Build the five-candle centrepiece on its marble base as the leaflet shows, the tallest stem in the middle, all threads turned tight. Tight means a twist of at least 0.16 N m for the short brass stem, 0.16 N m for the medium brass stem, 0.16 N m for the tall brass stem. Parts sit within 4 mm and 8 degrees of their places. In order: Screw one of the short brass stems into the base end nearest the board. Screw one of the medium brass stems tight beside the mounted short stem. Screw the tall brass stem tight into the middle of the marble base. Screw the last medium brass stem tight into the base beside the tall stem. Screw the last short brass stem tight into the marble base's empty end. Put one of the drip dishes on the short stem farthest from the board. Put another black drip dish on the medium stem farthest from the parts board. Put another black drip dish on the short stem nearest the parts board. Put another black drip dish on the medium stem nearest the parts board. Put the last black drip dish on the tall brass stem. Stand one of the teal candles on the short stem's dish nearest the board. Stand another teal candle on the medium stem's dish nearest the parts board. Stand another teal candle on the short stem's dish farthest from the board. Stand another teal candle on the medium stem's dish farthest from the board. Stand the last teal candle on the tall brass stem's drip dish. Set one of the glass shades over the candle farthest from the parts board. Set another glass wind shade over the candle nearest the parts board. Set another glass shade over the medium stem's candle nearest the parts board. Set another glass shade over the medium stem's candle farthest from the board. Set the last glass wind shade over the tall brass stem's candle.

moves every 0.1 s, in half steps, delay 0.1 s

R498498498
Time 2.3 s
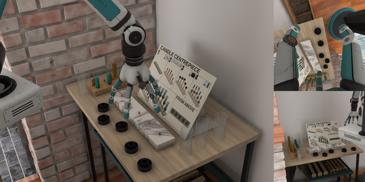C532 R494655489500600500423500564158t500410647i585472647m553573647r447573647l415472647e425518473

B502502500
B509509500
B517518500
B525526500
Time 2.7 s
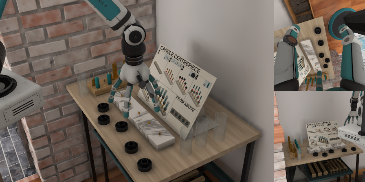C532 R494655493500600500423500564158t500410647i585472647m553573647r447573647l415472647e425518479

B532533500
B538539500
B541543499
R500500502 B543545499
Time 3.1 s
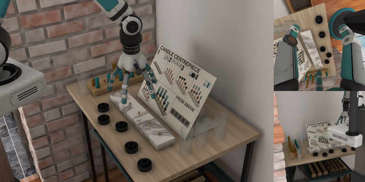C532 R491655517500600500423500564158t500410647i585472647m553573647r447573647l415472647e422518501

B544545500
B543544500
B540541500
B536536500
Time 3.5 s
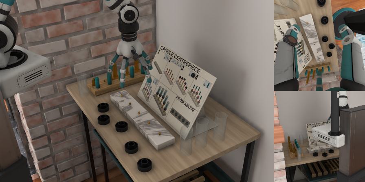C532 R488655544500600500423500564158t500410647i585472647m553573647r447573647l415472647e420518528

B530530500
B522523500
B514515500
B506507500
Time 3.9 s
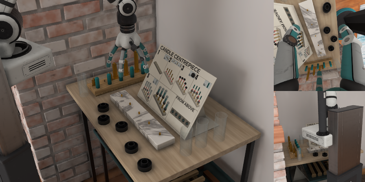C532 R486655559500600500423500564158t500410647i585472647m553573647r447573647l415472647e418518543

hold
hold
hold
hold
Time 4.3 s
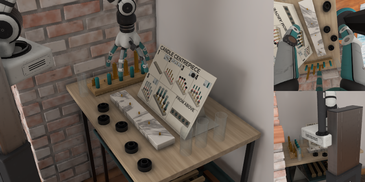C532 R486655558500600500423500564158t500410647i585472647m553573647r447573647l415472647e418518543

hold
hold
hold
hold
R498504498e500506500
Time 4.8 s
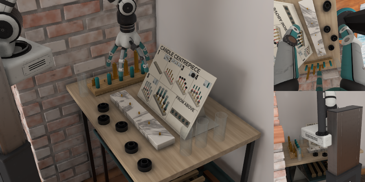C532 R487655559500600500423500564158t500410647i585472647m553573647r447573647l415472647e418518544

R498516500e500518500
R498530500e500532500
R498540500e502540500
R498550498e508544502
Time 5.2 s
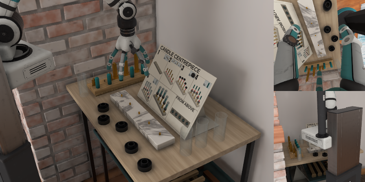C532 R487661559500600500423500564158t500410647i585472647m553573647r447573647l415472647e418525544

R498546498e506542501
R498540498e500540500
R498536500e498540500
R498536500e498540500
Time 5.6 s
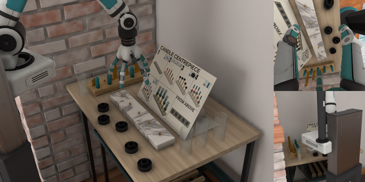C532 R487671559500600500423500564158t500410647i585472647m553573647r447573647l415472647e419534544

R498538500e498540500
R498540498e500542500
R498542498e502542500
R498538498e500540500
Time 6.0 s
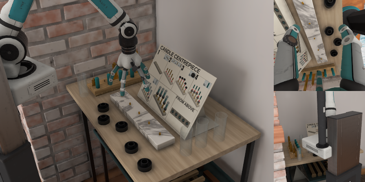C532 R487681559500600500423500564158t500410647i585472647m553573647r447573647l415472647e419543544

R498536500e498540500
R498538500e500540500
R498536500e498538500
R498524498e492534498
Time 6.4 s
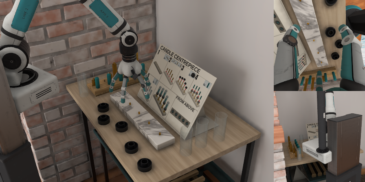C532 R487689559500600500423500564158t500410647i585472647m553573647r447573647l415472647e419552544

R498510498e492520498
hold
R500498500
hold
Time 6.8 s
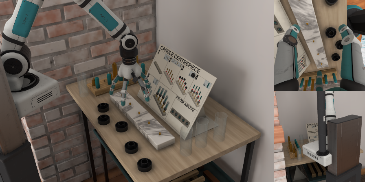C532 R487690559500600500423500564158t500410647i585472647m553573647r447573647l415472647e418554544

hold
R498480500t500501500i499500500m499499500r501499500l501500500
R498458502t500504500i496501500m497496500r503496500l504501500
R494450511500496500500t500508500i493502500m496494500r504494500l507502500
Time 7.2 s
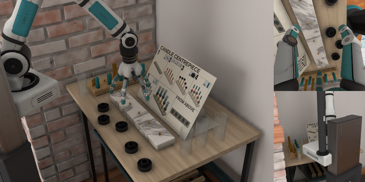C532 R487687559500600500423500564158t500411647i585472647m552572647r448572647l415472647e417554543

R489452522500490500500t500510500i491503500m495492500r505492500l509503500
R484466536500486500500t500510500i490504500m494492500r506492500l510503500
R480482547500484500500t500508500i490504500m494492500r506492500l510504500
R477494552500482500500t500506500i490503500m494492500r506492500l510504500
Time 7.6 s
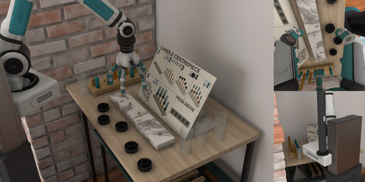C532 R483679567500600500417501556135t500424647i572477647m544561647r456561647l428476647e409550544

R477500552502482500500t500505500i490503500m494491500r506491500l510504500
R479504553502482500500t500506500i490503500m494491500r506491500l510503500
R479506553500482500500t500507500i490503500m494491500r506491500l510503500
R479504553500482500500t500508500i489503500m493491500r507491500l511503500
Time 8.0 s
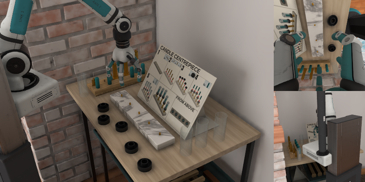C532 R479679579500600499410501544113t500432647i560480647m537551647r463551647l440481647e408550548

R479504553502480500500t500508500i489504500m493491500r507491500l511503500
R479504553502480500500t500508500i489504500m493491500r507491500l511503500
R479504553500482500500t500508500i489504500m493491500r507491500l511504500
R477504552500482500500t500508500i489503500m493491500r507491500l511504500
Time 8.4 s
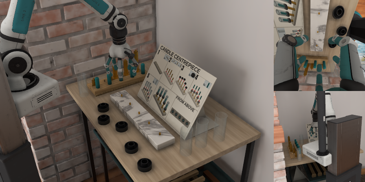C532 R474681591500600499405501530089t500442647i547485647m529540647r471540647l453484647e408551553

R477504552502482500500t500509500i489504500m493490500r507490500l511504500
R479504553502482500500t500510500i489504500m493490500r507490500l511504500
R479504553502480500500t500511500i489504500m493490500r507490500l511504500
R479504551502480500500t500511499i489504499m493490499r507490499l512504499
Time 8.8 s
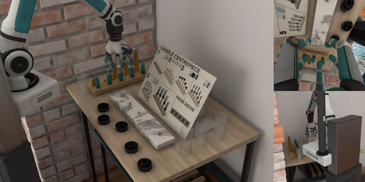C532 R470682602500600500402500518066t500452647i536489647m522530647r478530647l464489647e408552556

R477504550500482500500t500511499i494502499m496495499r504495499l506502499
R479502553500482500500t500511500i494502500m496495500r504495500l506502500
R479502553502482500500t500511500i496501500m498497500r502497500
R479504551502482500500t500503500i498500500m499499500r501499500l502500500
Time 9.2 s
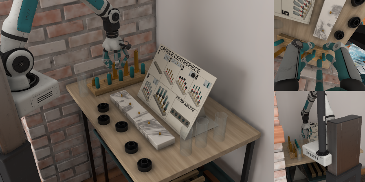C532 R465683616500600500400500502042t500467647i527492647m516522647r484522647l474492647e408554563

R479504551500482500500t500506498i489503496m493491496r507491496l511503496
R479504553500480500500t500501500i499500500m500499500r500499500l501500500
R479504553502480500500t500504500
R479504551502482500500t500503501
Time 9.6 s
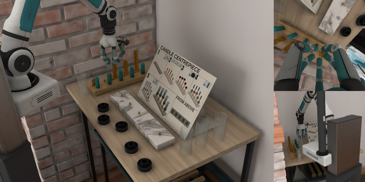C532 R460684628500600500401500487035t500471646i523493646m514519646r486519646l477493646e408557569

R479504551502482500500t500507497i491503495m494492495r506492495l509503495
R479504553502482500500t500501500i501500500m500501500r500501500l499500500
R479506551500482500500
R480514547500482500500t500498502
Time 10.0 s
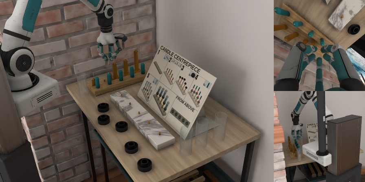C532 R455686640500600500404500473031t500475646i522493645m513518645r487519645l478493646e407560576

R483524543502484500500
R487538532502488500500
R492548519500492500500
R496552507
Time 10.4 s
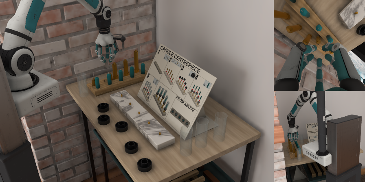C532 R452694648500600499407500464035t500474647i524492646m515521646r485521646l476492646e409565583

R498548500
R500532498502500500500
R500514498
hold
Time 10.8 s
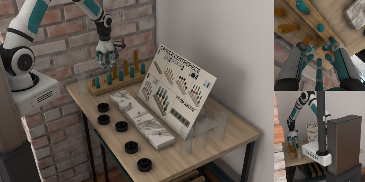C532 R452702648500600500407500464035t500474647i525492646m515521646r485521646l476492647e411569586

hold
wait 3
R499498494
hold
hold
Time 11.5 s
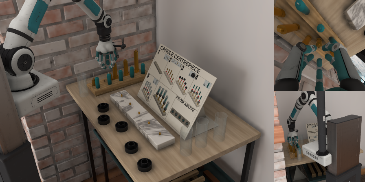C532 R452702648500600500407500464035t500474647i525492646m515521646r485521646l476492647e411569586

hold
R504518499
R507540497
R507558497
R504564499
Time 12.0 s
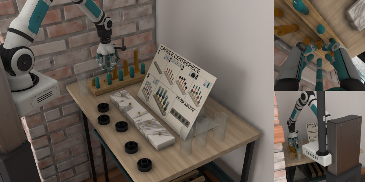C532 R453708648500600500407500464035t500474647i525492646m515521646r485521646l476492647e414573589

R500554498
R498536498
R498516498
R499504496
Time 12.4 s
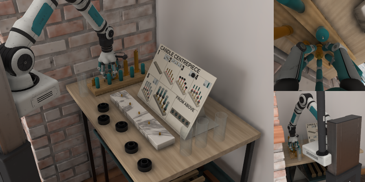C532 R453718648500600500407500464035t500474647i525492646m515521646r485521646l476492647e416578593

hold
hold
R500498498500502500500t500502500i499500500m499499500r501499500l501500500
Rt500506500i496501500m497496500r503496500l505501500
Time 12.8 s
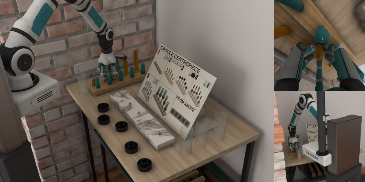C532 R453719648500600500407500464035t500474647i525492646m515521646r485521646l476492647e416578593

Rt500509500i492502500m495494500r505494500l508503500
R500498498t500505500i491503500m496494500r504494500l505502500
Rt500500499i495502500l505502500
Rt500501500m500499500r500499500
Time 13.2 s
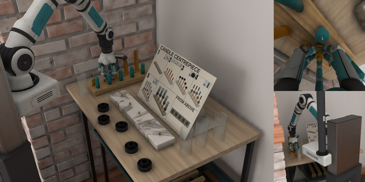C532 R453719648500600500407500465023t500481647i518494647m511516647r489516647l481494647e416578593

R500496498t500510495i489504493m493490493r507490493l513504493
R500478498t500519490i478507485m486480485r514480485l524507484
R501454496t500523485i470510477m481474477r519474477l531510476
R502426492t500522486m482475478r518475478l529510477
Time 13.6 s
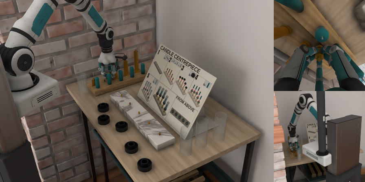C532 R453716648500600500406500465019t500483646i516495646m510514646r489515646l483494646e415576591

R505406487i472509479l529510478
R513396466
R523400439500498500500l528510479
R534424413500496500500
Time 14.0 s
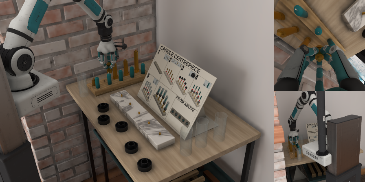C532 R455696643500600500407500464019t500483646i516495645m510514646r490514646l484495646e410563579

R540454394500494502500
R544480385500494502500
R545498383498494500500
R542514384498494500500
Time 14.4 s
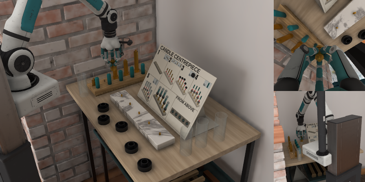C532 R464687620500600501408500461019t500483646i516495645m510514646r490514646l484495646e410556565

R540528396
R524544432498498500500
R510554469
R502540492
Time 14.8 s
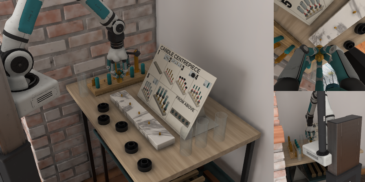C532 R471695601499600500409500458019t500483646i516495645m510514646r490514646l484495646e416558562

R498516498
hold
R498498498
Rr518476479l528511479
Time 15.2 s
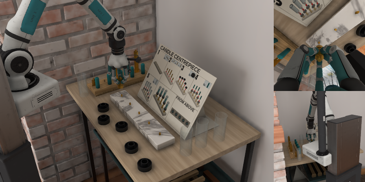C532 R471699601500600500409500458019t500483646i516495645m510514646r490514646l484495646e417559563

hold
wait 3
R498498500
hold
hold
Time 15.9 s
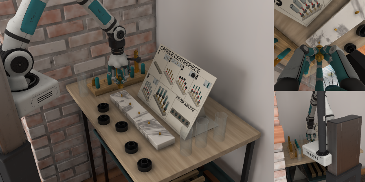C532 R471699601500600500409500458019t500483646i516495645m510514646r490515646l484495646e417559563

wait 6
R502516498
R504534499
R502540498
R500536498t500522486i472508480l527512479
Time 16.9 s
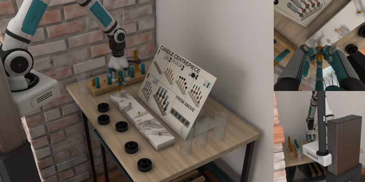C532 R472704601500600499409499458019t500483646i516495645m510514646r490515646l484495646e421562566

R500528498
R498520498
R498516500
R498514500
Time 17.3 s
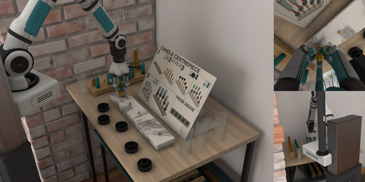C532 R472711601500600500409500458019t500484645i516495645m510514646r490515646l483496646e424565568

R500508498
hold
hold
R498502498500542500500l527510480
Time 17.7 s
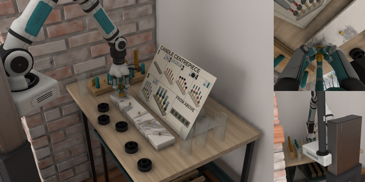C532 R472712601500600500409500458019t500484645i516495645m510514646r490515646l484496646e425565568

R498502498500584500500
R498502498500600500500
R498502498500602500500
R498502500500602500500
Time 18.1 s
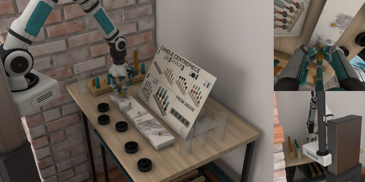C532 R472712601500600500401500517019t500484645i516495645m511514646r490515646l484496646e425565568

R498502500500602500500i473509480r517475479
R498502500500602500500
R500502500500602500500
R500502500500602500500
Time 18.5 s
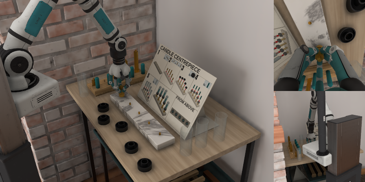C532 R472712601500600500441500581019t500484646i516495645m511514646r490515646l484495646e425566568

R500502500500602500500
R500502500500602498500
R500502500500602498500
R500500500502602500500
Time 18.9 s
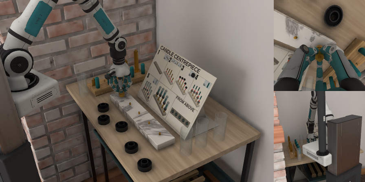C532 R472712601500600500514500599019t500484646i516495645m511514646r490515646l484495646e424565568

R500500500502602500500
R500500500500602500500
R500500500500602500500i473510480m481476478l527510480
R500500498500602500500
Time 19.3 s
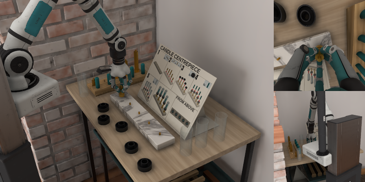C532 R472712601500600500573500569019t500484646i516495645m511514646r490515646l484495646e424565568

R500500498500602500500
R500500498500602500500
R500500498500602498500
R500500498500604498500
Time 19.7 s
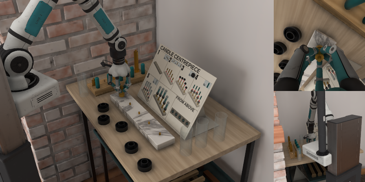C532 R472712601500600500599500489019t500484646i516495645m510514646r490515646l484495646e424565568

R500500498500606500500
R501500496502606500500
R501500496500604500500
R501500496500602500500
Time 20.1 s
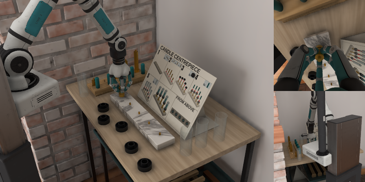C532 R472712601500600500561500421019t500484646i516495645m510514646r490515646l484495646e425566568

R499500496500602500500
R499500496500602500500
R499500496500600500500
R499500496500600500500
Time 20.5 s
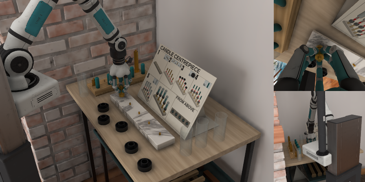C532 R472712602500600500488500401019t500484646i516495645m510514646r490515646l484495646e425565568

R499500496500600500500
R499500496500582500500
R499500496500542500500
hold
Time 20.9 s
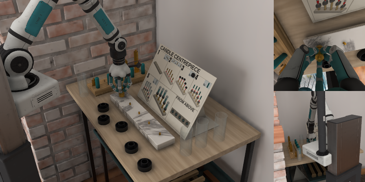C532 R472712601500600501430501428019t500484646i516495645m510514646r490515646l483495646e425565568

Rt500523485l527510481
hold
Rt500513493i484506491m489486490r510485490l516506491
Rt500501499i498501499m499498499r501498499l502501499
Rt500499500i501500500m501500500r500501500l500500499
R498502498498496500500l500500499
R498502498498478500500t500500499i500500499m500500499r500500499l500500499
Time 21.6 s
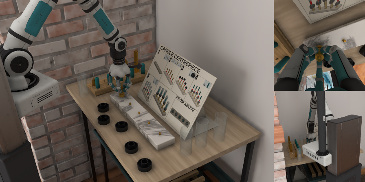C532 R472712601500600500429500429022t500481646i518494646m511516646r489516646l481494646e424565568

R498500498500438500500t500499500i501500500m500501500r500500499
R498500498500408500500t500498500i502499500m501502500r499502500l498500500
R498498498500398500500i502499500m502502500r499502500
R498498498500396502500t500499499m501501500
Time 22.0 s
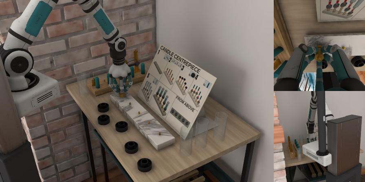C532 R472712601500600500473500404025t500480646i519494646m512517646r488517646l480494646e424565568

R498498498500394500500
R500498498500394500500r500499500
R500498498500396500500r500499500
R500500498502396500500
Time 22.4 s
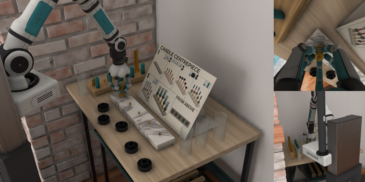C532 R472712601500600500551499414027t500479645i520494646m512518646r487518646l479494646e425565568

R498500498500394500500t500499501r500501500
R498498498500394500500i501500500l499499500
R498498500500396500500m501501500
R500498498500396500500
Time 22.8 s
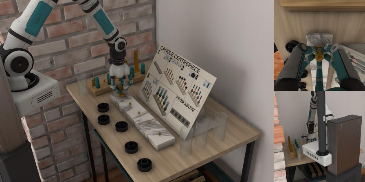C532 R472712601500600500597500477028t500478646i521494646m512518646r487518646l479494646e424565568

R500498498500394500500t500499501i501499501m501501501r499500501
R500498498500394500500
R498498500500396500500t500499500
R498498500500398500500
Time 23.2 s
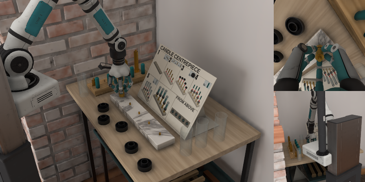C532 R472712601500600500584500554030t500477647i522493647m514519647r486519647l479493646e424565568

R498498498500400500500
R500500498500400500500
R500500498500400500500
R500498498500400500500
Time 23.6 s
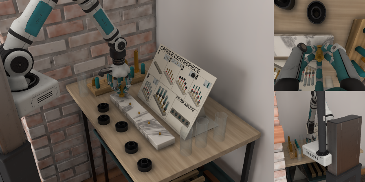C532 R472712601500600500532500595030t500477646i522493647m514519647r486518647l479493646e425565568

R498498498500400500500
R498498498500400500500
R498498498500400500500
R500498500500400500500
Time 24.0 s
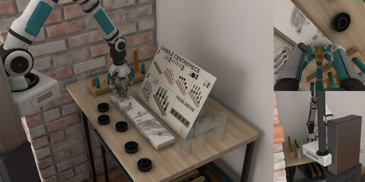C532 R472712601500600500449500586030t500477646i522493647m514519647r486518647l479493646e425566568

R500498500500400500500
R498500498500400498500
R498500498500400498500
R500498498500400500500
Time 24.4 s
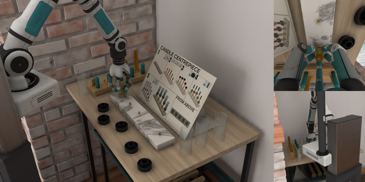C532 R472713601500600500403500526030t500477646i522493647m514519647r486518647l479493646e425566568

R500498498500400500500
R498498498500412500500
R498498498500450500500
hold
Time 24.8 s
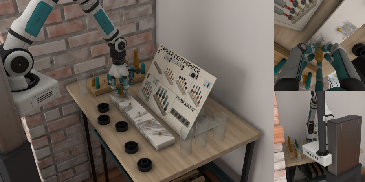C532 R472712601500600500409500459030t500477646i522493647m514519647r486518647l479493646e425565568

hold
Ri499500500m499499500r501499500
Rt500504501i496501500m497496500r503496500l503501501
Rt500504501i495502500m497495500l504501501
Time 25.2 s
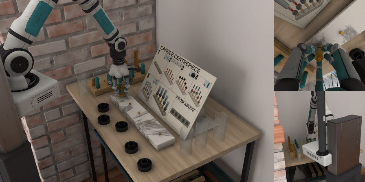C532 R472712601500600500409500458028t500477647i521493647m513518647r487517647l479493646e425566568

R498498500500510500500t500505500i495502500m497495500r504496500l504501500
R500498500500544500500t500506500i495502500m497496500r502498500l506502500
R500498498500580500500t500506497i493502496m495494496r505493496l508503496
R498500498502598500500t500510494i486505491m490488491r508486491l514504492
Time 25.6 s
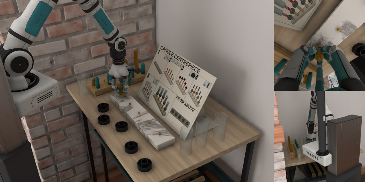C532 R472712601500600500401500489021t500482648i517494648m511515648r490516648l482495648e425565568

R498500498500600500500t500514491i482507487m487484486r511482487l519505487
R500498498500600500500t500515490i480508486m486483485r512480485l521506486
R500498498500600500500t500517490i478508485m485481484r513479484l523507485
R500496498500602500500m484481484l523506485
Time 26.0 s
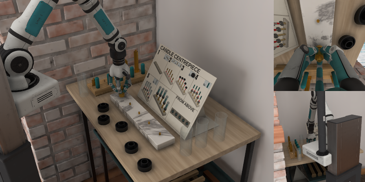C532 R472713601500600500421500561019t500483646i516494646m511513646r490515646l483495646e425566568

R500496498500602500500
R498496498500600500500i478509485r513479484
R498496498500600500500
R500496498500600500500
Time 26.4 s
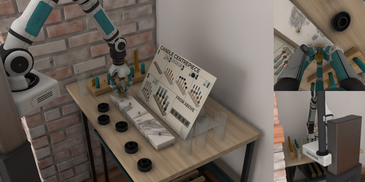C532 R472713601500600500486500599019t500483646i516494646m511513646r490515646l483495646e425566568

R500496498500600500500
R498496498500600500500
R498496498500600500500
R501496496500600500500
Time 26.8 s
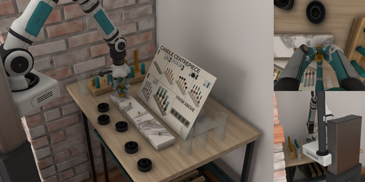C532 R472713601500600500559500581019t500483646i516494646m511513646r490515646l483495646e425566568

R499496496500602500500r512478484
R498496498500604500500
R498496498500606500500
R499496496500606500500
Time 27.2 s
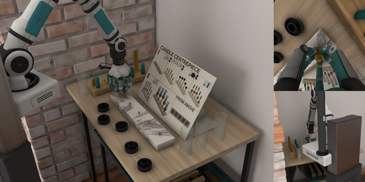C532 R472713601500600500599500515019t500483646i516494646m511513646r490514646l483495646e425566568

R499496496500604500500
R498496498500604500500
R498496498500606500500
R498496498500606500500i478510485m483482484
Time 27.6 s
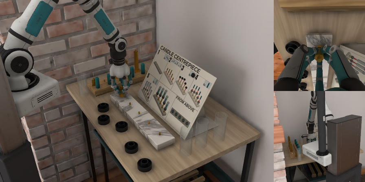C532 R472713601500600500580500439019t500482646i516494646m511513646r490514646l483495646e425566568

R498496498500606500500
R498496498500606500500
R498496498500604498500
R498496498500602498500
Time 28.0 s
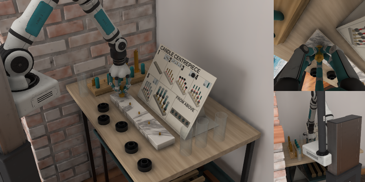C532 R472713601500600500511500401019t500482646i516495646m510514646r490514646l483495646e425566568

R498496498500602500500
R498496498500600500500
R498496498500598500500
R498496498500570500500
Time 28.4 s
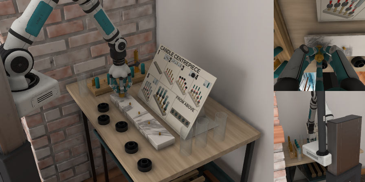C532 R472713601500600500439500420019t500482646i516495646m510514646r490514646l483495646e425566568

R498496498500530500500
hold
hold
Rt500511494i485507491m489488491r508485490l516504491
R498496498500498500500t500503499i496502498m497497498r502496498l504501498
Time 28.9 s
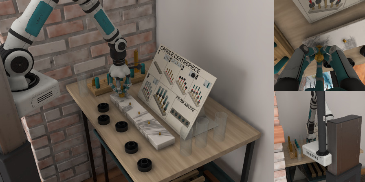C532 R472713601500600500429500429019t500482646i516495646m510514646r490514646l483494646e425566568

Rt500499500i501500500m500501500r500501500l499500500
R498498498500492500500
R498498498500456500500t500500499m500500499r500500499
R498498498500418500500t500500499i500500499m500500499r500500499l500500499
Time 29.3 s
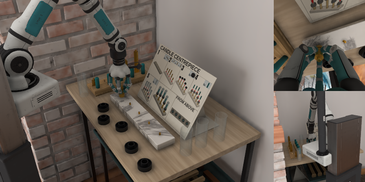C532 R472713601500600500441500419023t500480647i518495646m511515646r489516647l481493647e425566568

R500498500500402500500t500498499i502499499m502502499r498502499l498500499
R500498500500398500500t500497499i502498499r498503500l497500499
R498498498500394500500t500498500i502498500m502502500r499502500
R498498498502394500500i502499501r499502501l499499501
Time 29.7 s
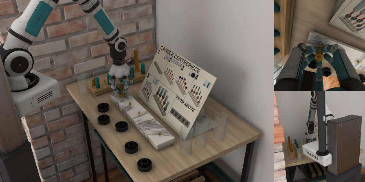C532 R472713601500600499515499401028t500477646i520493645m512517645r487518646l479493646e425566568

R500498498502396500500m501501501
R500498498500396500500m501501501l500500501
R500498498500394500500
R498498500500394500500
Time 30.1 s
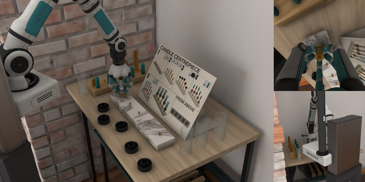C532 R472713601500600500582500442030t500477646i521493646m514518646r487519647l478493647e425566568

R498500498500396500500
R500500498500396500500
R500498498500394500500
R498498498500394500500
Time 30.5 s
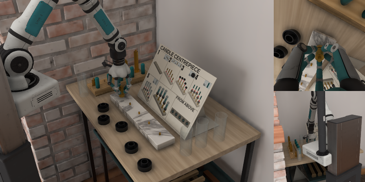C532 R472713601500600500598500519030t500477646i521493646m514518646r487519647l478493647e425566568

R498498498500396500500
R500498500500398500500
R500498500500400500500
R498498498500400500500
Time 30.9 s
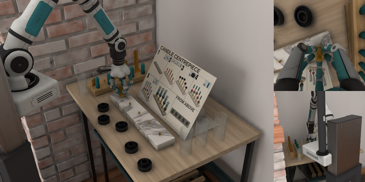C532 R472713601500600500556500583030t500477646i521493646m514518646r487519647l478493647e425566568

R498498498500400500500
R500498498500400500500
R500498498500400500500
R498500498500400500500
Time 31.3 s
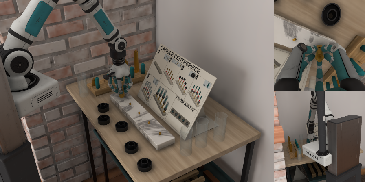C532 R472713601500600500483500599030t500477646i521493646m514518646r487519647l478493647e425566568

R498500498500400500500
R498498498500400500500
R500498500500400500500
R500498500500398500500
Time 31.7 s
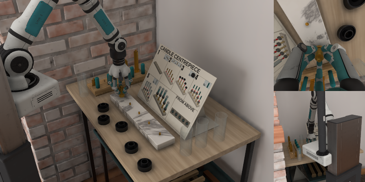C532 R472713601500600500419500559030t500477646i521493646m514518646r487519647l478493647e425566568

R498498498500398500500
R498498498500400500500
R500498498500400500500
R500498498502404500500
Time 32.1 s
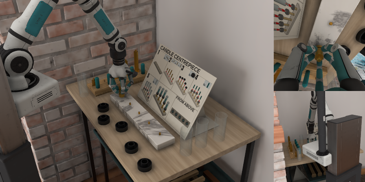C532 R472713601500600500401500485030t500477646i521493646m514518646r487519647l478493647e425566568

R498498498502434500500
hold
hold
R500500498500500500500
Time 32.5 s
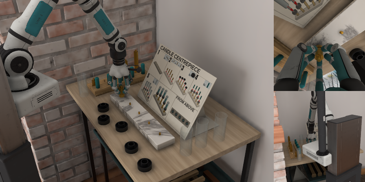C532 R472713601500600500409500458030t500477646i521493646m514518646r487519647l478493647e425566568

hold
Rm499500500r500499500l502500500
Rt500504500i496501500m497497500r502496500l505501500
Ri496502500m497496500r503496500
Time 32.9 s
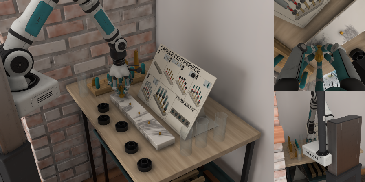C532 R472713601500600500410500457028t500478646i521493646m513518647r487518647l480493647e425566568

R498498500500502500500t500504501i496502500m497496500r503496500l505502500
R498498498500506500500t500504500i495502500m497496500r503496500l501500499
R498498498500536500500t500504498i494502497m496495497r504494497l508503496
R498498498500574500500t500509494i487504492m492489492r508488492l515505491
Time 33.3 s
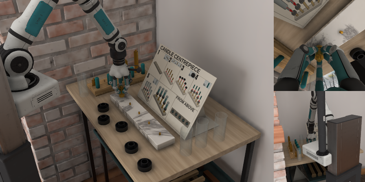C532 R472713601500600500405500469021t500481647i517494647m511515647r489515648l482494647e425566568

R500500498500594500500t500512492i483506489m489486489r511485488l520506488
R500498498500600500500t500514492i482507488m488485488r511484487l521506487
R500496498500602500500t500515491i479508486m487482486r513481485l524507485
R500496498500600500500t500516491i478508485m486481485r513480485l524507484
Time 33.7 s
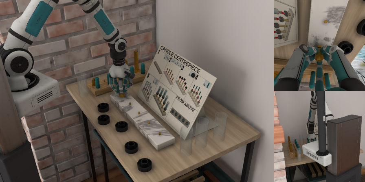C532 R472713601500600500409499542019t500482646i516494646m510514646r490514646l483495646e425566568

R500496498500600500500
R500496498498600500500
R498496498498600500500
R498496498500600500500
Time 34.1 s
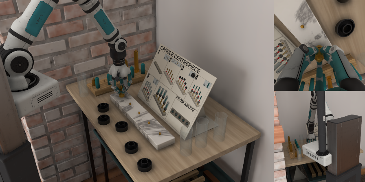C532 R472713601500600500454500589019t500482646i516495646m510514646r490514646l483495646e425566568

R498496498500602500500
R499496496500602500500
R499496496500600500500
R498496498500600500500
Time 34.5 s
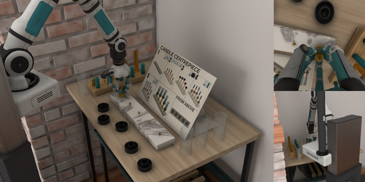C532 R472713601500600500539500592019t500482645i516495646m510514646r490514646l483495646e425566568

R498496498500600500500
R498496498500602500500m485482485l524506485
R498496498500604500500
R498496498500604500500
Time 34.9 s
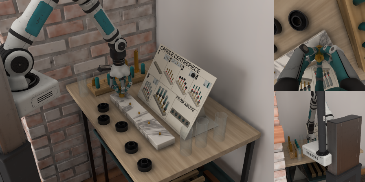C532 R472713601500600500592500538019t500482646i516495646m510514646r490514646l483495646e425566568

R499496496500604500500
R498496498500606500500
R498496498500606500500
R498496498500604500500r512479485l524505485
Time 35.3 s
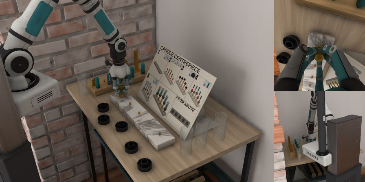C532 R472713601500600500592500460019t500482646i516495646m510514646r490514646l483495646e425566568

R498496498500604500500
R498496498500606500500
R498496498500606500500
R498496498500606500500
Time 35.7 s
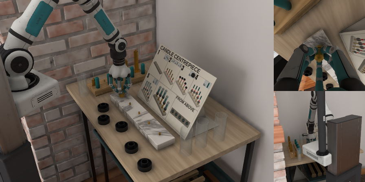C532 R472713601500600500535500406019t500482646i516495646m510514646r490514646l483494646e425566568

R498496498500606500500
R498496498500604500500
R498496498500602498500
R498496498500602498500
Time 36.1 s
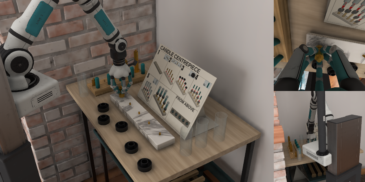C532 R472713601500600500457500410018t500482646i516495646m510514646r490514646l483494646e425566568

R498496498500574500500
R500496498500532500500
R500496498500508500500t500514492i481506488m488485488r510483488l520505488
Rt500511494i485505491m490488491r508486491l517504491
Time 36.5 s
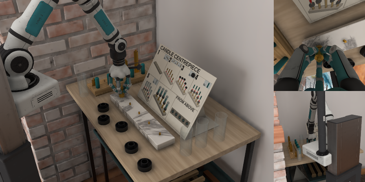C532 R472713601500600500429500429019t500482646i516495646m510514646r490514646l483494646e425566568

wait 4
R500494498
hold
hold
Rt500508496i489503494m493491494r506490494l513503494
R500496498500498500500t500502498i497501498m498497498r502497498l504501498
Rt500499500i501500500m500501500r500501500l499500500
R500496498500492500500
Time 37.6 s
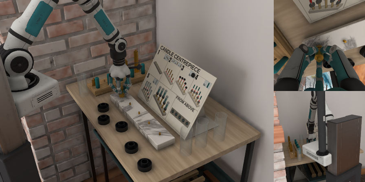C532 R472713601500600500430500428022t500481646i518494646m510515646r488515647l482494647e425566568

R500496498500458500500t500499500m500500499r500500499
R498498498500420500500i501499500m501500500r500500499l500500499
R498498498500400500500t500497499i502499499m502501499r499501499l498499499
R498498498500396500500t500498500i502499500r499502500
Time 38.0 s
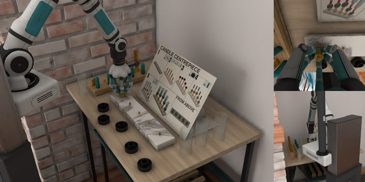C532 R472713601500600500475500403024t500479646i519494646m511516646r488516646l480493647e425566568

R498498498500396500500m501501500
R498500500500394500500i502499500m501502500l498500500
R500500500502394500500i502499500m501502501r499501500
R500498498502396500500i502500501m502502501
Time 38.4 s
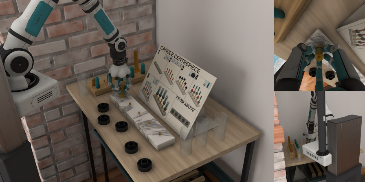C532 R472713601500600500552500415028t500478646i521493646m512518646r487518646l478492646e425566568

R498498498500396500500t500499500i501500501r500501500
R498498498500394500500
R500498498500394500500
R500498498500396500500
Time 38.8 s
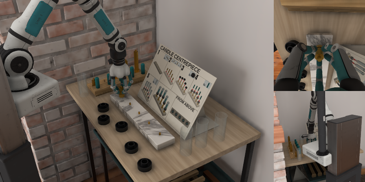C532 R472713601500600500598500479030t500477646i522493647m514519646r487518646l478492646e425566568

R498498498500396500500
R498498498500394500500
R500498498500396500500
R500498498500398500500
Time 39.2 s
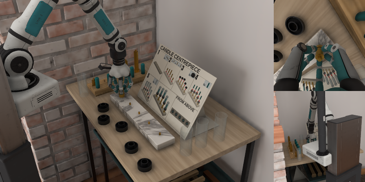C532 R472713601500600500583500555030t500477646i522493647m514519646r487518646l478492646e425566568

R498500498500398500500
R498500500500400500500
R498498500500400500500
R500498498500400500500
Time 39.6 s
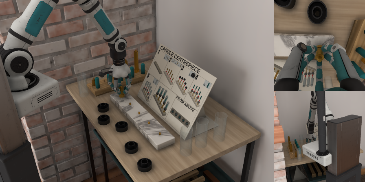C532 R472713601500600500521500598030t500477646i522493647m514519646r487518646l478492646e425566568

R500498498500400500500
R498498498500400500500
R498498498500400500500
R500498498500400500500
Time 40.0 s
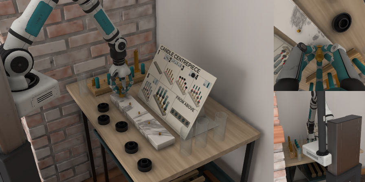C532 R472713601500600500447500585030t500477646i522493647m514519646r487518646l478492646e425566568

R500498498500400500500
R498498498500400500500
R498498500500400500500
R498498500502400500500
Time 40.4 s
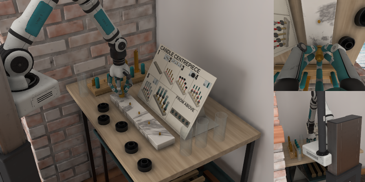C532 R472713601500600500403500524030t500477646i522493647m514519646r487518646l478492646e425566568

R500500498502400500500
R500500498500402500500
R500498498500434500500
R498498498500474500500
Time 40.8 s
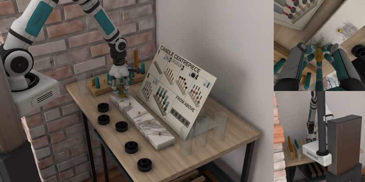C532 R472713601500600500409500459030t500477646i522493647m514519646r487518646l478492646e425566568

R498498498
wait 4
R498500498
hold
hold
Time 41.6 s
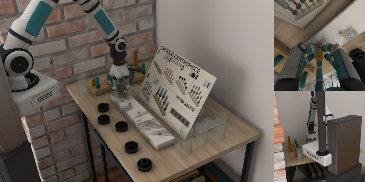C532 R472713601500600500410500457030t500477646i522493647m514519646r487518646l478492646e425566568

hold
Rt500502500i497501500m499498500r501498500l502501500
Rt500504500i495501500m497496500r502497500l504502500
R500498500500502498500r502497500l504502500
R500498500500510498500t500504500i495502500m497496500r503497500l505502500
R498498498500544500500t500504501m497496500r503496500l505501500
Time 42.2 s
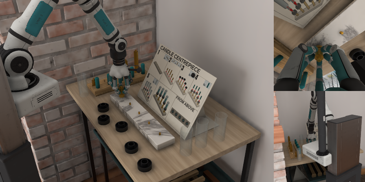C532 R472713601500600500409500459024t500480646i518494647m512516647r488516646l481494647e425566568

R498500498502580500500t500500501i498501499m499499499r500499499l501500499
R498500498500596500500t500505497i490504494m494493495r505492495l509502495
R500500498500600500500t500512492i481507488m488485488r510485489l518505488
R500500498500602500500t500517489i475509483m484480484r515479484l526507483
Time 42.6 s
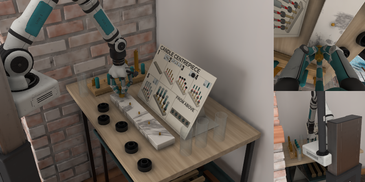C532 R472713601500600500402500517021t500481646i517494647m511514646r489515646l482495647e425566568

R500498498500602500500m485480484r514480485l524507484
R500498500500600500500i477508484
R500498498500600500500
R500498498500600500500m485481485
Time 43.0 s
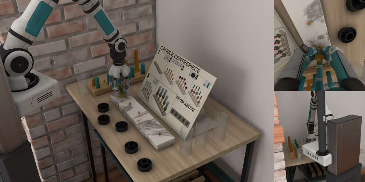C532 R472713601500600500442500581019t500483645i516494646m510514646r490515646l483495646e425566568

R500498498500600500500
R500496498500600500500
R500498498500600498500
R500498498500600498500
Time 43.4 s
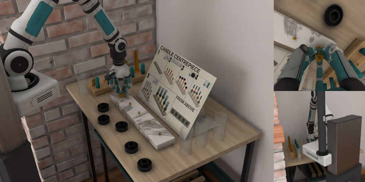C532 R472713601500600500514500599019t500483645i516494646m510514646r490515646l483495646e425566568

R500496498500602500500
R500498498500602500500
R500498498500602500500
R501496496500602500500
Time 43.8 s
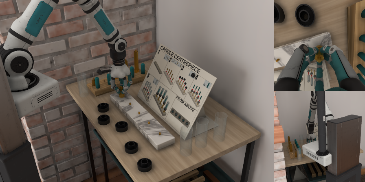C532 R472713601500600500580500561019t500483645i516494646m510514646r490515646l483495646e425566568

R501498496500604500500
R501498496500606500500
R501498496500606500500i477509484r512480485l524506485
R499498496500606500500
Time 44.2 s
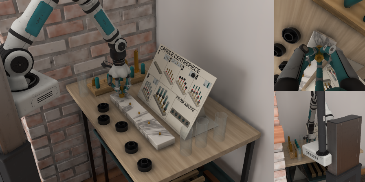C532 R472713601500600500599500485019t500483645i516494646m510514646r490515646l483495646e425566568

R499498496500604500500
R499498496500604500500
R498498498500606500500
R498498498500606500500
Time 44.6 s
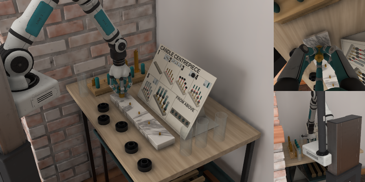C532 R472714601500600500558500419019t500482645i516494646m510514646r490514646l483494646e425566568

R498498498500606500500
R498498498500604500500
R498498498500604500500
R498498498500604500500
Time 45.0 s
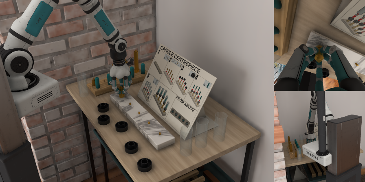C532 R472714601500600500491500400019t500482645i516495646m510514646r489514646l483494646e425566568

R498498498500598500500
R498498498500566500500
R498498498500526500500
hold
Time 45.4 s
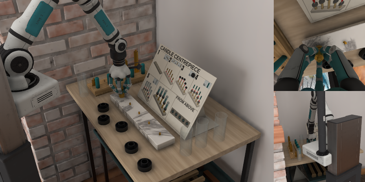C532 R472714601500600500430500429019t500482645i516495646m510514646r489514646l483494646e425566568

hold
Rt500510495i486505492m491489492r508488492l515505492
Rt500502499i497501499m498498499r502498499l503501499
R498498500500498500500t500499500i501500500m501500500r500501500l499500500
R498498500500490500500m500501500
R498498498500456500500t500499499i500500499m500500499r500500499
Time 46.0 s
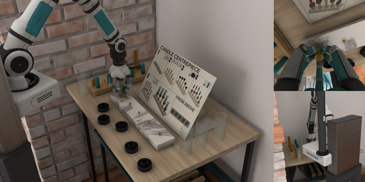C532 R472713601500600500432500427023t500480646i518494647m511515647r489516646l481494646e425566568

R500498498500418500500i500500499m500500499r499500499l499500499
R500498498500402500500t500498499i501499499m501501499r499502499l498499499
R498498498500398500500m502501500r499502500
R498498500500398500500t500499500i501499500m501501500
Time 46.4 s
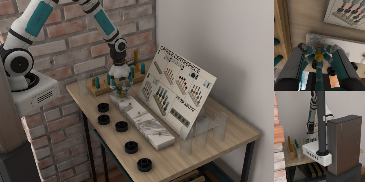C532 R472713601500600500494500400025t500479645i519494646m512516646r488517645l480493645e425566568

R500500500500398500500t500501500
R500500498500398500500
R500498498502398500500t500500501i502499501m501502501l500500501
R498498498502398500500t500498501r499501501l499500501
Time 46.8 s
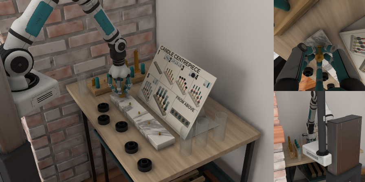C532 R472713601500600500566500425026t500479645i520493646m512517646r487517645l479493646e425566568

R498498498500400500500t500498501
R500498498500400500500m501501500
R500498498500398500500i501500500
R498498498500398500500
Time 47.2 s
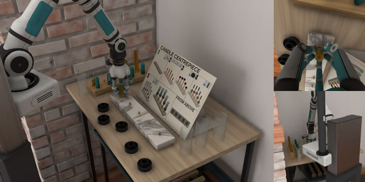C532 R472713601500600500600500493029t500477646i521493647m513518646r487518646l478493646e425566568

R498498500500404500500
R500498500500442500500
R500500498500480500500
hold
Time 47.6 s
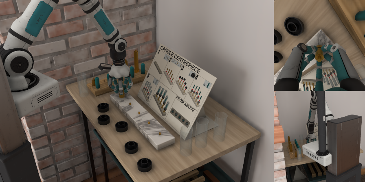C532 R472713601500600500592500538029t500477646i522493647m514519646r487518646l478493646e425566568

hold
R498498498500502500500t500501500i498501499m499499500r501499500l501500500
Rt500504500i495502499m497496500r503497500l504502500
R500498498500502500500i495502500
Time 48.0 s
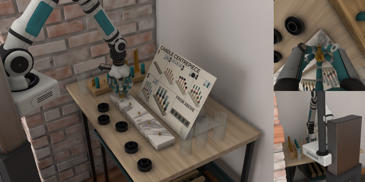C532 R472714601500600500593500538027t500479646i520493646m513518646r487517646l479493646e425566568

R500498500500508500500t500504500m497496500r503496500l504502500
R498498498500544500500i501500500m500499500r503496500l505501500
R498498498500582500500t500504498i494502497m496495497r503495497l506501497
R500500498500600500500t500510494i485505491m490488491r508487491l515504491
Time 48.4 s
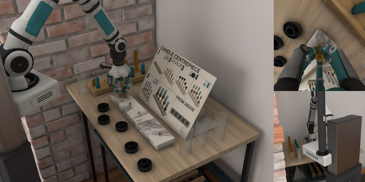C532 R472713601500600500600500506022t500481647i519494647m512515647r490515647l483495647e425566568

R500500500500602500500t500516490i476508484m484481484r512480484l522506485
R500498498500602500500t500517490i476509484m484481484r513480484l522506484
R500496498500602500500t500516491m485481485r513481485l522506485
R500496498500602498500m485482486
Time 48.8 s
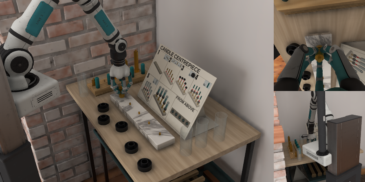C532 R472714601499600500575500434019t500482646i517494646m511514645r491514646l484495645e425566569

R500496498500602498500
R500496498500602500500
R500496498500602500500
R500496498500602500500i478511485m483484485r510479486l522503486
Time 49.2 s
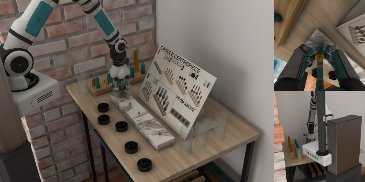C532 R472714601500600500507500400019t500482646i515491645m513512645r494516645l483499645e425566569

R500496498500604500500i480514486m481486486r507478486l523499486
R500496498500604500500i481517486m478488486r505476486l524495487
R500496498500596500500i483519486r503475486l525492486
R498494498500560500500t500516490i486521487m476492487r500474486l526487486
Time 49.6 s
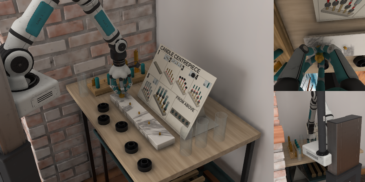C532 R472714601499600500437500422018t500483645i511488644m515506644r499518644l482505644e426567568

R498494498500522500500i488523487m475495488r497472486l527482486
Ri488524487m474498488r496472486l527479485
Rt501516490i488525487m474499489r495471486
Rt501512493i489517491m480498492r498478490l523486489
R496494499498504500500t500504498i496505498m495499498r501493498l507498498
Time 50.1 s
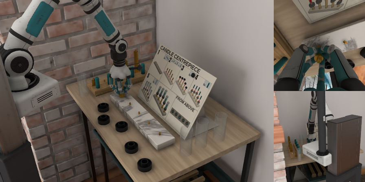C532 R472714601499600501431500428017t500482645i512489644m514505644r499517644l482505644e426567568

Rt500499500i500499500m501500500r500501500l501500500
Rl500499500
R498496500i500500499m500501500l500499500
Rt500500499i500501499r498500499l499498499
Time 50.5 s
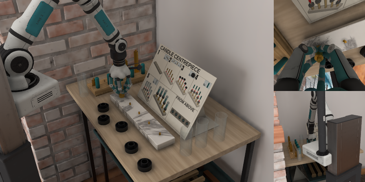C532 R472714601500600500429500429022t500480646i514487645m517506644r499519645l480506645e425566568

Rt500498499i502500499m500503499r497502499l497498499
Rt500494500i508501500m502509500r492504500l494494500
Rt500493501i510501501m503512501r490506502l494490502
Rt500496501i509503502m499513502r490501502l497490502
R498482500i505503502m498508502r493499502l499493502
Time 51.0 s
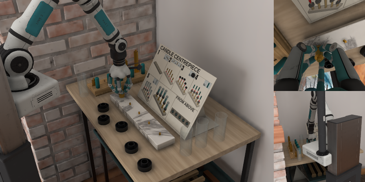C532 R472714601500600500429499429034t500474646i521488645m519515644r491523645l475498645e425566569

R498460502500496498500i502503501l500496501
R495440515500476498500m499501501
R491430533500450500500m499500501r499499500
R489440551500426502500l500499500
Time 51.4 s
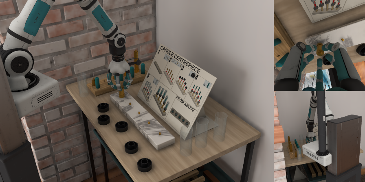C532 R471706603501600500435500424037t500474646i525492646m516521646r485522646l475493646e421562566

R487458563500410502500
R486472567500402500500
R484476566502400500500
R484476566502402502500
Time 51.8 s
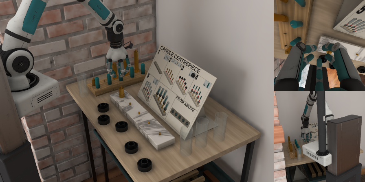C532 R469696616500600499494499400036t500474646i525492646m516521647r485521646l475492646e415560569

R484476566500402502500
R484478566500400500500
R486476569502400500500
R486476567502402500500
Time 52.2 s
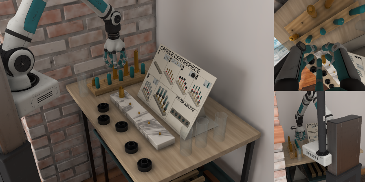C532 R465690633500600499572499431036t500474646i525492646m516521647r485521646l475492646e413562576

R486478567502402500500
R486478567500400500500
R484480566500402500500
R485502562502408502500
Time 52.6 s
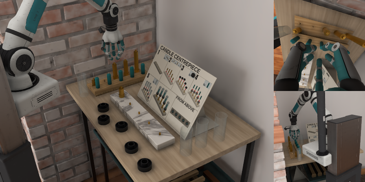C532 R461686649501600499600499500036t500474646i525492646m516521647r485521646l475492646e411566582

R489528555502416502500
R493550533500446500500
R498558512500478498500
R500542500
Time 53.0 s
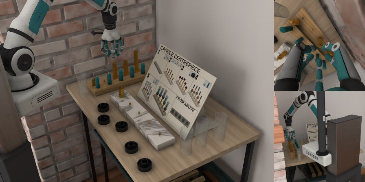C532 R459693659500600499588501548036t500474646i525492646m516521647r485521646l475492646e413573590

R499518496502500500500
R499504496
hold
hold
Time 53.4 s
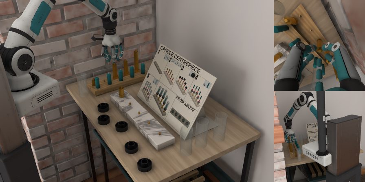C532 R459698659500600500587500549036t500474646i525492646m516521647r485521646l475492646e414574591

hold
R500498498
R502504498
R505516497
R505530497
R503542496
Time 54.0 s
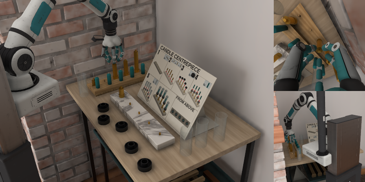C532 R460701659500600500587500549036t500474646i525492646m516521647r485521646l475492646e415577592

R501544496
R498534498
R498522498
hold
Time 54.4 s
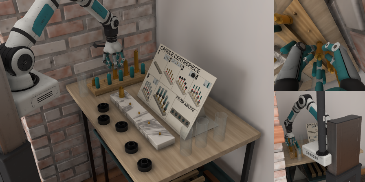C532 R460709659500600500587500549036t500474646i525492646m516521647r485521646l475492646e417581595

hold
hold
hold
Rt500502500i498501500m498498500r501498500l502500500
Rt500506500i494502500m496495500r503495500l506502500
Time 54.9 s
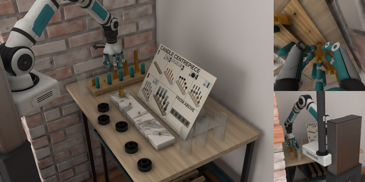C532 R460710659500600500587500549035t500474646i524492646m515521647r485521646l475492646e417581595

Rt500509500i491503500m494492500r505493500l509503500
Rt500505500i495502500m496495500r503496500l507502500
Rt500505500i495502500m496495499r503496500l505502500
Rt500502499i496501498m496495497r503497498l504501498
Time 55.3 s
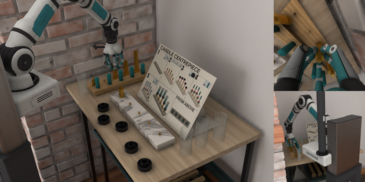C532 R460710659500600500587500549022t500482647i518494647m511515648r488516647l482494647e417581595

Rt500511494i484505490m489485489r510486490l516505490
R500500498t500519488i474509481m483476480r517477481l526509481
Rt500522486i471510478m480474477r519475478l530510478
hold
Rt500520487
Rl528510479
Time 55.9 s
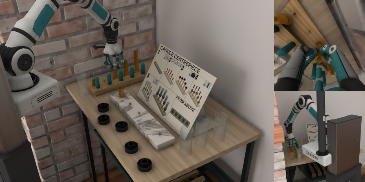C532 R460710659500600500587500549019t500484645i516494645m511514646r489514646l484495646e417581595

hold
hold
hold
R501496496
R501494496
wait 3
R500480498
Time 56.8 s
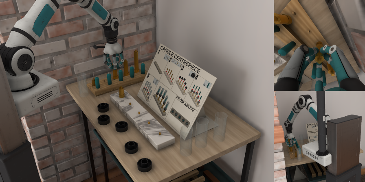C532 R460710659500600500587500549019t500484645i516494645m511514646r489514646l484495646e417581595

R501456496
R502432492500496500500
R503414484500488500500
R509402467500468500500
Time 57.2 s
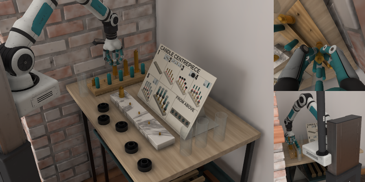C532 R460699658500600500586500551019t500484645i516494645m511514646r489514646l484495646e414573589

R515400448500448500500i473510480
R520420433500430502500
R523444421500418502500
R523466417500414500500
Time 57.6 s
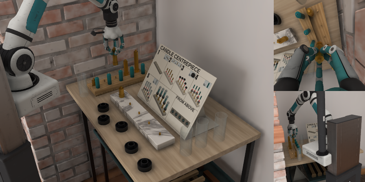C532 R464681646500600500556500583019t500484645i516495645m511514646r489514646l484495646e411562577

R523482417498414500500
R523490417498414500500
R523494419500414500500
R523496419500414500500
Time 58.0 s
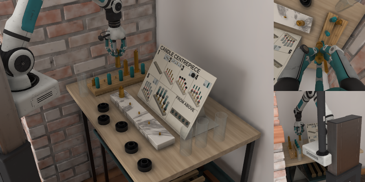C532 R469677629500600500493500600019t500484645i516495645m511514646r489514646l484495646e410557567

R521498419498414500500
R521498419498414500500
R523496419500416500500
R523496419500416500500
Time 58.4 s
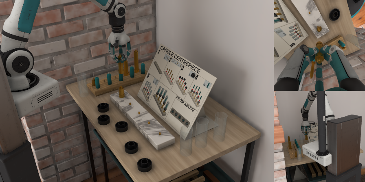C532 R474677611500600500434500575019t500484645i516495645m511514646r489514646l484495646e409554559

R523496419500416498500
R521498421500416498500
R520502422498418500500i473511480m479476477r519476478l528511478
R520516422498418500500
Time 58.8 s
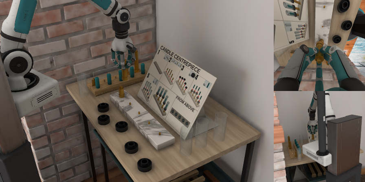C532 R479677593500600501402500521019t500484645i516495645m511514646r489514646l484495646e409552552

R518530432500428500500
R511544457500456500500
R504546482498480500500
R499528494
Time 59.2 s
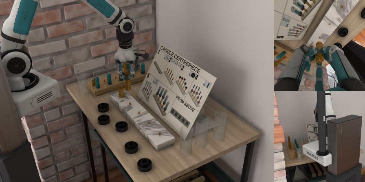C532 R482685582499600500403499478019t500484645i516495645m510514646r489515646l484495646e415554551

R498510498
hold
hold
hold
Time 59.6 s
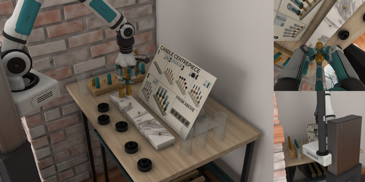C532 R482688581500600500403500476019t500484645i516495645m510514646r489515646l484495646e416555552

hold
hold
R498498500
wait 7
R498502500
R500518500
R502536498
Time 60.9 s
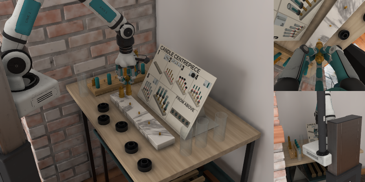C532 R482689582500600500403500476019t500484645i516495645m510514646r489515646l484495646e417555552

R502546498
R500546498
R498534498
R498522498502500498500t500519488i474511481r520476478l528511479
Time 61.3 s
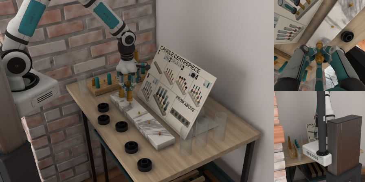C532 R483699582499600499403499476019t500484645i516495645m510514646r489515646l484495646e423559555

R498518500
R498516500
hold
R498502500
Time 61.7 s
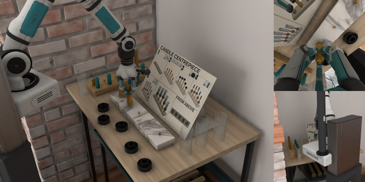C532 R483703582500600500403500476019t500484645i516495645m511514646r489515646l484495646e425561556

hold
hold
R498502500500542500500
R498502500500586500500
R498502500500600500500
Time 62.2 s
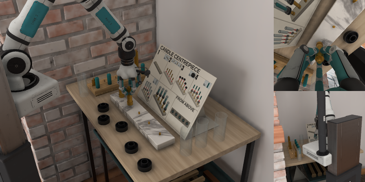C532 R483703582500600500400500498019t500484645i516495646m511514646r489515646l484495646e425561556

R498502500500602500500
R498502500500602500500
R498502500500602500500
R498502500500602500500
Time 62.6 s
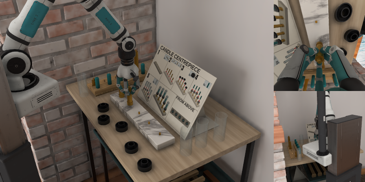C532 R483703582500600500427500568019t500484645i516495646m511514646r489515646l484495646e425561556

R498502502500602500500
R500502502500602500500
R500502500500602500500
R500502500500602500500
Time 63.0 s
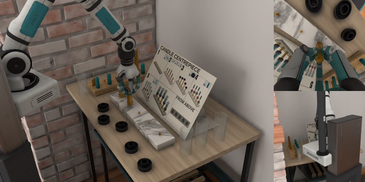C532 R483703582500600500495500600019t500484645i516495646m511514646r489515646l484495646e425561556

R500502502500602500500
R500502500500602500500m478476477r520475477
R500500500500602500500
R500500500500602500500
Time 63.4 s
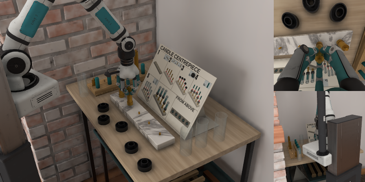C532 R483703582500600500566500575019t500484645i516495646m511514646r489515646l484495646e425561556

R502500500500602500500
R502500500500602500500
R500500500500600500500
R500500498500600500500
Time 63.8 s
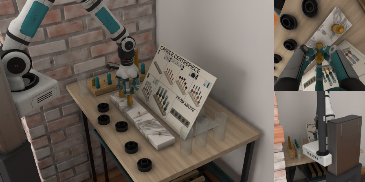C532 R482703582500600500600500508019t500484645i516495645m511514646r489515646l484495646e425561556

R500500498500602500500
R500500498500602500500
R500500498500602500500
R500500498500600500500
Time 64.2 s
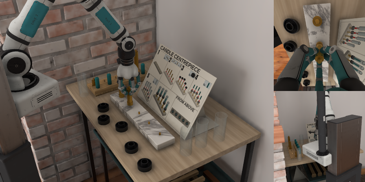C532 R483703582500600500583500444019t500484645i516495645m511514646r489515646l484495646e425561556

R500500498500600500500
R500500498500600500500
R498500498500600500500
R498500498500602498500
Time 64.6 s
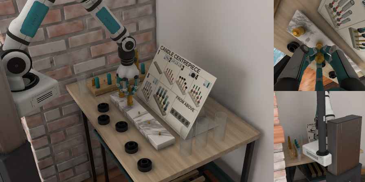C532 R483703582500600500521500402019t500484645i516495645m511514646r489515646l484495646e425561556

R498500498500602498500
R498500498500600500500
R498500498500600500500
R498500498500588500500
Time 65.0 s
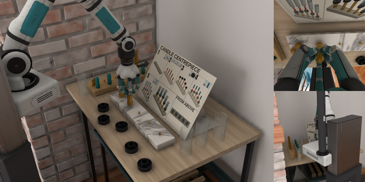C532 R483704582500600500439500421019t500484645i516495645m511514646r489515646l484495646e425561556

R498500498500550500500
hold
hold
Rt500517489i477510483m480478480r518477480l526509481
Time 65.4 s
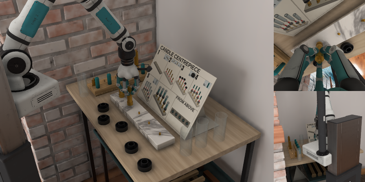C532 R483704582500600500417500444019t500484645i516495645m511514646r489515646l484495646e425561556

Rt500508496i489505494m490490493r509489493l513505493
Rt500499500i499500500m500499500r501500500l500501500
R498500498500490500500i501500500m500501500r500501500l499500500
R498502498500456500500
R498502500502418500500t500500499i500500499m500500499r500500499l500500499
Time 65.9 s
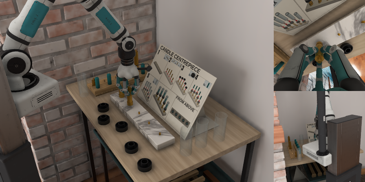C532 R483704582500600500426500433023t500481646i518494646m511516647r488516646l481494646e425561556

R498500500502402500500t500499499i501499499m501501499r499501499l499500499
R498498498500400500500t500498499i502499499m502501499r499502499l498500499
R498498498500398500500m502501500r499502500
R500498500500396500500t500499500r500501500l499500500
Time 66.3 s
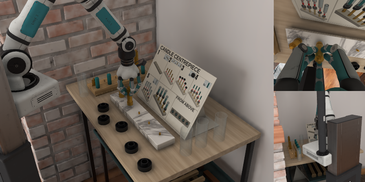C532 R483704582500600500493500400026t500480645i520494645m513517646r487517645l480494645e425561556

R500498500500396500500i501499501m501501501r500500501
R498498498502396500500t500499501i501499501r500500501l499499501
R498498498502394500500t500498501i502499501m500501500r500501501
R500498498500394500500t500498501m500501500l499499501
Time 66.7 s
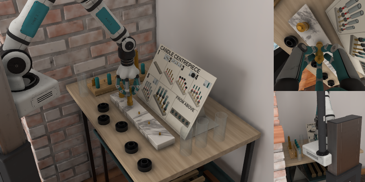C532 R483704582500600500567500426028t500478646i521493646m514518647r487518646l479493646e425561556

R500500500500396500500r499501500l499500501
R498500500500396500500
R498498498500394500500
R498498498500394500500
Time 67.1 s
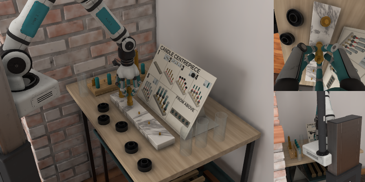C532 R483704582500600500600500497030t500477646i522492646m513518647r486519646l478493647e425561556

R498498498500396500500
R500498500500398500500
R500498500500398500500
R498500498500400500500
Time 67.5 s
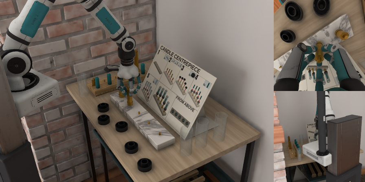C532 R483704582500600500572500569030t500477646i522492646m513518647r486519646l478493647e425561556

R498498498500400500500
R498498498500400500500
R498498500500400500500
R498500500500400500500
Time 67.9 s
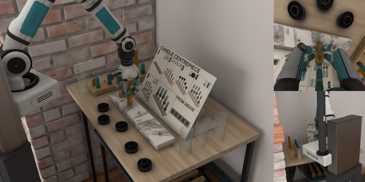C532 R483704582500600500504500600030t500477646i522492646m513518647r486519646l478493647e425561556

R498498498500400500500
R498498498500400500500
R498498498500400500500
R498500500500400500500
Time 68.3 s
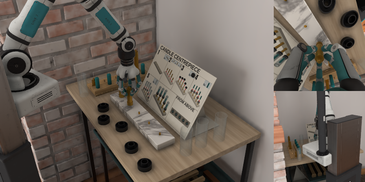C532 R483704582500600500433500575030t500477646i522492646m513518647r486519646l478493647e425561556

R500498500500400500500
R500498498500400500500
R498498498500400500500
R498498498500400500500
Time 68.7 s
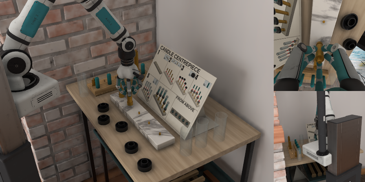C532 R483704582500600500400500507030t500477646i522492646m513518647r486519646l478493647e425561556

R498498500500430500500
R500498500500472500500
hold
hold
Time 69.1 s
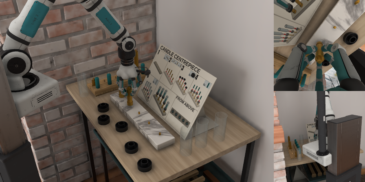C532 R483704582500600500403500476030t500477646i522492646m513518647r486519646l478493647e425561556

R498500498m499499500l501500500
Rt500503500i497501500m497497500r502497500l505501500
R498498498t500504500i496502500m497496500r503496500l505502500
R498498498502510500500m497496499l506502499
R498498498500544500500t500504500i496502500m497496499r503496500
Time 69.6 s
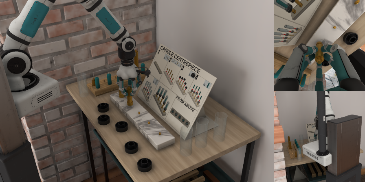C532 R483704582500600500402500479023t500480646i519494646m511516647r488516647l482494647e425561556

R498498498500580500500t500500501i496502500m500499499r503496500l501500499
R500498500500598500500t500504498i494502497m495494497r504494497l509502496
R500500500500600500500t500511493i485505490m489487490r509486490l518505489
R500500500500600500500t500517489i477508484m484480484r513479483l526507483
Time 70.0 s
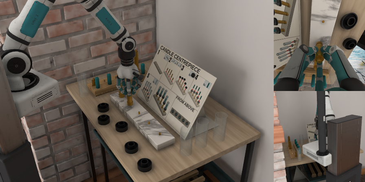C532 R483704582500600500411500545020t500482646i517494646m511514646r490515647l483495647e425561556

R500498498500600500500i477508484m484480484l526507483
R498496498500600500500m484481485l525506484
R498496498500600500500i478509485
R498496498498602500500m484482485
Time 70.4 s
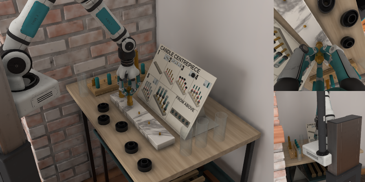C532 R483704582500600500467500594019t500482645i517494646m511513646r491514646l484495646e425561556

R498496498498602500500
R498496498500600500500
R498496498500600500500
R498496500500600500500
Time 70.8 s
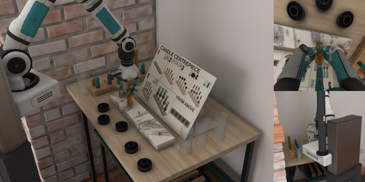C532 R483704582500600500542500591019t500482645i517494646m511513646r491514646l484495646e425561556

R498496500500600500500
R498496500500600500500r511480485l525505484
R498496500500602500500
R498496500500604500500
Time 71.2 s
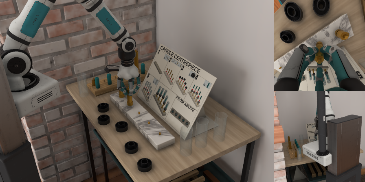C532 R483704582500600500594500535019t500482645i517494646m511513646r491514646l484495646e425561556

R498496500500606500500
R498496500500606500500
R498496500500604500500
R498496500500604500500
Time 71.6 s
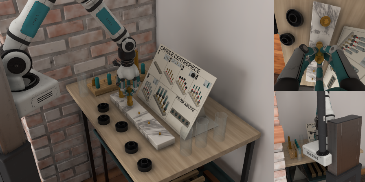C532 R483704582500600500590500457019t500482645i517494646m511514646r491514646l484495646e425561556

R500496500500606500500
R500496500500606498500i478509485m483482485r511479485
R500496500500606498500
R500496500500604500500
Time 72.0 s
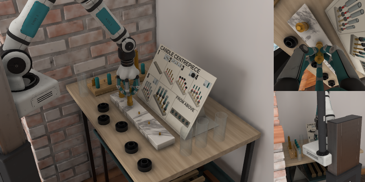C532 R483704582500600500531500405019t500482645i517494646m510514646r490514646l483495646e425561556

R500496500500604500500
R500496500500604500500
R500496500500602498500
R500496500500600498500
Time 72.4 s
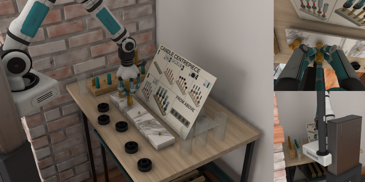C532 R483704582500600500455500411019t500482645i517494646m510514646r490514646l484495646e425561556

R500496500500598500500
R500496500500570500500
R500496500500530498500
hold
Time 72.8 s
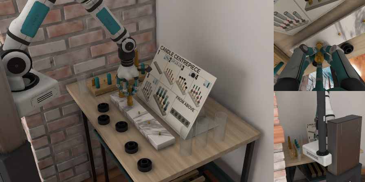C532 R483704582500600500417500444019t500482645i517494646m510514646r490514646l484495646e425561556

hold
R500496500500498500500t500510494i485506491m489488491r507485491l517503491
Rt500502499i496502498m497497498r502496498l504501498
Rt500499500i501500500m500501500r500501500l499500500
R500498498500490500500
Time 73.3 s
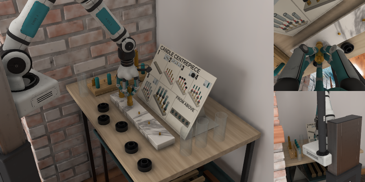C532 R483704582500600500417500444021t500481646i518494646m511515646r490515646l483495647e425561556

R500498498500454500500t500499500m500500499r500500499
R498498498500418500500i500499499m500500499r500500499l500500499
R498498498502402500500t500498499i502499499m502500499r500501499l499500499
R498498498502400500500t500498500
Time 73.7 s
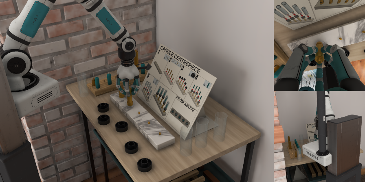C532 R483704582500600500448500415024t500480646i519494646m511517646r488516646l481494646e425561556

R498498498500398500500t500499500l498500500
R498498500500396500500t500501500l499500500
R500500500500396500500t500501500m500501500r499501500l499499500
R500500498500396500500t500499501i501500501m500502501l498499501
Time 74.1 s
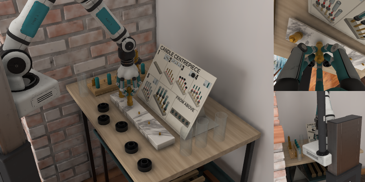C532 R483704582500600500523500403025t500479645i520493645m513516645r488517646l480494646e425561556

R498498498500394500500
R498498498502394500500m501501501r499501501
R498498500502396500500
R498498498500396500500t500499500m501501500
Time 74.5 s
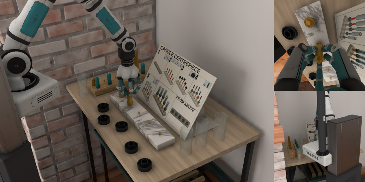C532 R483704582500600500581500441028t500478646i521493646m513518646r488518646l478493647e425561556

R498498498500394500500
R498498500500394500500t500499500i501500500
R500498500500396500500
R500498498500398500500
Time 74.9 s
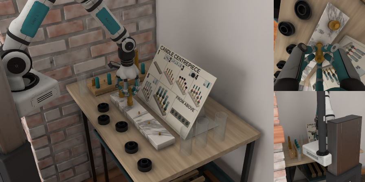C532 R483704582500600500596500527030t500477646i522493646m514519646r487519647l478493647e425561556

R498500498500400500500
R498500498500400500500
R498498500500400500500
R498498500500400500500
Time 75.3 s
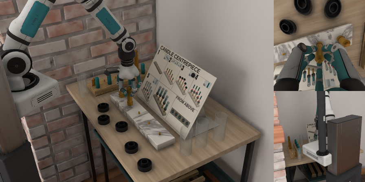C532 R483704582500600500550500587030t500477646i522493646m514519646r487519647l478493647e425561556

R498498498500400500500
R498498498500400500500
R500498498500400500500
R500498500500400500500
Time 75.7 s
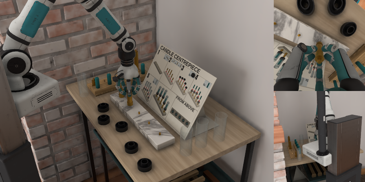C532 R483704582500600500476500597030t500477646i522493646m514519646r487519647l478493647e425561556

R498498500500400500500
R498498500500400500500
R498498498502400500500
R498500498502398500500
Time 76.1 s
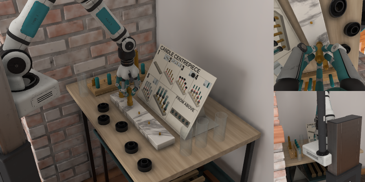C532 R483704582500600500415500553030t500477646i522493646m514519646r487519647l478493647e425561556

R498498498500400498500
R498498498500402498500
R498498500500430500500
R498500500500470500500
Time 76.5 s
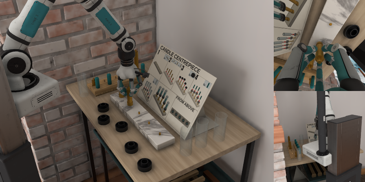C532 R483704582500600500401500489030t500477646i522493646m514519646r487519647l478493647e425561556

R500498498500494500500
hold
Rr500499500l501500500
Rt500504500i497501500m498497500r502496500l505501499
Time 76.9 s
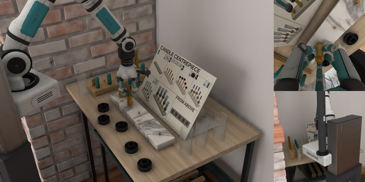C532 R483704582500600500403500476030t500477646i522493646m514519646r487519647l478493647e425561556

R498500500500502500500i496501500m497497500r503496500
Rt500504500m497496500r503496500l505502500
R498498498500502500500t500505500i496501500m497496500r503496500l504502500
R498498498500532500500t500499500i496501500m500499500r500499499l499500500
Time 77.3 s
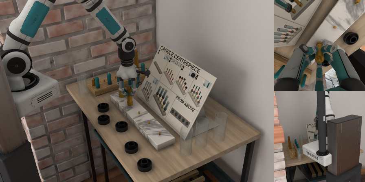C532 R483704582500600500403500477022t500481647i519494647m512516647r489515648l482494647e425561556

R498500498500572500500i498500500m500500499r500500499
R500500498500594500500t500507496i491503495m493492494r507490494l511503494
R500498500500600500500t500515493i483506489m488484489r512482489l521506489
R500498500500600500500t500519490i476509484m484479484r516477483l527508483
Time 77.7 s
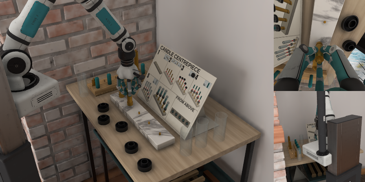C532 R483704582500600500408500540020t500482646i517494646m511514646r491515647l483495646e425561556

R498498498500600500500
R498498498500602500500i477509484
R498496498500602500500l525507484
R498496500500600500500r513477483
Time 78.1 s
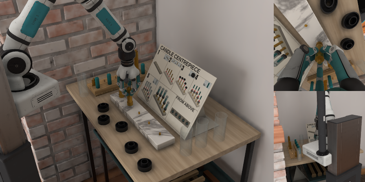C532 R483704582500600500462500593019t500483646i517493646m512513646r491515646l484496646e425561556

R498498500500600500500
R498498500500600500500
R498498500500600500500
R498498500500600500500
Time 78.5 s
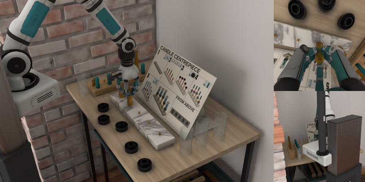C532 R483704582500600500537500593019t500483646i516493646m511513646r491515646l484495646e425561556

R498498500500600500500
R498498500500600500500
R500498500500602500500i478510485m483482485l525506484
R500498500500604500500
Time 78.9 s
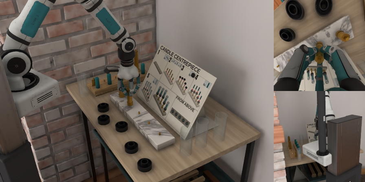C532 R483705582500600499591500541019t500483646i516493646m511513646r491515646l484495646e426561556

R498498500500604500500
R500498500502604500500
R500498500502606498500
R500498500500606498500
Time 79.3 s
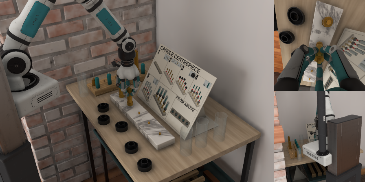C532 R483705582500600500593500463019t500483646i516494646m511514646r491514646l484495646e426562556

R500498500500606500500
R500498500500606500500
R500498500500604500500
R500498500500604498500
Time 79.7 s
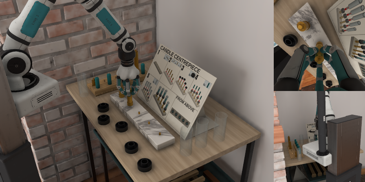C532 R483705582499600499538500407019t500483646i516494646m511514646r491515647l484495646e426562556

R500498498500606498500
R500498498500604498500
R500498500500602500500
R500498500500600500500
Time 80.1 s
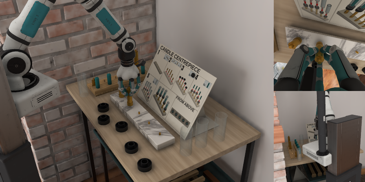C532 R483705582500600500460500408019t500483646i517494646m511514646r491515647l484495646e426562556

R500498498500600498500
R498498498500582498500
R500498498500542500500
Rt501515491i481509488m485483487r512479485l523506485
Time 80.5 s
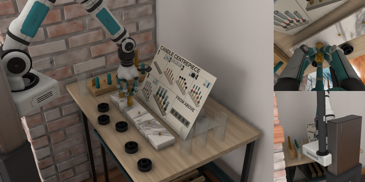C532 R483705582500600500417500444019t500483646i516494646m511514646r491515646l484495646e426562556

Rt501513493i485508491m488486490r510481488l520505488
Rt501515492i483508489m486484488r512479486l522506487
Rt500508496i490505494m492490494r507488493l513503493
Rt500501499i499500499m499499499r501499499l501500499
Rt500499500i500499500m500500499r500500499l499500500
R498498498500498498500i501500500m500500499r500500499
R498498498500478500500t500499500m500500499
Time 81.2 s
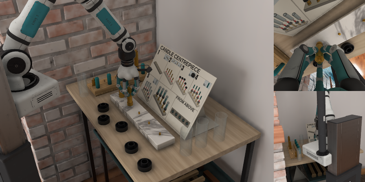C532 R483704582500600500417500444023t500481646i518493646m512516646r489517647l481495647e426561556

R498498500500440500500i501500500m501500500r500500499l500499500
R498498498500410500500t500497499i503499499m502502499r499502499l497499499
R498498498500400500500m502502500
R498498498500400500500t500498500i502499500r499502500
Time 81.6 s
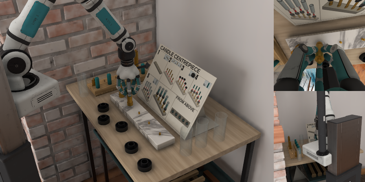C532 R483704582500600500463500407027t500479646i520493646m513517645r488518646l480494646e425561556

R498500500502398500500m500501501r498502501
R498500500502396500500t500499501
R500498498500396500500r499500500
R498498498500394500500
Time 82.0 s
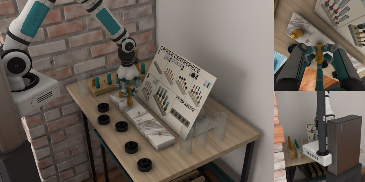C532 R483704582500600500540500408030t500477647i521493646m514518646r487519647l479494646e426561556

R498498498500394500500i501500500m500501500
R498498498500396500500
R498498500500396500500
R500498500500394500500
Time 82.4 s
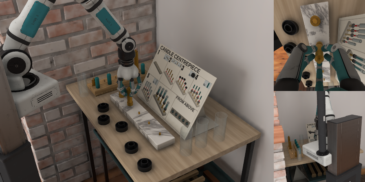C532 R483704582500600500594500466030t500477647i522493646m513519646r487519646l479494646e425561556

R500498498500394500500
R498500498500396500500
R498500498500396500500
R498498500500398500500
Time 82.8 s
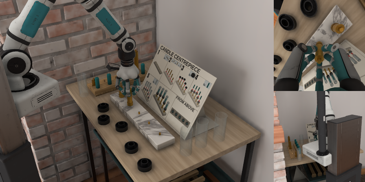C532 R483705582500600500590500544030t500477647i522493646m513519646r487519646l479494646e426561556

R498498500500400500500
R498498498500400500500
R498498498500400500500
R500498498500400500500
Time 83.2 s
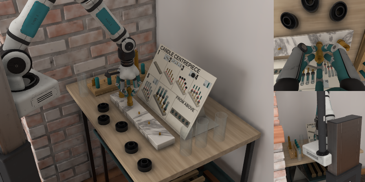C532 R483704582500600500534500594030t500477647i522493646m513519646r487519646l479494646e425561556

R500498500500400500500
R498500500500400500500
R498500498500400500500
R498498498500400500500
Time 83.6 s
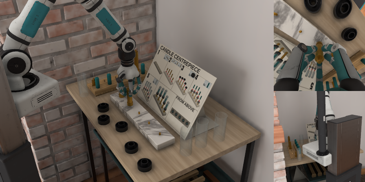C532 R483705582500600500459500591030t500477647i522493646m513519646r487519646l479494646e426562556

R498498498500400500500
R498498500500400500500
R500498500500400500500
R500498498500400500500
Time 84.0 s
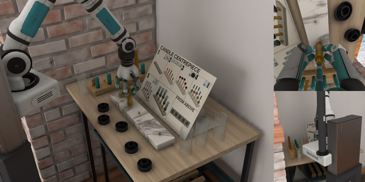C532 R483704582500600500407500537030t500477647i522493646m513519646r487519646l479494646e426562556

R498498498502400500500
R498498498502408500500
R498498498500446498500
hold
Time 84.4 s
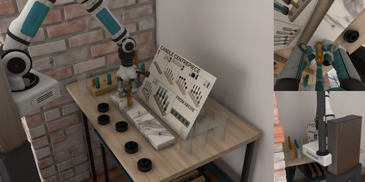C532 R483704582500600500403500477030t500477647i522493646m513519646r487519646l479494646e425561556

R498498500500498500500
hold
hold
Rt500502500i499501500m499498500r501499500l501500500
R500498498500502500500t500505500i496501500m498496500r502496500l504501500
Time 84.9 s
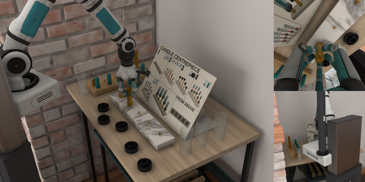C532 R483704582500600500403500476029t500477647i522493646m513519646r487518646l479494646e425561556

Rt500505500l504501501
R498500498500508500500t500505500i496501500m497496500r502496500
R498500500500544500500t500501500i496502500m497496500r500501500l505501500
R498500500500582500500i496502501m499500500r500501500l501500500
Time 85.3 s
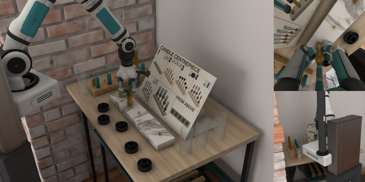C532 R483704582500600500400500491022t500481647i518494647m512515647r489516647l482494647e426561556

R498500498500598500500t500507497i494502497m495494496r504493496l508502496
R498500498500600500500t500514493i485505490m489486490r510485491l516505490
R498500500500600500500t500519488i477508483m484479483r515479484l525507483
R498498500500600500500t500519489i477508484
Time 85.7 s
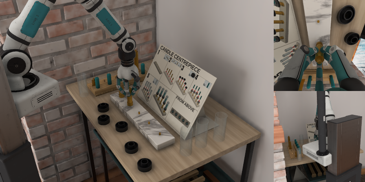C532 R483705582500600500416500554020t500483647i517494646m511514646r490515646l483495646e426562556

R498498500500600500500m484480484r514480485
R498498500500600500500
R498498500500600500500
R498498500500600500500
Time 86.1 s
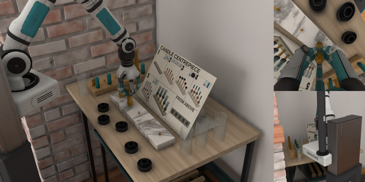C532 R483705582500600500486500599019t500483646i516494646m511514646r490515646l484495646e426562556

R500498500500602500500
R500498500500602500500
R500498500500600500500
R500498500500600500500
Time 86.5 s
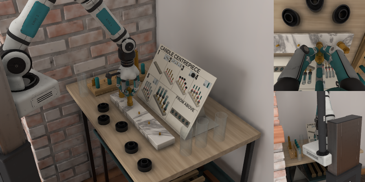C532 R483705582500600500559500581019t500483646i516494646m511514646r490514646l484495646e426562556

R500498500500600500500
R500498500500602498500
R500498500500604498500
R500498500500604500500
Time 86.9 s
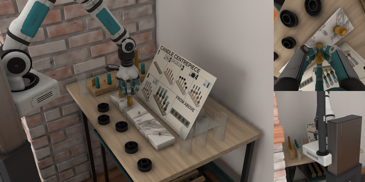C532 R483705582500600500599500516019t500483646i516494646m511514646r490514646l484495646e426562556

R500498500500604500500
R500498498500606500500
R500498498500606498500
R500498498500606498500
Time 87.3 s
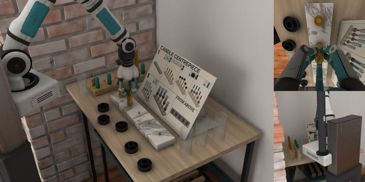C532 R483705582500600500580500440019t500483646i516494646m511514646r490514646l484495646e426562556

R500498498500604500500
R500498498500604500500
R500498498500606500500
R500498498500606498500
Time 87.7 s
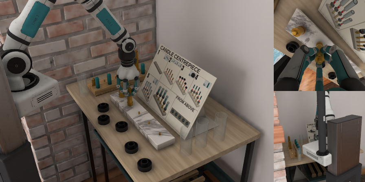C532 R483705582499600500512500401019t500483646i516494646m511514646r490514646l484495646e426562556

R498498498500604498500i477507485r515481486l524506485
R498498498500600500500
R500498498500600500500
R498498498500600500500
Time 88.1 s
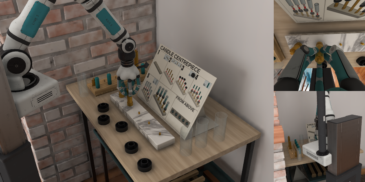C532 R483705582500600500439500421019t500483646i516494646m511514646r490515646l483495646e426562556

R498498498500570500500
R498498498500528500500
hold
hold
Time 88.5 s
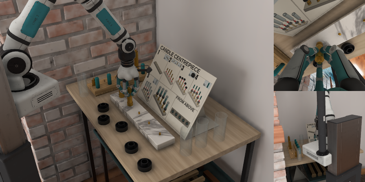C532 R483705582500600500417500444019t500483646i516494646m511514646r490515646l484495646e426562556

Rt500512493i485505490m489487490r510487491l516504491
Rt500503498i496501498m497497498r502497498l504501498
Rt500499500i501500500m500501500r500501500l499500500
R498498498500492500500
R498498500500454500500t500499500m500501500r500501500
R500498500500418500500i500500499m501500500l500500499
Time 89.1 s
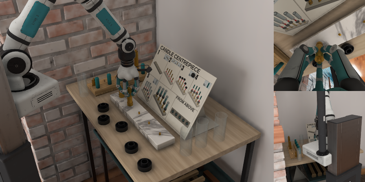C532 R483705582500600500422500438023t500481647i518494646m512516647r489516646l481494647e426562556

R500498498500402500500t500497499i503498499m503502499r498503499l497499499
R498498498500398500500m503502499l496499499
R498500498500398500500m502502500
R498500500500398500500i501500501m500501501r499501501l498500501
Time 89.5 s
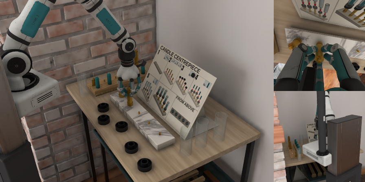C532 R483705582500600500494500400029t500478646i521492645m514518646r487519645l478493646e426562556

R500498500502398500500t500499501
R500498498502398500500m499500500l500500501
R498498498500398500500i501500500
R498498498500398500500
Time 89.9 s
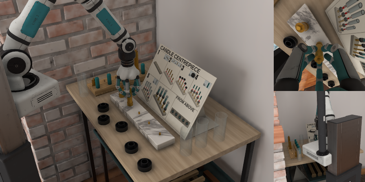C532 R483705582500600500566500425030t500477647i521493646m514518647r486519647l478493647e426562556

R498498500500398500500m500501500
R500498500500398500500
R498498500500398500500
R498498498500406500500
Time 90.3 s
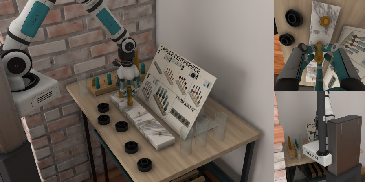C532 R483705582500600500600500494030t500477647i522493646m513519647r486519647l478493647e426562556

R498498498500442500500
hold
hold
R500500498500500500500
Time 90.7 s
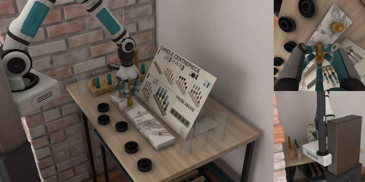C532 R483705582500600500598500519030t500477647i522493646m514519647r486519647l478493647e426562556

hold
hold
R498498500t500503500i499500501m499499500r501499500l502500500
Rt500506500i496501501m497496500r503496500l505501500
R498498500502502500500i496502500l505501500
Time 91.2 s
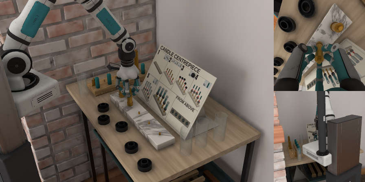C532 R483705582500600499598500520027t500480647i522493647m513518647r487518647l479493647e426562556

R498498498502510500500t500505500i494502500m497496500r503496500l505502500
R500498498500544500500t500502499l502500499
R500498498500582500500t500509495i490503495m494492495r505491495l510503494
R500500500500598500500t500515491i483506489m489485489r510485489l518505489
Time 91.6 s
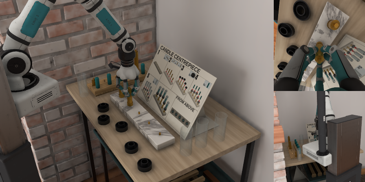C532 R483705582500600500599500486021t500482647i517494647m511515647r489516647l482495647e426562556

R500498500500602500500t500520488i477509483m485480483r514479483l525507484
R500498498500602500500
R500496498500602498500m486481485r513480485
R498496498500602498500t500518489i479508485l523506485
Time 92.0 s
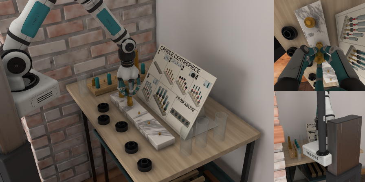C532 R483705582500600500561500421019t500483647i516494646m510514646r490515646l483495646e426562556

R498496498500602500500
R500496498500602500500
R498496500500602500500
R498496500500602500500
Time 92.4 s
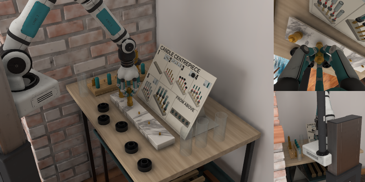C532 R483705582500600500487500401019t500483646i516494646m511514646r490515646l483495646e426562556

R500496498500602500500
R500496498498602500500t500516491i481509487m485484487r510481487l521503488
R500496498498596500500t500518489i479511485m482483485r509478485l523501486
R498496498500560500500i481514485m480485485r507476485l524497486
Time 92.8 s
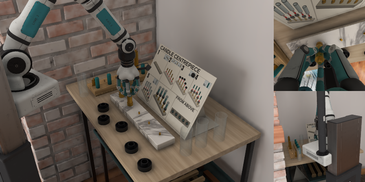C532 R483705582500600500423500436019t500483646i515490645m514511646r495517645l483500645e426562556

R498496498500522500500i481516485m478487484r505475485l525494486
Ri482517485r503475485l525493486
Ri482518486m476488485l525492486
Rt500514492i484511489m484488488r505481489l520497489
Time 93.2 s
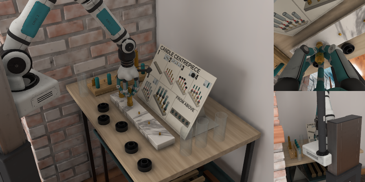C532 R483705582500600500418500443019t500483646i514490645m515511645r495517645l483499645e426562556

Rt500505498i495505497m493497497r501493497l507498497
R498496498500504500500t500499500i501500500m500501500r500501500l499500500
Rm500501500
Rr499500500l500499500
Rt500500499i501501499m500501499l500499499
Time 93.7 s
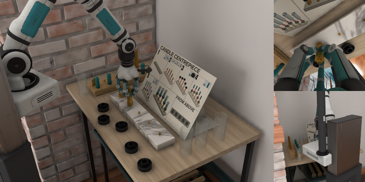C532 R483705582500600500417500444023t500481647i516489646m516512646r495519646l481500646e426562556

Rt500498499i503500499m501503499r498502499l498498499
Ri502502500m499502500r497499500l500497500
R500498498500468500500t500496499i504501500m500503500r496502500l498497500
R500498498500424500500t500498500i502501501m499502501r497500501
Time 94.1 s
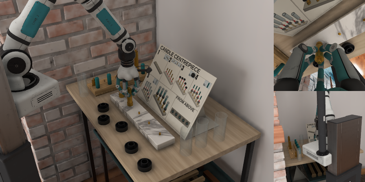C532 R483705582500600500423500436026t500479646i519490645m516514645r492519645l480497646e426562556

R498498500500402500500m500502501r498501501l499498501
R498498500502396500500t500500501i501501501m499502501r497499501l499498501
R498498498502420500500i501502501m499502501l499497501
R498498498500462500500i502502500m498502500r497499500
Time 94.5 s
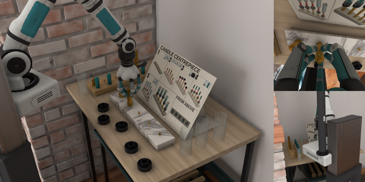C532 R483705582499600500482500402029t500477647i521491646m515517646r489519647l478495646e426562556

Rm499502500
Ri501501500l500499500
hold
Rt500504500i498501500m498498500r501497500l503500500
Rt500505500i496502500m497497500r502496500l505501500
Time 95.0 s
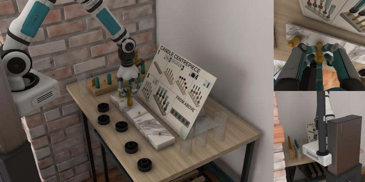C532 R483705582499600500486500401029t500478647i522493646m514518646r487519646l478493647e426562556

R500500498500502498500t500505500m497497500
Rt500505500i496501500m497496500r503496500l505502500
R498498500500524500500t500500499i496501500m497496500r501500500l501500500
R498498498500566500500t500504498i496501499m497497498r503496498l505501498
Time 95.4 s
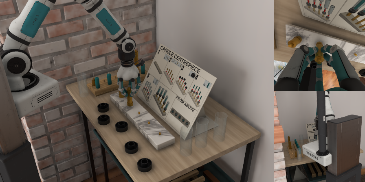C532 R483705582500600500478500402022t500482647i518494647m512515647r489516647l482495647e426562556

R500500498500594500500t500511494i488504493m491489492r507488492l514504492
R498500500500602500500t500515492i482507488m487485487r511482488l520505487
R498498500500586500500t500513493i485507490m487488490r508483490l519503489
R498496498500548500500t500514492i484511489m483488488r506480488l521499488
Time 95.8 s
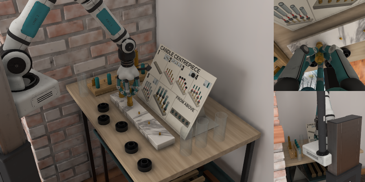C532 R483705582500600500421500439019t500483646i514490645m515510645r495517646l482500645e426562556

R498496498t500516491i484514488m480489487r504477487l523496487
Rt500518489i482517485m477488485r504474485l526494485
Rm476489485r503474485l526493485
Ri483518486r502473485l527492485
Rt500517490i484519486m475490485l527491485
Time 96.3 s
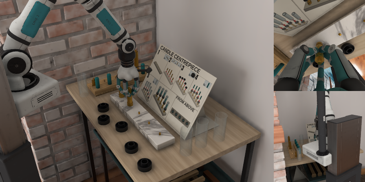C532 R483705582500600500418500443019t500483646i514490645m515510645r495517645l483499645e426562556

R498494498
Ri484521486m474491485r501472485l528490484
Rt501518490i485522486r500471485
hold
Rt501518490i485523486m473492485r499470484l527492484
Rt501515491i484516487m479489486r504475485l524494486
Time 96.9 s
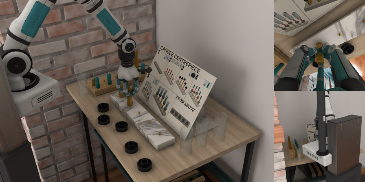C532 R483705582500600500418500443019t500483646i514491645m514510645r495517645l483495646e426562556

Rt500506497i494508496m490496496r503491496l510499496
Rt500499500i500499500m501500500r500500501l500501500
R498494498i501500500m500501500r499500500l499500500
R498494498500504500500r499500499
R498496498t500500499i501501499m499501499r499500499l500500499
Rt500499499i502500499m501502499r498501499l499499499
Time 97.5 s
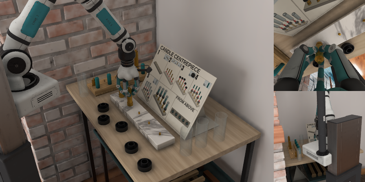C532 R483705582500600500417500444023t500481647i516489646m516511646r494519646l481495647e426562556

Rt500494499i507500500m502507500r494504500l495498499
Rt500492500i508501501m501508501r493503501l494497500
Rt500494500i506502501m500507501r494502501
Rt500498501m499504501r496500501l498498501
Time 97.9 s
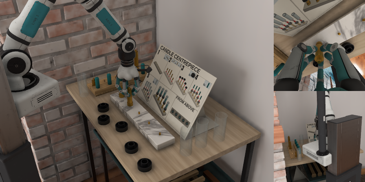C532 R483705582500600500417500445034t500474646i522490646m517518646r488522646l476493646e426562556

R498484500
R498464502500498500500t500501500
R501444516500482500500i501500501r499500500
R501430535500460500500
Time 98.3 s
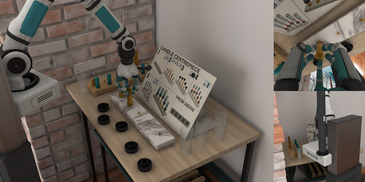C532 R483700582500600500418500443036t500474647i524492646m516521646r486521647l475492647e422559555

R504438560500436500500
R506458579500416500500
R506472589500406500500
R506476589502404500500
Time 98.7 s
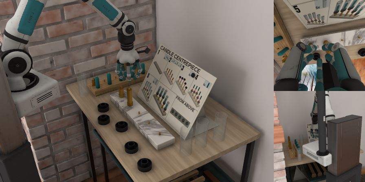C532 R484688597500600500459500409036t500474646i525491647m516521646r485521647l475492647e418558560

R506476589502404500500
R506474587500404500500
R506476589500404500500
R506476589502404502500
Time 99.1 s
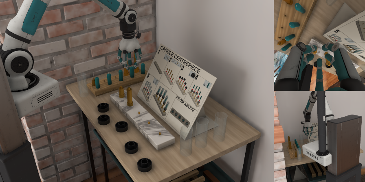C532 R485683617500600499531499405036t500474646i525491647m516521646r485521647l475492647e419562568

R506476589502404502500
R506476587502402500500
R506476587502402500500
R506476589502404500500
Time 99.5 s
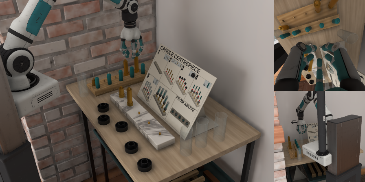C532 R487678638500600499588500452036t500474646i525491647m516521646r485521647l475492647e421569577

R506478589502404500500
R506478589502404498500
R508476588502404498500
R506478587500404500500
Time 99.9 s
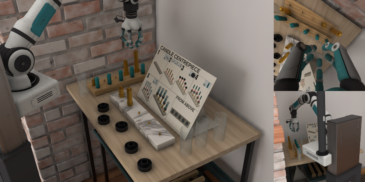C532 R488673658500600500597500524036t500474646i525491647m516521646r485521647l475492647e424579587

R506500581500410500500
R506530569502424500500
R503550544502450500500
R501558515500478498500
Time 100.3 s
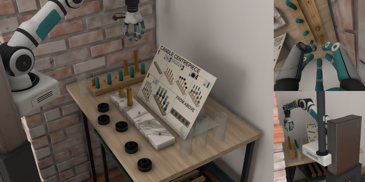C532 R490676675499600499565501576036t500474646i525491647m516521646r485521647l475492647e427595597

R500544500
R499520496
R501504496502502500500
R501500496
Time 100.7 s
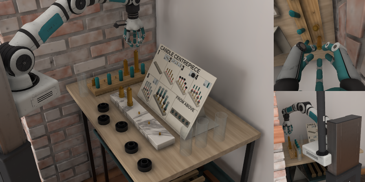C532 R490684676500600499561500579036t500474646i525491647m516521646r485521647l475492647e428597598

hold
hold
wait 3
R501500496
hold
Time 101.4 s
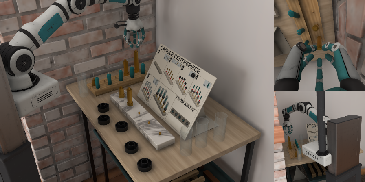C532 R490684676500600500561500579036t500474646i525491647m516521646r485521647l475492647e428597598

R501500496
hold
hold
R500514498
R502534498
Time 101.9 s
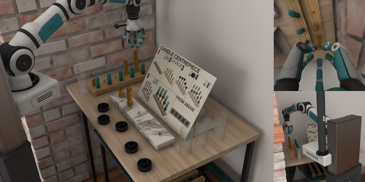C532 R490685676500600500562500579036t500474646i525491647m516521646r485521647l475492647e428598598

R502554498
R501566496
R501568496
R501562496
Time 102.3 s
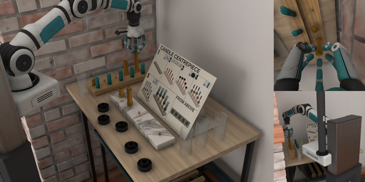C532 R490698676500600500562500579036t500474646i525491647m516521646r485521647l475492647e430605600

R500546498
R498532498
R499514496
R499502496
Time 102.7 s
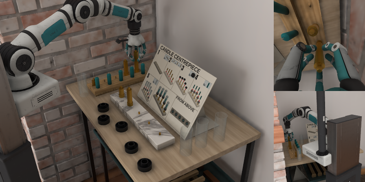C532 R490708676500600500562500579036t500474646i525491647m516521646r485521647l475492647e431609601

hold
hold
Rt500503500i496502500m498498500r502497500l503501500
R500498498t500507500i493503500m495495500r504494500l507502500
Rt500510500i493503500m494492500r505492500l510503500
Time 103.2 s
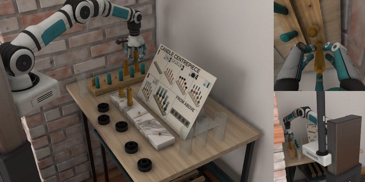C532 R490708676500600500562500579033t500476646i523492647m515520647r486520647l476492647e431609601

Rt500505500i494502500m497496500r503495500l505502500
Rt500505500i495502500m497496500r503495500l505502500
Rt500505497i492502496m495494496r504494496l507502496
R498496498t500514492i481506488m488484488r512484488l519506488
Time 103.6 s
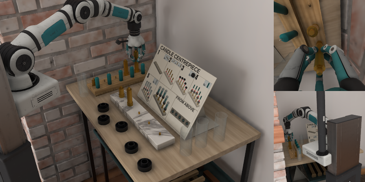C532 R490708676500600500562500579022t500482647i518494648m512516648r489516648l482494648e431609601

R498480498t500521486i472509479m482476479r518476479l529509479
R501454496i472509479m482476479r518476479l529510479
R500426490500498500500t500521486i471509478m482475478r518475478l529510478
R500408480500492500500
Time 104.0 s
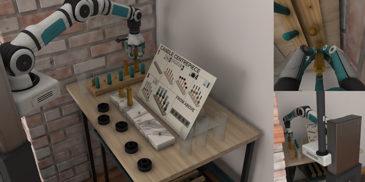C532 R490702676500600500561500579019t500484646i516495646m510514646r490514646l484495646e430604600

R501400457500478500500
R502404433500462500500
R503426409500448500500
R502450390500438502500
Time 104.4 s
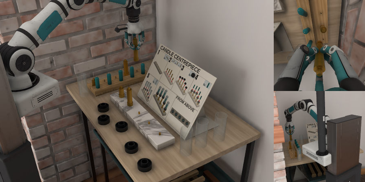C532 R491681665501600500543499590018t500484646i516495646m510514646r489514646l484495646e426583590

R504470380498434502500
R503482376498432500500
R503490376500430500500
R503490376500428502500
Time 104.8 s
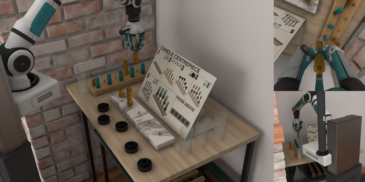C532 R491676639501600500493500600018t500484646i516495646m510514646r489514646l484495646e423568575

R503488376498428500500
R503488378498430500500
R501488378498430500500
R503488378498430500500
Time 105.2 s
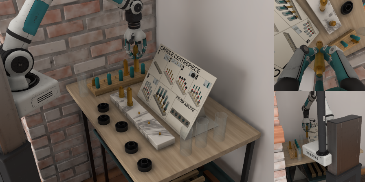C532 R492674612500600500443500582018t500484646i516495646m510514646r489514646l484495646e418559561

R503488378500430500500
R501490378500430502500
R501490378498428500500
R502494380498430500500i472508479r519475477
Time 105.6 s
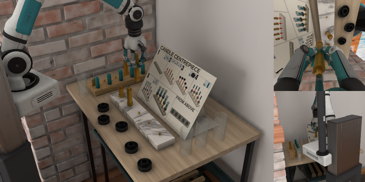C532 R493673585500600501409499541018t500484646i516495646m510514646r489514646l484495646e414553549

R502514390498438500500
R501540408498446500500
R501556445498466500500
R501556478500486500500
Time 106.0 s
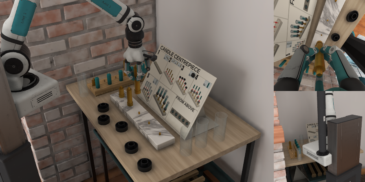C532 R493678563500600500400500498018t500484646i516495646m510514646r490514646l484495646e416554544

R499536496
R496512499
R496500499
hold
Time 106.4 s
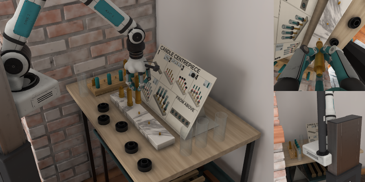C532 R493685562500600500400500495018t500484646i516495646m510514646r490514646l484495646e419555544

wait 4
R498498500
hold
R498496500
hold
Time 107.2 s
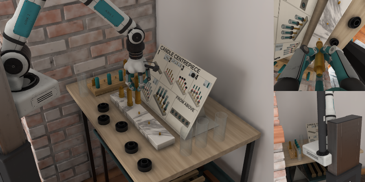C532 R493685562500600500400500495018t500484646i516495646m510514646r490514646l484495646e419555544

hold
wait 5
R498518500
R500540500
R502550498
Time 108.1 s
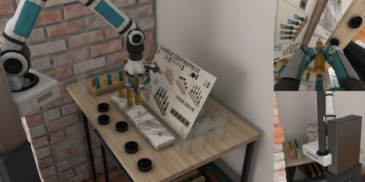C532 R494690562500600500400500495018t500484646i516495646m510514646r490514646l484495646e422557545

R500548498
R498536498m483474478r519475477l528511478
R496522499
R498516500
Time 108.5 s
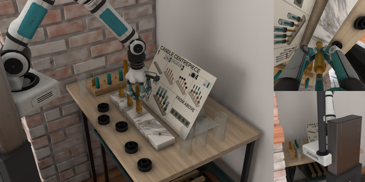C532 R494699562500600500400500495018t500484646i516495646m510514646r490514646l484495646e427560546

R498516500
R498510498
hold
hold
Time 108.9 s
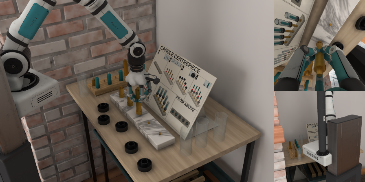C532 R494701562500600500400500495018t500484646i516495646m511514646r490514646l484495646e429561547

R498502500500542500500
R498502500500586500500
R498502500500600500500m482475478l528509479
R498502500500602500500
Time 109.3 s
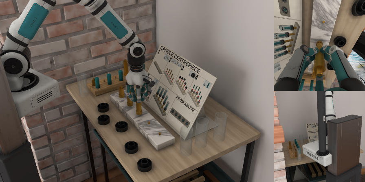C532 R494701562500600500410500544018t500484646i516494646m511514646r491515646l484495646e429562547

R498502500500602500500
R498502500500602500500
R498502500500602500500
R498500500500602500500
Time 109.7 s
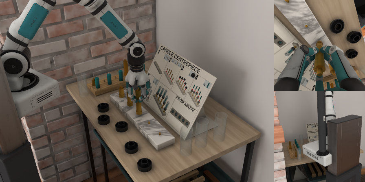C532 R494701562500600500466500594018t500483646i516494646m511514646r491514646l484495646e429561547

R498500500500602500500
R498502500500602500500
R498500500500602500500
R498500502500602500500i472510479m481476478r517475478
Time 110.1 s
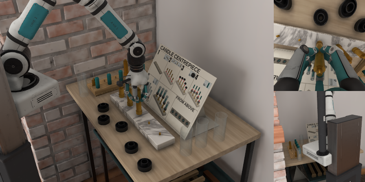C532 R494701562500600500541500591018t500483646i516494646m511514646r490514646l484495646e429561547

R498500502500602500500
R498500500500600500500
R498500500500600500500
R498500500500600498500
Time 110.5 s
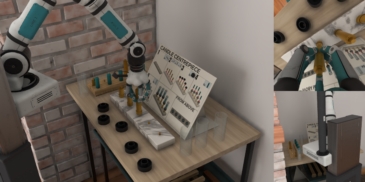C532 R494701562500600500593501536018t500483646i516495646m510514646r490514646l484495646e429562547

R498500500500600498500
R500500500500600500500
R500500500500602500500
R498500500500602500500
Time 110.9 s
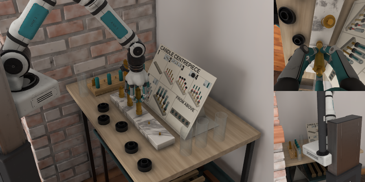C532 R494701562500600499592500461018t500483646i516495646m510514646r490514646l484495646e429562547

R498500500500600500500
R498500500500600500500
R498500500500600498500
R498500500500600498500
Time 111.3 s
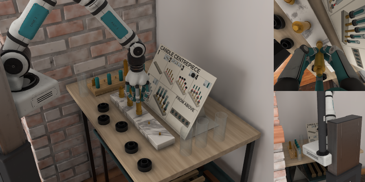C532 R494701562500600500539500408018t500483646i516495646m510514646r490514646l484495646e429561547

R498500500500600500500
R498500500500602500500
R498500500500602500500
R498500500500600500500
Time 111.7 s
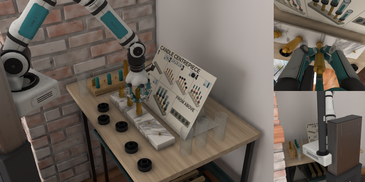C532 R494701562500600500464500407018t500484646i516495646m510514646r490514646l484495646e429562547

R498500500500600500500i473510480l528508480
R498500500500600500500
R496500499500588500500
R496500499500550500500
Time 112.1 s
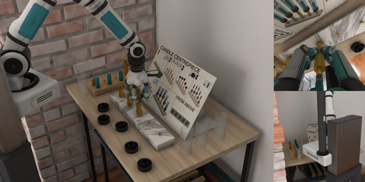C532 R494701562500600500411500455018t500483646i516495646m510514646r490514646l484495646e429562547

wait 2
Rt500519488i475509482m483477481r516477481l526508482
Rt500509495i488504493m492489493r508489493l512504493
R498500500500498500500t500499500i499500500m500499500r501500500l501500500
R498500500500490500500i501500500m500501500r500501500l499500500
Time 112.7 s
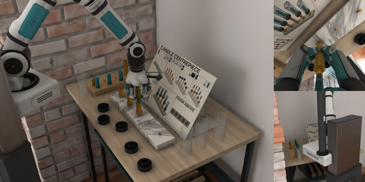C532 R494701562500600500408500461020t500482646i517494646m511515646r490515646l483494646e429562547

R498502500500454500500
R498502500500418500500t500500499i500500499m500500499r500500499l500500499
R498500500500402500500t500499499i501499499m501501499r499501499l499500499
R498500500500398500500t500497499i502499499m502501499r498502499l497500499
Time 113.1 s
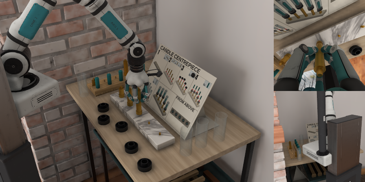C532 R494701562500600500439500420024t500481646i519494646m512517646r488516646l482493646e429562547

R498498500500398500500t500497500i502499500m502501500r499503500l497500500
R498498500502396500500t500499500i501499500r499502500
R498498500502394500500i501499500
R498498498500396500500
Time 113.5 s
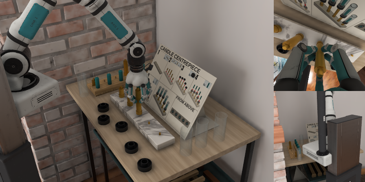C532 R494702563500600500515500401028t500479645i521493646m513518646r487518646l480493646e429562547

R498498498500396500500t500499501r500500501
R498498500500394500500i501500501m500501500l499499501
R498498500500394500500t500498501r499500501
R498498498500396500500
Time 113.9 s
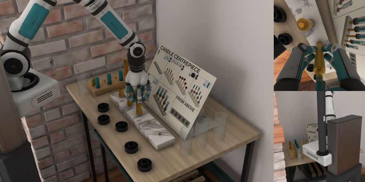C532 R494702563500600500582500442029t500478646i522493647m513518646r487519647l479493646e429562547

R498498498500396500500l499500500
R498498498500394500500
R498498500502394500500
R498498500502398500500
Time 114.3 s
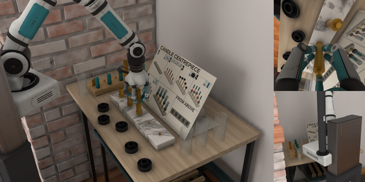C532 R494701562500600500598500519030t500477646i522493647m513518646r486518647l478493646e429562547

R498498498500400500500
R498498498500400500500
R498498500500400500500
R498498500500400500500
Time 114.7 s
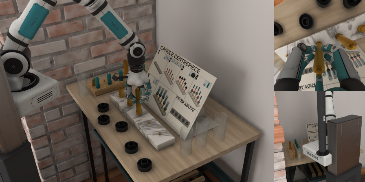C532 R494701562500600500558500582030t500477646i522493647m513519646r486518647l478493646e429562547

R498498500500400500500
R498498498500400498500
R498500498500400498500
R498498500500400500500
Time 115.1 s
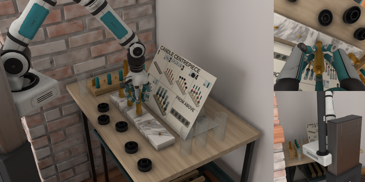C532 R494702562500600500485500599030t500477646i522493647m513519646r486518647l478493646e429562547

R498498500500400500500
R498498500500400500500
R498498498500400500500
R498498498500400500500
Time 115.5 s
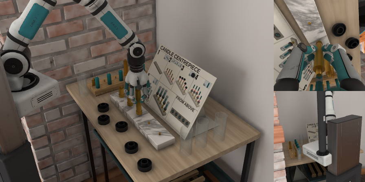C532 R494701562500600500420500560030t500477646i522493647m513519646r486518647l478493646e429562547

R498498498500400500500
R498498500500400500500
R498498500500430500500
R498498500500472500500
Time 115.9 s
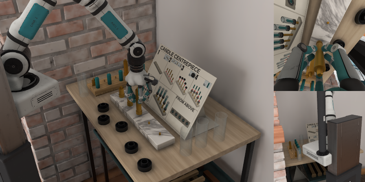C532 R494701562500600500400500497030t500477646i522493647m513519646r486518647l478493646e429562547

hold
hold
Rt500502500i497501500m499499501r502498500l502501500
Rt500505500i495502500m498497501r503496500l505501500
Ri495502500m497496500r503496500
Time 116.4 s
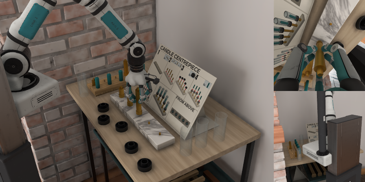C532 R494701562500600500400500495027t500479646i520494647m513518647r487517647l479493647e429562547

R498498498500508498500t500505500m497495500r503496500l505502500
R498500498500544498500t500501499m499498499r501499499l501501499
R498500500500582500500t500507496i489503494m494491494r506492494l509503495
R498500500502598500500t500512493i482506489m489486489r510486489l516504490
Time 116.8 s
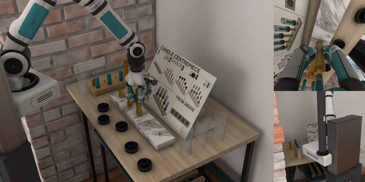C532 R494702562500600500404500527021t500481646i518493647m511515647r489515646l483495646e429562547

R498498500500600500500t500515492i478508486m487483487r513482487l520506488
R498498500500600500500t500516490i476509484m486482485r513482486l521506486
R498496500500600500500t500517490m486481485r514481485l522506485
R496496499500600500500i476509483r513481486l522506486
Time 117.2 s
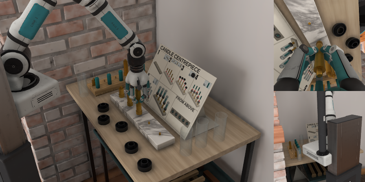C532 R494702562500600500442500581019t500482646i517494646m510514646r490513645l484495645e429562547

R496496499500600500500i476509484
R496496499500600500500
R496496499500600500500
R496496499500602500500
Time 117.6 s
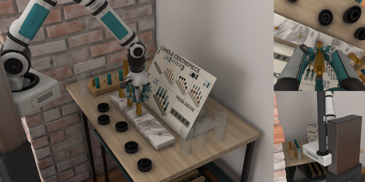C532 R494702562500600500514500599019t500482646i517494646m510514646r490513646l484495645e429562547

R496496499500602500500
R496496501500600500500
R496496501500600500500
R496496501500600500500
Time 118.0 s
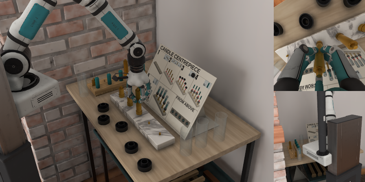C532 R494702562500600500585500553019t500482646i517494646m510515646r489513646l484495645e429562547

R498496502500602500500
R498496502500604500500
R498496502500604498500
R498496502500604498500
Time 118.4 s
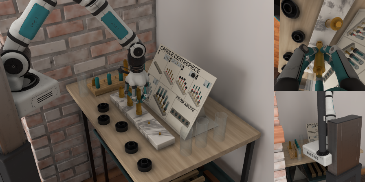C532 R494702562500600499599500487019t500482646i517495646m510515646r489513646l484495645e429562547

R498496502502606500500
R498496502502606500500m488480486r515481485
R498496502500606500500
R498496502500604500500
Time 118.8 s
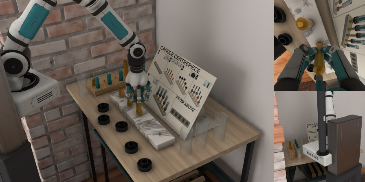C532 R494702562499600500551500414019t500483646i517495646m510515646r490514646l484495645e429562547

R498496502500604498500
R498496502500606498500
R498496502500606500500
R498496500500604500500
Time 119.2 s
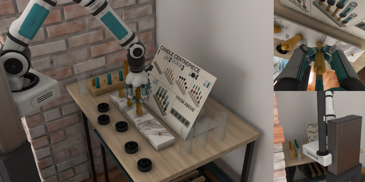C532 R494702562500600500473500404019t500483646i517495646m510515646r490514646l484495645e429562547

R498496500500600500500
R498496500500600500500
R498496500500600500500i476509484l522504486
R498496500500570500500
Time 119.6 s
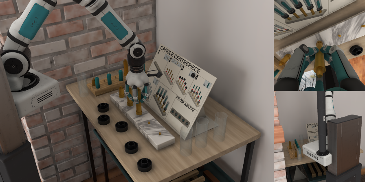C532 R494702562500600500414500449019t500483646i517494646m510514646r490514646l484495645e429562547

R498496500500528500500
Rt500513492i480508487m490484489r511485489l518504489
Rt500511494i483507490m491486492r510487491l515503492
hold
Rm491486491
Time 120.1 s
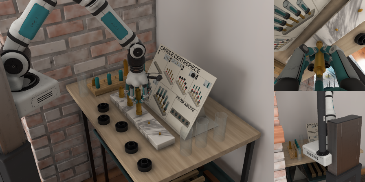C532 R494702562499600500408500460020t500482646i518494647m511515646r490514646l484494646e429562547

Ri482507489
hold
R498496500
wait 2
Rt500508496i488505493m494491494r507491494l510502494
Rt500502499i497501499m499498499r502498499l503500499
Rt500499500i501500500m500501500r500501500l499500500
R498496500500492498500
R498498500500456498500t500499500m500500499r500500499l499500500
R498498500500418500500i500500499m501500499r499500499
R498498500500402500500t500498499i502499499m502501499r498502499l498499499
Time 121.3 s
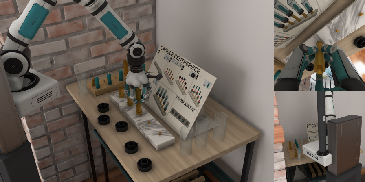C532 R494702562500600500420500440023t500480646i520495647m511517646r489515646l482494646e429562547

R498498500500400500500m502501500l498499500
R498498500500400500500t500499500i502498500r499502500l498499500
R498498500500398500500i501499500
R498498498500396500500
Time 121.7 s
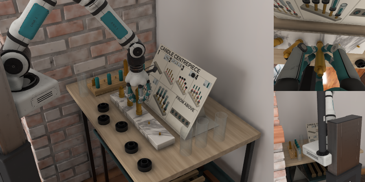C532 R494702563500600500484500401027t500478646i522493646m513518646r487517645l480493646e429562547

R498498498500394500500
R498498498500394500500m500501500l499500500
R498498500500394500500t500499500r500501501
R498498500500396500500l499500500
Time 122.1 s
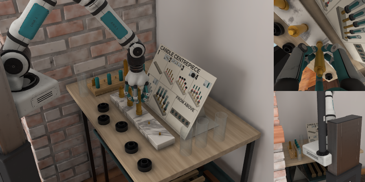C532 R494702562500600500561500420028t500479646i522493646m513518646r487517645l480493646e429562547

R498498498500396500500
R498498498500394500500t500499500m501500500r500501500l499500500
R498498500500394500500
R498498500500396500500
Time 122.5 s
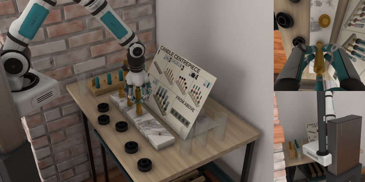C532 R494702562500600500599500489029t500477646i522493646m513519646r487518646l479493646e429562547

R498498500500398500500
R498498498500400500500
R498498498500400500500
R498498498500400500500
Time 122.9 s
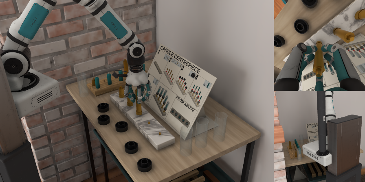C532 R493702562500600500579500562030t500477646i522493646m514519646r487519646l478493646e429562547

R500498500500400500500
R500498500500400500500
R498498500500400500500
R496498497500400500500
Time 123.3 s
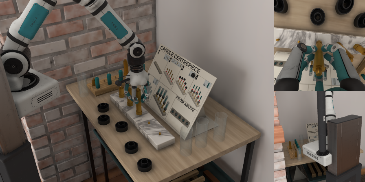C532 R494702563500600500514500599030t500477646i522493646m514519646r487519646l478493646e429562547

R496498497500400500500
R498498500500400500500
R498498500500398500500
R498500498500398500500
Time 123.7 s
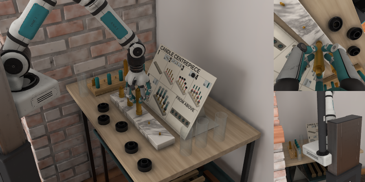C532 R494702563500600500441500581030t500477646i522493646m514519646r487519646l478493646e429562547

R498500498500400500500
R498498500500400498500
R498498500500402498500
R498498500500432500500
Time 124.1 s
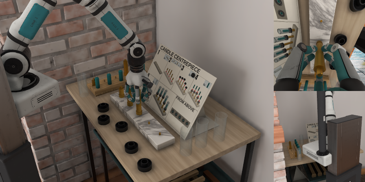C532 R494702562500600500401500516030t500477646i522493646m514519646r487519646l478493646e429562547

R498498498500472500500
hold
hold
R498498500500500500500
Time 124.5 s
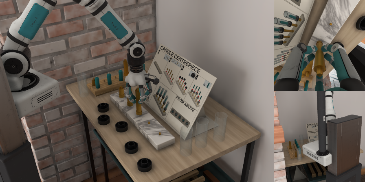C532 R494702562500600500400500495030t500477646i522493646m514519646r487519646l478493646e429562547

hold
Rt500501500i498501500m499499500r501499500l501500500
Rt500504500i496501500m497497500r502496500l503501500
R498498498500502500500
Rt500504500i496501500m497496500r502496500l504501500
R498498500500514500500i501500500m497496500r503496500l504501500
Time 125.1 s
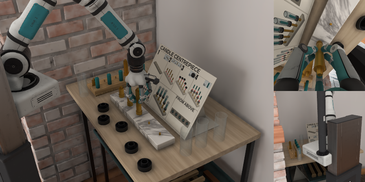C532 R494702562500600500400500495025t500480646i520493647m512517646r488516646l480493646e429562547

R498498500500552500500t500499500i501500500m500499500
R498498500500586500500t500501500i498501499m499498499r501499500l500501500
R498500500500598500500t500508496i488504494m493491494r505492494l509503495
R498500498500600500500t500515492i479507488m487484488r510485488l518505489
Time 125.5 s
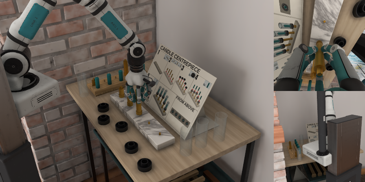C532 R494702563500600500408500540022t500480647i520493647m512515647r490515647l482495647e429562547

R498498498500600498500t500519489i475509484m484480484r513480484l523506485
R498498500500600498500l523505485
R498496500500600500500
R498496500500600500500i477507485m487481485
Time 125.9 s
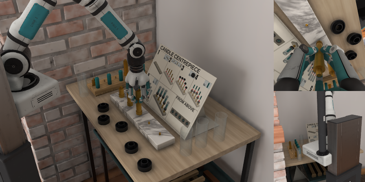C532 R494702562500600500462500592018t500481646i517494646m509514646r490513646l483495646e429562547

R498496500500600500500
R496496499500602500500
R496496499500602500500
R496496499500600500500
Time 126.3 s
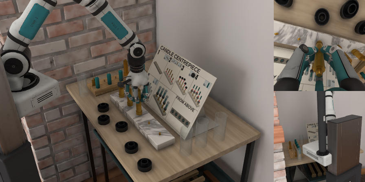C532 R494702562500600499537500593018t500482646i517494646m509514646r490513646l483495646e429562547

R496496499500600500500
R496496499500600500500
R496496499500600500500
R496496501500602500500
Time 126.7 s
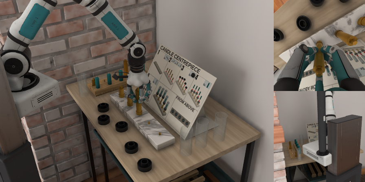C532 R494702562500600499591500541018t500482646i517494646m509514646r490513646l483495646e429562547

R496496501500604498500
R496496501500606498500m488480486l523504485
R496496501500606500500
R496496501500604500500
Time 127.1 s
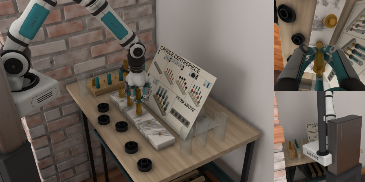C532 R494702562500600500593500463018t500482646i517495646m509514646r490513646l483495645e429562547

R496496501500604500500
R495496503500606500500
R497496504500606498500
R497496504500606498500
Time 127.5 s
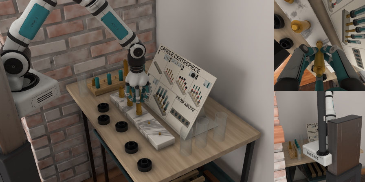C532 R494702562500600500538500408018t500482646i517495646m510514646r490513646l484495645e429562547

R498496502500606500500i477506486m488479485r512480485l523503485
R498496502500604500500
R498496502500602500500
R500496502500600498500
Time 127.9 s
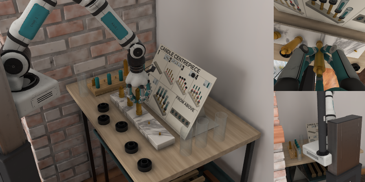C532 R494702562500600500470500405018t500482646i518494646m510514646r490513646l484495645e429562547

R500498502500600498500
R500496502500596500500
R500496502500562500500
R500496502500522500500
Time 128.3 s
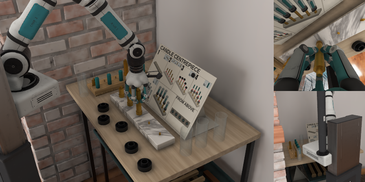C532 R493702562500600500410500457018t500482646i518494646m510514646r491513646l484495645e429562547

hold
hold
Rt500510495i486503493m493488493r506489493l514502493
Rt500501500i499500500m499499500r501499500l501500500
Rt500499500i501500500m500501500r500501500l499500500
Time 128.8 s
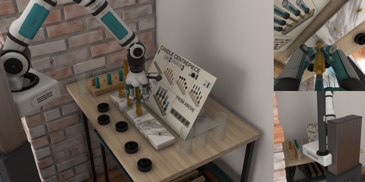C532 R493702562500600499408500461020t500481646i518494647m510514647r490514646l483495646e429562547

R500498500502490500500
R500500500502456500500t500499499i500500499m500500499r499500499l500499499
R498498500500418500500i500499499r499500499l499499499
R498498500500402498500t500498500i501499499m502500499r499501499l498499500
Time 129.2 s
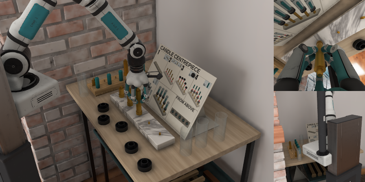C532 R494702562499600500420500441023t500480646i520494647m511517647r489515646l482494646e429562547

R498498500500400498500i501499499
R498498498500398500500t500499500i501499500
R500498498500396500500
R500498500500396500500
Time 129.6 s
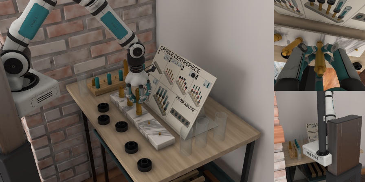C532 R494702562500600500485500401026t500478646i521493646m513517646r488516645l481494646e429562547

R498498500500396500500
R498498498500394500500r501500500
R498498498500394500500
R498498500500396500500
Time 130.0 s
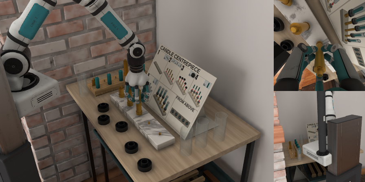C532 R494702562500600500568500427027t500478646i521493646m513517646r488517646l481494646e429562547

R498498500500396500500
R498498500500394500500
R498498500500394502500r501499500
R498498500500396502500
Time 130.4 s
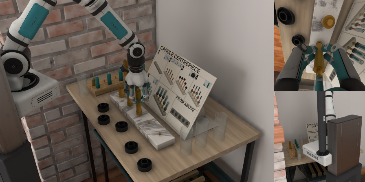C532 R494702562500600500600500499027t500478646i521493646m513517646r488517646l480493646e429562547

R498500498500398500500
R498500498500398500500r502499499
R498498500500400500500
R498498500500400500500
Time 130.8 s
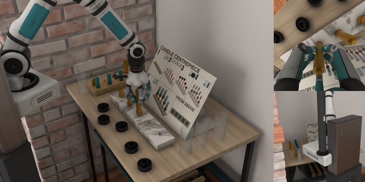C532 R494702562500600500572500569026t500478646i521493646m513517646r489516646l480493646e429562547

R498498500500400500500r500499500
R498498500500400500500
R498498500500400500500r499500500
R498498498500400500500
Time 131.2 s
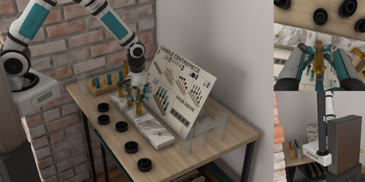C532 R494702563500600500513500599026t500478646i521493646m513517646r489516646l480493646e429562547

R498498498500400500500
R498498498500400500500m500501500r499501500
R498498500500400500500t500499500m501501500r499502500l499500500
R498498500500400500500m501502501r499502501
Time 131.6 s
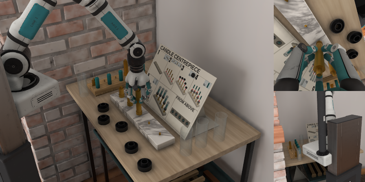C532 R494702562500600500433500574027t500478646i521493646m513517646r488517645l480493646e429562547

R498498500500400500500t500499501r499502501l498500501
R498498498502400500500
R498498498502400500500
R496498497500430500500i501500501
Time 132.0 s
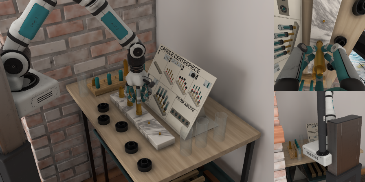C532 R494702562500600500400500507030t500477647i521493646m514519647r487518646l478493647e429562547

R496498499500472500500l500499500
R498498500
hold
hold
hold
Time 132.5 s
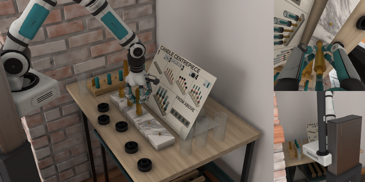C532 R494702562500600500400500495030t500477647i522493647m514519647r487518646l478493647e429562547

hold
R498500498
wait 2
Rt500501500i499501500m499499500l501501500
Rt500505500i495502500m497496500r502497500l504502500
Rt500506500i494502500m497495500r502496500l505502500
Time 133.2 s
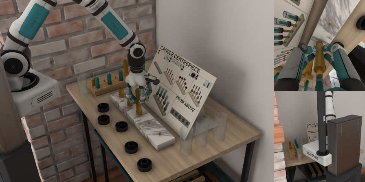C532 R494702562500600500400500495028t500478647i521493647m513518647r487518646l479493647e429562547

R498498500500508498500t500506500i494502500m497495500r503496500l505502500
R498498500500544500500t500501499i499500499m499499499r503496500l505501500
R496500499500582500500t500505497i493502496m496494496r503496497l505501497
R496500499500598500500t500512493i483506490m489487490r508489492l514504491
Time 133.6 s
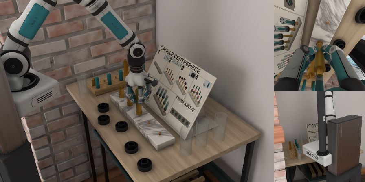C532 R494702562500600500402500518022t500481647i519493648m512516647r489515647l483495648e429562547

R498498498500600500500t500519490i475509484m485481485r512482486l522506485
R498498498500600500500t500520489i474510483m484480484r513481486l524507484
R496496499500600500500
R496496499500600500500t500518489r513481485l524506484
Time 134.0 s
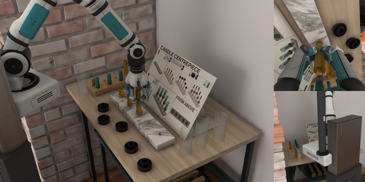C532 R494702562500600500450500586019t500483646i517494646m510514646r490514646l484495646e429562547

R498496500500600500500
R496496501500600500500i476509484
R496496501500600500500
R498496500500600500500
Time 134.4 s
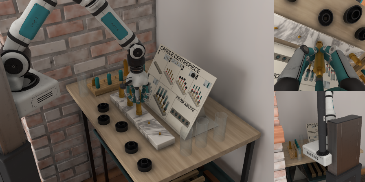C532 R494703562500600500524500597019t500483646i517494646m510514646r490514646l484495646e429562547

R498496502500602500500
R498496502500602500500
R498496502500600500500
R498496502500600500500i476510484l524505484
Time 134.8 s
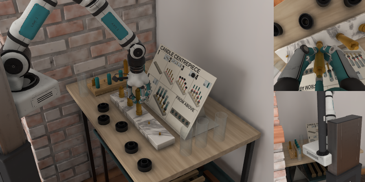C532 R494703562500600499585501553019t500483646i517494646m510514646r490514646l484495646e430562547

R498496502500602498500
R498496502500604498500
R498496502500604500500
R498496500502604500500
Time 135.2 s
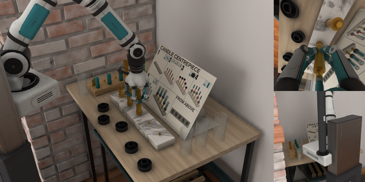C532 R494703562500600499597500477019t500483646i517495646m510515646r490514646l484495646e430562547

R498496500500606498500
R498496502500606500500
R498496502500604500500
R498496500500604500500
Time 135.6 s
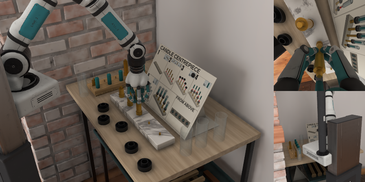C532 R494703562499600500551500414019t500483646i517495646m510515646r490514646l484495646e430562547

R498496500500606498500
R498496500500606498500
R498496500500604500500
R498496500500604500500
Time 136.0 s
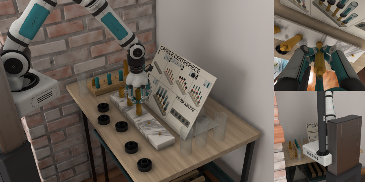C532 R494703562500600500474500404019t500483646i517495646m510514646r490514646l484495646e430562547

R498496500500602500500
R498496500500600500500m486479485r512480485l524504484
R498498500500598500500
R498498500500570500500
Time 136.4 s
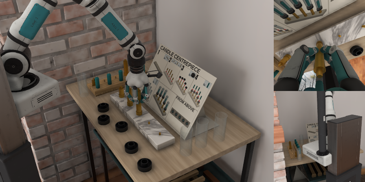C532 R494703562500600500414500449019t500483646i517495646m510514646r490514645l484495646e430562547

R498496500500530500500
Rt500515492i480508488m489483489r510484489l520503488
Rt500513493i483508490m490485491r508486491l518502490
hold
Rm490485490
hold
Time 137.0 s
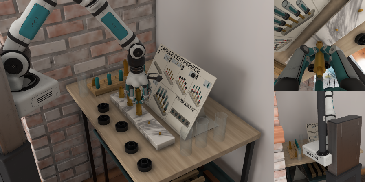C532 R494703562500600500408500461019t500482647i517495647m511515647r490514646l484495646e430562547

hold
R498496500
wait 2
Rt500509496i488505494m494490494r506491495l512501494
Rt500502499i497501499m498497499r501498499l503500499
R498496500500498500500t500499500i501500500m500501500r500501500l499500500
R498498500500490500500
R498498500500454500500t500500499m500500499r500500499l500500499
R498498500500418500500t500499499i500500499m501500499r499500499l499500499
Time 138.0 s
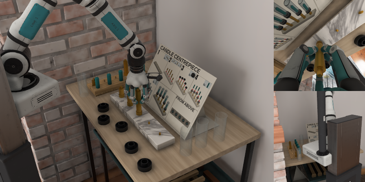C532 R494702562500600500415500447023t500481647i520495648m511517647r488515646l482494647e430562547

R498498500502400500500t500496499i503498499m503502499r498503499l497499499
R498498500502396500500t500496500l497499500
R498498500500396500500t500498500
R498498498500396500500
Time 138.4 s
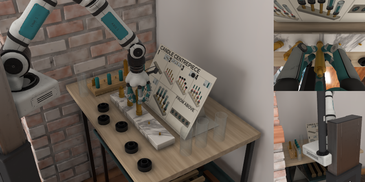C532 R494702563500600500477500403029t500477646i522493647m514518646r487518645l480493646e430562547

R498498498500396500500r500500501
R498498498500396500500r500500501l499500500
R498498500500396500500
R498498500502396500500
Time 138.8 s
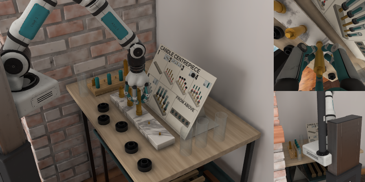C532 R494702562500600499554500416030t500477646i522493647m514519646r486518646l479493646e429562547

R498498500502396500500
R498498498500396500500
R498498498500396500500
R498498500500398500500
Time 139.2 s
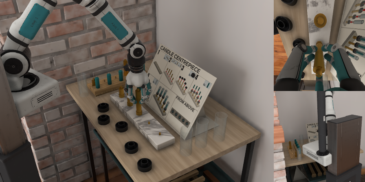C532 R494702562500600500598500480030t500477646i522493647m514519646r486518646l478493646e429562547

R498498500500414500500
R496498499500454500500
R498498498500486500500
hold
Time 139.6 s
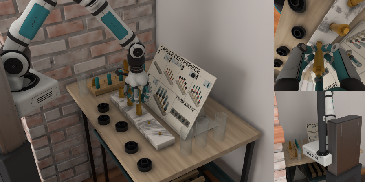C532 R494702562500600500598500520030t500477646i522493647m514519646r486518646l478493646e429562547

hold
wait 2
R496500499
hold
R498500498
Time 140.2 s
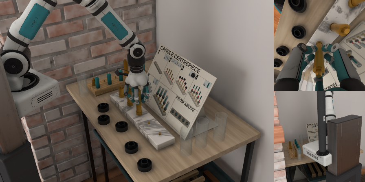C532 R493703562500600500598500520030t500477646i522493647m514519646r487518646l478493646e430562547

hold
hold
Ri499500500
R498498500500502500500t500504500i496501500m498497500r502497500l503501500
Ri495502500
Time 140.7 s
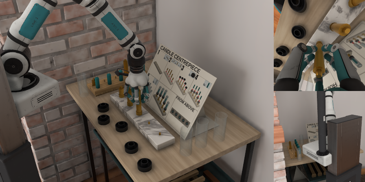C532 R494703562500600500598500519029t500478646i522493647m514518646r487518646l479493646e430562547

R498498500500508500500t500504501i495502500m498497501r503497501l504501501
R498498498500544500500t500504500i495502500m497497500r503496500l504501500
R498498498500584498500t500499500i496501500m497496500r500501500l499499500
R498498500500602498500t500504498i495502498m497496498r503495497l505501498
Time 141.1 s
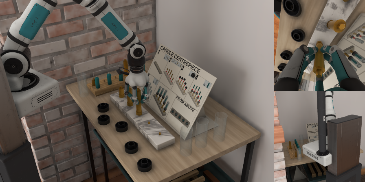C532 R494703562500600500599500486023t500481647i517494648m511515647r489516648l481494647e430562547

R498498500500604500500t500511494i486505491m492489492r508487491l514504492
R498500498500604500500t500517491i478508485m486482486r514479486l523507486
R498498498500604500500t500517490i477509483m485480483r515477483l525508484
R496496497500604500500m485481484r514478484
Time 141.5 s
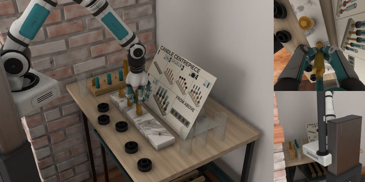C532 R494703562500600500559500419019t500483646i515494646m511513646r491516646l483495646e430562547

R496498499500604500500i478509484l523507485
R496496499500604498500
R496496499500604498500m484482485
R496496499500604500500
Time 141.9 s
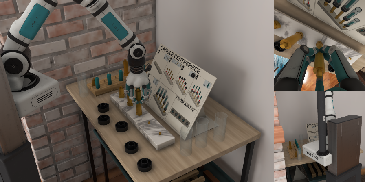C532 R494703562500600500484500401019t500484646i515493646m512513646r491516646l483495646e430562547

R496496499500604500500
R496496499500604500500i478511484r512477484l523506485
R496496499500604500500i479513484m481484484r510476484l523504485
R496496499500588500500i480515485m479486485r507475485l523501486
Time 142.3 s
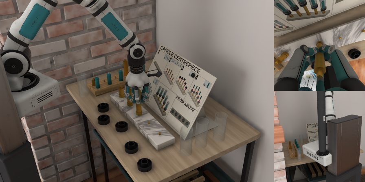C532 R494703562500600500419500442019t500484646i514490646m516510646r495518646l483499645e430562547

R496496499500548500500i480517484m477488485r505474485l523498486
Ri481519484m476490485r503473485l524494486
Rt501517490i482520484m475490485r502473485l525493486
R496496499500502500500
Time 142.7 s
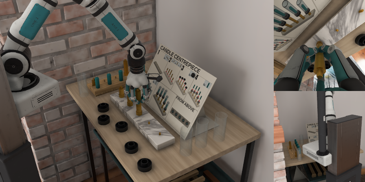C532 R494703562500600500408500460019t500483646i513489645m515509645r496518645l483500645e430562547

Rt501517490i482522485m474491486r501472485l525491486
hold
Rt501510494i487512491m485492491r504483491l516498492
Rt500502499i498502499m497499499r500497499l503499499
Rt500499500i501500500m500501500r500501500l499500500
Rm500501500r499500500
Rt500500499i501501499r499500499
Rt500500499m500501499l499499499
Rt500497499i503500499m501504499r497503499l496498499
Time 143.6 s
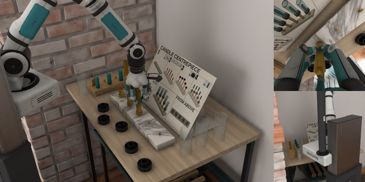C532 R494703562500600500408500461024t500481646i516488646m517511646r495519645l481500645e430562547

Rt500493500i508502500m501509500r493504501l494495500
Rt500493500i509502500m500509501r492503501l495494501
Rt500496501i507503501m499506502r493501502l497495502
R498492500i503502501m498503501r495499501
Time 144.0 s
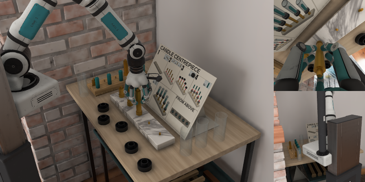C532 R493703562500600500408500461035t500474646i523490646m517519646r489522646l476495645e430562547

R498474500
R498450502l500499500
R498420508500494500500i500501500
R496402520500484500500
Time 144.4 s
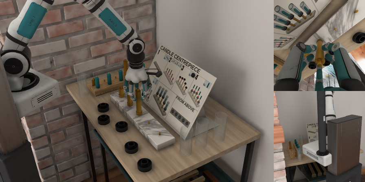C532 R493692563500600500409500459036t500474647i525491646m516521647r485521647l475492646e423558546

R491400541500466500500
R487414565500448500500
R482440588500430502500
R480466604500418502500
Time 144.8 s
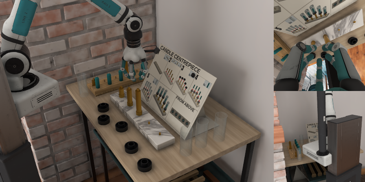C532 R491674577500600500431500428036t500474647i525492646m516521647r485521647l475492646e413552548

R481488610500412500500
R479504612502410500500
R479512612502410502500
R479514612502410500500
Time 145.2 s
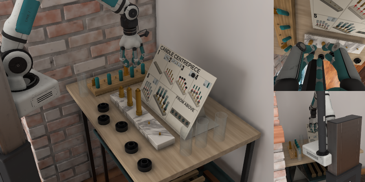C532 R486674602500600499492499400036t500474647i525492646m516521647r485521647l475492646e414555558

R479514612502410500500
R479514612502410500500
R479514612502410500500
R479514610502410500500
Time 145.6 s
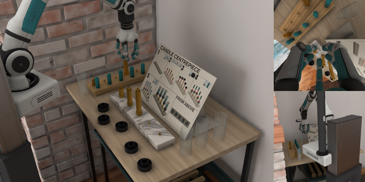C532 R482677625500600499551499414036t500474647i525492646m516521647r485521647l475492646e416560567

R479514610502412500500
R479514610502412500500
R481514612502410500500
R482522607502414500500
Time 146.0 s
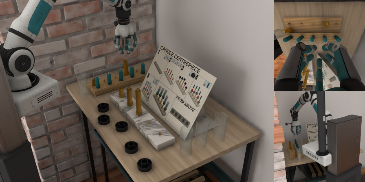C532 R477681653500600499597500474036t500474647i525492646m516521647r485521647l475492646e419572584

R484546587502428500500
R487566561502448500500
R494568529502472500500
R499556506
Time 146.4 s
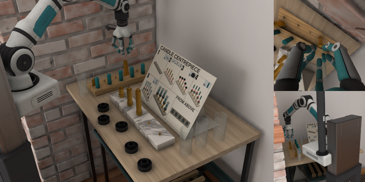C532 R475694668499600499599501515036t500474647i525492646m516521647r485521647l475492646e421584595

R500532498
R501512496
hold
R501500496
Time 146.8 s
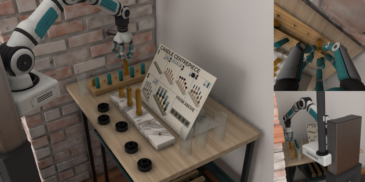C532 R475698668500600500599500515036t500474647i525492646m516521647r485521647l475492646e422586596

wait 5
R501496496
hold
hold
R503512496
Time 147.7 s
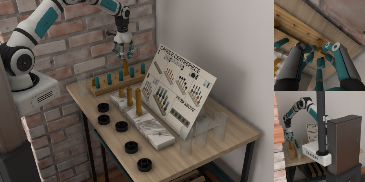C532 R475698668500600500599500515036t500474647i525492646m516521647r485521647l475492646e422586595

R503528496
R501540496
R500544498
R500536498
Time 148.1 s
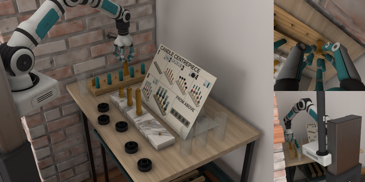C532 R475705668500600500599501515036t500474647i525492646m516521647r485521647l475492646e424591597

R498524498
R500510498
hold
R501498496
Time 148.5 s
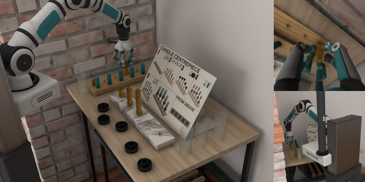C532 R475710668500600500599500515036t500474647i525492646m516521647r485521647l475492646e424593598

hold
Rt500502500i499500500m499499500r501499500l501500500
Rt500505500i495501500m497496500r503496500l505501500
Rt500508500i492502500m495494500r505493500l508502500
R498498498500502500500t500505500i490503500r503496500l509503500
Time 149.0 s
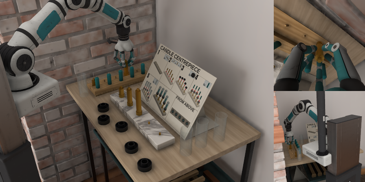C532 R475710668500600500599500515028t500478647i522493647m514518647r487518647l479493647e424593598

Rt500505500i495502500m497496500r503495500l505502500
Ri499501500m499499500r502498500
Rt500509495i488504492m492489493r508489493l512504493
R500496498t500516490i476508484m485480484r515480484l523507484
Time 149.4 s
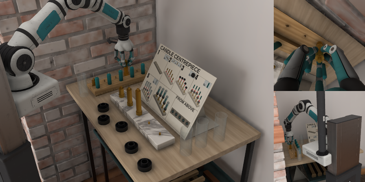C532 R475710668500600500599500514021t500482647i518494647m511516647r489515647l483495647e424593598

R500480498t500516490i476508484m485479484r515479484l523507484
R501456496t500514491i478507486m487482486r513481485l521507486
R502430492500496498500t500516490i476508484m485480484r515479483l523507484
R503408484500490500500t500514492i479507486m486482486r513482486l520506487
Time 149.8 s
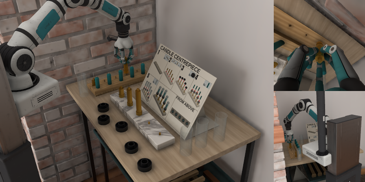C532 R475702667500600500599500515019t500483646i517494646m511514646r490514646l484495646e423588596

R507396467500480500500t500516490i476508484m485480484r514479484l523507485
R513396448500468500500t500519488i473509481m483478481r516477481l525508482
R518410424500452500500t500521487i471510478m481476478r517475478l528509479
R522430404500440502500
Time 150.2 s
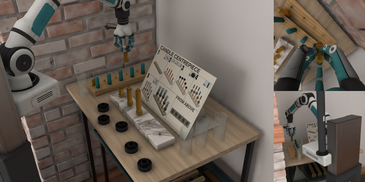C532 R478681656501600500592499539019t500483646i517494646m511514646r490514646l484495646e419573585

R527450391500432502500m482476479
R528466385500426500500i471510479
R526478383498422500500
R527482381498422500500
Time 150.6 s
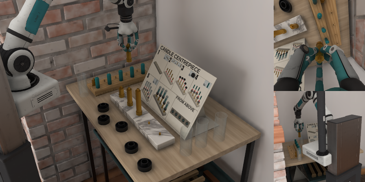C532 R483673632500600501558499582018t500483646i517494646m511514646r490514646l484495646e417562571

R527482381498422500500
R527480381498422500500
R526480383498422500500
R526482383498422500500
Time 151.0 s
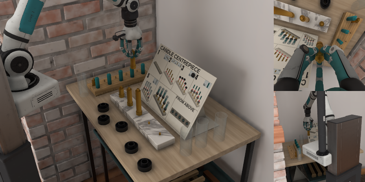C532 R490669606500600500502500600018t500483646i517494646m511514646r490514646l484495646e414556558

R527482381498422500500
R526482383500424500500
R526482385500424500500
R526482387498424500500
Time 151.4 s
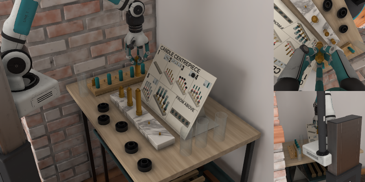C532 R496666580500600501446499584018t500483646i517494646m511514646r490514646l484495646e413552548

R525484389498426500500
R525490389498426500500
R525512391498428500500
R522536394498430500500
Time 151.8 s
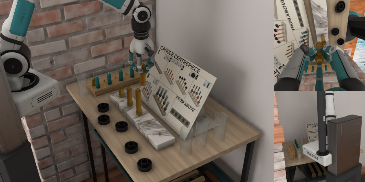C532 R502665556500600501410500543018t500483646i517494646m511514646r490514646l484495646e414552541

R517566418498444500500i472510479l528508480
R511588445500462498500
R504588470500480498500
R500572490498492500500
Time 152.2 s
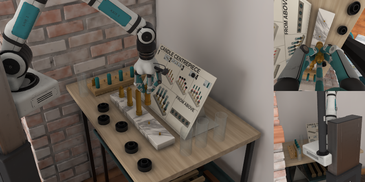C532 R505682542499600501401499513018t500483646i517494646m511514646r490514646l484495646e424557537

R498542500
R498516502
R496502499
hold
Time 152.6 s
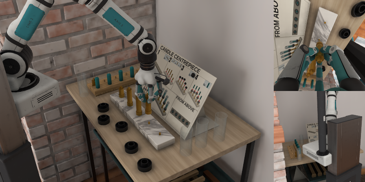C532 R505689542499600500401499512018t500483646i517494646m511514646r490514646l484495646e428560538

hold
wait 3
R498498502
hold
R496496501
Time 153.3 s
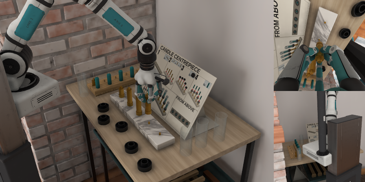C532 R505689543500600500401500512018t500483646i517494646m511514646r490514646l484495646e428560538

hold
hold
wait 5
R500518498
R502538498
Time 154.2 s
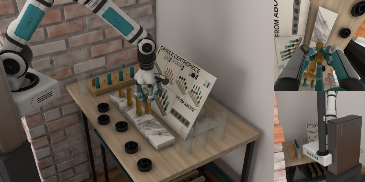C532 R504689543500600500401500512018t500483646i517494646m511514646r490514646l484495646e428560538

R502546500
R500544500
R498534500
R498522498500500498500
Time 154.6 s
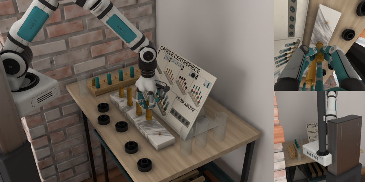C532 R505699543499600500401499512018t500483646i517494646m511514646r490514646l484495646e434565538

R498516500
R498516500t501521486i472510480r518475477l528507480
hold
R498502500
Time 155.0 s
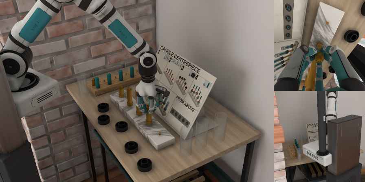C532 R505703543500600500401500512018t500484645i517495646m511514646r490514646l484495645e436566538

hold
hold
R500502500500542500500
R500502500500586500500
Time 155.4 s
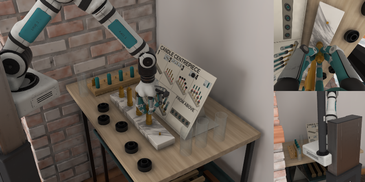C532 R505703543500600500403500524018t500484645i517494646m511514646r491514646l485495645e436566538

R500502500500600500500
R500502500500602500500
R500502500500602500500
R498502500500602500500
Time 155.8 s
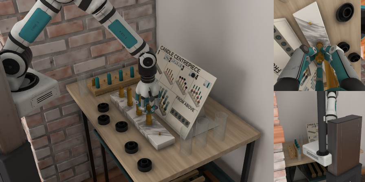C532 R505703543500600500447500585018t500483645i517494646m511514646r491514646l485495645e436566538

R500502500500602500500
R500502500500602500500
R500502502500602500500
R500502502500602498500
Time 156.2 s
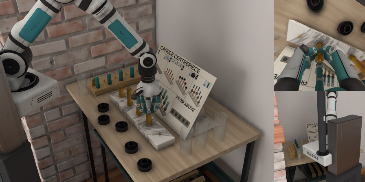C532 R505703542500600500521500598018t500483645i517494646m511514646r491514645l485495645e436566538

R500502500500602498500t501521486i473511481m481477479r517474478l527507481
R500502502500602500500
R500500502500602500500
R500500500500602500500
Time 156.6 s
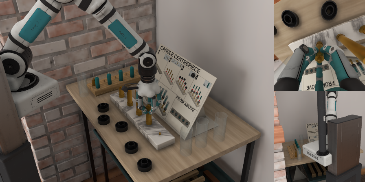C532 R505703542500600499583501555018t500483645i517494646m511514645r490514646l484494646e436566538

R500500500500600498500
R500500502500600498500
R500500502500602498500
R502500500500602500500
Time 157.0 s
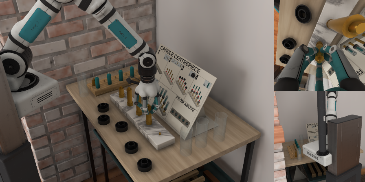C532 R505703542500600499598500482018t500483645i517494646m511514645r490514646l484494646e436566538

R502500500500602500500
R502500500500602498500
R502500500500602498500
R502500500500602498500
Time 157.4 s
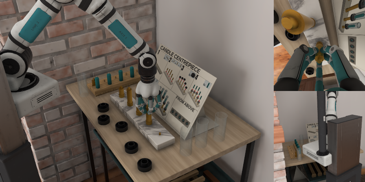C532 R505704542500600500558500419018t500483645i517494646m510514645r490514646l484494646e436566538

R502500500500602500500
R502500500500602500500
R502500500500602498500
R502500500500602498500
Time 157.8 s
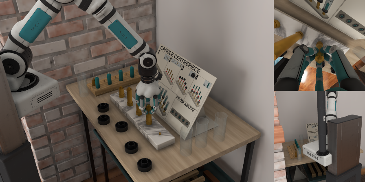C532 R505704543500600500485500401018t500483645i516495646m510514645r490514646l484495646e436566538

R502500500500602500500
R502500500500602500500
R500500500500602500500
R500500500500602500500
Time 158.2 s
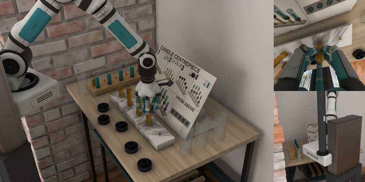C532 R505704543500600500420500440018t500483645i517495646m510514645r490514646l484495646e436566538

R500500500500588500500
R500500500498550500500
hold
hold
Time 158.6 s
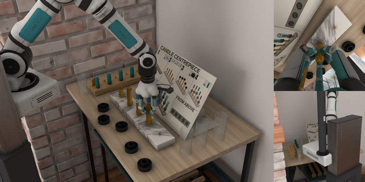C532 R505704543500600500403500476018t500483645i517495646m511514645r490514646l484495645e436566538

Rt501519488i475509483m483478482r516476480l525507483
Rt500509495i488504493m492489493r508488492l512503493
Rt500499500i499500500m500499500r500499500l501500500
R500500500500492500500i501500500m500501500r500501500l499500500
R500502500500456500500
R500502500502418500500t500500499i500500499m500500499r500500499l500500499
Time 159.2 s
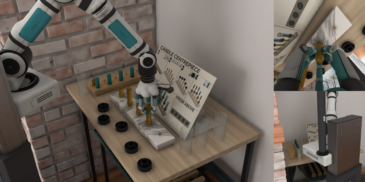C532 R505704543500600500405500470023t500482646i519494646m511517646r489516647l483494646e436566538

R498500498502402500500t500498499i501499499m501500499r500501499l499500499
R498498498500400500500t500497500i502499500m502500499r500501499l498499500
R498498500500398500500t500498500l498500500
R498498500500396500500m501500500
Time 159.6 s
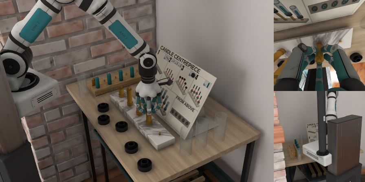C532 R505704543500600500459500409026t500479645i520494646m513517645r487517646l481493646e436567538

R498498500500396498500t500501500
R498498500500396500500m499500500l501500500
R498498500500394500500
R498498500500394500500
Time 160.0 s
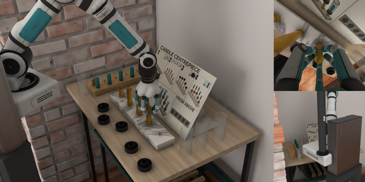C532 R505704543500600500537500407026t500480645i520494646m512517646r488517646l480493646e436566538

R498498498500396500500
R498498498500396500500
R498498498502394500500l501501499
R498498500500394500500
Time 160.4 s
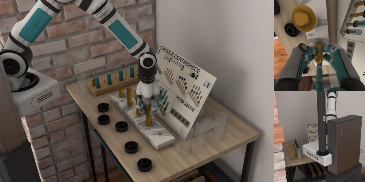C532 R505704543500600500593500462026t500480645i520494646m512517645r488517646l480493646e436566538

R498498500500396500500l501502499
R498498500500398500500
R500498500500398500500
R500498500500400500500
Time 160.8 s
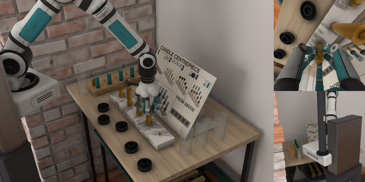C532 R505704543500600500592500539026t500479645i520494646m512517645r488517646l481494646e436566538

R498498500500400500500l501500500
R498498500500400500500
R498498500500400500500
R498500500500400500500
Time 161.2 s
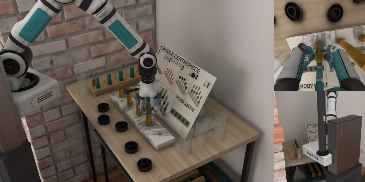C532 R505704543500600500539500592026t500479645i521493646m512517645r488517646l481494646e436566538

R498500500500400500500
R498498500500400500500
R498498500500400500500i499500500l500499500
R498498500500400500500
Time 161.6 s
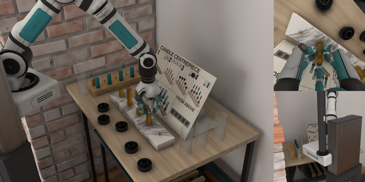C532 R505704543500600500464500593026t500480645i521493646m512517645r488517646l481494646e436567538

R498498500500400500500
R498498500500400498500
R498498498502400498500
R498498498500400500500
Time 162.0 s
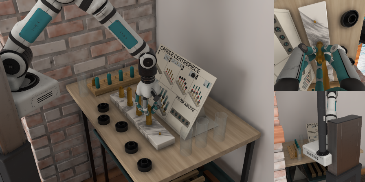C532 R505704543500600500409500542026t500480645i520494646m512518646r488517646l481493646e436566538

R498498500500430500500
R498498500500472500500m501499500
R498498500500494500500
R498498500
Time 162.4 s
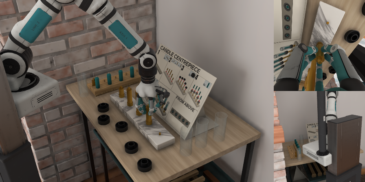C532 R505704543500600500401500511026t500480645i520493646m513517646r488517646l481493646e436566538

Rt500498501m501500501r499501501l498500501
Rt500501501i497501500m501501501r501498501l502501501
Rt500502502i496501501r502497501
R498498500500502500500t500503501i496501500m500501500r503496500l504502500
R498498500500504500500t500505500i501500500r502497500l504502500
R498498500500532500500t500503498i494502497m496496498r503495497l505502498
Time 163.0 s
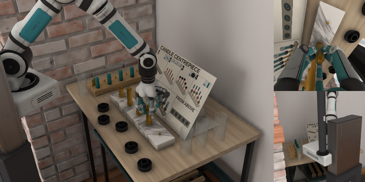C532 R505704543500600500401500512025t500482647i518494647m514518647r489516647l483494647e436566538

R496498499500572500500t500509494i484505491m491487492r509487491l514505491
R496498499500594500500t500512492i479507487m488484489r512483487l518505488
R498498500500600500500t500513492i478509486m488484489r512482487l519506487
R498496500500600500500t500515491i476510483m486482487r513480485l522506485
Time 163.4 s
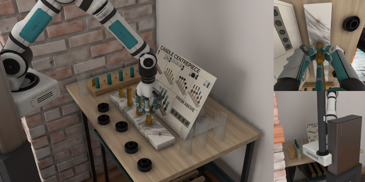C532 R505704543500600500422500563020t500484645i517493646m512516645r490515646l485495646e436567538

R496496499500600500500
R498496500500600500500
R498496502500600500500
R498496502500600498500
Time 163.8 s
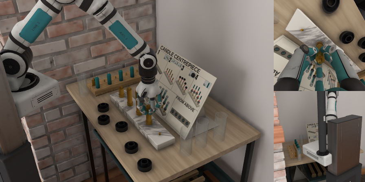C532 R505704542499600500487500599019t500484645i517493646m512515645r490514646l485495646e436567538

R498496502498602500500
R498496502500602500500
R500496502500600498500
R500496502500600500500
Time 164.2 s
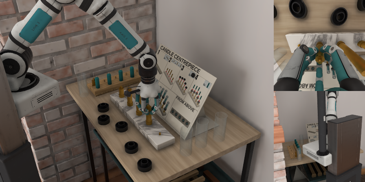C532 R505704542500600500560500580019t500483645i517493646m512515645r490514646l485495646e436566538

R499496504500600500500
R499496504500600498500
R502496502500600498500i477511484m487483488r514482486l523506485
R502496502500604500500
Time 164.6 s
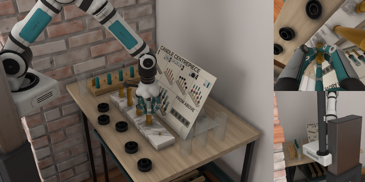C532 R505704542500600500599500516019t500483645i517493646m511515645r489514646l485495646e436567538

R502496502500606500500
R502496502500604498500
R504496503500604498500
R504496503500606498500
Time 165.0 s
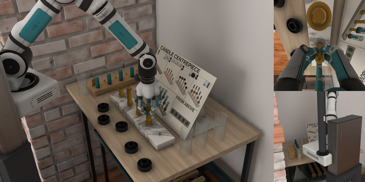C532 R504704542500600500580500440019t500483645i517493646m511515645r489514646l485494646e436567538

R504496501500606500500
R504496501500604500500
R504496501498604498500
R502496500498606498500
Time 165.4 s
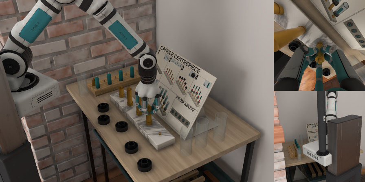C532 R504704543499600500512500401019t500484645i517494646m511515645r489514646l485494646e436567538

R502496498500606498500
R502496498500604498500m488482487l523505484
R502496498500602500500
R502496498500600500500
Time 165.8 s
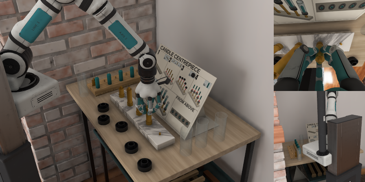C532 R505704543500600500437500422019t500484645i517494646m511515645r489514646l485494646e436567538

R500496498500600498500
R500496498500580498500
R500496498500540500500
R500496498500512500500
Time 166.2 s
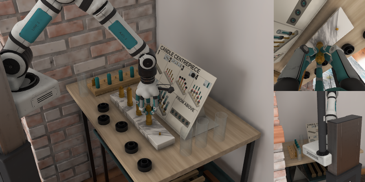C532 R505705543500600500403500475019t500484645i517494646m511515645r489514646l485494646e436567538

hold
hold
Rt500508495i486506492m493489493r508490493l513503492
Rt500501500i499501500m499499500r501499500l501500500
R498496498500496500500t500499500i501500500m500501500r500501500l499500500
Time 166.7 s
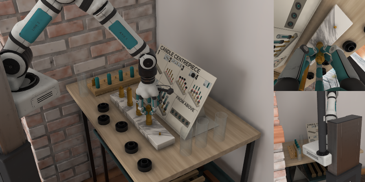C532 R505704543500600500403500478021t500483646i517493646m512516645r489515646l484494646e436567538

R498498498500488500500
R498498498500456500500t500499499i500500499m501500499r500500499l500500499
R498498498500420498500i501500499r500500499l500500499
R498498500500402498500t500498500i502499500m502501500r500501499l499500499
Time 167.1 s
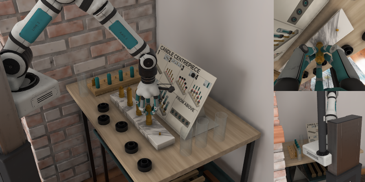C532 R505704543500600500415500447024t500481645i518493646m513517645r487516647l482493646e436567538

R498498500500400500500l499500499
R498498500500398500500r500501499
R498498498500396500500m499500500l499500500
R498498498500396500500m499499500
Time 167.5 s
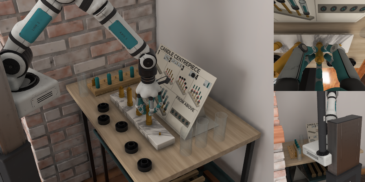C532 R505704543500600500477500403027t500480646i520493646m514518646r487517646l481493645e436567538

R498498500500394500500m499498500
R498498500500394500500
R498498500500396500500r500500501l501501500
R498498500500396500500
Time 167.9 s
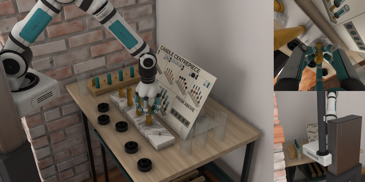C532 R505704543500600500555500416026t500480646i520493646m513516646r487517646l480492646e436567538

R498498500500394500500
R498498498502394500500
R498498498502396500500l502502499
R498498500500396500500
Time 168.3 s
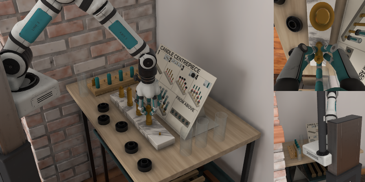C532 R505704543500600500598500481026t500479646i520493646m513516646r487517646l481493646e436567538

R498498500500396500500
R498498500500398500500
R498498500500400500500l502501499
R498498500500400500500t500501499
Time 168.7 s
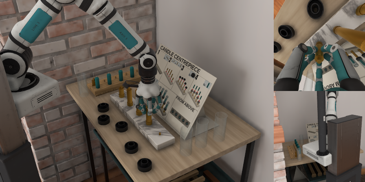C532 R505704543500600500583500556026t500479646i520493646m513516646r487517646l481494646e436567538

R498498500500400500500
R498498500500400498500l501500499
R498498500500400498500
R498498500500400500500
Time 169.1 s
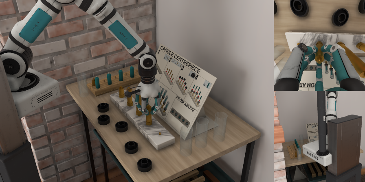C532 R505704543500600500521500598026t500480645i520493646m513516646r487517646l482493645e436566538

R498498500500400500500
R498498500500400500500l500500501
R498498500500400500500l499500501
R498498500500400500500
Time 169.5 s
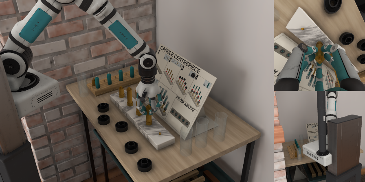C532 R505704543500600500447500585026t500480645i520493646m513517646r487517646l482493645e436567538

R498498500500400500500
R498498500500400500500
R498498500500400498500m499499499
R498498498500430498500
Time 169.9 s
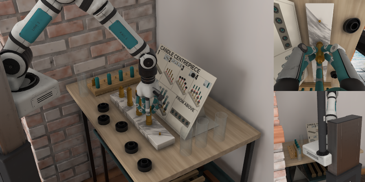C532 R505704543500600500403500524026t500480645i520493646m513517646r487517646l482493646e436567538

R498498498500472500500
hold
hold
Rt500499502i498501500m502502501r502499500l500501501
Rt500502501i496502500r503497500l503501501
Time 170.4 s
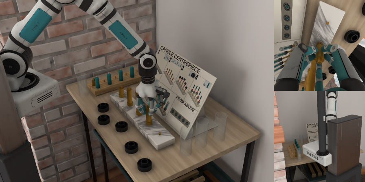C532 R505704543500600500401500512026t500480645i520493646m512517646r487517646l481494646e436567538

hold
R498498500500508500500t500504500i496502500r501500500l504501500
R498498500500544500500t500499500i499501499m499500500r501498499l502501499
R498498500500582500500t500506497i489504494m494492496r507490494l511504494
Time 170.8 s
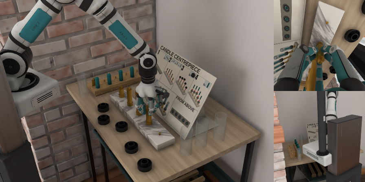C532 R505704543500600500403500526025t500482646i518493647m514519646r489517647l483495647e436567538

R496500499500598500500t500512493i482507488m489485490r511483488l518506488
R496498499500600500500t500516490i476510483m486480485r515479483l524507483
R496498499500600500500m487482487r514480485l523507484
R496496499500600500500
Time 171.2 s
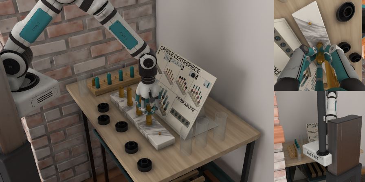C532 R505705542500600500448500585019t500484645i516492646m512516645r490515645l485496645e436567538

R496496501500600500500t500514492m487483488l522507485
R498496502500600500500
R498496502500602500500
R497496504500602500500
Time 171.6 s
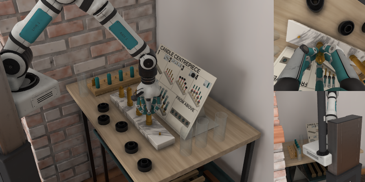C532 R505705542500600500522500598019t500484645i516492646m512516645r490514645l485495645e436567538

R497496504500600500500
R499496504500600498500
R499496504500600498500
R499496504500600500500
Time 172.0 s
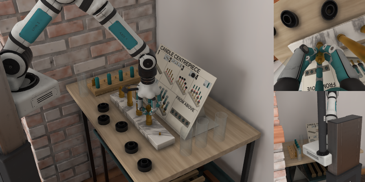C532 R505705542500600500584500555019t500484645i516492646m511515645r490514645l485495646e436567538

R501496504500600500500
R501496504500602498500i478512484m488484488
R502496502500604498500
R504496503500604500500
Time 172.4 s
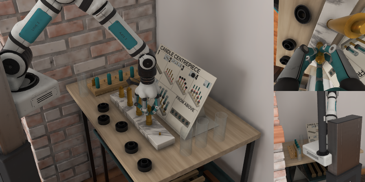C532 R504705542500600500599500490019t500484645i516492646m511516645r490514646l485495646e436567538

R504496503500604500500
R504496503500606498500
R504496501500606498500
R504496501500606498500
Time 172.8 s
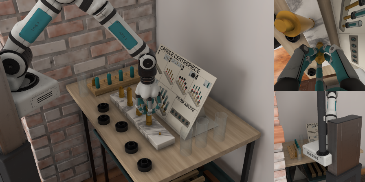C532 R504705543499600500554501416019t500484645i516492646m511516645r490514646l485495646e436567538

R504496501500606498500
R504496501500604498500
R504496499498604500500
R502496498498604500500
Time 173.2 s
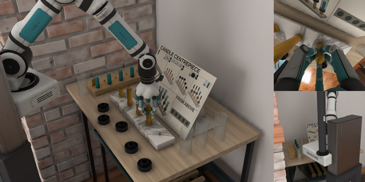C532 R505705543499600500476500403019t500484645i516492646m511516645r490514646l485495646e437567538

R502496498500604498500
R502496498500602498500
R501496496500600500500
R501496496500598500500
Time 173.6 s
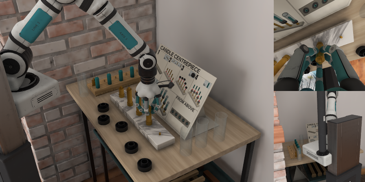C532 R505705543499600500415500448019t500484645i516492646m511516645r490515646l485495646e437567538

R500496498498570500500
R498496498498530498500
Ri479512486m489484489r513481486l522506486
Rt500513492l521506486
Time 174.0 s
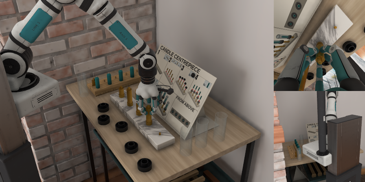C532 R505705543500600500403500478019t500484645i516493646m511516645r490515646l485495646e436567538

Ri480510487r512482487
R498496498500498500500t500506497i490505495m495493496r506491495l510503495
Rt500499500i500500499m500500501r501500500l500501500
R498496498500498500500i501500500m500501500r500501500l499500500
R498498498500496500500m500500499
R498498498500468500500t500500499i500500499m501500499r500500499l500500499
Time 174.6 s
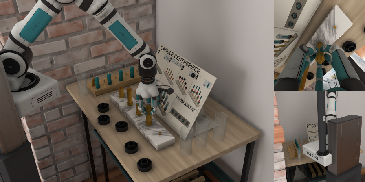C532 R505705543500600500403500476023t500482646i518492646m512517646r488516647l483495647e436567538

R498498498500428500500t500499499i502500499m501501499r500501499l499500499
R498498500500404500500t500498500m502501500r500501499
R498498500500400500500t500499500m501501500
R498498500500400500500m500500501l500501499
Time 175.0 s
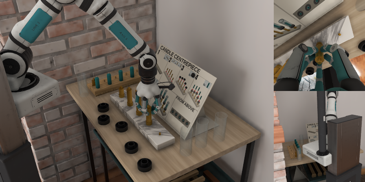C532 R505705543500600500430500429026t500481645i519492645m513518645r488517646l482494646e436567538

R498498498500396500500m499499500
R498498498500394500500m498498500
R498498500502396500500
R498498500502396500500l502501499
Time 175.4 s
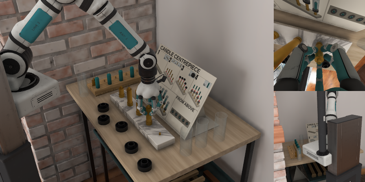C532 R505705543500600500492499400026t500481645i520492645m512518645r488517646l481494646e436567538

R498498498500394500500
R498498500500394500500l502502499
R498498500500396500500
R498498498500396500500l503502499
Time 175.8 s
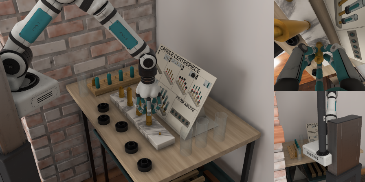C532 R505705543500600500573500432025t500480645i520492645m511517645r488517646l481494646e436567538

R500498498500394500500
R500498500502394500500
R500498500502396500500
R498498500500400498500l503502500
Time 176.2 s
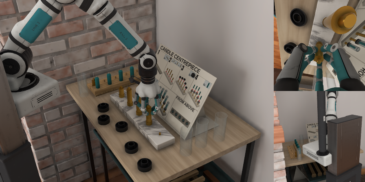C532 R505705543499600500600501506025t500480645i520492645m511516645r488517646l481493646e437567538

R498498500500400498500l503503499
R500498500500400500500t500502499
R500498500500400500500
R498498502500400500500
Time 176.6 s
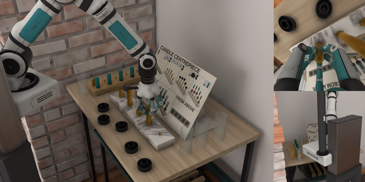C532 R505705542500600500568500573025t500480645i520492645m511517645r488517646l482495646e436567538

R498498502500400500500l502501499
R498498500500400500500m500499500
R498498500500400500500t500502499
R498498500500400500500
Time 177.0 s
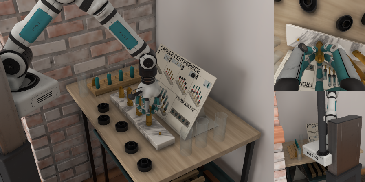C532 R505705543500600500498500600025t500480645i520492645m511517645r488517646l483495646e437567538

R496498499500398500500l501500499
R496498499500398498500t500502500i499500500
R498498500500400498500m499498499
R498498500500400500500
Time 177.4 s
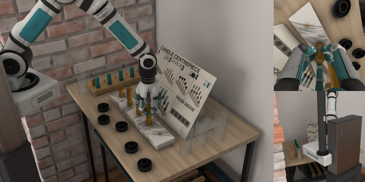C532 R505705543500600500429500570024t500481645i520492645m512517646r488517646l483495645e436567538

R498498500500400500500l500501500
R498498500500420500500m500497498
R498498500500460500500t500500499
Rm500496498l499500500
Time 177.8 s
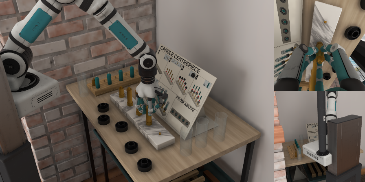C532 R505705543500600500401500513024t500482645i519492645m511518645r488517646l483495645e436567538

R498498498
hold
Rm499496499
Rt500497502i502501501m502501501r499500501l499499501
Rt500500502i498502501m503503502r501498501l503500501
Rt500501502
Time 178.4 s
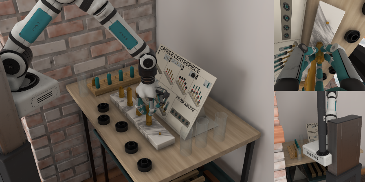C532 R505705543500600500401500512026t500480645i520492646m512517645r487518646l481494646e436567538

Rt500504501i496502500r503496500l504501500
R498498500500506500500t500504500i496502500r500499500l500500499
R498498500500540500500t500503498i496502497m497496498r503496497l505502497
R496500499500578500500t500508495i487505492m491489493r508488492l514504492
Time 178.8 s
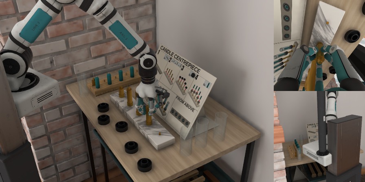C532 R505704543500600500402500518025t500483647i518494647m514519647r488517647l483495647e436567538

R496500499500596500500t500512492i481507487m488484489r512482487l520506488
R496498499500600500500t500514492i479509486m488484489r513482487l520506487
R496496499500600500500t500515491i477510485m487483488r514480486l522507486
R496496501500600500500r513481486
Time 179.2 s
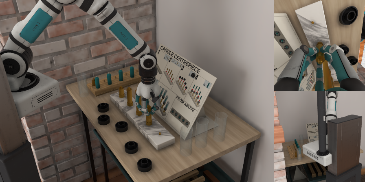C532 R505705542500600500438500579020t500484645i517493646m512516645r490514645l486495645e437567538

R496496501500600500500
R496496501500600500500i477511484
R498496502500602500500
R497496504500602500500
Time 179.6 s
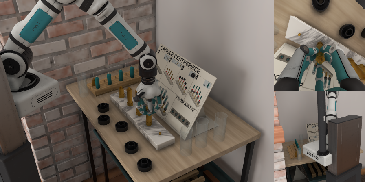C532 R505705542500600500510500599019t500484645i517493646m512516645r490514646l486495645e437567538

R497496504500600500500
R499496504500600500500
R499496504500600500500
R499496504500600498500
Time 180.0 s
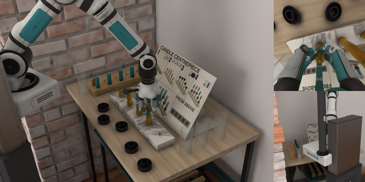C532 R505705542499600500577501564019t500484645i517493646m512516645r490514646l486495645e437567538

R501496504500600498500
R501496504500602500500
R503496505500604500500
R504498503500604498500
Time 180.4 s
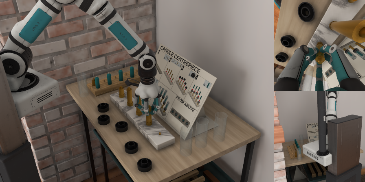C532 R504705542499600500600501502019t500484645i517493646m512516645r490514646l486495645e437567538

R504496503500604498500
R504496503500606498500i478512484m489483488r513481486
R504498501500606498500
R504496501500604498500
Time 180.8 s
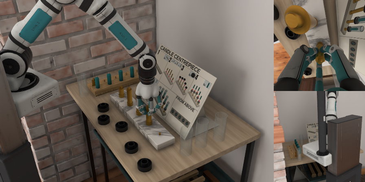C532 R504705543499600500563500423019t500484645i517493646m512516645r489514646l485495645e437567538

R504496501500604498500
R504498499500606498500
R504498499500606500500
R504496499500604500500
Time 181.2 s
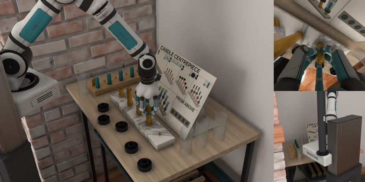C532 R504705543500600500488500401019t500484645i517493646m512516645r489514646l486495645e437567538

R502496498498604498500
R502498498498602498500
R501498496500600500500
R501496496500600500500
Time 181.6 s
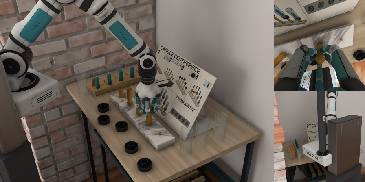C532 R505705543500600500421500438019t500484645i517493646m512516645r489514646l486495645e437567538

R501498496500574500500
R498498498498532498500
hold
R498496498500500500500
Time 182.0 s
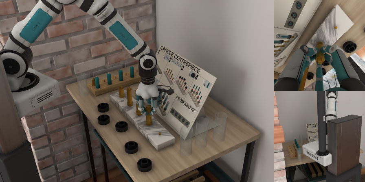C532 R505705543500600500403500477019t500484645i517493646m512516645r489514646l486495645e437567538

hold
Rt500514492i478510485m490483489l520506487
Rt500507496i489506493m495492495r506491494l510503494
Rt500499500i500501500m499500500r501500500l501500500
R498498498500496500500i501500500m500501500r500501500l499500500
R498498498
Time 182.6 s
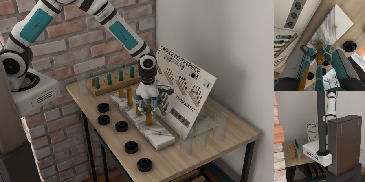C532 R505705543500600500403500477022t500483646i518493646m512517645r489515646l484494646e437567538

R498498498500470500500t500500499i500500499m501500499r500500499l500500499
R498498498500428500500t500499499i501500499m501501499r500501499l499500499
R498498498500404500500t500498500i502499500m502501500r500502500
R498498500500398498500t500498500m501501500r500501499l499501499
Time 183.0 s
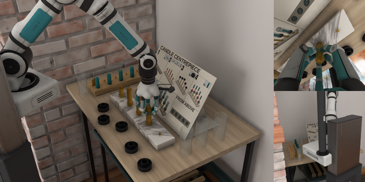C532 R505705543499600500417500444025t500481645i519493645m513518644r487516646l482493646e437567538

R498498500500396498500i501500500
R498498500500396500500m499499500
R498498498500396500500m499498500
R498498498500396500500m498498500
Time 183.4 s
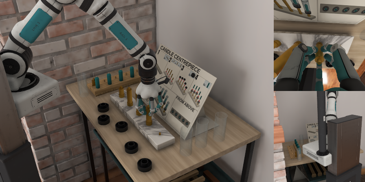C532 R505705543500600500482500402027t500480645i520492645m514518645r487517645l481493645e437567538

R498498500500396500500m498498500l501501500
R498498500500396500500
R498498498500396500500r500500501
R498498498500396500500
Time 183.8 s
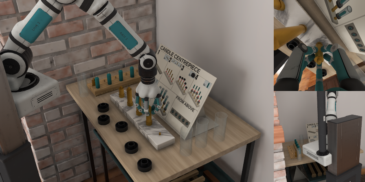C532 R505705543500600500558500418025t500480645i520492645m512516645r487517645l481493646e437567538

R498498500502396500500l502502499
R500498500502396500500t500501500
R500498500500402500500l502502499
R498498500500436500500l503502499
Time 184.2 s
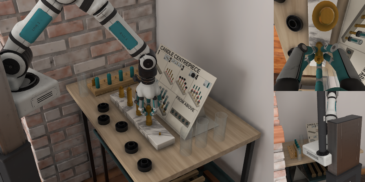C532 R505705543500600500599500484025t500479646i520492645m512516645r487517646l481493646e437567538

hold
hold
hold
Rt500498501i500501501m500501502r502498500l499500500
Ri498502501m499499502r503497500l499500501
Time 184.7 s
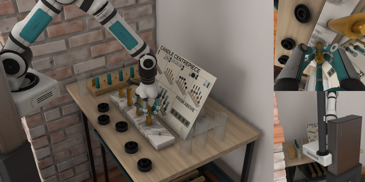C532 R505705543499600500600501502025t500480646i520492645m512516645r487517646l481494646e437567538

hold
R498498500500508500500i496502500m498496500r503496500l499500500
R498498500500546500500i495502500m498496500
R498498500500584500500t500504498i495502497m497495497r503496497l506502497
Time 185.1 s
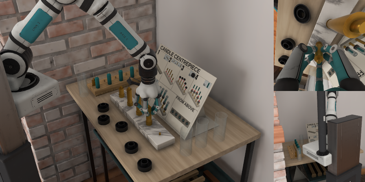C532 R505705543500600500600500495023t500478647i518494647m511514647r490515647l480494647e437567538

R496500499500600500500t500511495i486505491m491489491r508488491l516505492
R496500499500604500500t500517491i479507485m486482485r513480485l525507486
R496498499500604500500t500516491i478508485m486482485r513479484l525507485
R496496499500604500500
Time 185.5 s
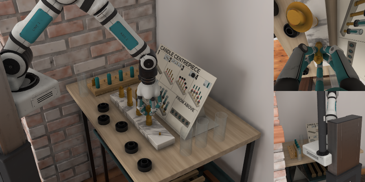C532 R505705543499600500576500435018t500481645i516495645m509512645r492515646l481495646e437567538

R496496501500604500500l524506485
R498496502498604498500
R498496502498604498500i479507486m486482485
R497496504500604500500
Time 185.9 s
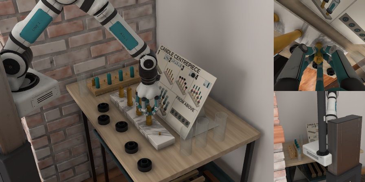C532 R505705542500600500497500400018t500481645i516495645m510512645r492515646l481495646e437567538

R499496504500604500500
R500496502500604498500m483484485r509477485l524502485
R500496502500604498500i480511486m481485485r506476485l525499486
R499496504500606498500i482514486m479487485r504475485l525495486
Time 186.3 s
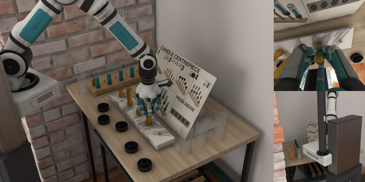C532 R505705542500600500427500432018t500482645i513490645m513508645r497517645l481502645e437567538

R499496504500590500500i483517486m478489486r502475486l526491486
R501496504500548500500i484519486m477490486r500474486l526488486
R501494504i486521487m476493487r497474487l527485486
Rt501514492i487523487m475494487r496473487l528483485
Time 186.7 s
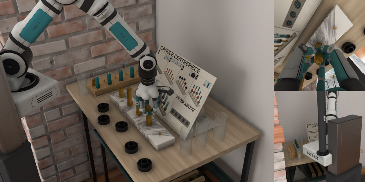C532 R505706542499600500403499475017t500482645i512489644m514506644r500516644l481504644e437567538

Rt501514492i487523487m475495487r495473487l529481485
Rt500509495i490513492m485495492r498483492l519489491
R501494504500504498500t500501499i498502499m497499499r500497499l503498499
Rt500499500i500499500m500501500r500501500l499500500
Ri500499500m500501500r499500500
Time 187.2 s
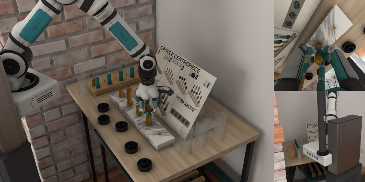C532 R505706542500600500403500477019t500481645i513490645m515506644r501518644l480505645e437567538

Rt500499500i500500499r498500500l500499500
R499496504t500499500i500500499m499501499l499499500
Rt500496500i503499499m500503499r496501500l496498500
Rt500497500i503498499m500504499r495501499l496498500
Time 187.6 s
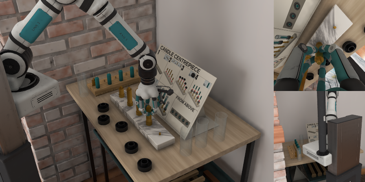C532 R505705542500600500402500478024t500479645i516489645m517508644r499520645l479504645e437567538

Rt500499500i503498499m500504499r495501499
R500492500i501499500l499499500
R498474500r499501500
R495450503500496500500m499500500r501500501
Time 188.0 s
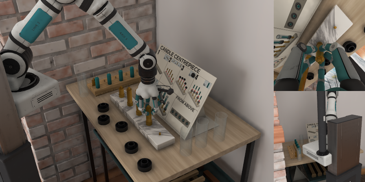C532 R505703543500600500403500478028t500478645i518487644m518512644r495521644l476502645e435566538

R487420512500488500500m499499500
R479404524500474500500i500501500r502499500
R460410547500452500500t500498501i504502502m500505502r495501501l499495501
R443430570500432500500t500497501i505503502m499507502r492501501l499493501
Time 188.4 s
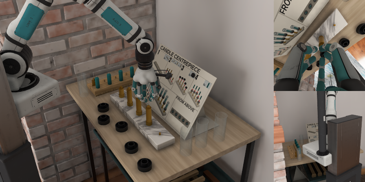C532 R500685549501600500410501457027t500478645i518488644m517512644r495521644l476501645e422556540

R429460585500416502500t500497501i505503502m499508502r491500502l499492501
R424484592500408502500t500498501i504502501r494500501l500495501
R423498594500406502500m499503501r496500501l500497501
R423504594502404502500m500502501l500498501
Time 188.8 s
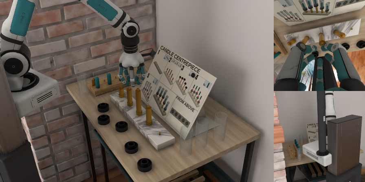C532 R484679569500600499456499410034t500475646i524491646m516519646r486521646l475493646e410551545

R423506594502404500500i501501500
R425504595502404500500m500501500
R423504596502404502500
R423506596502406502500
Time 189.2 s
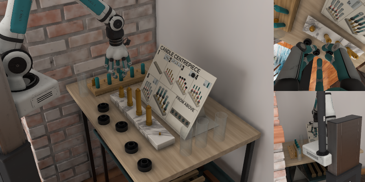C532 R468680590500600499528499404035t500474647i524492646m515521646r485521646l475492647e403549551

R425506595502406500500
R425504595502404500500
R423504594502404502500
R423506594502404502500
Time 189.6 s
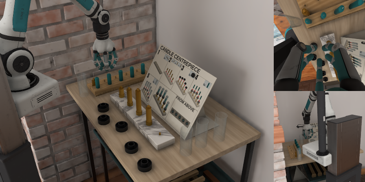C532 R451682611500600499585499447036t500474647i524492646m515521646r485521646l475492647e399550558

R425510595502406502500
R428520589502410502500
R442550574502426500500
R458578553502446500500
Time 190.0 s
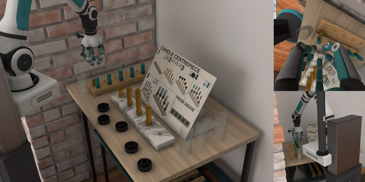C532 R435687630501600499599500510036t500474647i525492646m515521646r485521646l475492647e398553569

R478580528502470502500
R494566507
R500540498
R500516498502500498500
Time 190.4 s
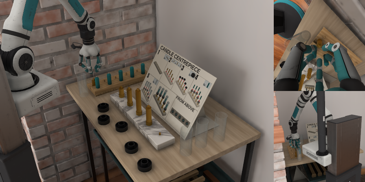C532 R433702634500600499597500523036t500474647i525492646m515521646r485521646l475492647e402559579

hold
R500500498
hold
hold
hold
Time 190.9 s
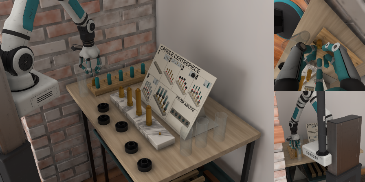C532 R433702634500600500597500523036t500474647i525492646m515521646r485521646l475492647e402560579

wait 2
R501498496
hold
R501500496
hold
R501498496
hold
R501510496
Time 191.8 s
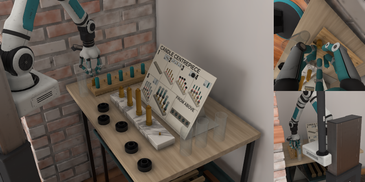C532 R433702634500600500597500523036t500474647i525492646m515521646r485521646l475492647e402560579

R501530496
R500548498
R500562498
R500558498
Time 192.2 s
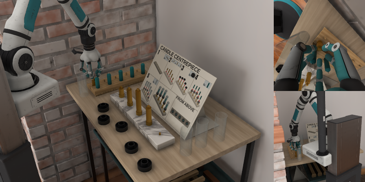C532 R433711634500600500597500523036t500474647i525492646m515521646r485521646l475492647e405565585

R499544496
R499524496
hold
hold
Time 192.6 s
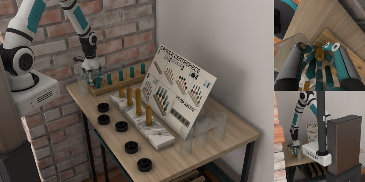C532 R433719634500600500597500523036t500474647i525492646m515521646r485521646l475492647e407569588

hold
Rl501500500
R500498498500502500500t500504500i497501500m498497500r501497500l504501500
Rt500507500i493502500m496494500r504494500l507502500
Rt500508500i490503500m494492500r506492500l505502500
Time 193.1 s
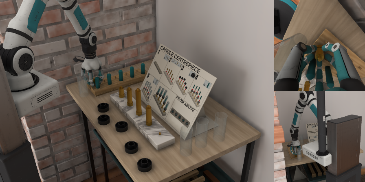C532 R433719634500600500597500523030t500478647i522493647m514519647r486519647l478493647e407569588

Rt500505500i495501500m497496500r503496500l506502500
Ri495502500m497496500r503496500l505502500
Rt500508495i489504493m493490493r507490493l512504493
R500496498t500515491i479507486m487482486r513482486l520507486
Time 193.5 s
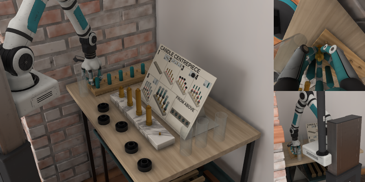C532 R433719634500600500597500523021t500482647i518494647m511515647r489515647l483494647e407569588

R500480498t500516490i477507484m486481484r514481484l521507485
R500456498i479507486m487482486r513482486
R501428496l520506487
R504406493500498502500t500516491i478508485m486482486r513481486l521506486
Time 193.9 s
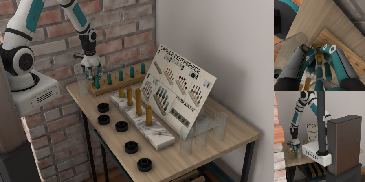C532 R433710634501600500597500523019t500483646i517494646m511514646r490514646l484495646e404563583

R512392482500490502500t500518489i475509482m484479483r515479483l524507483
R523388468500480500500t500520487i472510479m482477480r516477480l527508481
R537398449500466500500t500521486i471510478m482476479r517476479l528508480
R549414433500454500500
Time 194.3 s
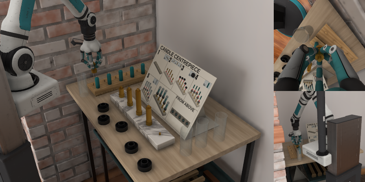C532 R436689629500600500594500534019t500483646i516494646m511514646r490514646l484495646e399555571

R560438417498444500500t500521487
R569458406498438500500
R574474401498434500500
R575484397498432500500
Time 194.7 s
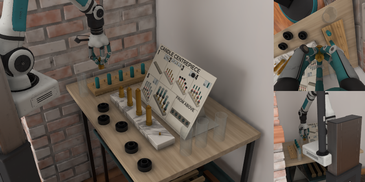C532 R452677608500600500566500575018t500483646i516494646m511514646r490514646l484495646e396548554

R575490397498432500500
R575490397500432500500
R574488399500432500500
R575490397498432500500
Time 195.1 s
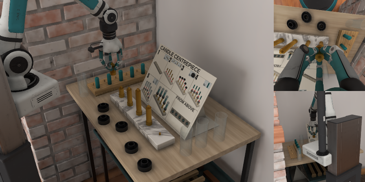C532 R468674586499600501521499598018t500483646i516494646m511514646r490514646l484495646e400548547

R575490397498430498500
R574490399498430498500
R574490399498432498500
R575490397498432498500
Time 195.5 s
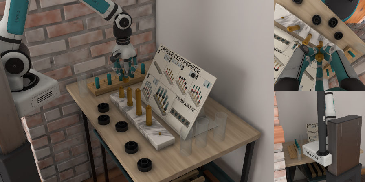C532 R485672564500600501469499595018t500483646i516494646m511514646r490514646l484495646e406549542

R575490397498432500500
R574492399498432500500
R574500399498432498500
R572510401498432498500
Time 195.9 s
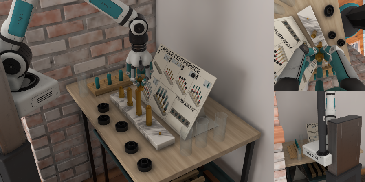C532 R501671542500600501426499567018t500483646i516494646m511514646r490514646l484495646e416553537

R566536408498438500500
R558564418498446498500i471511478l528507480
R543588441500460498500
R526602463500474498500
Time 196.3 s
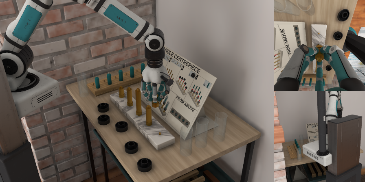C532 R514683525499600501405499532018t500483646i516495646m511514646r490514646l484495646e431562531

R512592482498486498500
R504570493
R498540500
R496516499
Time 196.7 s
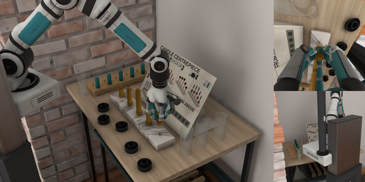C532 R516699523500600500403500526018t500483646i516495646m511514646r490514646l484495646e439570529

hold
hold
R498498502
hold
hold
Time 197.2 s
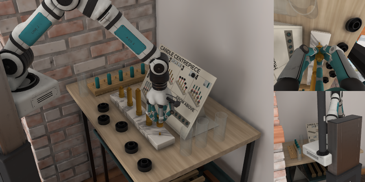C532 R516700523500600500404500526018t500483646i516495646m511514646r490514646l484495646e440570529

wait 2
R496498501
hold
R496496501
hold
Rm482476478l527506481
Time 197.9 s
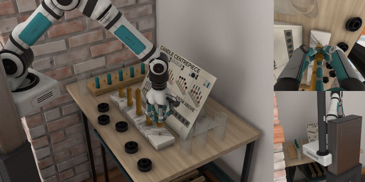C532 R516700523500600500404500526018t500483646i516495646m511514646r490514646l484495646e439570529

hold
hold
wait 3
R498514500
R500532498
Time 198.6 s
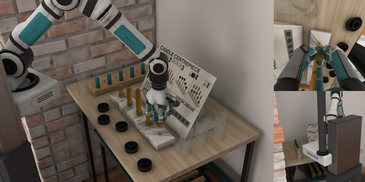C532 R516700523500600500404500526018t500483646i516494646m511514646r490514646l484495646e440570529

R500538498
R498534500
R496526501
R498518500
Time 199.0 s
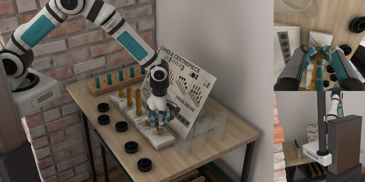C532 R516709523500600500404500526018t500483646i516494646m511514646r490514646l484495646e444575529

R498514500
R496514499
hold
R498502500
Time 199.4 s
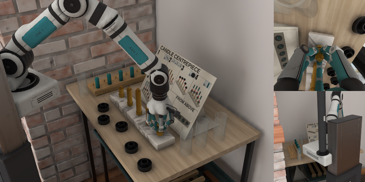C532 R516712523500600500404500526018t500483646i516495646m510514646r490514646l484495646e445576529

hold
hold
R498502500500542500500
R498502500500586500500
R498502500500600500500
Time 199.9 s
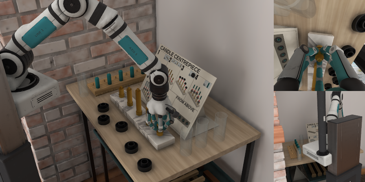C532 R516712523500600500412500547018t500483646i516495646m510514646r490514646l484495646e445576529

R498502500500602500500
R498502500500602500500
R498502500500602500500
R498502500500602500500
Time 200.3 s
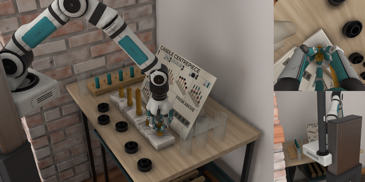C532 R516712523500600500469500595018t500483646i516494646m511514646r490514646l484495646e445576529

R498502500500602500500
R498502500500602500500
R498502500500600500500
R498502500500600500500
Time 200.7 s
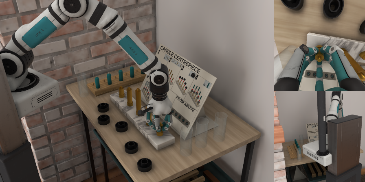C532 R516712523500600500544500590018t500483646i516494646m511514645r490514646l484495646e445576529

R498502500500602500500
R498502500500602500500
R498502500500602498500
R498502500500602498500t501521486i471512477m483476479
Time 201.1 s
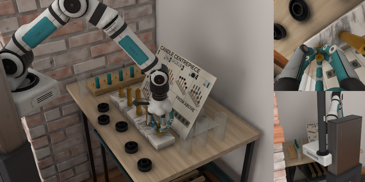C532 R516712523500600500594500534018t500483646i516494646m511514645r490514645l484495646e445576529

R498502500500602500500
R498502500500602500500
R498500500500602500500
R498500500500602500500
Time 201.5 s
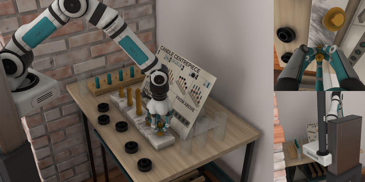C532 R516712523500600500591500459018t500483645i516494646m511514645r490514646l484495646e445576529

R500500500500602500500
R498500500500602498500
R498500500500600498500
R500500500500600500500
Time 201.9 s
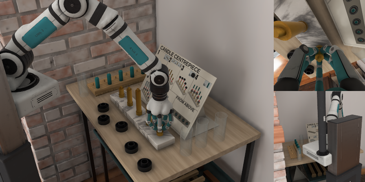C532 R516712523500600500536500407018t500483645i516494646m511514645r490514646l484495646e445576529

R500500500500600500500
R498500500500602500500
R498500500500602500500
R498500500500600500500
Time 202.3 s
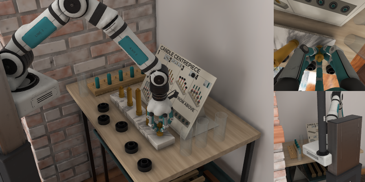C532 R516712523500600500461500408018t500483645i516495646m511514645r490514646l484495646e445576529

R498500500500600500500
R498500500500600500500
R498500500498600500500
R498500500498588500500
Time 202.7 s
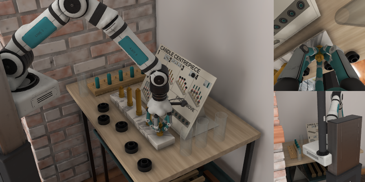C532 R516712523500600500408500461018t500483645i516495646m511514645r490514646l484495646e445576529

R498500500500550500500
hold
hold
Rt501519488i474511480m484478482r516478482l525505484
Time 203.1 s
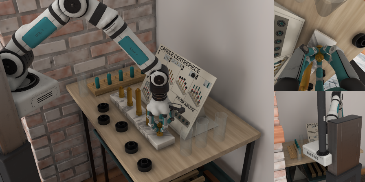C532 R516712523500600500400500491018t500483645i516495646m511514646r490514646l484495646e445576529

Rt500509495i487505492m492489493r508489493l512503494
R498500500500498500500t500499500i499500500m500499500r500499500l501500500
R498500500500490500500i501500500m500501500r500501500l499500500
R498502500500456500500
R498502500500418500500t500500499i500500499m500500499r500500499l500500499
R498500500500400500500t500499499i501499499m501500499r500501499l499500499
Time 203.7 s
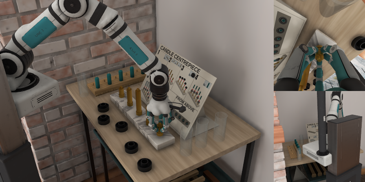C532 R516713523500600500405500469023t500481646i519494646m511516646r489516646l482494646e446577529

R498498500500398500500t500498499m502501499r499501499l498500499
R498498500500398500500t500498500i501499500
R498498500500396498500t500499500r500501500l499500500
R498496500500396498500t500500501i501500501m500501501
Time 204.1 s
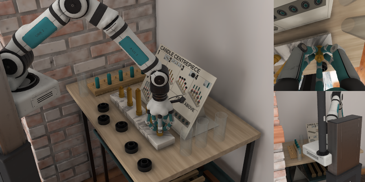C532 R516713523500600500454500411026t500479645i519493645m513517645r488517645l480494645e446577529

R498496500500396500500t500500501r500501501l499500501
R496498499500394502500i501500500
R498500500500394500500t500499500l499500500
R498498500502396500500t500499500i501500500m501501500r499501500
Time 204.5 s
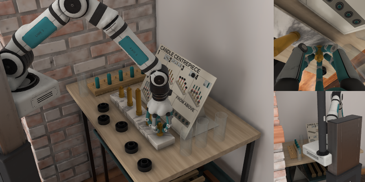C532 R516713523500600500533500406027t500479646i520493646m513518646r488518646l479494646e446577529

R496498499500396500500t500498500l499499500
R498498500500394500500i501500501
R498498502500394500500t500499501
R498498500500396500500
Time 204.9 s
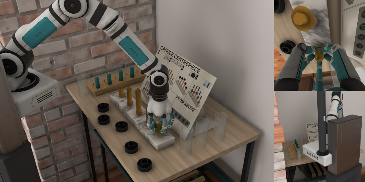C532 R516713523500600500591500458030t500477646i521493647m514519646r487519646l478493646e446577529

R498496500500398500500
R498496500500398500500
R498498500500400500500
R498498500500400500500
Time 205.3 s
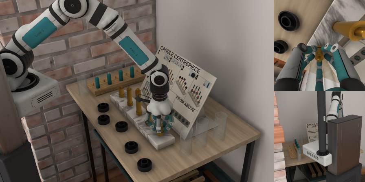C532 R516713523500600500594500535030t500477647i522493647m514519646r487519646l478493646e446577529

R498498500500400500500
R498498502500400500500
R496498501500400500500
R496498499500400500500
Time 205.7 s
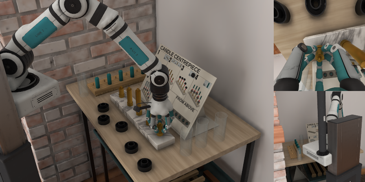C532 R516713523500600500543500590030t500477647i522493647m514519646r487519646l478493646e446577529

R498498500500400500500
R498498500500400500500
R498498500500400500500
R498498500500400498500
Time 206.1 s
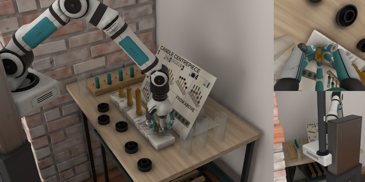C532 R516713523500600500469500595030t500477647i522493647m514519646r487519646l478493646e446577529

R498498500500400498500
R496496499500400500500
R496496499500400500500
R498498500500430500500
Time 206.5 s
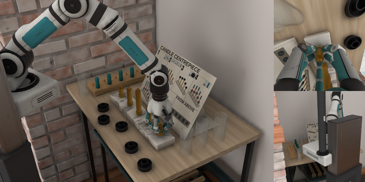C532 R516713523500600500411500546030t500477647i522493647m514519646r487519646l478493646e445576529

R498498500500472500500
R498498502
hold
Rt500501500i499500500
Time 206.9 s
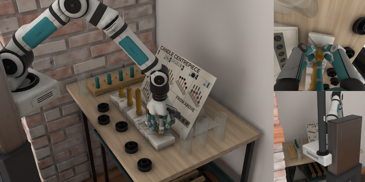C532 R516713523500600500403500526030t500477647i522493647m514519646r487519646l478493646e445576529

Rt500505500i495501500m498498501r502497501l503501501
Rt500506500m498497501
Rt500506499i494502499m497496500r503496500l504502500
R498498500500504500500t500504500i498501500m496495500r503495500l506502500
R498498500500532500500t500504498i494502497m496495497r504495497l505502497
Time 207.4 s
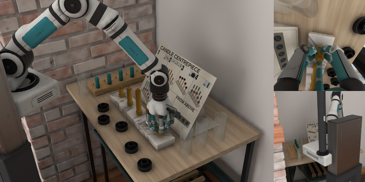C532 R516713523500600500404500527023t500482647i518494647m512516647r488516647l481494647e446577529

R496498499500572500500t500510495i486505492m492489492r508488492l512504493
R496500499500594500500t500513492i481506488m489485488r511484488l516505489
R498498500500600500500t500514492i481507488m489485489r511484488l517505489
R498496500500600500500t500516490i478508486m487482487r513481486l520506487
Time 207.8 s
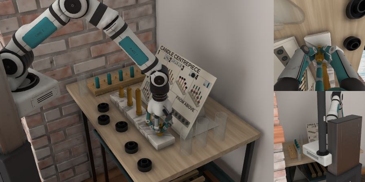C532 R516713523500600500432500573020t500483646i516494646m511515646r490515646l483495646e446577529

R498496502500600500500t500518489i476508484m485481485r514480484l522507486
R498496502500600500500
R498496502500600500500
R498496502500602500500l522506486
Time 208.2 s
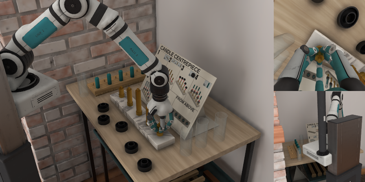C532 R516713523500600500502500600019t500483646i516494646m511514646r490515646l484495646e446577529

R498496502500602498500
R498496500500600498500
R500496500500600500500
R500496500500600500500
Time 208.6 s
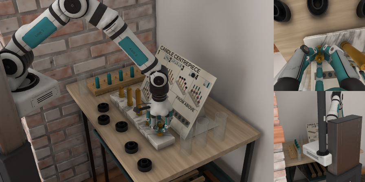C532 R516713523500600500571500570019t500483646i516494646m511514646r490515646l484495646e446577529

R500496502500600500500
R500496500500600500500
R500496500500602500500
R500496500498604498500
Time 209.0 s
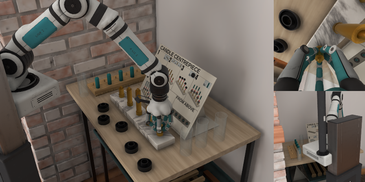C532 R516713523499600500600501501019t500483646i516494646m511514646r490515646l484495646e446577529

R500496500498604498500
R500496500500604500500
R500496500500606500500
R500496500500606498500
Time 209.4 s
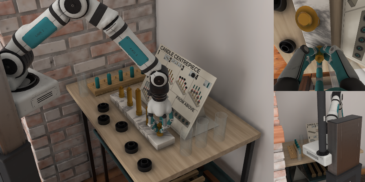C532 R516713523499600500570501429019t500483646i516494646m511514646r490515646l484495646e446577529

R500496500500604498500
R498496498500604500500
R498496498500606500500
R498496498498606500500
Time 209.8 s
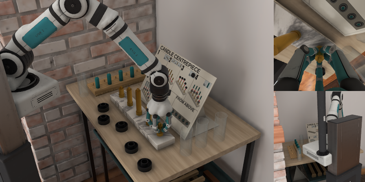C532 R516713523500600500498500400019t500483646i516494646m511515646r490515646l484495646e446577529

R498496500498606500500
R498496500500604500500
R498496498500602500500
R498496500500600500500m487480485
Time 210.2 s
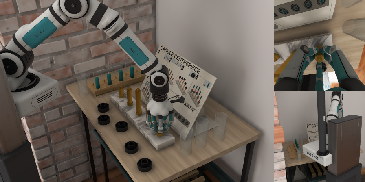C532 R516713523500600500427500432019t500483646i516494646m510515646r490515646l484495646e446577529

R498496500500600500500
R498496500500580500500
R496496499500540500500
Rt500516490i479507486m488483487r512482486l519505488
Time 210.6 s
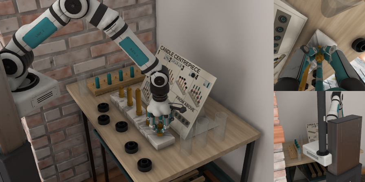C532 R516713523500600500401500490019t500484646i516494646m511514646r490515646l484495646e446577529

Rt500512493i483506490m491487491r510485490l515504492
R498496500500500500500
Rt500513493
Rl515504491
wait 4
R498494500t500507496i490503495m495492495r506492495l509502495
Rt500501500i499500500m499499500r501499500l501500500
R498496500500498500500t500499500i501500500m500501500r500501500l499500500
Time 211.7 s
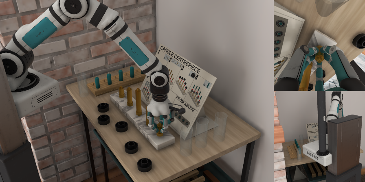C532 R516713523500600500400500491021t500483647i517494647m511515646r489516647l483494646e446577529

R498496500500490500500
R498498500500456498500t500499499i500500499m500500499r500500499l500500499
R496498499500420498500i501499499m501500499r500500499l499500499
R496496499500404500500t500497499i503498499m503502499r498502499l497499499
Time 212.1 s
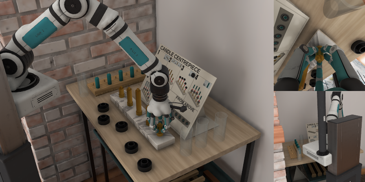C532 R516713523500600500409500459024t500481646i518494646m512517646r488517647l481494646e446577529

R498498500500400500500t500497500r498503499l497499500
R498498500500398500500i502499500m501501500r499502500
R496498499500396500500t500498501i502500501
R498498500500396500500m500500501
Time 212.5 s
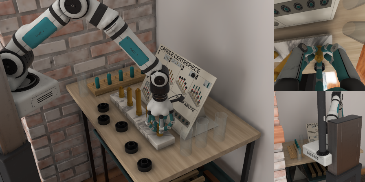C532 R516713523500600500464500407029t500478646i521493646m514518646r486519646l479493646e446577529

R498498500500396500500
R498498502500394500500
R498498502500394500500
R498498500500396500500l499500501
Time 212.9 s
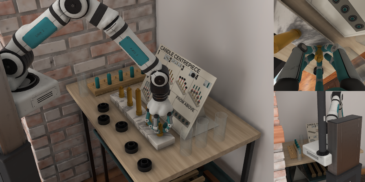C532 R516713523500600500542500409030t500477647i522493647m514518647r486519646l479493646e446577529

R496498499502396500500
R496496499502394500500
R498496500500394500500
R498498500500396498500
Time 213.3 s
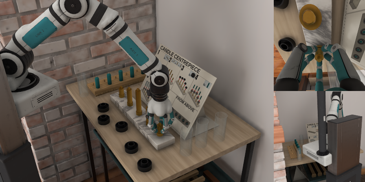C532 R516713523500600500595500468030t500477647i522493647m514518647r486519646l477493647e446577529

R498498500500398500500
R498498500500400500500
R498498502500400500500
R496498499500400500500
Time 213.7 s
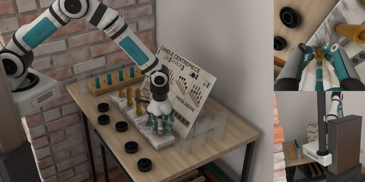C532 R516713523500600500590500543030t500477647i522493647m514518647r486519646l477493647e446577529

R498498500500400500500
R498498500500400500500
R498498500500400500500
R498496500500400500500
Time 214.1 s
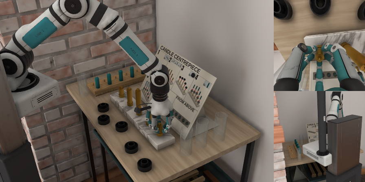C532 R516713523500600500544500590030t500477647i522493647m514518647r486519646l477493647e446577529

R498496500500400498500
R498498502500400498500
R496498499500400500500
R496498499500400500500
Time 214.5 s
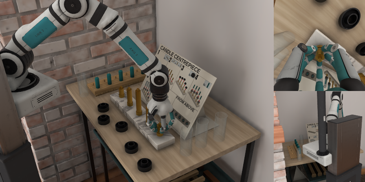C532 R516713523500600500460500592030t500477647i522493647m514518647r486519646l477493647e446577529

R498498500500400500500
R498498500500400500500
R498498502500400500500
R498498500500430500500
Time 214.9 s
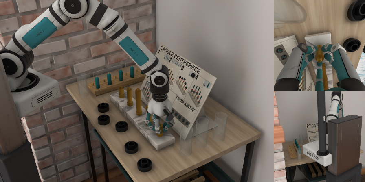C532 R516713523500600500408500538030t500477647i522493647m514518647r486519646l477493647e446577529

R498498500500472500500
hold
R496496499500500498500
hold
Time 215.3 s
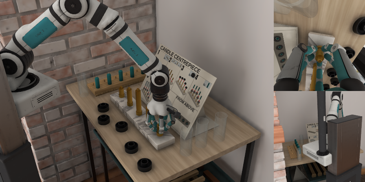C532 R516713523500600500403500526030t500477647i522493647m514518647r486519646l477493647e446577529

R498498500
Rt500501500i499500500m499500500l501500500
Rt500504500i496501500m497497500r502497500l505501500
Rt500505500i495502500m497496500r502496500l505502500
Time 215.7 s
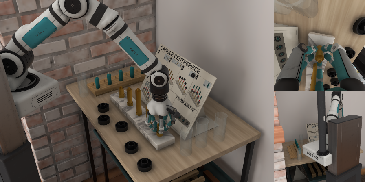C532 R516713523500600500403500526028t500479647i521493647m513518647r487519646l479493647e446577529

R496498501500502500500t500505500i495502500m497496500r503496500l505502500
R498498502500504500500t500504500i495502500m500499500r503496500l505502500
R498498500500532500500t500504498i494502497m496494497r504495497l507502497
R498498500500570500500t500511493i485505490m489486490r509487491l515505490
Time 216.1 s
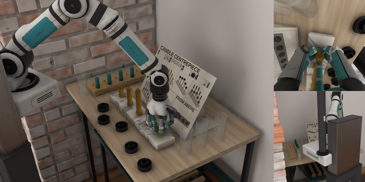C532 R516713523500600500407500536022t500482647i518494648m513516647r489516647l483495648e446577529

R496498499500594500500t500517489i477508483m484479483r513480484l523507483
R498496500500600500500t500517489i476509483m483480483r513480484l524507483
R498496500500600500500t500516490i477509484l523507484
R498496502500600500500m483481484l523506485
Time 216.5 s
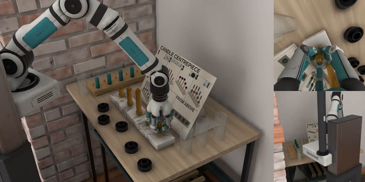C532 R516713523500600500455500590019t500484646i516494646m512514646r490515646l484495646e446577529

R498494502500600500500
R498494502500600500500i478510485r513481486
R500496502500602500500
R500496500500602500500
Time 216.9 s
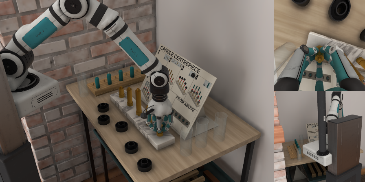C532 R516713523499600500531500595019t500483646i516494646m512514646r490515646l484495646e446577529

R500494500498600498500
R500496502498600498500
R500496500500600500500
R500494500500600500500
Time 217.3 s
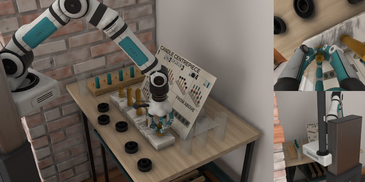C532 R516713523500600500588500547019t500483646i516494646m512514646r489515646l484494646e446577529

R500496500500600500500
R500496500500602498500
R500494500500604498500
R500496500500604500500
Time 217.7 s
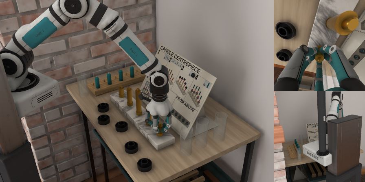C532 R516713523500600500596500472019t500483646i516494646m511514646r489515646l484494646e446577529

R500496500500604500500i478511485m483482485
R500496498500606500500
R500496498498606500500
R500496498498604500500
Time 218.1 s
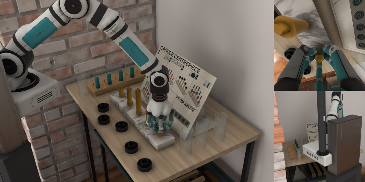C532 R516714523499600500546500411019t500483646i516494646m511514646r489515646l484494646e446577529

R500496498500604498500
R498496498500606498500
R498496498500606500500
R498496498500606500500
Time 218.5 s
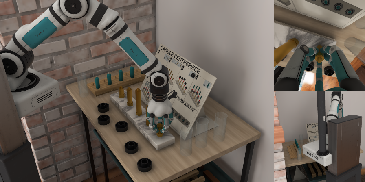C532 R516714523500600500468500405019t500484646i516494646m511514646r489515646l484494646e446577529

R498496498498604500500
R498496498498602500500
R498496498500600500500
R498496500500600498500
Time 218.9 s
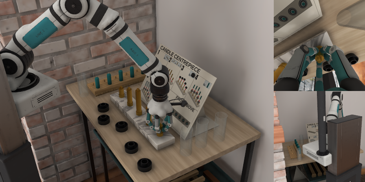C532 R516714523500600500410500456019t500484646i516495646m511515646r489515646l484494646e446577529

R498496500500580500500
R496496499500540500500
hold
hold
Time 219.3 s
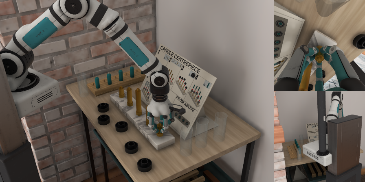C532 R516714523500600500400500491019t500484646i516495646m511515646r489515646l484494646e446577529

R498496500500500500500
hold
Rt500509496i487506493m490489493r509489493l513504493
Rt500501500i499501500m499499500r501499500l501500500
Rt500499500i501500500m500501500r499500500l499500500
R496496499500498500500m500500499r500500499
R496498499500478500500t500499499i500500499m500500499r500500499l500500499
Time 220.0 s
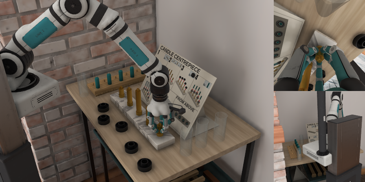C532 R516713523500600500400500491022t500482646i517494647m512516647r488516647l482494647e446577529

R498498500500440500500i501500499m500500499l500500499
R498496500500412500500t500498499i502499499m502502499r499502499l498500499
R496496499500402498500
R496498499500398498500
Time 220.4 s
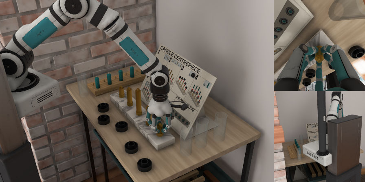C532 R516713523500600500417500445026t500480645i519494645m512517646r487517646l481493646e446577529

R498498500500396500500
R498498502500396500500r500499500
R498498502500396500500
R498498500500396500500t500499501i501500501m500500501r501500501l499500501
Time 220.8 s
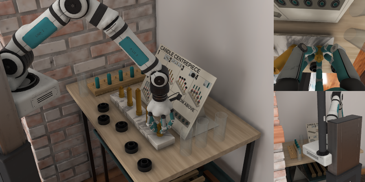C532 R516713523500600500481500402028t500479645i520493645m514518645r486518645l480493646e446577529

R498498500500394500500t500498501i502500501r500501501
R496498499500394500500
R496498499500396500500l499500500
R498498500500396500500
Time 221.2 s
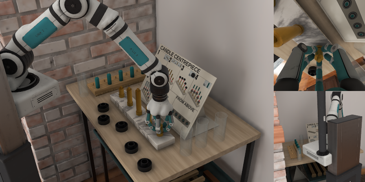C532 R516713523500600500558500418029t500478646i521493646m514518646r486518646l479493647e446577529

R498498500500394500500
R498498500500394500500
R498496500500396500500t500499500
R498496500500398500500
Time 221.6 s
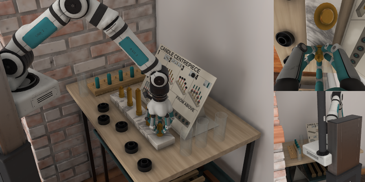C532 R516713523500600500599500485029t500478646i522493646m514518646r486518646l478493646e446577529

R498498500500400500500
R498498500500400500500
R498498502500400500500
R498498502500400500500
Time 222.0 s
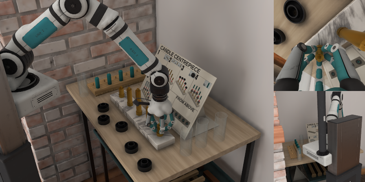C532 R516713523500600500581500558030t500477646i522493646m514518646r486518646l478493646e446577529

R496498499500400500500
R496498499500400500500
R498498500500400500500
R498498500500400500500
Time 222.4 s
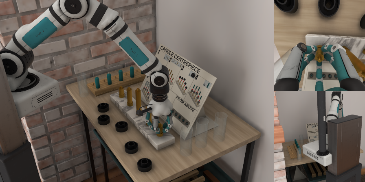C532 R516713523500600500518500598030t500477646i522493646m514518646r486518646l478493646e446577529

R498496500500400498500
R498496500500400498500
R498498500500400500500
R498498502500400500500
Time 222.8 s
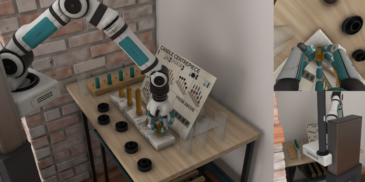C532 R516713523500600500444500583030t500477646i522493646m514518646r486518646l478493646e446577529

R498498502500400500500
R496498499500410500500
R496498499500446500500
hold
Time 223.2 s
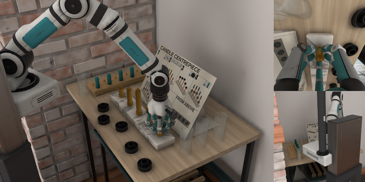C532 R516713523499600500404499529030t500477646i522493646m514518646r486518646l478493646e446577529

R498498500500498498500
hold
hold
Rt500501500i499500500m499499500r501499500l502500500
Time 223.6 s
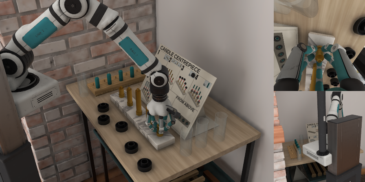C532 R516713523500600500403500526030t500477646i522493646m514518646r486518646l478493646e446577529

R498496500500502500500t500504500i496501500m497496500r503497500l505501500
hold
R498498500500508500500t500504500i496501500m497496500r503497500l505502500
R498498500500544500500t500504501i495501500m500500499r500501500l505502500
R498498500500582500500t500504501i499500500l500501500
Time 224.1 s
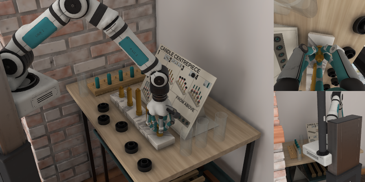C532 R516713523500600500406500533023t500481646i518494647m512516647r489516647l482494647e446577529

R498500500500598500500t500502499i496502498m496496498r502495498l505501498
R498500502500600500500t500508494i487506491m489487492r509487492l515503491
R496498501500600500500t500514491i478509486m484480486r514480487l523506485
R498498500500600500500t500516490i476510484m483478484r515480485l525507483
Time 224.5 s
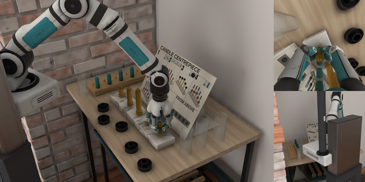C532 R516713523500600500452500588020t500483646i517493646m512515646r489515646l483495647e446577529

R498498500500600500500m484479484
R498496500500600500500m484480484
R498496500500600500500i477510484
R498496500498600500500
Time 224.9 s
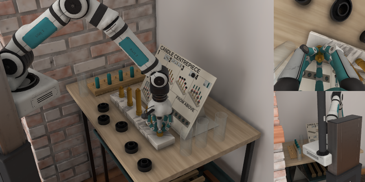C532 R516714523500600500527500596019t500483646i516493646m512514646r490514646l484495646e446577529

R498496502498600500500
R500496502500600500500
R500496500500600500500
R500496500500602500500
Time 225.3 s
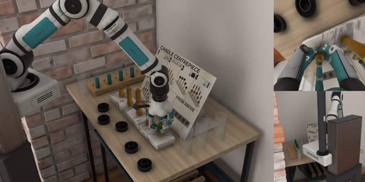C532 R516714523500600500581500559019t500483646i516493646m511514646r490514646l484495646e446577529

R500496500500602498500
R500496500500602498500t500516490i477511484r515483486l524507484
R500496500500604500500
R500498500500604500500
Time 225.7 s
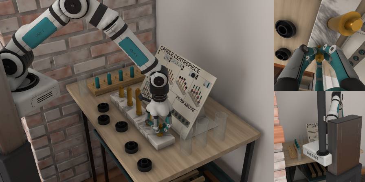C532 R516714523500600500597500475019t500483646i516493646m511514646r490514646l484495646e446577529

R500496500500604500500
R500496500500606500500
R500498500500606500500
R500496500500604500500
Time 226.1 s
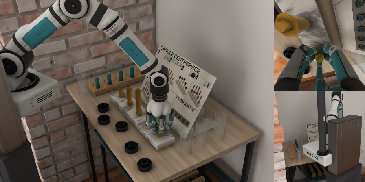C532 R516714523500600500550500413019t500483646i516493646m511514646r490514646l484495646e446577529

R500496500500604500500
R500498498498606500500
R500496498498606500500m485480485l525506484
R500496498500604498500
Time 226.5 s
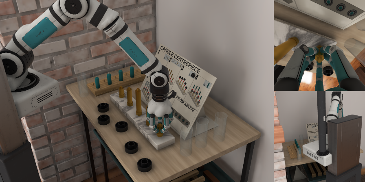C532 R516714523499600500472500404019t500483646i516494646m511514646r490514646l484495646e446577529

R500498498500604498500
R498498498500602500500
R498496498500600500500
R498498498500598500500
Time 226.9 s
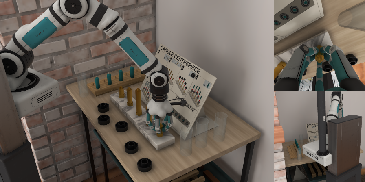C532 R516714523500600500412500452019t500483646i516494646m511514646r490514646l484494646e446577529

R498498498500570500500
R498496500500530500500
hold
Rt500515491i478511485r515484487l524505485
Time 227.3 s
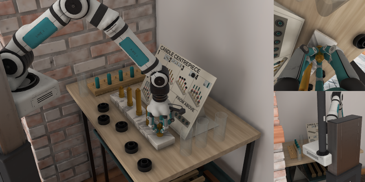C532 R516714523499600500400499492019t500483645i516494646m512514646r490515646l484495646e446577529

Rt500510494i485508491m490487491r511490492l516503491
Rt500504498i493504497m495494497r505495497l508501497
Rt500500499i499500500m500499500r500499500l500501500
R498498498500498498500t500499500i500500499m500500499r500500499l500500499
R498498498500496498500i500500499m500500499r500500499l500500499
R498498500500468500500i501500499m500500499r500500499l500500499
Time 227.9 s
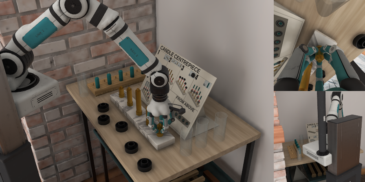C532 R516714523500600500401500490023t500481646i518493646m512516647r488516646l482494647e446577529

R498498500500426500500t500498500i502500500m501501500r500501500l499499500
R498498500500402500500t500497500i503499500m502502500r499502500l498499500
R496498499500396500500i502499500r500502499l498499499
R496498499500396500500t500499500m501501500l499500499
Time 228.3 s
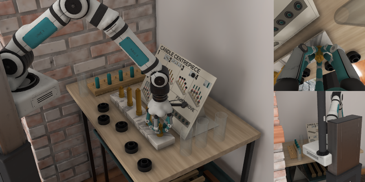C532 R516714523500600500428500431027t500479646i520493646m514517646r487518646l480493647e446577529

R498498500500396500500r501500500
R498498500500396500500t500499500i501500500m500501500r499500501l498500500
R498498502500396500500
R498498500502396500500
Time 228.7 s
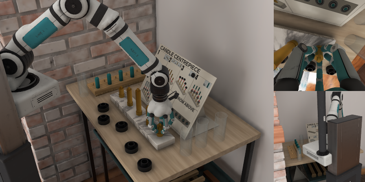C532 R516714523500600499499499400029t500478646i521492646m514518646r487518646l479493646e446577529

R498498500502398500500
R496498499500398498500i501500500
R496498499500396498500r500501500
R498496500500396500500t500499501l500500501
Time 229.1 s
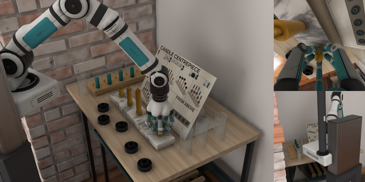C532 R516714523500600500563500423029t500478646i521492646m514518647r487518646l478493646e446577529

R498498500500396500500
R498498502500404500500
R496498501500440500500
R498498500
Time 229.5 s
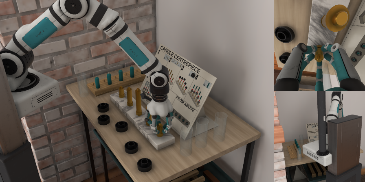C532 R516714523500600500599500487031t500477647i522492646m514518647r487519646l478493647e446577529

hold
R498498500500500500500
hold
Rt500502500i500501501m499499500r501499500l502501500
Rt500506500i496502501m497496500r502496500l506502500
R498498500500502500500i496502500
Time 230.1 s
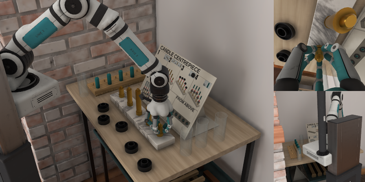C532 R516714523500600500599500488029t500478647i522493647m514518647r487519646l479493647e446577529

Rt500506500i494502500m497496500r503496500l506502500
R498496500500508500500t500500499i495502499m497496500r503496500l501500499
R498498500500546500500t500505497i495502497m497496497r503496497l507502496
R498498500500584500500t500512493i486505491m491488491r508489492l517505490
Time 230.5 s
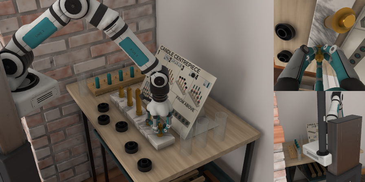C532 R516714523500600500598500480022t500480647i518494648m512515648r489515647l482495648e446577529

R498498500500600500500t500518490i479507486m486483486r512483486l524507485
R498496500498604500500t500519489i476508484m485481484r513481485l526507483
R498496500498604498500
R500496500500604498500
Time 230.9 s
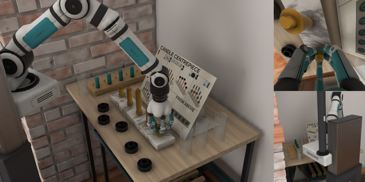C532 R516714523499600500558500418019t500482646i517494646m511514646r490514645l483495647e446577529

R500496500500604500500
R500496500500604500500
R500496500500604498500
R500496500498604498500
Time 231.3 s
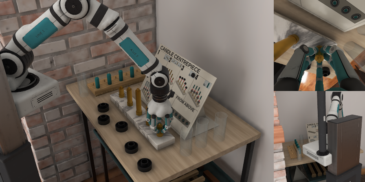C532 R516714523499600500482500402019t500483646i516494646m511513646r491515645l483496646e446577529

R500496500498604500500i478509485m483482485r510479486l526503484
R500496500500604500500i479512485m481484485l527499484
R500496498500606500500i480515485m479485485r505476486l527495484
R498494500500606500500i482517486m477487485r503475486l528491484
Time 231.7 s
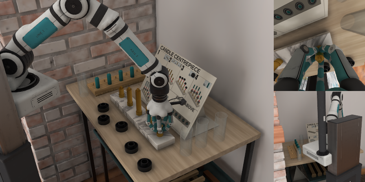C532 R516714523500600500418500443019t500483646i513489645m515509645r496517645l483503646e446577529

R498494500498590500500i484519486m476490485r501474486l528488484
R498494500498550500500i486523487m474493487r497472487l529482484
Ri487524487m474497488r495472487l530479484
Ri488525487m474499488r494471486
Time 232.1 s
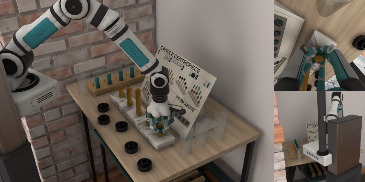C532 R516714522500600500400500490017t500483646i511489644m515504644r500517644l483507645e446577528

Rt501518490m473500488r493471486
Rt500511494i491514493m483499494r496481493l522491490
Rt500502499i498502499m497500499r499497499l504498499
R497494504500504500500t500499500i500499500m501500500r500501500l500499500
R497494504m500501500r499500500l499499500
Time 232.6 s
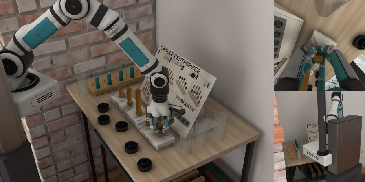C532 R516714522500600500400500491020t500482646i512488645m517505644r500519644l482509645e446577529

Rt500499500i500500499l499498500
R498496502i501500499m499501499r498499499
Rt500496499i503500499m500504499r496502499l496497499
Rt500494500i509501501m502510501r492505501l492490501
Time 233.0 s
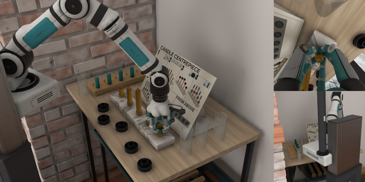C532 R516714523500600500400500492024t500480646i514488644m518506644r498521644l480507645e446577529

Rt500494500i510503501m501514501r490506501l494488501
Ri508503502m498514502r489500502l497489502
R496494499m497508502
R496476499t500496500i505500501m500506501r494500501l497495501
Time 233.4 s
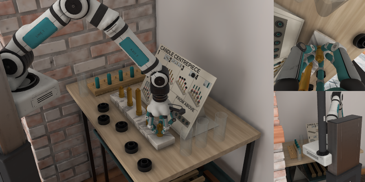C532 R516714523500600500400500492037t500474646i524491646m516521646r486523646l475494646e446577529

R495456493t500492501i508499501m503505501r494504501l494496501
R484440470t500490500i510498500m505507500r493507501l491496500
R471436443t500489500i511497500m506509500r493509500l489496500
R460454418t500490500i511497500m507509500r493509500l489496500
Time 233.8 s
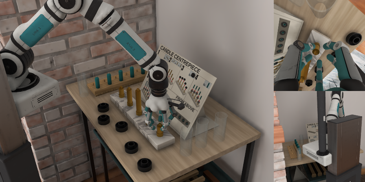C532 R513702516500600500400500492055t500464647i533489647m521528646r479528647l467490647e439570526

R451478400500500500500t500493500m505507500
R449492391
R451504394
R459536414
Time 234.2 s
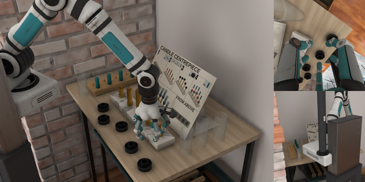C532 R503700493500600501400500492070t500457647i541487647m525535646r475535647l459487647e433566516

R468568436
R483576466
R494564489
R498538502
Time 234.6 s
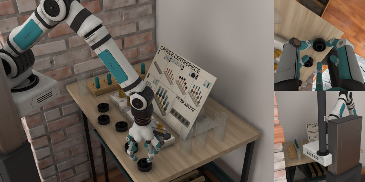C532 R499715484500600501400500492070t500457647i541487647m526535646r474535647l459487647e439574509

R498514502
R498502502
R498500502
hold
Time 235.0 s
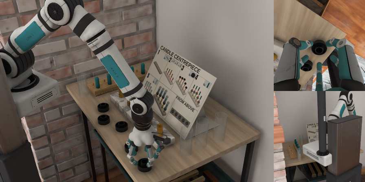C532 R498717484500600500400500492070t500457647i541487647m526535646r474535647l459487647e439575509

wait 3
R500500500
R500500502
hold
hold
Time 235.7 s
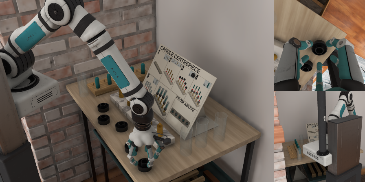C532 R499718484500600500400500492070t500457647i541487647m526535646r474535647l459487647e440575509

hold
R498520500
R498540500
R498544502
R500534502
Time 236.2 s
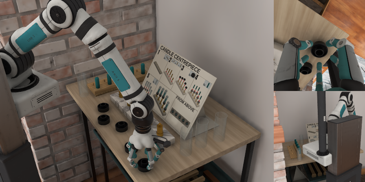C532 R499723484500600500400500492070t500457647i541487647m526535646r474535647l459487647e443580507

R500518502
hold
R498498500
R498498500
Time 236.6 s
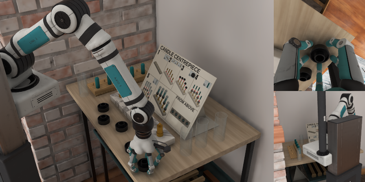C532 R499727484500600500400500492070t500457647i541487647m526535646r474535647l459487647e444581507

Rt500502500i498500500m499499500r501499500l503501500
Rt500505500i495502500m497496500r503496500l506502500
R498498502500502500500t500508500m495493500r505493500
Rt500505500i495502500m497496500r503496500l506502500
Rt500505500i495501500m497496500r503496500l506502500
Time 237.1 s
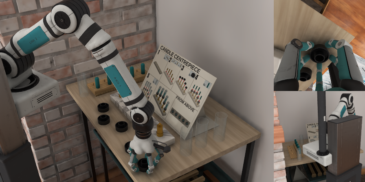C532 R499727485500600500400500493057t500464647i536489647m522530646r478530647l465489647e444581507

Ri495501500m497496500r503496500
Rt500509497i488503496m493490496r508490496l512504495
R500494500t500517492i477507489m486480489r515480489l523507488
R500476502t500522489i471510484m482475484r518475484l529509483
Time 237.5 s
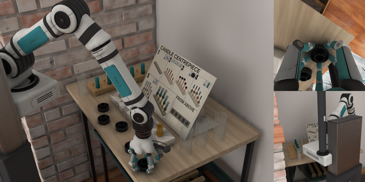C532 R499727485500600500400500493052t500467646i533489646m521528646r480528646l468490646e444581507

R501450506t500520491i473509486m482477486r517477486l527508486
R509426524t500520490i471510484m480475484r518475484l528509485
R519410547500498500500t500520491
R528412571m479475484
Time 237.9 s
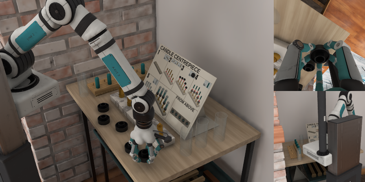C532 R501712490500600500400500492050t500468645i532490645m521527646r480527646l470490645e438572513

R537422587500498500500
R542428594m479475483r519475483l528510485
R542430592502498500500
R539434588502496500500
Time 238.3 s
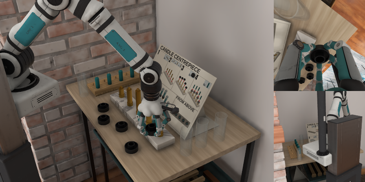C532 R510696510500600500400500491050t500469645i531490645m521527646r480527646l470490645e435566524

R533442578
R521470555
R512496531
R504508511
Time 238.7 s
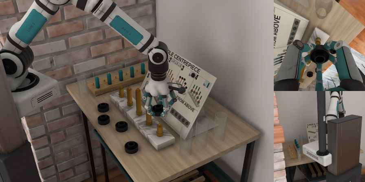C532 R516689523500600500401500490050t500468645i531490645m521527646r480527646l470490645e435565530

R500506502
hold
hold
hold
hold
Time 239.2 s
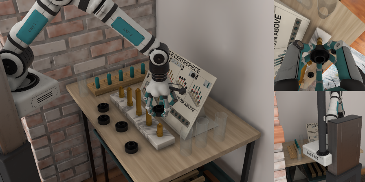C532 R516690523500600500401500490050t500468645i531490645m521527646r480527646l470490645e435566530

hold
R496498497m478476483r520475483l527511485
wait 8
R500498500501500506500
R500498500503500513500i472510485m477476482
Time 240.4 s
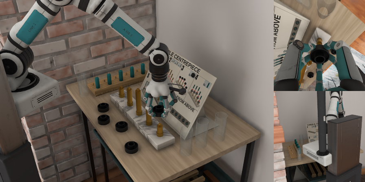C532 R516691523499600500401499490050t500469645i531490645m521527646r480527646l469490645e436566529

R500498502
R498496500501500504500
hold
hold
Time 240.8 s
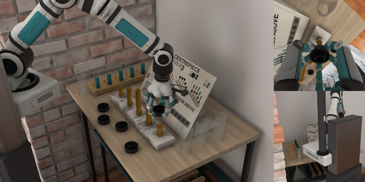C532 R516690523493600502401493490050t500469645i531490645m520528646r480527646l469490645e438568529

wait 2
Rt500519491r521475482
hold
Rl527512486
R498500502
R498512500
R498530500
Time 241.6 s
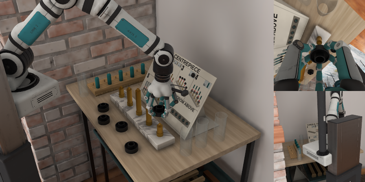C532 R516692523493600502401493490050t500469645i531490645m520528646r480527646l469490645e439569529

R498542500
R498548500
R498540500
R498528500
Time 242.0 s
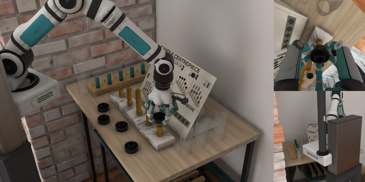C532 R516702523493600502401493490050t500469645i531490645m520528646r480527646l469490645e443574529

R498518500
R496516499
R498516500i473509486m477476482r522475482
R498516500
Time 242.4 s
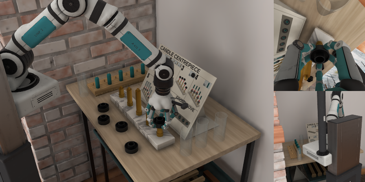C532 R516707523493600502401493490050t500469645i531490645m520528646r480527646l469490645e445576528

R498510502
hold
hold
Rt500510496i484505494m486486492r513485492l515507494
R498502500t500501500i498501500m498498500r501498500l502501500
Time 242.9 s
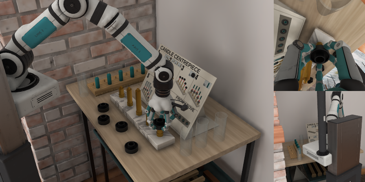C532 R516708523493600502401493490050t500469645i531490645m521528646r480527646l469490645e445576528

Rt500499500i501500500m500500501r500500501l499500500
Rm500500499r500500499
Rt500499499m500500499r500500499
Rt500499500i500499500l499500500
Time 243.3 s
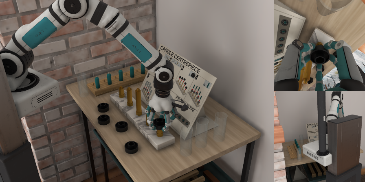C532 R516708523493600502401493490055t500467645i533490646m522529646r479529646l467490646e446577528

Rt500495500i504498500m502503500r498503500l496499500
Rt500492501i508497500m504506500r496506500l492497500
Rm504506500l492497500
Rt500495501i504498501m502503501l495498501
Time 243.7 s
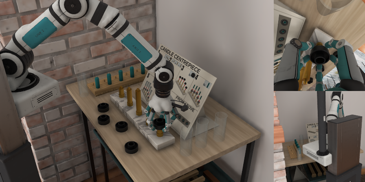C532 R516708523493600502401493490067t500460646i539488646m525534646r475534646l461488646e446577528

hold
R496484499498500498500
R494464499
R481444494500500498500
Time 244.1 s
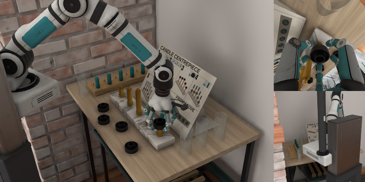C532 R516705523494600501401494490070t500458646i541487647m526535647r474535646l459487647e444574529

R464434486500500498500
R437454477
R413490468498500498500t500499500
R404518462
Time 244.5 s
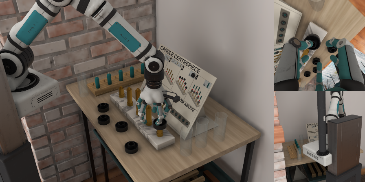C532 R503696518496600501401496490070t500458646i541487647m526535647r474535646l459487647e432564527

R406532462500498498500
R421552469
R441570478498500498500
R468572489
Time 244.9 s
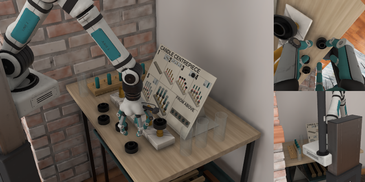C532 R486708511498600501401498489071t500457646i541487647m526535647r474535646l459487647e430562523

R489560496
R498540500498500498500
R498518502
R498504502
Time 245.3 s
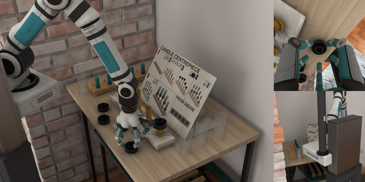C532 R485717510499600500401499489071t500457646i541487647m526535647r474535646l459487647e435567522

R498500500500500498500
hold
R498498500498500498500
hold
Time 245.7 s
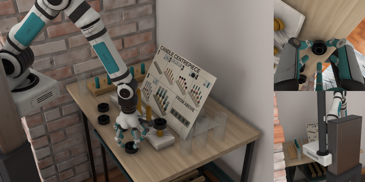C532 R485718510500600500401500489071t500457646i541487647m526535647r474535646l459487647e435567522

R498498502500500500500
hold
hold
R498516502
R498536502
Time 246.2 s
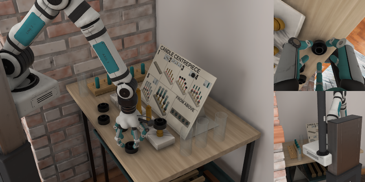C532 R485718510500600500401500489071t500457646i541487647m526535647r474535646l459487647e436568521

R500542500
R500538500
R498522500
R498506502
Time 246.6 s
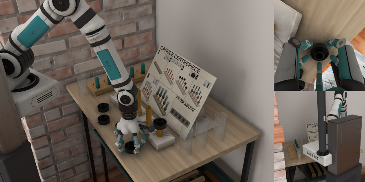C532 R485727511499600500401499489071t500457646i541487647m526535647r474535646l459487647e441573520

hold
hold
R498498500i499500500m499499500l502500500
Rt500504500i496501500m497496500r502497500l505501500
Rt500507500i493502500m496496500r504494500
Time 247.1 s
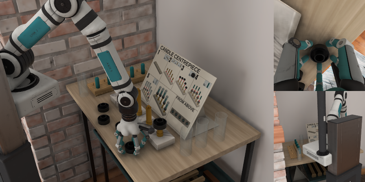C532 R485727511500600500401500489069t500458646i539487647m525534647r475535646l461487647e441573520

Rt500510500i495502500m496496500r506492500l505502500
Rt500504500i495502500m496495500r502497500l505502500
Rt500504500i496502500m497495500r503497500l505502500
R498496500t500504499i493502498m496494498r504495498l507502498
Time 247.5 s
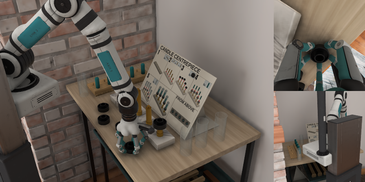C532 R485727511500600500401500489056t500465646i534489647m521529647r479529646l466489647e441573520

R498480500t500514495i482506492m489484492r512484492l518506492
R500458502t500522490i471509485m482475484r518475485l528509485
R504430511t500523489i470510483m481474483r518475484l529510484
R512410523500498500500
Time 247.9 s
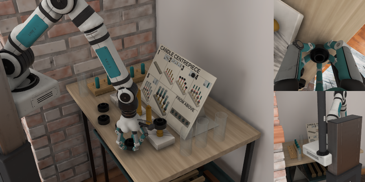C532 R486718512500600500401500489051t500467646i532490646m520528646r480527645l469490646e436567522

R521404537500494500500i470509484m482475484
R530408551500492500500i470508484
R536414563500492500500
R541420570502492500500
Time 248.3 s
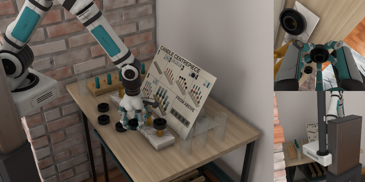C532 R492698522500600500401500484051t500467646i532490646m519528646r480527645l468490646e426558529

R543422570502492500500
R541424568500490500500
R536430561500492500500
R530444551502494500500
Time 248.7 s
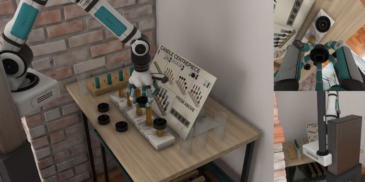C532 R501682537500600499403500477051t500467646i532490646m519528646r480527645l468490646e421556536

R521472535502496500500
R512500519
R503510507500498500500
R500506500t500522489i470507484m483474484r518476485
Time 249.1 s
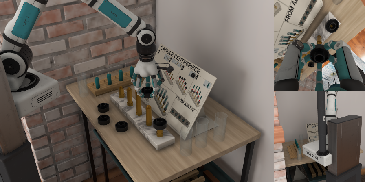C532 R505680543500600500403500475051t500467646i532490646m519528646r480527645l468490646e423557537

hold
hold
hold
hold
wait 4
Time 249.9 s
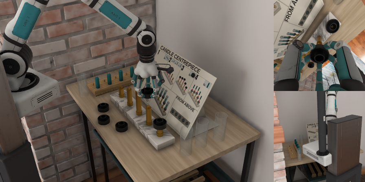C532 R505680542500600500403500475051t500467646i532490646m520528646r480527645l468490646e423557537

R498516500
R498534500
R500544500
R500546500
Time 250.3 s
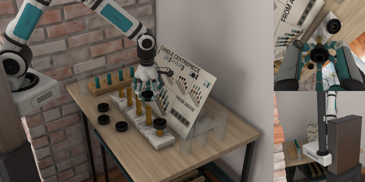C532 R505687543500600500403500475051t500467646i532490646m520528646r480527645l468490646e427559538

R498538500
R496526499
R496516499
R498514500i470506484l528508485
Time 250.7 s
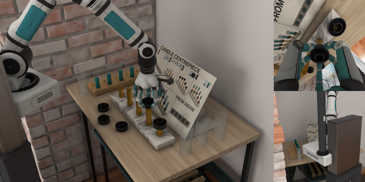C532 R505694543500600500403500475051t500467646i532490646m520528646r480527645l468490646e430562538

R498516500
R498516498
R498510498
hold
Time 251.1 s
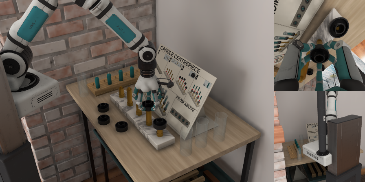C532 R505697543500600500403500475051t500467646i532490645m520528646r480527645l469490645e432563538

R498502500
hold
Rt500517492i476505489m486480489r514481490l522506490
Rt500506498i491502497m495493497r505493497l508502497
Rt500499500i500500501m500500501r500500501l500500501
Ri501500500m500501500r500501500l499500500
R498502500500502500500
Rt500500499i500500499m500500499r500500499l500500499
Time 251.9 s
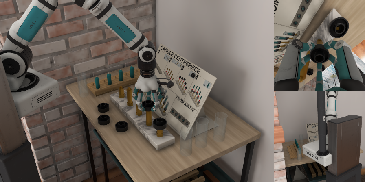C532 R505697543500600500403500476055t500465646i534489646m521529647r479529646l466489646e432563538

Rt500497500i502499500m502502500r498502500l498499500
Rt500493500i506498500m504505500r496505500l493498500
Rt500492501i507497500m505505500r495506500l493497500
Rt500495500i505498500m503504500r497504500l495498500
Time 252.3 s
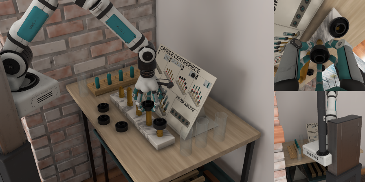C532 R505697543500600500403500476066t500459646i539487646m524533646r476533646l462488646e432563538

Rt500498501r499502501l498499501
R498482500
R496458499500498500500
R486430507500494500500
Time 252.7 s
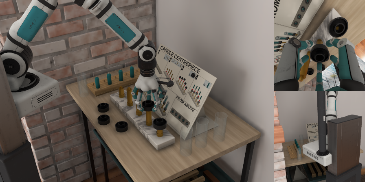C532 R505693543500600500403500475070t500457647i541487646m525535646r475535647l459487647e430561538

R472412519500488500500i500500501
R445428540500478500500
R420460559500466500500
R408492569500460502500
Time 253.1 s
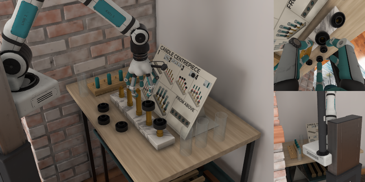C532 R494679551501600500409501459070t500457647i541486647m525535646r475535647l460487647e415552540

R405514572502458502500
R405526572502458502500
R406528570500458500500
R406530568502458500500
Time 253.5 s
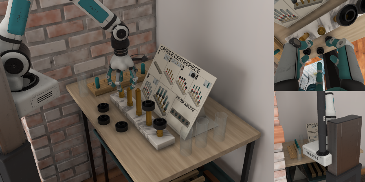C532 R473684567501600499426500432070t500457647i541486647m525535646r475535647l460487647e405549544

R406534568502458502500
R413548564502462502500
R423566557502466500500
R442586543502474500500
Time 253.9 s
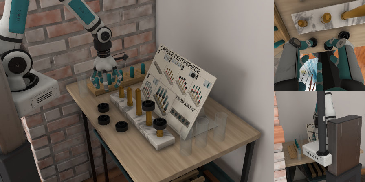C532 R454694582500600499449500414070t500457647i541486647m525535646r475535647l460487647e403549551

R462602527502484500500
R481596514502492500500
R493578503
R500548498
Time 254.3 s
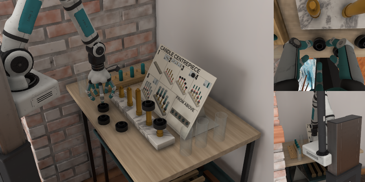C532 R448715586500600500457500410070t500457647i541487647m525535646r475535647l460487647e416558563

R500520498
R498504498
R498502498
hold
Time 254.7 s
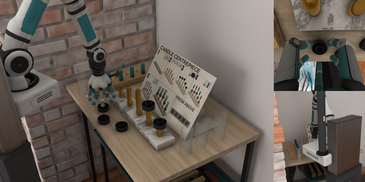C532 R448718586500600500456500410070t500457647i541487647m525535646r475535647l460487647e418560564

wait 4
R500498498
hold
R501498496
hold
hold
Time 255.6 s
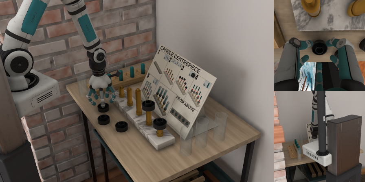C532 R449718586500600500456500410070t500457647i541487647m525535646r475535647l460487647e419560564

hold
R498520500
R500540500
R500544498
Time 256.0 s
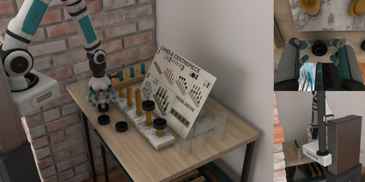C532 R449722586500600500456500410070t500457647i541487647m525535646r475535647l460487647e422563566

R500536498500500500500
R498520498
hold
hold
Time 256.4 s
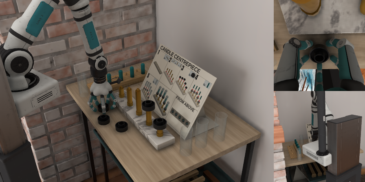C532 R449727586500600500456500410070t500457647i541487647m525535646r475535647l460487647e426567569

hold
Rt500502500i498501500m499499500r501498500l502501500
Rt500506500i494502500m497496500r503495500l505502500
R500498498500502500500m495493500l505502500
Rt500506500i494502500m497495501r503496500l505502500
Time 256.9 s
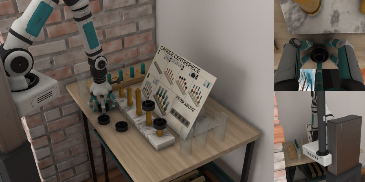C532 R449727586500600500456500410064t500461647i538488647m524533646r477532647l462488647e426567569

Rt500506500i494502500m497496500r503496500l505502500
Rt500501500i498501500m500499500r501499500l502500500
R498496498t500507497i490503496m494491496r506491496l511503496
R498480498t500516493i478507490m486481490r513481490l522507490
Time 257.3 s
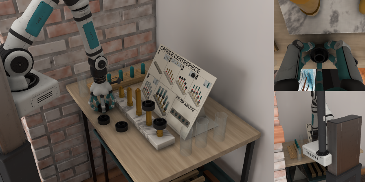C532 R449727586500600500456500410056t500464647i534489647m521529647r479529647l466489647e425566569

R500460500t500523489i470510483m481475484r518475484l530510483
R509434506m482475484r518475484l530509483
R518414512i471509484l531509484
R534406521
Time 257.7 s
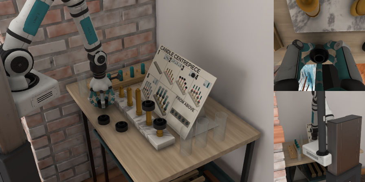C532 R450716587500600500456500410051t500467646i531490646m520527645r480527645l468490646e416558563

R550410533
R561418541
R565424542
R559434539
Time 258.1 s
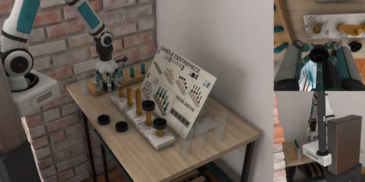C532 R461697594500600500456500410051t500467646i531490646m520527645r480527645l468490646e410554558

R550446533
R534474521
R518502510m482476485l531507484
R507510504
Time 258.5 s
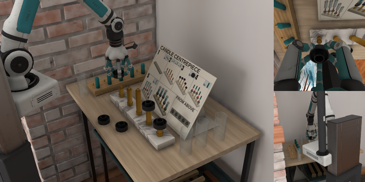C532 R471689601500600500456500410051t500467646i531490646m520527645r480527645l468490646e412555559

R500506500
R498502498
hold
hold
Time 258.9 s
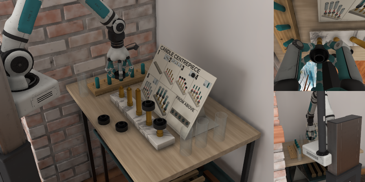C532 R472690601500600500456500410051t500467646i531490646m520527645r480527645l468490646e413555560

hold
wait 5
R500514498
R500532498
R500544498
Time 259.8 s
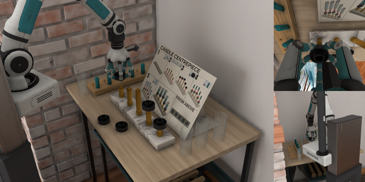C532 R472694601500600500456500410051t500467646i531490646m520527645r480527645l468490646e415557561

R500546498
R498538498
R498526498
R498516498r517475485
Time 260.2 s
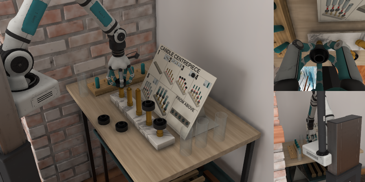C532 R472703601500600500456500410051t500467646i531490646m520527645r480527645l468490646e420561565

R500514498
R500516498
R498516498
R498510498
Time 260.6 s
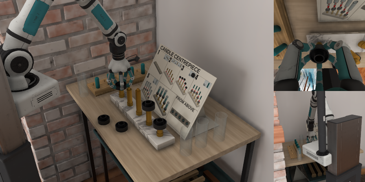C532 R472707601500600500456500410051t500467646i531490646m519527645r480527645l468490646e422563566

hold
hold
Rt500512496i484504494m490488494r509487494l517504494
Rt500501500i499500500m500499500r500499500l501500500
Rt500499500i501500500m501500500r500501500l499500500
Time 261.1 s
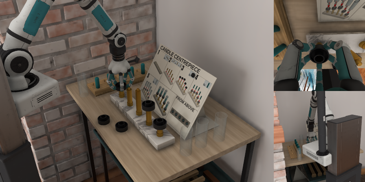C532 R472707601500600500456500410051t500466646i532490646m519527646r480527645l467490646e422563566

Rm501500500
Rt500500499m500500499r500500499
Rt500499500i501500500m500501500l500499500
Rt500495500i505498500m502504500r497503500l496498500
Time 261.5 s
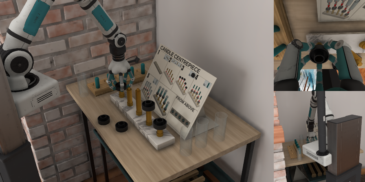C532 R472707601500600500456500410056t500464646i534489646m521529646r479529645l465490646e422563566

R500486498t500492500i508497500m504507501r495506501l493497500
R500468498t500494500m504505500
R498450498i504499500m503503500r498503501l497499500
R498436498m501501500
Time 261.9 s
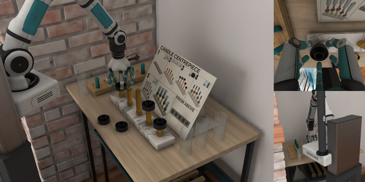C532 R472701601500600500456500410069t500457646i541487646m525534646r475534646l459487646e419560564

R498424500
R500414500
R500426498
R498448498
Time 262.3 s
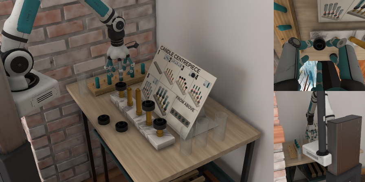C532 R472684601500600500456500410070t500457646i541487646m525535646r475534647l459487646e410553558

R500472498
hold
hold
hold
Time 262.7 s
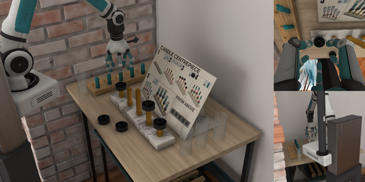C532 R472681601500600500456500410070t500457646i541487646m525535646r475534647l459487646e408552557

hold
R498498498 B498496500
B495487500
B490476500
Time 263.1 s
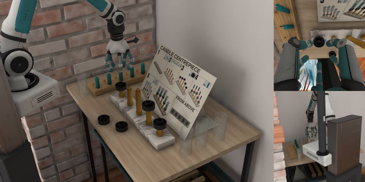C532 R472681601500600500456500410070t500457646i541487646m525535646r475534647l459487646e408552556

B485466500
B482458500
B480453501
B479451501
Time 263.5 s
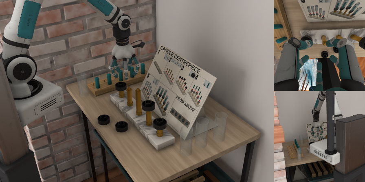C532 R482681582500600500456500410070t500457646i541487646m525535646r475534647l459487646e418552537

B480452500
B481455500
B483461500
B487469500
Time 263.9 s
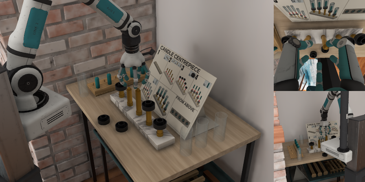C532 R492681563500600500456500410070t500457646i541487646m525535646r475534647l459487646e428552518

B492479500
B496490500
hold
hold
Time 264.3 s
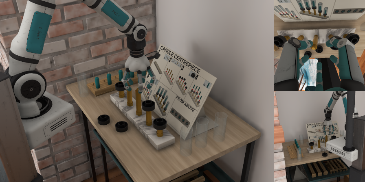C532 R494681557500600500456500410070t500457646i541487646m525535646r475534647l459487646e431552513

hold
hold
R499478496
R493460496
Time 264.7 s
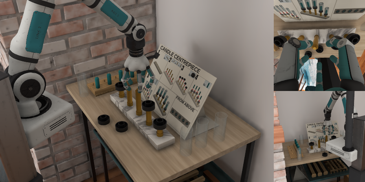C532 R494679558500600500456500410070t500457646i541487646m525535646r475534647l459487646e430552512

R469464500
R442482502
R422518504
R411552504
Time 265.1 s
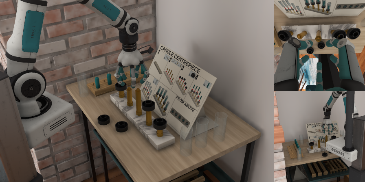C532 R483677558500600500456500410070t500457646i541487646m525535646r475534647l459487646e422549509

R409568504
R411570504
R411570504
R414572502
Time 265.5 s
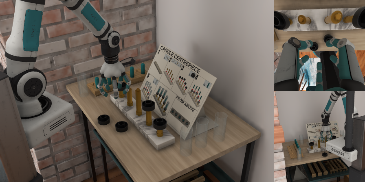C532 R466690560500600500456500410070t500457646i541487646m525535646r475534647l459487646e421549512

R431582500502498500500
R451590500
R476582499
R492564498
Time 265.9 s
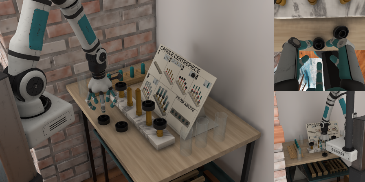C532 R452711560500600500456500410070t500457646i541487646m525535646r475534647l459487646e426556526

R500536498
R501514496
hold
hold
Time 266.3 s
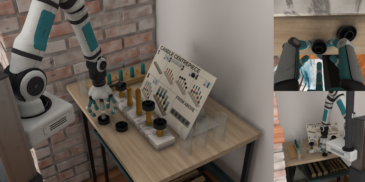C532 R452716560500600500457500410070t500457646i541487646m525535646r475534647l459487646e429559530

R500500498
hold
hold
hold
R500520500
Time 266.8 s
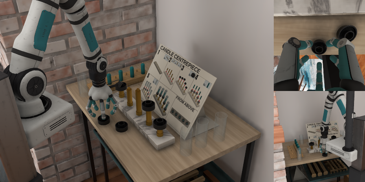C532 R452717560500600500456500410070t500457646i541487646m525535646r475534647l459487646e429559530

R500542502
R500548500
R500538498
R498520498
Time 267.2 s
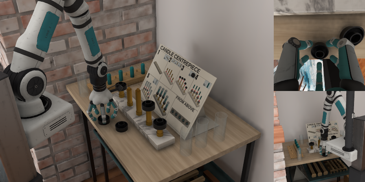C532 R452725561500600500456500410070t500457646i541487646m525535646r475534647l459487646e434566537

hold
hold
hold
Rt500501500i499500500m500499500r501499500l501500500
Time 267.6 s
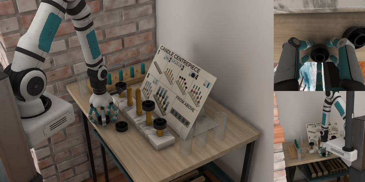C532 R451727561500600500456500410069t500457646i541487646m525535646r475534647l459487646e435566538

Rt500504500i496501500m498496500r503496500l504501500
Rt500508500i493502500m496494500r505493500l507502500
Rt500509500i491503500m494493500r503496500l509503500
Rt500504500i496501500m497497500r503496500l504501500
Rt500503500i496501500m500501500r503497500l504501500
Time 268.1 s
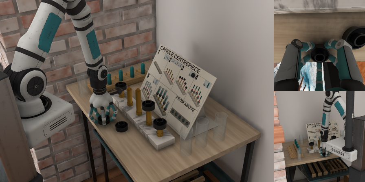C532 R451727561500600500456500410056t500465646i534489646m521529647r479529647l466489646e435566538

R500496498t500504499i494502498m496494498r505494498l506502498
R500480498t500514495i481506492m488483492r512484492l518506492
R502458498t500521490i471510485m481474484r518475484l528509485
R509430504t500522489i469510484m481473483r519474483l530510484
R520410510i470510484
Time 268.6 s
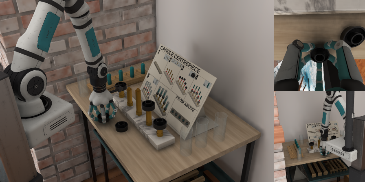C532 R452721561500600500457500410051t500467646i532489646m520528646r480527646l469490645e430560532

R536404522m481474484l528509485
R553406531
R563412540
R569418543
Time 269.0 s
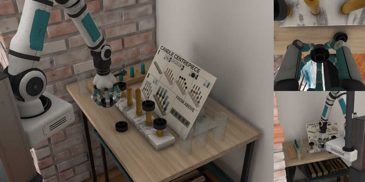C532 R461700567500600500457501410051t500467645i532489646m521527646r480527646l469490645e424553521

R569420543
R567422542
R561428539
R553442531500498500500
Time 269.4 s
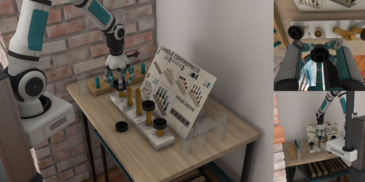C532 R476683577500600500456500410051t500467645i532489646m521527646r480527646l469490645e425553520

R535472519
R518500510
R507508504i471511484m480475484r520475483
R502506500
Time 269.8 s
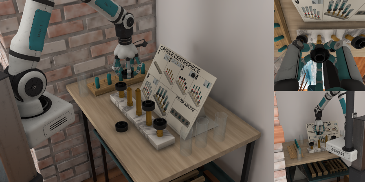C532 R483678581500600500457500410051t500467645i532489646m521527646r480527646l469490645e428554522

hold
hold
hold
hold
hold
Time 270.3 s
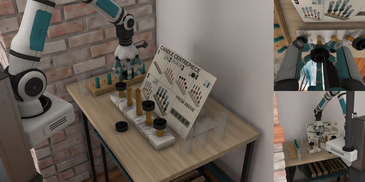C532 R483679582500600500457500410051t500468645i532490646m520528646r480527646l469490645e428554522

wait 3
R500514498
R500534498r521476483
R500546500
R500548500
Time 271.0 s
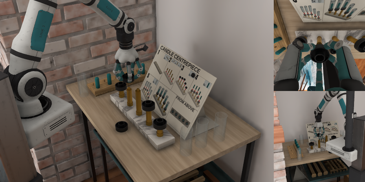C532 R483686582500600500457500410051t500468645i532490646m520528646r480527646l469490645e431557525

R498540498
R499528496
R500518498
R500516498
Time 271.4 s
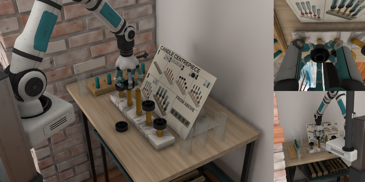C532 R483693582500600500457500410051t500468645i532490646m521528646r480527646l469490645e433559528

R500516498
R498516498
R499510496
hold
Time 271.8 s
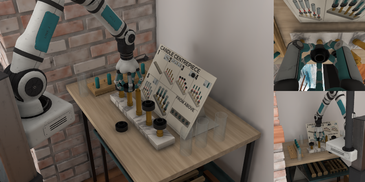C532 R483697582500600500457500410051t500468645i532490646m520528646r480527646l469490645e435561529

hold
Rt500516493i477508489m484480489r517481489l521507490
R500502498500502500500t500505498i492503497m494493497r506493497l508503497
Rt500499500i500500501m500500501r500500501l500500501
Ri501500500m500501500r500501500l500499500
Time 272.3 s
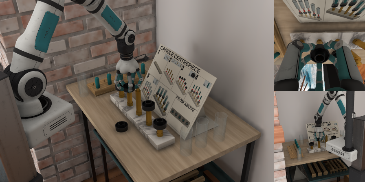C532 R483697582500600500457500410053t500466646i533489646m521529646r479528646l468490646e435561529

Rl500499500
Rt500500499i500500499m500500499r500500499l500500499
Rt500497500i502499500m501502500r499502500l498500500
Rt500492501i506498500m504505500r496505500l493498500
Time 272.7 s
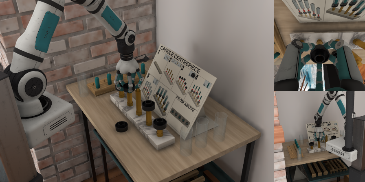C532 R483697582500600500456500410057t500465645i535489646m522530646r478530646l466489646e435561529

Rt500492501i507498500m504506500r496506500l491497500
Rm503503500r497504500l494498500
R498490498i502499500m501501500
R498478498
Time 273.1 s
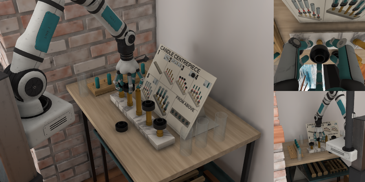C532 R483696582500600500456500410070t500457646i541487646m526535646r474535646l459487646e435561529

R500470498
R501472496
R501478496
hold
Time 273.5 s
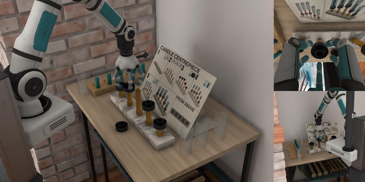C532 R483691582500600500456500410070t500457646i541487646m526535646r474535646l459487646e433559527

Ri500500501l500500501
hold
hold
R499474496500498500500t500502500i498501500m498498500r502498500l502501500
R496454489500490500500t500506500i494502500m496496500r504495500l506502500
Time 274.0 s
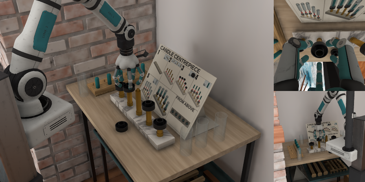C532 R483691582500600500456500410070t500457646i541487647m526535646r474535646l459487647e432558527

R490458459500460500500t500509500i491503500m495493500r506492500l509503500
R483476427500430500500t500510500i490503500m494491500r507491500l510503500
R479498414500418500500t500511500i489503500m494491500r506491500l511503500
R478514412500414502500t500503499i494502498m497497499r503496498l506502498
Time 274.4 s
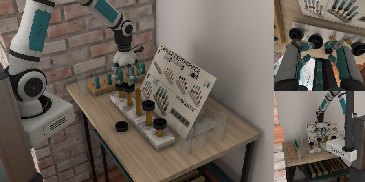C532 R480683571501600500492500400050t500467646i532490647m520527646r481527647l468490647e426552516

R477534414500412502500t500510496i484505493m491488494r509487493l516505493
R477556414500414500500t500501500i498501500m499499500r501499500l502501500
R481576423500424500500i499500500m500499500r500500501l501500500
R486598442500444500500t500507498i490503496m494492496r506493497l509503496
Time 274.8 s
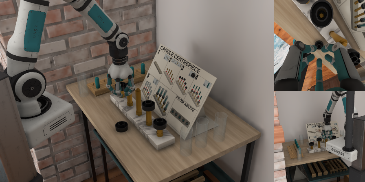C532 R475691555500600500548501412031t500475644i521493643m514519643r487518643l479493643e425550512

R491604465498466500500t500499501i503499502m501501502r499502502l497499502
R495590485498484500500t500504499i495502499m497496499r503496499l505502499
R499562494t500496503i508498504m504505504r496506504l493498504
R498530498r497504502
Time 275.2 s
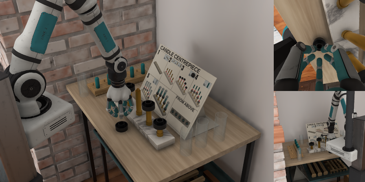C532 R473714546499600499572500430029t500476645i520494644m513518644r487518645l480494644e440560521

R498508498t500497501i506498502
Rl497499501
R500500498
hold
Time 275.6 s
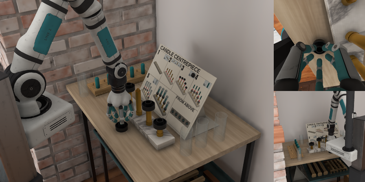C532 R473716546499600500572500430037t500473646i525492647m516521647r484522647l475492647e441560522

hold
hold
R498514500
R498528502
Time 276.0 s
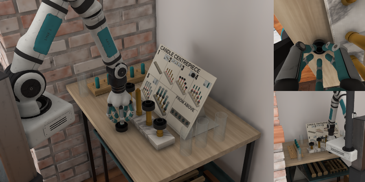C532 R473717546500600500572500430038t500473646i526492647m516521647r484522647l474492647e442561522

R498530500
R498524498
R498514498
hold
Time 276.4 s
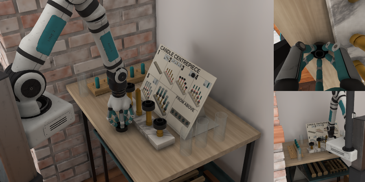C532 R473723546499600499572500430037t500473646i525492646m516521647r485522646l475492646e445565525

hold
Rt500503500i497501500m498497500r501497500l503501500
Rt500504500i496501500m497496500r502496500l504501500
Rt500499500i496501500m497496500
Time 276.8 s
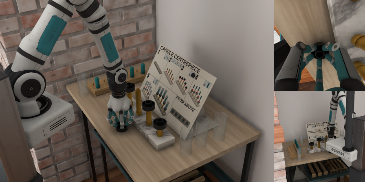C532 R473723546499600499572500430034t500474647i523493646m514520647r485520647l477493646e446565525

Ri496501500m497496500r503496500l504501500
Rt500498500i496501500m500500499r503496500l504501500
Ri496501500l504501500
R500494498t500508497i490503495m492489494r507491494l510503495
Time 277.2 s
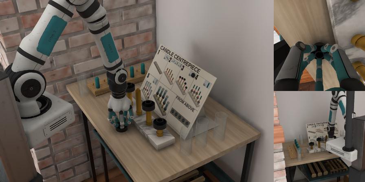C532 R473723546499600500572500430031t500473646i520493647m514518646r487517647l480494647e446565525

R500476498t500517492i479507486m485479486r514481485l521507486
R500452498t500523487i470510478m481474479r518475478l528509479
R500418500i472510479m482476480r517477480l526510480
R505392503t500524487r516478482l525510482
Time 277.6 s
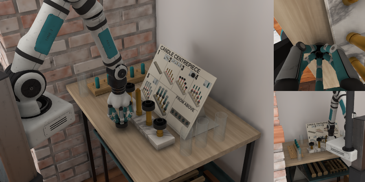C532 R473713547500600500572500430027t500473646i518492646m512515645r489515645l483493645e438558520

R514382509m483477482
R521380515500500500500t500524486
R532382523
R539384529
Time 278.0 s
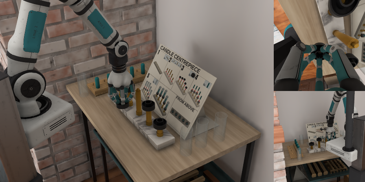C532 R478687550500600500572500430027t500474646i518493646m512515645r489515645l483493645e423549509

R548388534
R551394537m483476481r515478483
R551408537
R548428534500498500500
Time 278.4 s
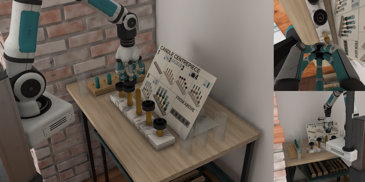C532 R489664558500600500572500430027t500473646i518493646m512515645r489515645l483493645e420548506

R534480523
R516528511
R506534501i473511480r514478484
R500516498
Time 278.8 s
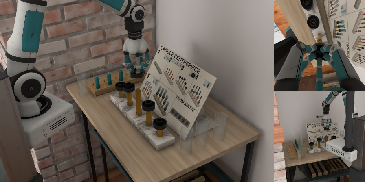C532 R494665562500600500572500431027t500473646i518493646m512515645r489515645l483493645e424549509

hold
hold
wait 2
Rt500525485m484475481r513478484l524511483
hold
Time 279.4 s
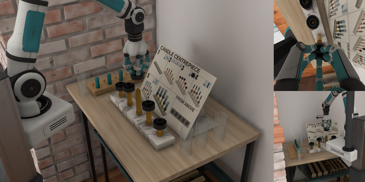C532 R494666562500600500572500431027t500474646i518493646m512515645r489515645l483493645e425549510

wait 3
R501498496507500506500
R501498496514500509500
R501498496511500506500
hold
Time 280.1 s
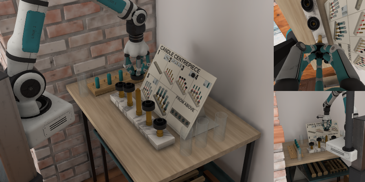C532 R494666562496600506572507431027t500474646i518493646m512515645r489515645l483493645e425549509

hold
hold
hold
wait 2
Rt500526484m485475481r512478485
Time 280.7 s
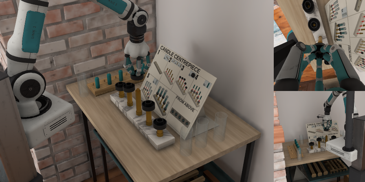C532 R494666562496600506572508431027t500474646i518493646m512515645r489515645l483493645e425549509

hold
R498514498
R499532496
R499544496
R499550496
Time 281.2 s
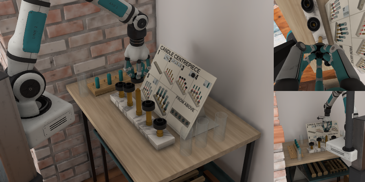C532 R494672562495600506572508431027t500474646i518493646m512515645r489515645l483493645e428551510

R498542498
R498528498
R498518498
R498516498
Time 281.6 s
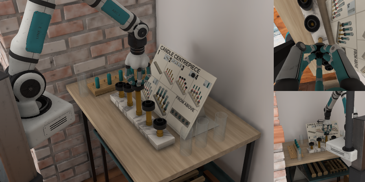C532 R494680562495600506572508431027t500474646i518493646m512515645r489515645l483493645e432553513

R500518498t500526483r512478485
R500518498
R498512498m485474481l523510484
R498502498
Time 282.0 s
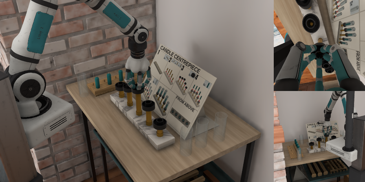C532 R494683562496600506572508431027t500474646i518493646m512515645r488515645l483493645e433554514

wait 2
Rt500515492i484506491m491485491r506487493l514506492
Rt500501499i498501499m499498499r501499499l502501499
R498502498500502500500t500499500i501500500m501500500r500501500l499500500
R498502498m500501500
Rt500499500m500501500r499501500
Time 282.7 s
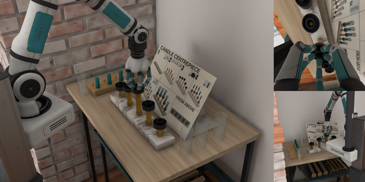C532 R494683562496600506571507430029t500473646i520492646m513516645r488516645l481492646e433554514

Rt500498500i500500499m500501500l500500499
Rt500497500i503500499m502503500r497503500l497500499
Rt500498500r497504500
R498500498t500500501i504500501m503504502r497504502l496500502
R498484498t500504501r497504503l496499502
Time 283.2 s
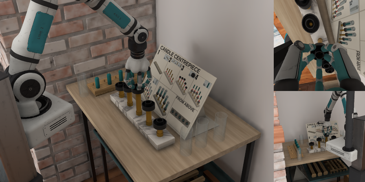C532 R494683562496600506571507430033t500470646i522492645m513518644r487517644l479493645e433554514

R496462499i502500502r497504503l496499502
R485448521498502500500t500503499i497501499m498498499r502498499l503501499
R469446551498506500500t500502500i500501500m500501500r500501500l500501500
R455470579498508500500m500500501r500501500
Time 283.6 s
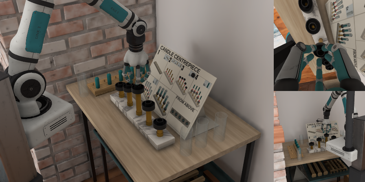C532 R490674567496600506570507429033t500474646i523493646m514519646r486519646l477492646e428551513

R448500595498510500500i501500501m501501501r499501501l499500501
R444518601498510500500
R442520600500512500500
R442518600500512500500
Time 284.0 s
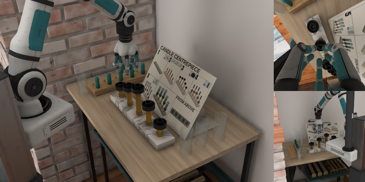C532 R478676590497600504564505423034t500475647i524493647m515520647r485520647l476493647e427555523

R443518598500510500500
R443518598500510500500
R444518601500512500500
R444518601500512500500
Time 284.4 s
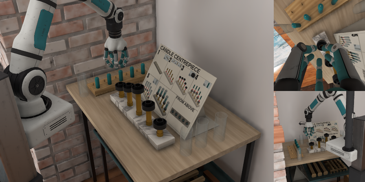C532 R467680609498600503558503419034t500475647i524493647m515520647r485520647l476493647e426559533

R445520597500510500500
R451540586500508500500
R461564570500508500500
R477572540
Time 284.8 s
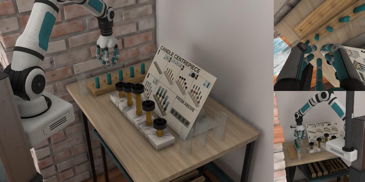C532 R455690632498600501551501414034t500475647i524493647m515520647r485520647l476493647e424572551

R491564512502502498500
R500542498
R501518494500500500500
R501504496498500500500
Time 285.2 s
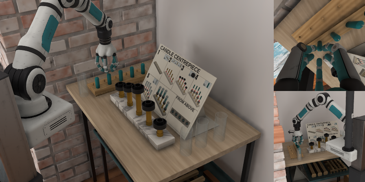C532 R454700634499600501550501414034t500475647i524493647m515520647r485520647l476493647e425578556

hold
hold
hold
hold
R500512498
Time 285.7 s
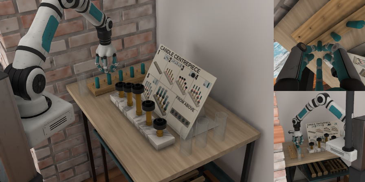C532 R454701634499600500550500414034t500475647i524493647m515520647r485520647l476493647e425578556

R500528498
R500540498
R500544498
R500538498500500498500
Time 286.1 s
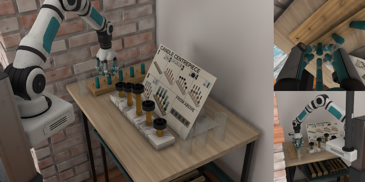C532 R454709634499600500550500414034t500475647i524493647m515520647r485520647l476493647e426583559

R500524498
R498510498
hold
hold
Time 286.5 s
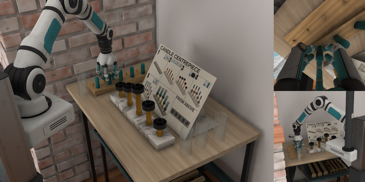C532 R454713634500600500550500414034t500475647i524493647m515520647r485520647l476493647e426584560

hold
Rt500504500i496501500m498497500r503497500l504501500
Rt500506500i495501500m496494500r504496500l506502500
Rt500506500i494502500m497495500r504495500
Rt500506500i494502500m496495500r503495500l506502500
Rt500505500i494502500m496495500r503495500l506502500
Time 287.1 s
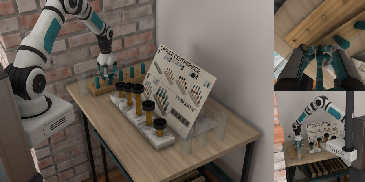C532 R454713634500600500550500414023t500481647i519494647m512516647r489516647l481494647e426584560

Rt500506497i491503496m494492496r505493496l509503496
R501496496t500513491i481506487m488483487r512484487l519506487
R501478496t500518488i475508481m484478481r516478481l525508481
R501456496t500516490i478507484m486480483r514481484l522508484
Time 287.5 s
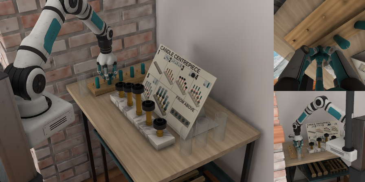C532 R454712634500600500550500414016t500484646i515495646m510513647r490513646l485495646e426583560

R504432493t500520488i473509480m483477479r517478480l527509480
R508418483t500521487i472509479m483476478r518477479l528510479
R523410456l528510478
R540414427m483475478
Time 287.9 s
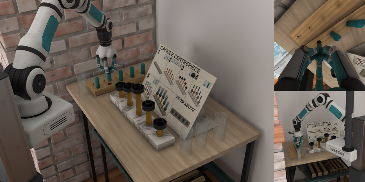C532 R455697632500600500550500414015t500484646i515495646m509513646r490513646l485495646e424573552

R547422410
R551430404
R550438408
R544448417
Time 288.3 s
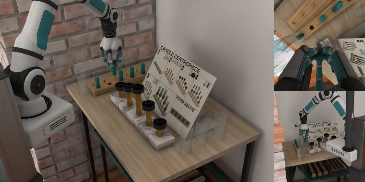C532 R466680612500600501550501414015t500484646i515495646m509513646r490513646l485495646e425560535

R531474439
R518498465
R507508485
R503506495
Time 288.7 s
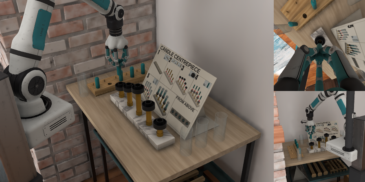C532 R471676601500600500550500414015t500484646i515495646m509513646r490513646l485495646e425557530

R501502496
R501500496500502500500
hold
R500498498
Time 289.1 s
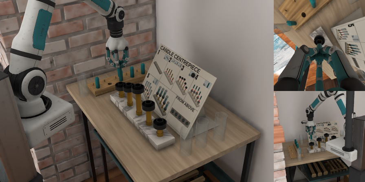C532 R472677601500600500550500413015t500484646i515495646m509513646r490513646l485495646e425557530

hold
hold
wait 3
R498520498
R498540498
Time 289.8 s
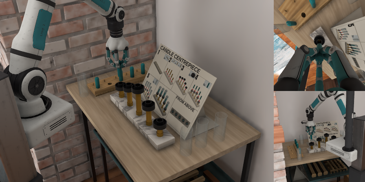C532 R471679601500600500550500413015t500484646i515495646m509513646r490513646l485495646e426558531

R500542498
R500530498
R501524496
R501522496
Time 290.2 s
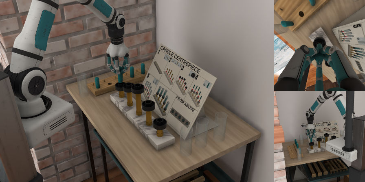C532 R472687601500600500550500413015t500484646i515495646m509513646r490513646l485495646e428561534

R500524498
R500522498
R499512496i472508479l528511479
R499504496
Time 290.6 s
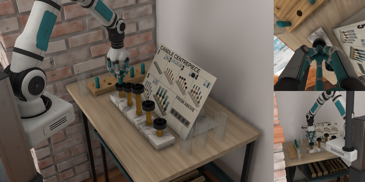C532 R472692601500600500550500413015t500484646i515495646m509513646r490513646l485495646e429562536

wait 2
Rt500511494i485504491m491486490r510488491l515506491
Rt500499500i499500500m500499500r500499500l501500500
Ri501500500m500501500r499500500l499500500
R500500498r499500500
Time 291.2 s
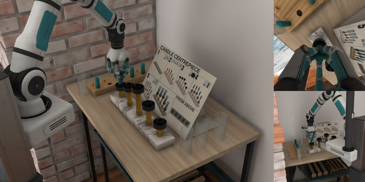C532 R471691601500600500550500413019t500482646i517495646m510514647r489514646l483494647e429562536

Rt500500499i500500499m500500499r500500499l500500499
Rt500499499i500500499m500500499r500501499l500500499
Rt500495500i505498500m503504500r498504500l495499500
Rt500492501i507497500m505506500r496506500l493498500
Rt500494501l493498500
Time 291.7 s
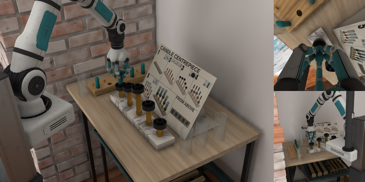C532 R471692602500600500550500413027t500478646i520493646m512517646r487517646l480494646e429563536

R501494496i504499501l496499501
R498476498i501500501m501501501r499501501l499499501
R496454501500504500500
R477436514500514500500
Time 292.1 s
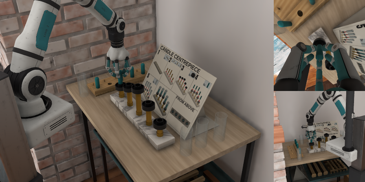C532 R471687602500600500548500413035t500475646i524492647m515521647r485520647l476492647e428561534

R455430531500524500500
R428456550500536500500
R411492563500546500500
R404516568500550502500
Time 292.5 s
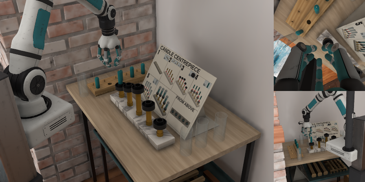C532 R456678612500600500524500403034t500475646i524492647m515520647r485520647l476492647e420559535

R409528565502550502500
R426556550502540500500
R446578536502528500500
R472580519502516500500
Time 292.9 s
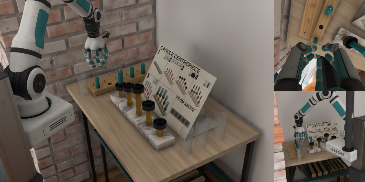C532 R440690625500600500494500400034t500475646i524492647m515520647r485520647l476492647e416566547

R491566504
R499540496
R501516496
hold
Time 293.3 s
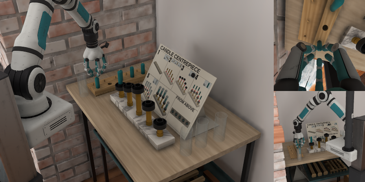C532 R438700626500600500491500400034t500475646i524492647m515520647r485520647l476492647e417570551

R501500496
hold
hold
hold
R500512498
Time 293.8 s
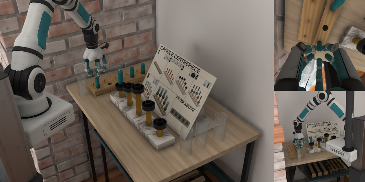C532 R438701625500600500491500400034t500475646i524492647m515520647r485520647l476492647e417570551

R500526500
R500538500
R500544498
R501538496
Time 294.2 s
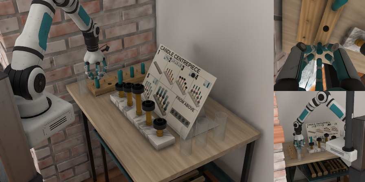C532 R438708626500600500491500400034t500475646i524492647m515520647r485520647l476492647e418575555

R501526496500502500500
hold
R498500498
hold
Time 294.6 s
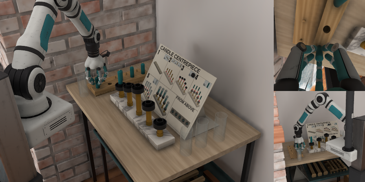C532 R438713626500600500491500400034t500475646i524492647m515520647r485520647l476492647e419577557

R500498498
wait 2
Rt500503500i496501500m497497500r503497500l504502500
Rt500507500i495502500m496495500r505494500l505502500
Rt500510501i495502500r503496500l505502500
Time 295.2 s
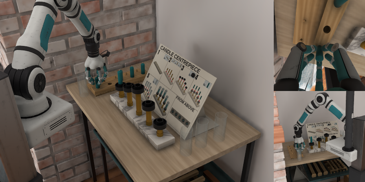C532 R438713626500600500491500400031t500476646i522493647m514519647r486519647l478493647e419577557

Rt500505500i495502499m496495499r503495499l506502499
Rt500504500i494502500m496495500r503496500l506502500
Rt500505497i493502496m495493496r505493496l507502496
R500494498t500514492i482506489m489484489r512485489l517506489
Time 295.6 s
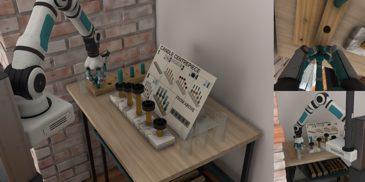C532 R438713626500600500491500400019t500483647i517495647m511515648r489514647l484495647e419577557

R500480498t500521486i473509480m483476479r517477480l526509480
R500458498
R501436494t500521486i473509479m483476478r518477479l526509480
R504418493l527509480
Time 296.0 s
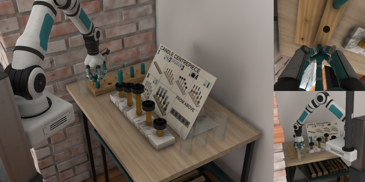C532 R438706626500600500491500400016t500485646i515495645m510513646r490513646l485495645e418572553

R513402484i473508479
R524390474
R537390461
R550400447
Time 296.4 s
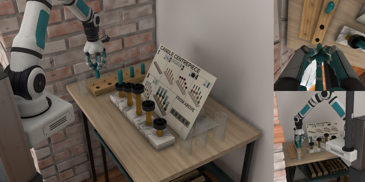C532 R442684622500600501491501400016t500485646i515495645m510513646r490513646l485495645e416561540

R564418436
R573432425
R578442420
R580450419
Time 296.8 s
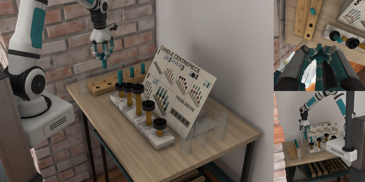C532 R457667607500600501491501400016t500485646i515495645m510513646r490513646l485495645e418553526

R581454417
R581458417i473508480m483475478r519477478l527508480
R578478420
R570506427
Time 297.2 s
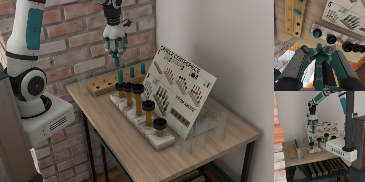C532 R475658590500600501491501400015t500485646i515495645m510513646r490513646l486495645e420550516

R544536454
R518550481
R503538495
R498516498
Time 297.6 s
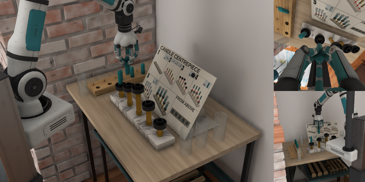C532 R483666582500600500491500400015t500485646i515495645m510513646r490513646l486495645e424551517

hold
hold
hold
hold
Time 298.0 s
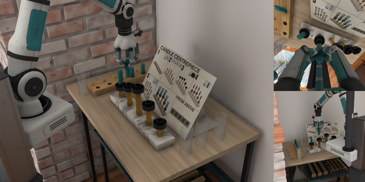C532 R483667582500600500491500400015t500485646i515495645m510513646r490513646l486495645e424551517

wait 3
R501498496
hold
R500508498
R500528498
R500542498
R500538498
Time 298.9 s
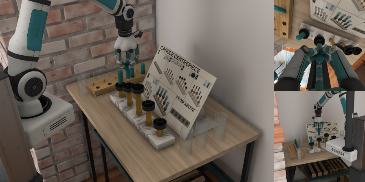C532 R483671582500600500491500400015t500485646i515495645m510513646r490513646l486495645e426553519

R498528498
R499524496i472507480l526509481
R499524496
R501524496
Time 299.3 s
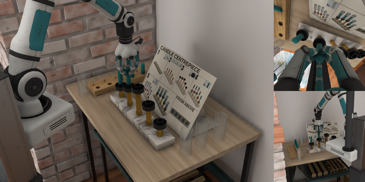C532 R483678582500600500491500400015t500485646i515495645m510513646r490513646l486495645e428554522

R500520498
hold
hold
hold
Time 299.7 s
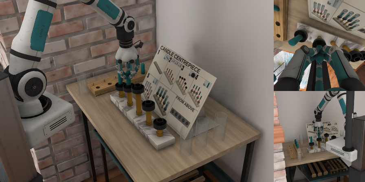C532 R483682582500600500491500400015t500485646i515495645m510513646r490512645l486495645e429555523

Rt500512493i484504490m490485490r511486490l515505491
R500500498500502500500t500501499i498500499m499498499r501499499l502501499
Rt500499500i501500500m500501500r500501500l499500500
hold
Rt500500499m500500499r500500499
Rt500499500i500500499m500500499l499500500
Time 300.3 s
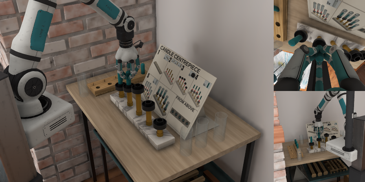C532 R483682582500600500490500401020t500483646i517494646m511515646r489514646l483494646e429555523

Rt500496500i504499500m502503500r498503500l496499500
Rt500492500i507498500m504506500r496506500l492498500
Rt500493500i508498501r496507501
Ri504499501m502503501r498504501l496499501
R498484498t500499501
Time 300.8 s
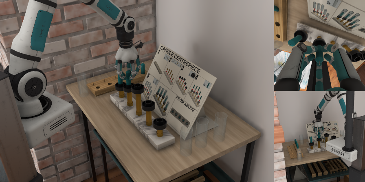C532 R483682582500600500490500401033t500475646i523492646m514520646r485520646l477493646e429555523

R500464498
R500444518
R500434547
R502456580
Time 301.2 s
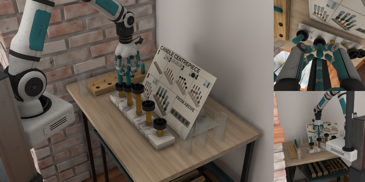C532 R483673585500600500490500401034t500475647i524492646m515520647r485521647l476492646e426554522

R503496603
R503524615
R502532617502502500500
R503532615
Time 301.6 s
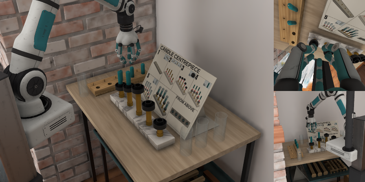C532 R484673608500600499490499401034t500475647i524492646m515520647r485521647l476492646e432564537

R503532613
R503532613
R502532611
R502542600
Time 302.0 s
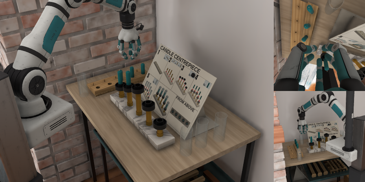C532 R484680634500600499489499401034t500475647i524492646m515520647r485521647l476492646e436583554

R503564584502502500500
R502578558
R503576525
R502554502
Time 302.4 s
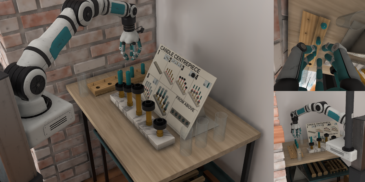C532 R484695651499600499488499401034t500475647i524492646m515520647r485521647l476492646e439604565

R501524496502500498500
R501506496
R501502496
hold
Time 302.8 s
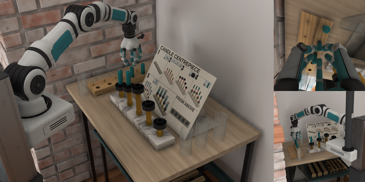C532 R484700651500600500488500401034t500475647i524492646m515520647r485521647l476492646e439605565

hold
hold
R500512498
R500528500
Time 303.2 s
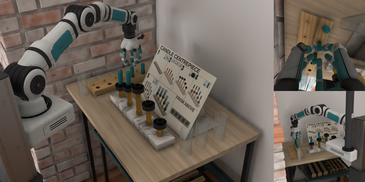C532 R484702651500600500488500401034t500475647i524492646m515520647r485521647l476492646e439606565

R500542498
R500544498
R499538496
R498524498
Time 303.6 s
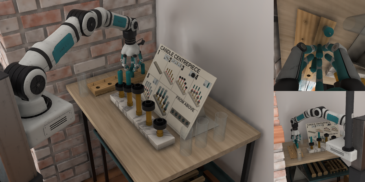C532 R484711651500600500488500401034t500475647i524492646m515520647r485521647l476492646e440611567

R498510498
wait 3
R501498496
hold
R501496496
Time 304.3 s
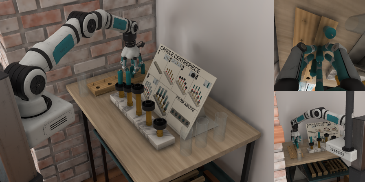C532 R484713651500600500488500401034t500475647i524492646m515520647r485521647l476492646e440612567

R501496496
hold
R501498496
hold
Rt500504500i497501500m498497500r502497500l503501500
Rt500506500i494502500m497495500r504494500l506502500
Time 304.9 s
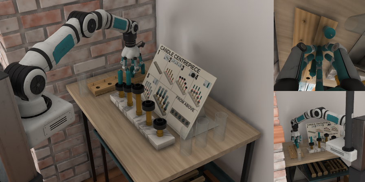C532 R485713651500600500488500401033t500476647i523492646m514520647r485520647l477493646e440612567

Rt500506500i491503500m497495500r506492500l509503500
Rt500506500i495502500m496495500r503496500l505501500
Rt500505500i495502500m496495500r503496500l505501500
Rt500505497i493502496m495494496r504494496l507502496
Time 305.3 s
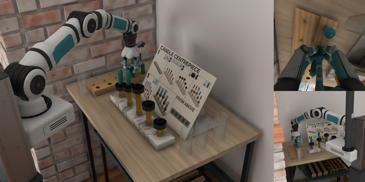C532 R485713651500600500488500401020t500482648i517495647m511515648r489515647l483495647e440612567

Rt500513492i482506488m489485488r512484488l518506488
R500488498t500518487i475508481m485479481r516478481l525508481
R500468498t500519487i474508481m484478481r516477480l526509481
R499444496t500520487i473508480m484477480r517476479l527509480
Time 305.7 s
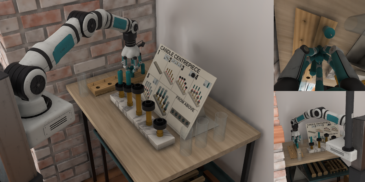C532 R485710651500600500488500401016t500484645i515496645m509513646r491513646l485495645e440610567

R500426492t500520487i472508479l528509479
R505412477
R512404451r518476478
R520410424
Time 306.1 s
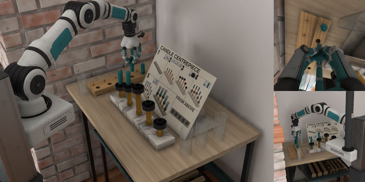C532 R486692646500600501488501401015t500484645i515495645m509513645r491513646l485495645e439595561

R522430402
R525448389
R528458383
R528462383
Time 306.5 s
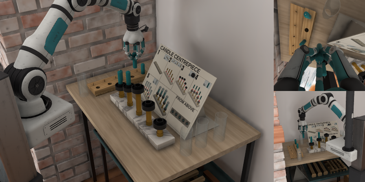C532 R491679623500600501488501401015t500484645i515495645m509513645r491513646l485495645e438575546

R528464383498502500500
R529464381
R529464381
R526462383
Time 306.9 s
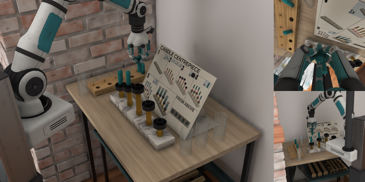C532 R498672598500600501487501401015t500484645i515495645m509513645r491513646l485495645e436562530

R528462383
R528462383m484477480l527510479
R528464383
R528464383
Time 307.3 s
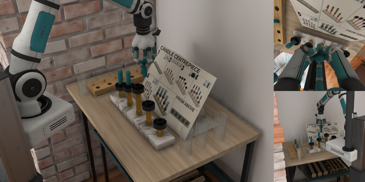C532 R504664572500600501487501401015t500484645i515495645m509513645r491513646l485495645e432554516

R528464383
R528464383
R528464383
R528478383
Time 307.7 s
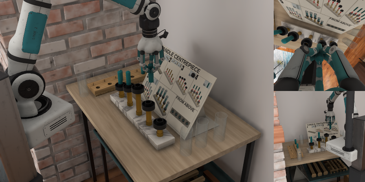C532 R510656546500600501487501401015t500484645i515495645m509513645r491513646l485495645e428550505

R528502383
R525538399
R517576426
R509590457
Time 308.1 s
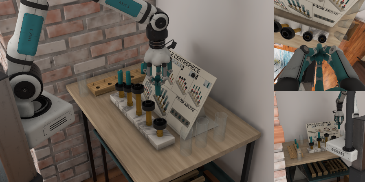C532 R515664525500600501487501401015t500484645i515495645m509513645r491513646l485495645e431550500

R504580480
R499554494i472507479
R498526500500502500500
R498506500
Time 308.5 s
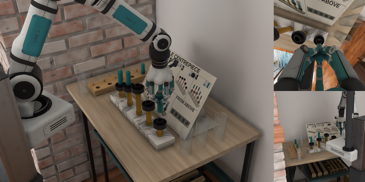C532 R516677522500600500487500401015t500484645i515495645m509513645r491513646l485495645e438553501

R498500500
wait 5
R496498499
hold
R498498500
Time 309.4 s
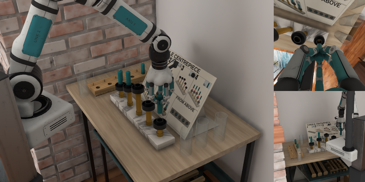C532 R516677523500600500486500401015t500484645i515495645m509513645r491513646l485495645e438553501

hold
hold
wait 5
R498520500
R500540500
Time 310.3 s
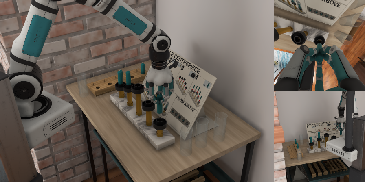C532 R516679523500600500486500401015t500484645i515495645m509513645r491513646l485495645e439554501

R500542500
R498532498
R496526497
R498522498
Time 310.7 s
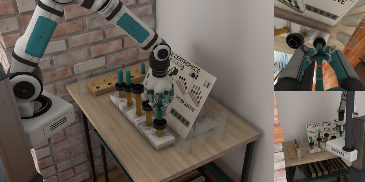C532 R516687523500600500486500401015t500484645i515495645m509513645r491513646l485495645e443556503

R498522500
R498522500i472507480l527511479
R498514498
R498504498
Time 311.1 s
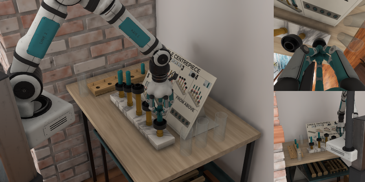C532 R516692523500600500486500401015t500484645i515495645m509513645r491513645l485495645e446558503

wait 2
Rt500510494i485504491m492487491r510487490l515506491
Rt500499500i499500500m500499500r500499500l501500500
Ri501500500m500501500r500501500l499500500
hold
Rt500500499i500500499m500500499r500500499l500500499
Rt500499499i500500499m501500499r500500499l500500499
Rt500495500i504498500m503504500r497504500l496499500
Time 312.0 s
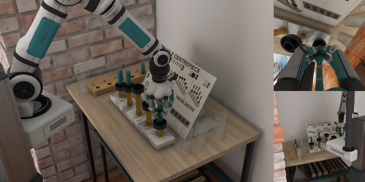C532 R516692523500600500486500401020t500482645i517495645m510515646r489515646l483494646e446558503

Rt500493500i507497500m505506500r496506500l493498500
Rt500494501i507498501m504505501r496506501l493498501
Rt500497501i504499501m502503501r498503501l496499501
R498488500
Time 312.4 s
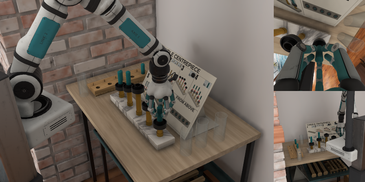C532 R516692523500600500486500401034t500475646i524492646m515520646r486520646l476493646e446558503

R498468500
R494444509
R485422534
R473420562
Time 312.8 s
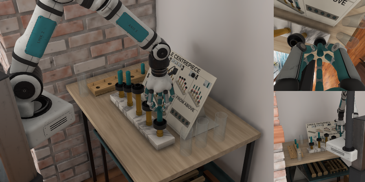C532 R515681526500600500486500401034t500475646i524492646m515520646r485520647l476493646e439554503

R463444590
R457470610
R454482615
R454484615
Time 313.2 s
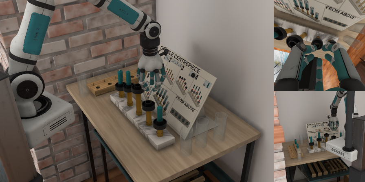C532 R506672549500600500486500401034t500475646i524492646m515520646r486520647l476493646e432552509

R454484615
R454484615
R454484615
R454484615
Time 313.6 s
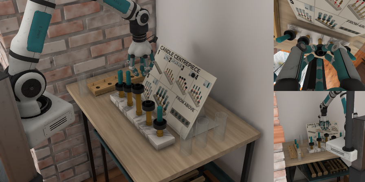C532 R496669575500600500486500401034t500475646i524492646m515520646r486520647l476493646e430554518

R454484615
R454484615
R454484613
R454484613
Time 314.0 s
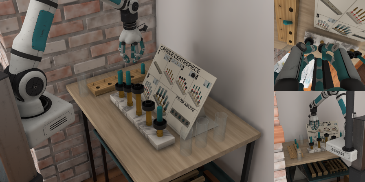C532 R485666601500600499486499401034t500475646i524492646m515520646r486520647l476493646e429558529

R454486615502498500500
R456494613
R456510611
R460536602
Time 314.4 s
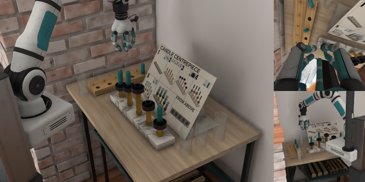C532 R475665627500600500487500401034t500475646i524492646m515520646r486520647l476493646e429567543

R466568585
R475594560
R487610534
R495610513
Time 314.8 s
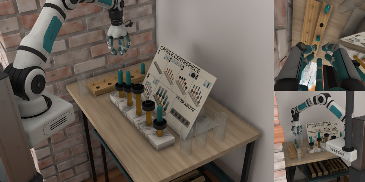C532 R469685642500600499487499401034t500475646i524492646m515520646r486520647l476493646e430582557

R500594500
R501566496
R501534496
R501512496
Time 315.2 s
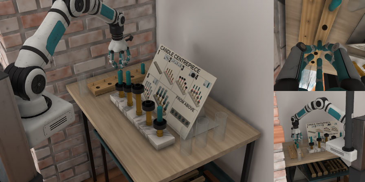C532 R469700643500600500487500401034t500475646i524492646m515520646r486520647l476493646e432589561

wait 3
R501498496
hold
R503498495
hold
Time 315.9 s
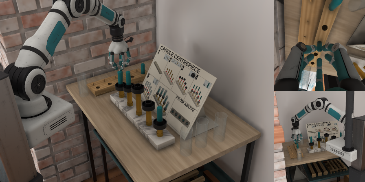C532 R469701643500600500487500401034t500475646i524492646m515520646r486520647l476493646e432589561

hold
hold
R498512498
R498526498
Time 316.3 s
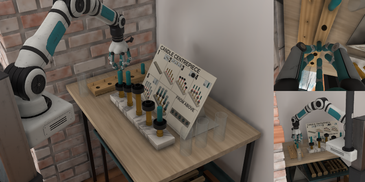C532 R469701642500600500487500401034t500475646i524492646m515520646r486520647l476493646e432589561

R500540498
R500544498
R500536498
R501524496
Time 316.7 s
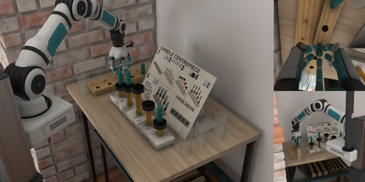C532 R469710642500600500487500401034t500475646i524492646m515520646r486520647l476493646e433594563

R501512496
hold
hold
hold
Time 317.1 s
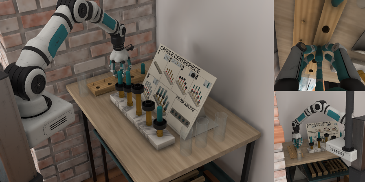C532 R469713642500600500487500401034t500475646i524492646m515520646r486520647l476493646e433595564

hold
R498496498500502500500t500501500i499500500m499499500r501499500l501500500
Rt500505500i496501500m497496500r503496500l505501500
R500498498t500508500i492502500m495493500r505493500l508502500
Rt500505500i491503500m497496500r503496500
Rt500505500i495502500m497496500r503495500
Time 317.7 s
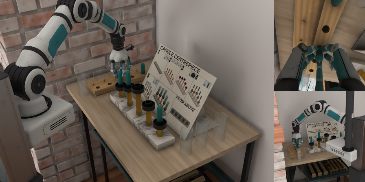C532 R469713643500600500486500401023t500481647i519493647m512516647r489516647l481494647e433595564

Rt500501499i499501499m499499499r501499499l501500499
R501494496t500508496i489504493m492489493r508489493l512504493
R501478496t500516490i477507485m486480485r515480484l523508485
R500456498t500521486i471509478m482475478r518475477l529510478
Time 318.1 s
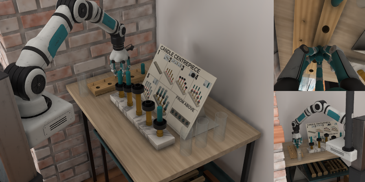C532 R469712642500600500486500401017t500483646i516495646m510513646r490514646l484495646e433594563

R498434498i472509479m483477479r517476478l528509479
R499418496t500520487r516476479
R502398492l527508480
R505384485
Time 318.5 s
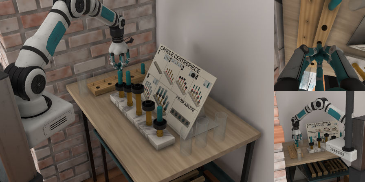C532 R469697642500600500486500401015t500484645i515494645m510512645r491513645l485495645e431585559

R511380468
R519388449
R525402428
R531418410
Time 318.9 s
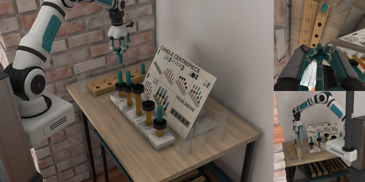C532 R472672634500600501486501401015t500484645i515494645m510512645r491513645l485495645e429570546

R536438397
R539454390
R540466386
R540470384498502500500
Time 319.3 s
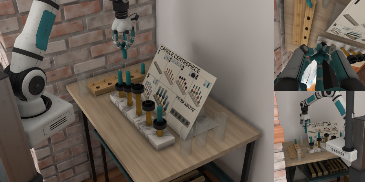C532 R480659612500600501486501401015t500484645i515494645m510512645r491513645l485495645e427558530

R541470382
R541470382
R541472382
R542472384
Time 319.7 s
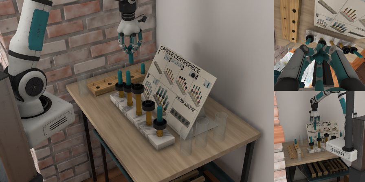C532 R489653586500600501485501401015t500484645i515494645m510512645r491513645l485495645e424551515

R542470384
R540472384
R540486384i473510480m482478480r515476480l528507480
R540508388
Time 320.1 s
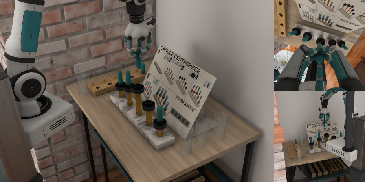C532 R498647561500600501485501401015t500484645i515494645m510512645r491513645l485495645e420547505

R534548407
R524580434498502500500
R512584464
R503568486
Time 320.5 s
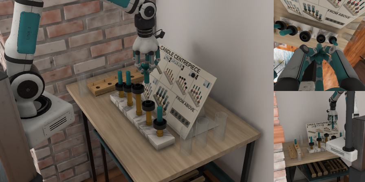C532 R505660543500600500484500401015t500484645i515495645m509512645r491513645l485495645e426549503

R499540496
R498514500
R498502500
hold
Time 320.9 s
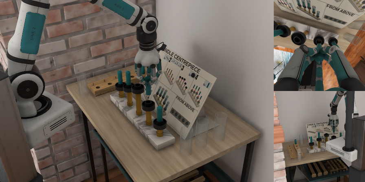C532 R505667542500600500484500401015t500484645i515495645m509512645r491513645l485495645e428550505

R498498498
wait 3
R498498500
hold
hold
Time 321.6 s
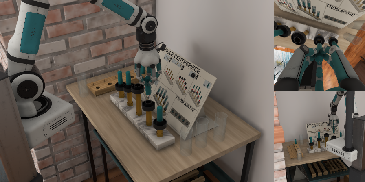C532 R505667542500600500484500401015t500484645i515495645m509512645r491513645l485495645e428550505

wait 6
R498520500
R496540499
R498542500
R500532498
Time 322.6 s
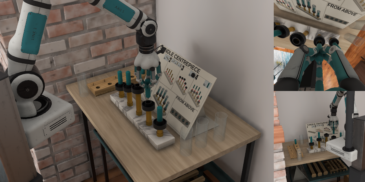C532 R505673543500600500484500401015t500484645i515495645m509512645r491513645l485495645e431551506

R498526498r514475480l528507480
R498522498
R498522498
R498524498
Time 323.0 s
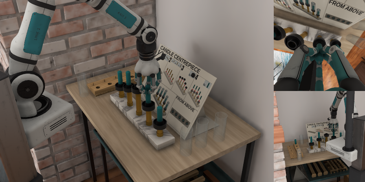C532 R505679543500600500484500401015t500484645i515495645m509512645r491512645l485495645e434553508

R498514498
hold
hold
hold
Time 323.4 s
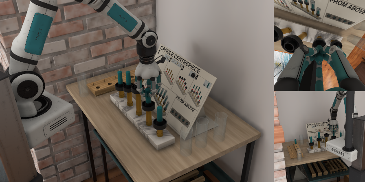C532 R505682543500600500484500401017t500483645i515495646m510513645r490513646l484494646e435553508

Rt500516490i479507486m487483486r512481486l522505486
Rt500506497i492503496m495494496r504493496l508502496
Rt500499500i500500501m500501500r499500500l500500501
Ri501500500l499500500
Rm500500499r500500499
Rt500500499i500500499m500500499r500500499l500500499
Rt500497499i502499499m502502499r499502499l498499499
R498490498t500494500i506498500m504505500r496505500l495498500
R498472498t500493501i507498500m504506501r496506501l493498500
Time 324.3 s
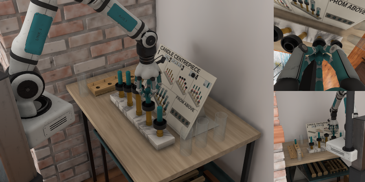C532 R505681543500600500484500401024t500479645i519494645m512516645r488516645l481493645e435553508

R500452498t500496501i505499501r497504501l495499501
R500440498t500499501m501502501
R498444500i501500501
R498454500m500500501
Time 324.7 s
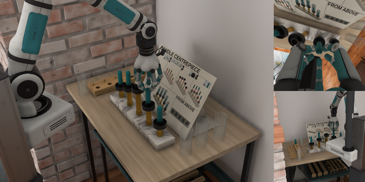C532 R505670542500600500484500401033t500475646i524492646m514520646r486520646l476492646e429550505

R500472498
R500488498
hold
Rr500501501
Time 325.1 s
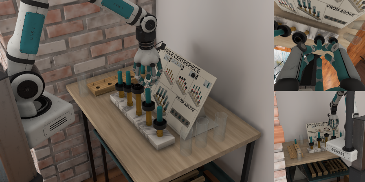C532 R505666543500600500484500401033t500475646i524492647m514520647r486520646l476492646e427549504

hold
B504500500
B514500500
B524500500
B529500500
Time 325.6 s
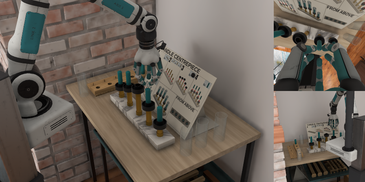C532 R507666545500600500484500401034t500475646i524492647m514520647r485521647l476492646e431549509

B525500500
B514500500
hold
hold
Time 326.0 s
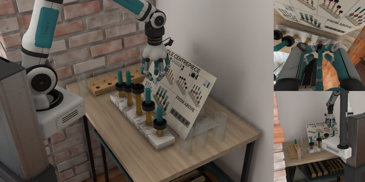C532 R514667553500600499484499401034t500475646i524492647m514520647r485521647l476492646e435549514

hold
hold
hold
hold
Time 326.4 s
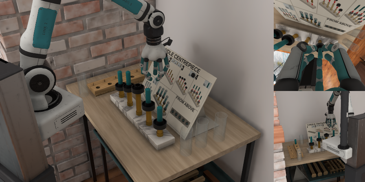C532 R513666552500600500484500401034t500475646i524492647m514520647r485521647l476492646e435549514

hold
R498474500
R496452507
R494446540
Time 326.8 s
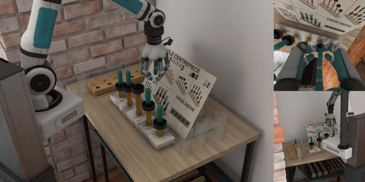C532 R513663553500600500484500401034t500475646i524492647m514520647r485521647l476492646e433548513

R490456576
R487482603
R486506618
R485518621
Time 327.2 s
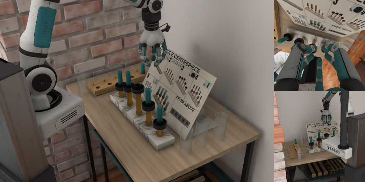C532 R510656571500600499484499401034t500475646i524492647m514520647r486521647l476492646e435551520

R485520621
R485520621
R483518621
R483518621
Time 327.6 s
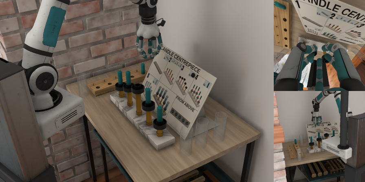C532 R507661598500600499484499401034t500475646i524492647m514520647r486521647l476492646e441558535

R485520620
R485520620
R485520621
R485522620
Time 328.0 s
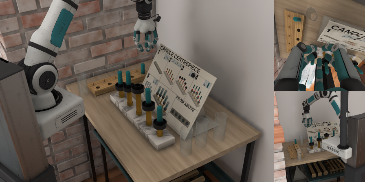C532 R503665626500600499484499401034t500475646i524492647m514520647r486521647l476492646e445571552

R486530616
R488550606
R489574592
R492596566
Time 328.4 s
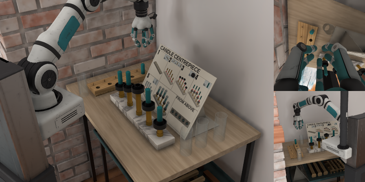C532 R500675651500600499484499401034t500475646i524492647m514520647r486521647l476492646e449593568

R496606540
R499594516
R502574500
R503542496
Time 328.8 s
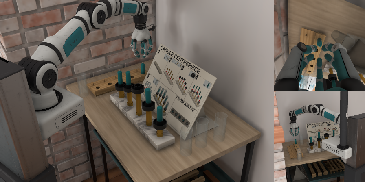C532 R499696660500600499484499401034t500475646i524492647m514520647r486521647l476492646e450608574

R501518496
hold
R501500496
R501498496
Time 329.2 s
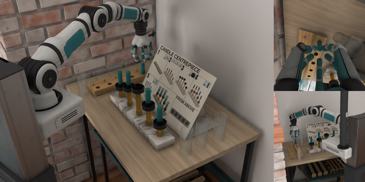C532 R499701660500600500484500401034t500475646i524492647m514520647r486521647l476492646e450610574

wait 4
R501496496
hold
hold
R501498496
hold
R501500496
R501512496
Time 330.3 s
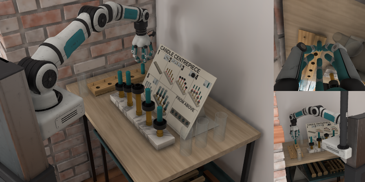C532 R500701659500600500484500401034t500475646i524492647m514520647r486521647l476492646e450609574

R501526496
R498540498
R498544498
R498538498
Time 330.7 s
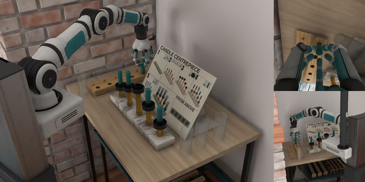C532 R500709660500600500484500401034t500475646i524492647m514520647r486521647l476492646e451614575

R501526496
R501510496
hold
hold
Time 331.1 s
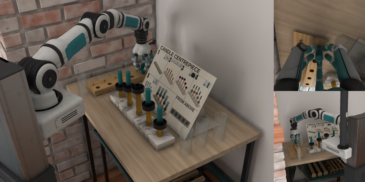C532 R500713659500600500484500401034t500475646i524492647m514520647r486521647l476492646e451617576

hold
Rt500501500i498500500m499498500r501498500l501500500
Rt500505500i495502500m497496500r503495500l504501500
R499498496500502500500t500508500i492503500m497496500l507502500
Rt500505500i495502500m497495500r503495500l509503500
R500498498t500505500i495502500m497495500r503495500l504502500
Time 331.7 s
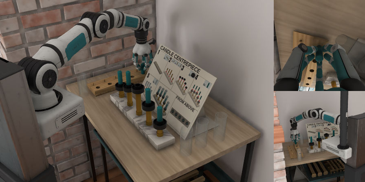C532 R500713659500600500484500401024t500481646i519494647m512517647r488517647l480493646e451616576

Rt500504500i496501500m497496500r503496500l504502500
Rt500508496i488504493m493490493r507490493l510503494
R499496496t500515490i477507484m486481484r514481484l522507485
R499480496t500519487i474509480m483478480r517478480l526508481
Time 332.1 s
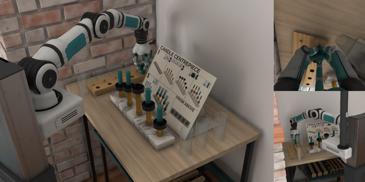C532 R500713660500600500483500401017t500484647i515495647m510513647r490514647l484495646e451617576

R501456496t500519487i474509480m483478480r517478480l526508480
R500436492t500520487i473509479m483477479r517477479l527509479
R497426483r517476479
R498424461i472509479m482477479
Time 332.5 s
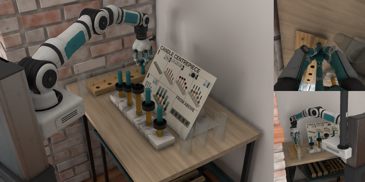C532 R500703659500600500483500401015t500485645i515495646m510513646r491513646l485495645e450607574

R497428436
R495434415
R493442398
R493446388
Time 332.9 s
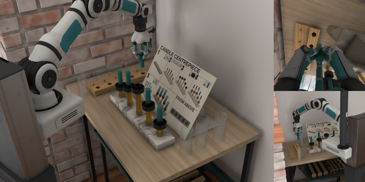C532 R499688644500600500483500401015t500485645i515495646m510513646r491513646l485495645e447583562

R493446388
R495446389
R493446388
R493446388
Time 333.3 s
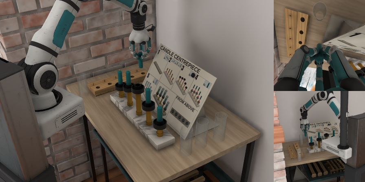C532 R497676619501600500483501401015t500485645i515495646m510513646r491513646l485495645e442564545

R495446389
R495448389
R495448389
R495446389
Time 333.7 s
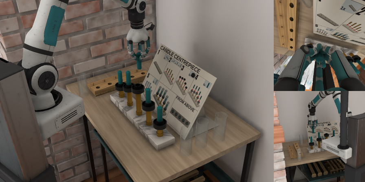C532 R495665595500600501483501401015t500485645i515495646m510513646r491513646l485495645e433552527

R495446389
R494448391
R495452395
R496478420
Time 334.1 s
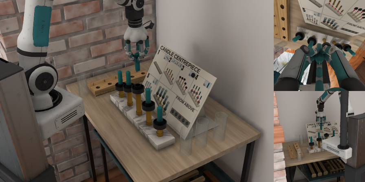C532 R494654571500600501483501401015t500485645i515495646m510513646r491513646l485495645e422546511

R498516453
R500530480
R502518492
R500506498500500500500
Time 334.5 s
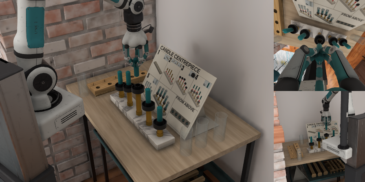C532 R493656562500600500483500401015t500485645i515495646m510513646r491513646l485495645e421545510

hold
hold
R500498498t500520486i473510479r516476479l527508480
hold
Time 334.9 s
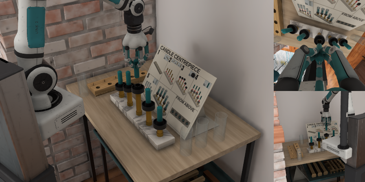C532 R493657562500600500483500401015t500485645i515495646m510513646r490513646l485495645e421545510

hold
R500500498
hold
hold
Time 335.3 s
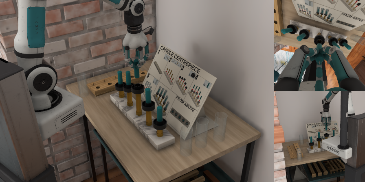C532 R494657562500600500483500401015t500485645i515495645m510513646r490513646l485495645e421545510

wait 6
R500520498
R500542498
R502542498
R500532498
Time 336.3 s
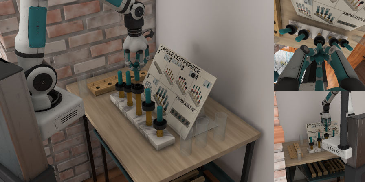C532 R494663562500600500483500401015t500485645i515495645m510513646r490513646l485495645e424546512

R499526496
R498524498
R498524498
R500522498
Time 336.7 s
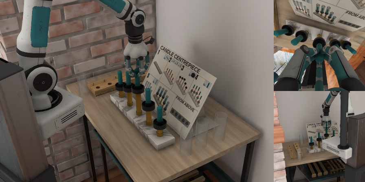C532 R494669562500600500483500401015t500485645i515495645m510513646r490513646l485495645e427547514

R500514498
hold
hold
Rt500511494i485505491m490488491r509487491l515504491
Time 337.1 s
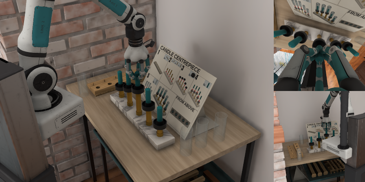C532 R494672562500600500483500401016t500485645i515495646m510513646r490513646l485495645e428547515

Rt500501500i499500500m500499500r500499500l501500500
Rt500499500i501500500m500501500r500501500l499500500
hold
Rt500500499i500500499m500500499r500500499l500500499
Rt500499499i500500499m500500499r500500499l500500499
Rt500495500i505499500m503504500r497504500l496499500
Rt500492500i507498500m504506500r496506500l493498500
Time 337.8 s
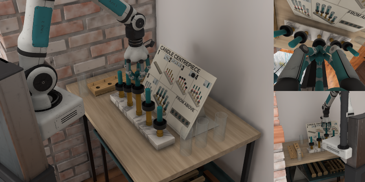C532 R494672562500600500483500401021t500482645i517495646m511515646r489515646l483494645e428547515

Rt500493501i507498501l493498501
Rt500498501i503499501m502502501r498502501l497499501
R498482498t500497501i504498501m502503501r498503501l496499501
R501460496t500494501i506498501m504505501r496505501l494498501
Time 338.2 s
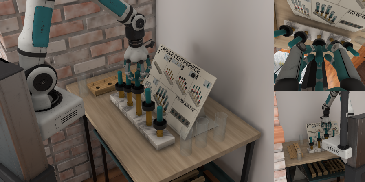C532 R494672562500600500483500401034t500475646i524493646m515520646r485520646l477492646e427547514

R512436482500502500500t500490500i509497500m506508500r495508500l491497500
R526422465500504500500t500489500i511496500m507509500r494509500l489496500
R545448442500506500500t500492500i509497500m505508500r495508500l491497500
R561488421500506500500t500495500m503505500
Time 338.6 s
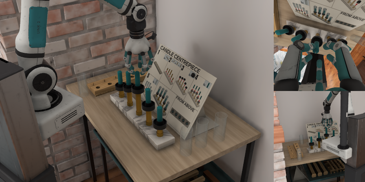C532 R498658557500600500482500402054t500464647i533489647m521528647r480528647l467489646e423546509

R570520410500508500500
R572534409500508500500r499501500
R572538411498508500500
R570538410498506500500
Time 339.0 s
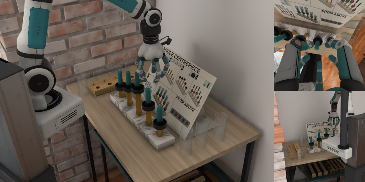C532 R513663538500600501476501403062t500461647i537488647m523531647r477532647l463488647e433548508

R570538410498506498500
R570538410498508498500
R567540412498508500500
R567542414500508500500
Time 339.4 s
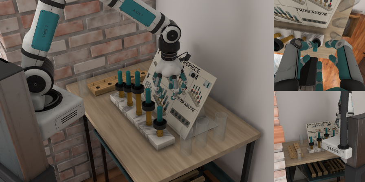C532 R529671518500600500470500405062t500461647i537488647m523532647r477532647l463488647e447553505

R559558424500506498500
R545576440498504498500
R526578465
R509568488
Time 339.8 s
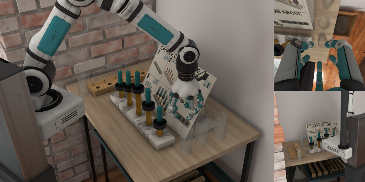C532 R541685503499600501466500406062t500461647i537488647m523532647r477532647l463488647e461562501

R498544500
R496520501
hold
R498500500
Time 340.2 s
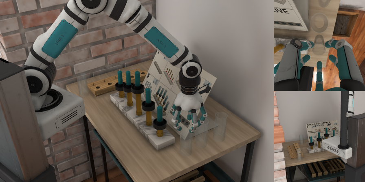C532 R541694503500600500466500406062t500461647i537488647m523532647r477532647l463488647e464564501

hold
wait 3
R496498501
hold
R496498501
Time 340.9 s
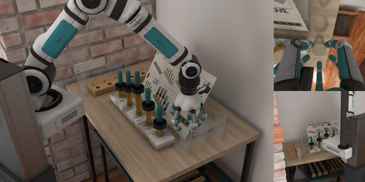C532 R541694503500600500466500406062t500461647i537488647m523532647r477532647l463488647e464564501

hold
hold
R496514499
R496532499
R496550499
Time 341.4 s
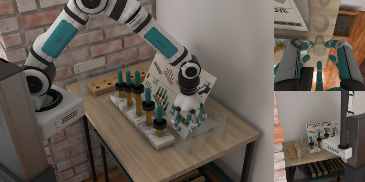C532 R541696503500600500466500406062t500461647i537488647m523532647r477532647l463488647e466566501

R498560500
R498562500
R498556500
R498544500
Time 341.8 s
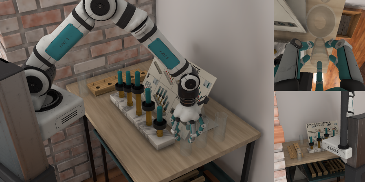C532 R541710503500600500466500406062t500461647i537488647m523532647r477532647l463488647e473573502

R498528500
R498512500
hold
hold
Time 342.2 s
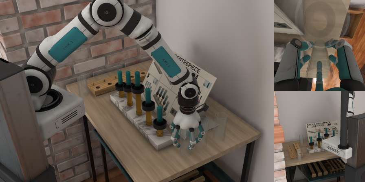C532 R541715503500600500466500406062t500461647i537488647m523532647r477532647l463488647e475575502

Rt500502500i498501500m499499500r501498500l502501500
R498498500500502500500t500505500i495502500m497496500r503496500l505502500
Ri495502500r503496500
Rt500505500i495502500m497496500r503496500l505502500
Rt500505500i494502500m497496500r503496500l505501500
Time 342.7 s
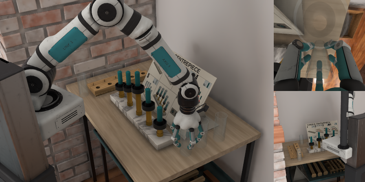C532 R541715503500600500466500406052t500466647i532490647m520528647r480528647l468490647e475575502

Rt500505500m497496500r503496500l505501500
Rt500502499i495501498m498496498r503496498l504501498
R496490499t500509495i485505492m491488493r509488493l514505493
R496472499t500517491i475508486m485479487r515479487l524508487
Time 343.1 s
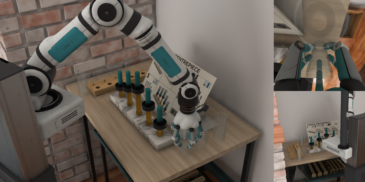C532 R541715503500600500466500406045t500469646i529490646m518525646r482525646l471491646e475575502

R498444500t500521489i470510482m482476483r518476483l528509483
R493416503m483476484l528509484
R488396508
R481388514
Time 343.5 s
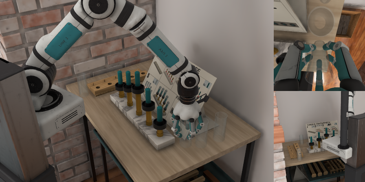C532 R540698504500600500466500406043t500471645i528491646m518524645r482524645l472491645e465565502

R471388521m482476484
R459392528500498500500
R452398535
R444404544
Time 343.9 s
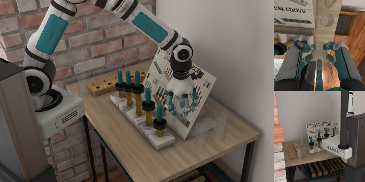C532 R532675510501600500466500406043t500471645i528491646m518524645r482524645l472491645e448554503

R435420548
R427450554
R435494550500498502500
R459552530
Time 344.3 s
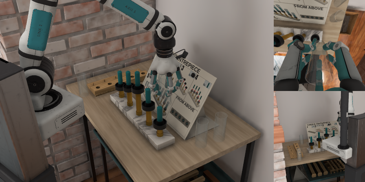C532 R518664521501600499467500406043t500471645i528491646m518524645r482524645l472491645e432547505

R483586513
R495582503
R498558500502500500500
R498528498
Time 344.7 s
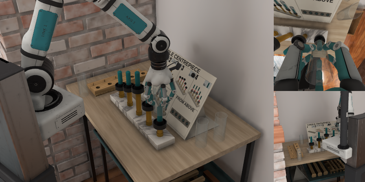C532 R516681523500600500467500406043t500471645i528491646m518524645r482524645l472491645e441551507

R498508498
hold
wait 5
Rr519477484
hold
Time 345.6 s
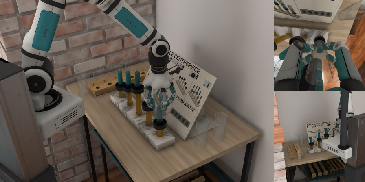C532 R515682523500600500467500406043t500471645i528491646m518524645r482524645l472491645e442551507

R498510500
R500524498
R500528498
R500526498
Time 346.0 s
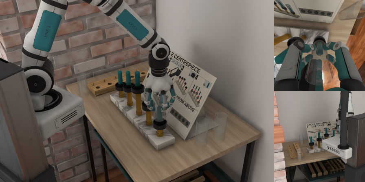C532 R516686523500600500467500406043t500471645i528491646m518524645r482524645l472491645e445552508

R498522500
R498514500
R498512500
R498514498
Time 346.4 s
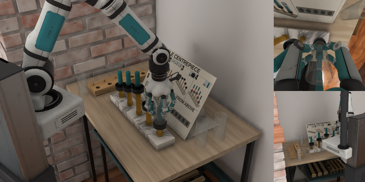C532 R516691523500600500467500406043t500471645i528491646m518524645r482524645l472491645e448554509

R498510498
hold
R498500500
hold
Rt500518492i474509486m483479486r518479486l525508487
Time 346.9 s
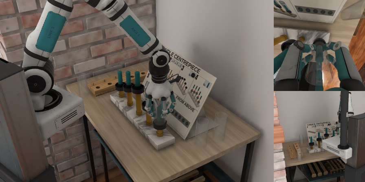C532 R516692523500600500467500406046t500469645i530490646m519525646r482525646l471490646e449554509

Rt500508497i487504495m492490495r509490495l512504495
Rt500499500i499500500m500499500r500499500l501500500
Ri501500500m501500500r499500500l499500500
R498502498m500501500r500501500
Rt500500499r500501500
Rt500499500i501500500m501501500r499501500l499500500
Rt500494500i506498500m503504500r497505500l495498500
Rt500492501i507498500m504505500r496506500l492498500
Rt500494501r497505500
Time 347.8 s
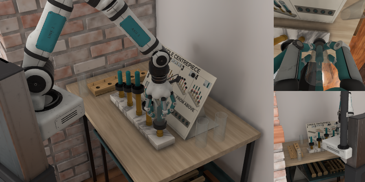C532 R516693523500600500467500405053t500465645i533489646m521528646r479528646l468489646e449554509

Rm502502501l497499501
R498486500
R498466500l500500501
R498438502
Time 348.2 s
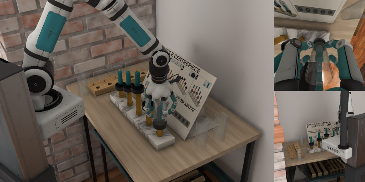C532 R516691523500600500467500406062t500461646i537488646m523531647r477532646l463488646e446553508

R495410503
R485394513
R470392526500498500500
R454406544500494500500
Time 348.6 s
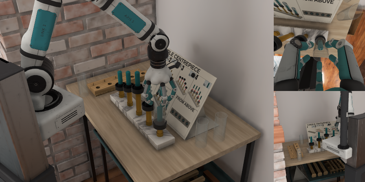C532 R514671525501600500468500405062t500461646i537488646m523531647r477532646l463488647e431547506

R438428563500492502500
R425452574500490502500
R420476581500490502500
R415492584502490502500
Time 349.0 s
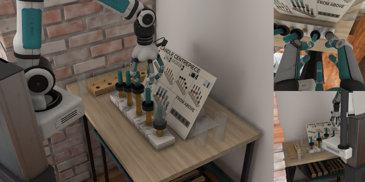C532 R499657539501600500474500403062t500461646i537488646m523531647r477532646l463488647e416544504

R415502586502488502500
R415506584502488500500
R415506584502490500500
R415506586502490502500
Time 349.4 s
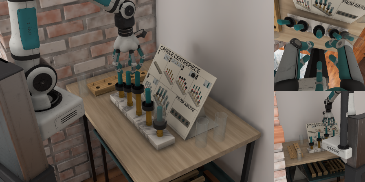C532 R480657559501600500482500402062t500461646i537488646m523531647r477532646l463488647e411544503

R417506587502488502500
R417506587502488502500
R417506585502490502500
R417506585502490502500
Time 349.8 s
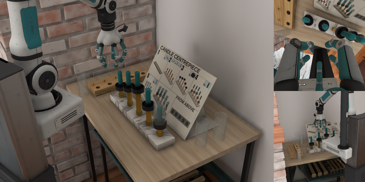C532 R462658578501600499490499400062t500461646i537488646m523531647r477532646l463488647e411544506

R417504587502490500500
R415506586502490500500
R415506586502488502500
R417512585502488502500
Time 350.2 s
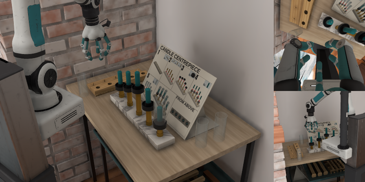C532 R445659594501600499497499400062t500461646i537488646m523531647r477532646l463488647e412545513

R419524583502490502500
R425544576502490502500
R435568566504492501500
R451590551504494501500
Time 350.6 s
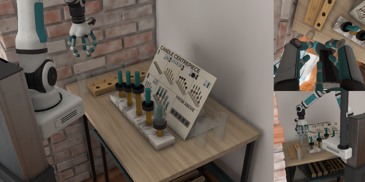C532 R426666615501600499506499400062t500461646i537488646m523531647r477532646l463488647e412550532

R469604532502496502500
R483602515
R493586505502498500500
R498558498
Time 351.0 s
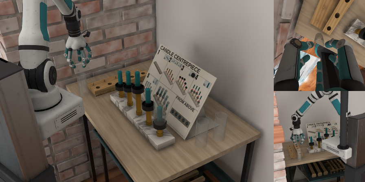C532 R419687621500600499509499400062t500461646i537488646m523531647r477532646l463488647e412557547

R501528496
R501510496
R500502498
R500500498
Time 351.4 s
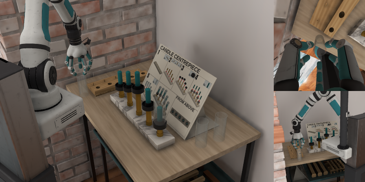C532 R419694621500600500510500400062t500461646i537488646m523531647r477532646l463488647e412559549

hold
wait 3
R503498496
R503498495
hold
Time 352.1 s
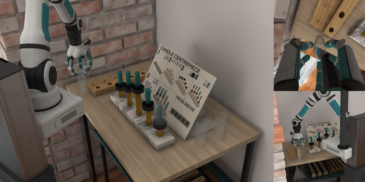C532 R420694621500600500510500400062t500461646i537488646m523531647r477532646l463488647e412559549

hold
hold
R500514498
R500532498500502500500
R500550498
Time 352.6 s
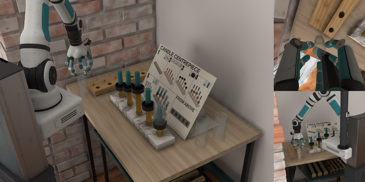C532 R420696621500600500509500400062t500461646i537488646m523531647r477532646l463488647e413560552

R500560498
R501562496
R501556496
R501542496
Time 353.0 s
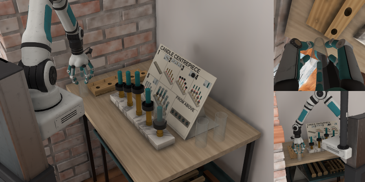C532 R420710621500600499509499400062t500461646i537488646m523531647r477532646l463488647e414567560

R499528496
R498514498
hold
hold
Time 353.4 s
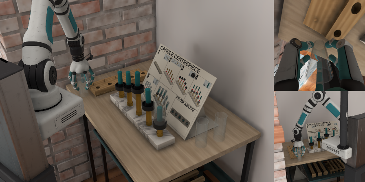C532 R419715621500600500509500400062t500461646i537488646m523531647r477532646l463488647e414569562

hold
Rt500502501i498501501m497497500r501498501l504501500
Rt500506501i494502501m496496500r503495501l505502500
Rt500509500i491503500m496496500r505493500l505502500
Rt500506500i494501500m497496500r503495500l505502500
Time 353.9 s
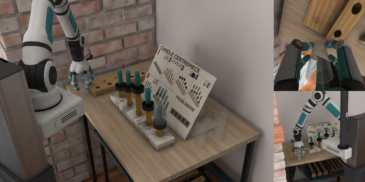C532 R419715621500600500509500400052t500466647i533490647m520528647r480528647l467490647e414569562

Rt500505500i495501500m497496500r503496500l505501500
Rt500506498i492502497m495492497r505493497l509502497
R501494496t500514493i480507490m488483490r512483490l519506490
R501478496t500520489i473509484m484477484r517477484l526508485
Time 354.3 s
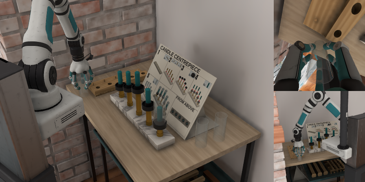C532 R419715621500600500509500400045t500470646i529491646m518525646r482524646l472491646e414569562

R503456496t500517491i476508487m486480487r514481487l522507488
R511426494t500519490i473509485m484477485r516478486l525508486
R522406490t500521489i472510483m483476484r517477484l527509485
R542400482i471510483m483475483r518477484l527509484
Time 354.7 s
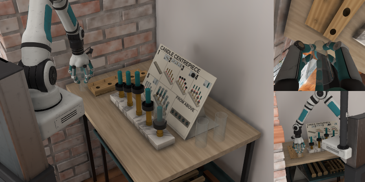C532 R422700620500600500509500400043t500471646i528491646m517525646r482524645l472491645e414561553

R560404476500498500500
R574414470
R583424466500496500500
R587430465
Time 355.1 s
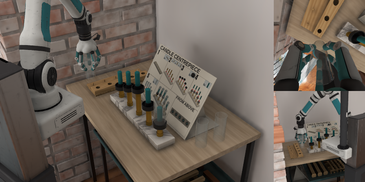C532 R438682614500600501511501401043t500471646i528491646m517525646r483524645l472491645e418553538

R587430465498498500500
R587430465498496500500
R589434463
R594450462500498498500
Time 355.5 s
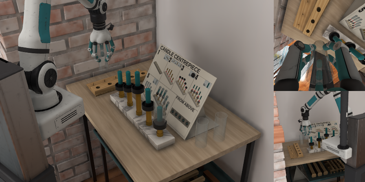C532 R457667607499600501513501401043t500471646i528491646m517525646r483524645l472491645e421549528

R591476464498496498500
R565532475
R531580486
R511586494
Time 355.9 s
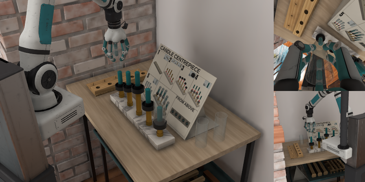C532 R471672601500600500515500401043t500471646i528491646m517524646r483524645l472491645e427551531

R503564496
R499534496
R497512495
R498502498
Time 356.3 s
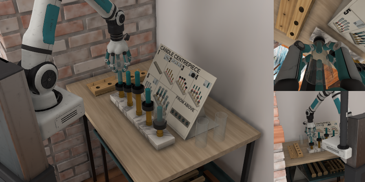C532 R472682601500600500515500401043t500471646i528491646m517524646r483524645l472491645e429554535

hold
hold
Ri471511483m484474483r517476484l527509485
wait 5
R501518496
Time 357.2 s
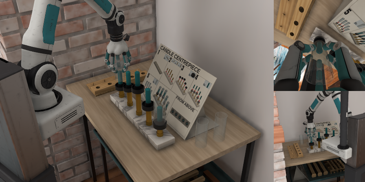C532 R471682601500600500515500401043t500471646i528491646m517524646r482524645l472491645e430554535

R501536496
R501536496
R500524498
R500520498502500500500
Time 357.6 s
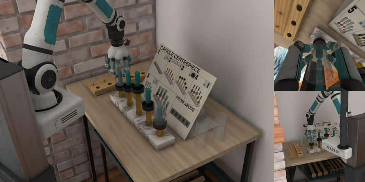C532 R472690601500600500515500401043t500471646i528491646m517524646r482524645l472491645e432556539

R499518496
R501510496
R500502498
hold
hold
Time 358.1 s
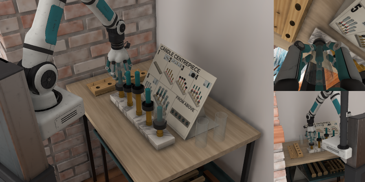C532 R472692601500600500514500401045t500470646i529490646m518525646r482524646l472491646e433557540

Rt500511495i484506493m492486493r509487493l514505494
Rt500499500i499500500m500499500r500499500l501500500
Ri501500500m500501500r500501500l499500500
hold
Rt500500499m500500499r500500499
Rt500499500i501500500m501500500r499500500l499500500
Rt500495500i505498500m503503500r497503500l496498500
Rt500492500i507498500m505505500r496506500l493497500
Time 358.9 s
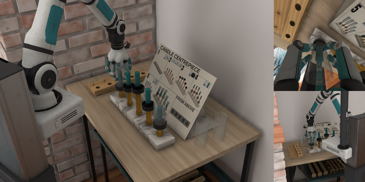C532 R472692601500600500515500401050t500467646i531490646m519527646r480526646l469490646e433557540

Rt500494501m504505501r497506501l494498501
R501494496r498504501
R501476496
R500450498
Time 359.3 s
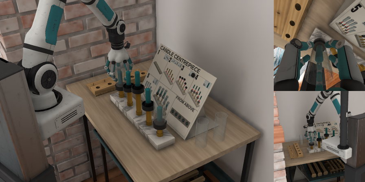C532 R472691601500600500515500401062t500461647i537488646m523532647r477531646l463488647e432557539

R504418503
R509396506
R523388519
R538392534
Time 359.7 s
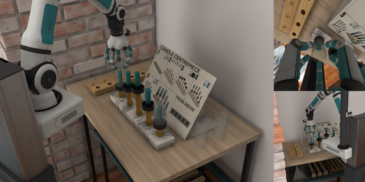C532 R474670604500600501515501401062t500461647i537488646m523532647r477532647l463488647e427552531

R557410551
R574430564500502500500
R585454575
R588474580
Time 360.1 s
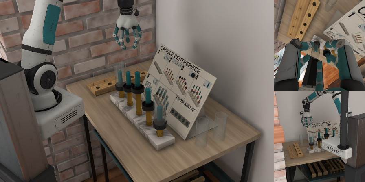C532 R489654618500600500514500401062t500461647i537488646m523532647r477532647l463488647e434557538

R588490580500500500500
R584500577
R576516567
R565534559
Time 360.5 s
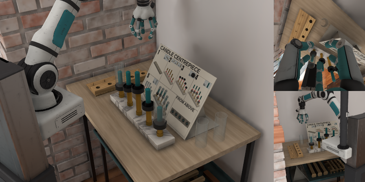C532 R507654635500600500514500401062t500461647i537488646m523532647r477532647l463488647e447574554

R558552553
R548578543
R536604532
R521616517
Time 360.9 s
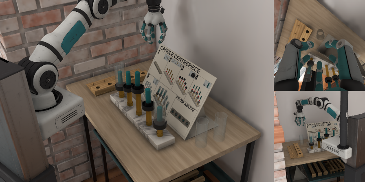C532 R518671645500600500514500401062t500461647i537488646m523532647r477532647l463488647e457597565

R509614504
R502594498
R499568496
R499536496
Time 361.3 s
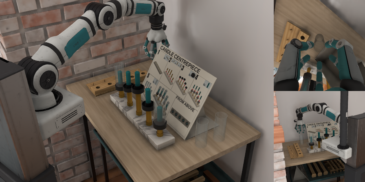C532 R519692646500600500514500401062t500461647i537488646m523532647r477532647l463488647e459605567

R498512498500502500500
R500502498
hold
hold
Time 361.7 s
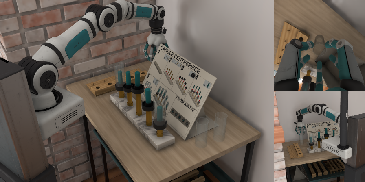C532 R519694647500600500513500401062t500461647i537488646m523532647r477532647l463488647e459607568

R498512498
R500532500
R500550500
R498562498
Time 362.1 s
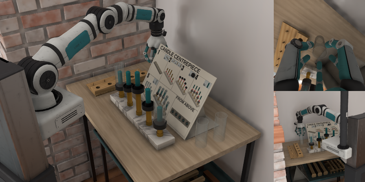C532 R519701647500600500513500401062t500461647i537488646m523532647r477532647l463488647e460611569

R499562496
R501556496
R501542496
R499528496
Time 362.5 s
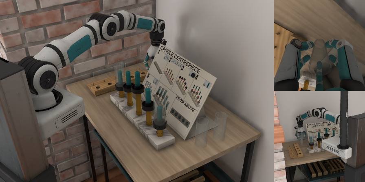C532 R519713647500600500513500401062t500461647i537488646m523532647r477532647l463488647e461618570

R498512498
hold
hold
hold
Rt500504500i498501501m498497500r502497500l503501500
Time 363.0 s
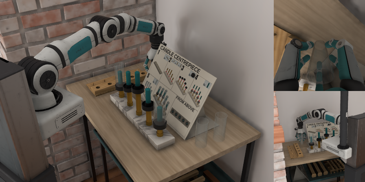C532 R519715647500600500513500401062t500461647i537488646m523532647r477532647l463488647e461619570

Rt500505500i494502501m497496500r504494500l505501500
Rt500505500i491503500m497496500r503496500
Rt500505500i495501500m497496500r503496500l505501500
Rt500505500i495501500m497496500r503496500l505502500
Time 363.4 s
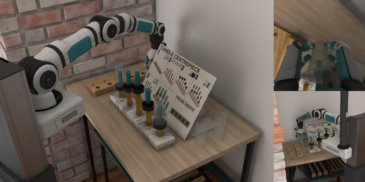C532 R519715647500600500513500401051t500467647i531490647m520528647r480527647l468489647e461619570

Rt500501500i498500500m499499500r501499500l501501500
Rt500505497i490503496m494492496r505493496l508503496
R501494496t500514493i479507489m487482490r513483490l519506490
R501476496t500521489i470510482m482475483r518475483l528509484
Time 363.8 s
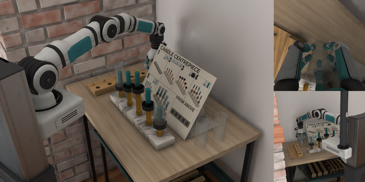C532 R519715647500600500513500401045t500470645i529490646m518525646r482525646l472491645e461619570

R499452496i470510482l528509484
R499422496t500520490r518476483l527510484
R498396498i471510483
R500382498
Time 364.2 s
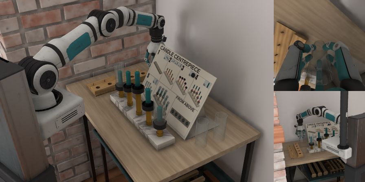C532 R519699647500600500513500401043t500471645i528490646m518524645r482524645l472491645e459609568

R499380496m483476484
R493378492
R484380487
R466388477
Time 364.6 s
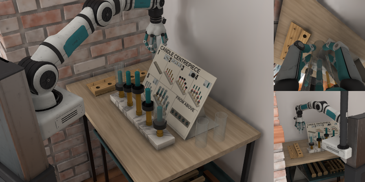C532 R518673646500600500513500401043t500471645i528490646m518524645r482524645l472491645e456596565

R450400465
R437422450
R431444441500502500500
R427462428
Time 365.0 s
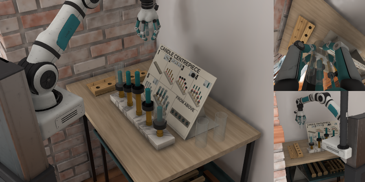C532 R505656636501600501512500401043t500471645i528490646m518524645r483524645l472491645e446573554

R426476415r517475484
R430486404
R440492396
R451494390
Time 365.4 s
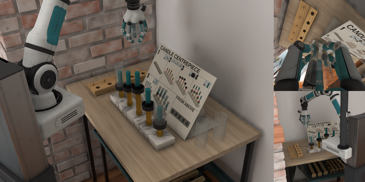C532 R489653616501600501512501401043t500471645i528490646m518524645r482524645l472491645e433556537

R463496384500502502500
R473500382
R484504382
R492534402
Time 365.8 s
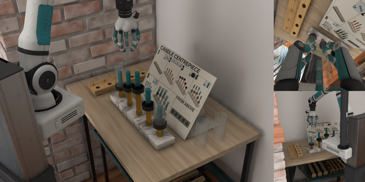C532 R483653591500600501511501401043t500471645i528490646m518524645r482524645l472491645e423547519

R497572434
R501582465
R500570488
R501544496
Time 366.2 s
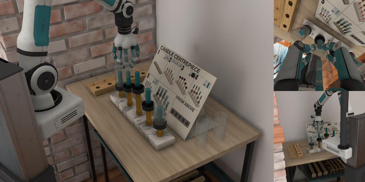C532 R482669582500600501511501401043t500471645i528490646m518524645r482524645l472491645e426548520

R500520498
hold
R498498498
hold
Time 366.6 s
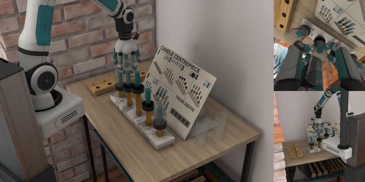C532 R482672582500600500511500401043t500471645i528490646m518524645r482524645l472491645e427549521

hold
hold
Rm482477484r516474483l527511484
hold
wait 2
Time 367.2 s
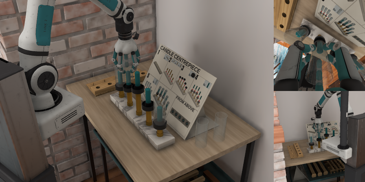C532 R482672582500600500511500401043t500471645i528491646m517524645r482524645l472491645e427549521

R501502496
R501518496
R501534496
R500534498
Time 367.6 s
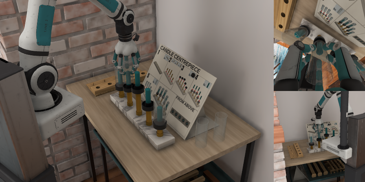C532 R483676582500600500511500401043t500471645i528491646m517524645r482524645l472491645e429550523

R500524498
R498520498
R499518496
R501512496
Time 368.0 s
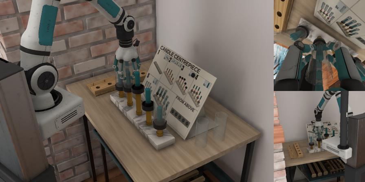C532 R483682582500600500511500401043t500471645i528491645m517524645r482524645l472491645e431551526

R500502498
hold
hold
R500500498500502500500t500515493i478507488m487481489r514480488l521509489
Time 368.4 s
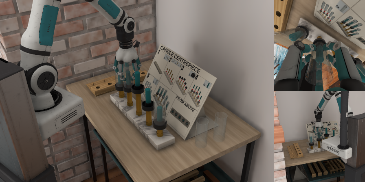C532 R483682582500600500511500401043t500471645i528491645m517524645r482524645l472490645e431551526

Rt500505498i492503497m495493497r505493497l508503497
Rt500499500i500500501m500500501r500500501l500500501
Ri501500500m500501500r499500500l499500500
R499502496t500499500
Ri500500499m500500499r500500499l500500499
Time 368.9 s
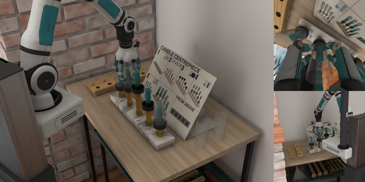C532 R483682582500600500510500401047t500469645i530490646m518526646r480526646l470490646e431551526

Rt500498500i502499500m501502500r499502500l498499500
Rt500494500i507498500m504505500r497505500l494498500
Rt500492500i508498500m505506500r496506500l493498500
R500498498t500495501i505499501m503504501r498504501l495499501
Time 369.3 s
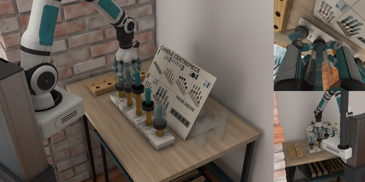C532 R483683582500600500510500401057t500463646i535489646m521530646r478529646l466488646e432551526

hold
R500482498
R498460498
R501428494
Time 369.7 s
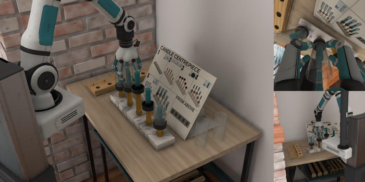C532 R483679582500600500510500401062t500461646i537488647m523532647r477531647l463488647e430550524

R508402493
R524390484
R540392474
R563408460500502500500
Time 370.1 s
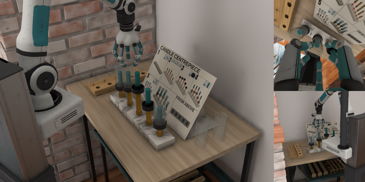C532 R486659579500600501510501401062t500462646i537488647m523532647r477531647l463488647e424547517

R582432448498504500500
R597458438
R603480436500502500500
R604494434500504500500
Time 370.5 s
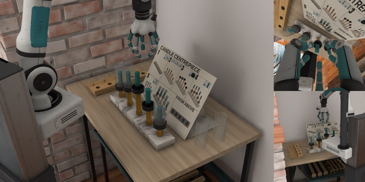C532 R508645566500600501508501400062t500462646i537488647m523532647r477531647l463488647e428547514

R604500434
R606502432498502500500
R606502432498504498500
R604502434
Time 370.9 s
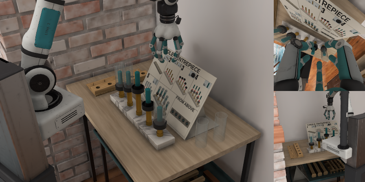C532 R532646552500600500505500400062t500462646i537488647m523532647r477531647l463488647e442552515

R604500434500502498500
R604500434500504500500
R604502434
R603502436498502498500
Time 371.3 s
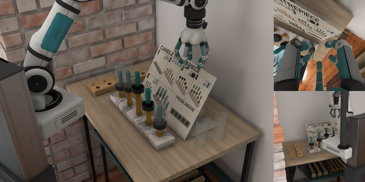C532 R552646539499600500503501400062t500462646i537488647m523532647r477531647l463488647e455559514

R601502435498504498500
R592520440
R580546447500502498500
R552562466
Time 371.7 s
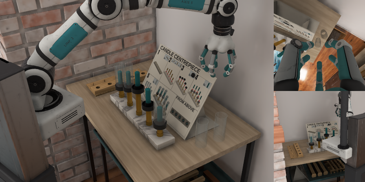C532 R576652524499600500501500400062t500462646i537488647m523532647r477531647l463488647e476577510

R519566488
R500546500
R496520501
R496506499
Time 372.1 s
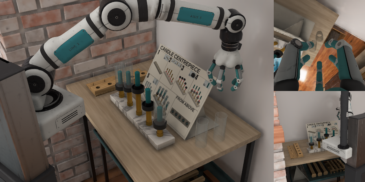C532 R579662523500600500501500400062t500462646i537488647m523532647r477531647l463488647e480582509

R498502500
hold
hold
hold
hold
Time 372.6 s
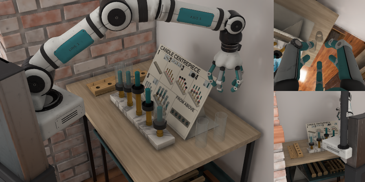C532 R579663523500600500501500400062t500462646i537488647m523532647r477531647l463488647e480582509

hold
R494496501
R493496503
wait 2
R496502499
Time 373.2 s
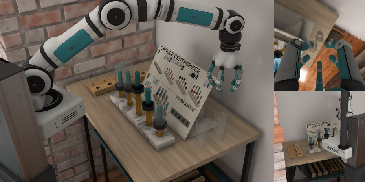C532 R579662523500600500501500400062t500462646i537488647m523532647r477531647l463488647e479581510

R496518499
R496536499
R496558501
R498572502
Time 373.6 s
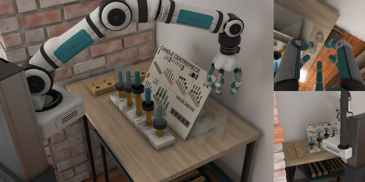C532 R579669523500600500501500400062t500462646i537488647m523532647r477531647l463488647e481583510

R498578502
R496578499
R496578499
R496578499
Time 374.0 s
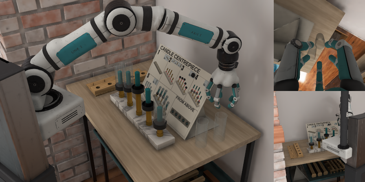C532 R579686523500600500501500400062t500462646i537488647m523532647r477531647l463488647e484589510

R498578500
R498576500
R496574499
R496568499
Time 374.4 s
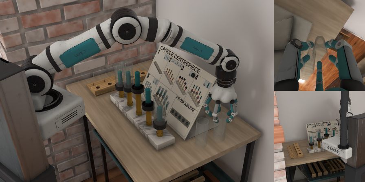C532 R579704523500600500501500400062t500462646i537488647m523532647r477531647l463488647e488598511

R498552500
R498534500
R498514502
hold
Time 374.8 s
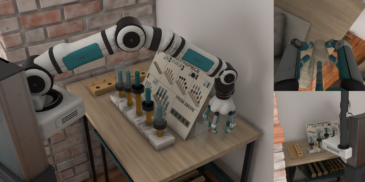C532 R579715523500600500501500400062t500462646i537488647m523532647r477531647l463488647e490602511

R496498499
hold
hold
hold
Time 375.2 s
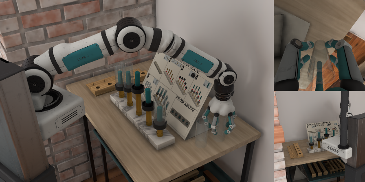C532 R578715523500600500501500400062t500462646i537488647m523532647r477531647l463488647e490603511

Rt500503500i496501500m498496500r502497500l503501500
Rt500505500i494502500m497495500r503495500l506502500
Rl505502500
Rt500505500i494502500m497495500r503495500l505502500
Rt500505500i499500500m497495500r503496500l505502500
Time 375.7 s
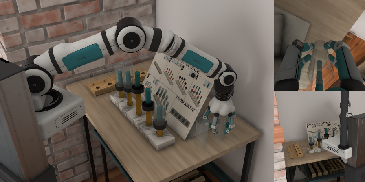C532 R579715523500600500501500400051t500467646i532490647m520527647r480527647l468490647e490603511

Rt500501499i496501498m498497499r502498499l503501499
R498496500t500507497i486505494m492489494r508490495l512504495
R498482500t500516492i475509487m485480487r514481487l522507488
R498460500t500521489i469511482m482474482r518475482l528509483
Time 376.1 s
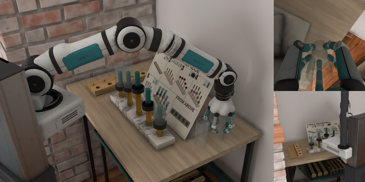C532 R579714523500600500501500400044t500470645i529490646m517525646r482523646l472491645e490602511

R498430500r518476483
R498404502r518477484
R496386501
R498380500l526509485
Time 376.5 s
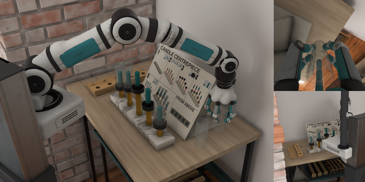C532 R578695523500600500501500400043t500471645i529490646m517525646r483523645l473491645e485592511

R498378500
R498380500
R494380501
R487380501
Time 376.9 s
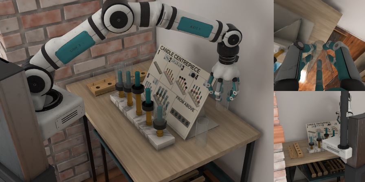C532 R578669523500600500501500400043t500471645i528490646m517525646r483523645l473491645e480582510

R470384506500498500500
R448396514500494500500
R422420521500492500500
R401448526500490502500
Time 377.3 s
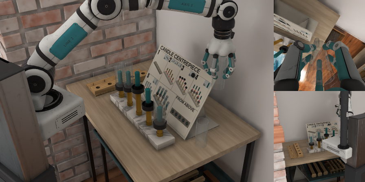C532 R568647526501600500505500400043t500471645i528490646m517525646r483523645l473491645e468568510

R388476528500488502500
R384498529500488500500i471512482m484474483l526508485
R384510529500488500500
R384514529500488502500
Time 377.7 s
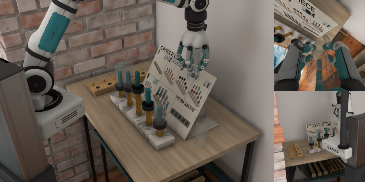C532 R543645533501600500514500401043t500471645i529490646m517525646r483523645l473491645e447554510

R384516527500486502500
R386518527502486502500
R386522527502488502500
R388526528500490502500
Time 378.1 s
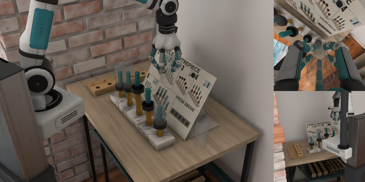C532 R518650539501600500524500403043t500471645i529490646m517525646r483523645l473491645e429547508

R414550521500490502500
R447580511
R474586505502498502500
R492572500
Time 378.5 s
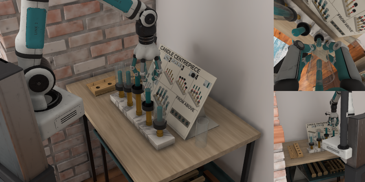C532 R504665543500600500528500404043t500471645i529490646m517525646r483523645l473491645e427546509

R500546498
R500520498
R498504498
R498498498500500498500
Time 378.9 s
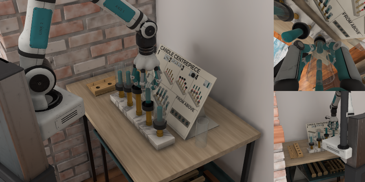C532 R504672543500600500528500404043t500471645i529490646m517525646r483523645l473491645e430547510

Rm485473483
hold
hold
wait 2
R501500496
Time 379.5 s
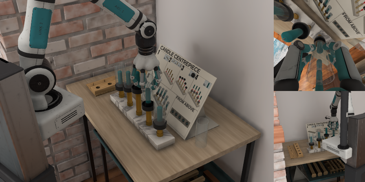C532 R504672543500600500528500404043t500471645i529490646m518524646r483523645l473491645e430547510

hold
hold
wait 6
R500518500
R500536500
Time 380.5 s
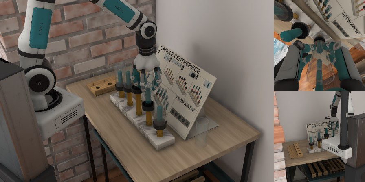C532 R505673542500600500528500404043t500471645i529490646m518524646r483523645l473491645e431548511

R500536498i471513482
R498524498
R498520498
R498520498
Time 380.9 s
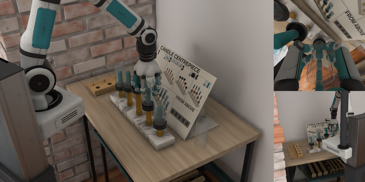C532 R505680542500600500528500404043t500471645i529490646m518524646r483523645l473491645e436549512

hold
hold
R498500498
hold
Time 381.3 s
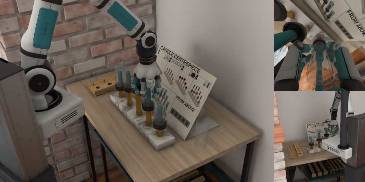C532 R505682542500600500528500404043t500471645i529490646m518525646r483523645l473491645e436550513

Rt500515493i477510487m488479488r513482489l520506490
Rt500505498i492504497m496492497r505494497l507502497
Rt500499500i500500501m500500501r500500501l500500501
Ri501500500m500501500r500501500l499500500
hold
R500502500t500500499i500500499m500500499r500500499l500500499
Rt500497500i502500500m502502500r499502500l498499500
Rt500494500i506499500m504505500r496505500l494498500
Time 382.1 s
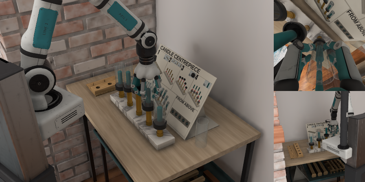C532 R505682543500600500528500404048t500468645i531489646m519527646r481525646l471491645e437550513

Rt500493501i507499500m505505500r495507500l492497501
R498498498t500497501i503500500m502502500r498503501l496499501
R498482498t500500501
R498460498t500501501
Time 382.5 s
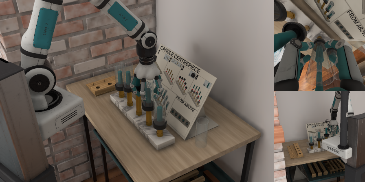C532 R504682542500600500528500404060t500462646i536488646m523531646r478531646l464488646e436549512

R500428498
R503404496
R517392489500496500500
R533396480500490502500
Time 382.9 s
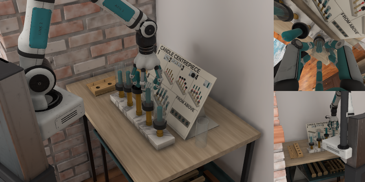C532 R505665542501600500529500404058t500463647i536489646m522530646r478530647l465489646e426546508

R560426468500482502500
R587468453500474500500
R601510445500470500500
R599536447498470500500
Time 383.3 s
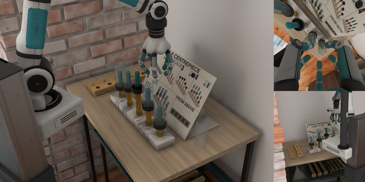C532 R520652534500600501544501410058t500463647i536489646m522530646r478530647l465489646e434548508

R596550449498472500500
R595554448500472500500
R592558450500472498500
R590560449500472498500
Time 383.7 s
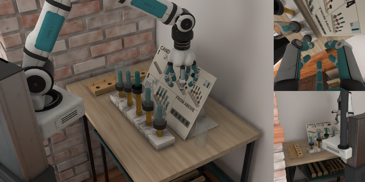C532 R542663523499600501562501422058t500463647i536489646m522530646r478530647l465489646e454558507

R576570457498476498500
R558586467498482498500
R532586482500488498500
R510572492
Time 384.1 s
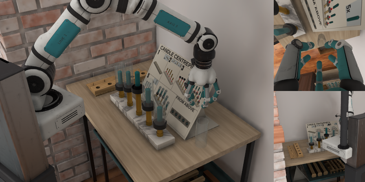C532 R557680515499600500574501433058t500463647i536489646m522530646r478530647l465489646e470570506

R500544498
R496520501
R496506501
hold
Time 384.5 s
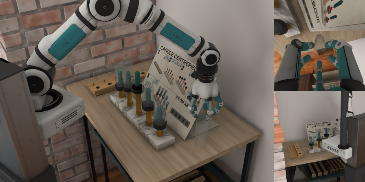C532 R558689514499600501575501434058t500463647i536489646m522530646r478530647l465489646e472572506

R498500500
hold
hold
hold
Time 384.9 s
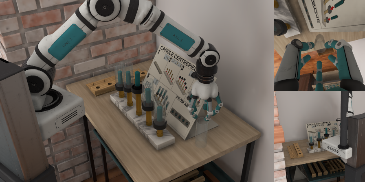C532 R558689514499600500575501434058t500463647i536489646m522530646r478530647l465489646e472572506

hold
hold
R496496501
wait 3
R498516500
R498536500
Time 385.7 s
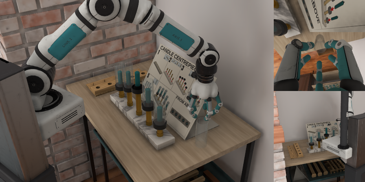C532 R558689514500600500575501434058t500463647i536489646m522530646r478530647l465489646e473573506

R498554500
R498564500
R498566500
R498562500
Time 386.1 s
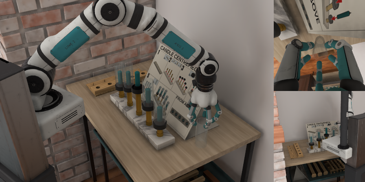C532 R558702514499600500575501434058t500463647i536489646m522530646r478530647l465489646e478579507

R496548499
R496530499
R498512500
R498502500
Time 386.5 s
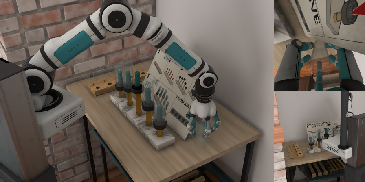C532 R558712514499600500575501434058t500463647i536489646m522530646r478530647l465489646e481583507

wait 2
Rt500503500i497500500m499498500r502497500l502501500
Rt500505500i496501500m498497500r503496500l504501500
Rt500505500r503496500
Rt500505500i496501500m498497500r503496500l504501500
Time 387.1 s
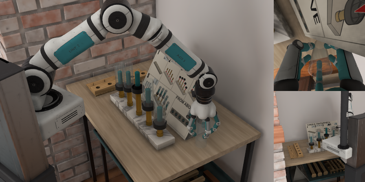C532 R558712514499600500575501434051t500467647i533489646m521528646r481527647l468490646e481583507

Ri496501500m498497500l504501500
Ri496501500m498497500r501500500
R498494500t500504498i495502498m496496498r505494497l505502498
R496476499t500513494i483506492m489486493r512483491l516505493
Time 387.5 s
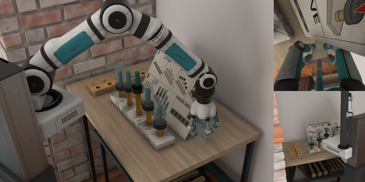C532 R558712514499600500575501434047t500470647i530490647m520527646r481526647l471491646e481583507

R496450499t500521489i473509484m483477485r518475483l526508485
R498418500t500522489i471510484m482475484r519474482l527509485
R498392502i471510484m483475484r519474482l526509485
R491378504l526509485
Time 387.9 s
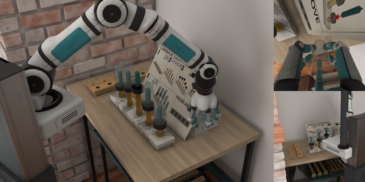C532 R558695514500600501575500434043t500472646i528490645m518526645r482524646l473491645e474575506

R484376509t500521489
R472378519m483475484r520474482
R459384528
R445396540
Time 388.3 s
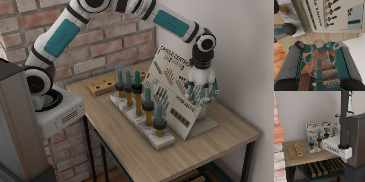C532 R552669518500600500575500434043t500472645i528490645m518525645r482524646l473491645e461562507

R433406549
R421420555
R414430562
R411438565
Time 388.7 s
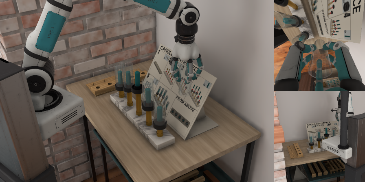C532 R536651531500600500575500434043t500472645i528490645m518525645r483524646l473491645e443552509

R409442565
R409444565
R408444567
R407446566
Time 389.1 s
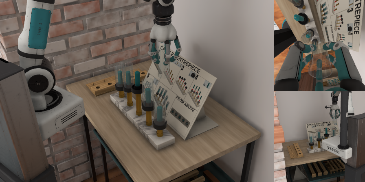C532 R519640543500600500575500434043t500472645i528490645m518525645r483524646l473491645e430547508

R407456566
R409492565500498502500
R418532559
R447574540i472511483m484474484
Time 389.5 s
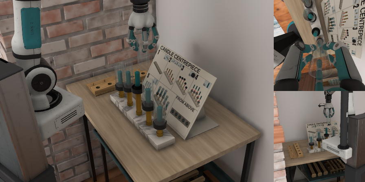C532 R496637559500600499575499434043t500472645i528490645m518525645r483524646l474491645e416544506

R476602519502500500500
R493596505
R498572500
R498540498
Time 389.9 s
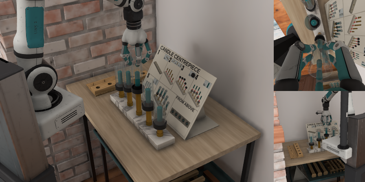C532 R493657562500600500575500434043t500472645i529490645m519525645r483524646l474491645e421545510

R498516498
hold
R500498498
hold
hold
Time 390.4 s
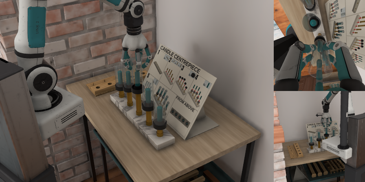C532 R493659562500600500575500434043t500472645i529490645m519525645r483524646l474491645e422545510

hold
hold
R501498496
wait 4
Ri472512483m483474483r519474482l525508486
hold
hold
hold
R501518496
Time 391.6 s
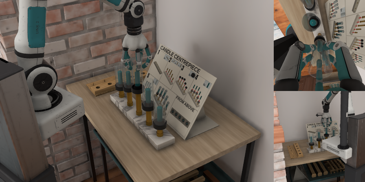C532 R493659562500600500575500434043t500472645i529490645m518525645r483524646l474491645e422545510

R501536496
R498536498
R498524498
R500520498
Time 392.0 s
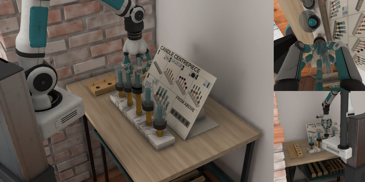C532 R493666562500600500575500434043t500472645i529490645m518525645r483524646l474491645e425546513

R500518498
R498510498
R498502498
hold
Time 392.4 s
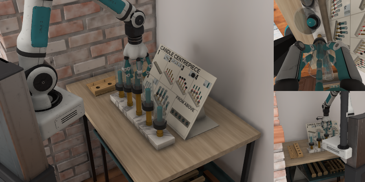C532 R493669562500600500575500434043t500472645i529490645m518525645r483524646l474491645e426547514

hold
Rt500511495i485507493m491486493r510486492l513505494
R500500498500502500500t500501500i499500500m500499500r500499500l501500500
Rt500499500i501500500m500501500r500501500l499500500
hold
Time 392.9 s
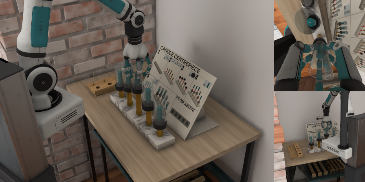C532 R493669562500600500575500434046t500471646i530490646m519526646r482525646l472491645e426547514

Rt500499500m500500499r500500499
Ri501500500l499500500
R498498498t500495500i504499500m503503500r497503500l496498500
R498484498t500491500i507498500m505506501r495506500l492497501
R500462498m505506501
R500438498i503499501m502503501r498504501
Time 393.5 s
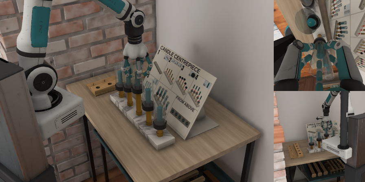C532 R493667562500600500575500434058t500463646i535488646m523531646r478529646l467489646e424546512

R498418498m500500501
R499410496m499499500
R499408494t500500501
R497414477r500499500
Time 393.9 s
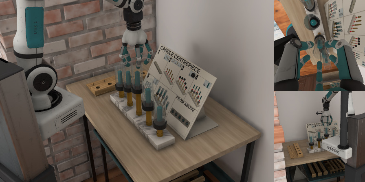C532 R493649562500600500575500434063t500461646i537488647m524532647r477532647l464488646e416544507

R493424454
R489448426
R485474407
R484488401
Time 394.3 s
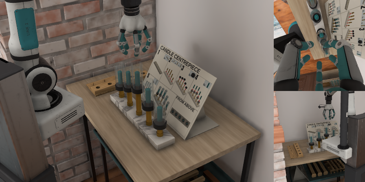C532 R491635550500600501575500434063t500461647i537488647m523532646r477531647l464488646e405544499

R485492405
R489494426
R492496451
R497498475
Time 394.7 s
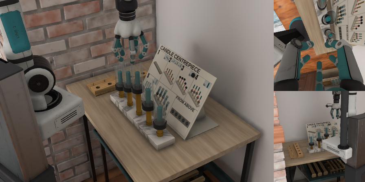C532 R488633532500600501575500434063t500461647i537488647m523532646r477531647l464488646e396545496

R500500490
hold
hold
hold
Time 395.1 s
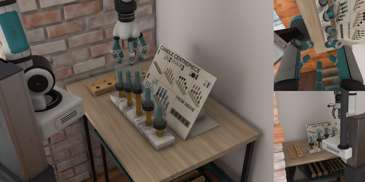C532 R488633530500600500575500434063t500461647i537488647m523532646r477531647l464488646e396545496

hold
hold
R502500500
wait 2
R500500498
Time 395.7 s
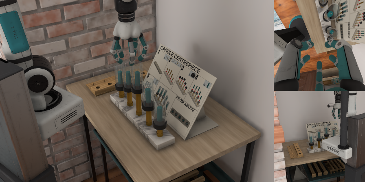C532 R488633530500600500575500434063t500461647i537488647m523532646r477531647l464488646e396545496

hold
hold
hold
hold
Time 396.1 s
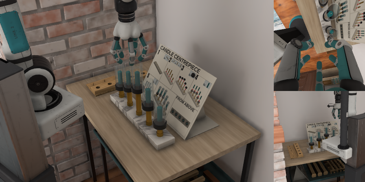C532 R488633530500600500575500434063t500461647i537488647m523532646r477531647l464488646e396545496

hold
hold
hold
hold
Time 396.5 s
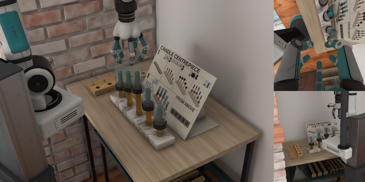C532 R488633530500600500575500434063t500461647i537488647m523532646r477531647l464488646e396545496

done
